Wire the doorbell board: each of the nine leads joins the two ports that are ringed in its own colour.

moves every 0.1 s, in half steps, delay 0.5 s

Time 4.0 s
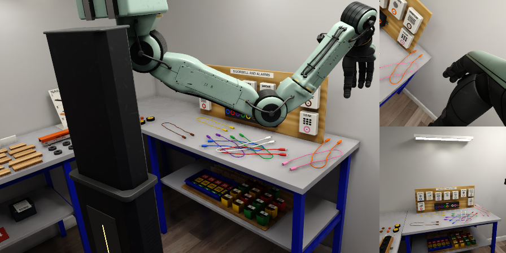C520 R629571507500600500559500581115t519487648i527625649m505626650r484626645e555574483

hold
Rm500498500
Ri497500500m500477498r500488501
Ri495500500m501448482r500451492
Ri493500499m502435455r502430465
Rm502453450r503440438
Rm502480464r504472445
Rr501494469
Rm500498492
Rm500499494
B500500502
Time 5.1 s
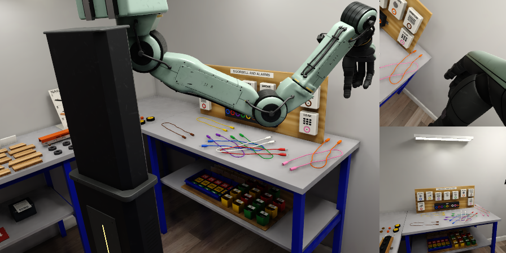C520 R629571507500600500559500580086t519487648i521622649m506563619r484563624e555574483

B501500508
B502500516
B503500525
R499500506 B503500532
B504500539
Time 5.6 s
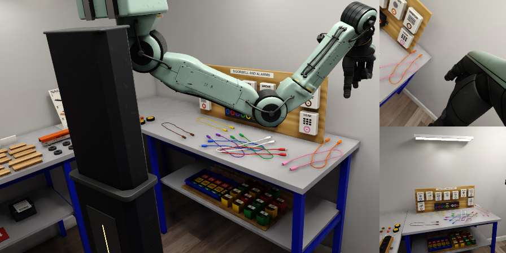C520 R629571507500600500559500581080t520487647i520621650m508552591r486548580e555574483

B505500545
R498500501 B505500551
B505500556
B506500560
R498498501 B507500562
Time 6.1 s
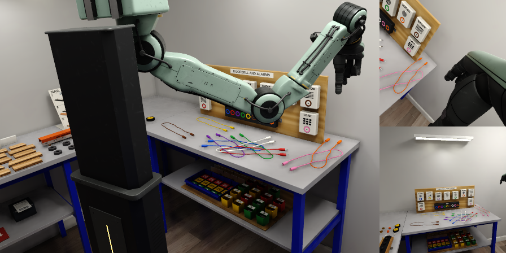C520 R626571523500600500552500585080t520487647i520621650m508552590r486548580e554574491

B507500565
B507500566
B507500566
B507500565
B507500564
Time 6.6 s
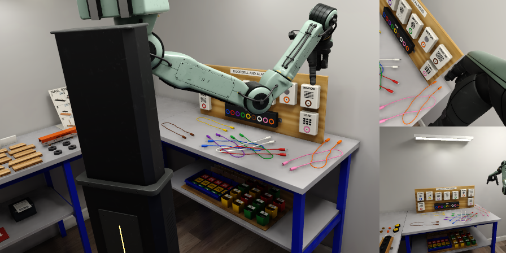C520 R613571560500600500533500594080t520487647i520621650m508552590r486548580e550574513

B507500561
B506500557
B505500552
B505500547
B505500541
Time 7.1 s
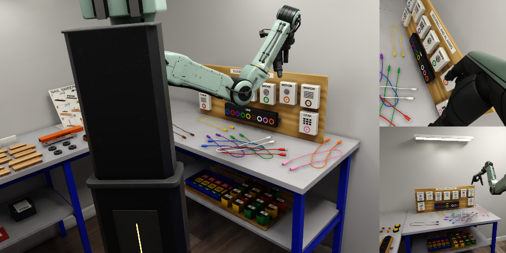C520 R588571601500600500509500600080t520487647i520621650m508552590r486548580e539574539

B504500535
R502500499 B503500527
B502500519
B501500511
R503500497 B502500504
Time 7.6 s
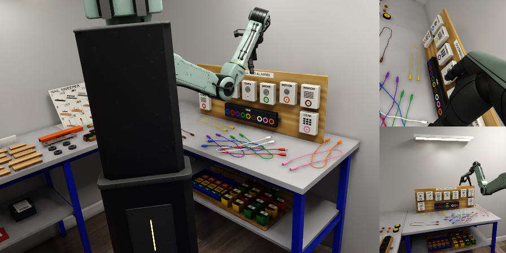C520 R561570628500600500488500599080t520487647i520621650m508552590r486548580e524574558

B509500499
B520500499
B533500500
B543500501
B550500501
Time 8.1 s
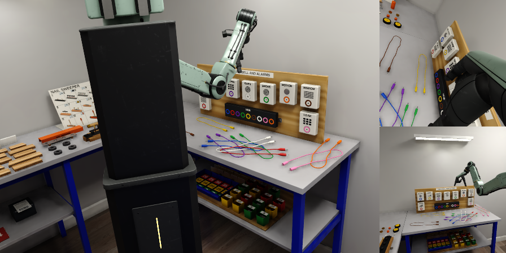C520 R549570637500600500481500598080t520487647i520621650m508552590r486548580e517574565

B553500502
R500498497 B553500501
B550500501
B544500500
B535500500
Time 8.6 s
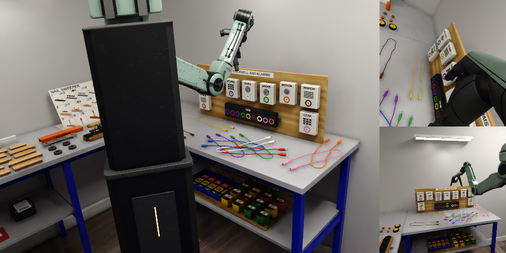C520 R547571652500600500481500598080t520487647i520621650m508552590r486548580e515574578

B524500500
B512500500
B504500497
B501500490
B503500481
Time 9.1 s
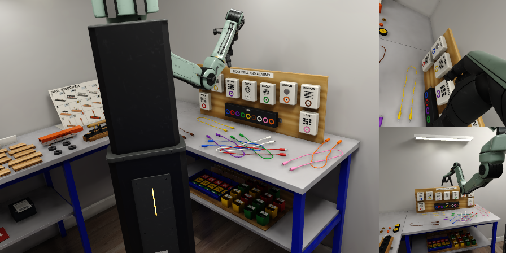C520 R541571679500600500481500598080t520487647i520621650m508552590r486548580e509574605

B505500473
R503502503 B507500467
B508500460
B509500454
B510500448
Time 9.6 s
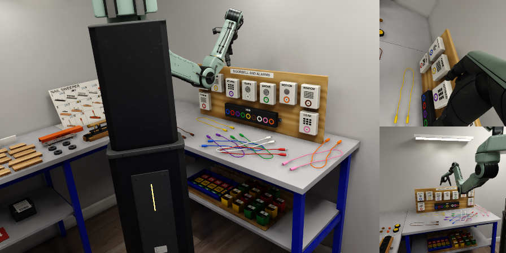C520 R542570682500600500482500598080t520487647i520621650m508552590r486548580e508574612

R502500499 B512500444
B513500440
B513499437
B513499434
B513499434
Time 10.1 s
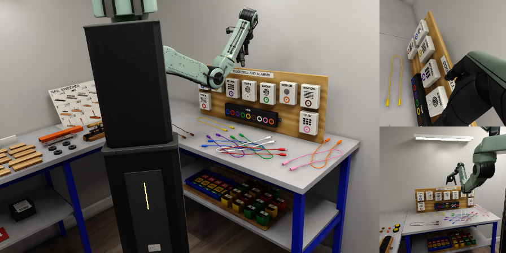C520 R564570670500600500497500600080t520487647i520621650m508552590r486548580e518574607

B513499434
B513499435
B513499437
B513499440
B512499444
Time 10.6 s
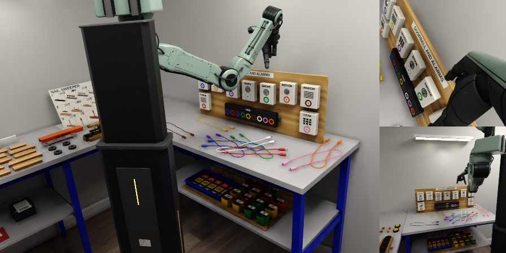C520 R593571646500600500521500598080t520487647i520621650m508552590r486548580e534574595

B510500449
B509500454
B508500459
B507500466
R498500501 B505500475
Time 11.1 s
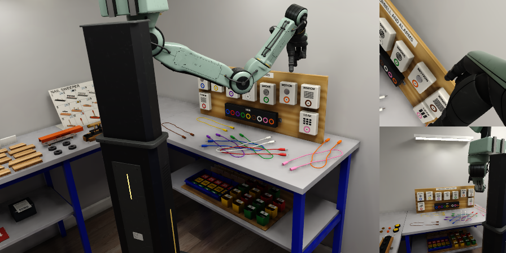C520 R616571615500600500544500590080t520487647i520621650m508552590r486548580e546574579

R497500503 B504500483
R498498504 B502500490
R498498504
hold
hold
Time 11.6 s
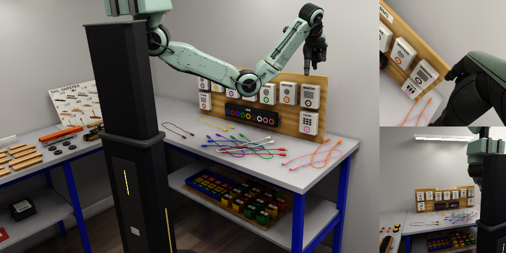C520 R627571592500600500557500582080t520487647i520621650m508552590r486548580e553574567

hold
R489512512499502498500t500501500i500499500
R477524526t500504501i500496500
R466534538497504497500t500508501i500494500
R457538545496504495500t500510501i500494499
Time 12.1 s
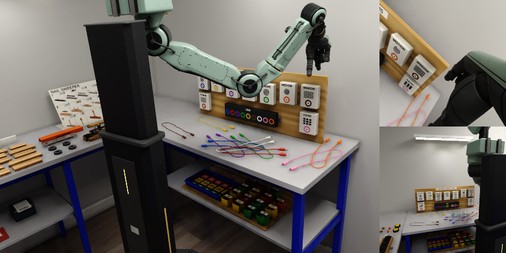C520 R628570588500600500559500580080t520487647i520621650m508552590r486548580e554574564

R447548555495506494500t500511500
R442556562495506494500t500511500i500495499
R434564568493508495500t500511500i500493500
R433566572493508495500t500509499i499490496
R431568574495508494500t500510494i500489490
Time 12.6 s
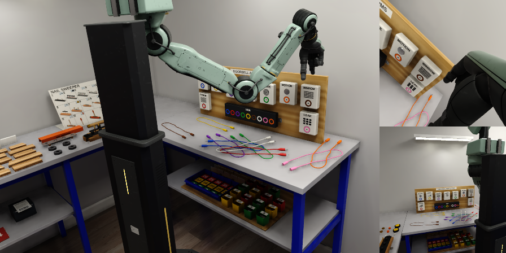C520 R622576594502600499561500579070t520493649i520613652m508552590r486548580e550580568

R431568574494506492500t501511486i501490485
R431568574492506493500t502510482i503491484
R431568574493508495500t502508486i502491490
R431568574493508495500t501508493i501491496
R430568572494508492500t500509497i501490499
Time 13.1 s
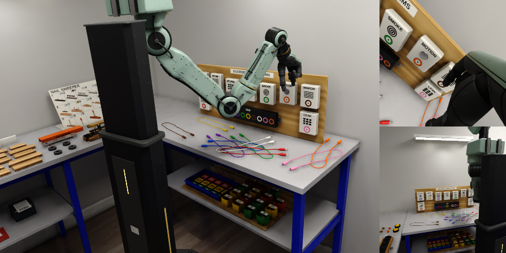C520 R606593612508599493567500574047t520510648i520600648m508552590r486548580e533599580

R431568571494508492500t500509499i501495500
R433566572493506495500i501495500
R431568574493506495500t500505500i500496500
R431570574493508495500t500496500i500498500
R431568574495508494500t500499499i500496498m500500498r500500498
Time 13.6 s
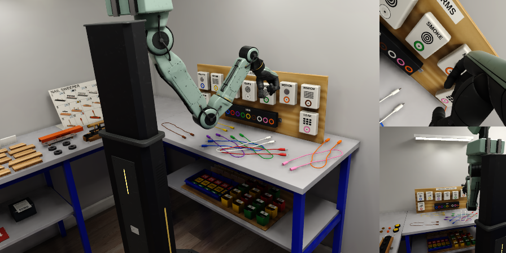C520 R587611632514598485572500569024t522525629i522584631m508552590r486548580e508614589

R431566574495506494500t500499500i500499500m500501500r500500499
R433568572493506495500t500503500
R433570572493506495500t500504501r500500501
R436568570495506497500t500501500i500499500
R439566567495506497500t501504498i501496498m500500498r500500498
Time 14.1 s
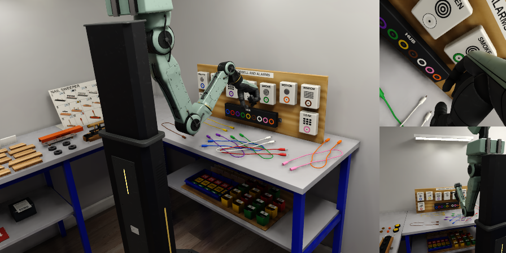C520 R568630652518596477577500563014t522531629i523577631m508552589r486548580e488621591

R445560562496506495500t500502500i500501500m500500501r500500501
R453556553497504497500i500501500m500500501r500500501
R462548546496504498500r500500501
R470542537
R480536529499502498500
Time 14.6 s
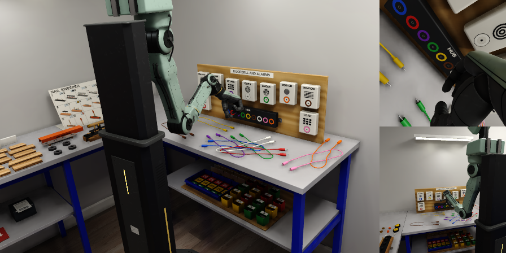C520 R549649671521593470581500558011t522534629i523576630m508553589r486548580e478622594

R485530520499502498500
R493514511
R498502504
R500500500
hold
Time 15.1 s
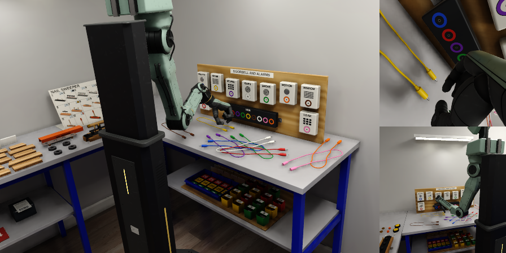C520 R538663684523591465584500555009t522536629i524576630m508553590r486548580e476620602

hold
hold
R496510514
R492520525
R492530525
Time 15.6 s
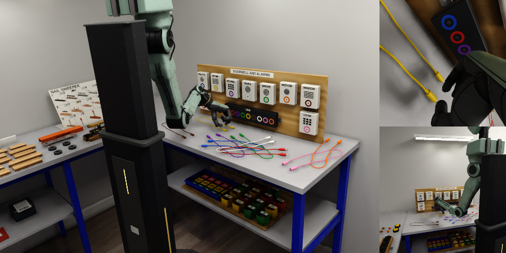C520 R537666686523591465584500554009t522536629i524576630m508553590r486548580e475619605

R494536518
R498532510
R500522503
R500510500
hold
Ri500501501
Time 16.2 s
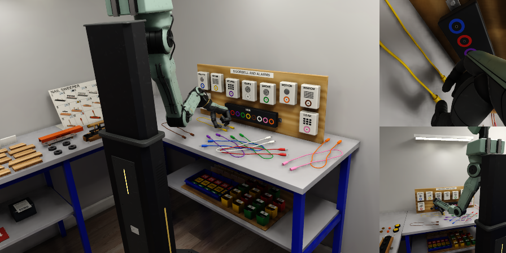C520 R536670690523591464584500554009t522536629i524576630m508553590r486548580e476618608

Rt501499500
R500506497498502501500t501501500i500500501
Rt500504500i500496501
R499506498498500501500
hold
Rt500502500i500496501
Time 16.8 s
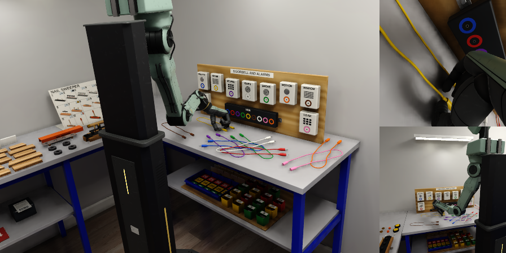C520 R535674691523591465584499554009t522536628i524576629m508553590r486548580e476617609

Ri500496501
Rt500502500i500496501
Rt500503500i500496501
Rt500504500i500496501
Rt500504500i500496501
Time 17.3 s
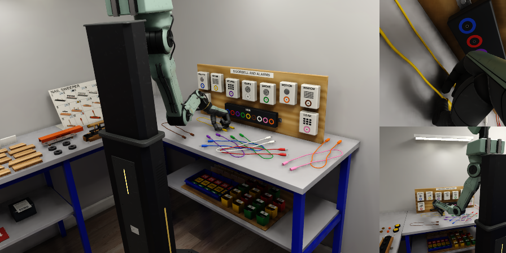C520 R536674691523591465584500554003t522540628i524573630m508553590r486548580e476617609

Rt500504500i500496501
Rt500504500i500499501
Rt500502499i500498500m500500499
Rt501505497i501495498m500500496r500500497
Rt501507496i501492497r500500496
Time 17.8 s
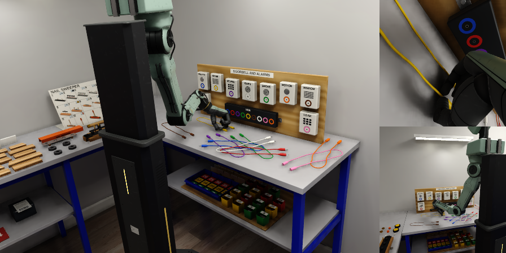C520 R536674691523591465584500554000t522544629i525567630m508553590r486548580e476617609

Rm500500496
R499508496m500500496r500500496
Rm500500496
Rm500500496r500500497
R499504496m500500496r500501497
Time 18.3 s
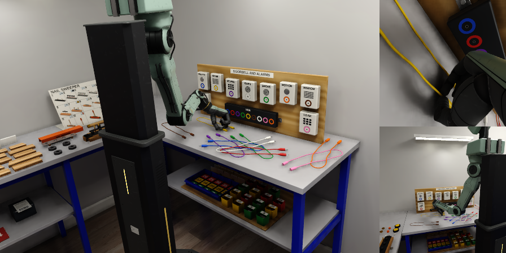C520 R536674692523591465584500554000t522545629i525566630m508553587r486548578e476617609

R499484498498496501500
R497458503500490500500t501508496m500500497r500501497
R492438509499480498500i501494497m500500497r500501497
R484432513497468497500t501504498i501496498m500501497
R474430521496454495500i501497498m500501499r500502499
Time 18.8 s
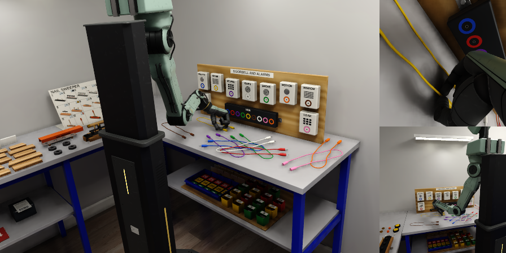C520 R536674692523591465584500554000t522545629i525566630m508553581r486548573e476617609

R464432529496444495500i501496498r500501500
R458436531496438495500t501505498r500501500
R457436532496434495500t501506497i501495497
R457438532498432494500t501507497i501494497m500500499r500501499
R458438534499432496500i501493496
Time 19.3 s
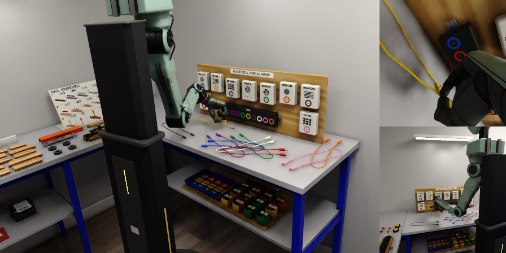C520 R533660694531590469572499569000t522546629i525565631m508554576r486550568e475618606

R458440534499432496500t501508496
R458440537501432494500
R460440537502434496500
R465444539502436496500
R480458545502440496500
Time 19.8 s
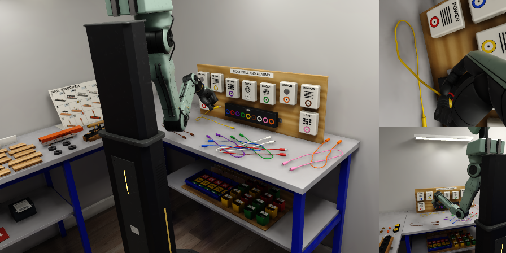C520 R522642704549587491519500598000t522546629i525565631m508554576r486552568e473621601

R500474551502448499500
R521492552501464502500
R537506550501478502500
R538508541501488502500
R531504529
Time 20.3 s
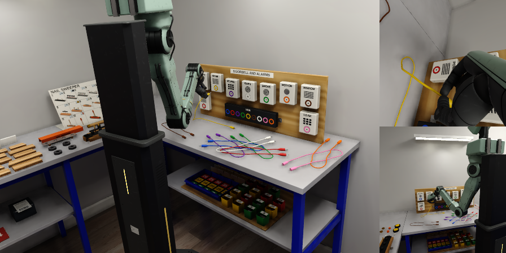C520 R511626715550584524457500590000t522546629i525565631m508554576r486552567e476619604

R517502515
Rt501507497i501494497
Rt501504498i501496498
Ri501497498m500500501r500499501
R501500502m500500502
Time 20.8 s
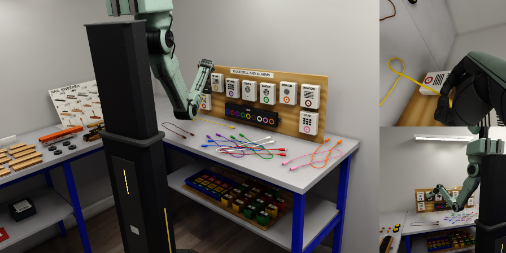C520 R518625729542583536436499577000t522546629i525565631m508554576r486552567e485612616

R505502503498498501500r500499502
R509502505495496504500m500499502
R513502507495496504500
R515502509497498503500
R511502507
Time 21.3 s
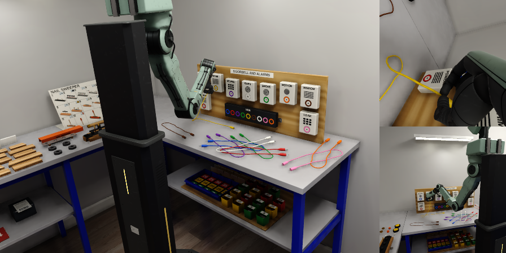C520 R519625730542583536436499577000t522546629i525565631m508554576r486552568e486611617

R508498507498500501500
R505498506
R504500505
hold
hold
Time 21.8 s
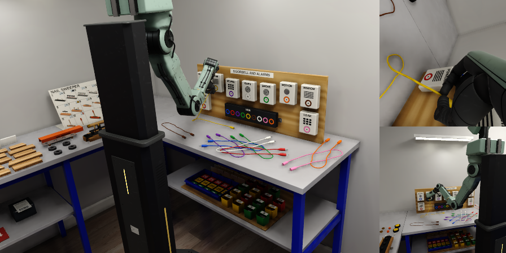C520 R522626732539585535434500575000t522546629i525565631m508553578r486551570e489609620

hold
R500492500
R500484500
R501478502
R504480505i500495498
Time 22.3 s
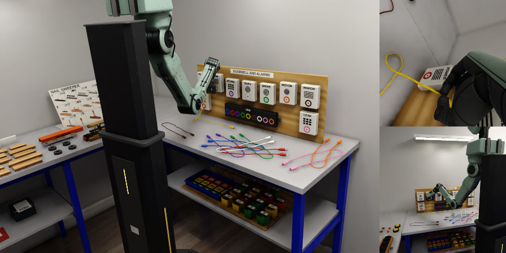C520 R523626733539586534434500575000t522546629i525565631m508553578r486551570e490608622

R507486505t500505498m500501499r500500499
Rt500506497i501494497m500501498
Rt500507496i501493496r500501498
Rt501508496
Rt501510495i502491495m500500499
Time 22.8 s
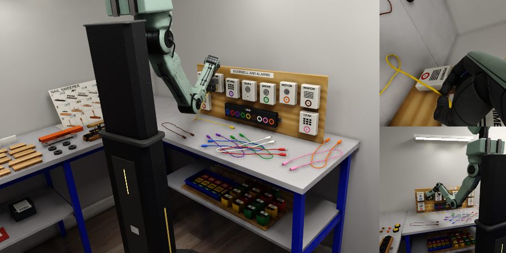C520 R523623733539586534434500575000t523546629i525565631m508553578r486551570e490607623

R504500505t501512494i502489494
R507500505
R508500507
R512500508
R513498510
R514498512
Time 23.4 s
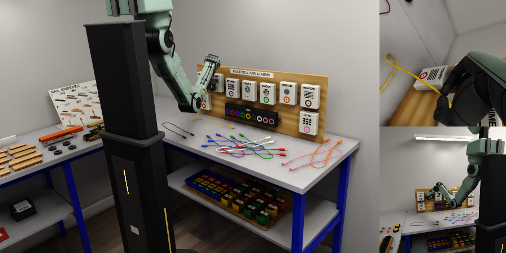C520 R523622733539586534434500575000t523546629i525565631m508554576r486552568e491606623

R516500510
R516498510
hold
R514498512
hold
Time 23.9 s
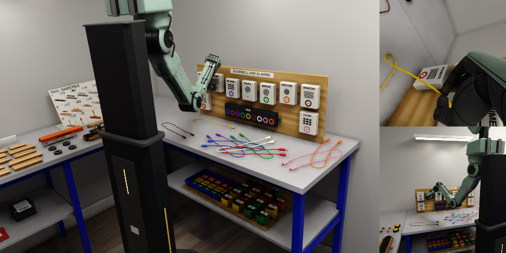C520 R524622734539586534434500575000t523546629i525565631m508554576r486552568e492605624

hold
R509500505
R503500500500500500500t500507496i501495496m500500502r500499502
R500500500t500497499i500505499m500499505r500497507
R497500500t500490501i499511500m500497510r500499508
Rt499489502i498512501m500499510r500499507
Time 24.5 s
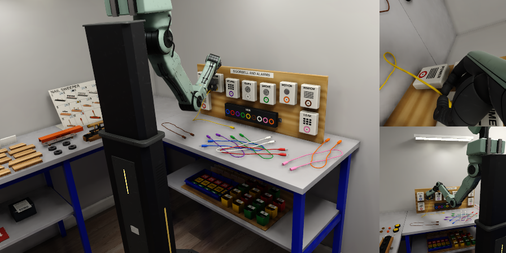C520 R525622734538586534434500575000t523546628i525564630m508554576r486552568e492605625

R495498497t499492501m500501508r500499506
R488486489500502500500m500501504
R480474478498506501500i500500499
R472470466497516505500i500499500
R470472453498526510500i500499500
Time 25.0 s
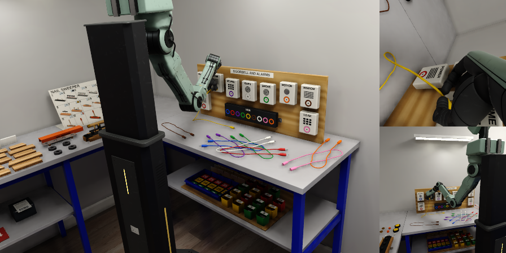C520 R525622734539586534434500575002t523541628i524572630m508552583r486550575e492605624

R473480445500538516500
R484494441501548520500t500501500
R498508440503556523500
R508516442507562525500
R514524447510562525500
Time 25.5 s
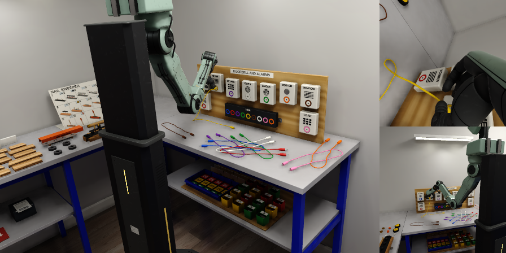C520 R520617728539587530440499580010t522535629i523577631m508552589r487548579e489607622

R517530451510560525500
R520536455509560527500
R521540460510560528500
R524544463511560527500
R526548466511560527500
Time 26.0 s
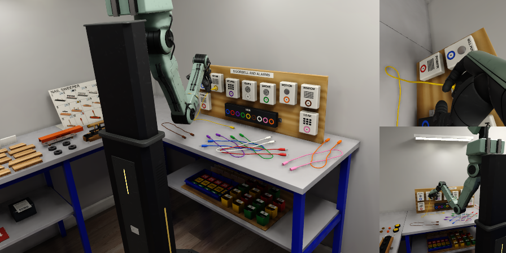C520 R517617711531594516488487598009t522536629i523577631m508552589r487548579e482616610

R529554466513560526500
R532560469512558524500
R534564472513558523500
R536566474513558523500
R535570477514556520500
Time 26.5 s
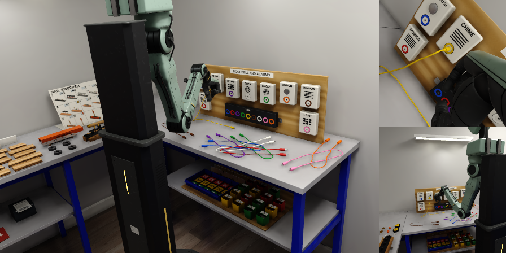C520 R523628700513598513547482586009t522536629i523577631m508552589r487548579e477621597

R535572482514554517500
R534566491511550514500
R530560496512544511500
R527552504512536508500
R523546510509530505500
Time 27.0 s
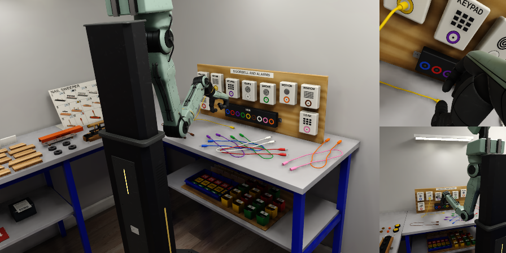C520 R531645692499597522588490546009t522536629i523577631m508552589r487548579e474624589

R518536513507522502500
R513526513506516501500
R508512509
hold
hold
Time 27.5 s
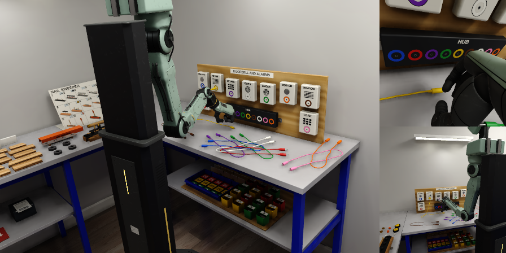C520 R540662691499594534600499505009t522536629i523577631m508552589r487548579e474624589

R499500498
hold
hold
R506504511
R512510524
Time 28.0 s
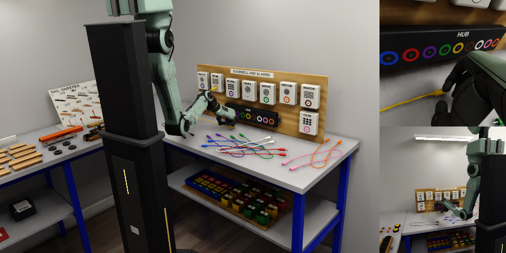C520 R542667694502593537600500496009t522536629i523577631m508552589r487548579e475623592

R515514531
R515520531
R511526520501502502500
R506526511
R503522503
R501514502
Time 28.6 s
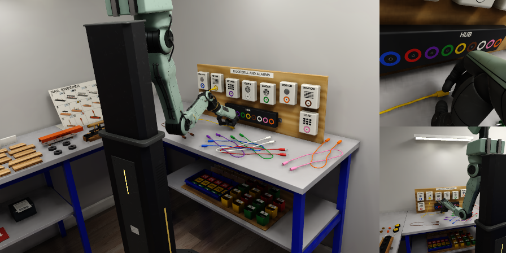C520 R544668696502593537600500496009t522536629i523577631m508552589r487548579e476622594

R500508500
hold
Rm499500501
hold
Ri500499500
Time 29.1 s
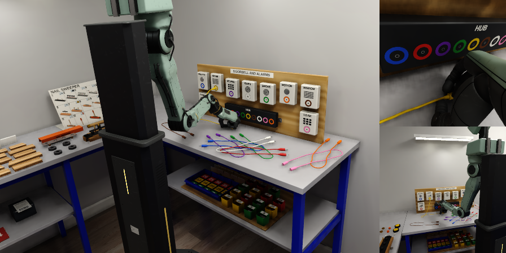C520 R546675701501593537600501495009t522536629i523577631m508552589r487548579e479620599

Rt500503500i500496500
Rt500504500i500495500
Ri500495500
Ri501495500
Ri500498500
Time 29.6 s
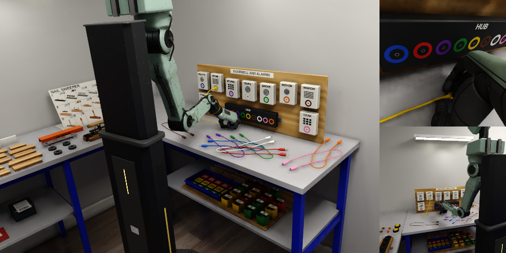C520 R546675701501593538600500495009t522537628i523576631m508552589r487548579e479620599

Rt500502501i500501500
Rt500503501
Rt500504501i500501500
Rt500504500
Rt500504500
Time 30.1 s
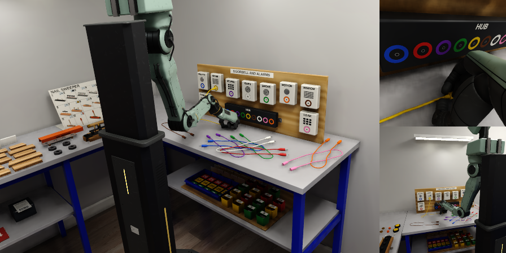C520 R546675701502593538600500495002t522540628i524571631m507552589r487548579e479620599

hold
Rt500503500
Rt499503500
Rt499503500
Rt499503500
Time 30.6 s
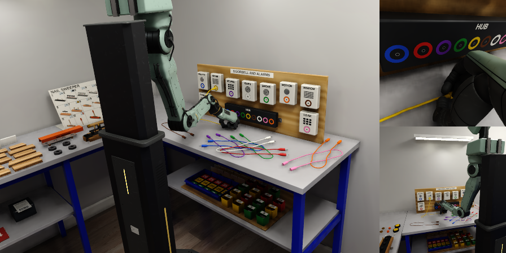C520 R546675701502593538600500495000t523544629i524572631m507552590r487548579e478620599

Rt500503500
Rt500503500
Rt500504500
Rt499504500
Rt499504500
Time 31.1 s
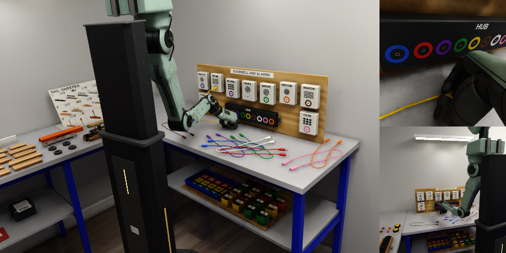C520 R546675701502593538600500495000t523548629i524572631m507552590r487548579e479620599

Rt499499499
Rt500502498i501495498m501500499r500500499
Rt500505497i501493497m501500496r500500496
Rt500507496i501492496
Ri501493497m500500496r500500496
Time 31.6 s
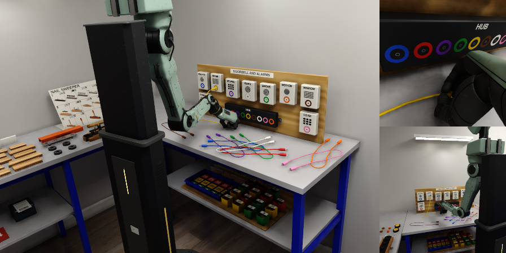C520 R546675701502593538600500495000t523551629i524573631m507552590r487548579e479620599

Rt500506497m500500496r500500497
Rm500500496r500500497
Rm500500496r500501497
Rm500500496r500501497
R500488500m500500496r500501497
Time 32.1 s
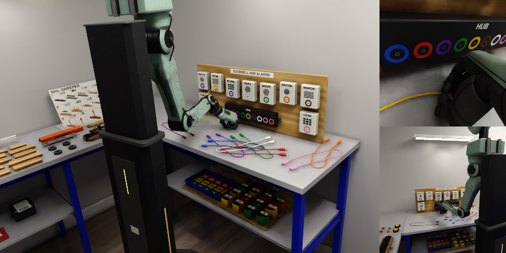C520 R546675701501593537600500495000t523552628i524570630m508552587r487549576e479620599

R499466498m500500496r500501497
R491450492500494500500m500501497
R476450480500486500500r500501498
R465472469500480500500m500501499r500502499
R457502460500476500500
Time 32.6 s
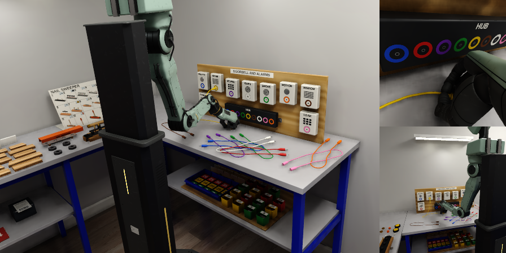C520 R546675701501593538600501495000t523552628i525570630m508553580r487549571e479620599

R466528468500480500500
R483544485500488500500
R495542497
R499534498
R500518500
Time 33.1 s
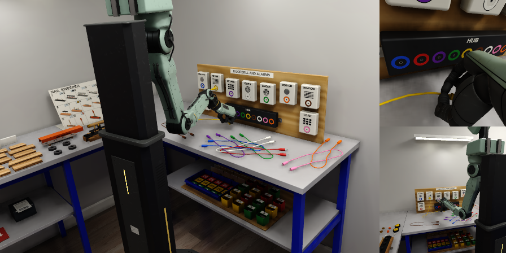C520 R541665697498593537600500504000t523552628i525570630m508554576r486551568e476622593

hold
hold
Rr500499500
Rt499499498i500498498m500499504r500498503
Rt499490500i499503500m500500507r500497508
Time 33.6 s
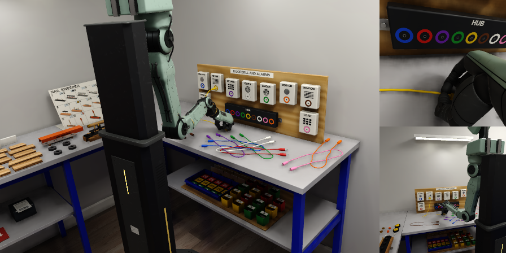C520 R536674693495593537599500514000t523552628i525570630m508554576r486552568e473624586

Rt499485501i499506500m500497510
Rt500486501i499507501m500499509r500499507
Rt500492501m500500507r500499505
Rt500496500i500501500
hold
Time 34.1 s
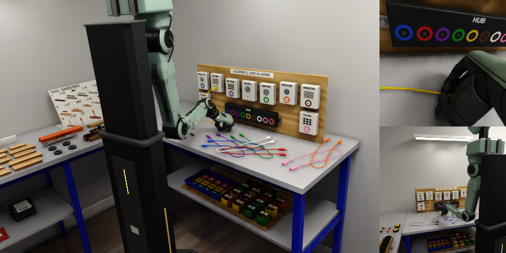C520 R536675693495593537599500514000t523551628i524570630m508553577r487551568e473624586

R500498500t500498501r500500501
R500492500t500499501
R500482500t500501500
R500470500
R500468500
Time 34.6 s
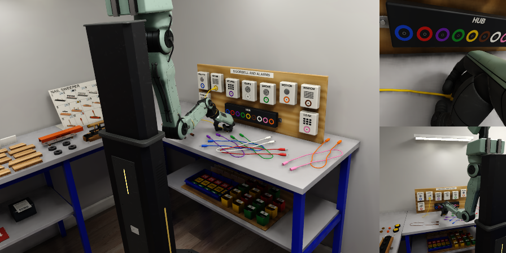C520 R536675693495593537599500514010t522536628i523577630m508552589r487548579e473624586

R500480500
R500494500
hold
hold
R495488494492498499500
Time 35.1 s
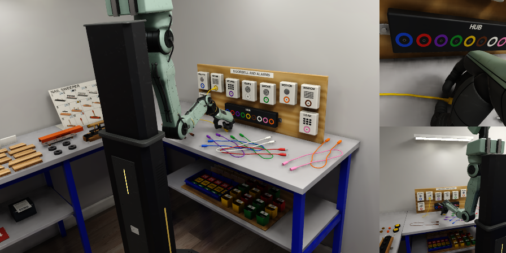C520 R536670693495593537599500514010t522536629i524577630m508552590r487548580e473624586

R490476485482496497500
R486468480471492495500
R487466477462490495500
R492470481454490491500
R497480484448488490500
R504494492447488489500
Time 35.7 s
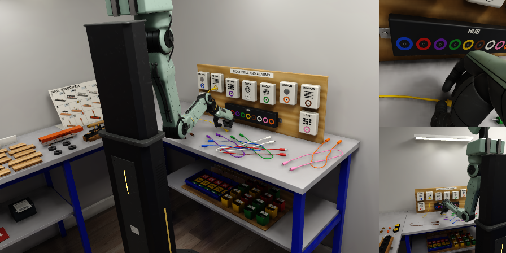C520 R536668692495594535599500515009t522536629i524577630m508552590r487548580e473624587

R512506498452490488500
R515518503458490490500
R518522506467492491500
R515522509475494492500
R512518508482494494500
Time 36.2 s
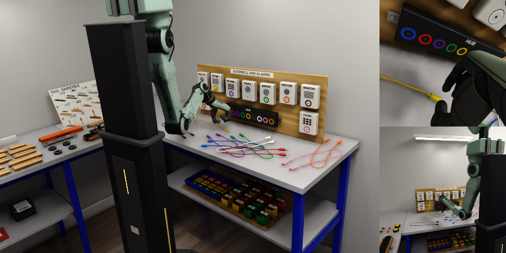C520 R534660685500600499597500523009t522536629i524577630m508552590r487548580e475622596

R508510504489496496500
hold
hold
R496508514503502500500
R496520527503504500500
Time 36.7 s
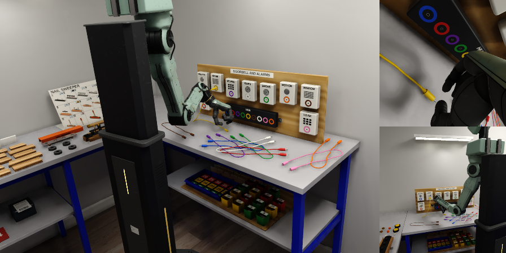C520 R538664684512593464595500531009t522536628i524576630m508552590r487548580e478616610

R497530528
R498536520500502500500
R498530510
R498520501
R500510500
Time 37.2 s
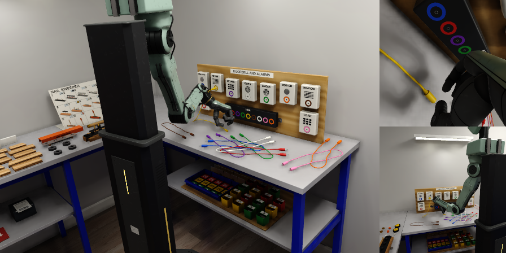C520 R539666686513591460595500532009t522536628i524576630m508552590r487548580e478615613

hold
R500504500501500502500
Ri500501501
Rt500501500i500500501
Rt500504500i500496501
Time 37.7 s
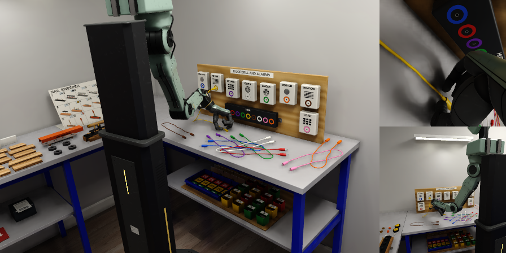C520 R538674690513591460595500530009t522536628i524576630m508552590r487548580e479612618

Rt500504500
hold
Rt500502500i501496501
Ri501496501
Rt500502500i501496501
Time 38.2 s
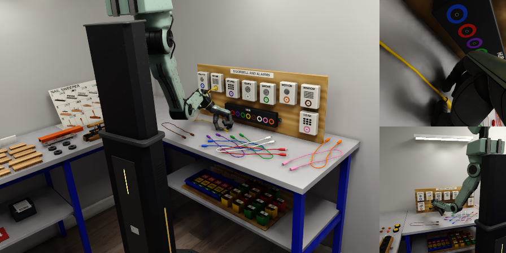C520 R538674690513591461595500530009t522536628i524576630m508552590r487548580e479612618

Rt500503500i500496500
Rt500504500i500496501
Rt500504500i500496501
Rt500504500i500496501
Rt500499500i500500501
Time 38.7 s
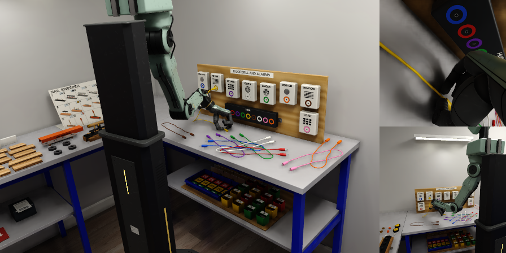C520 R539674690513591461595500530001t522541629i525570630m508552590r487548580e479612618

Rt500503498i500497499m500500499r500500499
R497506497t501506496i501494497m500500496r500500496
Rt501508496i502493496
Ri501493497m500500496r500500496
Rm500500496r500500497
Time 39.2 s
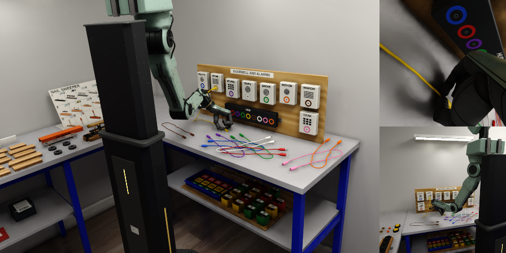C520 R539674691513591461595500530000t522544629i525565631m508552590r487548580e479612618

Rm500500496r500500497
Rm500500496r500501497
R499500498m500500496r500501497
R499482498500496500500
R500460497500490500500t501506498m500500497r500501497
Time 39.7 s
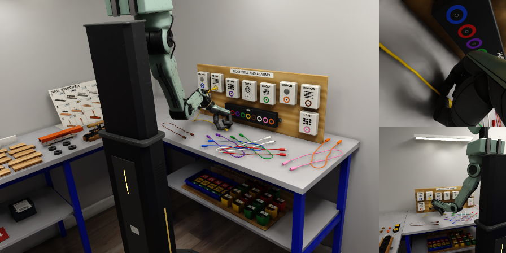C520 R538674691513591461595500530000t522546628i525564630m508553585r487548575e479612618

R503450495500476500500t501504499i501497499m500501497r500501497
R506454488499464498500t501503499r500501498
R511464481497450497500t501504498i501496498m500501499r500501499
R514474476496442498500t501505498
R516484475497438497500t501506497i501494497r500501499
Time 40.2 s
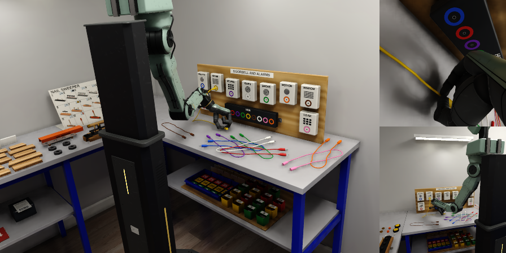C520 R538671691513591461595500533000t522545628i525564630m508553579r487549571e479613617

R516488475497436497500t501507497m500500499
R513490474497440497500t501508496i501493496
R512492477499444496500
R511494478499446496500
R511494478497446497500
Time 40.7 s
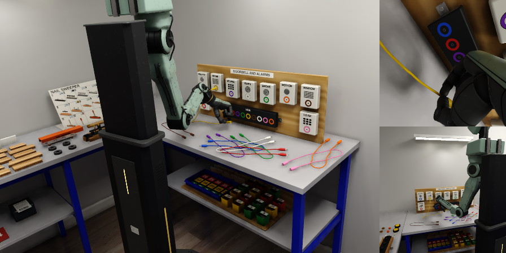C520 R541661687530590469572500569000t522546629i525564631m508554577r487551568e476619603

R512494480500448497500
R512494480500450497500
R512494480500450497500
R512494480500450497500
R516496482500448497500
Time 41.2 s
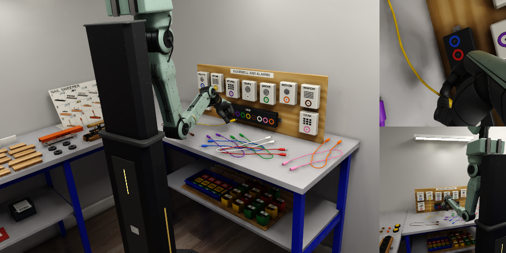C520 R545658681545588489525500597000t522546629i525564631m509554576r487551567e474624586

R519498485500446497500
R527504496500448497500
R536510510500454497500
R543514525502464499500
R546516535500476500500
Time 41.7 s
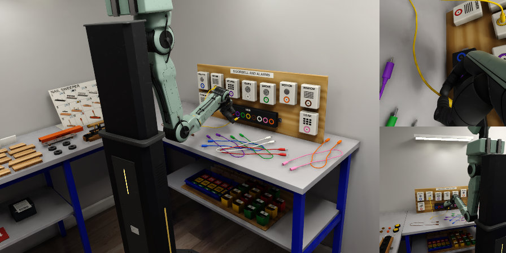C520 R549657677548587512477499597000t522546629i525564631m509554576r487551567e475625581

R540512534500486500500
R531504529
R517500517
R505500506t501507497
R500500500499500498500t501504498i501496498
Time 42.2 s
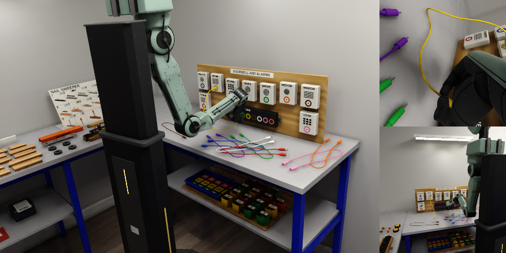C520 R558659680541585533439499579000t522546629i525564631m509554576r487551567e487622587

Rm500500501
Rm500500502r500500501
R501502502498500501500t500503498r500499502
R505504503497500505500m500500502
R507506505495500507500
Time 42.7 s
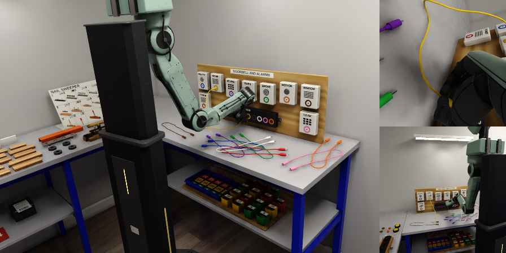C520 R563660685540585534436499577000t522546629i525564631m509554576r487551567e496618593

R507506505495502504500
R505502503497502503500
hold
hold
hold
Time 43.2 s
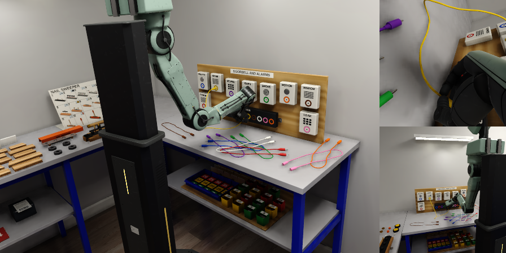C520 R564660686538587532436499577000t522545628i525564631m508554578r487551569e497617594

R503500503500502500500
R505500506500504500500
R505500506500504500500
R505498503
R503492503
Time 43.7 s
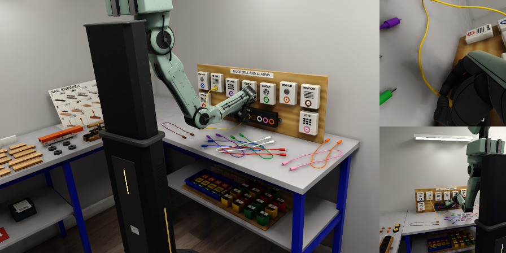C520 R565661686537588530436500577000t522545628i525564631m508554578r487551569e499616596

R500484500
R503480503
R507482505t500505498
R507488505t500506498i500495497m500500499r500501499
Rm500500498
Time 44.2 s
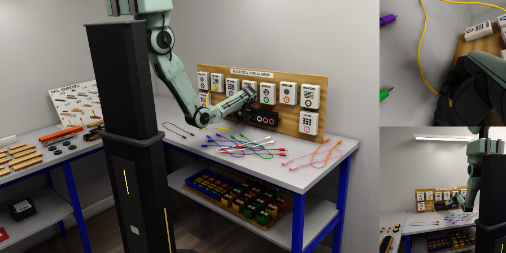C520 R566661687537588529438500579000t522545628i525564631m508554578r487551569e500616596

R505496503t501508497i501493496
Rr500500499
Rt501508496m500500499
Ri502492495
hold
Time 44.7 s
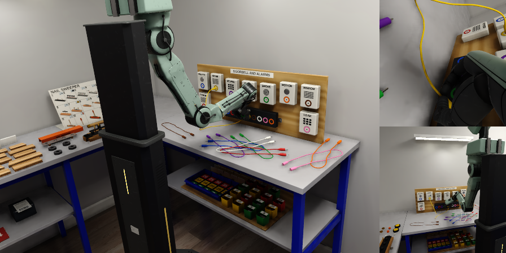C520 R566658687537588529438500579000t522545629i525565631m508554578r486551569e500615597

R504496505t501511495i502490494
R505496506t501512494i502489493
R509496508
R510496510
R512496511i496491494
R509500511
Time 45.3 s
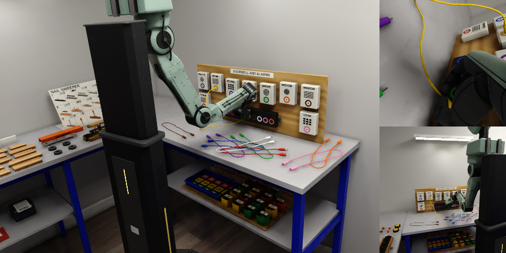C520 R566657687537588529438500579000t523545628i526565631m509554576r487551568e500615597

R512498511
R514496512
R517496512
R517496512
hold
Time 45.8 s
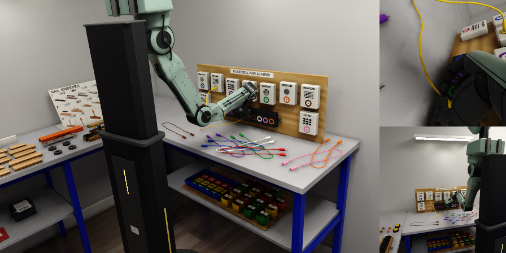C520 R567657688537588529438500579000t524546628i526564630m509554576r487551568e502614598

hold
R519492511t500513494i503487493
R522492511t500515493i503485492
R523494512i503485491
R520496509
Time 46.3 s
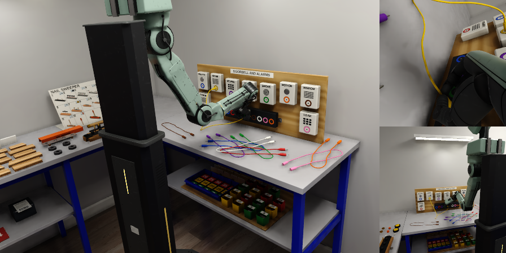C520 R567658689537588529438500578000t524546628i525565631m509554576r487551568e502614599

R516498510
R514500514
R514498514
R513496516
R514496514
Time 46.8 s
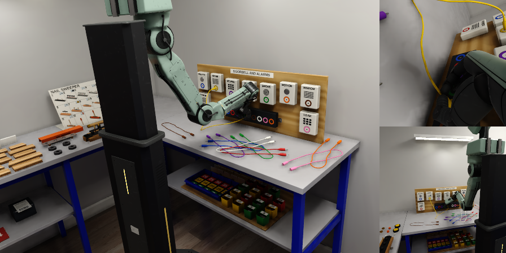C520 R568657689537588529438500578000t524546628i526564631m509554576r486551568e503613599

R516496513
hold
hold
R508498507t500513493i502488492m500500501r500500501
R501500502500500500500t499504497i500497496m500499506r500499502
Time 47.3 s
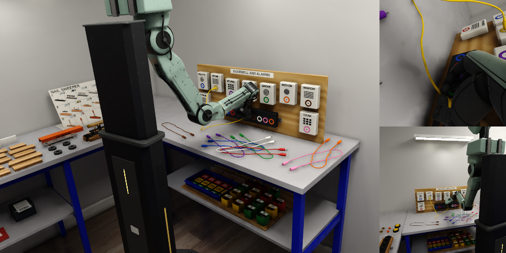C520 R569657689537588529438500578000t524546628i526564631m509554576r486551568e503613599

R500500500t499494500i499508499m499499510r500499506
R499500498t499490502i499512500m499499508r500496509
Rt499489502i499512501r500499507
R496498498t499493501i499506501m500500503r500499505
R488486492500502500500t500498500m500500504r500500505
R476474480500504500500r500500504
R462468472498512501500t500501500r500500502
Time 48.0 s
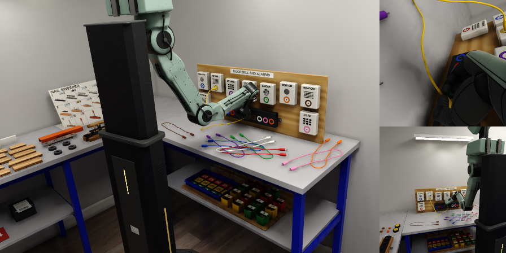C520 R568657689537588530438500578000t523545627i525566630m508553581r486550570e503614599

R448470467498520501500i500499500
R431478468498532501500r500500499
R419488476498542501500
R415500484498548501500
R417508490500550500500
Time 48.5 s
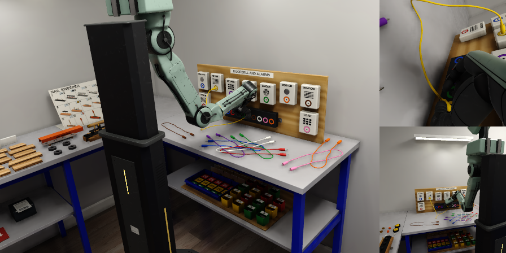C520 R566654687537588529439500579010t522535629i523577631m508552589r487548580e500616597

R424510495501548502500
R429510498501546502500
R436510500500544503500
R438510499500544503500
R438510499500544500500
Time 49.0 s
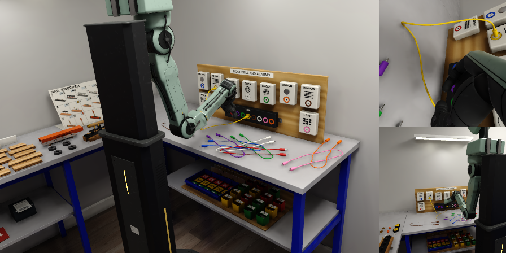C520 R547650679543589514468500595009t522536629i523577631m508552589r486548580e480624585

R436512497500544500500
R432512498500548503500
R429512498500550503500
R425512499501552502500
R420516500501552502500
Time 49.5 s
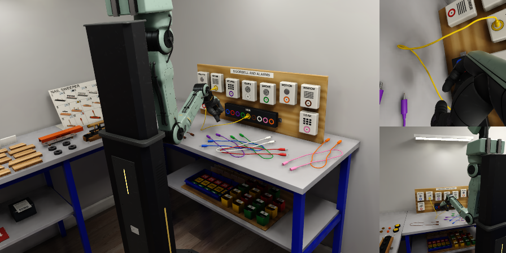C520 R528652677544590495512500599009t522536629i523577631m508552589r486548580e468626576

R424518502500550503500
R434520504500546503500
R446524510500538503500
R460530514500532503500
R474530516500524503500
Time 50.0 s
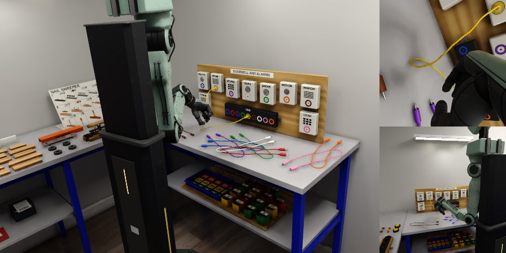C520 R508656675537590477554500584009t522536629i523577631m508552589r486548580e466625579

R484526515498516501500
R492514509
hold
R500500500501500502500
hold
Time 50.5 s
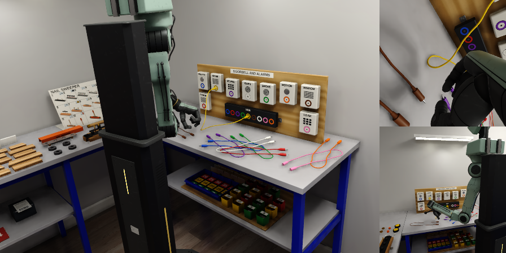C520 R491662676524591465583499556009t522536629i523577631m508552589r486548580e462623592

hold
R496508514
R492520525
R492530525
R495536517
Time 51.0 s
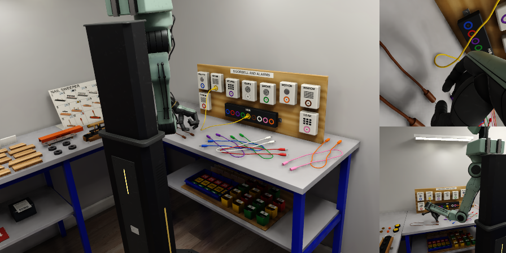C520 R488665678521590463587500550009t522536629i523577631m508552589r486548580e462622596

R499530508
R500522503
hold
R499504498
hold
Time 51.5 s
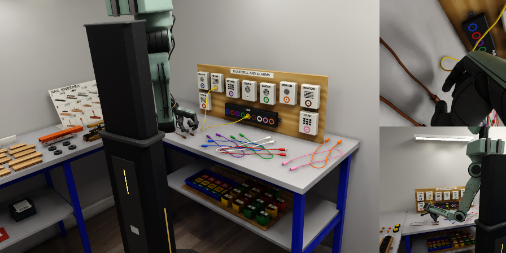C520 R487670682521590463587500550009t522536629i523577631m508552589r486548580e461621600

hold
Rt500503500i500497501
Rt500504500i501496501
Ri501495500
Ri501495500
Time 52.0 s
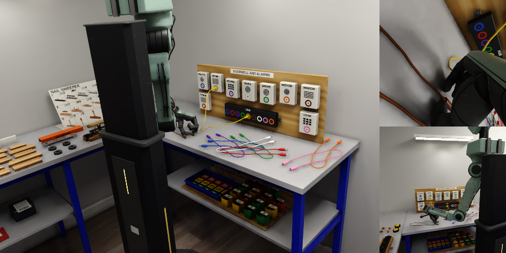C520 R487674684521591464587500550009t522536629i523577630m508552589r486548580e461621601

Rt500502500i500495500
Ri500496501
Rt500503500i500496501
Rt500504500i500496501
Rt500504500i501496501
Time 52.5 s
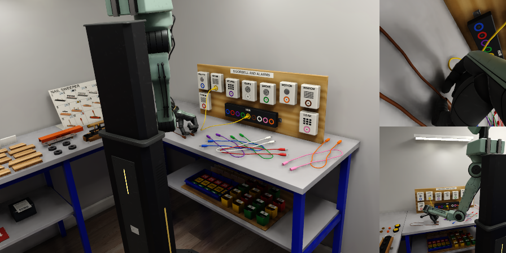C520 R487674684521591464587500550004t522539629i524573630m508552589r486548580e461621601

Rt500504500i501496501
Rt500504500i500499501
Rt500501498i500499499
Rt500505497i500495498m500500497r500501497
Rt501508495i501492496m500500496r500500496
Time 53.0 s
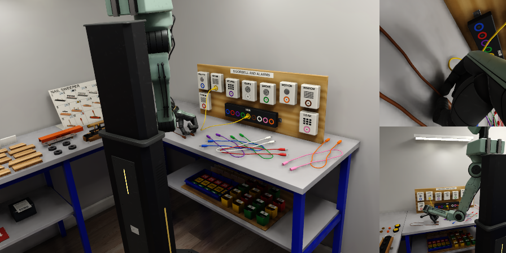C520 R487674684521591464587500550000t522543629i525567630m508552589r486548580e461621601

hold
Rm500500496r500500497
Rm500500496r500500497
Rm500500496r500500497
Rm500500496r500501497
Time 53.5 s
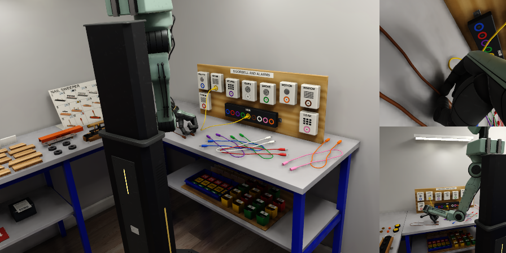C520 R487674684521591464587500550000t522544629i525566630m508552588r486549578e461621601

R500492497500496500500m500500496r500501497
R503470497500494500500
R509450495500486497500t501507497i501493497m500501497r500501497
R521440488500476497500t501505498i501496498r500501497
R537440475499464496500r500501498
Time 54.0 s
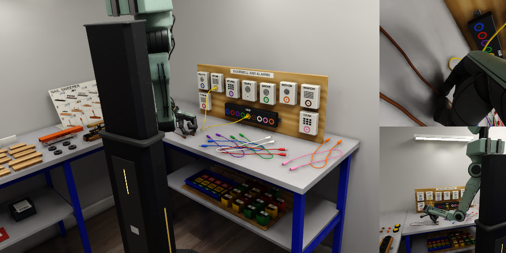C520 R487674684521591464587500550000t522544629i525566630m508553581r487548573e461621601

R552442466501452494500i501495498r500501499
R564450459502446493500t501506497i501495497
R571458458502444493500t501507497i501494497
R572466462504446492500t501508496i501493496
R567476469505452493500i501492496m500500499r500501499
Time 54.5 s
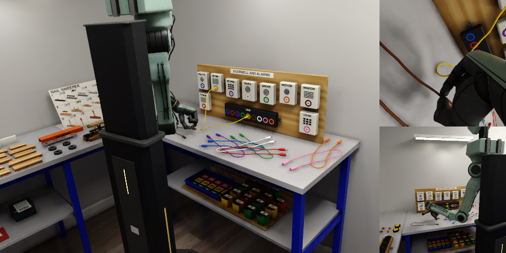C520 R490663682527591468578498562000t522544629i525565631m508554577r486550569e462622596

R561484474503456495500
R558490479503458495500
R556494483505462496500t502507497
R556498483505464496500t501505498i501495497r500499501
R556500486505464496500t501504499i501496498m500500503r500499502
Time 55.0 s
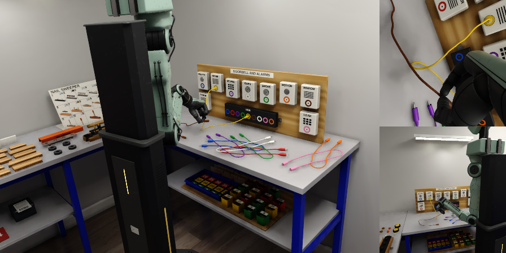C520 R509651673544589488539493592000t521545629i525565631m508554577r486551568e465626571

R558504489503464497500m500500504r500498504
R559506491503464497500m500499505
R565510491503464497500
R572514493503462497500
R581520499504458499500t501505498i501495497
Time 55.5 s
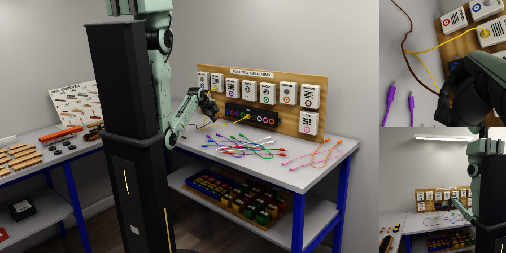C520 R525649669547588509502489599000t522546628i525564631m508554576r486552568e461625562

R591524504506456498500t501506497i501494496m500501499
R588526511506460498500
R579526521503466500500t501507497i501493496m500501497r500501498
R565522530502474499500
R553518534502484499500
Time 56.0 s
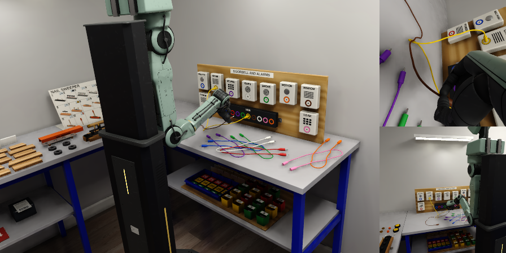C520 R543652667542586528467486593000t522546629i525565631m508552581r486550571e466626571

R544514532500492500500
R534506529500496500500
R519502518
R505500506m500500498r500501499
R500498500t501505498i501495497r500501498
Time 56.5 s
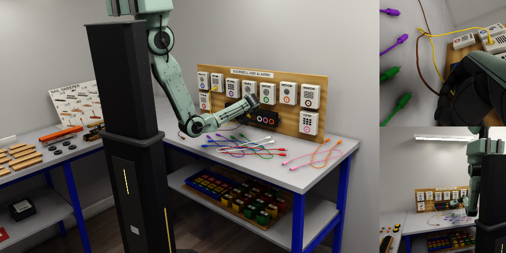C520 R564658673531584544439482577000t521546629i525564631m508554578r486551569e492621584

Rt501503499i501496498m500500499r500500499
R500500500m500500501r500499501
Rm500500502
Rt501504498
hold
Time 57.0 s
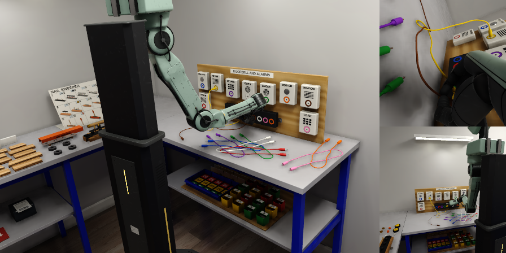C520 R570660679530584545437482575000t521546629i525565631m508554577r486551569e501617590

hold
R501498502494500505500
R504496502487500513500
R505494503485502517500
R505496503484502518500
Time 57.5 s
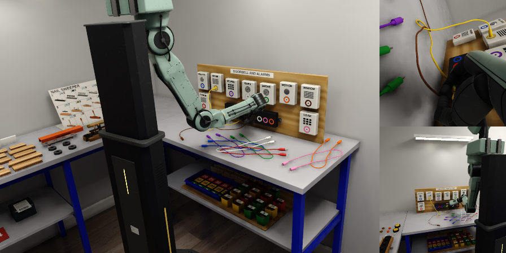C520 R570660679530584545437482575000t522546629i525565632m508554578r486551569e501617590

R504496502484502518500
R504494502485502517500r500500501
R503496503490500510500
R501498502495500504500
hold
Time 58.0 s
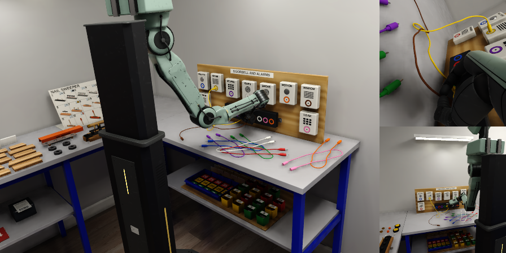C520 R571659679522590537439483577000t522546629i525565632m508554578r486551569e505614593

R499500498
hold
hold
R504502502500502500500
R507502505502504499500
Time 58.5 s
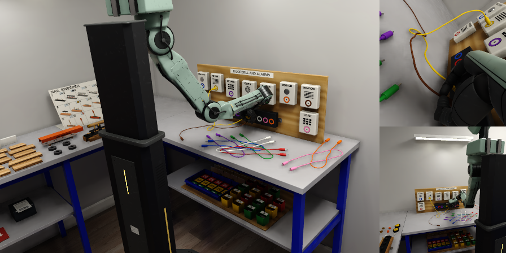C520 R571659679513595528442484580000t522546629i525565632m508554578r486551570e512610597

R507502505
R504500505502502499500
R503496503505502493500
R500494500510502490500
R502492499511502488500
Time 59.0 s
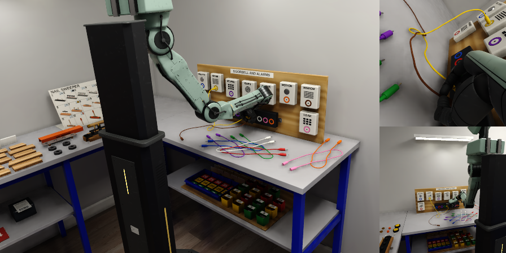C520 R571659679513595528442484580000t522546629i525565632m508554578r486551570e512610597

R503492500512502486500
R504494502512504486500
R505494503510504487500t501505498i501495497r500500499
R505496503507502492500t501506497i501494496m500500499
R503498503t501507497i501493496r500501498
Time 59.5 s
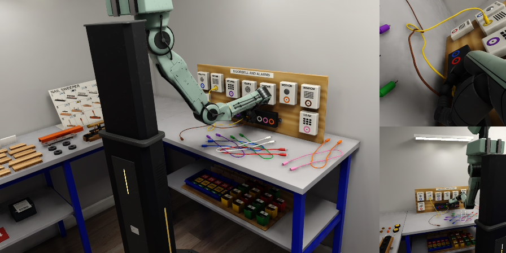C520 R572658680519593533443483581000t522546629i525565632m508554578r486551570e510611596

Ri501492495m500500498
Rt501508496
Ri501491495r500500499
hold
Rt502510495i502490494
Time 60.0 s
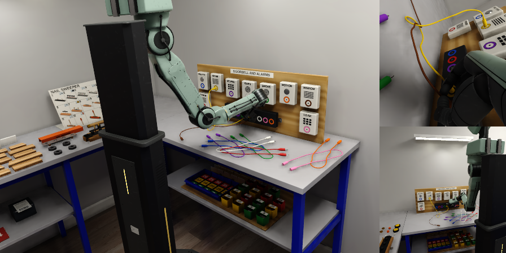C520 R574657680529587540443482580000t522546629i525565632m508554578r486551569e504615592

R503498503t503513494i503488492
R507498505i503487492
R508500507
R508500509
R512496511t502513493
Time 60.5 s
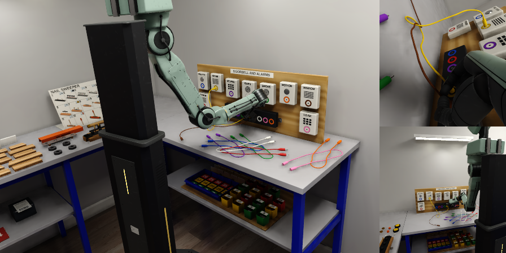C520 R573657681529587540443482580000t521545629i525565632m508554576r486552567e504615592

R513496513
R513496513
R514496512
hold
R516498513
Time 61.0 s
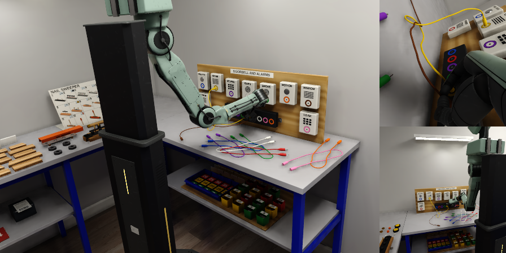C520 R574657681528587539443482580000t522546629i525564632m508554576r486552567e505614593

hold
hold
R507498505
R501500502500500500500t501509496i501493495m500500502r500499502
R500500500t500499499i499503498m500500507r500497507
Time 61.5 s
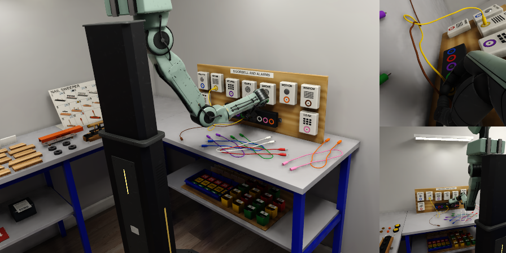C520 R575657682528588539443482580000t522546628i525564631m508554576r486552567e507614594

R500500500t500491501i499511500m500498511r500499509
R500500500t500490502i498512500m500499507r500500508
R497498497t500490501i498510500m500500503r500499506
R490488488498504501500t500496500i499504500m500500503r500499505
R481476477497510503500t500499500m500500503r500499504
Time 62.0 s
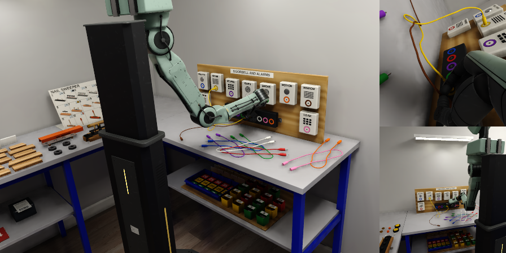C520 R575657682528588539443482580000t522546628i525564631m508554577r486551568e506614594

R474468464497520505500t500501500i500499500m500500503r500500501
R472464459496532508500
R474468455493544511500r500500499
R478474454493554513500m500500501
R485480459494562515500
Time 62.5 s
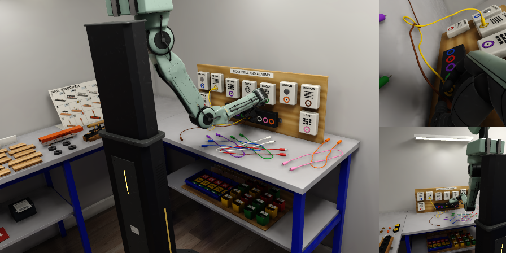C520 R574655680529588538445482582010t522535629i523577630m508552587r486548580e505615593

R491484461495566517500
R495486463498566517500
R498490466501566517500
R501494469501566517500
R501496473504566517500
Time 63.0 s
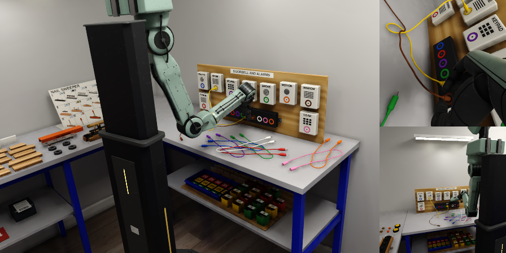C520 R567647667532592522483483597009t522536629i523577630m508552589r486548580e490621584

R504500473505566516500
R506502475507566515500
R507504477510568515500
R507508477511568514500
R506512479514568512500
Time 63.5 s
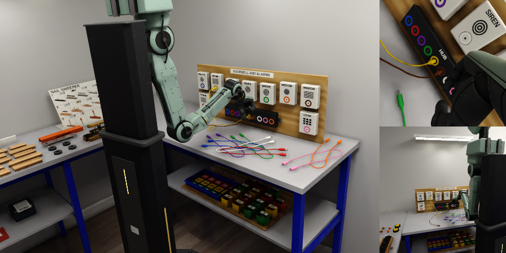C520 R566644657523597503546486588009t522536629i523577630m508552590r486548580e479624579

R508516481515568509500
R512518483515568509500
R513520484516568507500
R514524486518568503500
R516526487517568499500
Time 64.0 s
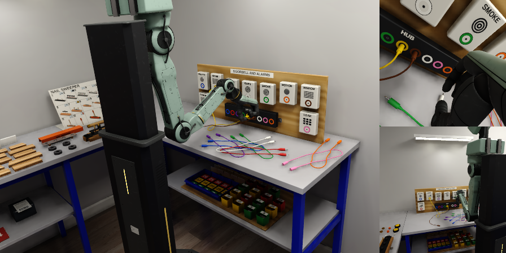C520 R567645650510599503591490541009t522536629i523577630m508552590r486548580e476625579

R517528486516568497500
R517530489517568496500
R519532492518568493500
R521534494515564493500
R520534496511558491500
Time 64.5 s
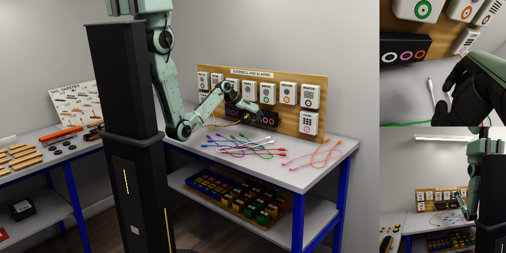C520 R571651645510599514597494476009t522536629i523577630m508552590r486548580e477624582

R522532498510552490500
R520530502508544491500
R518528503507536492500
R515524503505526496500
R511518504503518497500
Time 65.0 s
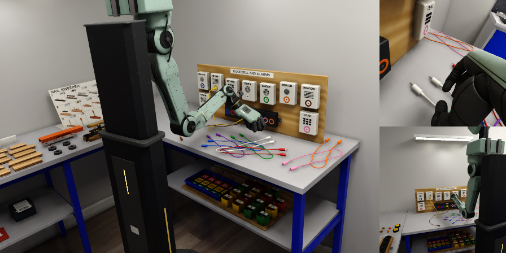C520 R576659643525595518563498423009t522536629i523577630m508552590r486548580e482622589

R507510502502510499500
hold
R500500500500500500500
hold
R501500502
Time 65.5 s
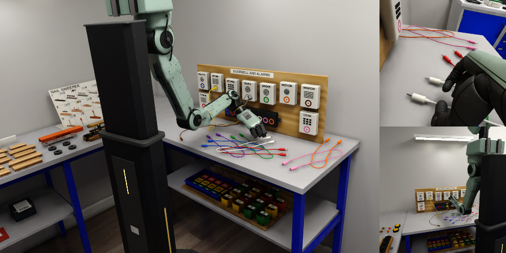C520 R582667643538592513533500406009t522536629i523577630m508552590r486548580e490618598

R512506506
R523514510
R523524510502502499500
R516530507
R505526503500500500500
R501518502
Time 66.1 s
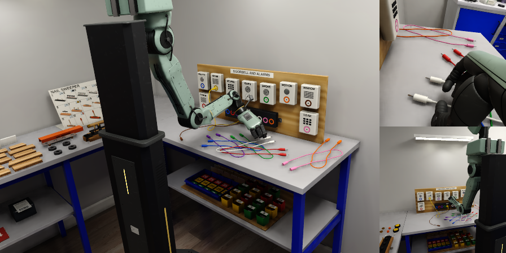C520 R583668644539591512530500405009t522536629i523577630m508552590r486548580e491617600

hold
hold
hold
hold
Rt500502500i500497500
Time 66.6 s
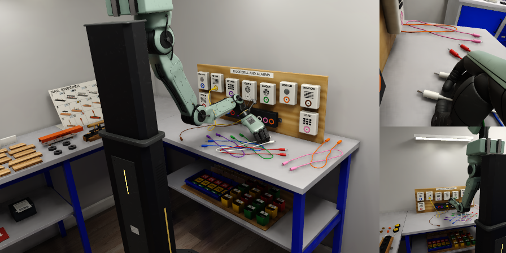C520 R587674646539591512530500404009t522536629i523577630m508552590r486548580e495615603

Rt500504500i501495500
hold
Ri501495500
Ri500495500
Ri500495500
Rt499502500i500495500
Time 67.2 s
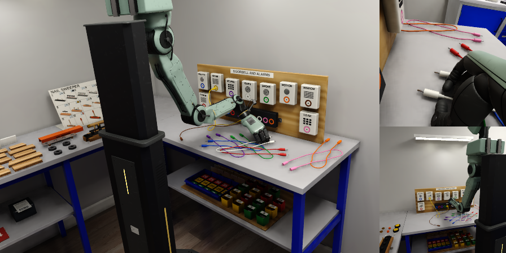C520 R587675646539591512530500405008t522537628i523576630m508552590r486548580e495615603

R500502500t499503500i500495500
Rt500504500i501495500
Rt500504501
Rt500500501i500499499
Rt500503499i500496498m500500498r500500498
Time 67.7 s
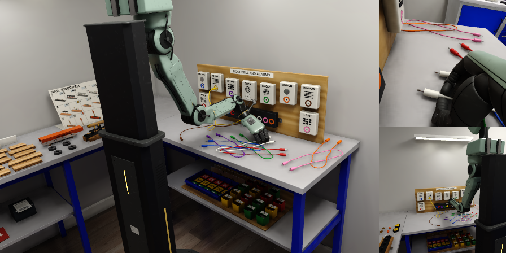C520 R587675646539591512530500405001t523541628i524568630m508552590r486548580e495615603

Rt500506497i501493496m500499496r500500496
hold
R500494500t500507497i501493496m500500496r500500496
R500476500m500500496r500500497
R495456504503496500500t500505498i501495498m500500496r500500497
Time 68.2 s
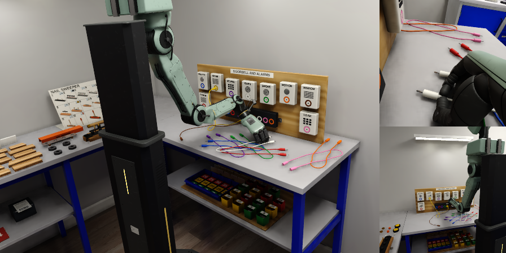C520 R587675646539591512530500405000t523544629i525564631m508552590r486548580e495615603

R487442506508492501500t500503499i500497499m500500496r500501497
R469444512514488504500i501496498m500500496r500501497
R448454521520480509500t500505498i501495497r500501497
R434464530524474511500i501494497m500501497r500501497
R427468533526472513500t501507497
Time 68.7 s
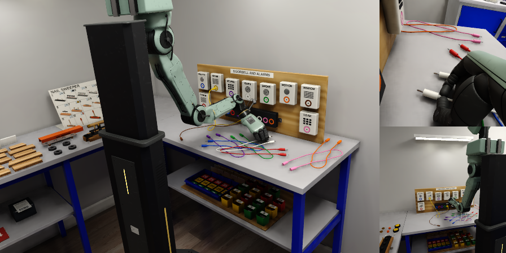C520 R587673646539591512530500405000t522544628i525563630m508552584r487548575e495615603

R440480541524474514500i501493496m500501498r500501498
R475498551520478512500t501508496i502492496m500501498r500501498
R510510556515484509500r500501499
R530514550508492507500m500501499
R537512540t501509496
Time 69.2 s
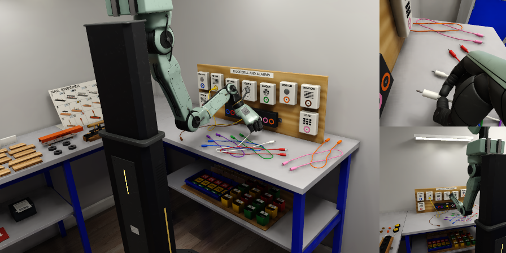C520 R576659651530590531543516411000t522544629i525563631m508552579r486550570e487620595

R531506529
R519502518502500499500
R509500508t501508496i500493496
Rt500506497i499495497
Rt500505498i499496498m500500501
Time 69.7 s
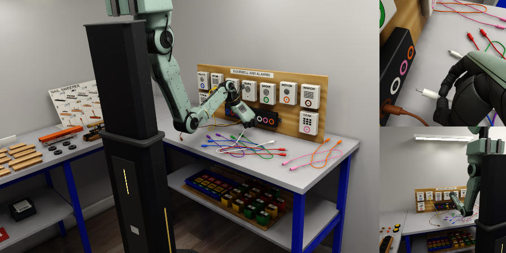C520 R571658665515586549555534424000t522544629i527562631m508554576r486551568e487620595

Rm500500502r500500501
hold
Rm500499502r500499502
hold
R503500500
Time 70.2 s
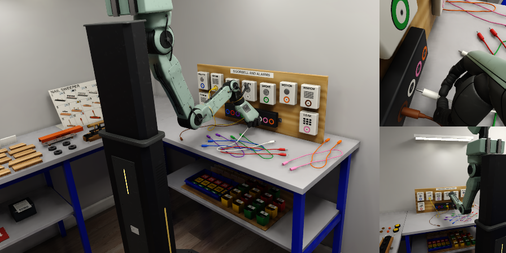C520 R575659670515585550555535424000t522544629i526562631m508554576r486551568e491618599

R507502502500498500500
R508502504
R507500505
R504500505
R504500505
R507500505
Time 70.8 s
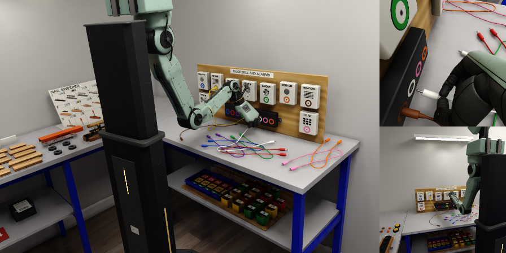C520 R576659670515585550555535424000t522544629i525562631m508553578r486550570e491618599

R507498505
R505496503
R504492502
R506490501i501495497
R508490504t501506497m500501499r500501499
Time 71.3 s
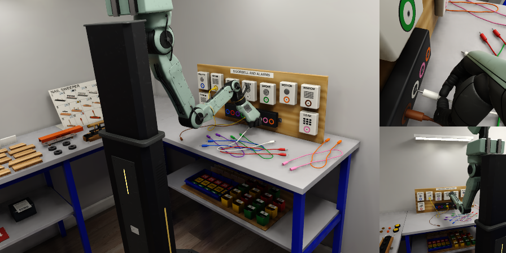C520 R577660671514585550556535425000t522544629i525562631m508553578r486550570e492617600

Rt502507496i501494496
R505498503t502508496i501493496m500501498r500501498
hold
Rt503509496i502492495
Rt503511495i502491494
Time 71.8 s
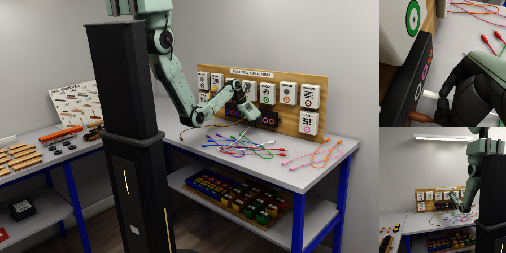C520 R579658671514585550556535425000t521544629i525562631m508553578r486550570e493617601

R503498503t503513493i503488492
R506498508t503514493
R508498509
R510498510500500500500
R513498513
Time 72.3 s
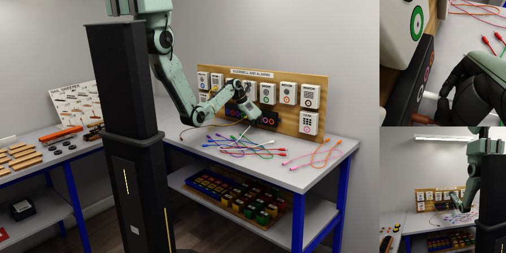C520 R579658672514585550556535425000t521544629i525562631m508554576r486552568e494616602

R515498516
R514498514
R514498514
R515500516
hold
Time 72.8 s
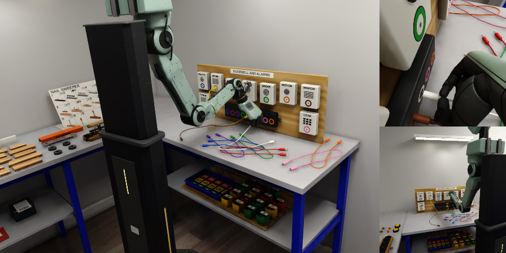C520 R580658672514586550556534425000t520544629i525562631m508554576r486552568e495616602

hold
R508500507t503512494i502489493m500500501
R500500500t503504497i501499497m500501504r500498505
R499500498t502495499i499510499m500499508r500497508
R500498500498500501500t500492500i497514499m500497510r500499507
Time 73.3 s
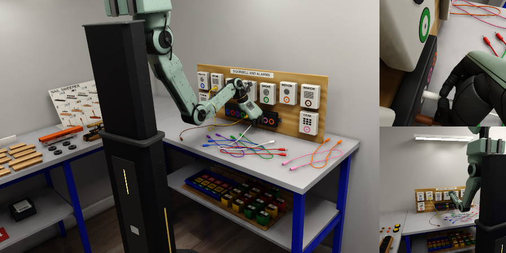C520 R581658673514586549556534424000t520544629i525563631m508554576r486552568e496615604

Rt501491501i497514501m499498509r500499507
R496498495t500495501i498506501r500499505
R490488485500498500500t500499500
R484476474500496500500
R476470460497490500500
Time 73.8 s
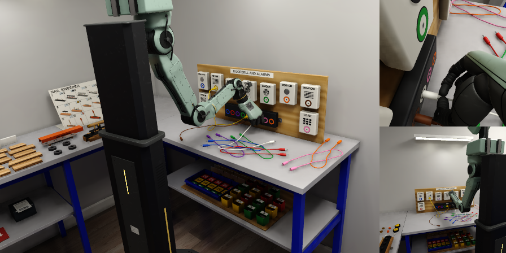C520 R580658673514585550556535425000t522544628i526564629m508554580r486549572e495615603

R465472451494482499500
R459482449490470498500
R455496451486456498500
R459510459483446495500
R464520468484440493500
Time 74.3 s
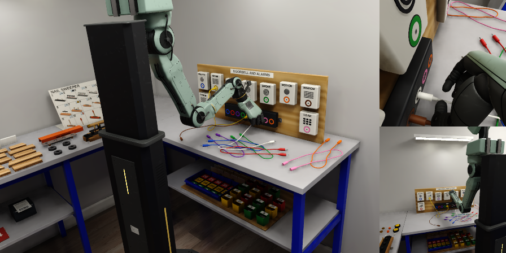C520 R579655670513586550557534425009t522536629i523577631m508552589r487548580e493617601

R465524472482438491500
R466522474484438487500
R467522475487440487500
R468522477489444486500
R471522483493448485500
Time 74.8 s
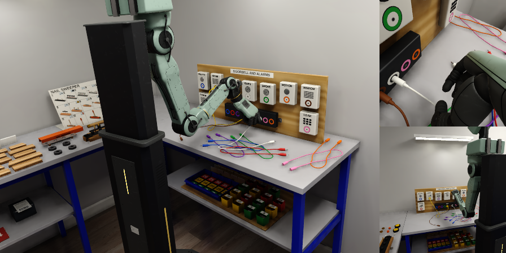C520 R567652656500591543580526445009t522536629i523577631m508552589r486548580e483622588

R472524487494454487500
R477528493497462490500
R478530502498470491500
R485530510499478493500
R489526512499484496500
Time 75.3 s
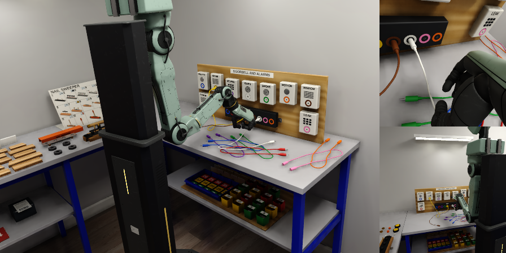C520 R558658648491596526599510496009t522536629i523577631m508552589r486548580e471625575

R493514508
hold
R500500500
hold
R500502503
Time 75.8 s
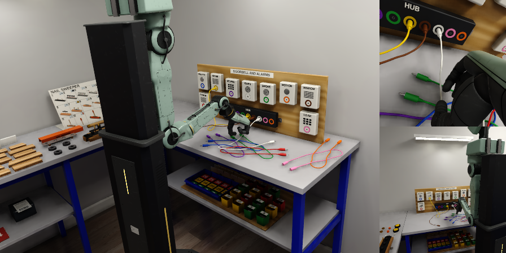C520 R552666647493598520596501529009t522536629i523577631m508552589r486548580e463626568

R494506515502504499500
R487512526502506499500
R487524526500506500500
R491532518500504500500
R496528508
R498522501500502500500
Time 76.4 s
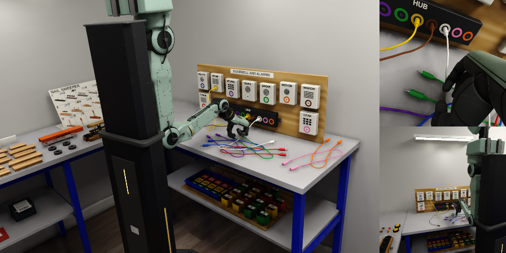C520 R551668648493598519595500532009t522536629i523577631m508552589r486548580e463626568

R500512500
Ri500498499
hold
hold
Rt500502500i500497500
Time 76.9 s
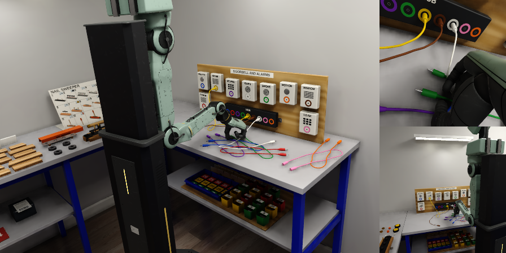C520 R548674654495598520596500528009t522536629i523578631m507552589r486548580e464626568

Rt500504500i500495500
hold
Ri501494500
Rt500502500i501494500
Rt500502500i501494500
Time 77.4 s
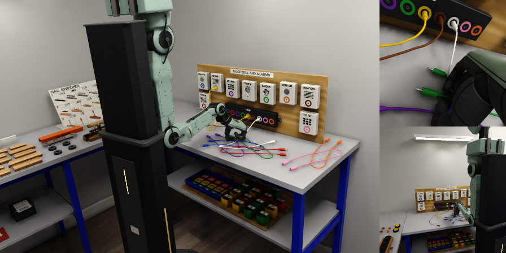C520 R549675654495598520596499528010t522536629i523578631m507552589r486548580e464626568

Rt500502500i501494499
Rt500503500i501494499
Rt500504500i500494499
Rt500504500i500494500
R500504500t500505500i501495499
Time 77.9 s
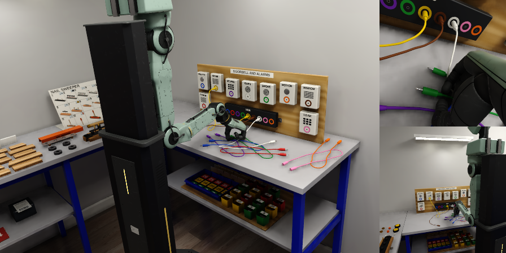C520 R548675654495598520596500528004t522539629i524572631m507552589r486548580e464626568

Rt500505500i501495499
Rt500500499i500498499
Rt500503498i500496498r500501499
Rt500504498i501495497m500500497r500501497
Rm501500496r500500496
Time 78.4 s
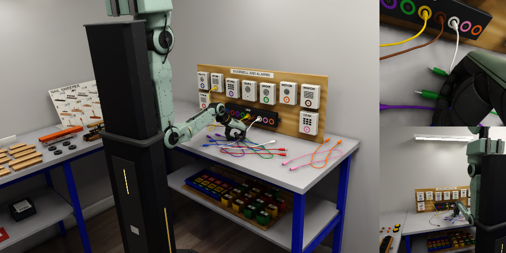C520 R548675654495598520596500528000t522542629i525565631m508552589r486548580e464626568

Rr500500496
R500496500t500505498i501495497m500500496r500500497
R501478502500502500500t500506498m500500496r500500497
R502458506503506500500t500507497i501494496m500500496r500501497
R504442512507514499500t500504499i500496498m500500496r500501497
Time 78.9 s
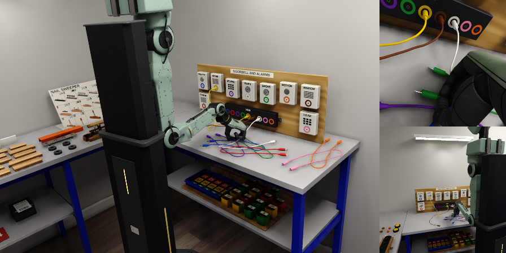C520 R548675654494598520596500528000t523543628i525562631m508552588r486549578e464626568

R509436518510522497500r500501497
R523440522516534495500m500501498r500501498
R538448515519546495500
R552450489516552497500m500501500
R560444467511554501500m500500501r500500501
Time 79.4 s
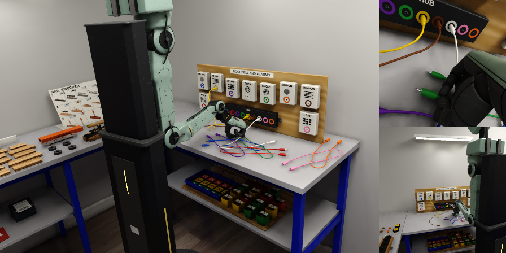C520 R548670654495598521597500525000t522544628i526562631m508552582r486549573e464626569

R554430464510556502500m500500502r500500502
R544422472507558502500
R539424484507560502500m500500502r500499502
R539432497507556502500
R542450510506550501500i501495497
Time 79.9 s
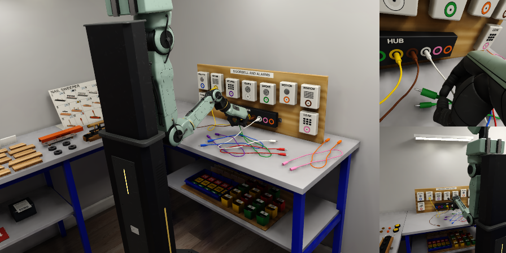C520 R557655657508594534599495490000t522544629i525562631m508553579r486550570e468626573

R545468520504544502500m500500501
R546488532503532500500
R543500537502518499500
R536504532500510500500
R524502524500504500500
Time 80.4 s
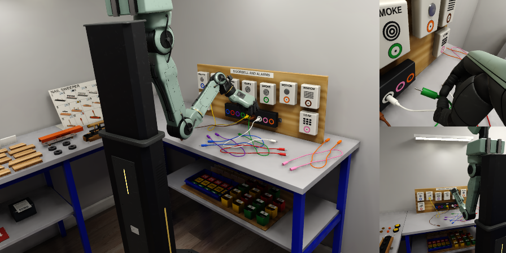C520 R570635651525591534580500440000t522544629i525562631m508553581r486550573e480623588

R512500511
hold
Ri501496497m500500499r500501499
Rm500500498r500501498
hold
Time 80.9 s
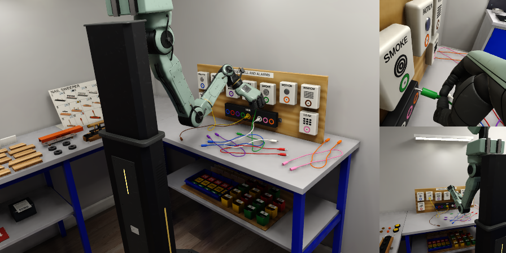C520 R583631659533590528561503421000t522544629i525562631m508553582r486549573e492616603

R503500500500504500500m500500498
R504498502500508500500r500500499
R505498503501508502500
R505500503501506502500
R505500503500504500500
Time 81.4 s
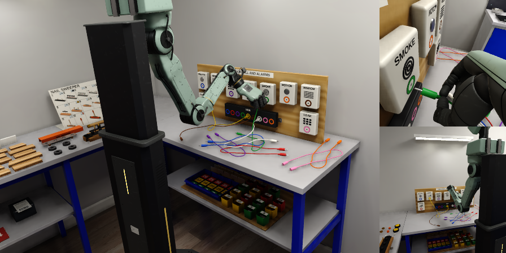C520 R584631660534590529561502421000t522544629i525562631m508553581r486550572e493615605

R507500505
R507500505
R504496505
R501490502
R501484502
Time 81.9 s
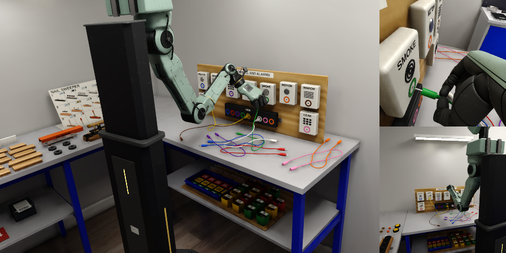C520 R585631661535590527556503417000t522544629i525562631m508553579r486550570e495614607

R504482505t501504498i501495497
R507482505t501505498m500501499r500501499
Ri501494497m500501498
Rt502506497
Rt503507497i501493496r500500499
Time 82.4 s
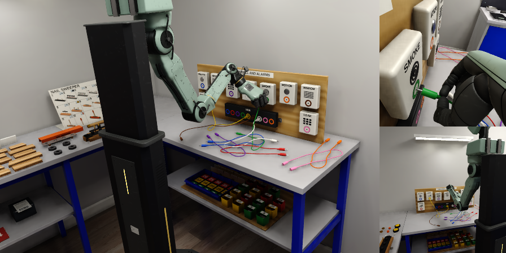C520 R586631662535590527556503417000t522544629i525562631m508553579r486550570e496613608

Rt503508496
Ri501492495m500500499
Rr500500499
Ri502492495
R507498505t504510495i502491494
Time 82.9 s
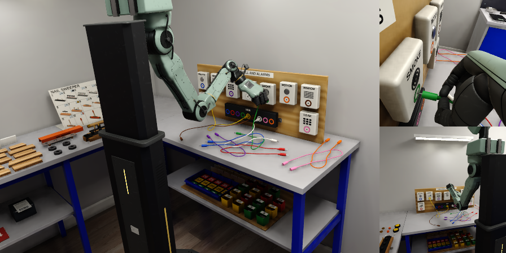C520 R587628662535590527556503417000t520543629i525562631m508554577r486551569e497612609

R508496507t504511495i502490494
R510496510t504511494m500500501r500500501
R512498511t504512494i501489493
R512498511t504513494i501488493
R513496513t505513493i501487492m500500499r500500499
R515498516
R515500516
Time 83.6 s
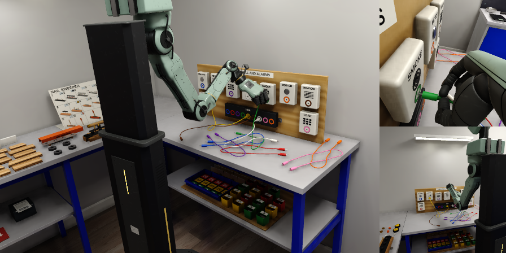C520 R587627662535590527556503417000t520544629i526562631m508554576r486551568e497612610

R517498517
R513500513
hold
hold
R505500506r500501500
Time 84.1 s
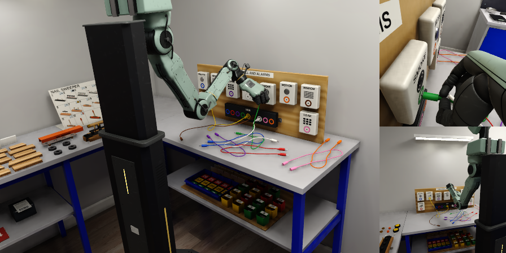C520 R588627663535590526555503417000t518544629i525562631m508554576r486551568e498611611

R501500502t505509495i501492494m500500502r500500502
R499500498t504501498i499503498m500499507r500499506
Rt504494500i499513500m500499510r500498508
R499498498t503492500i498515500m500499506
R498496494t502492501i498512501r500499506
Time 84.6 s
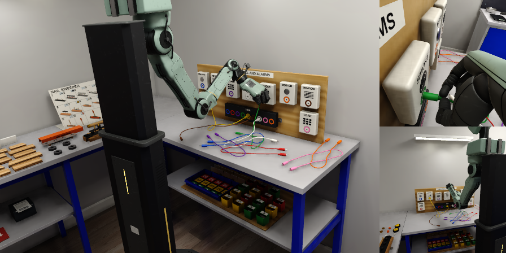C520 R589627664535590527555503417000t518544629i526562631m508554576r486551568e499610611

R489486486500496500500i499505500m499500505r500499505
R477476478498490501500t500499500i500501500
R462478472498478501500
R454488468497464503500
R449508472495450504500
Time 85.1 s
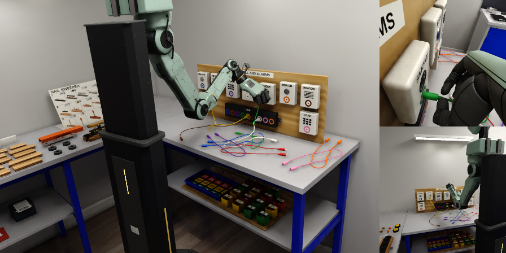C520 R589627664535590527556503417004t522540628i524572630m508553585r486550575e498611611

R447526481495442504500
R447542489494436502500
R449552495494434502500
R453558502494432502500
R459558507494432499500
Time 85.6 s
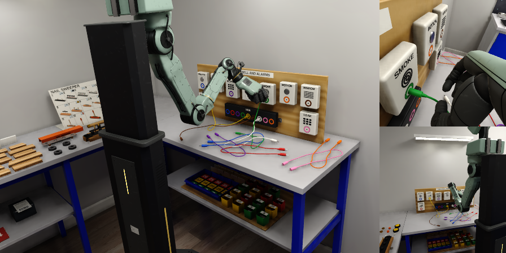C520 R581623658529590531569503428010t522536628i524577630m508552590r487549580e493616603

R474552519494432499500
R480546529494432499500
R463546530496432498500
R440550525496434498500
R434556520495438497500
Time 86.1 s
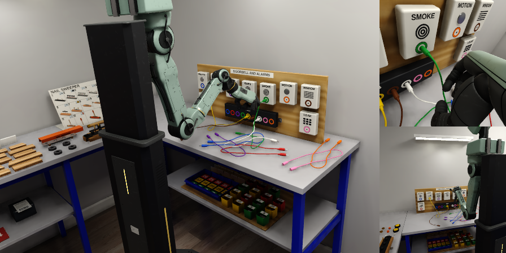C520 R566634655506593536598502480010t522536628i524577630m508552590r487549580e479624584

R444564517496440495500
R474568513497446497500
R505570509499456498500
R530560509500468500500
R545546508500480500500
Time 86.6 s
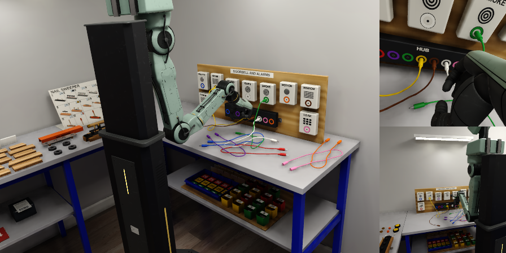C520 R554648661486595527590501543010t522536628i524577630m508552590r487549580e474625577

R546530506499490498500
R538518508
R521506506500500500500
hold
R502500499
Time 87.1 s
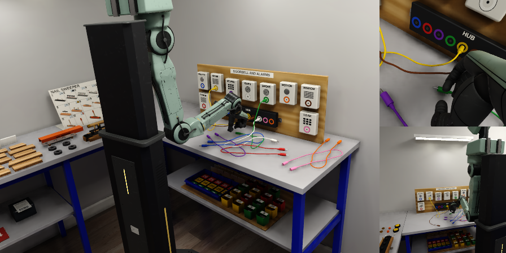C520 R549665664479596517562500578010t522536628i524577630m508552590r487549580e477625578

hold
R500500500i500499501
hold
hold
Ri499500500
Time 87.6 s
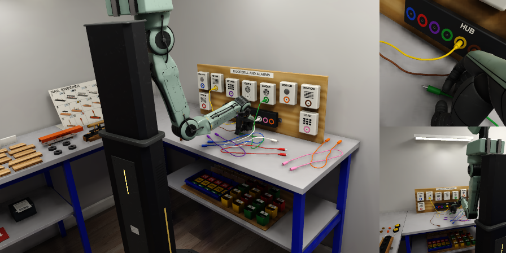C520 R557670666478596515558500581009t522536628i524577630m508552590r487549580e484623582

R504500505
R513504513500502500500
R518510519
R517518517499502498500i500501499
R509522511
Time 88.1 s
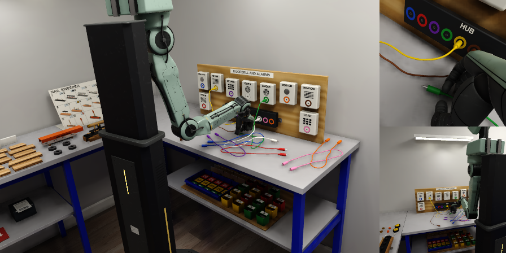C520 R557670666479596515558500581009t522536628i524576631m508552590r487549580e484623582

R504520505
R501516502500500500500
hold
Rr500499500
hold
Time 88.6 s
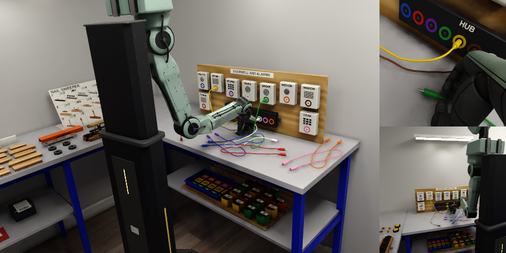C520 R560673669480597515559500580009t522536628i523576631m508552590r487549580e487622584

Rt500500501
Rt500502500i500498500
Rt500504500i500496500r500501500
Rt500504500i500496500
Ri501495500
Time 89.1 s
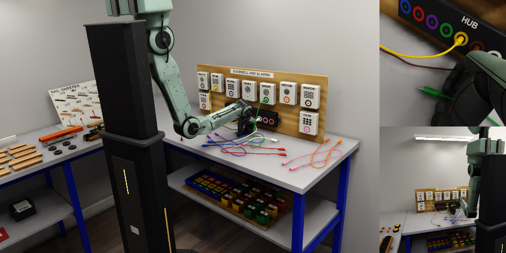C520 R560675669481597516559499580009t522536628i524577630m508552590r486548580e487622584

Ri501495500
Ri501495500
Rt500502500i500495500
Rt500503500i500495500
Rt500504500i500495500
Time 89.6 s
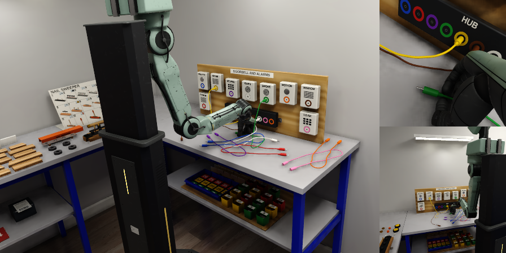C520 R560675669481597516559499580004t522539628i524573630m508552590r486549580e487622584

Rt500504501i501495500
Rt500504500i501495499
Rt500499500i500499499
Rt500503499i501496498m500500499r500500499
Rt500506497i501493496m500499496r500500496
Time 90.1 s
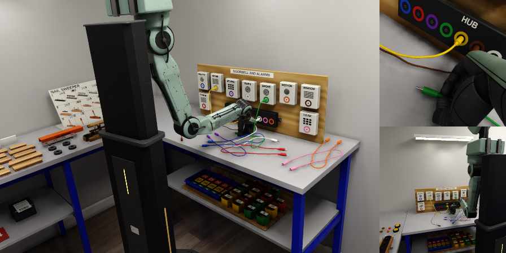C520 R560675669480597516560499580000t523542628i525566631m508552590r486549580e487622584

Rt500508497i501492496
Rm500500496r500500496
Rt500504498i501495497m500500496r500500497
Rt500503499i501496498m500500496r500500497
Rr500501497
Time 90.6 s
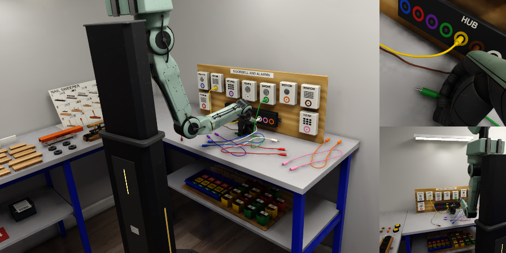C520 R560675669480597516560499580000t523544628i525564631m508552589r486549579e487622585

R497500500m500501498
R485488494500500500500
R470474488m500501500
R449470485m500500499
R432468483500500500500
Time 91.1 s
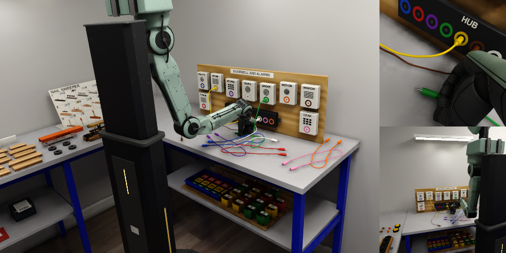C520 R560675669480597516560499580000t523545628i525563631m508552583r486549573e487622585

R420452487500504500500
R425440493501512502500
R454454504504530502500t500504498m500500501
R484476513507546502500
R499488518510552502500r500500501
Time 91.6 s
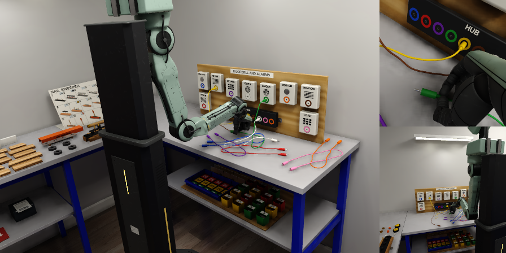C520 R552670667481597516560499580000t523544629i525563631m508553581r486550572e481624581

R505490519508552501500i501495497
R505492519507552499500t500505498r500500499
R504492517507552499500i501494497m500500499
R504492517509552498500t501506497m500501498r500501498
R504490517507552497500t500507497i501493496m500501497r500501498
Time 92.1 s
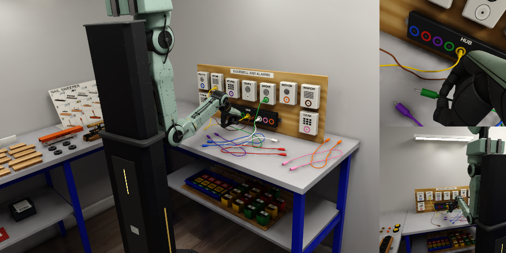C520 R540659667486596524579496561000t523545629i525563631m508553581r486550572e468626573

R504490517507554497500m500501497r500501498
R505490519506556495500i501492495r500501498
R505492522506560495500t501508496m500500498r500501498
R506490526506566495500
R508492529505568493500
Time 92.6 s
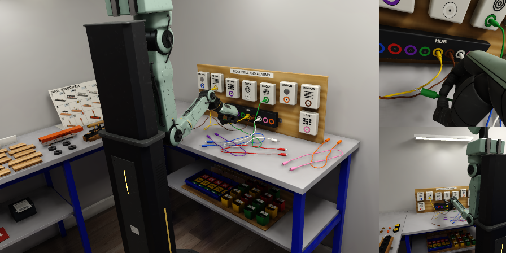C520 R542656672501594535598493516000t523545629i525563631m508553580r486550571e467626572

R512496531504566492500m500500499
R519506531502556493500
R525516531501546494500
R531522529500534497500
R533526528500522497500
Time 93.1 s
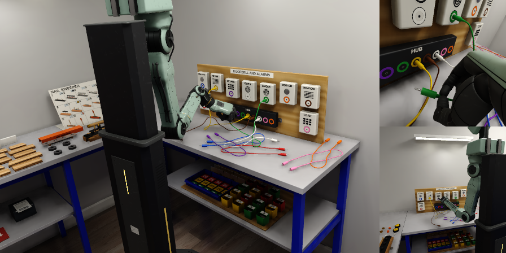C520 R544653678526591533591489459000t522545629i525563631m508554577r486552568e471624586

R532526523500514500500
R528522519500506500500
R519512511500502500500
R505504503
Rt500506497i501494496r500500499
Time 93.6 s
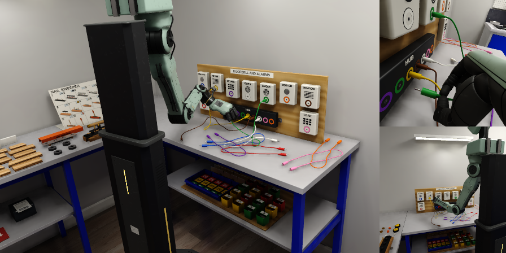C520 R551657686544588519563485424000t522545629i525563631m508554576r486552568e478616612

Rt500504499i501496498
Rt500503499m500500501r500500501
Rm500500502r500499502
R501498502
R504496502503502500500
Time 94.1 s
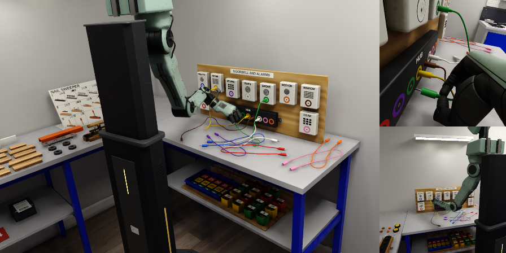C520 R556661689545588517559484421000t522545629i525563631m508554576r486552568e482610620

R505496503m500500501r500500501
R504496505
R504498505
R505500503
R505500503
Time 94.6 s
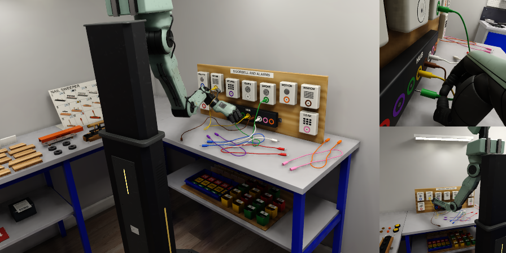C520 R556661690545588517559485421000t522545629i525563631m508554578r486551569e482610620

R505500506
R505496506t501504498
R505490506t501504498
R506488508m500499501
R509490511i501495497
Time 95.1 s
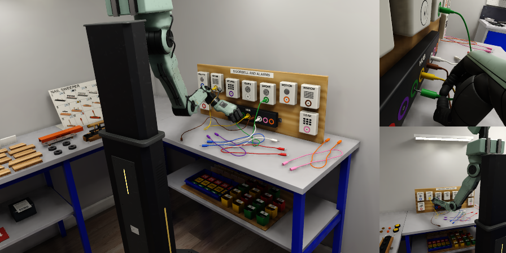C520 R558660691545587517559485420000t522545629i525563631m508554578r486551570e483610622

Rt502505498i501494497
Rm500501499
Rt502506497i501493496r500500499
Rt502507497
Rm500500499
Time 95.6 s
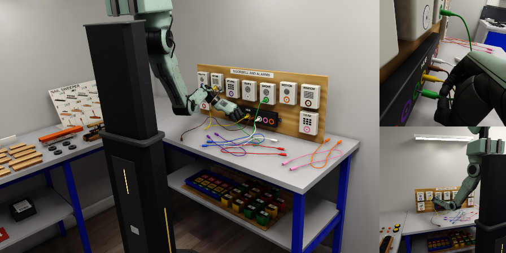C520 R558659692545587518559485420000t521545629i525563631m508553579r486551570e483609622

R505498506t503508496i502492495
R508496509i502491495m500499500r500500501
R510496510t503509496m500500501
R510498510i501490494
R513496513t503510495
R514496514t504511495m500500499r500500499
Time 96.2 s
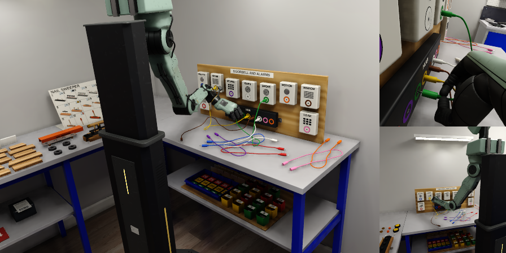C520 R559658692545587517559485421000t521545629i525563631m508554578r486551569e483609623

R515498516i502489494
R517498517
R517498517t505512494i502488493m500500499r500501499
R514500517
hold
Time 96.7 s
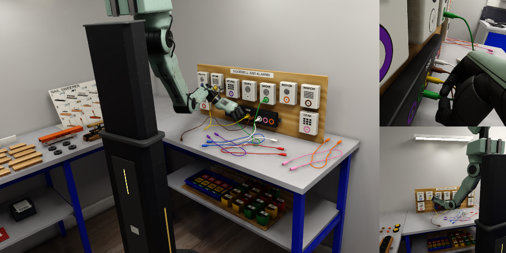C520 R560658693545588517559485420000t519545628i525563631m508554578r486551570e484607625

hold
R505500506
R501500502t505505497i501496496m500500502r500498503
R500502500t504496500i499507499m500499508r500499506
R499502498t504491501i498513500m500499511r500496509
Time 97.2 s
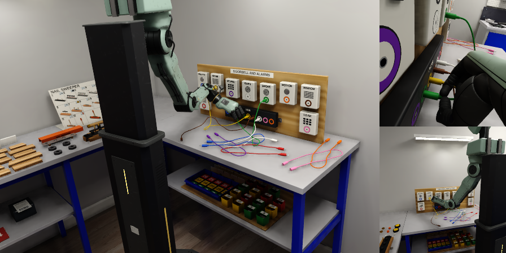C520 R561658694545587517559485420000t518546628i525563631m508553577r486552568e485606626

Rt503490502i498514501r500498508
R496498495t501493501i499509501m500500506r500499506
R488486492i500503500
R479476484500498500500t500500499r500500501
R469470474500492500500i500499500
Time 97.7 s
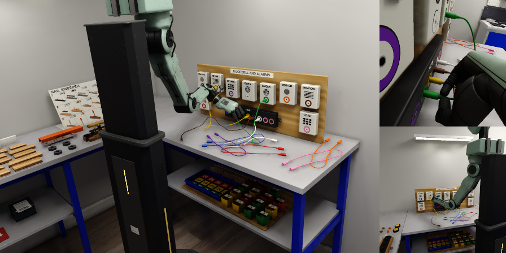C520 R561658694545587518559485420000t521544628i525566629m508552582r486550573e485607625

R460472466501486502500
R456482458503478503500
R459492456501470504500
R462502453501462504500
R468512451501452504500
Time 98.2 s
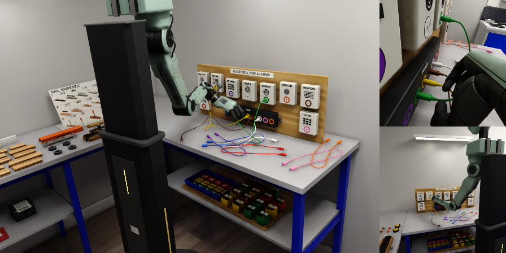C520 R557654691545587518560486421010t522536629i524577631m508552590r486549580e483609622

R471520451499446506500
R471522451501442507500
R471524451501438507500
R472524453501440507500
R475524459498444507500
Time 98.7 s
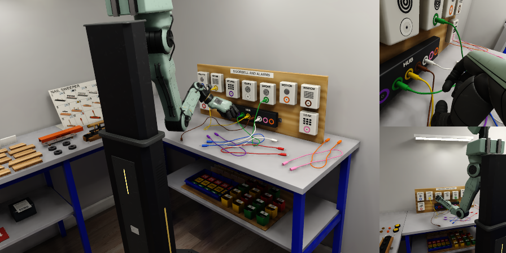C520 R546651680534589531580489441009t522536628i524577631m508552590r486548580e474621600

R477522465499452506500
R480522472498460504500
R483524483498466504500
R484528493500470503500
R486530501498478501500
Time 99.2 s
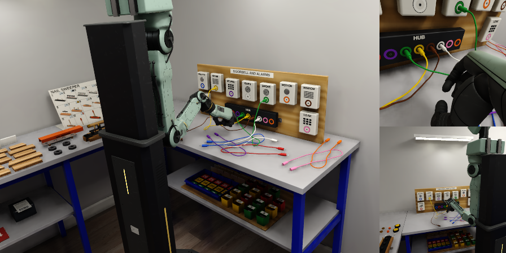C520 R537658668507591542600496493009t522536628i524577631m508552590r486548580e465626569

R489530509498484501500
R493520508498490501500
hold
hold
hold
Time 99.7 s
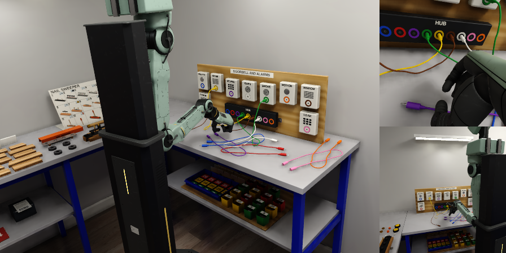C520 R531664663489591540596499528009t522536628i524577631m508552590r486548580e457625560

R491504515
R487512528
R487524528
R491532520
R495528509
R498520501
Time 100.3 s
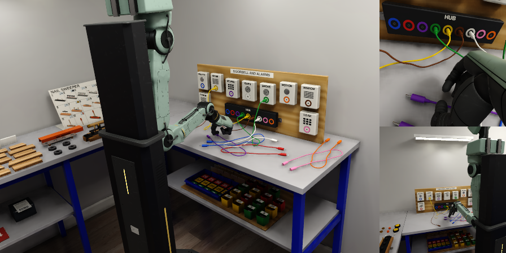C520 R529668664486591538594500533009t522536628i524577631m508552590r486548580e457625560

hold
hold
R500502500500502500500t500500501i500499500
Rt500503501i500496500
Rt500504500i501495500
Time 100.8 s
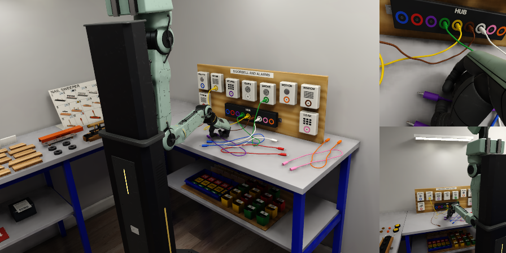C520 R527674670486591538594500533009t522536628i524577631m508552590r486548580e460625562

Rt500504500i501495500
Ri500495500
Ri500495500
Rt499501500i500495500
Rt499503500i500495500
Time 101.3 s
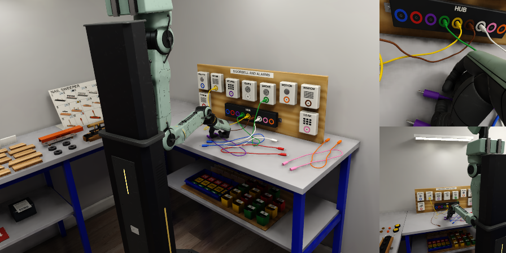C520 R527675669487591539595500532008t523537628i524575631m508552590r486548580e460625562

Rt499504500i500495500
hold
Rt500500501i500499500
Rt500502499i501497498m500500499r500500499
Rt500505498i501494497m500500496r500500497
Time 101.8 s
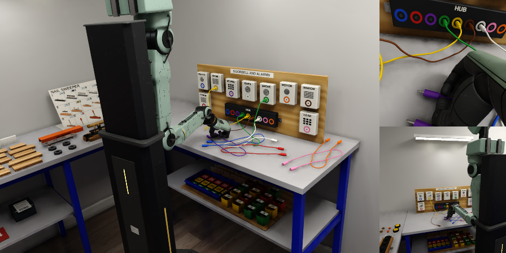C520 R527675669487591538595500532000t523541628i525567631m508552590r486548580e460625562

Rt501507497i502492496r500500496
Rm500500496
Ri501493496m500500496r500500497
Rt500507497m500500496r500500497
Rm500500496r500500497
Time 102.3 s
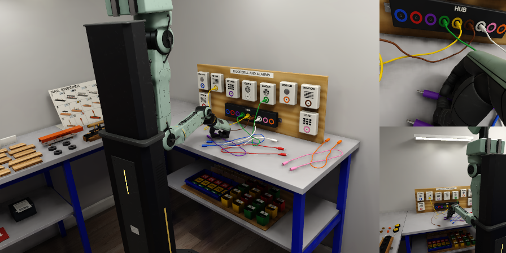C520 R527675669487591539595500532000t522543628i525564631m508552590r486548580e460625562

Rm500500496r500501497
Rm500500496r500501497
R500488500500502500500
R500466500500506500500m500501497r500501497
R502452506502512499500t501506498i501494497
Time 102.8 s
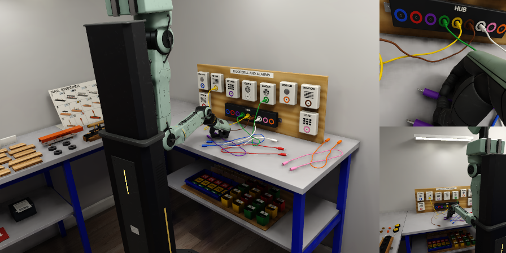C520 R527675669487591538595500532000t523544628i525563630m508552583r487548574e460625562

R503448510502522499500t501504499i501496499m500501498r500501498
R507454518502534499500i501496498m500501500r500501499
R510464525502542499500t501505498i501495497
R512474531502550499500t501507497i501494496
R516478536502556496500
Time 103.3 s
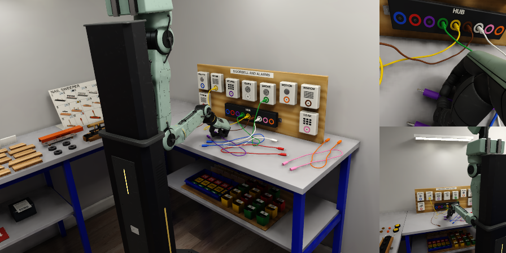C520 R527672669488591539595500530000t522544628i525563630m508553578r486550570e460625562

R517478540501562494500t501508496i502493496m500500499
R517478540501564494500r500501499
R518478542501564494500i501492496
R518480542499562496500t501508496
R524488542497556497500
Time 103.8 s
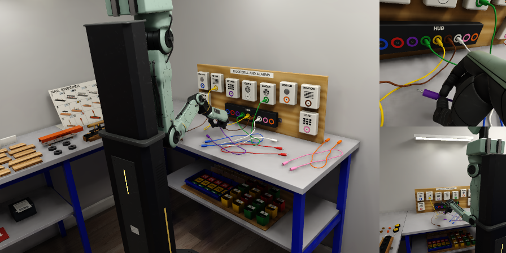C520 R529661675503591542600499497000t522544629i525562631m508554577r486551568e465626569

R532500543499546498500
R537512540499534498500
R540518534499522498500
R539518530500512500500
R534516524
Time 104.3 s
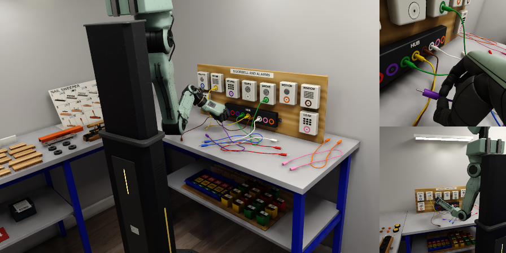C520 R535655685531589534581494441000t522544629i526562631m508554576r486552567e471622598

R523510515500502500500
R509504508
Ri501494496
Rt501505498i501496498
Rm500500501r500499501
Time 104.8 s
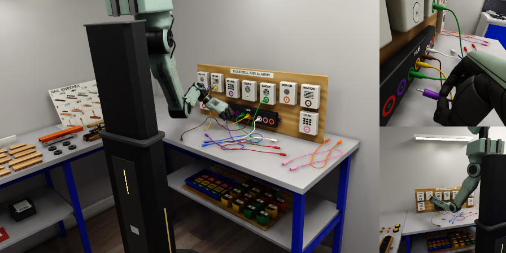C520 R546658695541588522560492420000t522544629i525562631m508554576r486552567e478611621

R503502500m500500502r500499502
R507506502500502500500m500499502
R508508504500504500500m500499502
R508508504501506502500
R507506505
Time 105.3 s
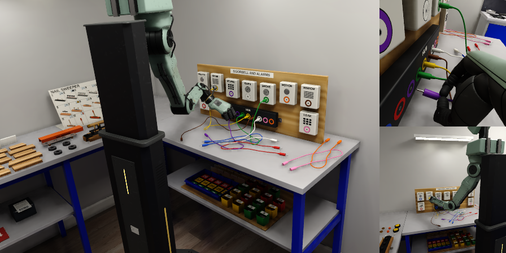C520 R549659697541588522559492420000t522544629i525562631m508554576r486552567e480608624

R504502502500502500500
hold
hold
hold
R501502504507504505500
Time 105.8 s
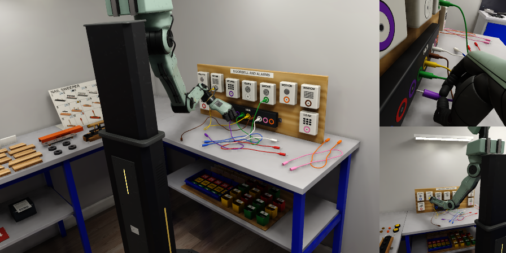C520 R550661698542588521557492418000t522544629i526562631m508553578r486551569e482607627

R503502510515508509500
R506500511512506506500
R507498505
R504492502501500502500
R501484502i501495497
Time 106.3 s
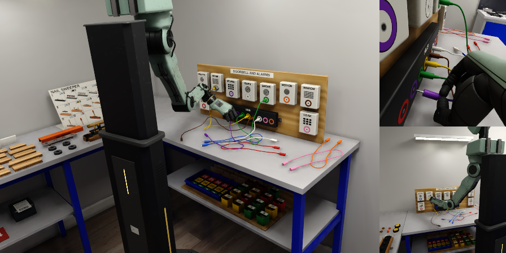C520 R551661698541589521556493417000t522544629i526562631m508553578r486551569e482606627

R503482503t502506497m500501499
R505484506t502507496i501494496m500501498r500500499
R507488505t502508496i501493496
Rt502509496r500501499
Ri501492496m500500499
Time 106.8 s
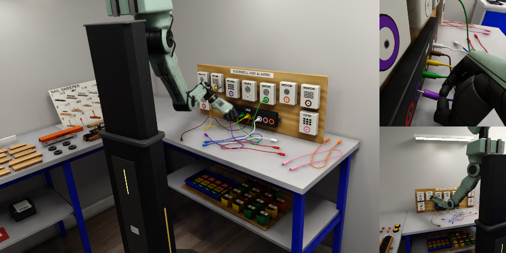C520 R552660700539589526553501415000t521544629i525562631m508553578r486551569e483605628

hold
Ri502492495
R504498502t503513493i502489493
R507498505t503514492i502488492
R509498508
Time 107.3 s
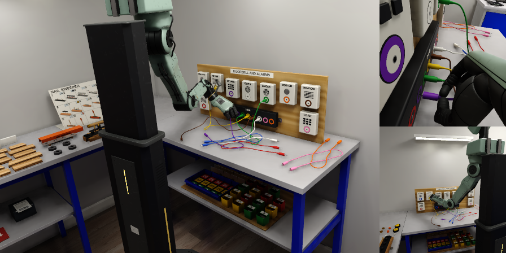C520 R552658700538589526553501415000t521544629i525562631m508554576r486552568e484605628

R512498511
R513498516
R515498519
R515498516
R515498516
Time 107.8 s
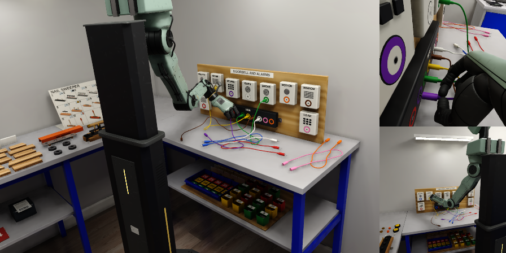C520 R553658700538589525553501415000t520544630i527562631m508554576r486552568e484605628

R517498517
R519498518
hold
hold
R509498508
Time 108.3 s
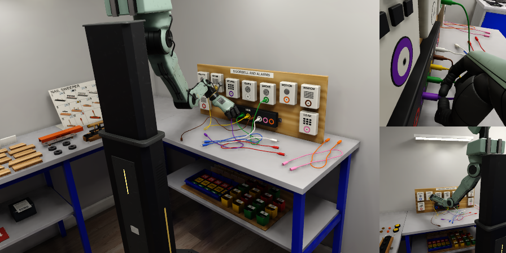C520 R554658701539589525553501415000t520544629i527562630m508554576r486552568e485603630

R501500502500500500500t503511495i500491495m500500502r500499501
R500500500498500501500t503502497i499500498m500499507r500498505
R499500498t503494500i499512500m500499510r500497509
R496500498t503492501i498515501m500499510r500500508
R495498497t502491501i498514502m500500507r500499507
R491488489498498501500t500496500i497510502
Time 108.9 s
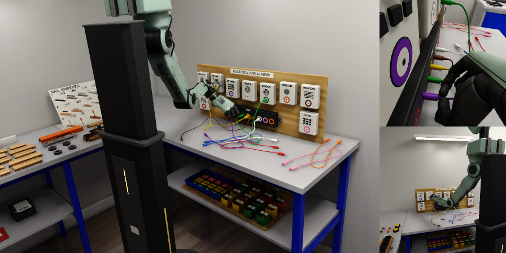C520 R554658701539589526553501415000t520544629i527562630m508554576r486552568e485604630

R484478480498496501500i498507501
R478472469498492504500i499502500
R475468459497486505500i500498500
R477470449495480507500i500497500
R481474441493474508500
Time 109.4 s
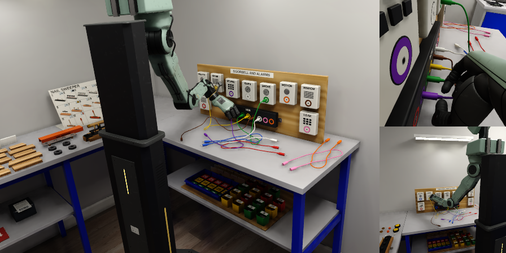C520 R553657701539589525553501415007t522537629i524574630m508552588r486550577e484604629

R488476430489468509500
R496478421486462511500
R502480413484458513500
R511482412483454511500
R516486415482452509500
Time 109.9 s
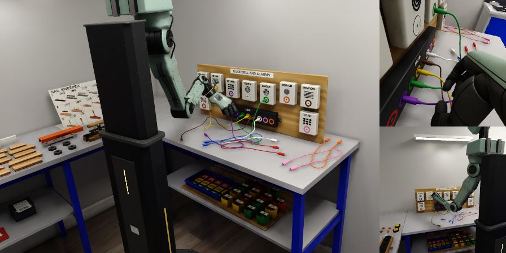C520 R547650692532591527562501422011t522536629i523578631m508553589r487549580e480612617

R523492420479452509500
R531496426477450506500
R538500433477450503500
R545504441478450502500
R551508449477448500500
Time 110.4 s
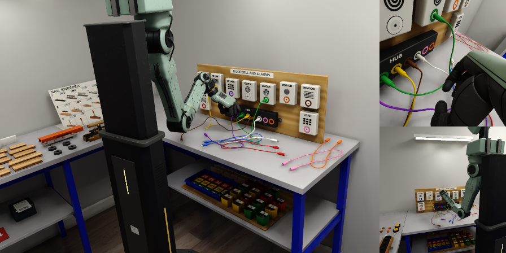C520 R545644670513596523586501449010t522536629i523577631m508553589r487549580e477622596

R559512455475448497500
R568518460475448494500
R575522465478448492500
R581526470478446489500
R584530476480448488500
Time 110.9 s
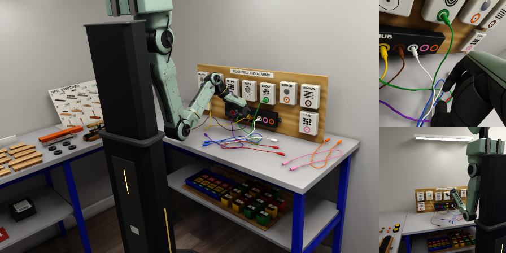C520 R554644649499600506600501495010t522536629i523577631m508553589r487549580e476624583

R586534482482450487500
R580536487483452485500
R569536493486456486500
R554536497489462486500
R540536501493468488500
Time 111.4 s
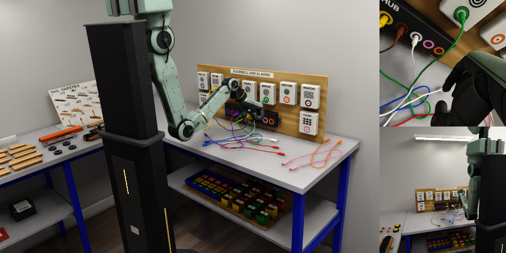C520 R574649638507599484590501544010t522536629i523577631m508553589r487549580e481624582

R523536507494474489500
R510534510495480491500
R500526510498484494500
hold
hold
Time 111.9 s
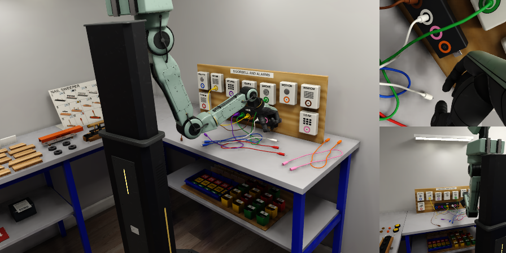C520 R595658634527593477563501577010t522536629i523577631m508553589r487549580e490622582

hold
R493504503502492499500
R487506506502484499500
R482510507500480500500
R482514507500478500500
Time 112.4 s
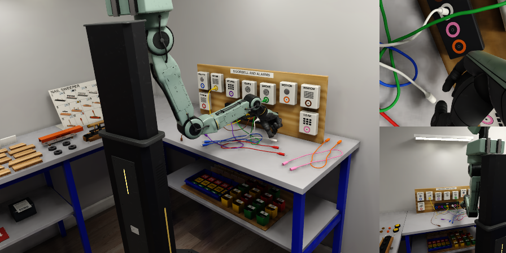C520 R599665636537591479549500587010t522536629i523577631m508553589r487549580e490622582

R487522506500482500500
R493528503500490500500
R497526503
R498518501
hold
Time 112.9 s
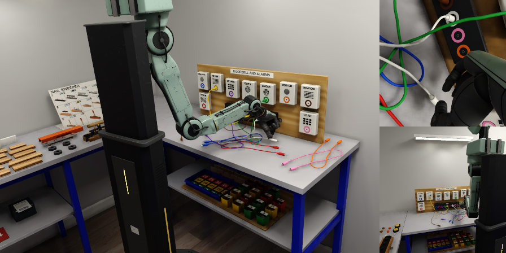C520 R596666637539591483540500592010t522536629i523577631m508553589r487549580e489622581

hold
R499500498
hold
R500500500
hold
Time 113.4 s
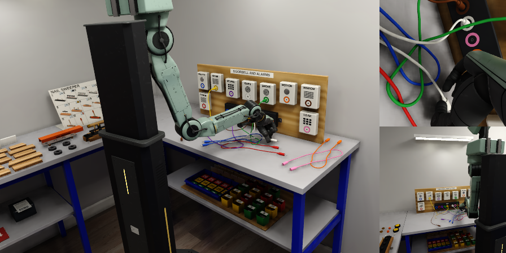C520 R594673639540590487532500595010t522536629i523577631m508553589r487549580e488623580

Rt500502500i501496500
Rt500503500i501494500
Rt500503500
Rt500503500i500494500
Ri500494500
Rt500502500i501494500
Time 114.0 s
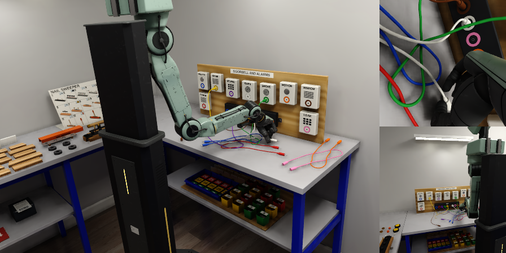C520 R594673638540590487532500595010t522536629i523577631m508553589r487549580e488623580

Rt500503500i501494500
Rt500504500
Rt500505500
Rt500501499i500498499
Rt501504498i501495497m500500499r500500499
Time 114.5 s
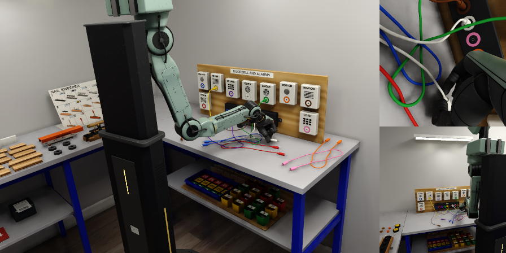C520 R594673638540590487532500595001t522540629i524568631m508553589r487549580e488623580

Rt501506496i502492495m500500496r500500496
Rt501508496i502491495
Rm500500496r500500496
Rm500500496r500500497
Rt500506498i500494497m500500496r500500497
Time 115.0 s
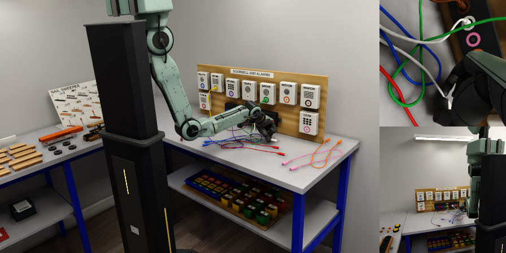C520 R594673638540590487532500595000t522543629i525564632m508553589r487549580e488623580

Rt500504499i500496498m500500496r500501497
Rt500503499m500500496r500501497
Rr500501497
R498490501500498500500r500501498
R496470501
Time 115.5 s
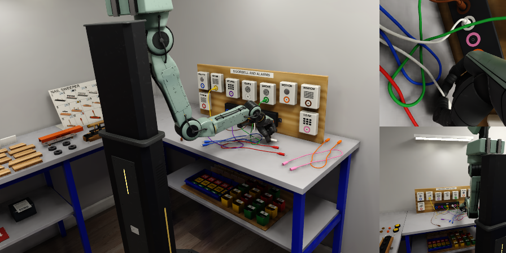C520 R594673638540590487532500595000t523544628i526562630m508553583r487549574e488623580

R486450498500494497500
R472438497500488497500
R454430494499482498500t500504498
R435422493499478498500t500505498i500495497m500501499
R418420494500474497500t501506498i501494497r500501499
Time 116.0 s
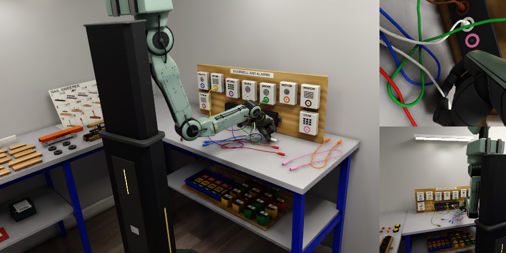C520 R594671639541590487531500595000t522543629i526562631m508553578r487550570e488623580

R409418496499472496500t501507497i501493496m500501498r500501498
R407418503497470497500
R408418513497466497500t501508496i501492495
R413420529500460497500
R422424547502456496500
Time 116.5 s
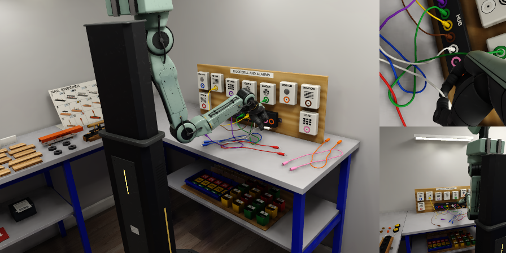C520 R582652638545589494516499599000t522543629i525562631m508553578r486551570e482624577

R437432569502454496500
R456442589502454496500
R480460606502454496500
R503484616503458497500
R523510605503466497500
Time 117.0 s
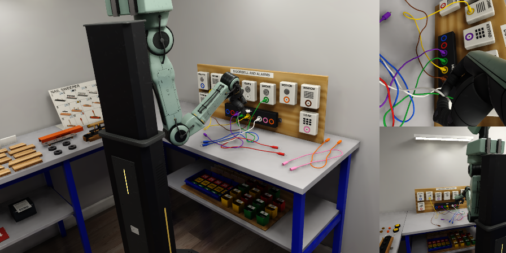C520 R557630642549587509484499599000t522544628i525562631m508554576r486551568e474625574

R538534582503474497500
R546544560504482499500
R546542545503490500500
R542532536503494500500
R537520530
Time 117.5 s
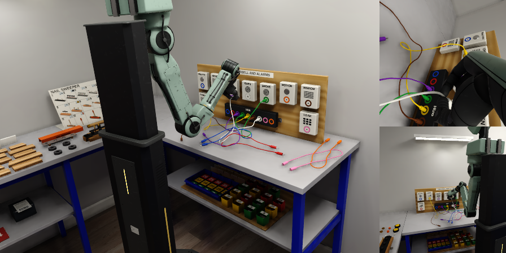C520 R550620669546584530446500584000t522544628i525562631m508554576r486551568e488622586

R525510518
R509502508
R501500502t501507497i501493496
Rt501504499i501495498
Rt500503499i501496498m500500501
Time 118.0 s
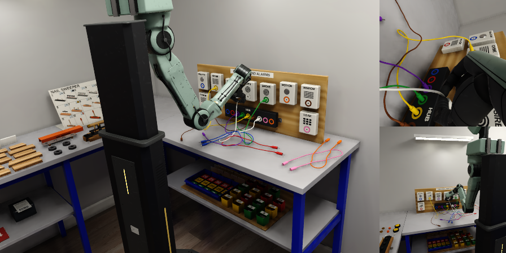C520 R561630683542583536436499577000t522544628i525562631m508554576r486551568e498617595

R501498502r500500501
R503492503500502497500m500499502r500499502
R504488505
R504488505500502497500
R503492503
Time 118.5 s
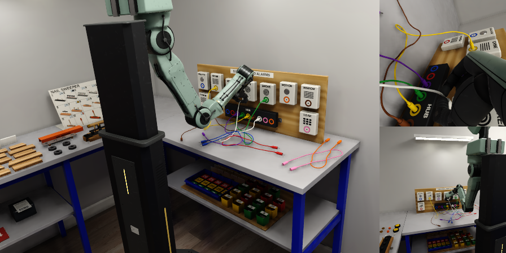C520 R563630685542583537436498577000t522543629i525562631m508554576r486551568e500616596

R501496502500502500500
hold
hold
R503502503505506496500
R504502505509510492500
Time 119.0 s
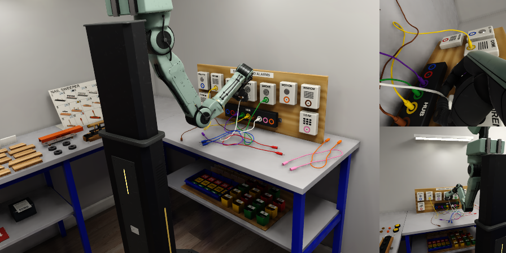C520 R564628686544582536437500578000t522543629i525562631m508553578r487550570e500615597

R504502505
R505500503
hold
hold
hold
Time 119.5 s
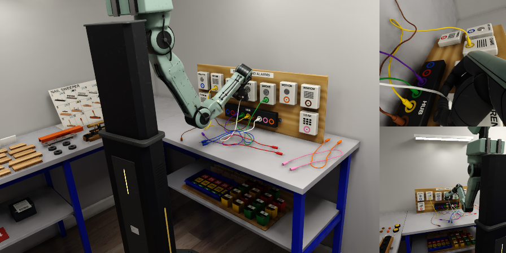C520 R565628687547581537440499580000t522543629i525562631m508553578r487550570e500616596

R501498502t501505498i501495497
R503498503m500500499r500501499
R505498506t500504498i500496497
R508498507t500505498i500495497
hold
Rt501506498i501494497m500501499r500500499
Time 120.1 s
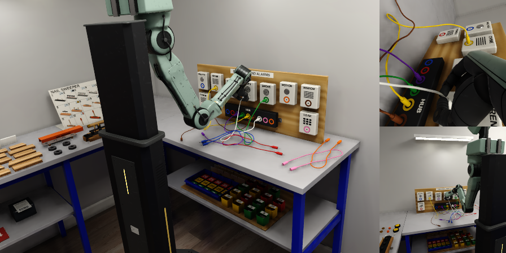C520 R566628687549579537441498581000t522543629i525562631m508553578r487550570e498616596

Rt501507497i502493496
Rt501508497
Rt501510496i502491495
R504500505t501512495i501489493
R505500506t501512494i500488493
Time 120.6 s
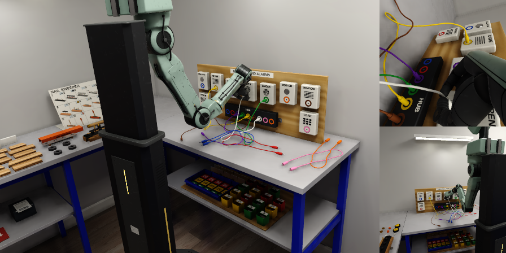C520 R567628688549579537441498581000t522543628i525562631m508553577r486551569e499616596

R508500507
R510498510m500500499
R514498512
R514500512
R516502513
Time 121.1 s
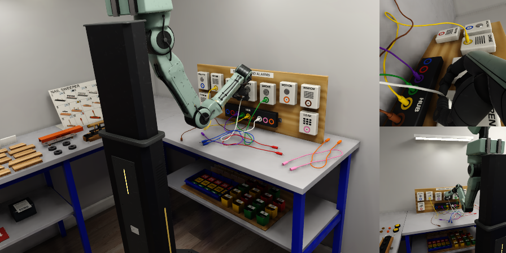C520 R567628688548579537441498581000t523544628i528561630m508554576r486551568e499616597

R513502513
R512498511
R512498511
hold
hold
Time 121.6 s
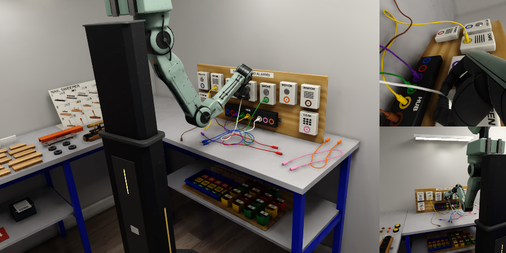C520 R568627689548579537441498581000t523544627i526561630m508554576r486551568e501615598

hold
R507500505t501511496i501491495m500500501
R500500500t500504499i500500498m500499505r500499504
R500500500500500500500t500496500i498511500m500498509r500497509
R500500500t500493501i498515501m500499508r500499508
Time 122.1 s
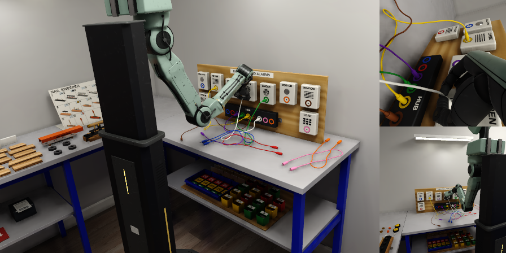C520 R568628690548579537441498581000t523544627i526561629m508554575r486551568e501615598

Rt500492501i498515501m499500507r500499507
R496496495i499507501m499500506r500499504
R487486487500502500500r500499503
R481474477498504501500t500500501i500499500
R473468460498510501500
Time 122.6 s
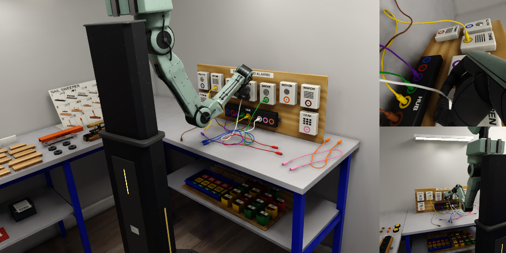C520 R568628690549579538441498581000t522543627i526564629m508553580r487550572e500615597

R472470443498516501500t500501500
R481478423498526504500
R496488406497536505500
R514504396495542507500
R528516395496546508500
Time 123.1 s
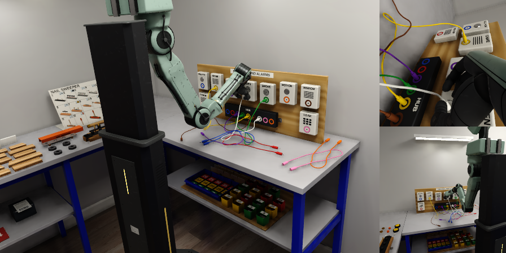C520 R566625687549579537442498581010t522535628i524577631m508552589r487548580e499616596

R538528397496550508500
R545538402496550508500
R550546409498550507500
R553554413498552507500
R557562418498550507500
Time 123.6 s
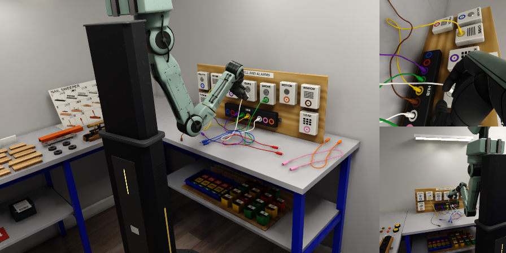C520 R563620664554581521466498594009t522536629i524577631m508552589r487548580e489621586

R559568424501546507500
R560572431501544507500
R558574438499542506500
R551572449500538503500
R543568460501534502500
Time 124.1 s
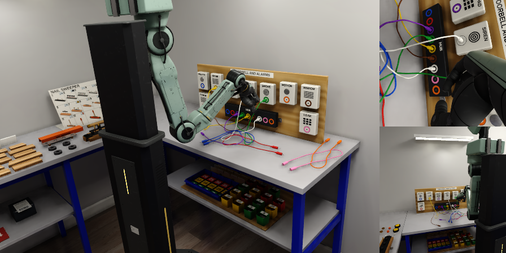C520 R576631637551586495513498599009t522536629i524577631m508552589r487548580e481624577

R531562472501528502500
R520558484501524502500
R510548497501518502500
R502538506500512500500
R497522505500506500500
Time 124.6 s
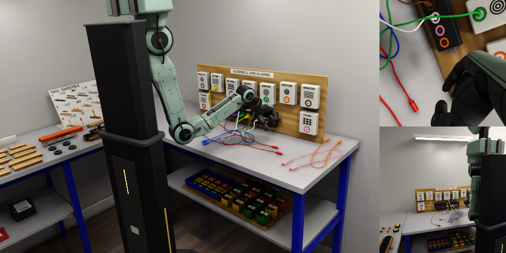C520 R591650618539589477550500586009t522536629i524577631m508552589r487548580e481624575

R497508503
hold
hold
R492510512502502499500
R485520523
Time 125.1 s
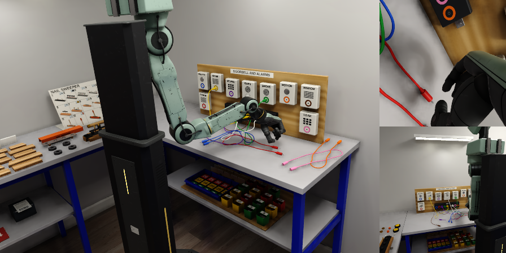C520 R595664615531590471567500574009t522536629i524577631m508552589r487548580e481624576

R485530523
R488536517500502500500
R493534508
R498524501
hold
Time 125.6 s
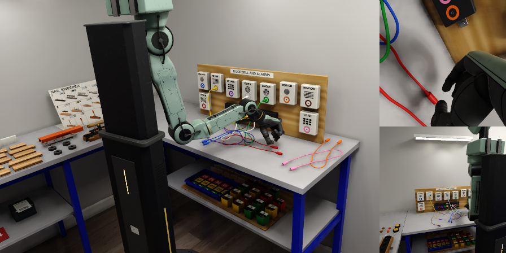C520 R594667617531591472568500573009t522536629i524577631m508552589r487548580e480624575

hold
Ri500499501
Rt500504500i500496501
hold
R499504498i500495500
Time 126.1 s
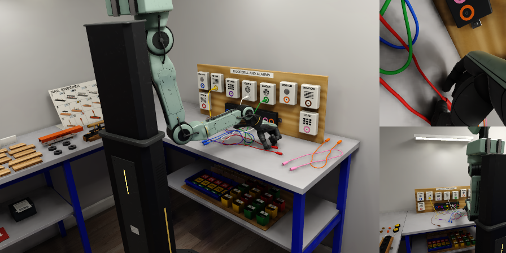C520 R592674619531591471569499572009t522536629i524577630m508552589r487548580e478625576

Rt500502500i501495500
Ri501495500
Rt500502500i501496500
Rt500503500i500496501
Rt500504500i500496501
Rt500504500i500496501
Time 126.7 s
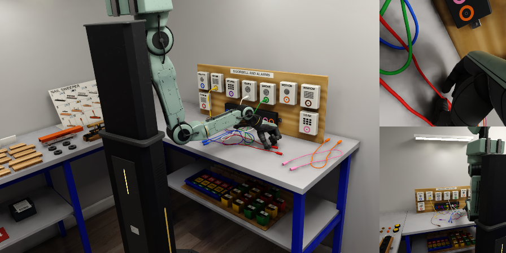C520 R592674620531591471569499572004t522540629i524573630m508552589r487548580e478625575

Rt500504500i501496501
Rt500500499i500499500
Rt500502498i500497498m500500499r500500499
Rt501507497i501494497m500500496r500500496
Rt501509496i501492496
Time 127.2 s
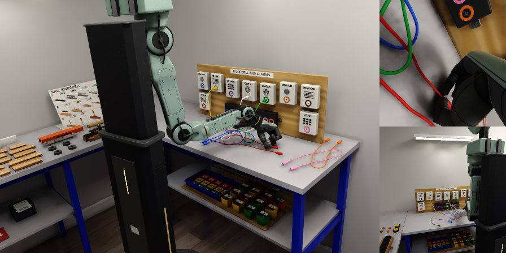C520 R592674620531591471569499572000t522543629i525567630m508552589r487548580e478625575

Rm500500496r500500496
Rm500500496r500500497
Rr500500497
Rm500500496r500501497
R499502498m500500496r500501497
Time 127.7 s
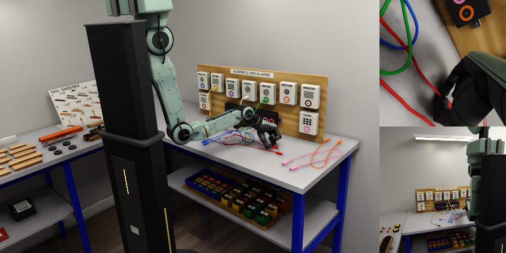C520 R592674620531591471569499572000t522544629i525565630m508552588r487548578e478625575

R497484500498496501500
R494460502498494501500m500500497r500501497
R481444508496486501500t501504498i501495498m500501497r500501497
R462442513493478503500i501496498
R440444518489472506500t501503499r500501499
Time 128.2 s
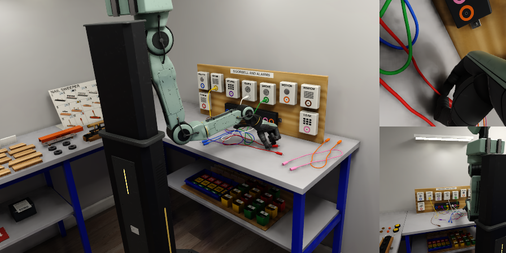C520 R592674620531591471569499572000t522546628i525565630m508552582r487549573e478625575

R422446524488468507500t501504499
R410450532486464508500t501505498i501495497
R405452541483460508500i501494497m500501500
R404458549482458507500t501506497i501493496
R407462557483456504500t501507497r500501499
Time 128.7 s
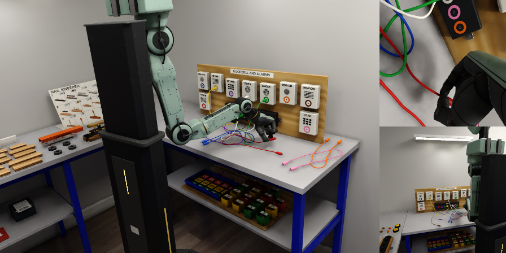C520 R587663621533590472561502579000t522546628i525565631m508553577r487550568e477625575

R415468566481454502500i501493496m500500499
R422474576480454501500
R434480587480454498500
R443486595482452497500
R453492605483454495500
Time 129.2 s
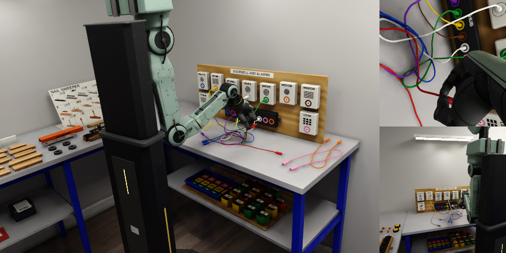C520 R564650631539588472530517594000t522546628i525564631m508554576r487551568e471626574

R464498611485456494500
R475504615487458493500
R482510615488460492500
R491518613491464492500
R501524607492466491500
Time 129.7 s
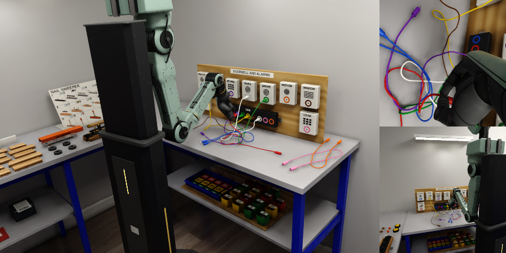C520 R544643652553581476488535593000t522546628i525564631m508554575r486552567e474625581

R511532594495470491500
R519538577499474493500
R521544558501482494500
R521546539500488497500
R520542525500492497500
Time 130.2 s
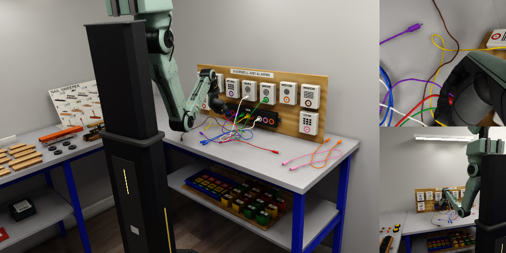C520 R538644683566574488459549577000t522546628i525564631m508554575r486552567e480620600

R516534513
R509520505
Rt501506497
Rt501504499i501496498
Rt501503499m500500501r500499501
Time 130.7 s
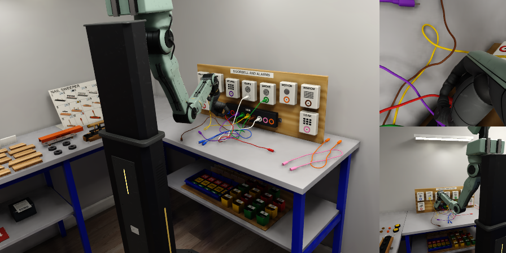C520 R543655703572569499448555565000t522546628i525564631m508554575r486552567e484615612

R500500500501500502500m500500502r500499502
R501502502508502509500t500503499m500499503
R504504505514504517500
R505506503516504520500
R505508503519504521500
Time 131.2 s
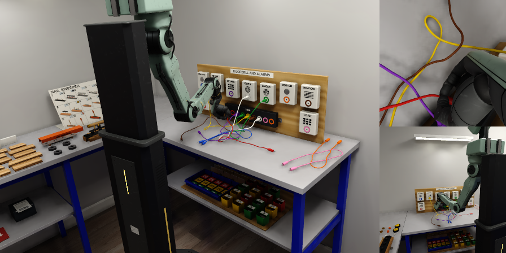C520 R545659705573569500447555565000t522546628i525565631m508554575r486552567e485614612

R505508503519504518500
R504508505519504518500
R504508505519502518500
R505508503521502516500
R504510502521504516500t501504498i501495497
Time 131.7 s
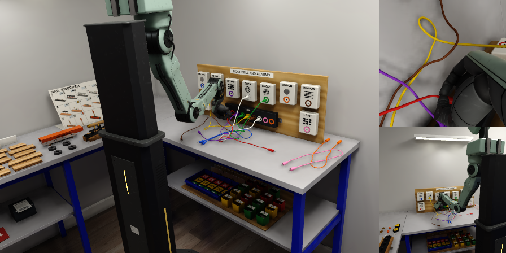C520 R545661706565576505444544570000t522546629i525565631m508553578r487551569e487614611

R504512502523504515500i501494497m500501499
R505514503521502514500i501495497
R505514503520502512500t502505498i501494497
R505508503515502509500i501494496
Rt502506497i501493496
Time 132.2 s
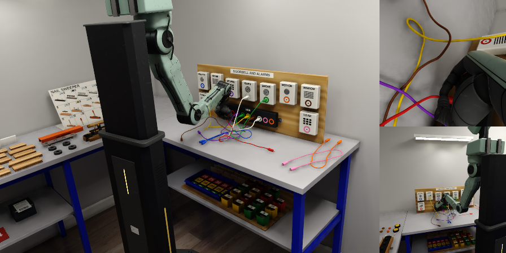C520 R546663708552584518441520578000t521546629i525565631m508553578r487551569e490616606

Rt502507497
R502504499i501492495m500500499r500500499
R502504499497500500500
R502502499492502499500
R502498499486504498500
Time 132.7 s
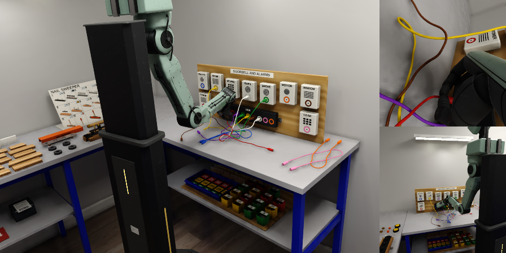C520 R546664709543585531442499582000t521547628i525564631m508554577r487551569e490617601

R502496499483506498500
R503494497483506498500
R502494496485504497500
R502494496485504497500
R502496499489504499500
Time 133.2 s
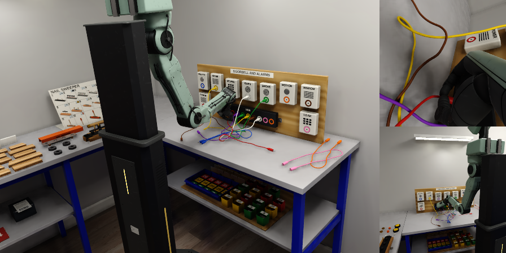C520 R546665709543585529443501582000t521547628i525564631m508554577r487551568e490617602

hold
hold
R500498500
hold
hold
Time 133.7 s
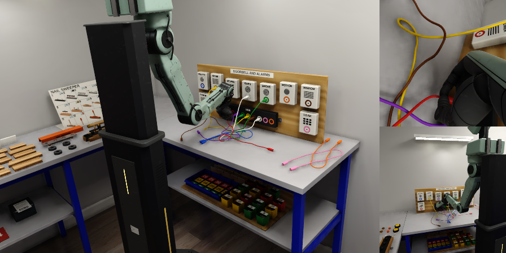C520 R547664707547587513447515584000t521547628i525564631m508554576r487551568e491615606

R501500504
R502500506
R504500505
R505500506
R506498508
R507498505
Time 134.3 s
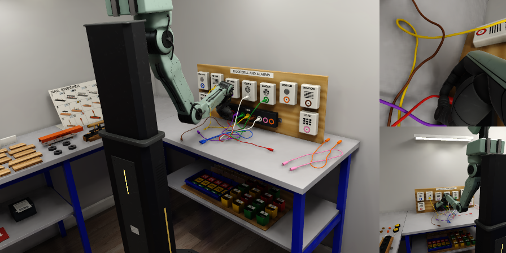C520 R547664707547588511448517584000t522547628i525564631m508554576r487551568e491615607

hold
hold
R503498503500498500500
hold
hold
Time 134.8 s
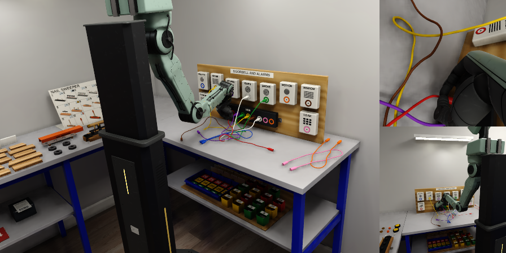C520 R548664708547588511448517584000t523546628i525564631m508554576r487551568e492614609

R502492499492494496500
R499486496484490490500
R497482497483494485500
R494480499485498484500
R494478502483498483500
R495478504483498483500
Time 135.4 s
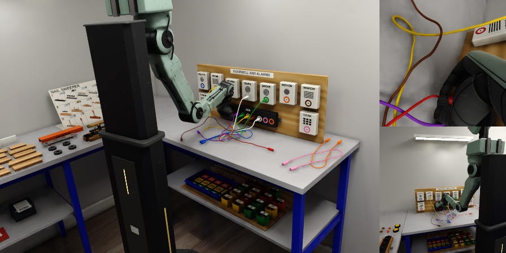C520 R548664708547587511448518583000t523547628i525564631m508554576r487551568e492614609

R496482508485500484500
R495486509485500484500
R496486511485498481500
R496486511486498483500
R499490508
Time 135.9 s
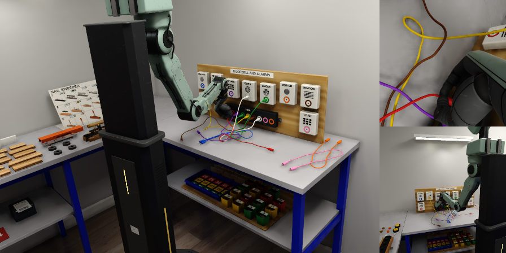C520 R547660707559581500448537577000t523547629i525565632m508554576r487551568e490613612

R499496506497500497500
hold
hold
hold
hold
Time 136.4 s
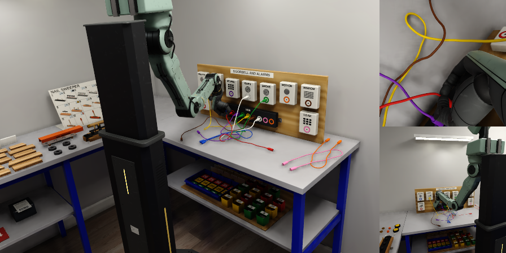C520 R546656708570571491454554571000t522546628i525565632m508554576r487551568e488610618

hold
R501498502
hold
hold
hold
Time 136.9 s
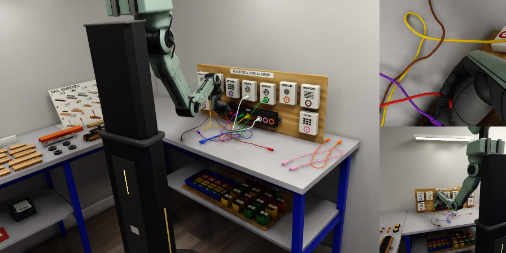C520 R546656708570570490455555570000t522546628i525565632m508554576r487551568e487610619

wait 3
R504502505
R505504506t502511495i503488493
R509502508t502512494i503487492r500501499
R510502510m500500499
R510502510
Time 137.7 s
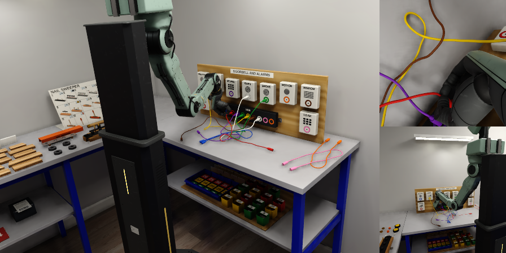C520 R546656708570570490455555570000t522546628i525565632m508554576r487551568e487610619

R516498513t502513494
R516498513
R516498513
hold
R516496513
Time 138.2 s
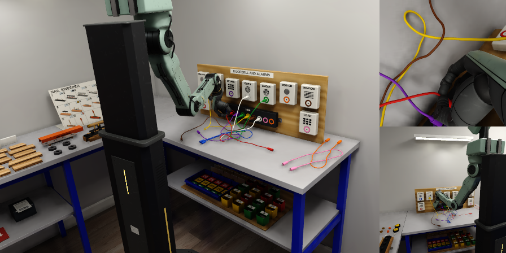C520 R547657709570571490455555570000t522546628i525564632m508554576r487552567e488609620

hold
hold
R508498507t502511495i502490493m500500501r500499501
R503498500500500500500t501503498i501499497m500499506r500498505
R500498500t500493500i499509499m500500507r500497510
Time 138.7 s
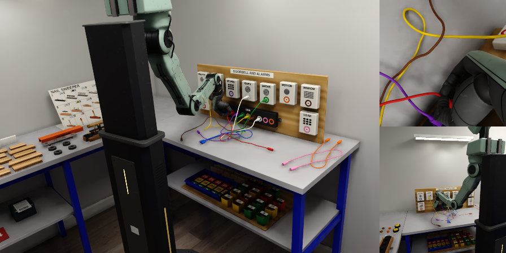C520 R547657709570571490455555570000t522546628i525564631m508554576r487552567e489609621

R497498500t500490501i498512500m500499507r500499508
Rt500488502i498513500m500500507r500499507
R496498498t500494501i499506500m500501504r500499504
R490484500m500500503
R484468503t500501500i500499500m500500502
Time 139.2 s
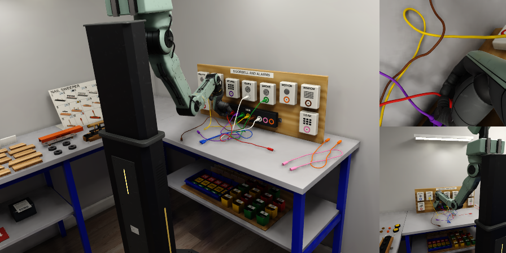C520 R548657709570570490455555570000t522546628i525565631m508553579r487550570e488609620

R479450499
R475438492500500503500m500500502
R468432477496502508500
R460438457495504517500
R458474441495508532500
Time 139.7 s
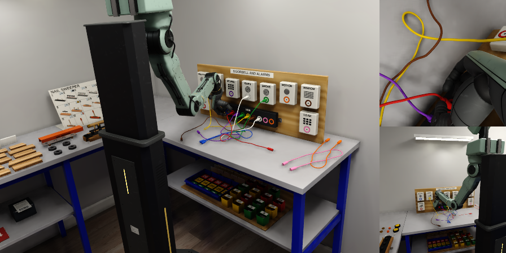C520 R546654709570571490454555570011t522535629i523577630m508553587r487548580e488609620

R459516430494514546500
R465546428494518553500
R469558430498520555500
R468560428503522554500
R464556424504522553500
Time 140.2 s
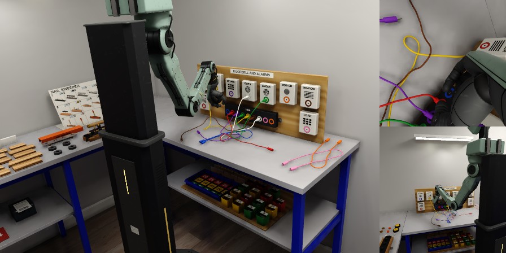C520 R536638703563577489450551570010t522536629i523577630m508553589r487548580e487610620

R464546421502522550500
R467536421501522546500
R473530429498522542500
R481528441497520538500
R485530453497518531500
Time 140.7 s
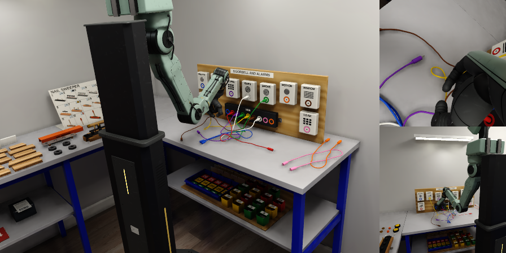C520 R525652683517597481444525579010t522536629i523577630m508553589r487548580e490615608

R485534463497514525500
R484532474499510518500
R485528484500506510500
R491516492
hold
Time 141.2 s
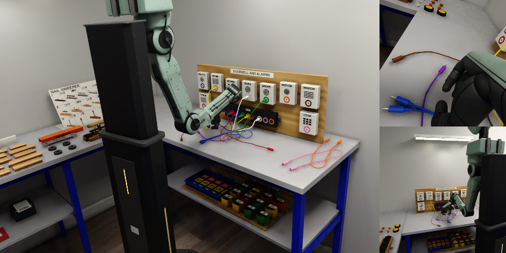C520 R516661664475595483455504589010t522536629i523577630m508553589r487548580e487621592

R500500500500500500500
hold
R499500498500502500500
R495500497500510500500
R491500495500520500500
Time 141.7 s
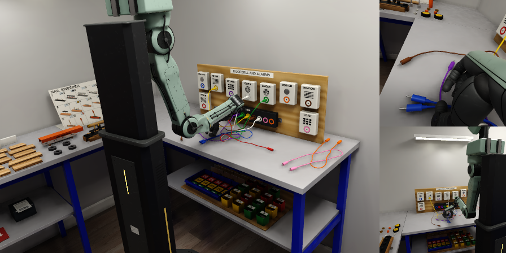C520 R512667659463592484461500592010t522536629i523577630m508553589r487548580e484622586

R488500492500528500500
R484502490500534500500
R480502488500538500500
R480502488500540500500
R477504488500540500500
R476504486500540500500
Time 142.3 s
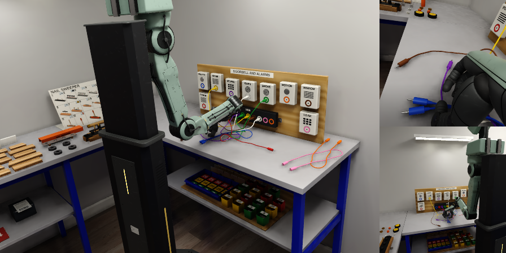C520 R510667659461591488471500596010t522536629i523577630m508553589r487548580e481623583

R476506486500540500500
R476510486500536500500
R476518486500528500500
R480524488500522500500
R487524493
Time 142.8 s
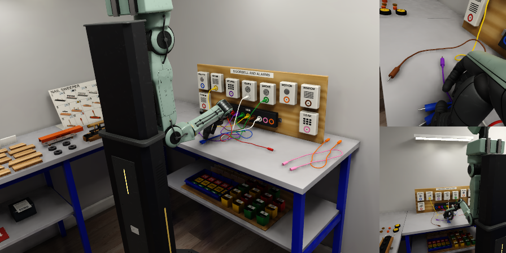C520 R505668656459591503507500600010t522536629i523577630m508553589r487548580e466626571

R496518498502504499500
R498510501
R495504504500498500500
R493502511500494500500
R490500516500488500500
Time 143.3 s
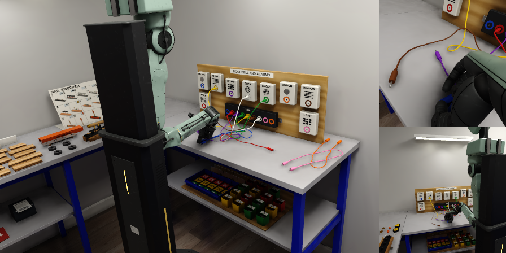C520 R499672653461591514535501594010t522536629i523577630m508553589r487548580e452624558

R488500520500478500500
R488502520500468500500
R489502519500464500500
R491502515498466501500
R495502509498478501500
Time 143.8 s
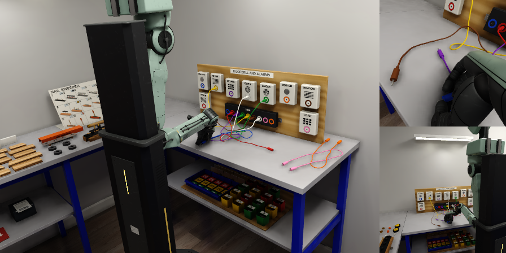C520 R498675654462591513532500595010t522536629i523577630m508553589r487548580e451624557

hold
hold
R499502498501500502500
Rr500501500
Rt500499500
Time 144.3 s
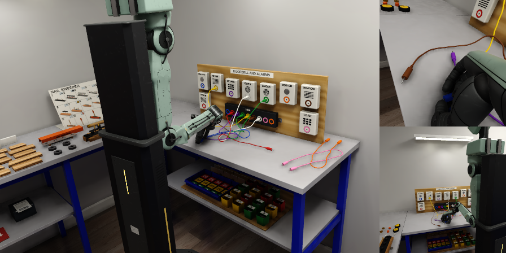C520 R495675658460591502504500600009t522536629i523577630m508553589r487548580e460626565

Rt501500500i500498500
Rt500504500i501495500
hold
Ri501495500
Ri500495500r500499500
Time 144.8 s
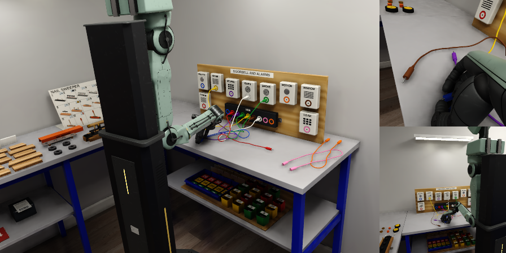C520 R494675658459591501503500600009t522537629i523577630m508553589r487549580e462626566

Ri500495500
Rt500498500i500499500
Rt500502499i501497498m500500499r500500499
Rt500506498i501494497m500500496r500500497
Rt500508497i501492496r500500496
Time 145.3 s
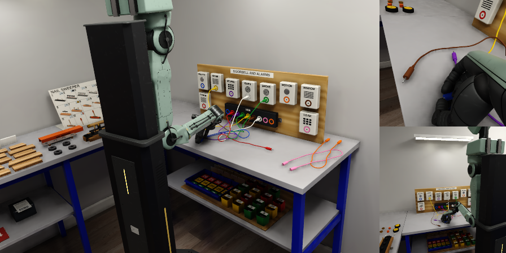C520 R494675658459591501503500600003t522540629i524571631m508553589r487549579e461626566

Rt501507497m500500496
Rt501507497i501494498m500500496r500500496
Rm500500496
R500500500t501507497m500500496r500500497
Rt501508497i501494497m500500496r500501497
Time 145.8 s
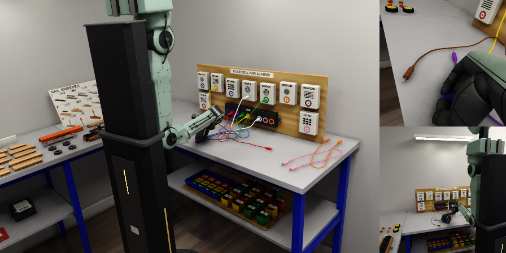C520 R494675659459591501503500600000t522541628i525567630m508553587r487548578e461626566

hold
Ri501494497m500500497r500501497
Rt502505498i501496498m500501497r500501497
R498494501t501503499i500497499
R498480501500502500500m500501500r500501499
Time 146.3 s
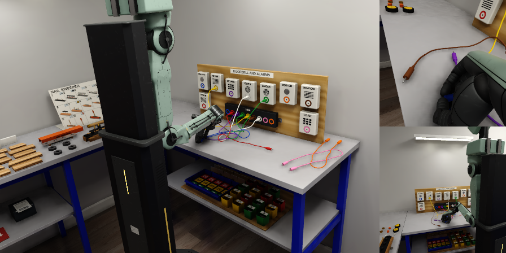C520 R494675658459591501503500600000t522542628i525566630m508553581r487548573e461626566

R491470508500508500500m500500502
R478468520501516502500r500500501
R467476532501522502500
R459492538500526500500t500503500i500498500
R464508535500524500500t500500501i500501502m500499512r500498510
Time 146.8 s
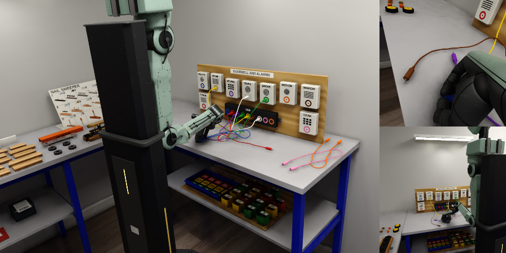C520 R494674659459591501503500600000t522542628i525566630m508554576r487550569e461626566

R481510518500514500500t500503501i500499501r500498510
Rt500504501i500499501
hold
Rt500501499i500498499
R502498499499496496500t500498499i500500499
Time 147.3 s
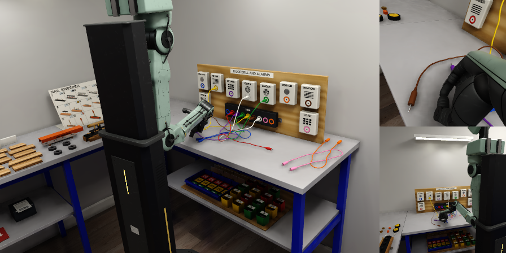C520 R487668666460591508521500598000t522546628i525563629m508554578r487550570e459625561

R507496497498492491500t500494499i499506499
R513494494496488485500t500490501i498512500
R517494492496484480500t500491500i498512500
R518494491497480477500
R520496489497480477500
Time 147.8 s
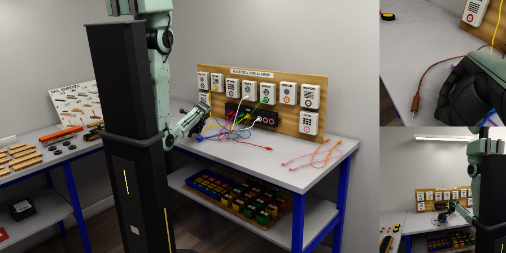C520 R485669667460591510524500597000t522547629i525563631m508553590r487548579e458625560

R517498489498482478500t500499500i500501500
R514498492498486481500
R511498494499490486500
R507500497501492492500
R503500497501494494500
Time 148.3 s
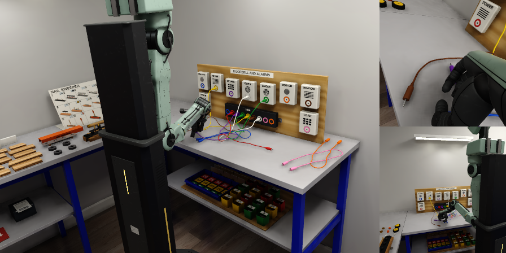C520 R490668665476597503510500599008t522537629i523576630m508553590r487548579e459625561

hold
hold
R497518497498504501500
R496534495
R496532495
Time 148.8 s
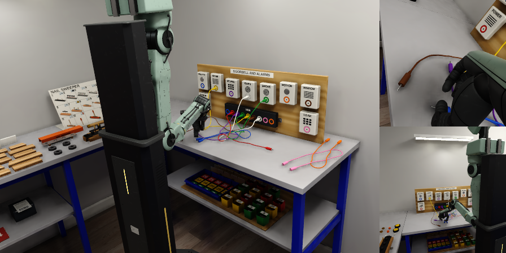C520 R494668663489599500499500600009t522536629i524577630m508553590r487548579e460625562

R497522500
R498512504
R498504507500496500500
R496502511500492500500
R496502514500492500500
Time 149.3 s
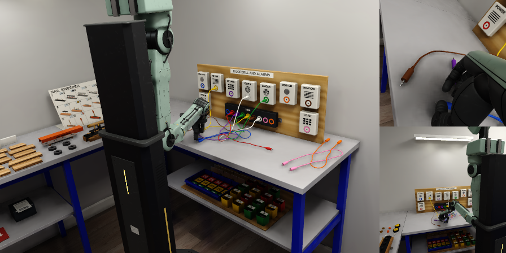C520 R493672663489599499500501600009t522536629i524577630m508553590r487548579e459625561

R498502510500494500500
R497502505
R498502501500498500500
hold
hold
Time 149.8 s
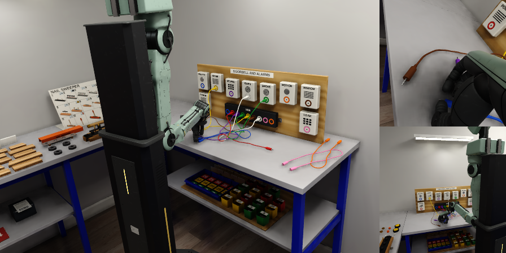C520 R492675664489599499496501600009t522536629i524577630m508553590r487548579e460625561

Rt500501500i500499500
R500502500t500505500i500496500
hold
Rt500503500i500496500
Ri500496500
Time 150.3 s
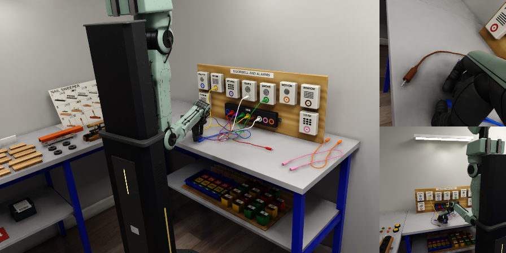C520 R492675665490599499494501600009t522537628i524577630m508553590r487548579e461626563

Ri500496501
Rt500502501i500496501
Rt500503501i500496501
Rt500504500i500495500
Rt500504500i501495500
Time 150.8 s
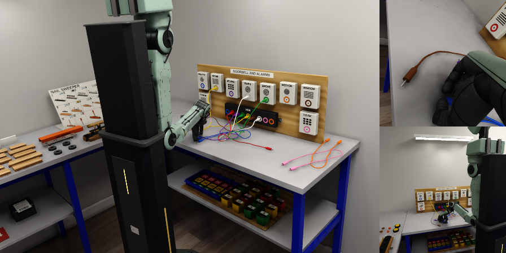C520 R492675665489599499494500600002t522541628i524572630m508553590r487548579e461626563

Rt500504500
Rt500499500i500500501
Rt500501499i500498499m500500499r500500499
Rt501504497i501495497m500499496r500500497
Rt501507496i501494496r500500496
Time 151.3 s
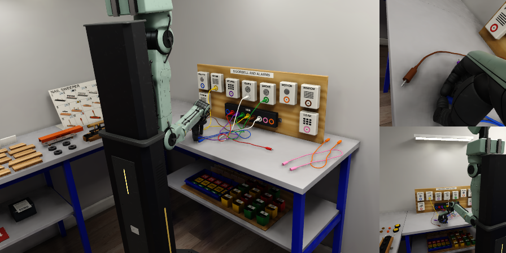C520 R492675665489599499494500600000t522544629i525566631m508553590r487548579e461626563

Rt501506497m500500496
Rt501506498i501495498m500500496r500500497
Rm500500496r500500497
Rm500500496r500500497
Rt501506497m500500496r500501497
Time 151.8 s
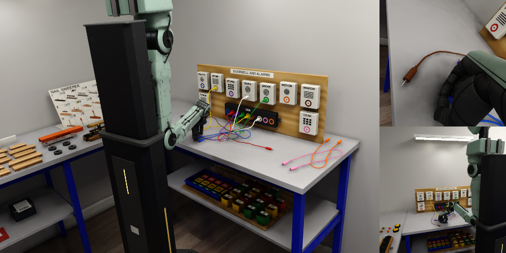C520 R492675665489599499494501600000t522546628i525563630m508552587r487549578e461626563

R498498501m500500496r500501497
R496494501500502500500
R490492503500504500500m500501497r500501497
R485494507500504500500
R479496509500506500500t501503499i500498499m500501500r500501499
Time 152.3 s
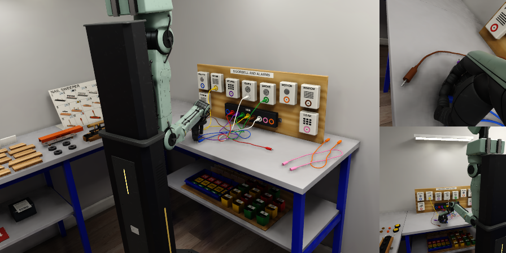C520 R492675665490599499494501600000t522547628i526562630m508552581r487549573e461626563

R473498511500508500500m500500503r500500502
R472500513500508500500
R476502512501506502500
R483506508501504502500t501504498i500497498
R488508504i500497499m500500498r500501499
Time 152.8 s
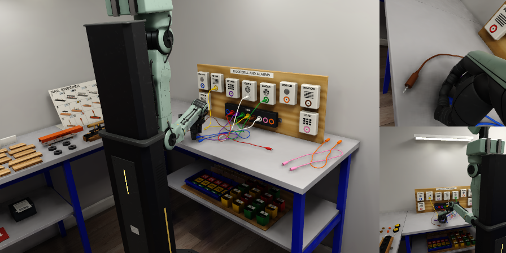C520 R490674666490599499497501600000t522547628i526562630m508553577r487550568e461625562

R494504502500502500500t501503499i500498499
Rm500500499
R500502500
hold
hold
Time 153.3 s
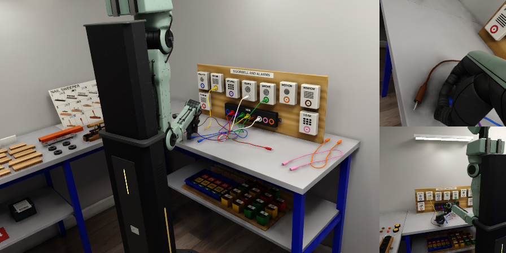C520 R483674669489599500502501600000t522547628i525562630m508553579r487550571e461625560

Rt500502499
Rt500501500i500499500
Rt500499500i500501500
hold
Rt500498500i500501500
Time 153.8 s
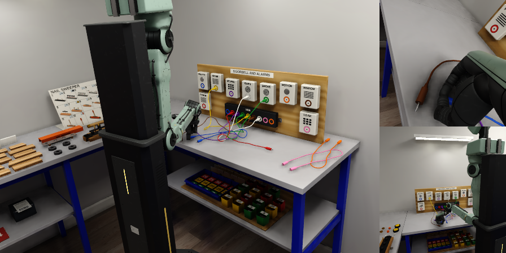C520 R483675669489599500503500600000t523547628i525563630m508553578r487551570e461625560

R500500500i500502500
Rt500496500i499504500
Rt500493500i499509500m500499503r500499503
Rt500490500i499511500m500499507r500498506
Rt500493500i499509500m500499508r500498507
Rt500497500m500500507r500499506
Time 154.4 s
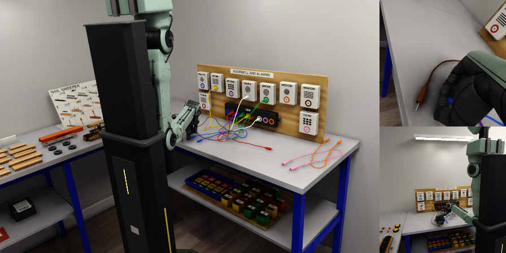C520 R483675669489599500503501600000t523546628i525563630m508553578r487551570e461625560

Rm500500505r500499504
R500498500
R503486500500500503500
R511474501499500506500r500500501
R528472503500500513500
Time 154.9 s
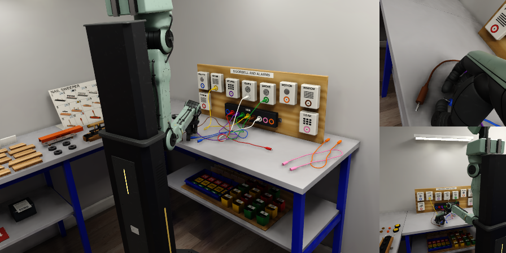C520 R483675669489599500503501600008t522536628i524575630m508552584r487549575e461625560

R544476503501500520500
R549484504500500526500
R551492503501502527500
R545498502502502522500
R535500502501500517500
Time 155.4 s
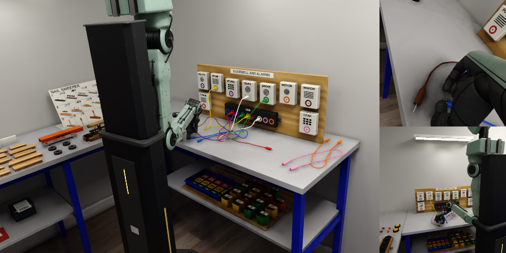C520 R484672669487599500503501600009t522536628i524577630m508552589r487548579e461625561

R524500501500500513500
R516500500499500508500
R508500501
hold
hold
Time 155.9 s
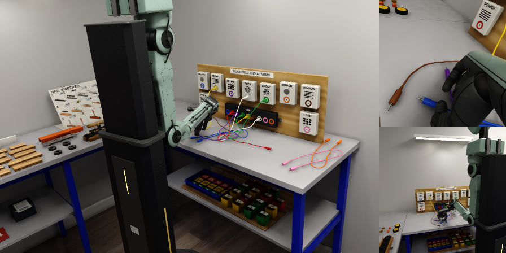C520 R495668670466594501504500600009t522536628i524577630m508552589r487548580e466626571

R489506499500508500500
R479514496500514500500
R479524494500512500500
R486530496502508499500
R494528499
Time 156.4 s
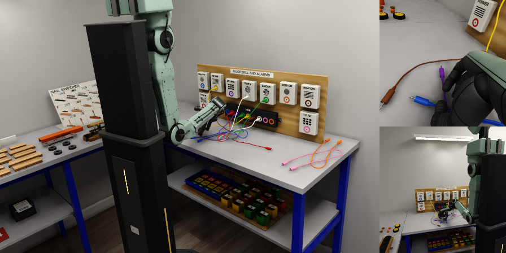C520 R499668671459591501504500600009t522536628i524577630m508552589r487548580e470626575

R500520500
hold
R500502500
Rt499500501
hold
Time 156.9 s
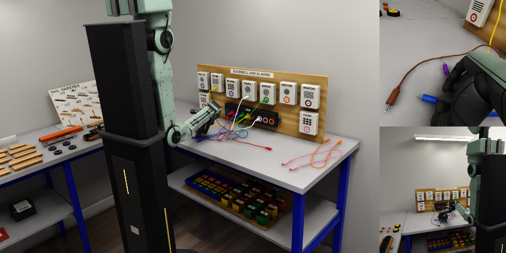C520 R495673670460591505512500599009t522536628i524577630m508552589r487548580e465626570

hold
Rt499501501i500499501
Rt499504500i500495500
hold
Ri501495500
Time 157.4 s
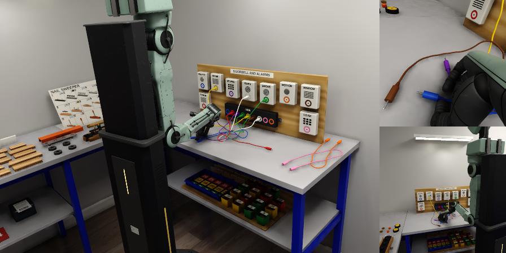C520 R495675670460591505512500599009t523536628i524577630m508552589r487548580e465626570

Ri501495500
Ri501495500
Rt500502501i501495500
Rt500503501i500495500
Rt500504501i500495500
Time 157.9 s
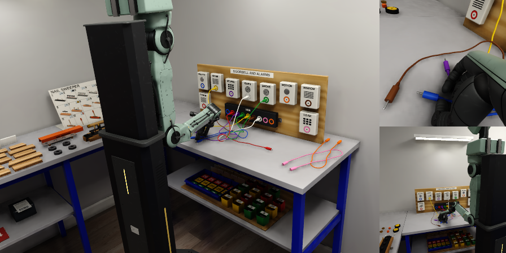C520 R495675670460591505512500599005t522539628i524573631m508552589r487548580e465626570

Rt499504500i500495499
Rt500504500i501495499
Rt500501499i501498499
Rt500504498i501495497m500500497r500500497
Rt500508496i501492495m500500496r500500496
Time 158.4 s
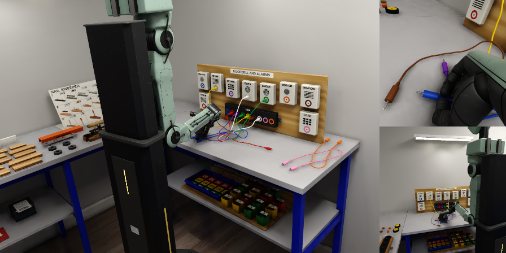C520 R495675670460591505512500599000t523541628i525566631m508552589r487548580e465626570

R500500500
R500482500500504500500m500500496r500500496
R503460503499508498500t500506498i501494497m500500496
R512450511497520500500t500504498i501496498m500500496r500500497
R521450519498532501500t500505498i501495498m500500496r500501497
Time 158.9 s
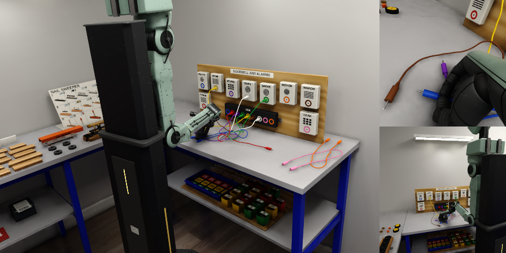C520 R495675670460591505512500599000t523543628i525563631m508552589r487548579e465626570

R528456529498544501500t500506497i501494497m500500496r500501497
R535460536495552504500t500507497m500500496r500501497
R539454538492554506500t501508497i502493496m500501497r500501497
R540448540491556508500t501508496
R538440541490558510500m500502499r500501498
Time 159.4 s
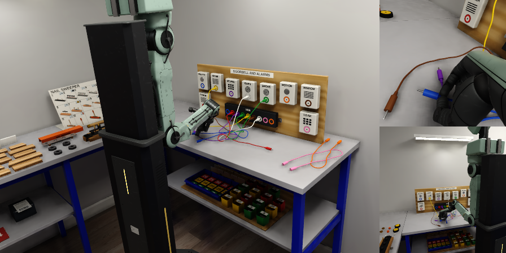C520 R496668671461592508521501598000t522544629i525563631m509552582r487548573e464626569

R536434538490558513500i500492496r499502499
R536430538490560516500m500501499
R534430539491560518500
R533432538494560521500
R530436535495562522500
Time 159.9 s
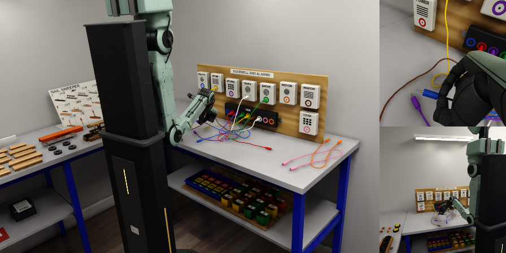C520 R506655681464591521563508577000t523544629i527563631m509553577r487550568e467626573

R528444534498564522500
R526454533500562523500
R523474528503564523500
R517496525503564523500
R508530519503562523500
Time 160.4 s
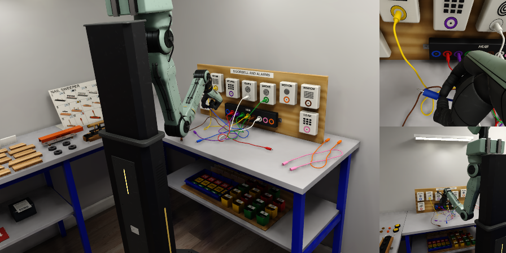C520 R516636692465587534592525530000t522544629i525562631m509554576r486552567e476623592

R503560513505562522500
R499588506504554517500
R498600504503546516500
R506596511503538513500
R516582520503532510500
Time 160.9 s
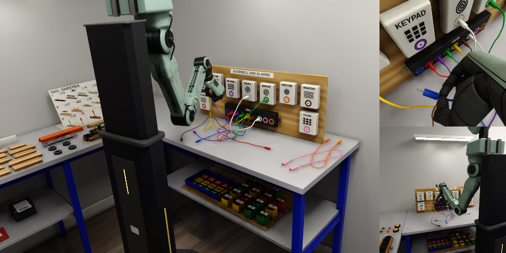C520 R523627701473579555585546474000t522544629i525562631m509554576r486552567e482616609

R528560529503524507500
R536538532504516505500
R535518531
R529506526500502500500
R517500515500502500500
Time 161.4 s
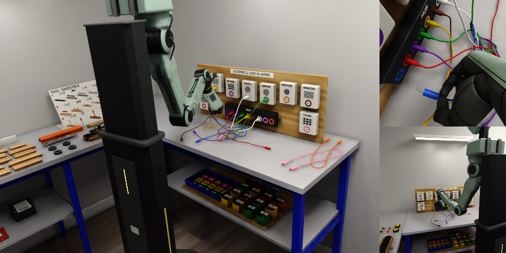C520 R524649705490574566555559442000t522544629i525562631m509554576r486552567e480617607

Rt501508496i501493496
Rt501507497i501494497
Rt501504498i501496498
R500500500m500499501r501499501
R503502503504500502500m500499502
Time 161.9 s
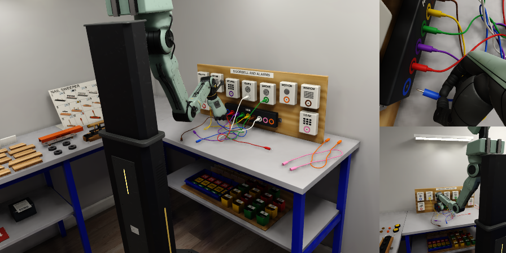C520 R532659713496573568544563436000t522544629i525562631m509554576r486552567e484613614

R504502505509498505500r500499502
R507502505509498505500
R508500507508498507500
R508500507t501505498m500500501
R508500507t501506497i501495497
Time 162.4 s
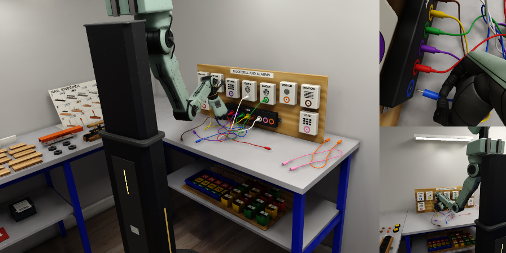C520 R533659714496573569544563436000t522544629i525562631m509554576r486552568e484613615

R505500506t501507497m500500499r500500499
R505500506i501494496
R505498503t501508496i501493496r500501498
R506494501t501509496i501492495
R508492501m500501499
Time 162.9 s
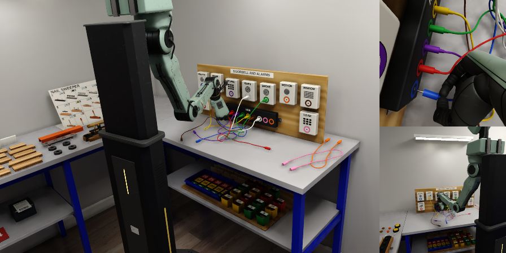C520 R535659715492568573541569441000t522544629i525562631m509553578r486551570e486613614

R513492503
hold
R507496505
hold
hold
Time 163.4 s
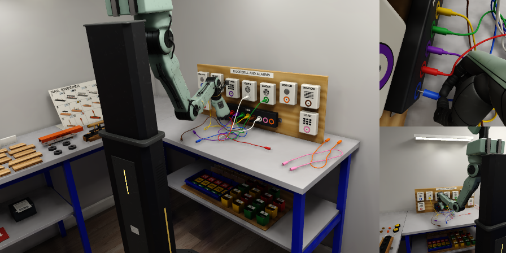C520 R536659716492568573541569441000t522544629i525562631m509553577r486552568e487613614

hold
hold
hold
R509496505t503512493i502489493
R512494508t503513493i503488493
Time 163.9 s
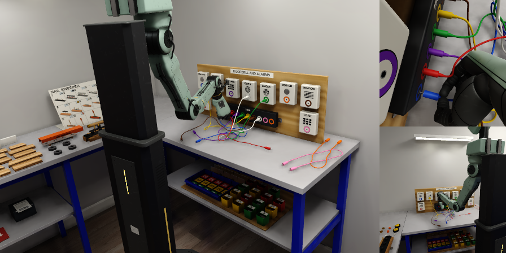C520 R537658716492568573541569441000t521544629i525562631m509554576r486552568e487612615

R514494512
R514494512
R516496513
R518496516t504514493
R519496518
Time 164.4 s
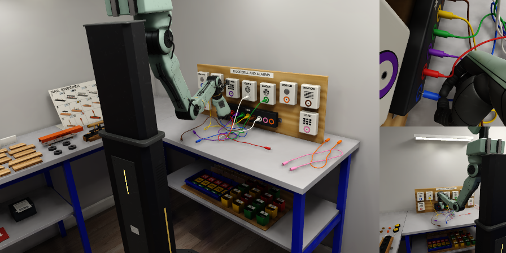C520 R537658716492568573541569441000t521544630i526562631m509554576r486552568e487612615

R519496518503500500500
R515496516
R517498517
hold
hold
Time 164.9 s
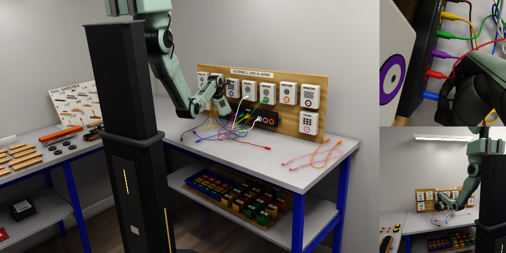C520 R539658717492568573541569441000t520544630i525562631m509554576r486552567e488611616

R508498509t503512493i502490494m500499501r500499501
R501500502t503504496i501499497m500498505r501498505
R500500500t502495498i499510499m499499510r500499506
R500500500t502492499i498514500m499498510r500497509
Rt501491501i497515501m499500508r500498508
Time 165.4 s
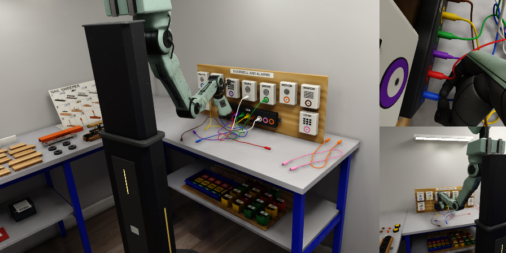C520 R539658717492567574541570441000t520544630i525562630m509554576r486552567e489611617

Rt500494501i498510501m500499504
Rt500498501i499506501m500501502
hold
Rt500501500m500501501
Ri499500500
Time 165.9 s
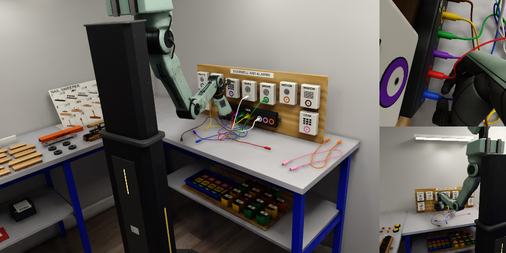C520 R539657717492567574541570441004t522539628i524573630m508552586r486549576e488612616

R497500497i500499500
R484498487i500498500
R470492475i500498500
R457482463500498500500i500497500
R448472455500496500500
R447452450499486498500
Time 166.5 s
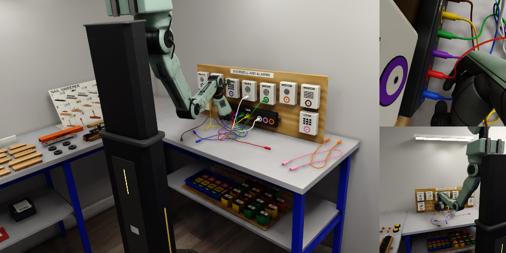C520 R539658717492567574541570441012t522536629i523581631m508553590r487548580e488612616

R450434451496472495500
R462432459496456488500
R472442469496442483500
R478458469495434481500
R481470467493432482500
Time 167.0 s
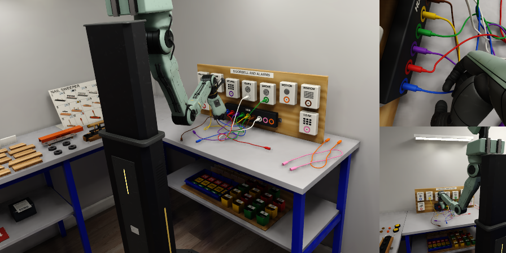C520 R528653708490567573543569442010t522536629i523577631m508553590r487548580e483616608

R484480464493434482500
R484488461495434481500
R486494460496434480500
R486498460499434480500
R487502462502434480500
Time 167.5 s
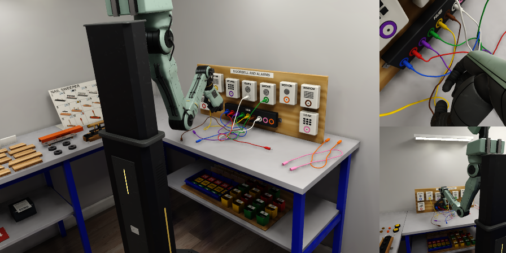C520 R518638696467573560575559469010t522536629i523577631m508553590r487548580e479620601

R488510463503434482500
R489514468506432482500
R491518469507432484500
R492524471510434487500
R493530472511434488500
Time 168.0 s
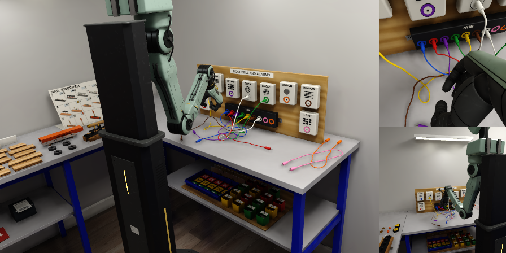C520 R514636684453583531588542520010t522536629i523577631m508553590r487548580e478622594

R493534475512434490500
R492538478512432493500
R494542479513432494500
R495544481513434497500
R495548484513434500500
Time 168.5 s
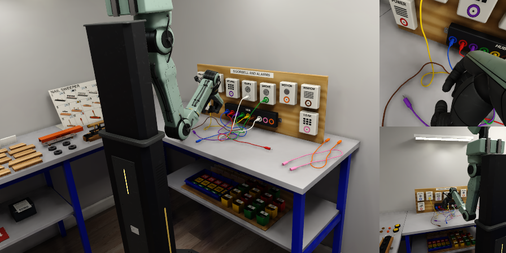C520 R511641675454589507563526573010t522536629i523577631m508553590r487548580e476624585

R493548485514436502500
R492546486511442501500
R492542486510450502500
R490538488508456504500
R490532488505464503500
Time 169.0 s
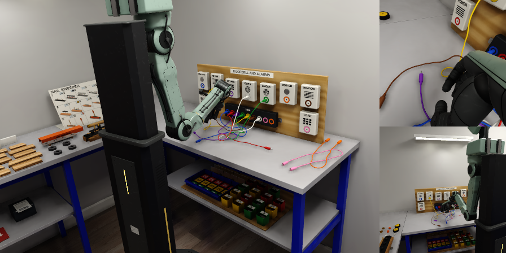C520 R509652668460591491507513599010t522536629i523577631m508553590r487548580e478624583

R490526490504472502500
R492520493504480502500
R495512497501488502500
hold
hold
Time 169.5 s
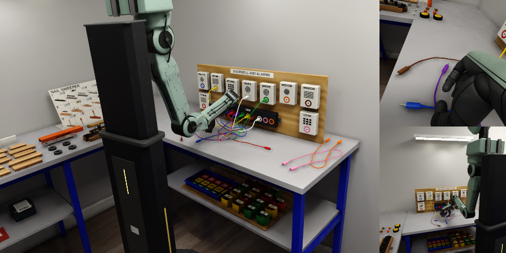C520 R507664664465592481458503591010t522536629i523577631m508553590r487548580e484622588

R488504489
R478512482501500502500
R476522483
R486530488
R492530493
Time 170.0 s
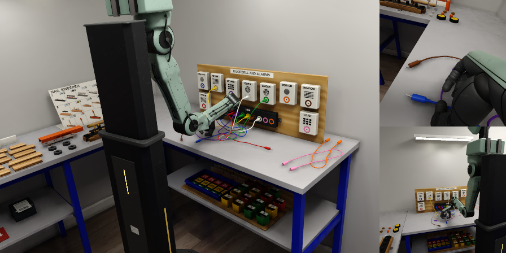C520 R506668662466592478446500584010t522536629i523577631m508553590r487548580e485621590

R499520498
R501510502
hold
hold
R500502500t499501500i500496500
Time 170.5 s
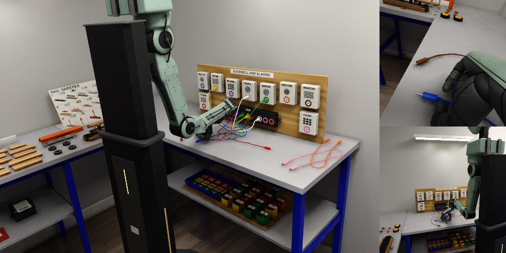C520 R501673659466591479446500584010t522536629i523577631m508553590r487548580e482623587

Rt499503500i500495500
hold
Rt499503500i500495500
Ri501495500
Rt500502500i501495500
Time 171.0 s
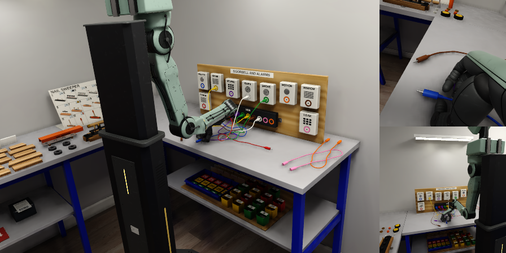C520 R501675659466591479447500585009t523536628i523577631m508553590r487548580e482623587

Rt500503501i501495500
Ri500495500
Rt499504501i500495500
Rt499504500
Rt499500500i500499500
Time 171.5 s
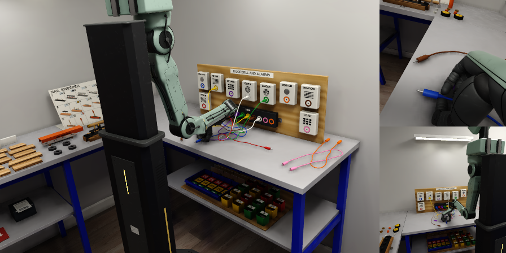C520 R501675659466591479447500585002t523540628i524569631m508553590r487548580e481623586

Rt500502499i501496498m500500499r500500499
Rt500505497i501493496m500500496r500500497
Rt500508496i501492495r500500496
R500492500498502501500t500508497m500500496
R498472501500510500500m500500496r500500496
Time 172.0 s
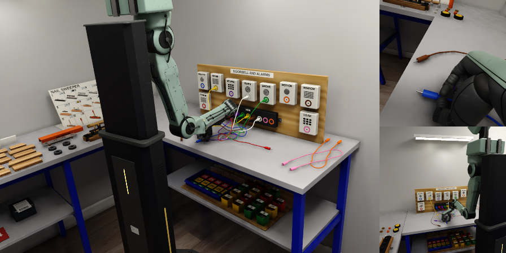C520 R501675659466591479447500585000t523543629i525564631m508553590r487548580e481623587

R498456507499520498500t500505498i501495497m500500496
R494452515497530500500t500504498i501495498m500500496r500500497
R490454526496542498500t500505498i501494497m500500496r500501497
R486458537494552499500t500506497r500501497
R481462546494556499500t500507497i501493496m500500497r500501497
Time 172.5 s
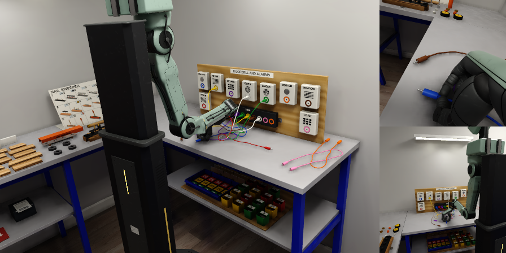C520 R501673659465591479448500585000t523544628i525563631m508553585r487548576e481623586

R479464550493560498500t501508496m500501497r500501497
R479466553494562499500r500501498
R476470553494560502500i502492495m500501498r500502499
R477474552494558502500r500502499
R481476549496556501500
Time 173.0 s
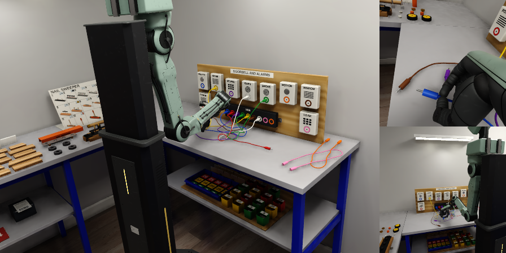C520 R499661666460591489483504598000t523544629i525562631m508553579r486549570e475625581

R479476548496554501500
R478478546495554504500
R481478546495554504500
R481478546497554505500
R478476549497556505500
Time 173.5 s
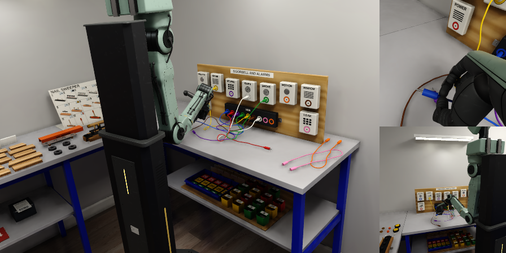C520 R493653681459591506538511592000t523544629i526562631m508554576r486552568e469625577

R476476550497558505500
R476474553497560505500
R474472554498564507500
R474472557499566508500
R474472560499564508500
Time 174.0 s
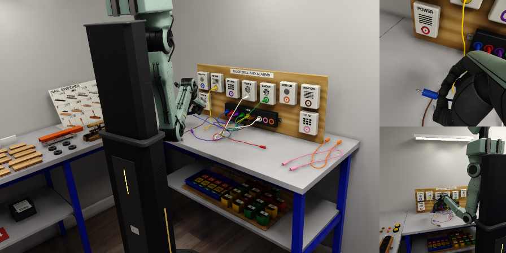C520 R487646695463590523578517560000t523544629i526562631m508554576r486552567e468625582

R475472561499564508500
R476470563501566507500
R482470566501564507500
R488468568503562507500
R500470567503558507500
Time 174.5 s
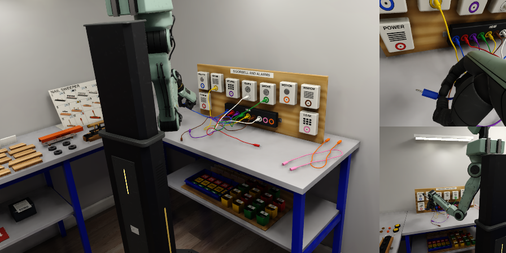C520 R481639710476589540597523505000t523544629i527562631m508554576r486552567e465621602

R515472560502550506500
R526474558503542503500
R541478557504534502500
R555482556504528502500
R560486546503520503500
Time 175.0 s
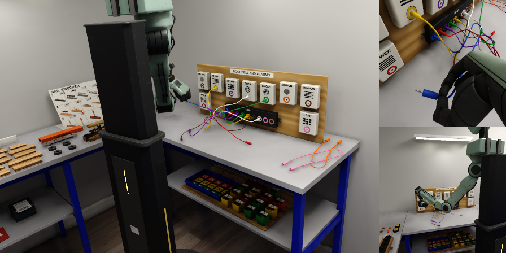C520 R477631729498587549581530450000t523544629i527562631m508554576r486552567e459606630

R554490539501510502500
R547494529501504502500
R535496521
R520498512
Rt500507497i500493497
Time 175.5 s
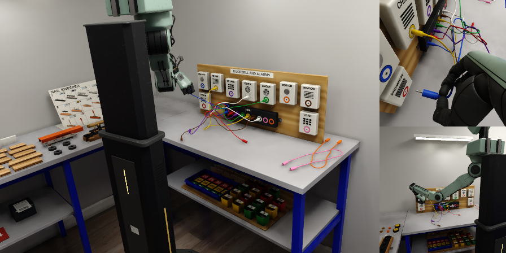C520 R488625745513586550558534426000t523544629i527562631m508554576r486552567e461585651

Rt500505498i499495498
Rt500504498i500496498m500500501r500500501
R500500500500502500500m500499502r500499501
R501500502r500499502
R504500505500504500500
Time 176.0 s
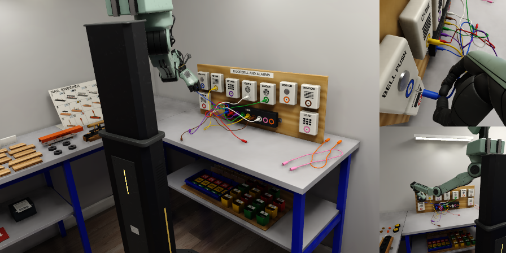C520 R498624751514586549555535424000t523544629i526562631m508554576r486552567e467574658

R505502503499506498500
R507500505498506501500
hold
R503500500500502500500
hold
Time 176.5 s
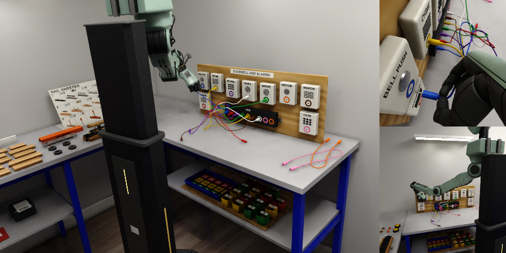C520 R498624751514586549555535424000t522543629i526562631m508553577r486551569e467573659

hold
hold
R502498506498502501500
R505498509497504503500
R506496508t501505498m500500501
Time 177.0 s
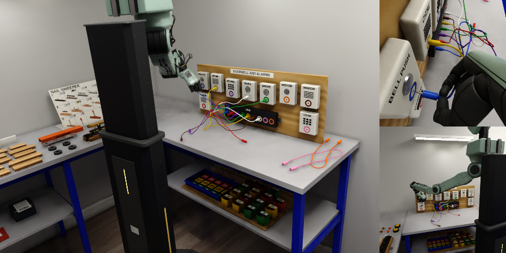C520 R500624752516586548552534422000t522543629i526562631m508553578r486551569e468569661

R505500503
R503500503
hold
Ri501495497
Rt501506497i501494497m500501499r500500499
Rt501507497i501493496m500501498
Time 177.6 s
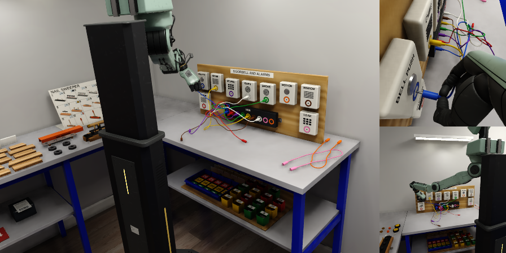C520 R500624753516587547550534420000t522543629i526562631m508553578r486551569e468564663

R503496500
R503492500t501508496i501492495r500501499
R507492502m500500499
R509494505
hold
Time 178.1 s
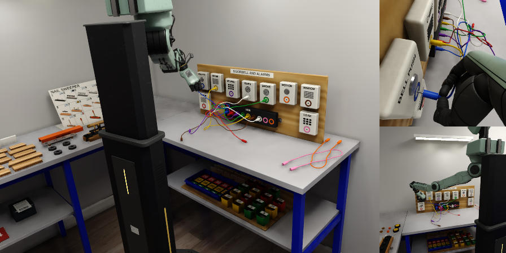C520 R501624753516587547550534420000t522544629i526562631m508553578r486551569e468563664

hold
hold
R508498504t503511494i502489494
R511498507t503513493i502488493
R515496509i502488493
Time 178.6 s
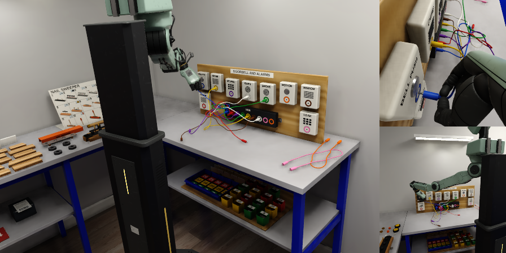C520 R501623753516587547550534420000t521544629i525562631m508554576r486552568e469562664

R513496510
R516496513
R517498515
R520498515
R521498516503500500500
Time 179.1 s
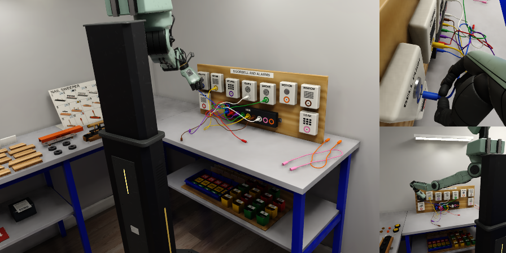C520 R502623754516587546550533420000t520544629i527562631m508554576r486552568e469561665

R517500512
R517498512
hold
hold
R509500508t504510495i502489494m500500501
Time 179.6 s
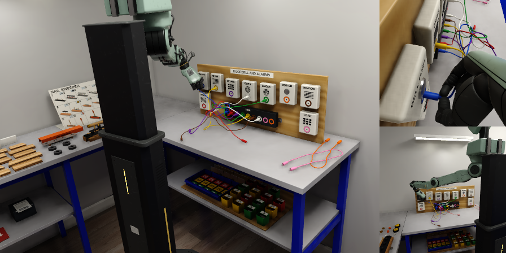C520 R503622755516587546550533420000t519545629i525563630m508554576r486552568e470553667

R500500503500500500500t504502497i501498497m500500502r500498505
R498500501t503494500i498509500m500498509r500497509
R500500500t502491500i497513500m500499508r500500508
Rt501490501i497513501m500500507r500499507
R496498495i499507500m500500506
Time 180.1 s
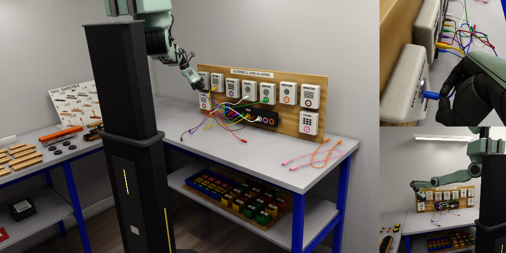C520 R503622755516587547550534420000t519545629i525563630m508554576r486552568e470552667

R493494495t500498500i500502500m500499504
R491492492i500499500m500500503
R487488487t500501500
R481484479
R469486468500498500500
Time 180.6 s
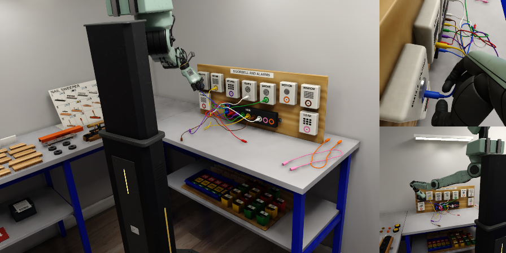C520 R503622755516587547550534420009t522536628i523577630m508553585r487550578e470558666

R459490459499498498500
R458500451499496498500
R459516446497490497500
R462532440498488494500
R471544439500484490500
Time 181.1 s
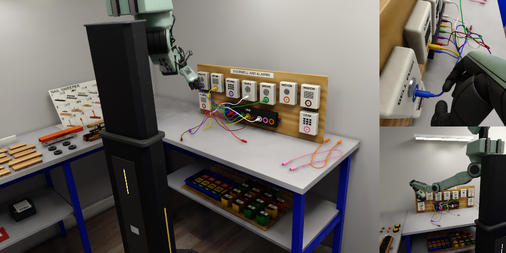C520 R499619751516587547550534420010t522536628i523577630m508553589r487549579e468566662

R488558440500478487500
R499568442503474485500
R504570445505472483500
R507572445506472482500
R508572442506470482500
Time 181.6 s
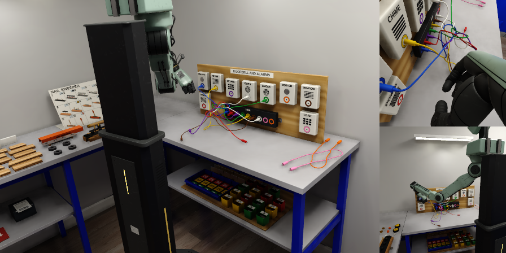C520 R488623737515587548558532425010t522536628i523577630m508553589r487549579e462586650

R504570435505470483500
R499566429505470483500
R493558418497472487500
R487546405487474490500
R484536407480476491500
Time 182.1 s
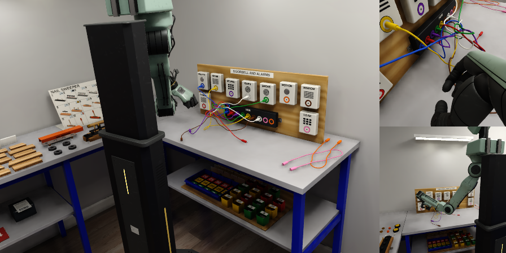C520 R488641722514582555579524444010t522536628i523577630m508553589r487549579e460609625

R489530416478478492500
R493530434478480495500
R495534450479482494500
R497534474485484494500
R499532496492488496500
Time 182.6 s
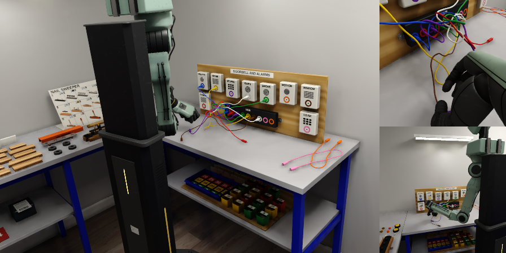C520 R486657699509583554594511467010t522536628i523577630m508553589r487549579e462623593

R500522503
R500510503499500498500
hold
R500498500500500500500
hold
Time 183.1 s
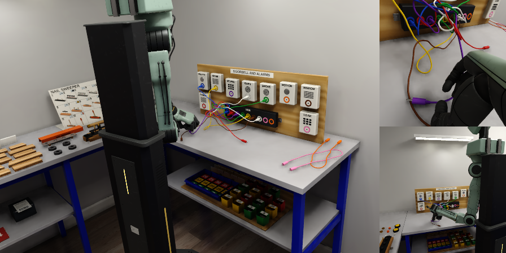C520 R485665685506591541599501483010t522536628i523577630m508553589r487549579e463625579

R505504509500494500500
R509510524500486500500
R509520527500484500500
R505530522500486500500
R503530513
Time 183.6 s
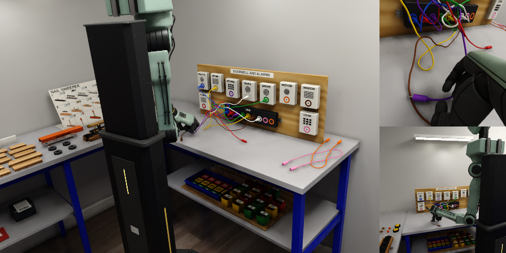C520 R484667685506591540599500485010t522536628i523577630m508553589r487549579e463625579

R501522504
R500512500
hold
hold
R500504500
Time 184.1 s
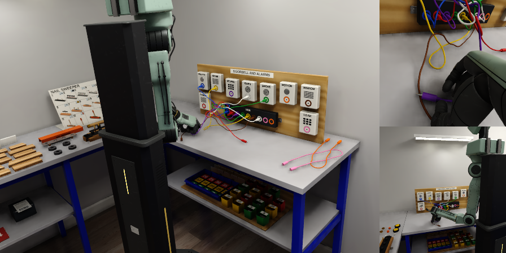C520 R486673691502592540600500496010t522536628i523577630m508553589r487549579e463625579

R500506500
hold
Rt499500501
hold
hold
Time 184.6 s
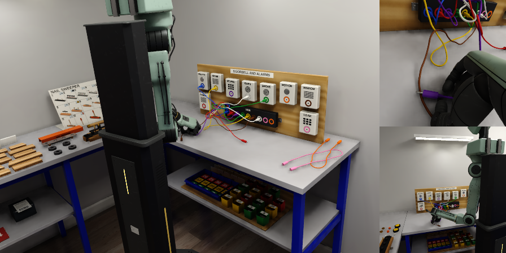C520 R486675691502591540600500496009t523536628i523577630m508553589r487549579e464625580

Rt499502501i500497501
Rt500504501i501495501
hold
Ri501495500
Ri500495500
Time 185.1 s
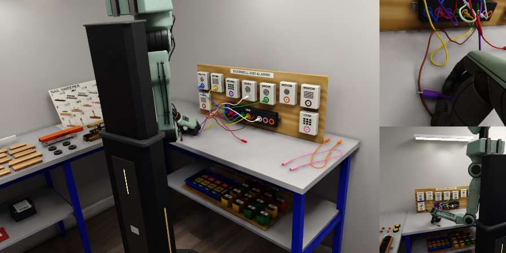C520 R486675691502591541600500496009t523537628i523577630m508553589r487549579e464625580

Rt499501500i500495500
Rt499502500i500495500
Rt499503500i501495500
Rt499504501i501495500
Ri500495499
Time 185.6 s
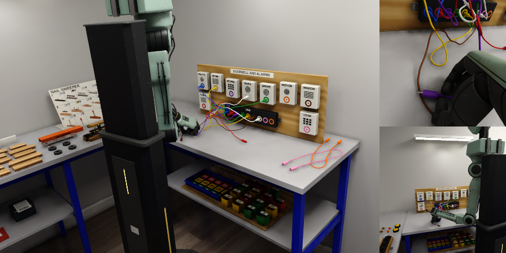C520 R486675691502591541600500496002t523540629i525571631m508553589r487549579e464625580

Rt500501500i500498499
Rt500504498i501495497m500500498r500500498
Rt500507497i501492496m500500496r500500496
hold
R502492499m500500496r500500497
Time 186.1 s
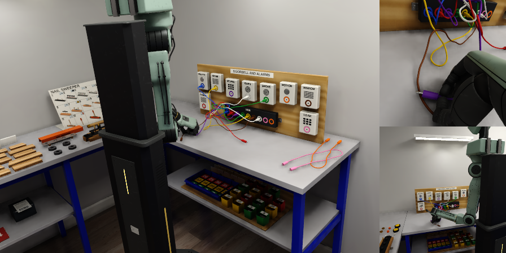C520 R486675691502591541600500496000t523543629i525564631m508553589r487549579e463625580

R502472499503502500500t500508497m500500496r500500497
R503448500506506501500t500507497m500500496r500500497
R506432501510512500500t500505498i501495497m500500496r500501497
R511422501517520499500i501496497m500500496r500501497
R520414502524528498500i501495497r500501497
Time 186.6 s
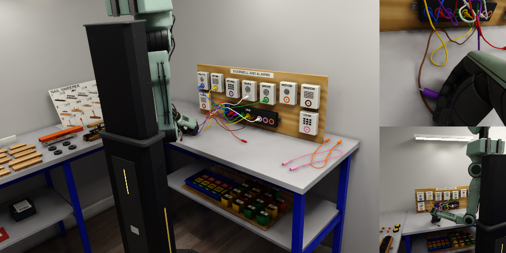C520 R486675691502591540600500496000t523544628i525562631m508553586r487549576e463625580

R531406503527534499500i501496497r500501498
R541402506530538499500i501495497
R550404508529538497500t500506497
R559408509524540498500i501494497
R570414513517540499500t500507497
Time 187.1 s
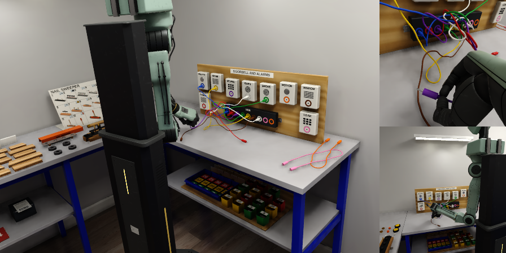C520 R488658691507587550599501484000t522544629i525562631m508553579r487550571e463625580

R582424519511540501500t501508497i502493496
R593444523501538504500t501508496m500501499r500501499
R598470526489536509500
R595494529479530512500t501508496i501492495m500501498r500501498
R584514527476522514500
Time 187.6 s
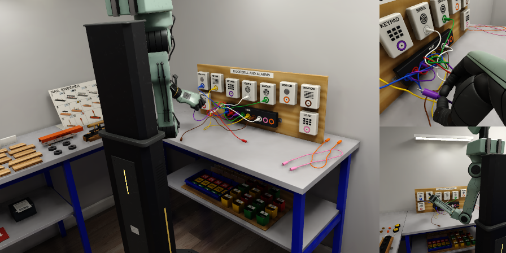C520 R502631693529572563587508451000t522544629i525562631m508553578r487551570e463624589

R568524524476516514500
R554526523477510513500
R540522521480504511500
R531518519485502507500
R521512514493500503500
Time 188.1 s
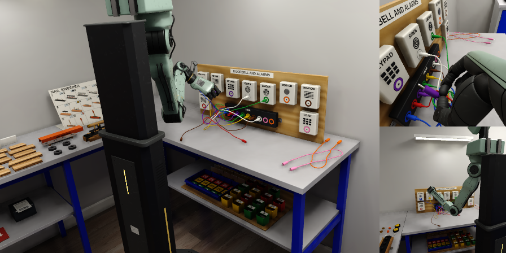C520 R528622700541579546566509425000t522544629i528562631m508554577r486552568e470615615

R508504507498500501500
Ri498494496
Rt501505498i498496498m500500499
Rt500504498m500500501r500500501
Rr500499502
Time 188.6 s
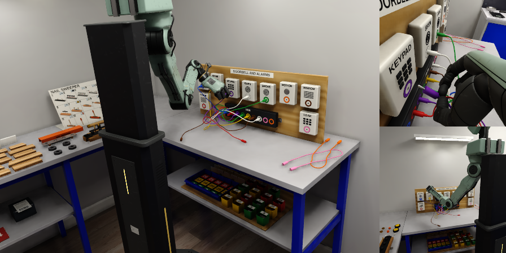C520 R541629705536589527560501420000t522544629i528562631m508554576r486552567e479604631

R504506502497498503500m500499502
R509512505492496509500
R511514507489494512500
R511516507489494512500
R508510504493496508500
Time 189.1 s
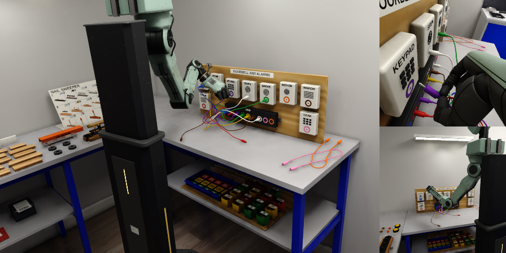C520 R541629705536589527560501420000t522544629i526562631m508554576r486552568e480603632

hold
R500500500
hold
hold
R501500502502498499500
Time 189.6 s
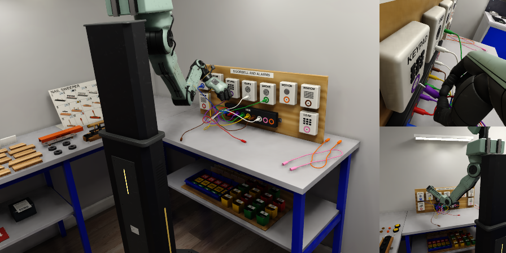C520 R543633707527594521563499422000t522544629i526562631m508553578r487551569e482600635

R504500505503496497500
R507500505
R505500503
R504500505
hold
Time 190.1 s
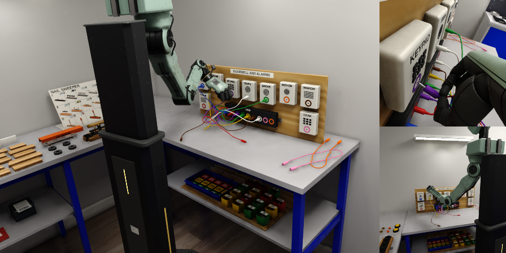C520 R543633707527594521563500423000t522544629i526562631m508553578r487551569e483600635

hold
hold
R499494498502498496500
R497488497503498495500
R497486497505500496500t501505498m500500501
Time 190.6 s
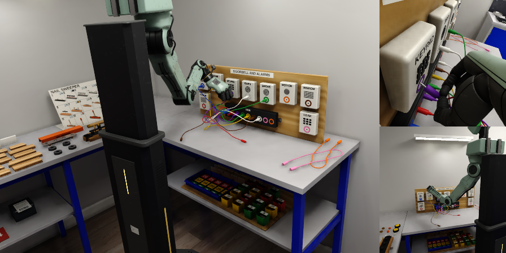C520 R544633708527594523565500424000t522544629i526562631m508553578r487551569e483600635

R497486497505500496500
R500486500503500495500i501495497m500501500
R501486502503500495500i500496497m500500499
R503488503506500495500i501495496
R503490503506500495500t502506497i501494496m500500499r500500499
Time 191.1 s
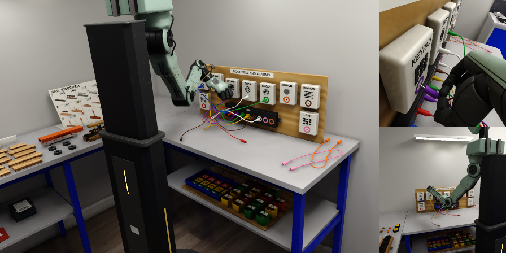C520 R544631708529592525565500424000t521544629i526562631m508553578r487551569e482601634

R504494502t502507497m500500499r500501499
Rt502508496i501492495
Rm500500499r500501499
Rt503509496i502491495
Rt503510495i502490494
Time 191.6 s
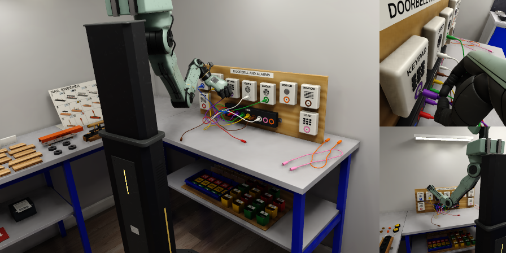C520 R544627708533590529565500424000t521544629i525563631m508553578r487551569e481602632

R504500502t503513493i503488492
R507500505i503487492
R509500508i503488492
R510500510i503487491
R512500511
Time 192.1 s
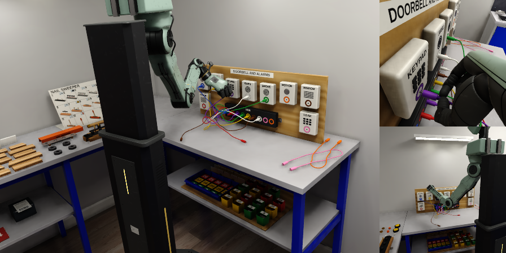C520 R544627708534589530565500424000t521544629i525562631m508554576r486552568e481603632

R514502512t503513493
R514502512
R512502511
R513502513
hold
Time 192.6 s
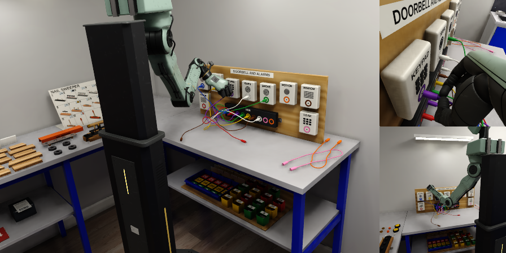C520 R545627709534589529565500424000t520544629i525563632m508554576r486552568e482602633

hold
R506502508t503511494i502489492r500499501
R501500502500500500500t503504497i501498496m500500502r500498505
R500502500t501495500i498509499m500498509r500499507
Rt501492500i495515501m500499509r500498509
R499502498t500490501i496515502m499500507r500498508
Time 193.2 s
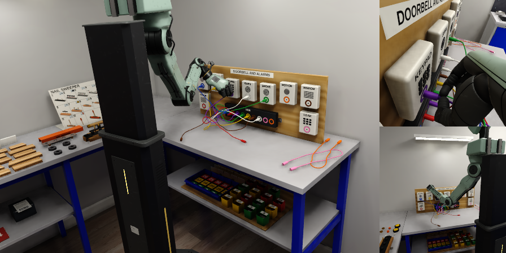C520 R546627710534589529565500424000t520545629i525563632m508554576r486552568e482601634

R496496495t500495500i498507500m499501506
R487484487498498501500
R478474476498496501500i500499500
R472472459497490500500
R470480444497482497500
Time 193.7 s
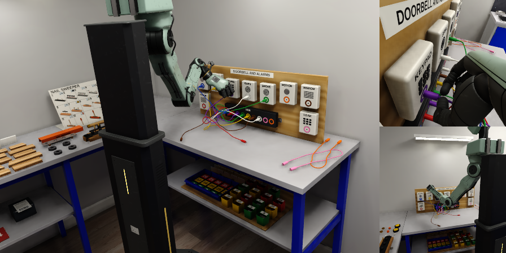C520 R546627710534589529565500424001t522541628i525570630m508552584r487550575e482601634

R483498434499474493500
R499518429501468489500
R512530426500466487500
R521540424496464488500
R527546425493462488500
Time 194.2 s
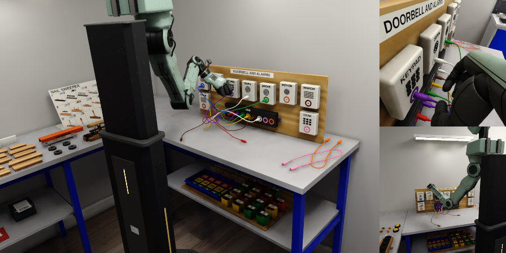C520 R542622704533590530568499427010t522536628i523577631m508553589r487548580e480605630

R530552422484460490500
R532554418472460491500
R532554418464458493500
R531552424458458495500
R530548429455460498500
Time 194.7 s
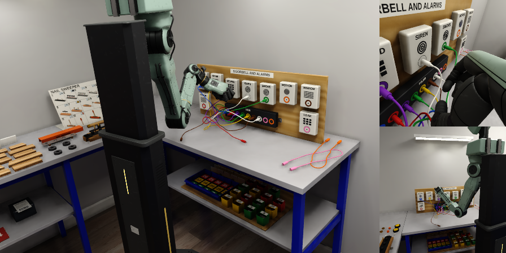C520 R542627685530587538587492451010t522536628i523577631m508553589r487548580e474620602

R528546433453460502500
R527546437453462505500
R525546441451466506500
R521544450453470505500
R517540461456472502500
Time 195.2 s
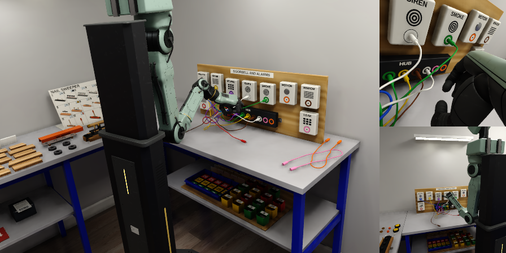C520 R550641663523594524597479493010t522536628i523577631m508553589r487548580e469625577

R511540473462476500500
R507540484469482499500
R502538496478486498500
R498534504486488496500
R498520504493494498500
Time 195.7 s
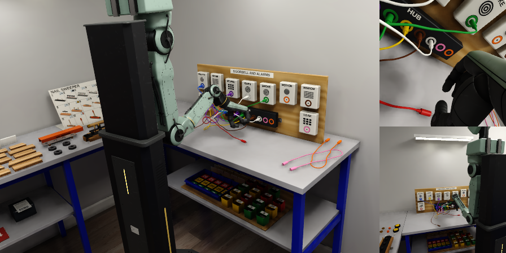C520 R557654645516598486593489534010t522536628i523577631m508553589r487548580e469626574

hold
hold
R494510515500498500500
R489520527500496500500
R489530527501496502500
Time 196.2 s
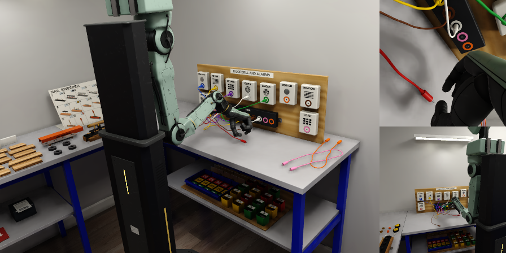C520 R559665640522591464586500551010t522536628i523577631m508553589r487548580e469626575

R492536519
R496532511500498500500
R500522503
hold
R499506498
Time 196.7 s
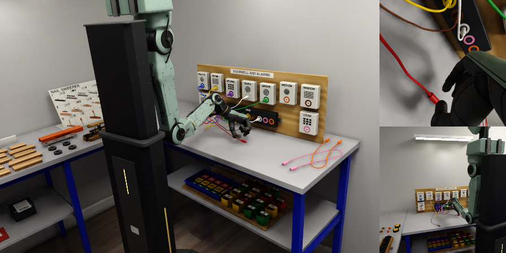C520 R557668643523590464585500553010t522536628i523577631m508553589r487548580e470625576

hold
hold
Rt500503500i500497500
Rt500504500i500496500
Ri500496501
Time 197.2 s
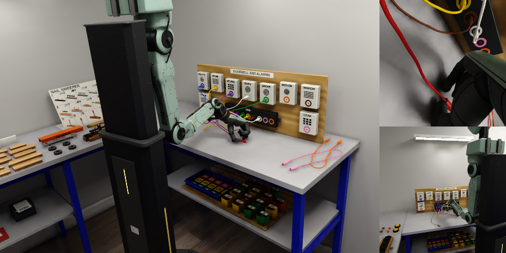C520 R557674646523591464584500554010t522536628i523577630m508553589r487548580e470625577

Rt500503500i500496501
Ri500496501
Ri501496500
Rt500503500i501496501
Rt500503500i501496501
Rt500504500i500496501
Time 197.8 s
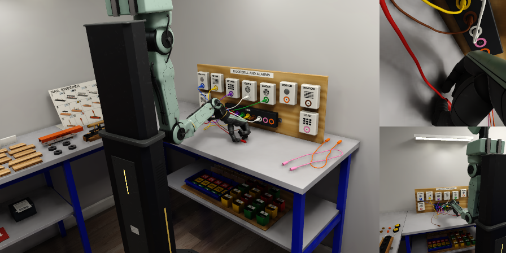C520 R557674646523591465584500554005t522539629i524573630m508553589r487548580e470625577

Rt500504500i500496501
Rt500504500i500496501
Rt500499500i500500501
Rt500502498i500498499m500500499r500500499
Rt501506496i501494497m500500496r500500496
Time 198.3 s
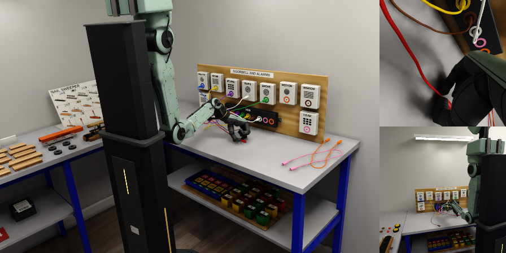C520 R557674647523591465584500554000t522543629i525568630m508553589r487548580e470625577

R497506497500500500500t501508496i501492497
Ri501493497m500500496r500500496
Rm500500496r500500497
Rr500500497
Rm500500496r500500497
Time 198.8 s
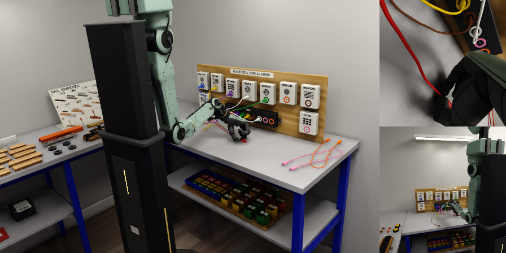C520 R557674647523591465584500554000t522544629i525566630m508553589r487548579e470625577

Rm500500496r500501497
hold
R496494495m500500497r500501497
R492472493500498500500m500501497r500501497
R484450493500494500500t501507497i501494497
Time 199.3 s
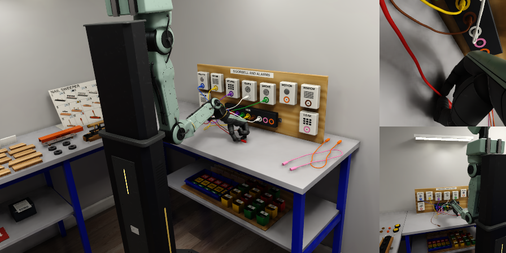C520 R557674647523591465584499554000t522544629i525565630m508553582r487548574e470625577

R470440485498490501500t501505498i501496498m500501498r500501498
R454436478498486501500m501500500r500501499
R437430476499480498500
R422426480499474498500t501506497i501495497r500501500
R409426486497470500500t501507497i501494497
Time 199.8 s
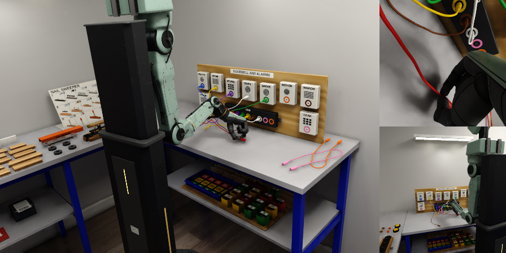C520 R555670646524591466583499556000t522545629i525565630m508554577r487550569e469626576

R402430497496468498500m499500499
R399438512496464498500t501508496i501493496
R400448529496460498500
R400456545495458497500
R403464558495458497500
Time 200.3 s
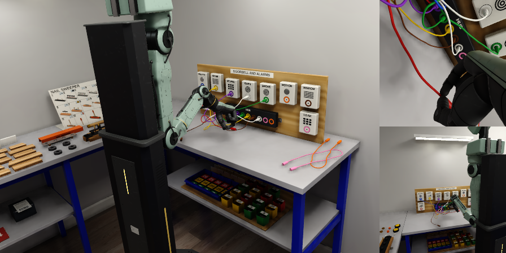C520 R539651641531590470571499570000t522545629i525565631m509554577r487551568e462626565

R407472570495458497500
R413480580493456498500
R418486587490454498500
R426494593489456496500
R431500599488456494500
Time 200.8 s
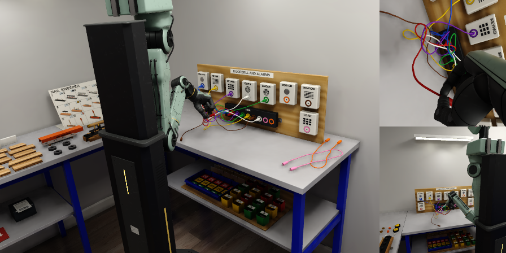C520 R512635648544588481541499591000t522546628i525565630m508554576r487552568e461625556

R438506604485456494500
R445512606485456494500
R455520610487456493500
R466526614485458491500
R479532614485462491500
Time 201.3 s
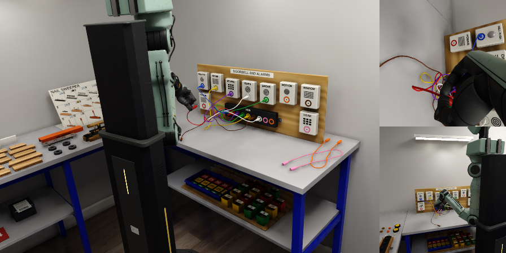C520 R491631671554584493502507600000t522547628i525565630m508554576r487552568e465626571

R494538613485466494500
R507542607485472494500
R518542599488476494500t501503499i501497498m500500502r500500501
R526542590489478496500m500499504r500499503
R534540580490484498500
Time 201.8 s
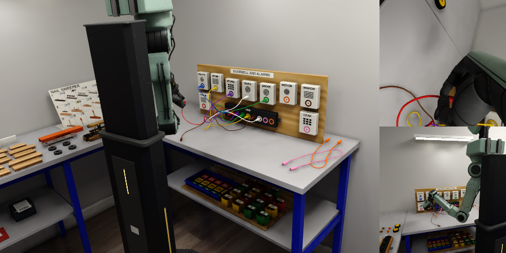C520 R479636701562578503465524591000t522547628i525565630m508554576r487552568e463622596

R539538577493488498500
R544536570493490498500t501504499i501495498
R547532565494492499500
R549528558497494500500t501505498i501494497m500501499r500500499
R547524549498496501500t501506497i501493496
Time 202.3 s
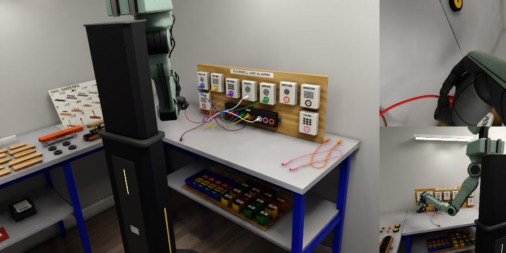C520 R482647728566575507448539576000t522547628i525565630m508553578r487551570e464613619

R544520539t501507497m500501498r500501498
R537516530500498500500
R526512520
R513504510i501492496m500500498r500500499
hold
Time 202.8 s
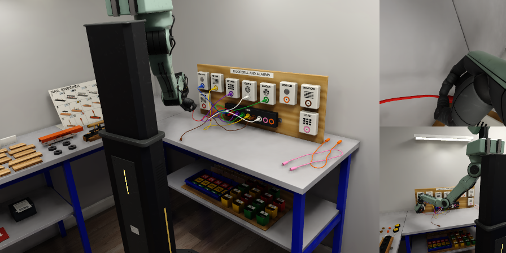C520 R495656745567574506444545569000t522547628i526565631m508553579r487551570e469600637

Rt501504498i500495497r500500499
Rt500503499i499496498
R502502499501500502500m500500502r500500501
R506504498499504506500
R512506496498506510500r500499502
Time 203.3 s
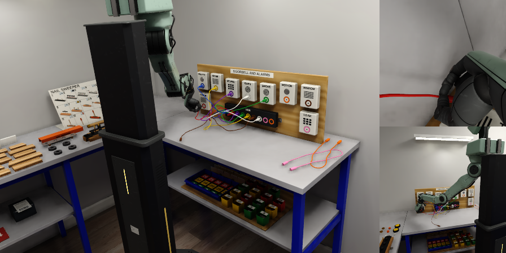C520 R502659751566574506443545569000t522547629i526565631m508554576r487552568e473591646

R517504496497508513500
R519506498497510513500
R518506501499508511500
R516506500499506508500
R510502502499504506500
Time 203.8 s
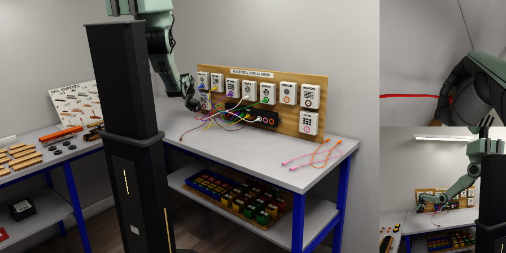C520 R502660751564576505443544570000t522547629i525565632m508554577r487551569e474591645

R504500502
R502502499501500502500t501504498i501495497m500499501
R502500499
Ri501496497
hold
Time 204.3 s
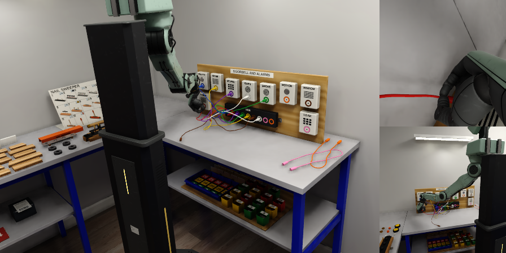C520 R506662750557582499444540573000t522547629i525565632m508554578r487551570e479587648

hold
R501504502
R503506503
R504504505
R507500505i501495497
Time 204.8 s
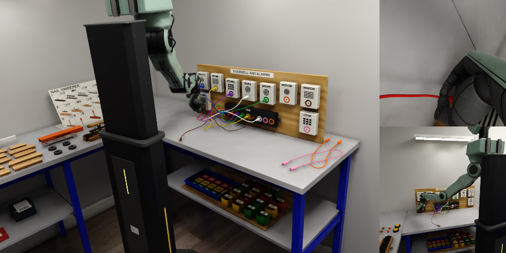C520 R507662750556583500444539573000t522547629i525565631m508553578r487551570e479587648

R507498505t501505498i501494497m500501499r500501499
R505498506m500501498
Rt501506497i501493496r500501498
Rt501507496i501492495
Ri502492495
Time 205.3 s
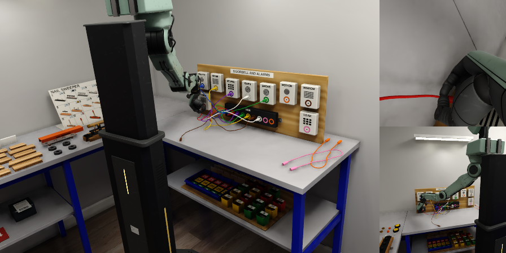C520 R507663751557583500444539573000t522547629i525565631m508553578r487551570e480586649

Rm500500499
R498498501498502501500
R494494502503504497500t501508496
R488490502506506495500
R487488503508506494500
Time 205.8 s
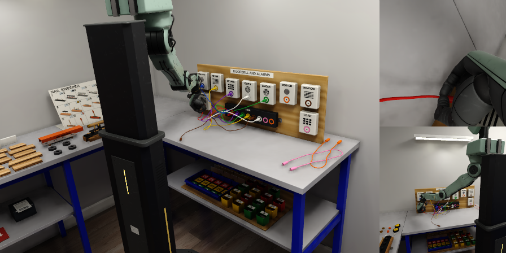C520 R508663752557582500444538573000t522547629i525564631m508554577r487552568e480584650

R487486503508506494500
R488486504508504494500
R491486508508504494500
R492484509505504493500
R493482511505504493500
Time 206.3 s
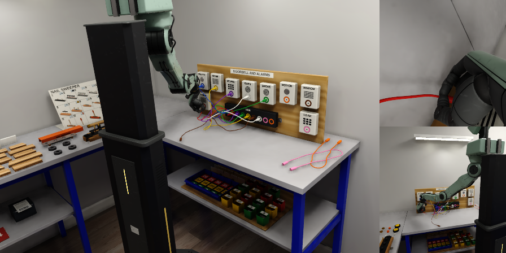C520 R507662752559581501447537577000t522547628i526564631m508554576r487552568e478587648

R494484512505504493500
R499486511505502493500
hold
hold
hold
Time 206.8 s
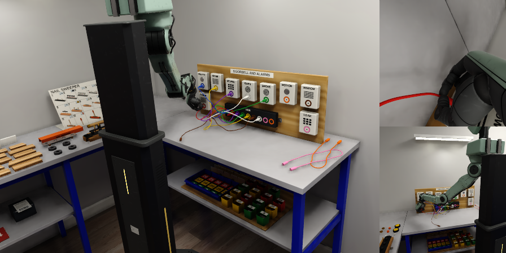C520 R504658753563578503453535581000t522547628i526565632m508554576r487552568e475592645

R505498506t502509496i501490494
R506498508t502512494i501488492
R509496511
R512496511
R512500508t501512494i496490493
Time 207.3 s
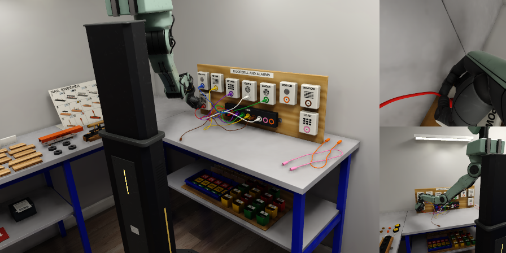C520 R503656754566575504455535582000t521547628i526565632m508554576r487552568e473592644

R513502510i494491495
R514500512i494492495
R517498515i496490494
R516500513i502487492
R513496513
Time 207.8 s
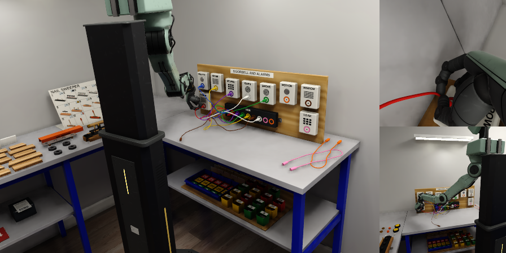C520 R504656755566575504455535582000t522547628i533562630m508554576r487552568e474591646

hold
hold
R507498505i501489492
R502500499500500500500t503508496i500494494m500499503r500499502
R500500500t502498499i499504497m500499507r500499506
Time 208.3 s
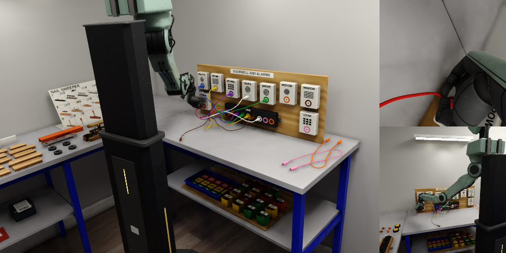C520 R505657756566575504455535582000t520546628i526563632m508554576r487552568e474589647

Rt503491501i499512499m500499512r500497511
R500498500t503489502i498513500
R497496497t502491502i498510501m500500506r500499507
R487488493t500497500i499503500m500500503r500500504
R476480486498500501500
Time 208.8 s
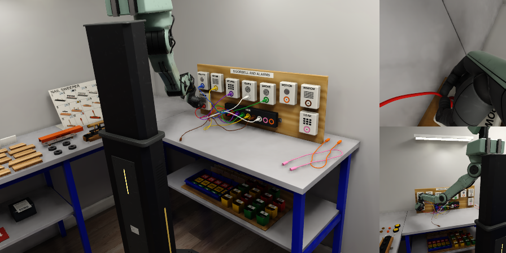C520 R505657755566575504455535582000t519546628i525564631m508553577r487551569e474590646

R466472471i500499500r500500501
R462468456498500501500r500500499
R466472442498502504500
R474476433497502505500
R484480423497500505500
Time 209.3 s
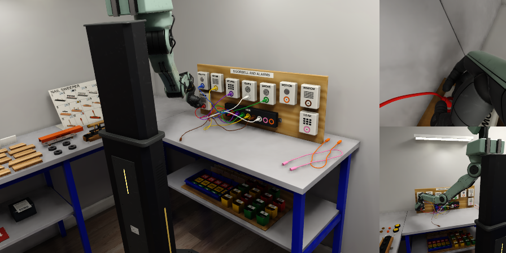C520 R503655755566575504455534582010t522536629i523577630m508552589r487548580e473592645

R494484410496500508500
R504488399495502509500
R516492392495502509500
R528496385496502511500
R540500383496502511500
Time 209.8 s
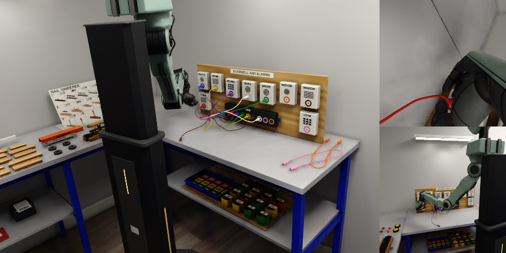C520 R494647740563578504454534582010t522536628i523577631m508552589r487548580e469603633

R546502385496502511500
R553506388496502511500
R559508391496502511500
R564510394496502511500
R568512396496504511500
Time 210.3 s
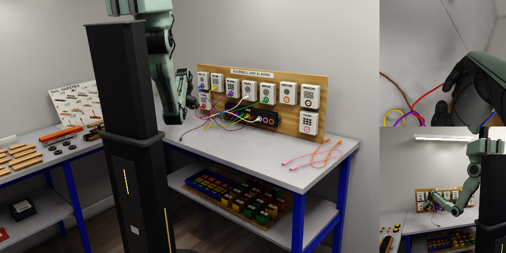C520 R498644711555583503451530582010t522536628i523577631m508552589r487548580e471616612

R571514399498504510500
R576514403498502510500
R580516405498502510500
R584516409498502510500
R589518413498502510500
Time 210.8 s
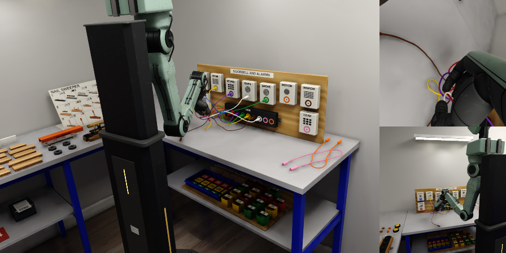C520 R513646681546589501448526582010t522536628i523577631m508552589r487548580e474623591

R592518416496504508500
R593518417495504509500
R594518419496504511500
R595518421499504511500
R597518422497502513500
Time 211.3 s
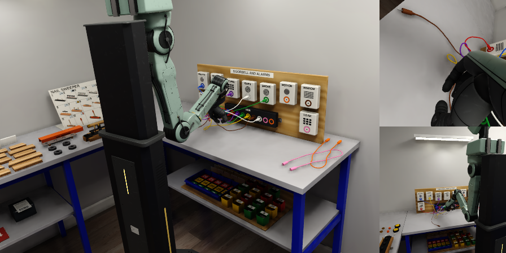C520 R533650656537593501447521582010t522536628i523577631m508552589r487548580e475625580

R597516422496502514500
R597514422496504514500
R595514421496504514500
R592510420495504517500
R582506423495506517500
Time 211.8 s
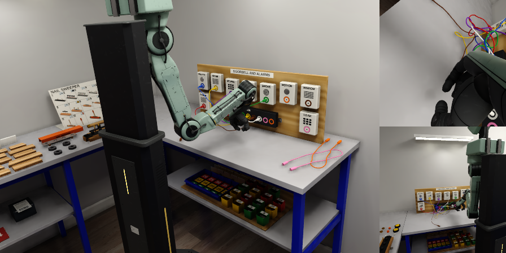C520 R558655634527596499447516583010t522536628i523577631m508552589r487548580e487623580

R573504428495506517500
R563502431495504517500
R554498436497504515500
R545498438496504514500
R539496440497502513500
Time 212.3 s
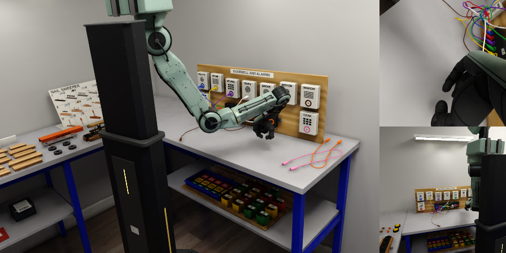C520 R583659612512599496447510584010t522536628i523577631m508552589r487548580e511614578

R534494444497502513500
R528494449497504513500
R522494457498504510500
R516494466498502507500
R511494476498500504500
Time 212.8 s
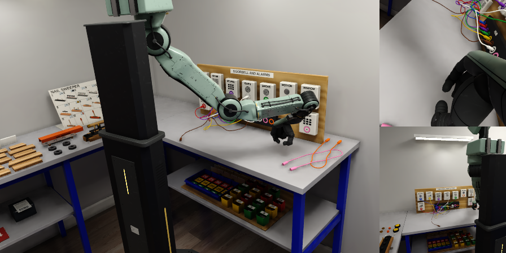C520 R598659594495600493450504586009t522536628i523577631m508552589r487548580e533599572

R507496484500500503500
hold
R502500499
hold
hold
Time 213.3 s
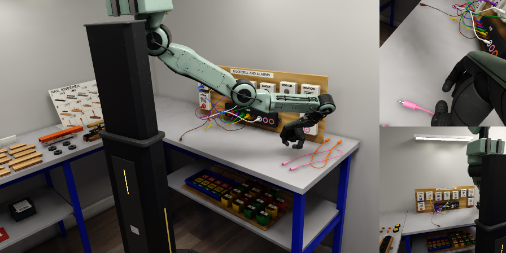C520 R604658582485599492451500587010t522536628i523577631m508552589r487548580e548583566

R500502500
R500514500e498518501
R500530500e497536500
R498542501e498544501
R501540502e500542500
R500532500e500536500
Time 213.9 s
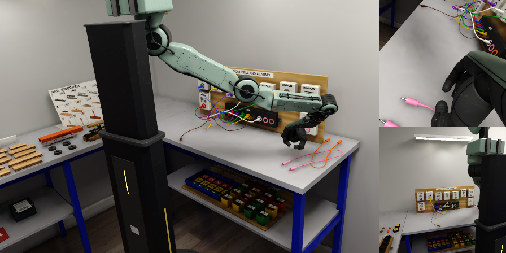C520 R605657580484598492451500587009t522536628i523577631m508552589r487548580e551579565

R500516500e500520500
Re500504500
hold
hold
hold
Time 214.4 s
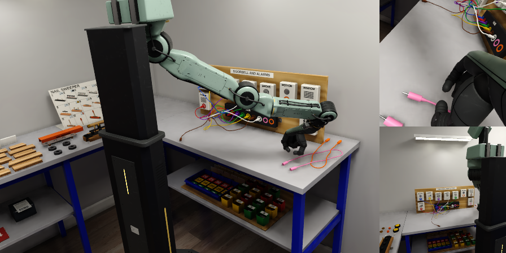C520 R605666580484598492451500587009t522536628i523577631m508552589r487548580e550587565

R488508492500498500500
R476516486500494500500
R475526484500494500500
R483530488499494498500
R489526493
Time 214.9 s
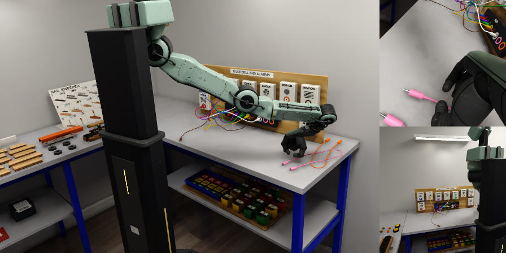C520 R605668580484598492451500587009t522536628i523577631m508552589r487548580e550590565

R496520498
hold
hold
Rt500500501
hold
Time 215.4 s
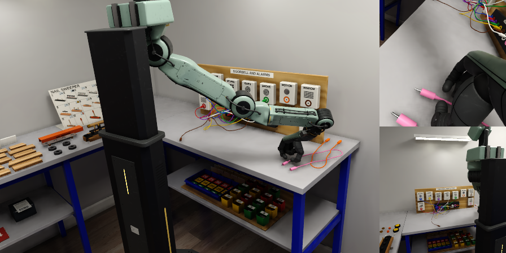C520 R600673577485598491448500585009t522536628i523577631m508552589r487548580e546595564

Rt500501501i500499501
Rt500504500i500495500
hold
Ri501495500
Ri501495500
hold
Rt500502501i500496501
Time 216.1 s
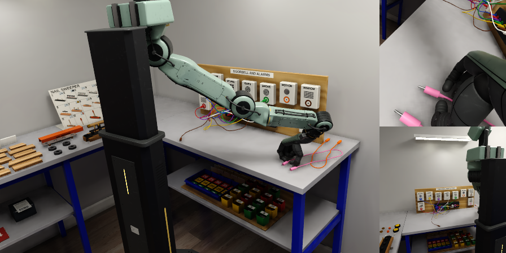C520 R600675577485598490447501585008t522537629i523576631m508552589r487548580e547595564

Rt500503501i500496501
Rt500503501i500496501
Rt500504500i501496500
Rt500504500i500497500
Rt500501499i500498499
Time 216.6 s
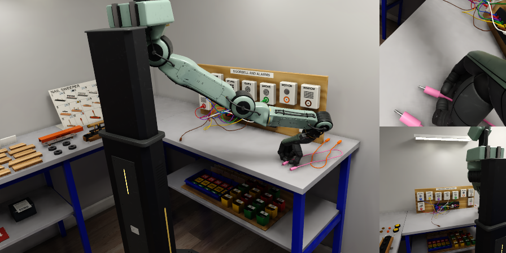C520 R600675577485598490447501585001t522541628i525568630m508552589r487548580e547595564

Rt501504498i501495497m500500497r500500497
Rt501507496i502492495m500500496r500500496
hold
R497496503500506500500m500500496r500500496
R494488505497510500500m500500496
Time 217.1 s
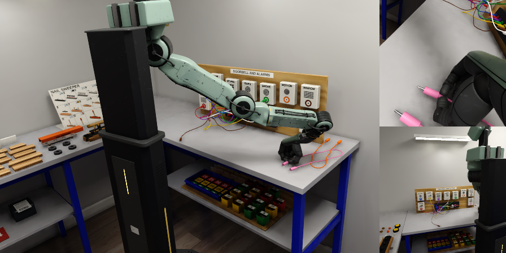C520 R600675577485598490447501585000t522544629i525565631m508552589r487548580e547595564

R488484510494518499500t500505499i500495498m500500496r500500497
R485484517494526499500t500503499i500497499m500500496r500501497
R479486522494534499500m500500496r500501497
R476486524492540499500t501504498i501495497r500501497
R473486527490546500500t501506498i501494497m500501497
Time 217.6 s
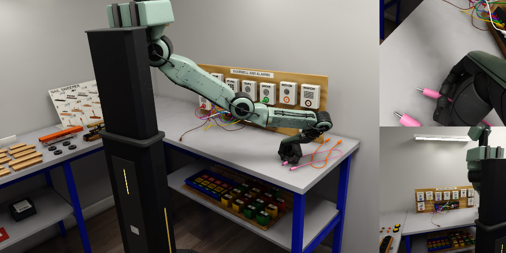C520 R599675577485598490450501587000t523544628i526563630m508552584r487548574e545597564

R471486534490554500500t501507497i501493496r500501498
R466486538490558503500i501492496m500501498
R464486542488562504500t501508497r500502498
R465488546488566507500
R466488548489568509500
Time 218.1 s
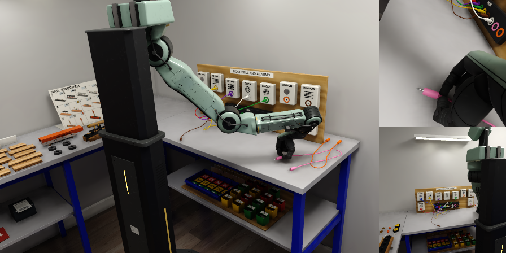C520 R594670583483598488478508597000t522544629i525564631m508552578r487549570e532611565

R466488548492568509500t501508496
R466490548492568509500
R469490551492566512500
R473490553496564514500
R474492554497564513500
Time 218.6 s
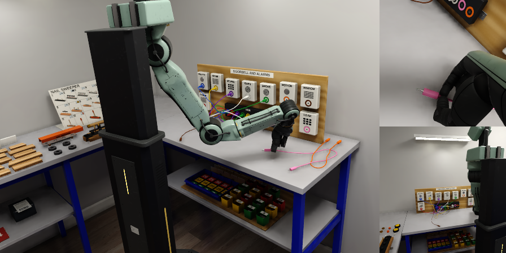C520 R585666594473596490535520592000t522545629i525563631m508554576r487552567e513624569

R477494554497564513500
R480492555500564513500
R482494558501562514500
R486494560503562513500
R493494562504562512500
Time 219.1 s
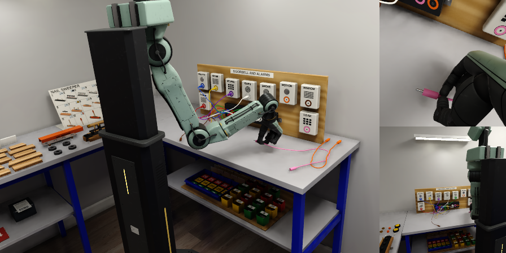C520 R576663608461592505579531552000t522545629i525563631m508554576r487552567e498631574

R497496564507562512500
R502496566509562511500
R506496567509560511500
R511498571509558508500
R515498570509556508500
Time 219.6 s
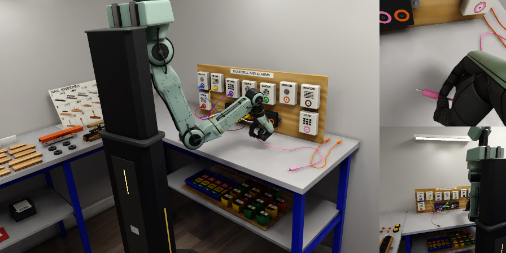C520 R571661625460587529591542500000t522545629i525563631m508554576r487552567e491632578

R517498566509552505500
R518502560508546504500
R518502555508538504500
R519504549507530502500
R520506541504522499500
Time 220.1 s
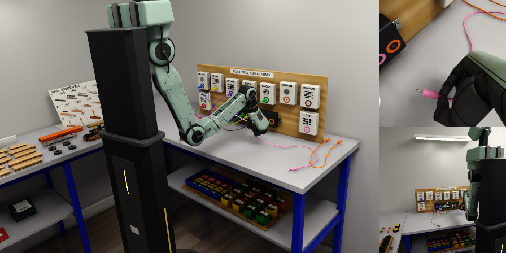C520 R573660645476580555573552455000t522545629i525563631m508554576r487552567e492632584

R514508530503514500500
R507504515t501505497i501494497
Rt501504498i501496498r500500501
R500498500m500500501
Rm500500502r500499502
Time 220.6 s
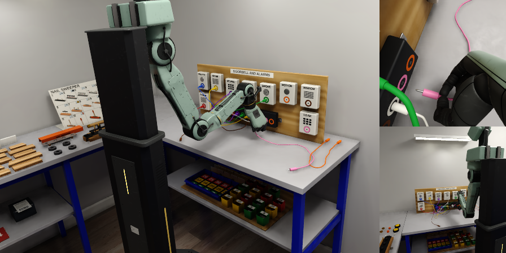C520 R579661661496576565550558436000t522545629i525563631m508554576r487552567e496629592

R500498500500502500500
R503496500498504501500
R507494502497506503500
R508492501497508505500
R507494502497508505500
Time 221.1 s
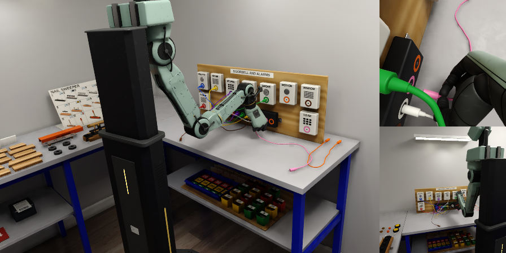C520 R581661664499575566548559434000t522544629i525563631m508554576r487552568e498627595

R503496500
R500498500500502500500
hold
hold
R505500503500502500500
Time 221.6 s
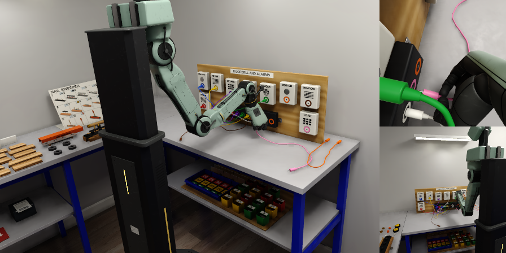C520 R582660664500576565542559431000t522544629i525563631m508554578r487551569e500626597

R508502507500504500500
R506502508
R505500506
R506494501
R506490498m500500501
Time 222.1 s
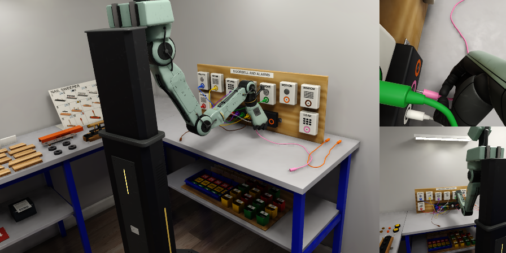C520 R582660664501577564541558430000t522544629i525563631m508554578r487551569e501626597

R510488500t501505498i501494497m500500499
R514490502t501506497r500501499
R510492502t502507497i501493496m500500498
Ri501492496
Rt503508496i502492495r500500499
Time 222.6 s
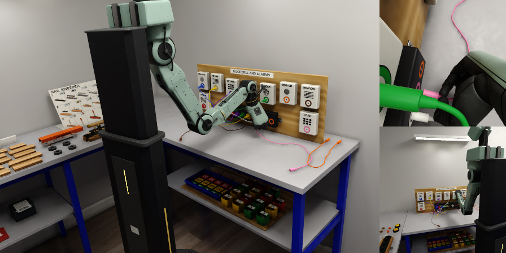C520 R584660665502577564540558429000t522544629i525563631m508554578r487551569e502625598

hold
R505498503t503510495i502490494
R508496507t503513493i501488492
R510496510i501487492
R512496511500500500500
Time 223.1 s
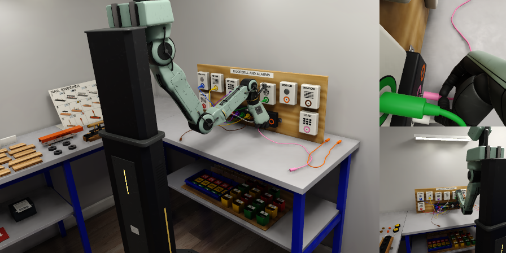C520 R585658665502577564540558429000t520544629i525563631m508554576r487552568e503624599

R513496513
R514496514
R517496517
R518496519
R518496519
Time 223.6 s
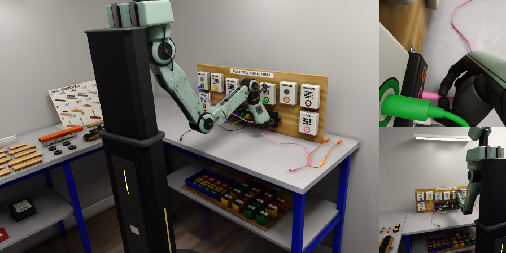C520 R586658665502577564539558429000t521545629i527563630m508554576r487552568e504624599

R517496517
hold
hold
R509498508t504511494i501490495r500500501
R501500502500500500500t503503497i500499498m500499505r500498505
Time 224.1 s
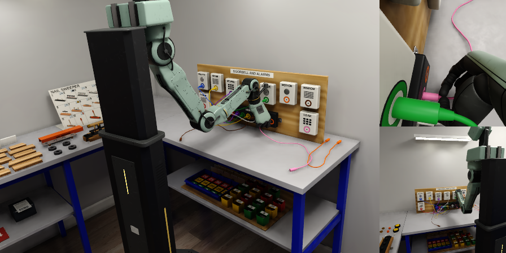C520 R587658666502577564539558429000t520545629i527563630m508554576r487552568e505623600

R500500500t502495499i498509500m500500507r500497508
Rt501492500i497514501m500498510r500499507
R499500498t502491501i498515502m500499509r500499507
R498496494t502492501i498507501m500500506
R495488481500496500500t501497500r500499503
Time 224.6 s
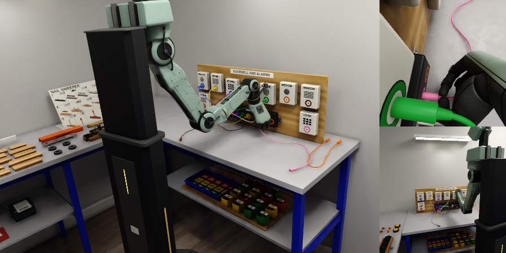C520 R587658666502577564539558429000t521545629i528562630m508554576r487551568e505623600

R491478466497492500500t499500500
R487474449494482499500t499502500
R486472434494472499500
R490472424492460499500
R495474417490450498500
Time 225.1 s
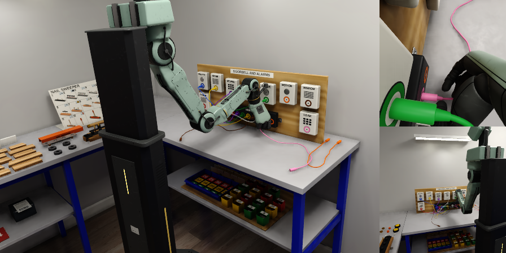C520 R587657665502577564539558429011t523535629i524578631m508552589r487548579e505623600

R502478416489446496500
R507482417488442494500
R512486419489440493500
R516488421490440490500
R518492421491438489500
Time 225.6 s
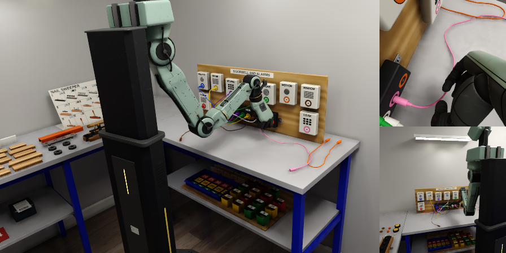C520 R583650648487581558557554438010t522536629i524577631m508552589r487548579e503626593

R519494425491436489500
R522498428493436488500
R523500430494436487500
R524502432497436487500
R526506433499436486500
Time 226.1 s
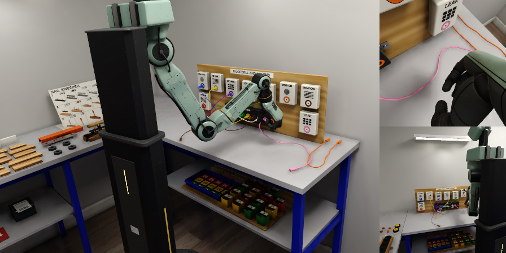C520 R585646624466587536586544475009t522536629i524577631m508552589r487548579e506626584

R527510435500434484500
R528514436503434485500
R529516438504434486500
R532520438506436488500
R533522440508436488500
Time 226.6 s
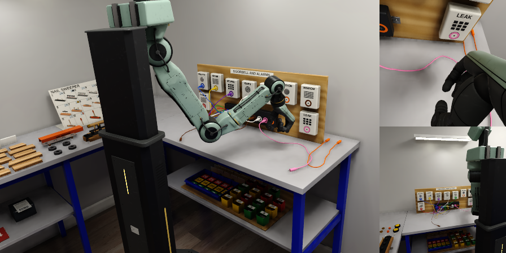C520 R592646603463593509590533529009t522536629i524577631m508552589r487548579e511625576

R535524441508438488500
R532524444510440490500
R530526448509442492500
R525526454511448494500
R520524461509454495500
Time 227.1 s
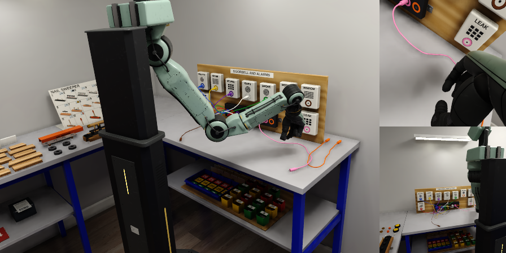C520 R600651585475597494559520578009t522536629i524577631m508552589r487548579e519621567

R517524463507458497500
R513522472507464497500
R510522474506468498500
R502522478506470498500
R499520483504474499500
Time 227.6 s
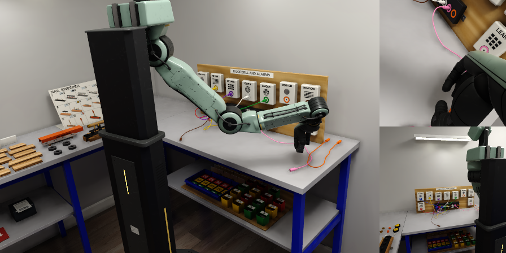C520 R609658571486599493511508599009t522536629i524577631m508552589r487548579e533609559

R496520488502480499500
R495516494502486499500
R496510498502492499500
R499502498
hold
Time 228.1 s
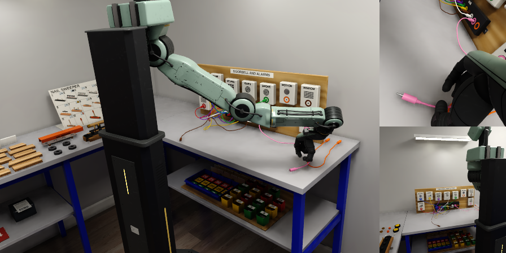C520 R612665564489599497478501598009t522536629i524577631m508552589r487548579e545595553

hold
R486506496500506500500
R474512490501512502500
R471524490501512502500
R481530492500508500500
R489530496
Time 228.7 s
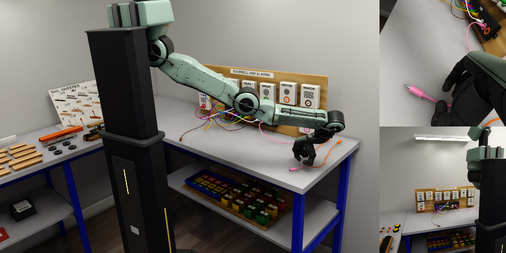C520 R611668562490599497469500595009t522536629i524577631m508552589r487548579e549589552

R497522500
R500512500
R500502500
hold
Rt500499500
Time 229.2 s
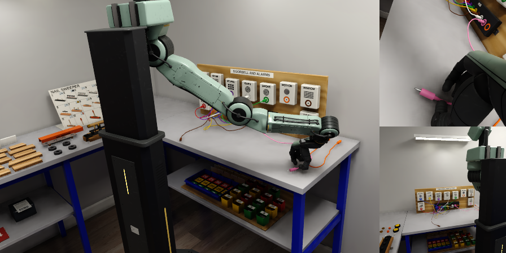C520 R606672561490599498477499597009t522536629i524577631m508552589r487548579e542598552

Ri500498500
Rt500503500i500495500
Rt500504500
Ri500495500
Ri500495500
Rt500501500
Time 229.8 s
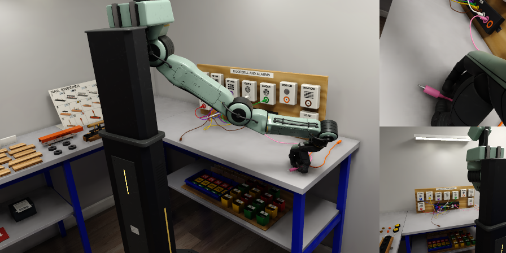C520 R605675560490599498477499597009t522536628i524577630m508552589r487548579e542598551

Rt500502500i500496500
Rt500503501i500496501
Rt500504501i500496501
Rt500504500i500496500
Rt500504500
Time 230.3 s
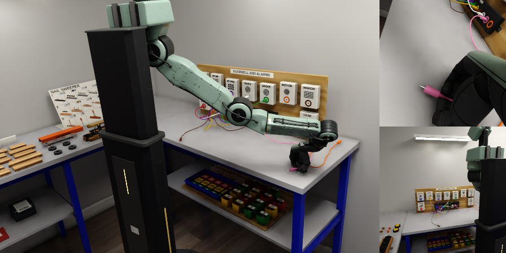C520 R605675560490599498477500597002t522540628i524570630m508552589r487548579e542598551

Rt500501499
Rt501504498i501495498m500500497r500501498
Rt501507496i502492496m500500496r500500496
R500502500498502501500
R500492503498510501500m500500496r500500497
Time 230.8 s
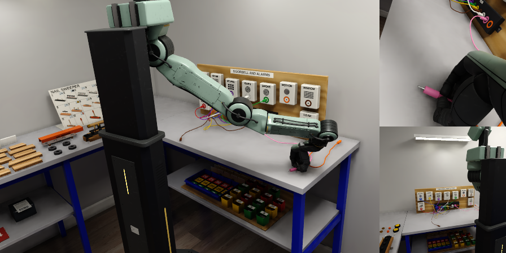C520 R605675560490599498477500597000t522544629i525565631m508552589r487548579e542598551

R501482507501518502500m500500496r500500497
R500480510501528504500m500500496r500500497
R503480513499538506500m500500496r500501497
R504484517499548506500t501507497m500500496r500501497
R504484520501556507500
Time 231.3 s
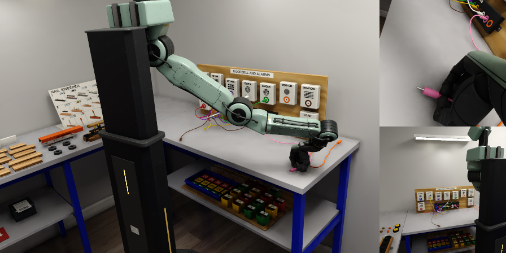C520 R606675560489599498479500598000t522545628i526564631m508552586r487548576e542598551

R503484523502562509500m500501497r500501497
R504486525502566509500
R504488527503566507500
R504488530505566506500m500501499r500501498
R504488530506566508500
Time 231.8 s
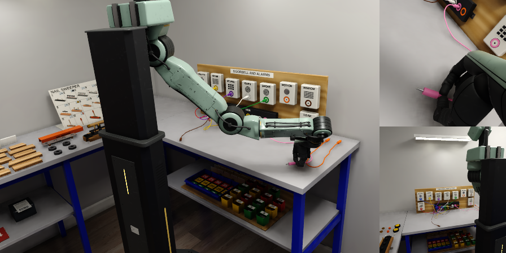C520 R606670564485599502514500599000t523545628i526564631m508553579r487550571e534607552

R504490530508566507500
R506490533507568505500
R505492535507566505500
R506492536508564504500
R507492538508562501500
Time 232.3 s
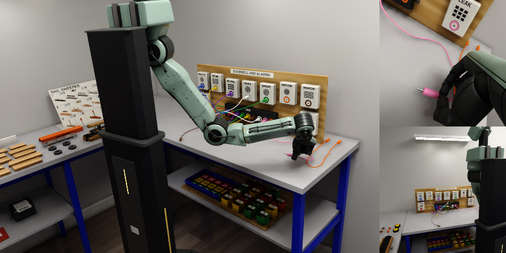C520 R607666572482597516569501572000t523545628i526564631m508554576r487551568e518620556

R507494538508560501500
R507496538508558501500
R511496540507554499500
R513496541507552499500
R513498541507550499500
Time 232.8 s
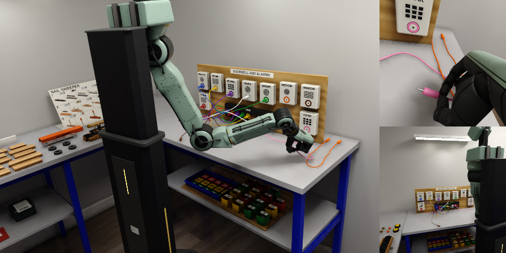C520 R609663582492595531598502518000t523545628i526564631m508554576r487551567e503629564

R514498543506550498500
R516500546505548496500
R519500549505544496500
R522502549506540498500
R523504548506536498500
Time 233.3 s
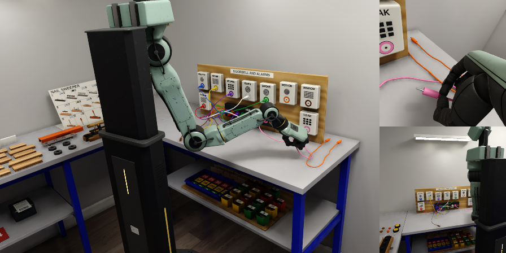C520 R613662593510592537594503466000t523545628i526564631m508554576r487551567e494632571

R528504547503530497500
R529504546500522497500
R527504540502514499500
R522504531
R513500516500502500500
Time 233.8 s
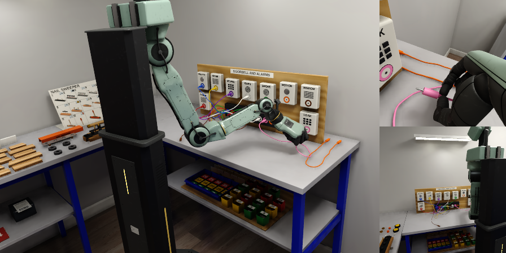C520 R619662606528590534572504431000t522545628i526564631m508554576r487551567e497631579

R504500505
hold
hold
R501498502501506502500
R504496502501512502500
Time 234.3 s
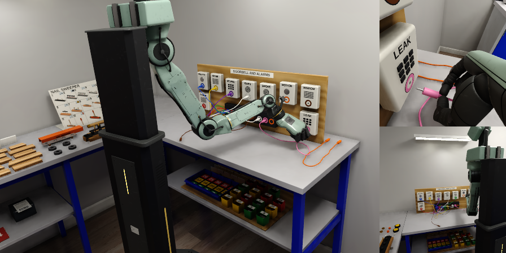C520 R626663616534589530561504421000t522545628i526564631m508554576r487551567e506626587

R505496503501512502500
R504498505501512502500
R503498503501508502500
R501498502
hold
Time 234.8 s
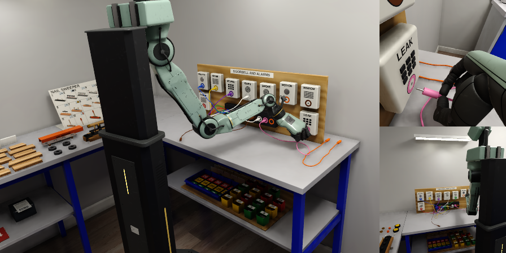C520 R626663616534589530558504419000t522545628i526564631m508554576r487551567e507625588

hold
R503500503
R505500506
R506500508
R505498506
R503492503
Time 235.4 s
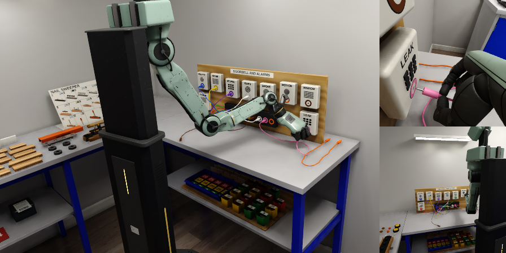C520 R627662617536589528552506415000t522545628i526564631m508554576r487551567e510623590

R500484500
R503480503
R507482505
hold
hold
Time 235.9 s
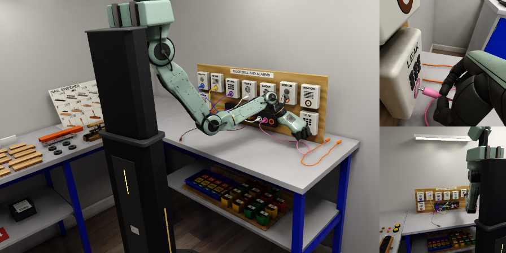C520 R628662618535589528552506415000t522545628i526564631m508554576r487551567e511622591

R501498502
hold
hold
R505500503
R508498507t502511495i501490494
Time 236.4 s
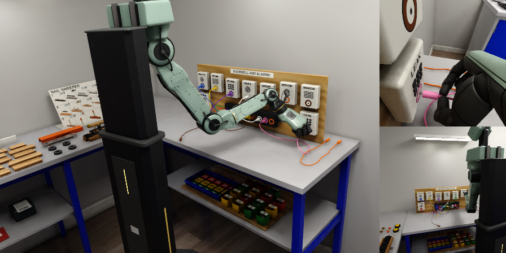C520 R629658619535589528552506415000t522545628i526564631m508554576r487551567e512622591

R509496508t502512494i501488493
R510496510
R513498513
R513498516
R515498519
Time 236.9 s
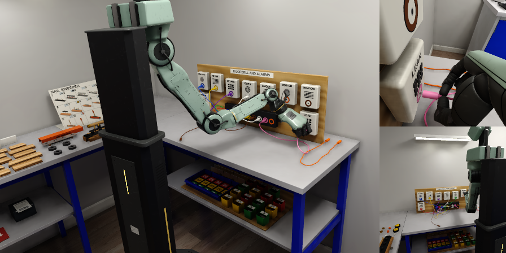C520 R629658619535589528552506415000t521545628i526564631m508554576r487551567e513622591

R518498519
R519498521
hold
R519496523
hold
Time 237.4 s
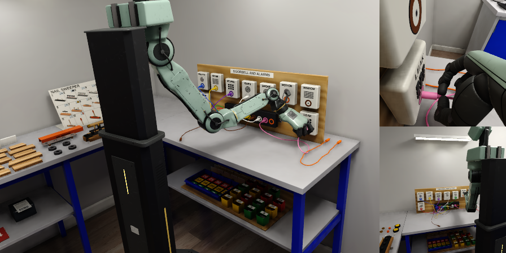C520 R630658619535590527552506415000t521546628i530563630m508554576r487551567e514621592

hold
R519496523t503515492i498487492
R520494525t503516492i498486492
hold
R520498522i502485492
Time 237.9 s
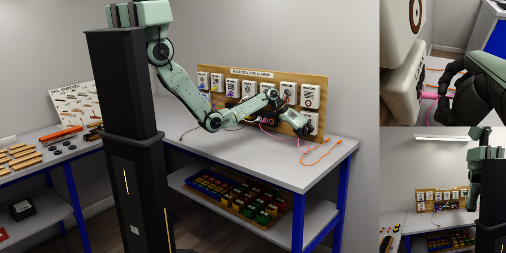C520 R630658619536589527551506414000t521545628i530563630m508554576r487551567e514620593

R520502522
R519502523
R517502525
R519500526
R520500525
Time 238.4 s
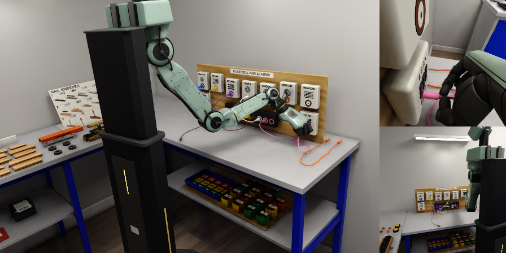C520 R631658620536589527552506415000t519546628i526563629m508554576r487551567e515620593

R522500524
hold
hold
R510500512t505513493i502487493m500499501r500500501
R501500502500500500500t505504497i501497497m500498505r500499505
R500502500t504493501i499509500m500497510r500498510
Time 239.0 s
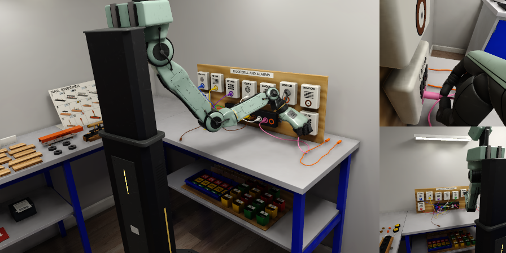C520 R631658620536589527552506415000t519546628i525564629m508554576r487551567e515620593

R500500503t503490501i498513501m500500508r500499508
R497500500t502489502i497514502m500500508r500499507
R498498494t501492501i498507501m500501505r500499504
R490488485t500498500i499502500
R481476477498498501500i500499500
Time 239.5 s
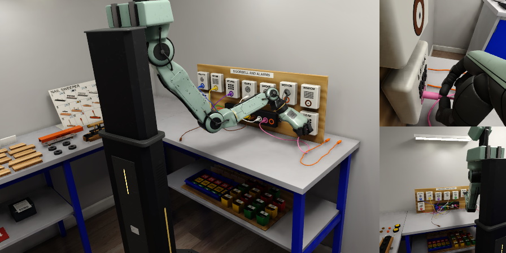C520 R630658620536589528552506415000t520546628i527563630m508553578r487551569e514621592

R471472464498494501500
R465474451497488505500t500501500
R467484440493476508500
R470496431489466509500
R476508429486458511500
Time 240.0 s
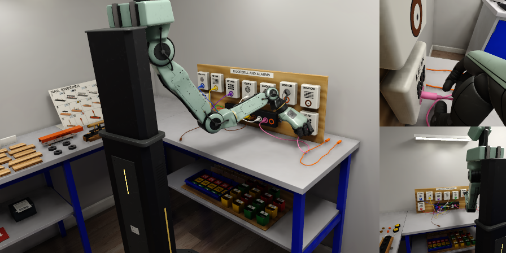C520 R630657619536589527552506415011t523535629i523578631m508552589r487548579e513621592

R482516430484454513500
R486520432483454508500
R487526436482456507500
R489528442484460505500
R490532449485466504500
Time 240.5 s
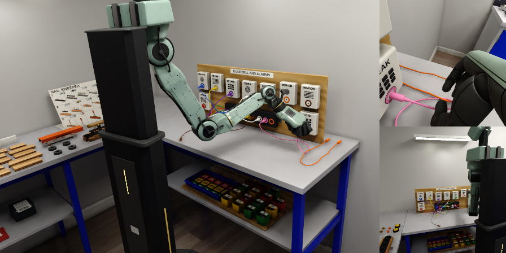C520 R621652604526592528566504425010t522536629i523577631m508553589r487548580e505627583

R492534455487472503500
R493536462491478502500
R496536475494486499500
R497532487497492500500
R498520494
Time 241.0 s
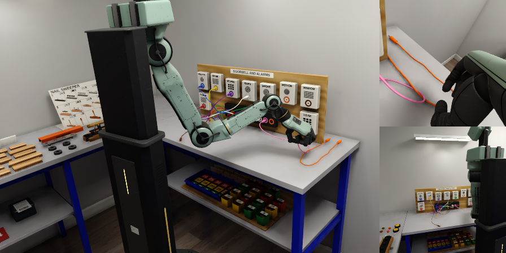C520 R616658586508598520591501458010t522536629i523577631m508553589r487548580e501629574

hold
hold
hold
R501518502497500500500
R500534503
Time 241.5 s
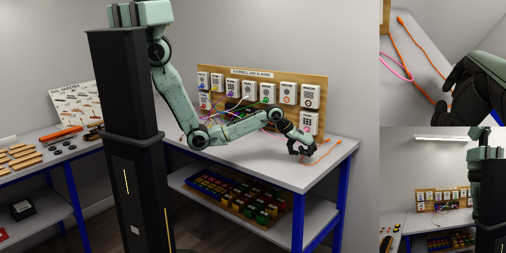C520 R614667577503599514597500475010t522536629i523577631m508553589r487548580e498631570

R498534501
R500522500
R500512500
hold
R500502500500502500500
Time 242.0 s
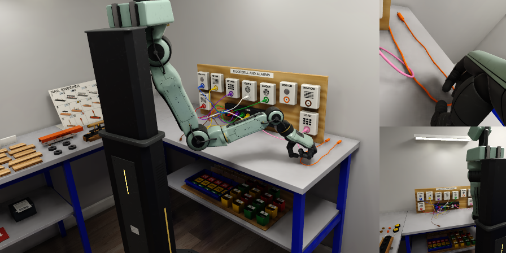C520 R614671577503599513597500475010t522536629i523577631m508553589r487548580e498631570

hold
hold
Ri500498500
Rt500503500i501495500
hold
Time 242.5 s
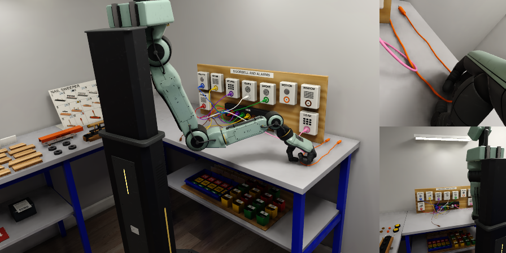C520 R614675577504599513597500475009t522536629i523577631m508553589r487548580e497631570

Rt500503500i501495500
Rt500502500i500495500
Rt500502500i500495500
Ri500495500
Rt500503500i501495500
Rt500504500i501496500
Ri500497500
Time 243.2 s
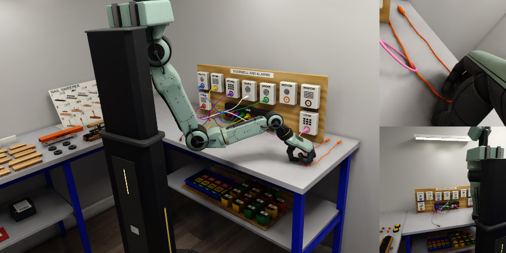C520 R614675577504599513597500475004t523539628i524572630m508553589r487548580e497631570

Rt500504500
Rt499504501i500496500
hold
Rt500504500i501496499
Rt500501499i500499499
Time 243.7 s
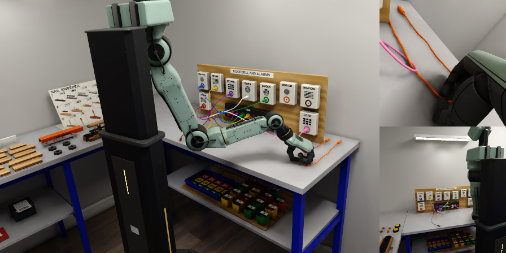C520 R614675577504599513597500475000t523543628i525564630m508553589r487548580e497631570

Rt501504498i501496497m500500499r500500499
Rt500507497i501493496m500499496r500500496
Rt501508496i502492495
Rm500500496r500500496
Rm500500496r500500497
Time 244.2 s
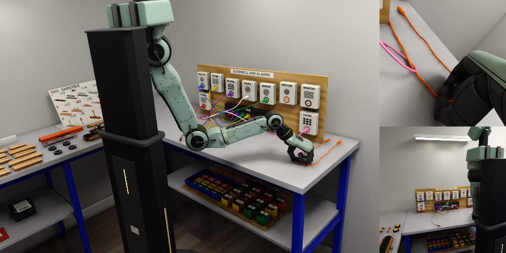C520 R614675577504599513597500475000t522546629i525563631m508553589r487548580e497631570

Rm500500496r500500497
R498502501m500500496r500501497
Rm500500496r500501497
R499500498m500500496r500501497
R492494486m500500497r500501497
R483488470m500501497r500501497
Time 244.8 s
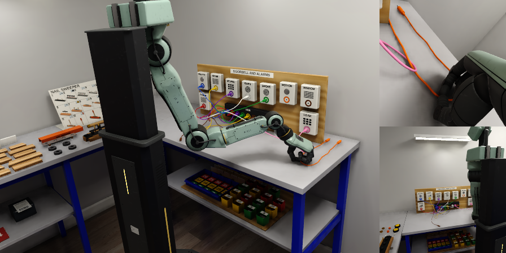C520 R614675577504599513597500475000t523546629i526562631m508552583r487548574e497631570

R475488456r500501498
R470492444t500505497i500494496m500502498r500502499
R468496438t499503498i499496497m500501500r500501500
R467500440m500500501r500500501
R464500442i501496498m500499502
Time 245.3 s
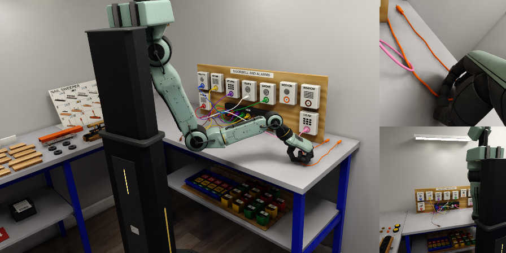C520 R613674575504599513597500474000t523546629i526562631m508552578r487550569e496631570

R461502442
R459500443r500500501
R456500446t500504498m500500501
R454502450
R453502451
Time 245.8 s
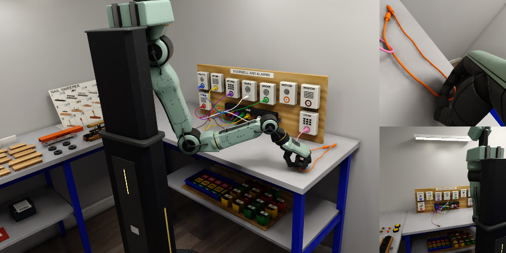C520 R605673559504599513597500475000t522546629i525563631m508554576r487551568e489633566

R450502451
R447502453
R446502456
R448502457
R450502461
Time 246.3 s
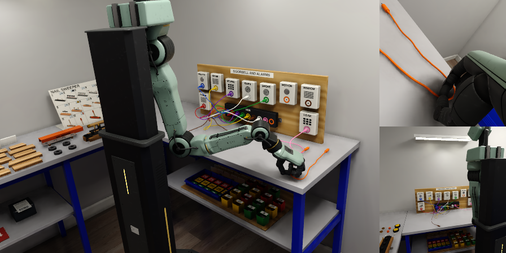C520 R593673544504599513597500475000t523546629i526562631m508553578r487551569e481635565

R453502464
R461502470
R470502478
R486502488
hold
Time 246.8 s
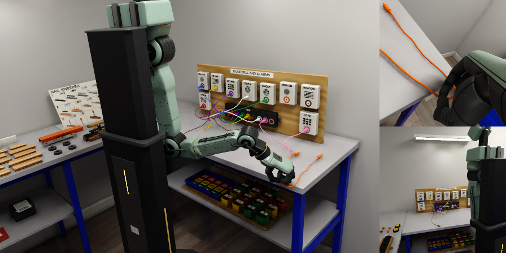C520 R578673532504599513597500475000t523546629i526562631m508553578r487551569e472636566

R500500500
hold
Rr500499501
Rt500502499i500498498m500500502r500499502
Rt500497499i499506499m500499506r500498505
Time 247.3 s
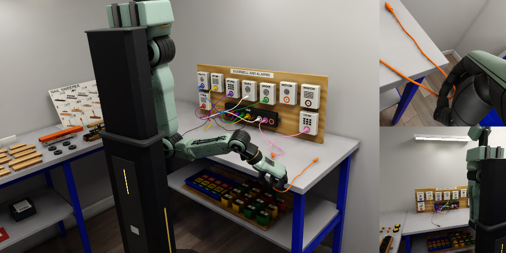C520 R570674526504599513597500475000t523546629i526562631m508553578r487551569e468636567

Rt500491500i498512500m500500507r500498508
Rt500490500i498513500m500500507r500498508
Rm500500506
Rr500500502
hold
hold
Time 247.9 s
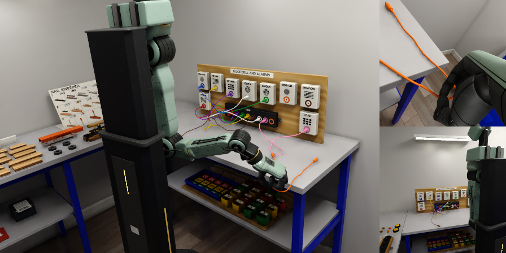C520 R570674526504599513597500475000t523545628i525565630m508552582r487549573e468636567

R501486504
R503468513502500499500
R506462533504498499500
R511468558509498498500
R518478583513500497500
R522486600517498496500
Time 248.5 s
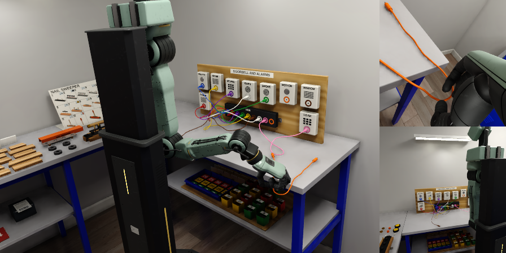C520 R570674526504599513597500475009t523536628i523576630m508552589r487548580e468636567

R527494610519498495500
R530502614519498495500
R531506609516498495500
R528508598515498496500
R524510584513500497500
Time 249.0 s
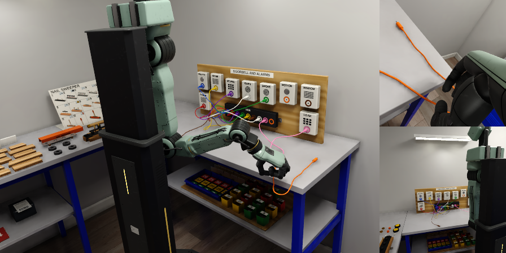C520 R573666538505598519597500475009t523536628i523576630m508552589r487548580e467636568

R522510569510500497500
R518508555507498497500
R514506543507498497500
R509502527506500498500
R503502510
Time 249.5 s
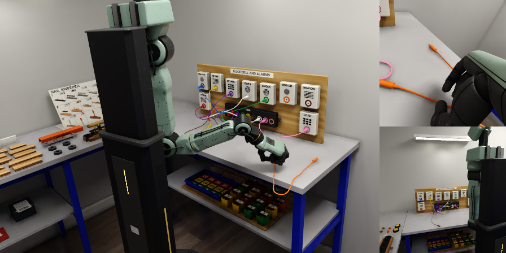C520 R581666568508594533597500477009t523536628i523576630m508552589r487548580e465636569

hold
hold
R501504517500498500500
R504512533
R505522532500498500500
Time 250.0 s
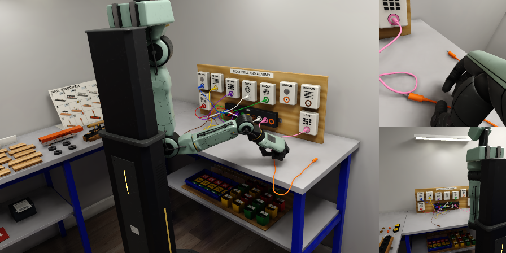C520 R585668583509591539597500477009t523536628i523576630m508552589r487548580e466636569

R504530525500498500500
R501528514
R501522504
R499512498
hold
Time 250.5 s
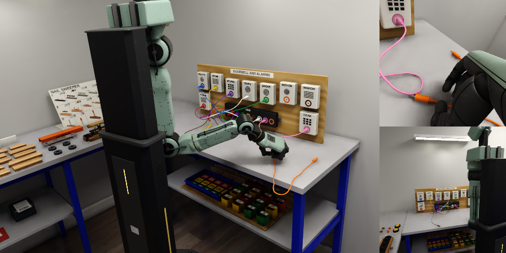C520 R585669586509591540598500478009t523536628i523576630m508552589r487548580e466636569

Rt499500501
hold
Rt499501501i500499501
Rt499504500i500496500
Ri500495500
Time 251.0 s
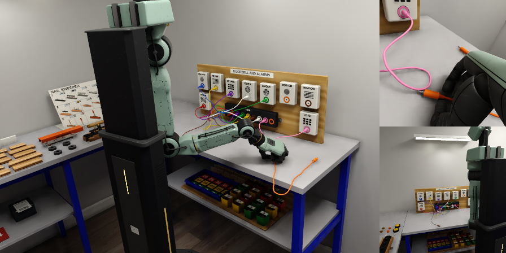C520 R586675590509591540598500479009t523536628i523576630m508552589r487548580e465636569

Ri501495500
Ri501495500
Rt500501501i501495500
Rt499502501i500495500
Rt499503501i500495500
Rt499504500i500495500
Rt499504500
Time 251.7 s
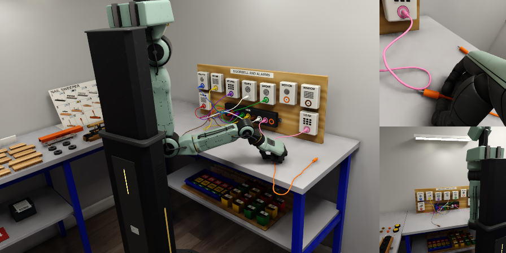C520 R586675590509591540598500479003t523540628i524572631m508552589r487548580e465636569

Rt500499500i500499500
Rt500502499i501497498m500500499r500500499
Rt500505498i501494497m500500496r500500497
Rt500508497i501492496r500500496
Ri501493496m500500496
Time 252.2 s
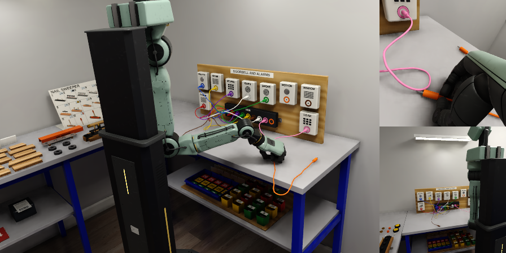C520 R586675590509591540598500479000t523543628i525564631m508552589r487548580e465636569

Rm500500496r500500496
Rm500500496
Rm500500496r500500497
Rm500500496r500501497
R500500500
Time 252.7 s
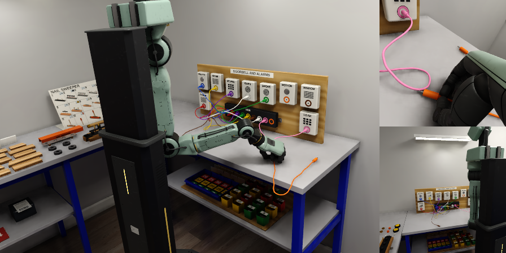C520 R586675590509591540598500479000t523543628i525563631m508552586r487548577e465636569

R489486496500502503500m500500497r500501497
R479470494501506504500t500506498i501494497m500501497r500501497
R473460509502514509500t501504498i501496498
R470458529502520512500t501505498i501495498r500502498
R473458553503524516500t501506497i501494497
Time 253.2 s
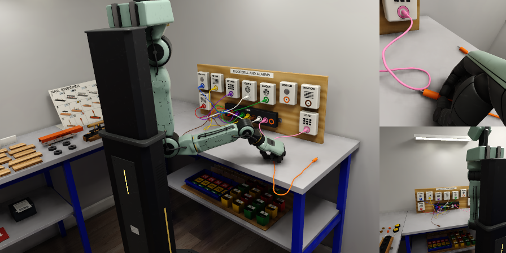C520 R586675590509591540598500479000t523544628i525563631m509553580r487548572e465636569

R477462570505528519500t500507497
R483464588509534521500t501508497i502493496
R489468601512538524500t501508496
R497472611514538524500i501492495
R505478614515536521500t501508496
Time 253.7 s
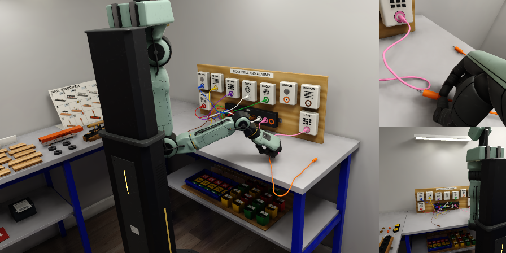C520 R580667592507591540595506469000t522544629i525563631m509554576r487550568e463636569

R513486615515534519500
R521492612515530516500
R526500600514522512500
R532504585511516507500
R534508568507512505500
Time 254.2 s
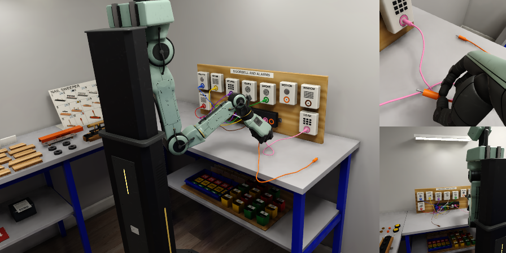C520 R576658616504589546577527442000t522544629i526562631m509554576r487552567e475636574

R534510555505508503500
R530512540504504502500
R524510527
R513504513
R504500505t501507497i501493497
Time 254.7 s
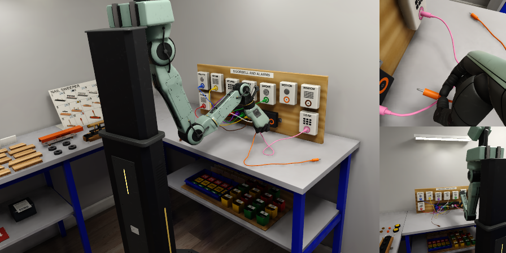C520 R582657645506583555556543429000t522544629i525562631m509554576r487552567e492631588

R500500500t501506497i501494497
Rt501504498i501496498
Rm500500501r500500501
R503500500502500499500m500500502r500499502
R505502503503498497500
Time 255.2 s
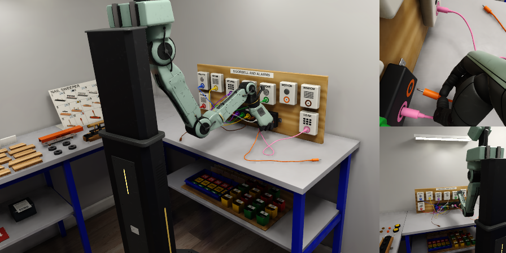C520 R589659655507582557552546428000t522544629i525562631m509554576r487552567e499627595

R507502505
R507502505500498497500
R508500507
R507500505
R507500505
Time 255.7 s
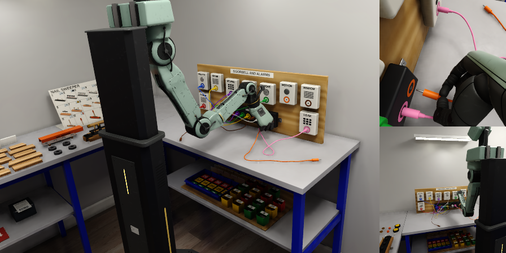C520 R589659655507582557553546428000t522544629i525562631m509553577r487551568e499627594

R505500503
R504496502
R506492501
R507490502
R508492504t501506497i501495497
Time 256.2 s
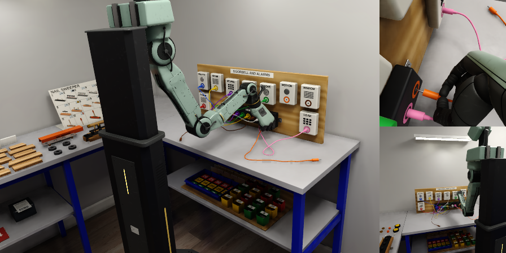C520 R591660657508581558554545429000t522544629i525562631m509554578r487551569e500627595

R508494504m500500499
Rt501507497i501494496r500501499
Rt501508497i501493496m500500498
R501500502t501509496i501492495
Rt502510495i502491494
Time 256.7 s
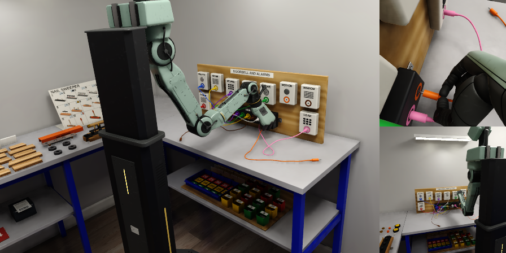C520 R592659657508581558554545429000t522544629i525562631m509554578r487551569e501626596

R504500505t503514493i503487492
R506498508t503514492r500500499
R509498511t503515492
R512498511
R514498514
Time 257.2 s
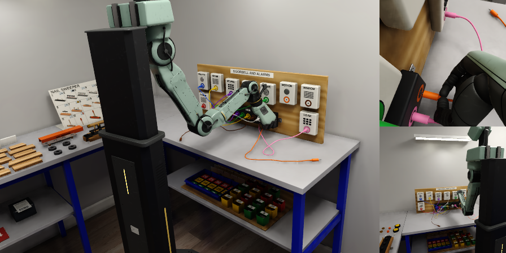C520 R593658657508581558554545429000t521544629i525562631m509554576r487551568e502625596

R515498516
R514500514
R517500517
hold
R518500519
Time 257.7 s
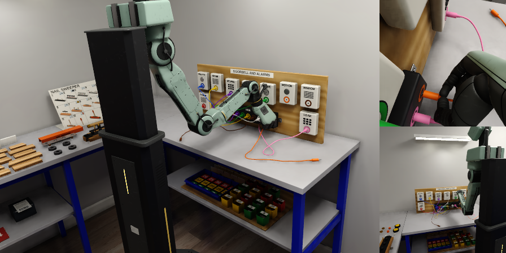C520 R594658658508581558554545429000t521544629i525563631m509554576r487551567e503625597

hold
hold
R509500508t503513493i503489493m500500501r500500501
R502500499500500500500t502505496i501499496m500499506r500498505
R499502498t501495499i499510499m500498507r500497509
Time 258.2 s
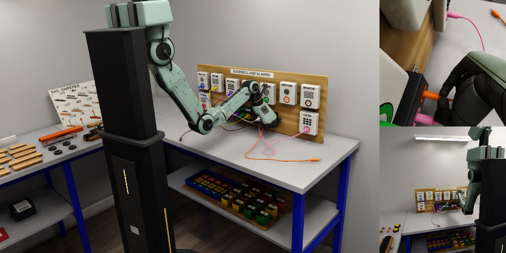C520 R594658659508581558554545429000t521544629i525563631m509554576r487551567e504624598

R497502497t501492501i498514500m499499507r500500508
Rt501491502i498514502m499500504r500499507
R497496493t500494501i499506501m500500503
R493488485500502500500t500498499m500500503r500499503
R489480473t500500499m500500505
R484474454496506498500m500501504
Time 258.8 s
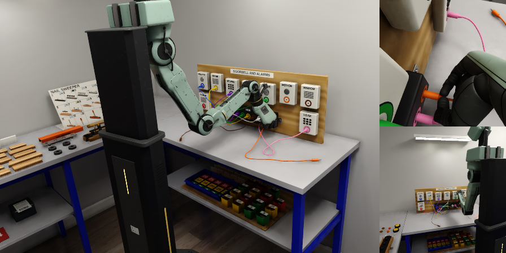C520 R594658659508581558554545429000t521544628i525565629m509552581r487549572e503625597

R482472440495510497500
R491480422492516496500
R504492407489524496500
R519506400485530494500
R532514397482534494500
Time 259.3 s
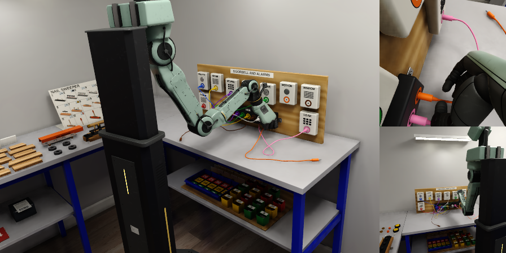C520 R593656655509581558553545429010t522535629i523577631m508552587r487549580e501626595

R538518397481536495500
R540520396478538495500
R541520398478540495500
R541520401479540496500
R542520402480538498500
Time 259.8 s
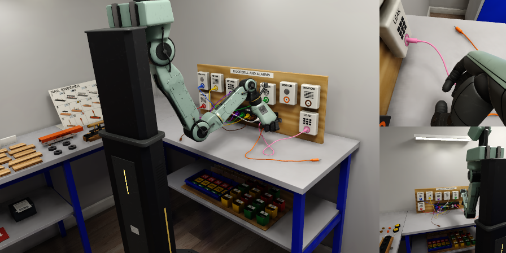C520 R593652632522585548541536416010t522536629i523577631m508553590r487549580e497629589

R540520406480534498500
R537520416482530499500
R536524427484528500500
R536526443487524500500
R531526459488518502500
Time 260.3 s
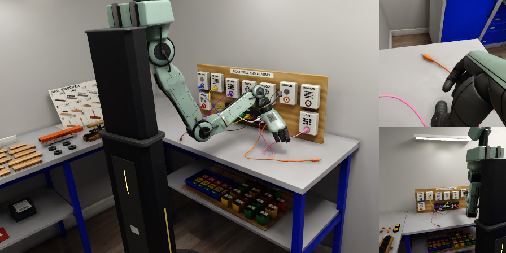C520 R604657603538590521510519402010t522536629i523577631m508553590r487549580e501628587

R525524477493512501500
R518522488494508499500
R509512495
hold
R500498500
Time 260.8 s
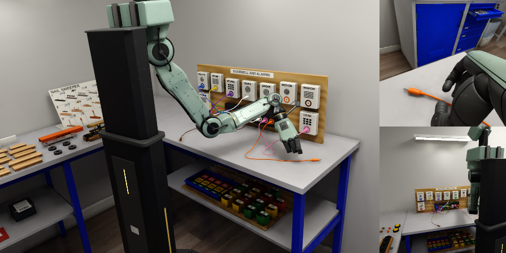C520 R615663581541591497483504402010t522536629i523577631m508553590r487549580e512623586

hold
R503502500
R514506499500496500500
R526512497500490500500
R525522496501488502500
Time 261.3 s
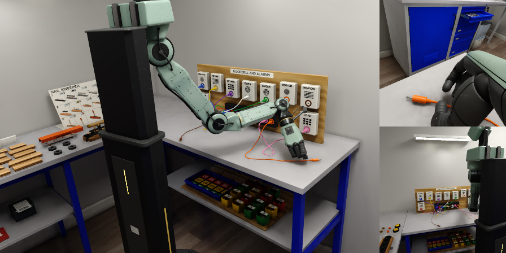C520 R619668577540591490476500403010t522536629i523577631m508553590r487549580e518620587

R517532496501492502500
R510528500
R503520500
hold
hold
hold
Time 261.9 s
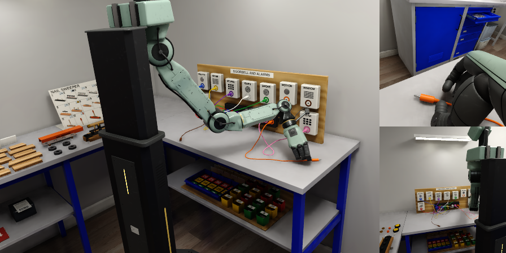C520 R623671576540591493482500402010t522536629i523577631m508553590r487549580e520618586

R498504501t500501500i500498500
Rt500504500i501495500
R500504500500498500500
Ri500495500
Rt499502501i500495501
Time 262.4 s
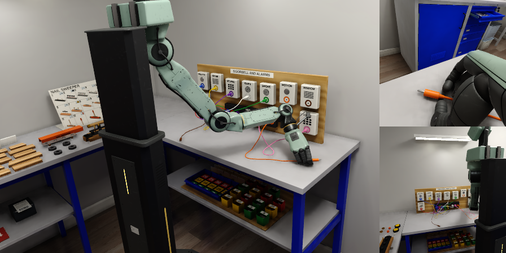C520 R625675576540591493483500401010t523536628i523577630m508553590r487549580e521618586

hold
Rt499502500i500495500
Rt500503500i501495500
Rt500504500i501495500
Rt500504501
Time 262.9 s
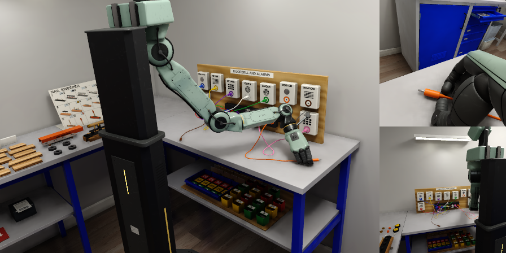C520 R625675576540591494484500401003t523539628i524571630m508553590r487549580e521618586

Rt499500500i500499499
Rt500503498i501496497m500500498r500500498
Rt500506497i501493496m500499496r500500496
Rt500507497i501492496
R497500500m500500496r500500496
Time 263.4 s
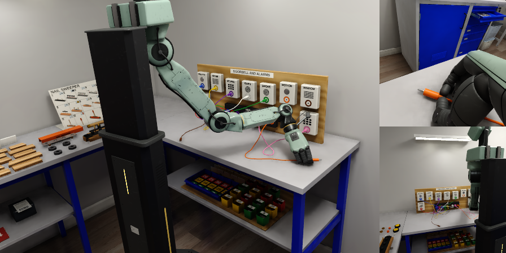C520 R625675576540591494484500401000t523543628i525564631m508553590r487549580e521618586

R495482504500498500500m500500496r500500497
R492460512500494500500t500506498i501494497m500500496r500500497
R485442523499488498500t500504499i501496498m500500496r500500497
R475434533499480498500m500500496r500501497
R468426544502474499500t500505498m500500496r500501497
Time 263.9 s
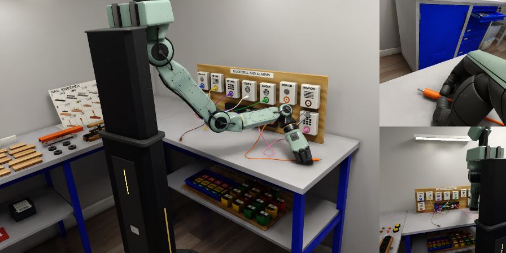C520 R625675576540591494484500401000t523543628i525563630m508552586r487549576e521618586

R462422551502470499500t501506497i501494497r500501497
R458418562500464497500t501507497m500501498
R454418570499462498500i501493496m500501498r500501498
R453420579499460498500t501508496m500501498
R453424585500460497500m500501499r500502499
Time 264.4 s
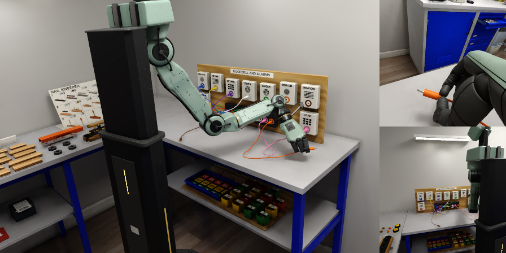C520 R620662582541591499496500400000t522543629i525563631m508552580r487549571e515622586

R458432591502462499500
R464440596502464499500
R476452594502470499500
R488464590503474500500
R504476579503482500500t500507497i501494497
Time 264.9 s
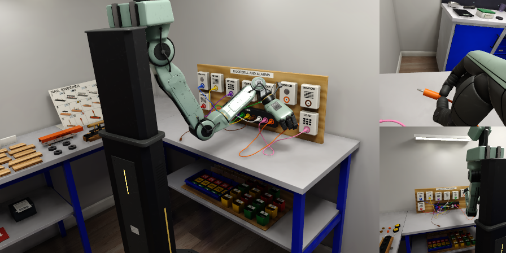C520 R608639602541590513530500405000t522544629i525562631m508553576r487551568e503627588

R517486566502488499500t500506497
R523492551500492500500t500505498i501495498
R522496536
R514498520t501504498i501496498
Rm500500501r500499501
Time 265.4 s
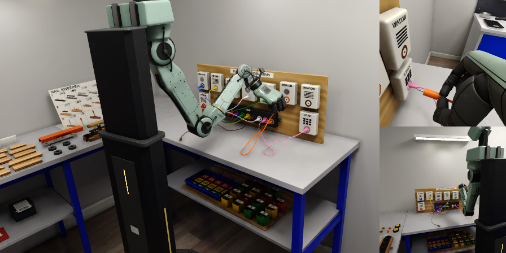C520 R601626627537590525556500417000t522544629i525562631m508554576r487552568e501626594

Rm500500502
Rr500499502
hold
R503500503502498499500
R505500503
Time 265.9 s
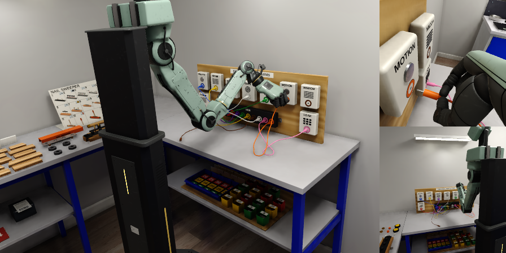C520 R606624637535590526559500419000t522543629i525562631m508554576r487552568e506622601

R507500505500498500500
R508500507500498500500
R507500505
R507500505
R507498505
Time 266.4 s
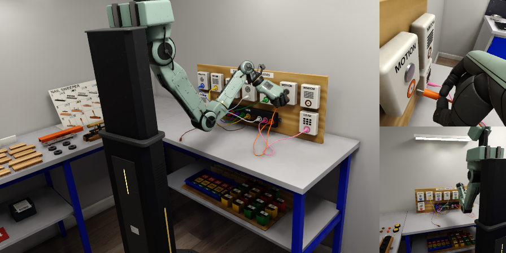C520 R606624638536589528560501420000t522543629i525562631m508554578r487551570e506622601

R507498505
R503496503
R501492502
R504490505m500499501
R508492507t501506498i501495497m500499500
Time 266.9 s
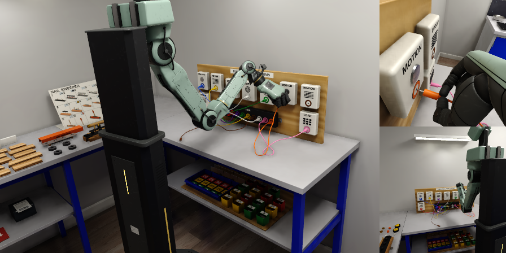C520 R608624639535589528561501421000t522543629i525562631m508554578r487551570e508621601

R505494506t501507497i501494496m500500499r500500499
Ri501493496m500501498r500500498
Rt501508496
Rt501509496i501492496r499501499
Rt502510495i502491495
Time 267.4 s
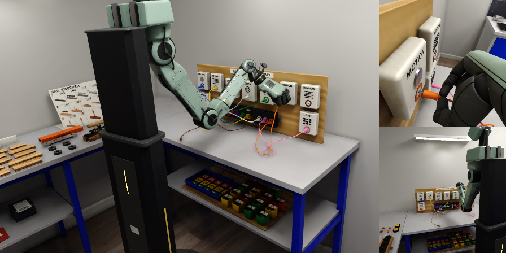C520 R609623640536589528561501421000t522543629i525563631m508553578r487551570e509620602

R505500503t502514493i503488492
R508500507i503487491
R510500510t502515492
R512500511m500500499
R514500514
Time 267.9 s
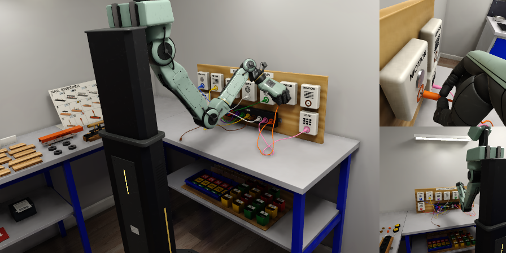C520 R609622640536589528561501421000t522544629i525562631m508554576r486552568e509620603

R515500516
R514502514
R517502517
hold
R519502518
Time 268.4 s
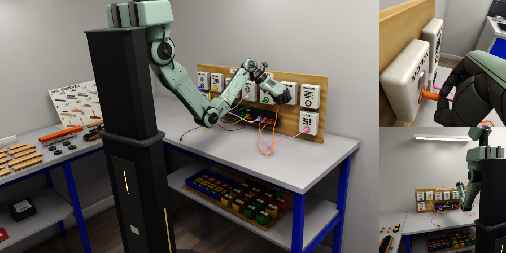C520 R610622641536589528561501420000t521544629i525562631m508554576r486552568e510619603

hold
hold
R509500508t503513493i503488493m500500501
R501500502t502506496i501497496m500499505r501498504
R499502498500500500500t501496499i499509499m500498511r501497508
R499500498t501492501i498514500m500499507r500498507
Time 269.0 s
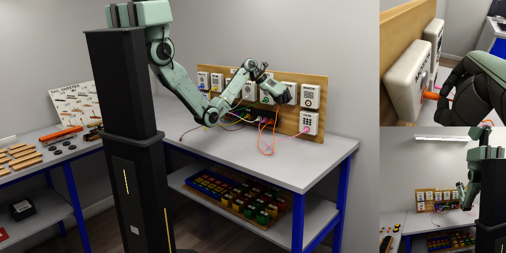C520 R610622641536589528560501420000t521544629i525563631m508554576r486552568e511618604

R497498497t501491501i498514501m500500504r500499507
R496496495t501492501i499507501m500500503r500499505
R491488492t500498499m499500505
R488478489
R487476487
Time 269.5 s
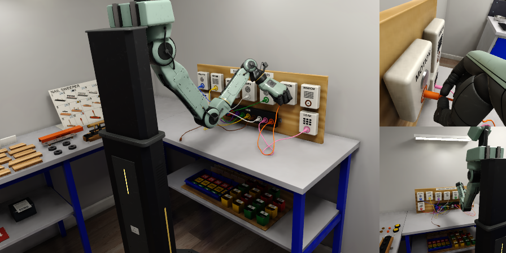C520 R610623642536589528561501421000t522543628i525567629m508552583r487549573e510619604

R488478489t500501500m500500501
R492488493
hold
hold
hold
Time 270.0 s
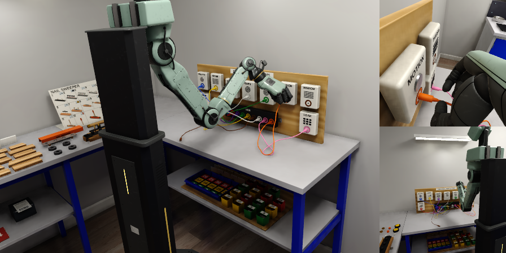C520 R608619639536589528561501420010t522535628i523577631m508552589r487548579e510619603

hold
R500496500
R500486500e500484500
R500470500e500468500
R500458500e501458502
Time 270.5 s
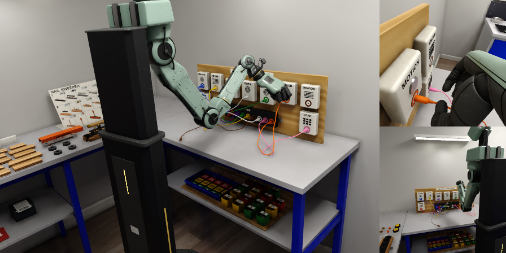C520 R607617638536589528561501420009t522536628i523577631m508552589r487548579e510619603

R500448500e505456503
R500452500e504458502
R500458500e501460502
R500462500e500460500
R500460500e500460500
R499464498e499462498
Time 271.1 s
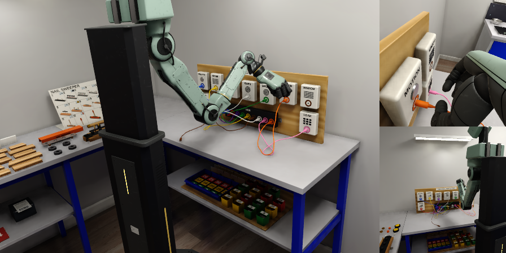C520 R607611638536589528561501420009t522536628i523577631m508552589r487548579e510614603

R499462498e499462498
R500462500e500460500
R501466502e497462497
R500480500e495472497
hold
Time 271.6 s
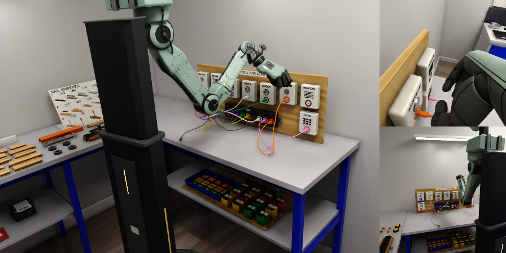C520 R607598638536589528561501420009t522536628i523577631m508552589r487548579e511602604

hold
hold
hold
hold
R484506503500490500500
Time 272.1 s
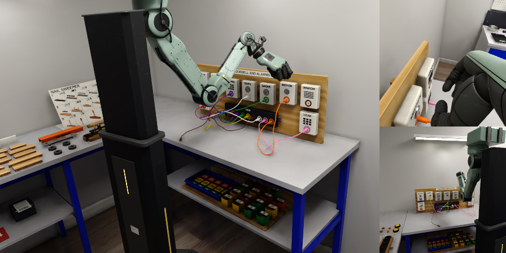C520 R607589638536589528561501420009t522536628i523577631m508552589r487548579e510592603

R470514504500480500500
R457520504500472500500
R447524504500466500500
R437530507498458501500
R429534511498450501500
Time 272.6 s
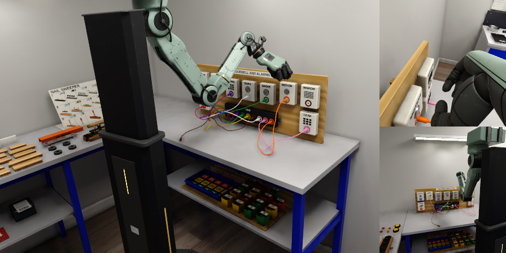C520 R607590638536589528561501420009t522536628i523577631m508552589r487548579e510592603

R422538512500444503500
R420540513500440503500
R420540516498438501500
R420542516500438500500
R421542517500438500500
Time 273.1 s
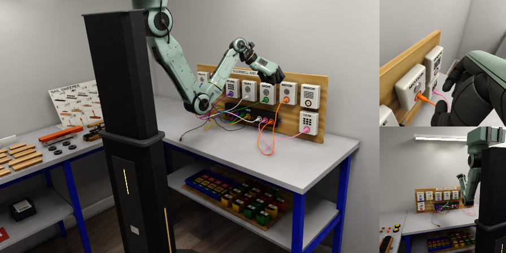C520 R594596640526589536581500441009t522536628i523577631m508552589r487548579e498600594

R423540519498438501500
R425540519498438501500
R427540521498438501500
R428540522498438501500
R429540524500436500500
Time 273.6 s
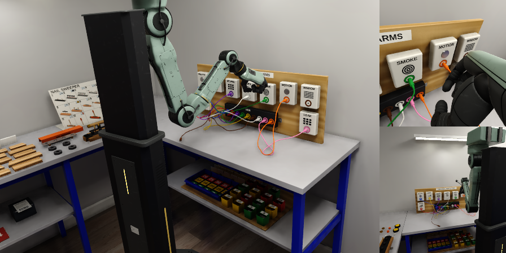C520 R571607644503590543600500493009t522536628i523577631m508552589r487548579e481607580

R429540524500436500500
R429540524498436501500
R429540527498436501500
R430540528500436500500
R433540528500436500500
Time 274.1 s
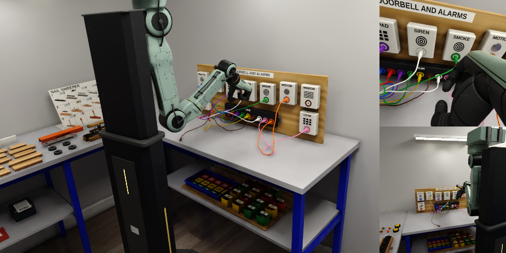C520 R549618649479591535587501550009t522536628i523577631m508552589r487548579e472609573

R433538528500434500500
R431538530500434500500
R431538530499436498500
R430538531499436498500
R430538531500436500500
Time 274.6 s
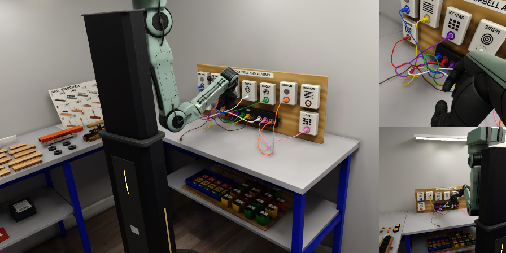C520 R529629655465592517543500590009t522536628i523577631m508552589r487548579e472609574

R430540531500436500500
R430540531502436499500
R430540531502436499500
R431540532500438500500
R431540532500438500500
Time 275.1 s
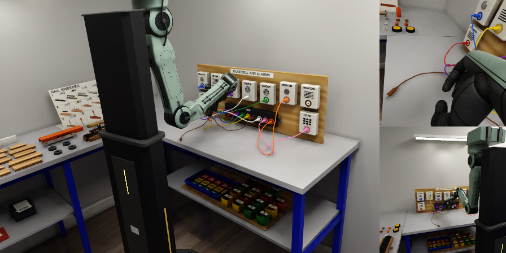C520 R510639662463593493483501599009t522536628i523577631m508552589r487548579e478608581

R434540530502440499500
R442538526503448500500
R448536521503456500500
R457536520503462500500
R466536515503468500500
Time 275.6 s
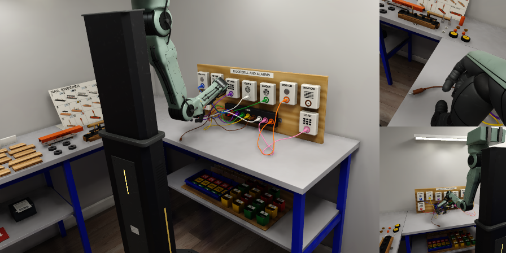C520 R491650669475593474430501571009t522536628i523577631m508552589r487548579e482604595

R476534512502478499500
R485530507502488499500
R494518502
hold
R502500499500500500500
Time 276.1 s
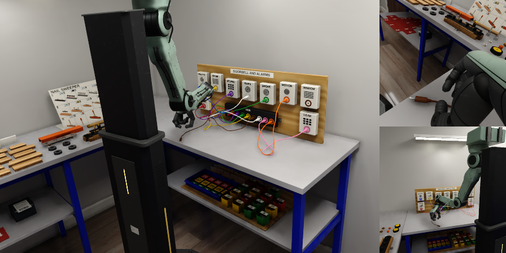C520 R476661675490594466405501530009t522536628i523577631m508552589r487548579e481599611

hold
hold
R499506486
R497514471501498502500
R497524471
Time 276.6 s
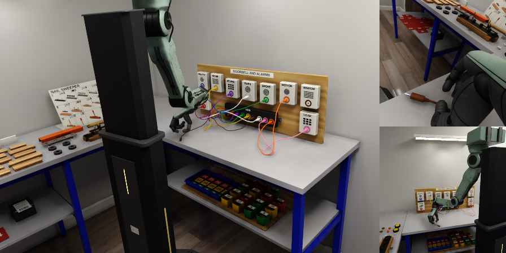C520 R472668677494594466402501519009t522536628i523577631m508552589r487548579e480596616

R498530481500498500500
R500530490
R499520498
R500510500
R500504500
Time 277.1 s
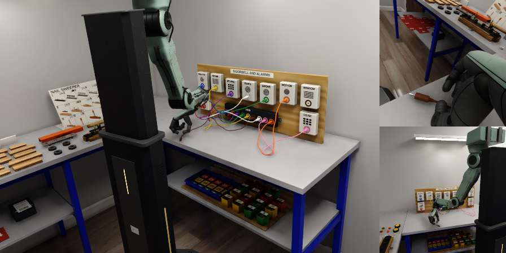C520 R472669674494594466402500518009t522536628i523577631m508552589r487548579e480598613

Rt499500501
hold
Ri500499501
Rt499504500i500495500
hold
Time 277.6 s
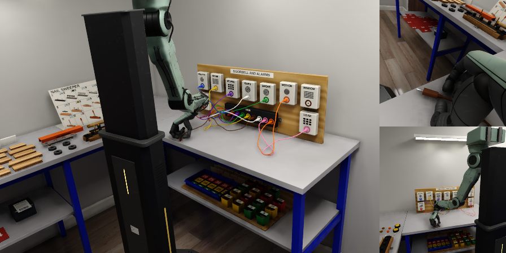C520 R472675672494594466401500517009t523536628i524577630m508552589r487548579e480598613

Ri501495500
Ri501495501
hold
Ri500495500
Rt500503501i500495500
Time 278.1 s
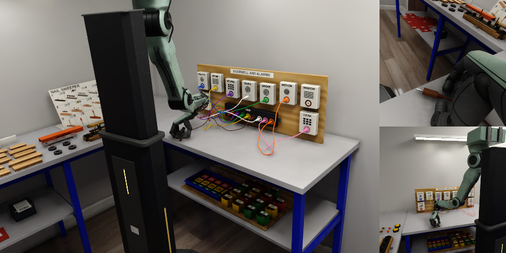C520 R472675672494594466401500517008t523537628i524576630m508552589r487548579e480598613

Ri500495500
Rt500504501i501496500
Rt499504500i500497500
Rt499499500i500499500
Rt500502499i501496498m500500499r500500499
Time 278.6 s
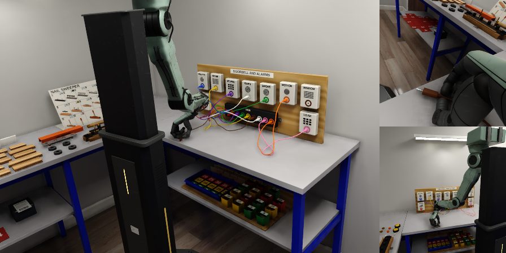C520 R472675672494594466401500517000t522541628i525568631m508552589r487548579e480598613

Rt500503499m500500497r500501497
R500500497m500500496r500500496
R509488492498508501500m500500496
R518474488498518501500i500496498m500500496r500501497
R532466479500526500500m500500496r500501497
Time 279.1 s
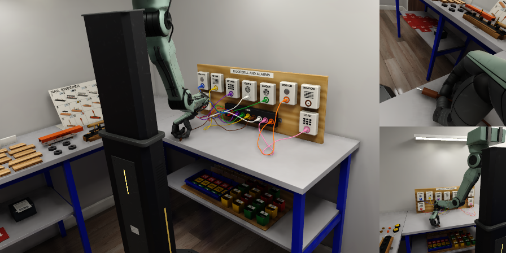C520 R472675672494594466401500517000t523544628i525564631m508552589r487548579e480598613

R542468469500534500500m500500496r500501497
R552468463498544501500t500504498r500501497
R561468458496554501500m500501498
R568468453496560501500
R569468452498562501500
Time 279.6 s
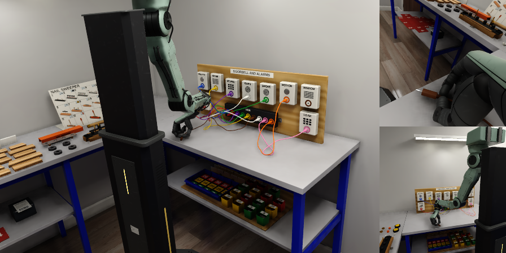C520 R474672670492594466403500524000t523544628i526563631m508552584r487549575e480600609

R571470451498562501500t500505498i501495497
R571472451498562501500i501494497
R571476451497564500500t500506498m500500499r500500499
R571476451496564501500t500506497i501493496
R570476453497564503500t501507497m500500498r500501498
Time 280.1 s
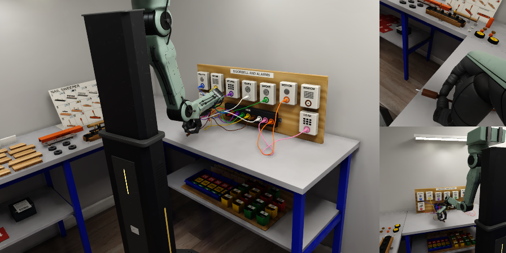C520 R488663660477593472422500563000t522544628i525563631m508553580r487550571e479606590

R570476453498564501500t501508497i502492496m500500498r500501498
R569476452498564501500m500501498r500501498
R569476452498564501500t501508496m500501498
R569476455498564501500i501492495
R570474453498564501500r500500499
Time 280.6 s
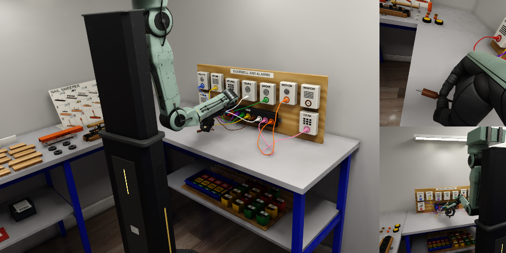C520 R507655648464593490472500596000t522544629i525563631m508553579r487550570e472609575

R570474453500564500500
R569474455500564500500
R570472453500564500500
R572472455500564500500
R573472457500564500500
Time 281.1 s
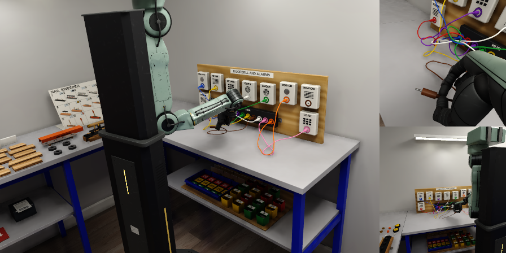C520 R526649636462591513532500595000t523545629i527563631m508554576r486552568e463609569

R574474458500564500500
R577474461500562500500
R578472463500562500500
R580472466500564500500
R583474469500562497500
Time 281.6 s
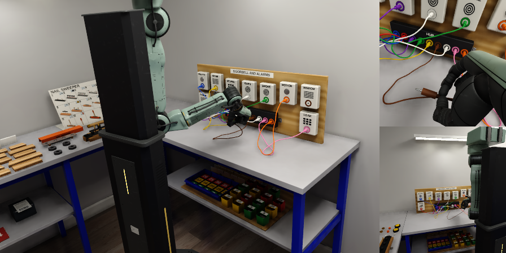C520 R546641625475591534581501559000t523545629i527563631m508554576r486551567e456609568

R588474472500562497500
R591476476500562497500
R595478480500560497500
R600478486500558500500
R601482495500556500500
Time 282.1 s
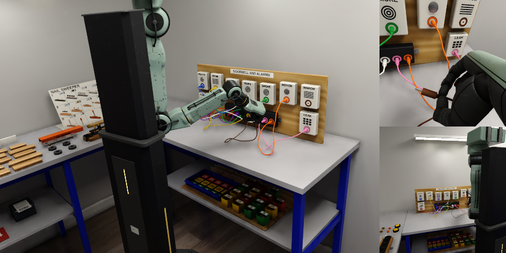C520 R567634614496590543600502504000t523545629i527563631m508554576r486551567e459609568

R602484502499552498500
R594488512499542498500
R585490519500534497500
R573494523500524497500
R561496528499516498500
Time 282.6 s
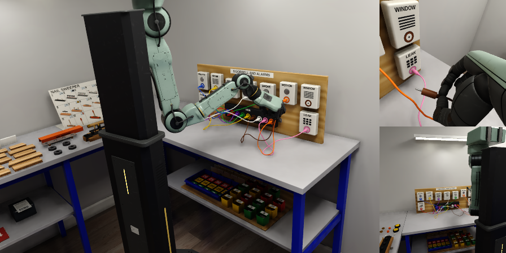C520 R593628608521589540587502450000t523544629i527563631m508554576r486551567e477608573

R545498528
R533500525499504498500
R517500515t500507497i500493496
Rt500505498i500495497
Rt500504498i500496497m500499501r500500501
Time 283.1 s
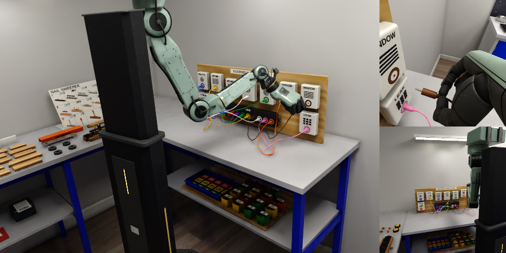C520 R618625611534589530563502423000t523544629i527563631m508554576r486551567e500602584

R499500498r500500502
Rm500499502r500499502
R503498500500496500500
R504494502500494500500
R506494501500494500500
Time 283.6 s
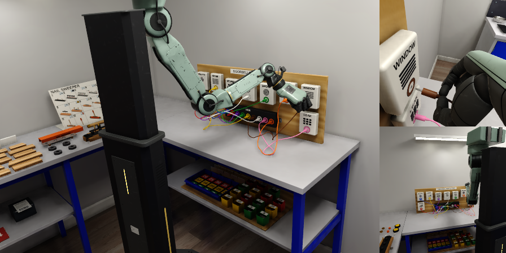C520 R626625616536589528560501420000t523544629i526563631m508554576r486551567e508598588

R507494502500494500500
R507496505
R505498506
R505500506
R505500506
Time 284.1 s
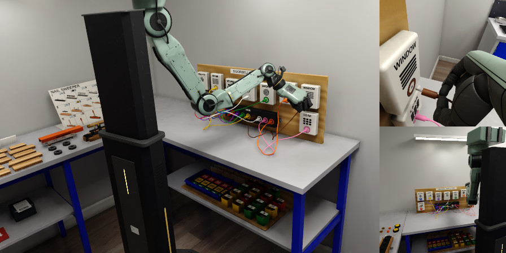C520 R626625616535589529562501421000t523544629i526563631m508553578r487551569e508598588

R506496508
R508492507
R507494505
Rt501505498i500495498
Ri500494497
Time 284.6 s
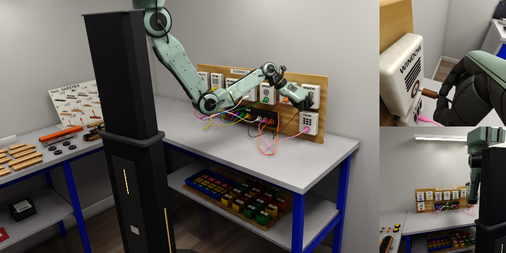C520 R628624617534589530564501423000t523544629i526563631m508553578r487551569e509597588

Rt502506497
Ri501493497m500500499
Rt502505498i501495498m500500501
Ri501494497r500500501
R505498506t502506497m500500502
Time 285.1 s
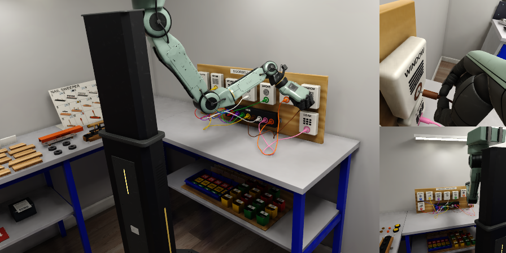C520 R629623618534589530564501423000t521544629i526563631m508553578r487551569e511596589

R508498509t502505498i501495498m500500503r500499503
R509498511m500500504r500499503
R509498511i501495497r500499503
R510496512m500500502
R514496514
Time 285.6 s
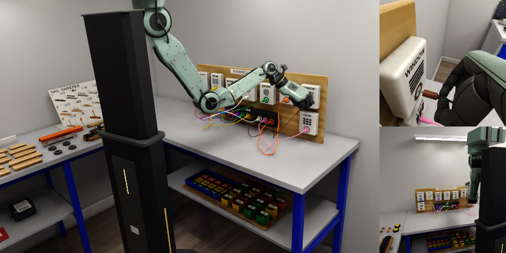C520 R629623618535589530564501423000t521544629i525563631m508553578r487551569e511596589

R515498516t502506497i501494496
R515500519
R513502516t502507497i502492496m500500499r500500499
R514500514
R515500516t502508496m500500498r500501499
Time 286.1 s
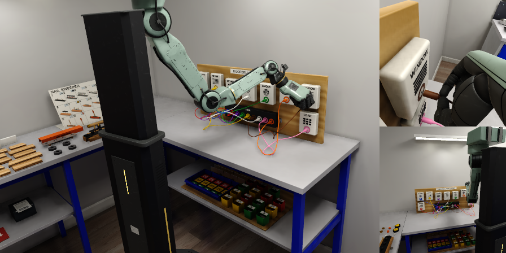C520 R630623619534589530564501423000t521544629i525563631m508553583r487549573e512595590

Rt502509496i501490495r500501499
hold
Rt502510495i502489494m500500498r500500498
Rt502511495
R510502510t502509496i502492495m500500499r500500499
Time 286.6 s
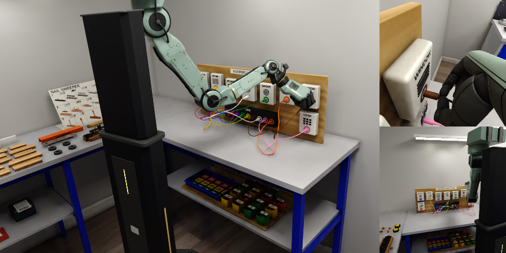C520 R631622620534589529563501423000t522544629i526563631m508553582r487549573e513594591

R503500503500500500500t502501498i500501498m500500505r500499504
R500502500t501494500i498510499m500499509r500498508
R499502498t501492500i498513500m500499509r500498508
Rt500491501i498513501m500500503
R496498495i499506501m500501502r500500502
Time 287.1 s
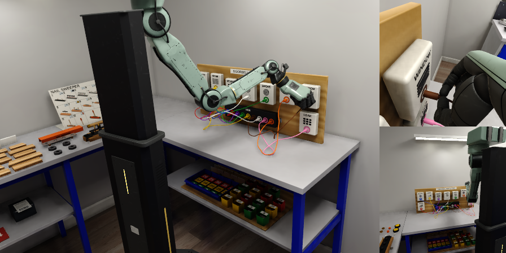C520 R631622620535589530563501423000t521544629i526563631m508553579r487550571e513594591

R491492489t500498500i500501500
R482482481i500499500
R470472473
R459466461
R444466450
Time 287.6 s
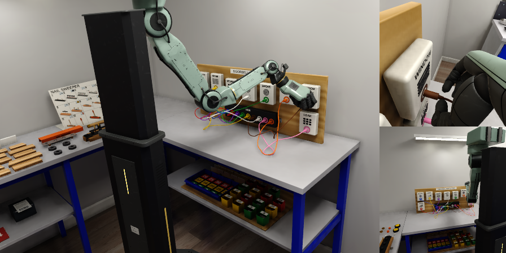C520 R631622620535589530563501423009t522536629i524577630m508552588r487548579e512595590

R435468439
R433472436
R437476441
R442480447
R451486455
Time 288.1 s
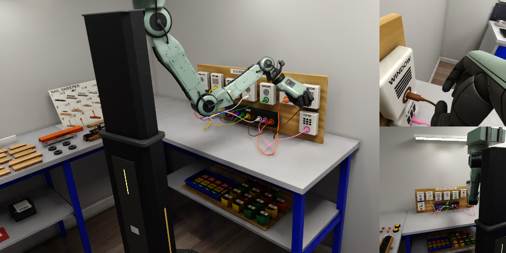C520 R623616612535589530563501423010t522535629i524577630m508553589r487548580e508598587

R460490463
R469492471
R479496481
hold
hold
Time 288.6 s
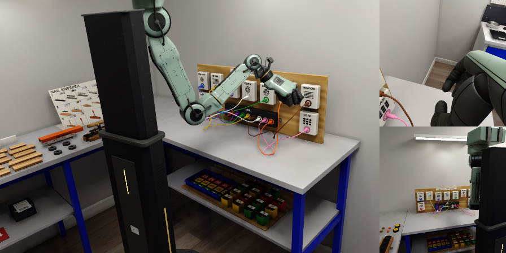C520 R606609596535589530563501423010t522535629i524577630m508553589r487548580e494604579

hold
hold
hold
hold
hold
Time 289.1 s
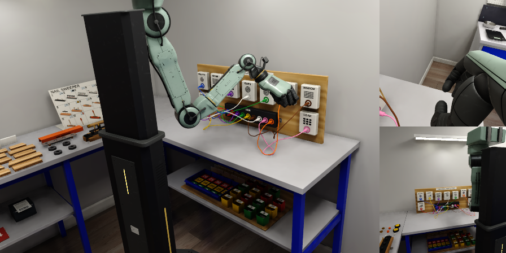C520 R600607590535589530563501423010t522535629i524577630m508553589r487548580e489606576

hold
hold
hold
hold
hold
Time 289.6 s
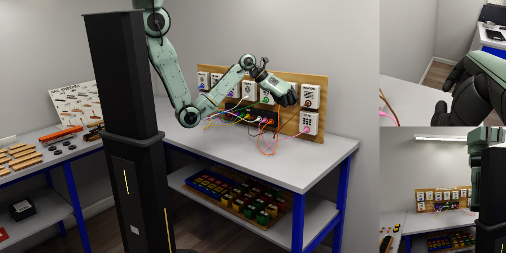C520 R600607590534589530563501423010t522535629i524577630m508553589r487548580e489606576

hold
hold
hold
hold
hold
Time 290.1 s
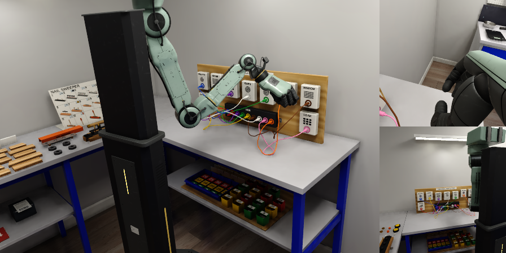C520 R600607591534589530563501423010t522535629i524577630m508553589r487548580e489606576

done
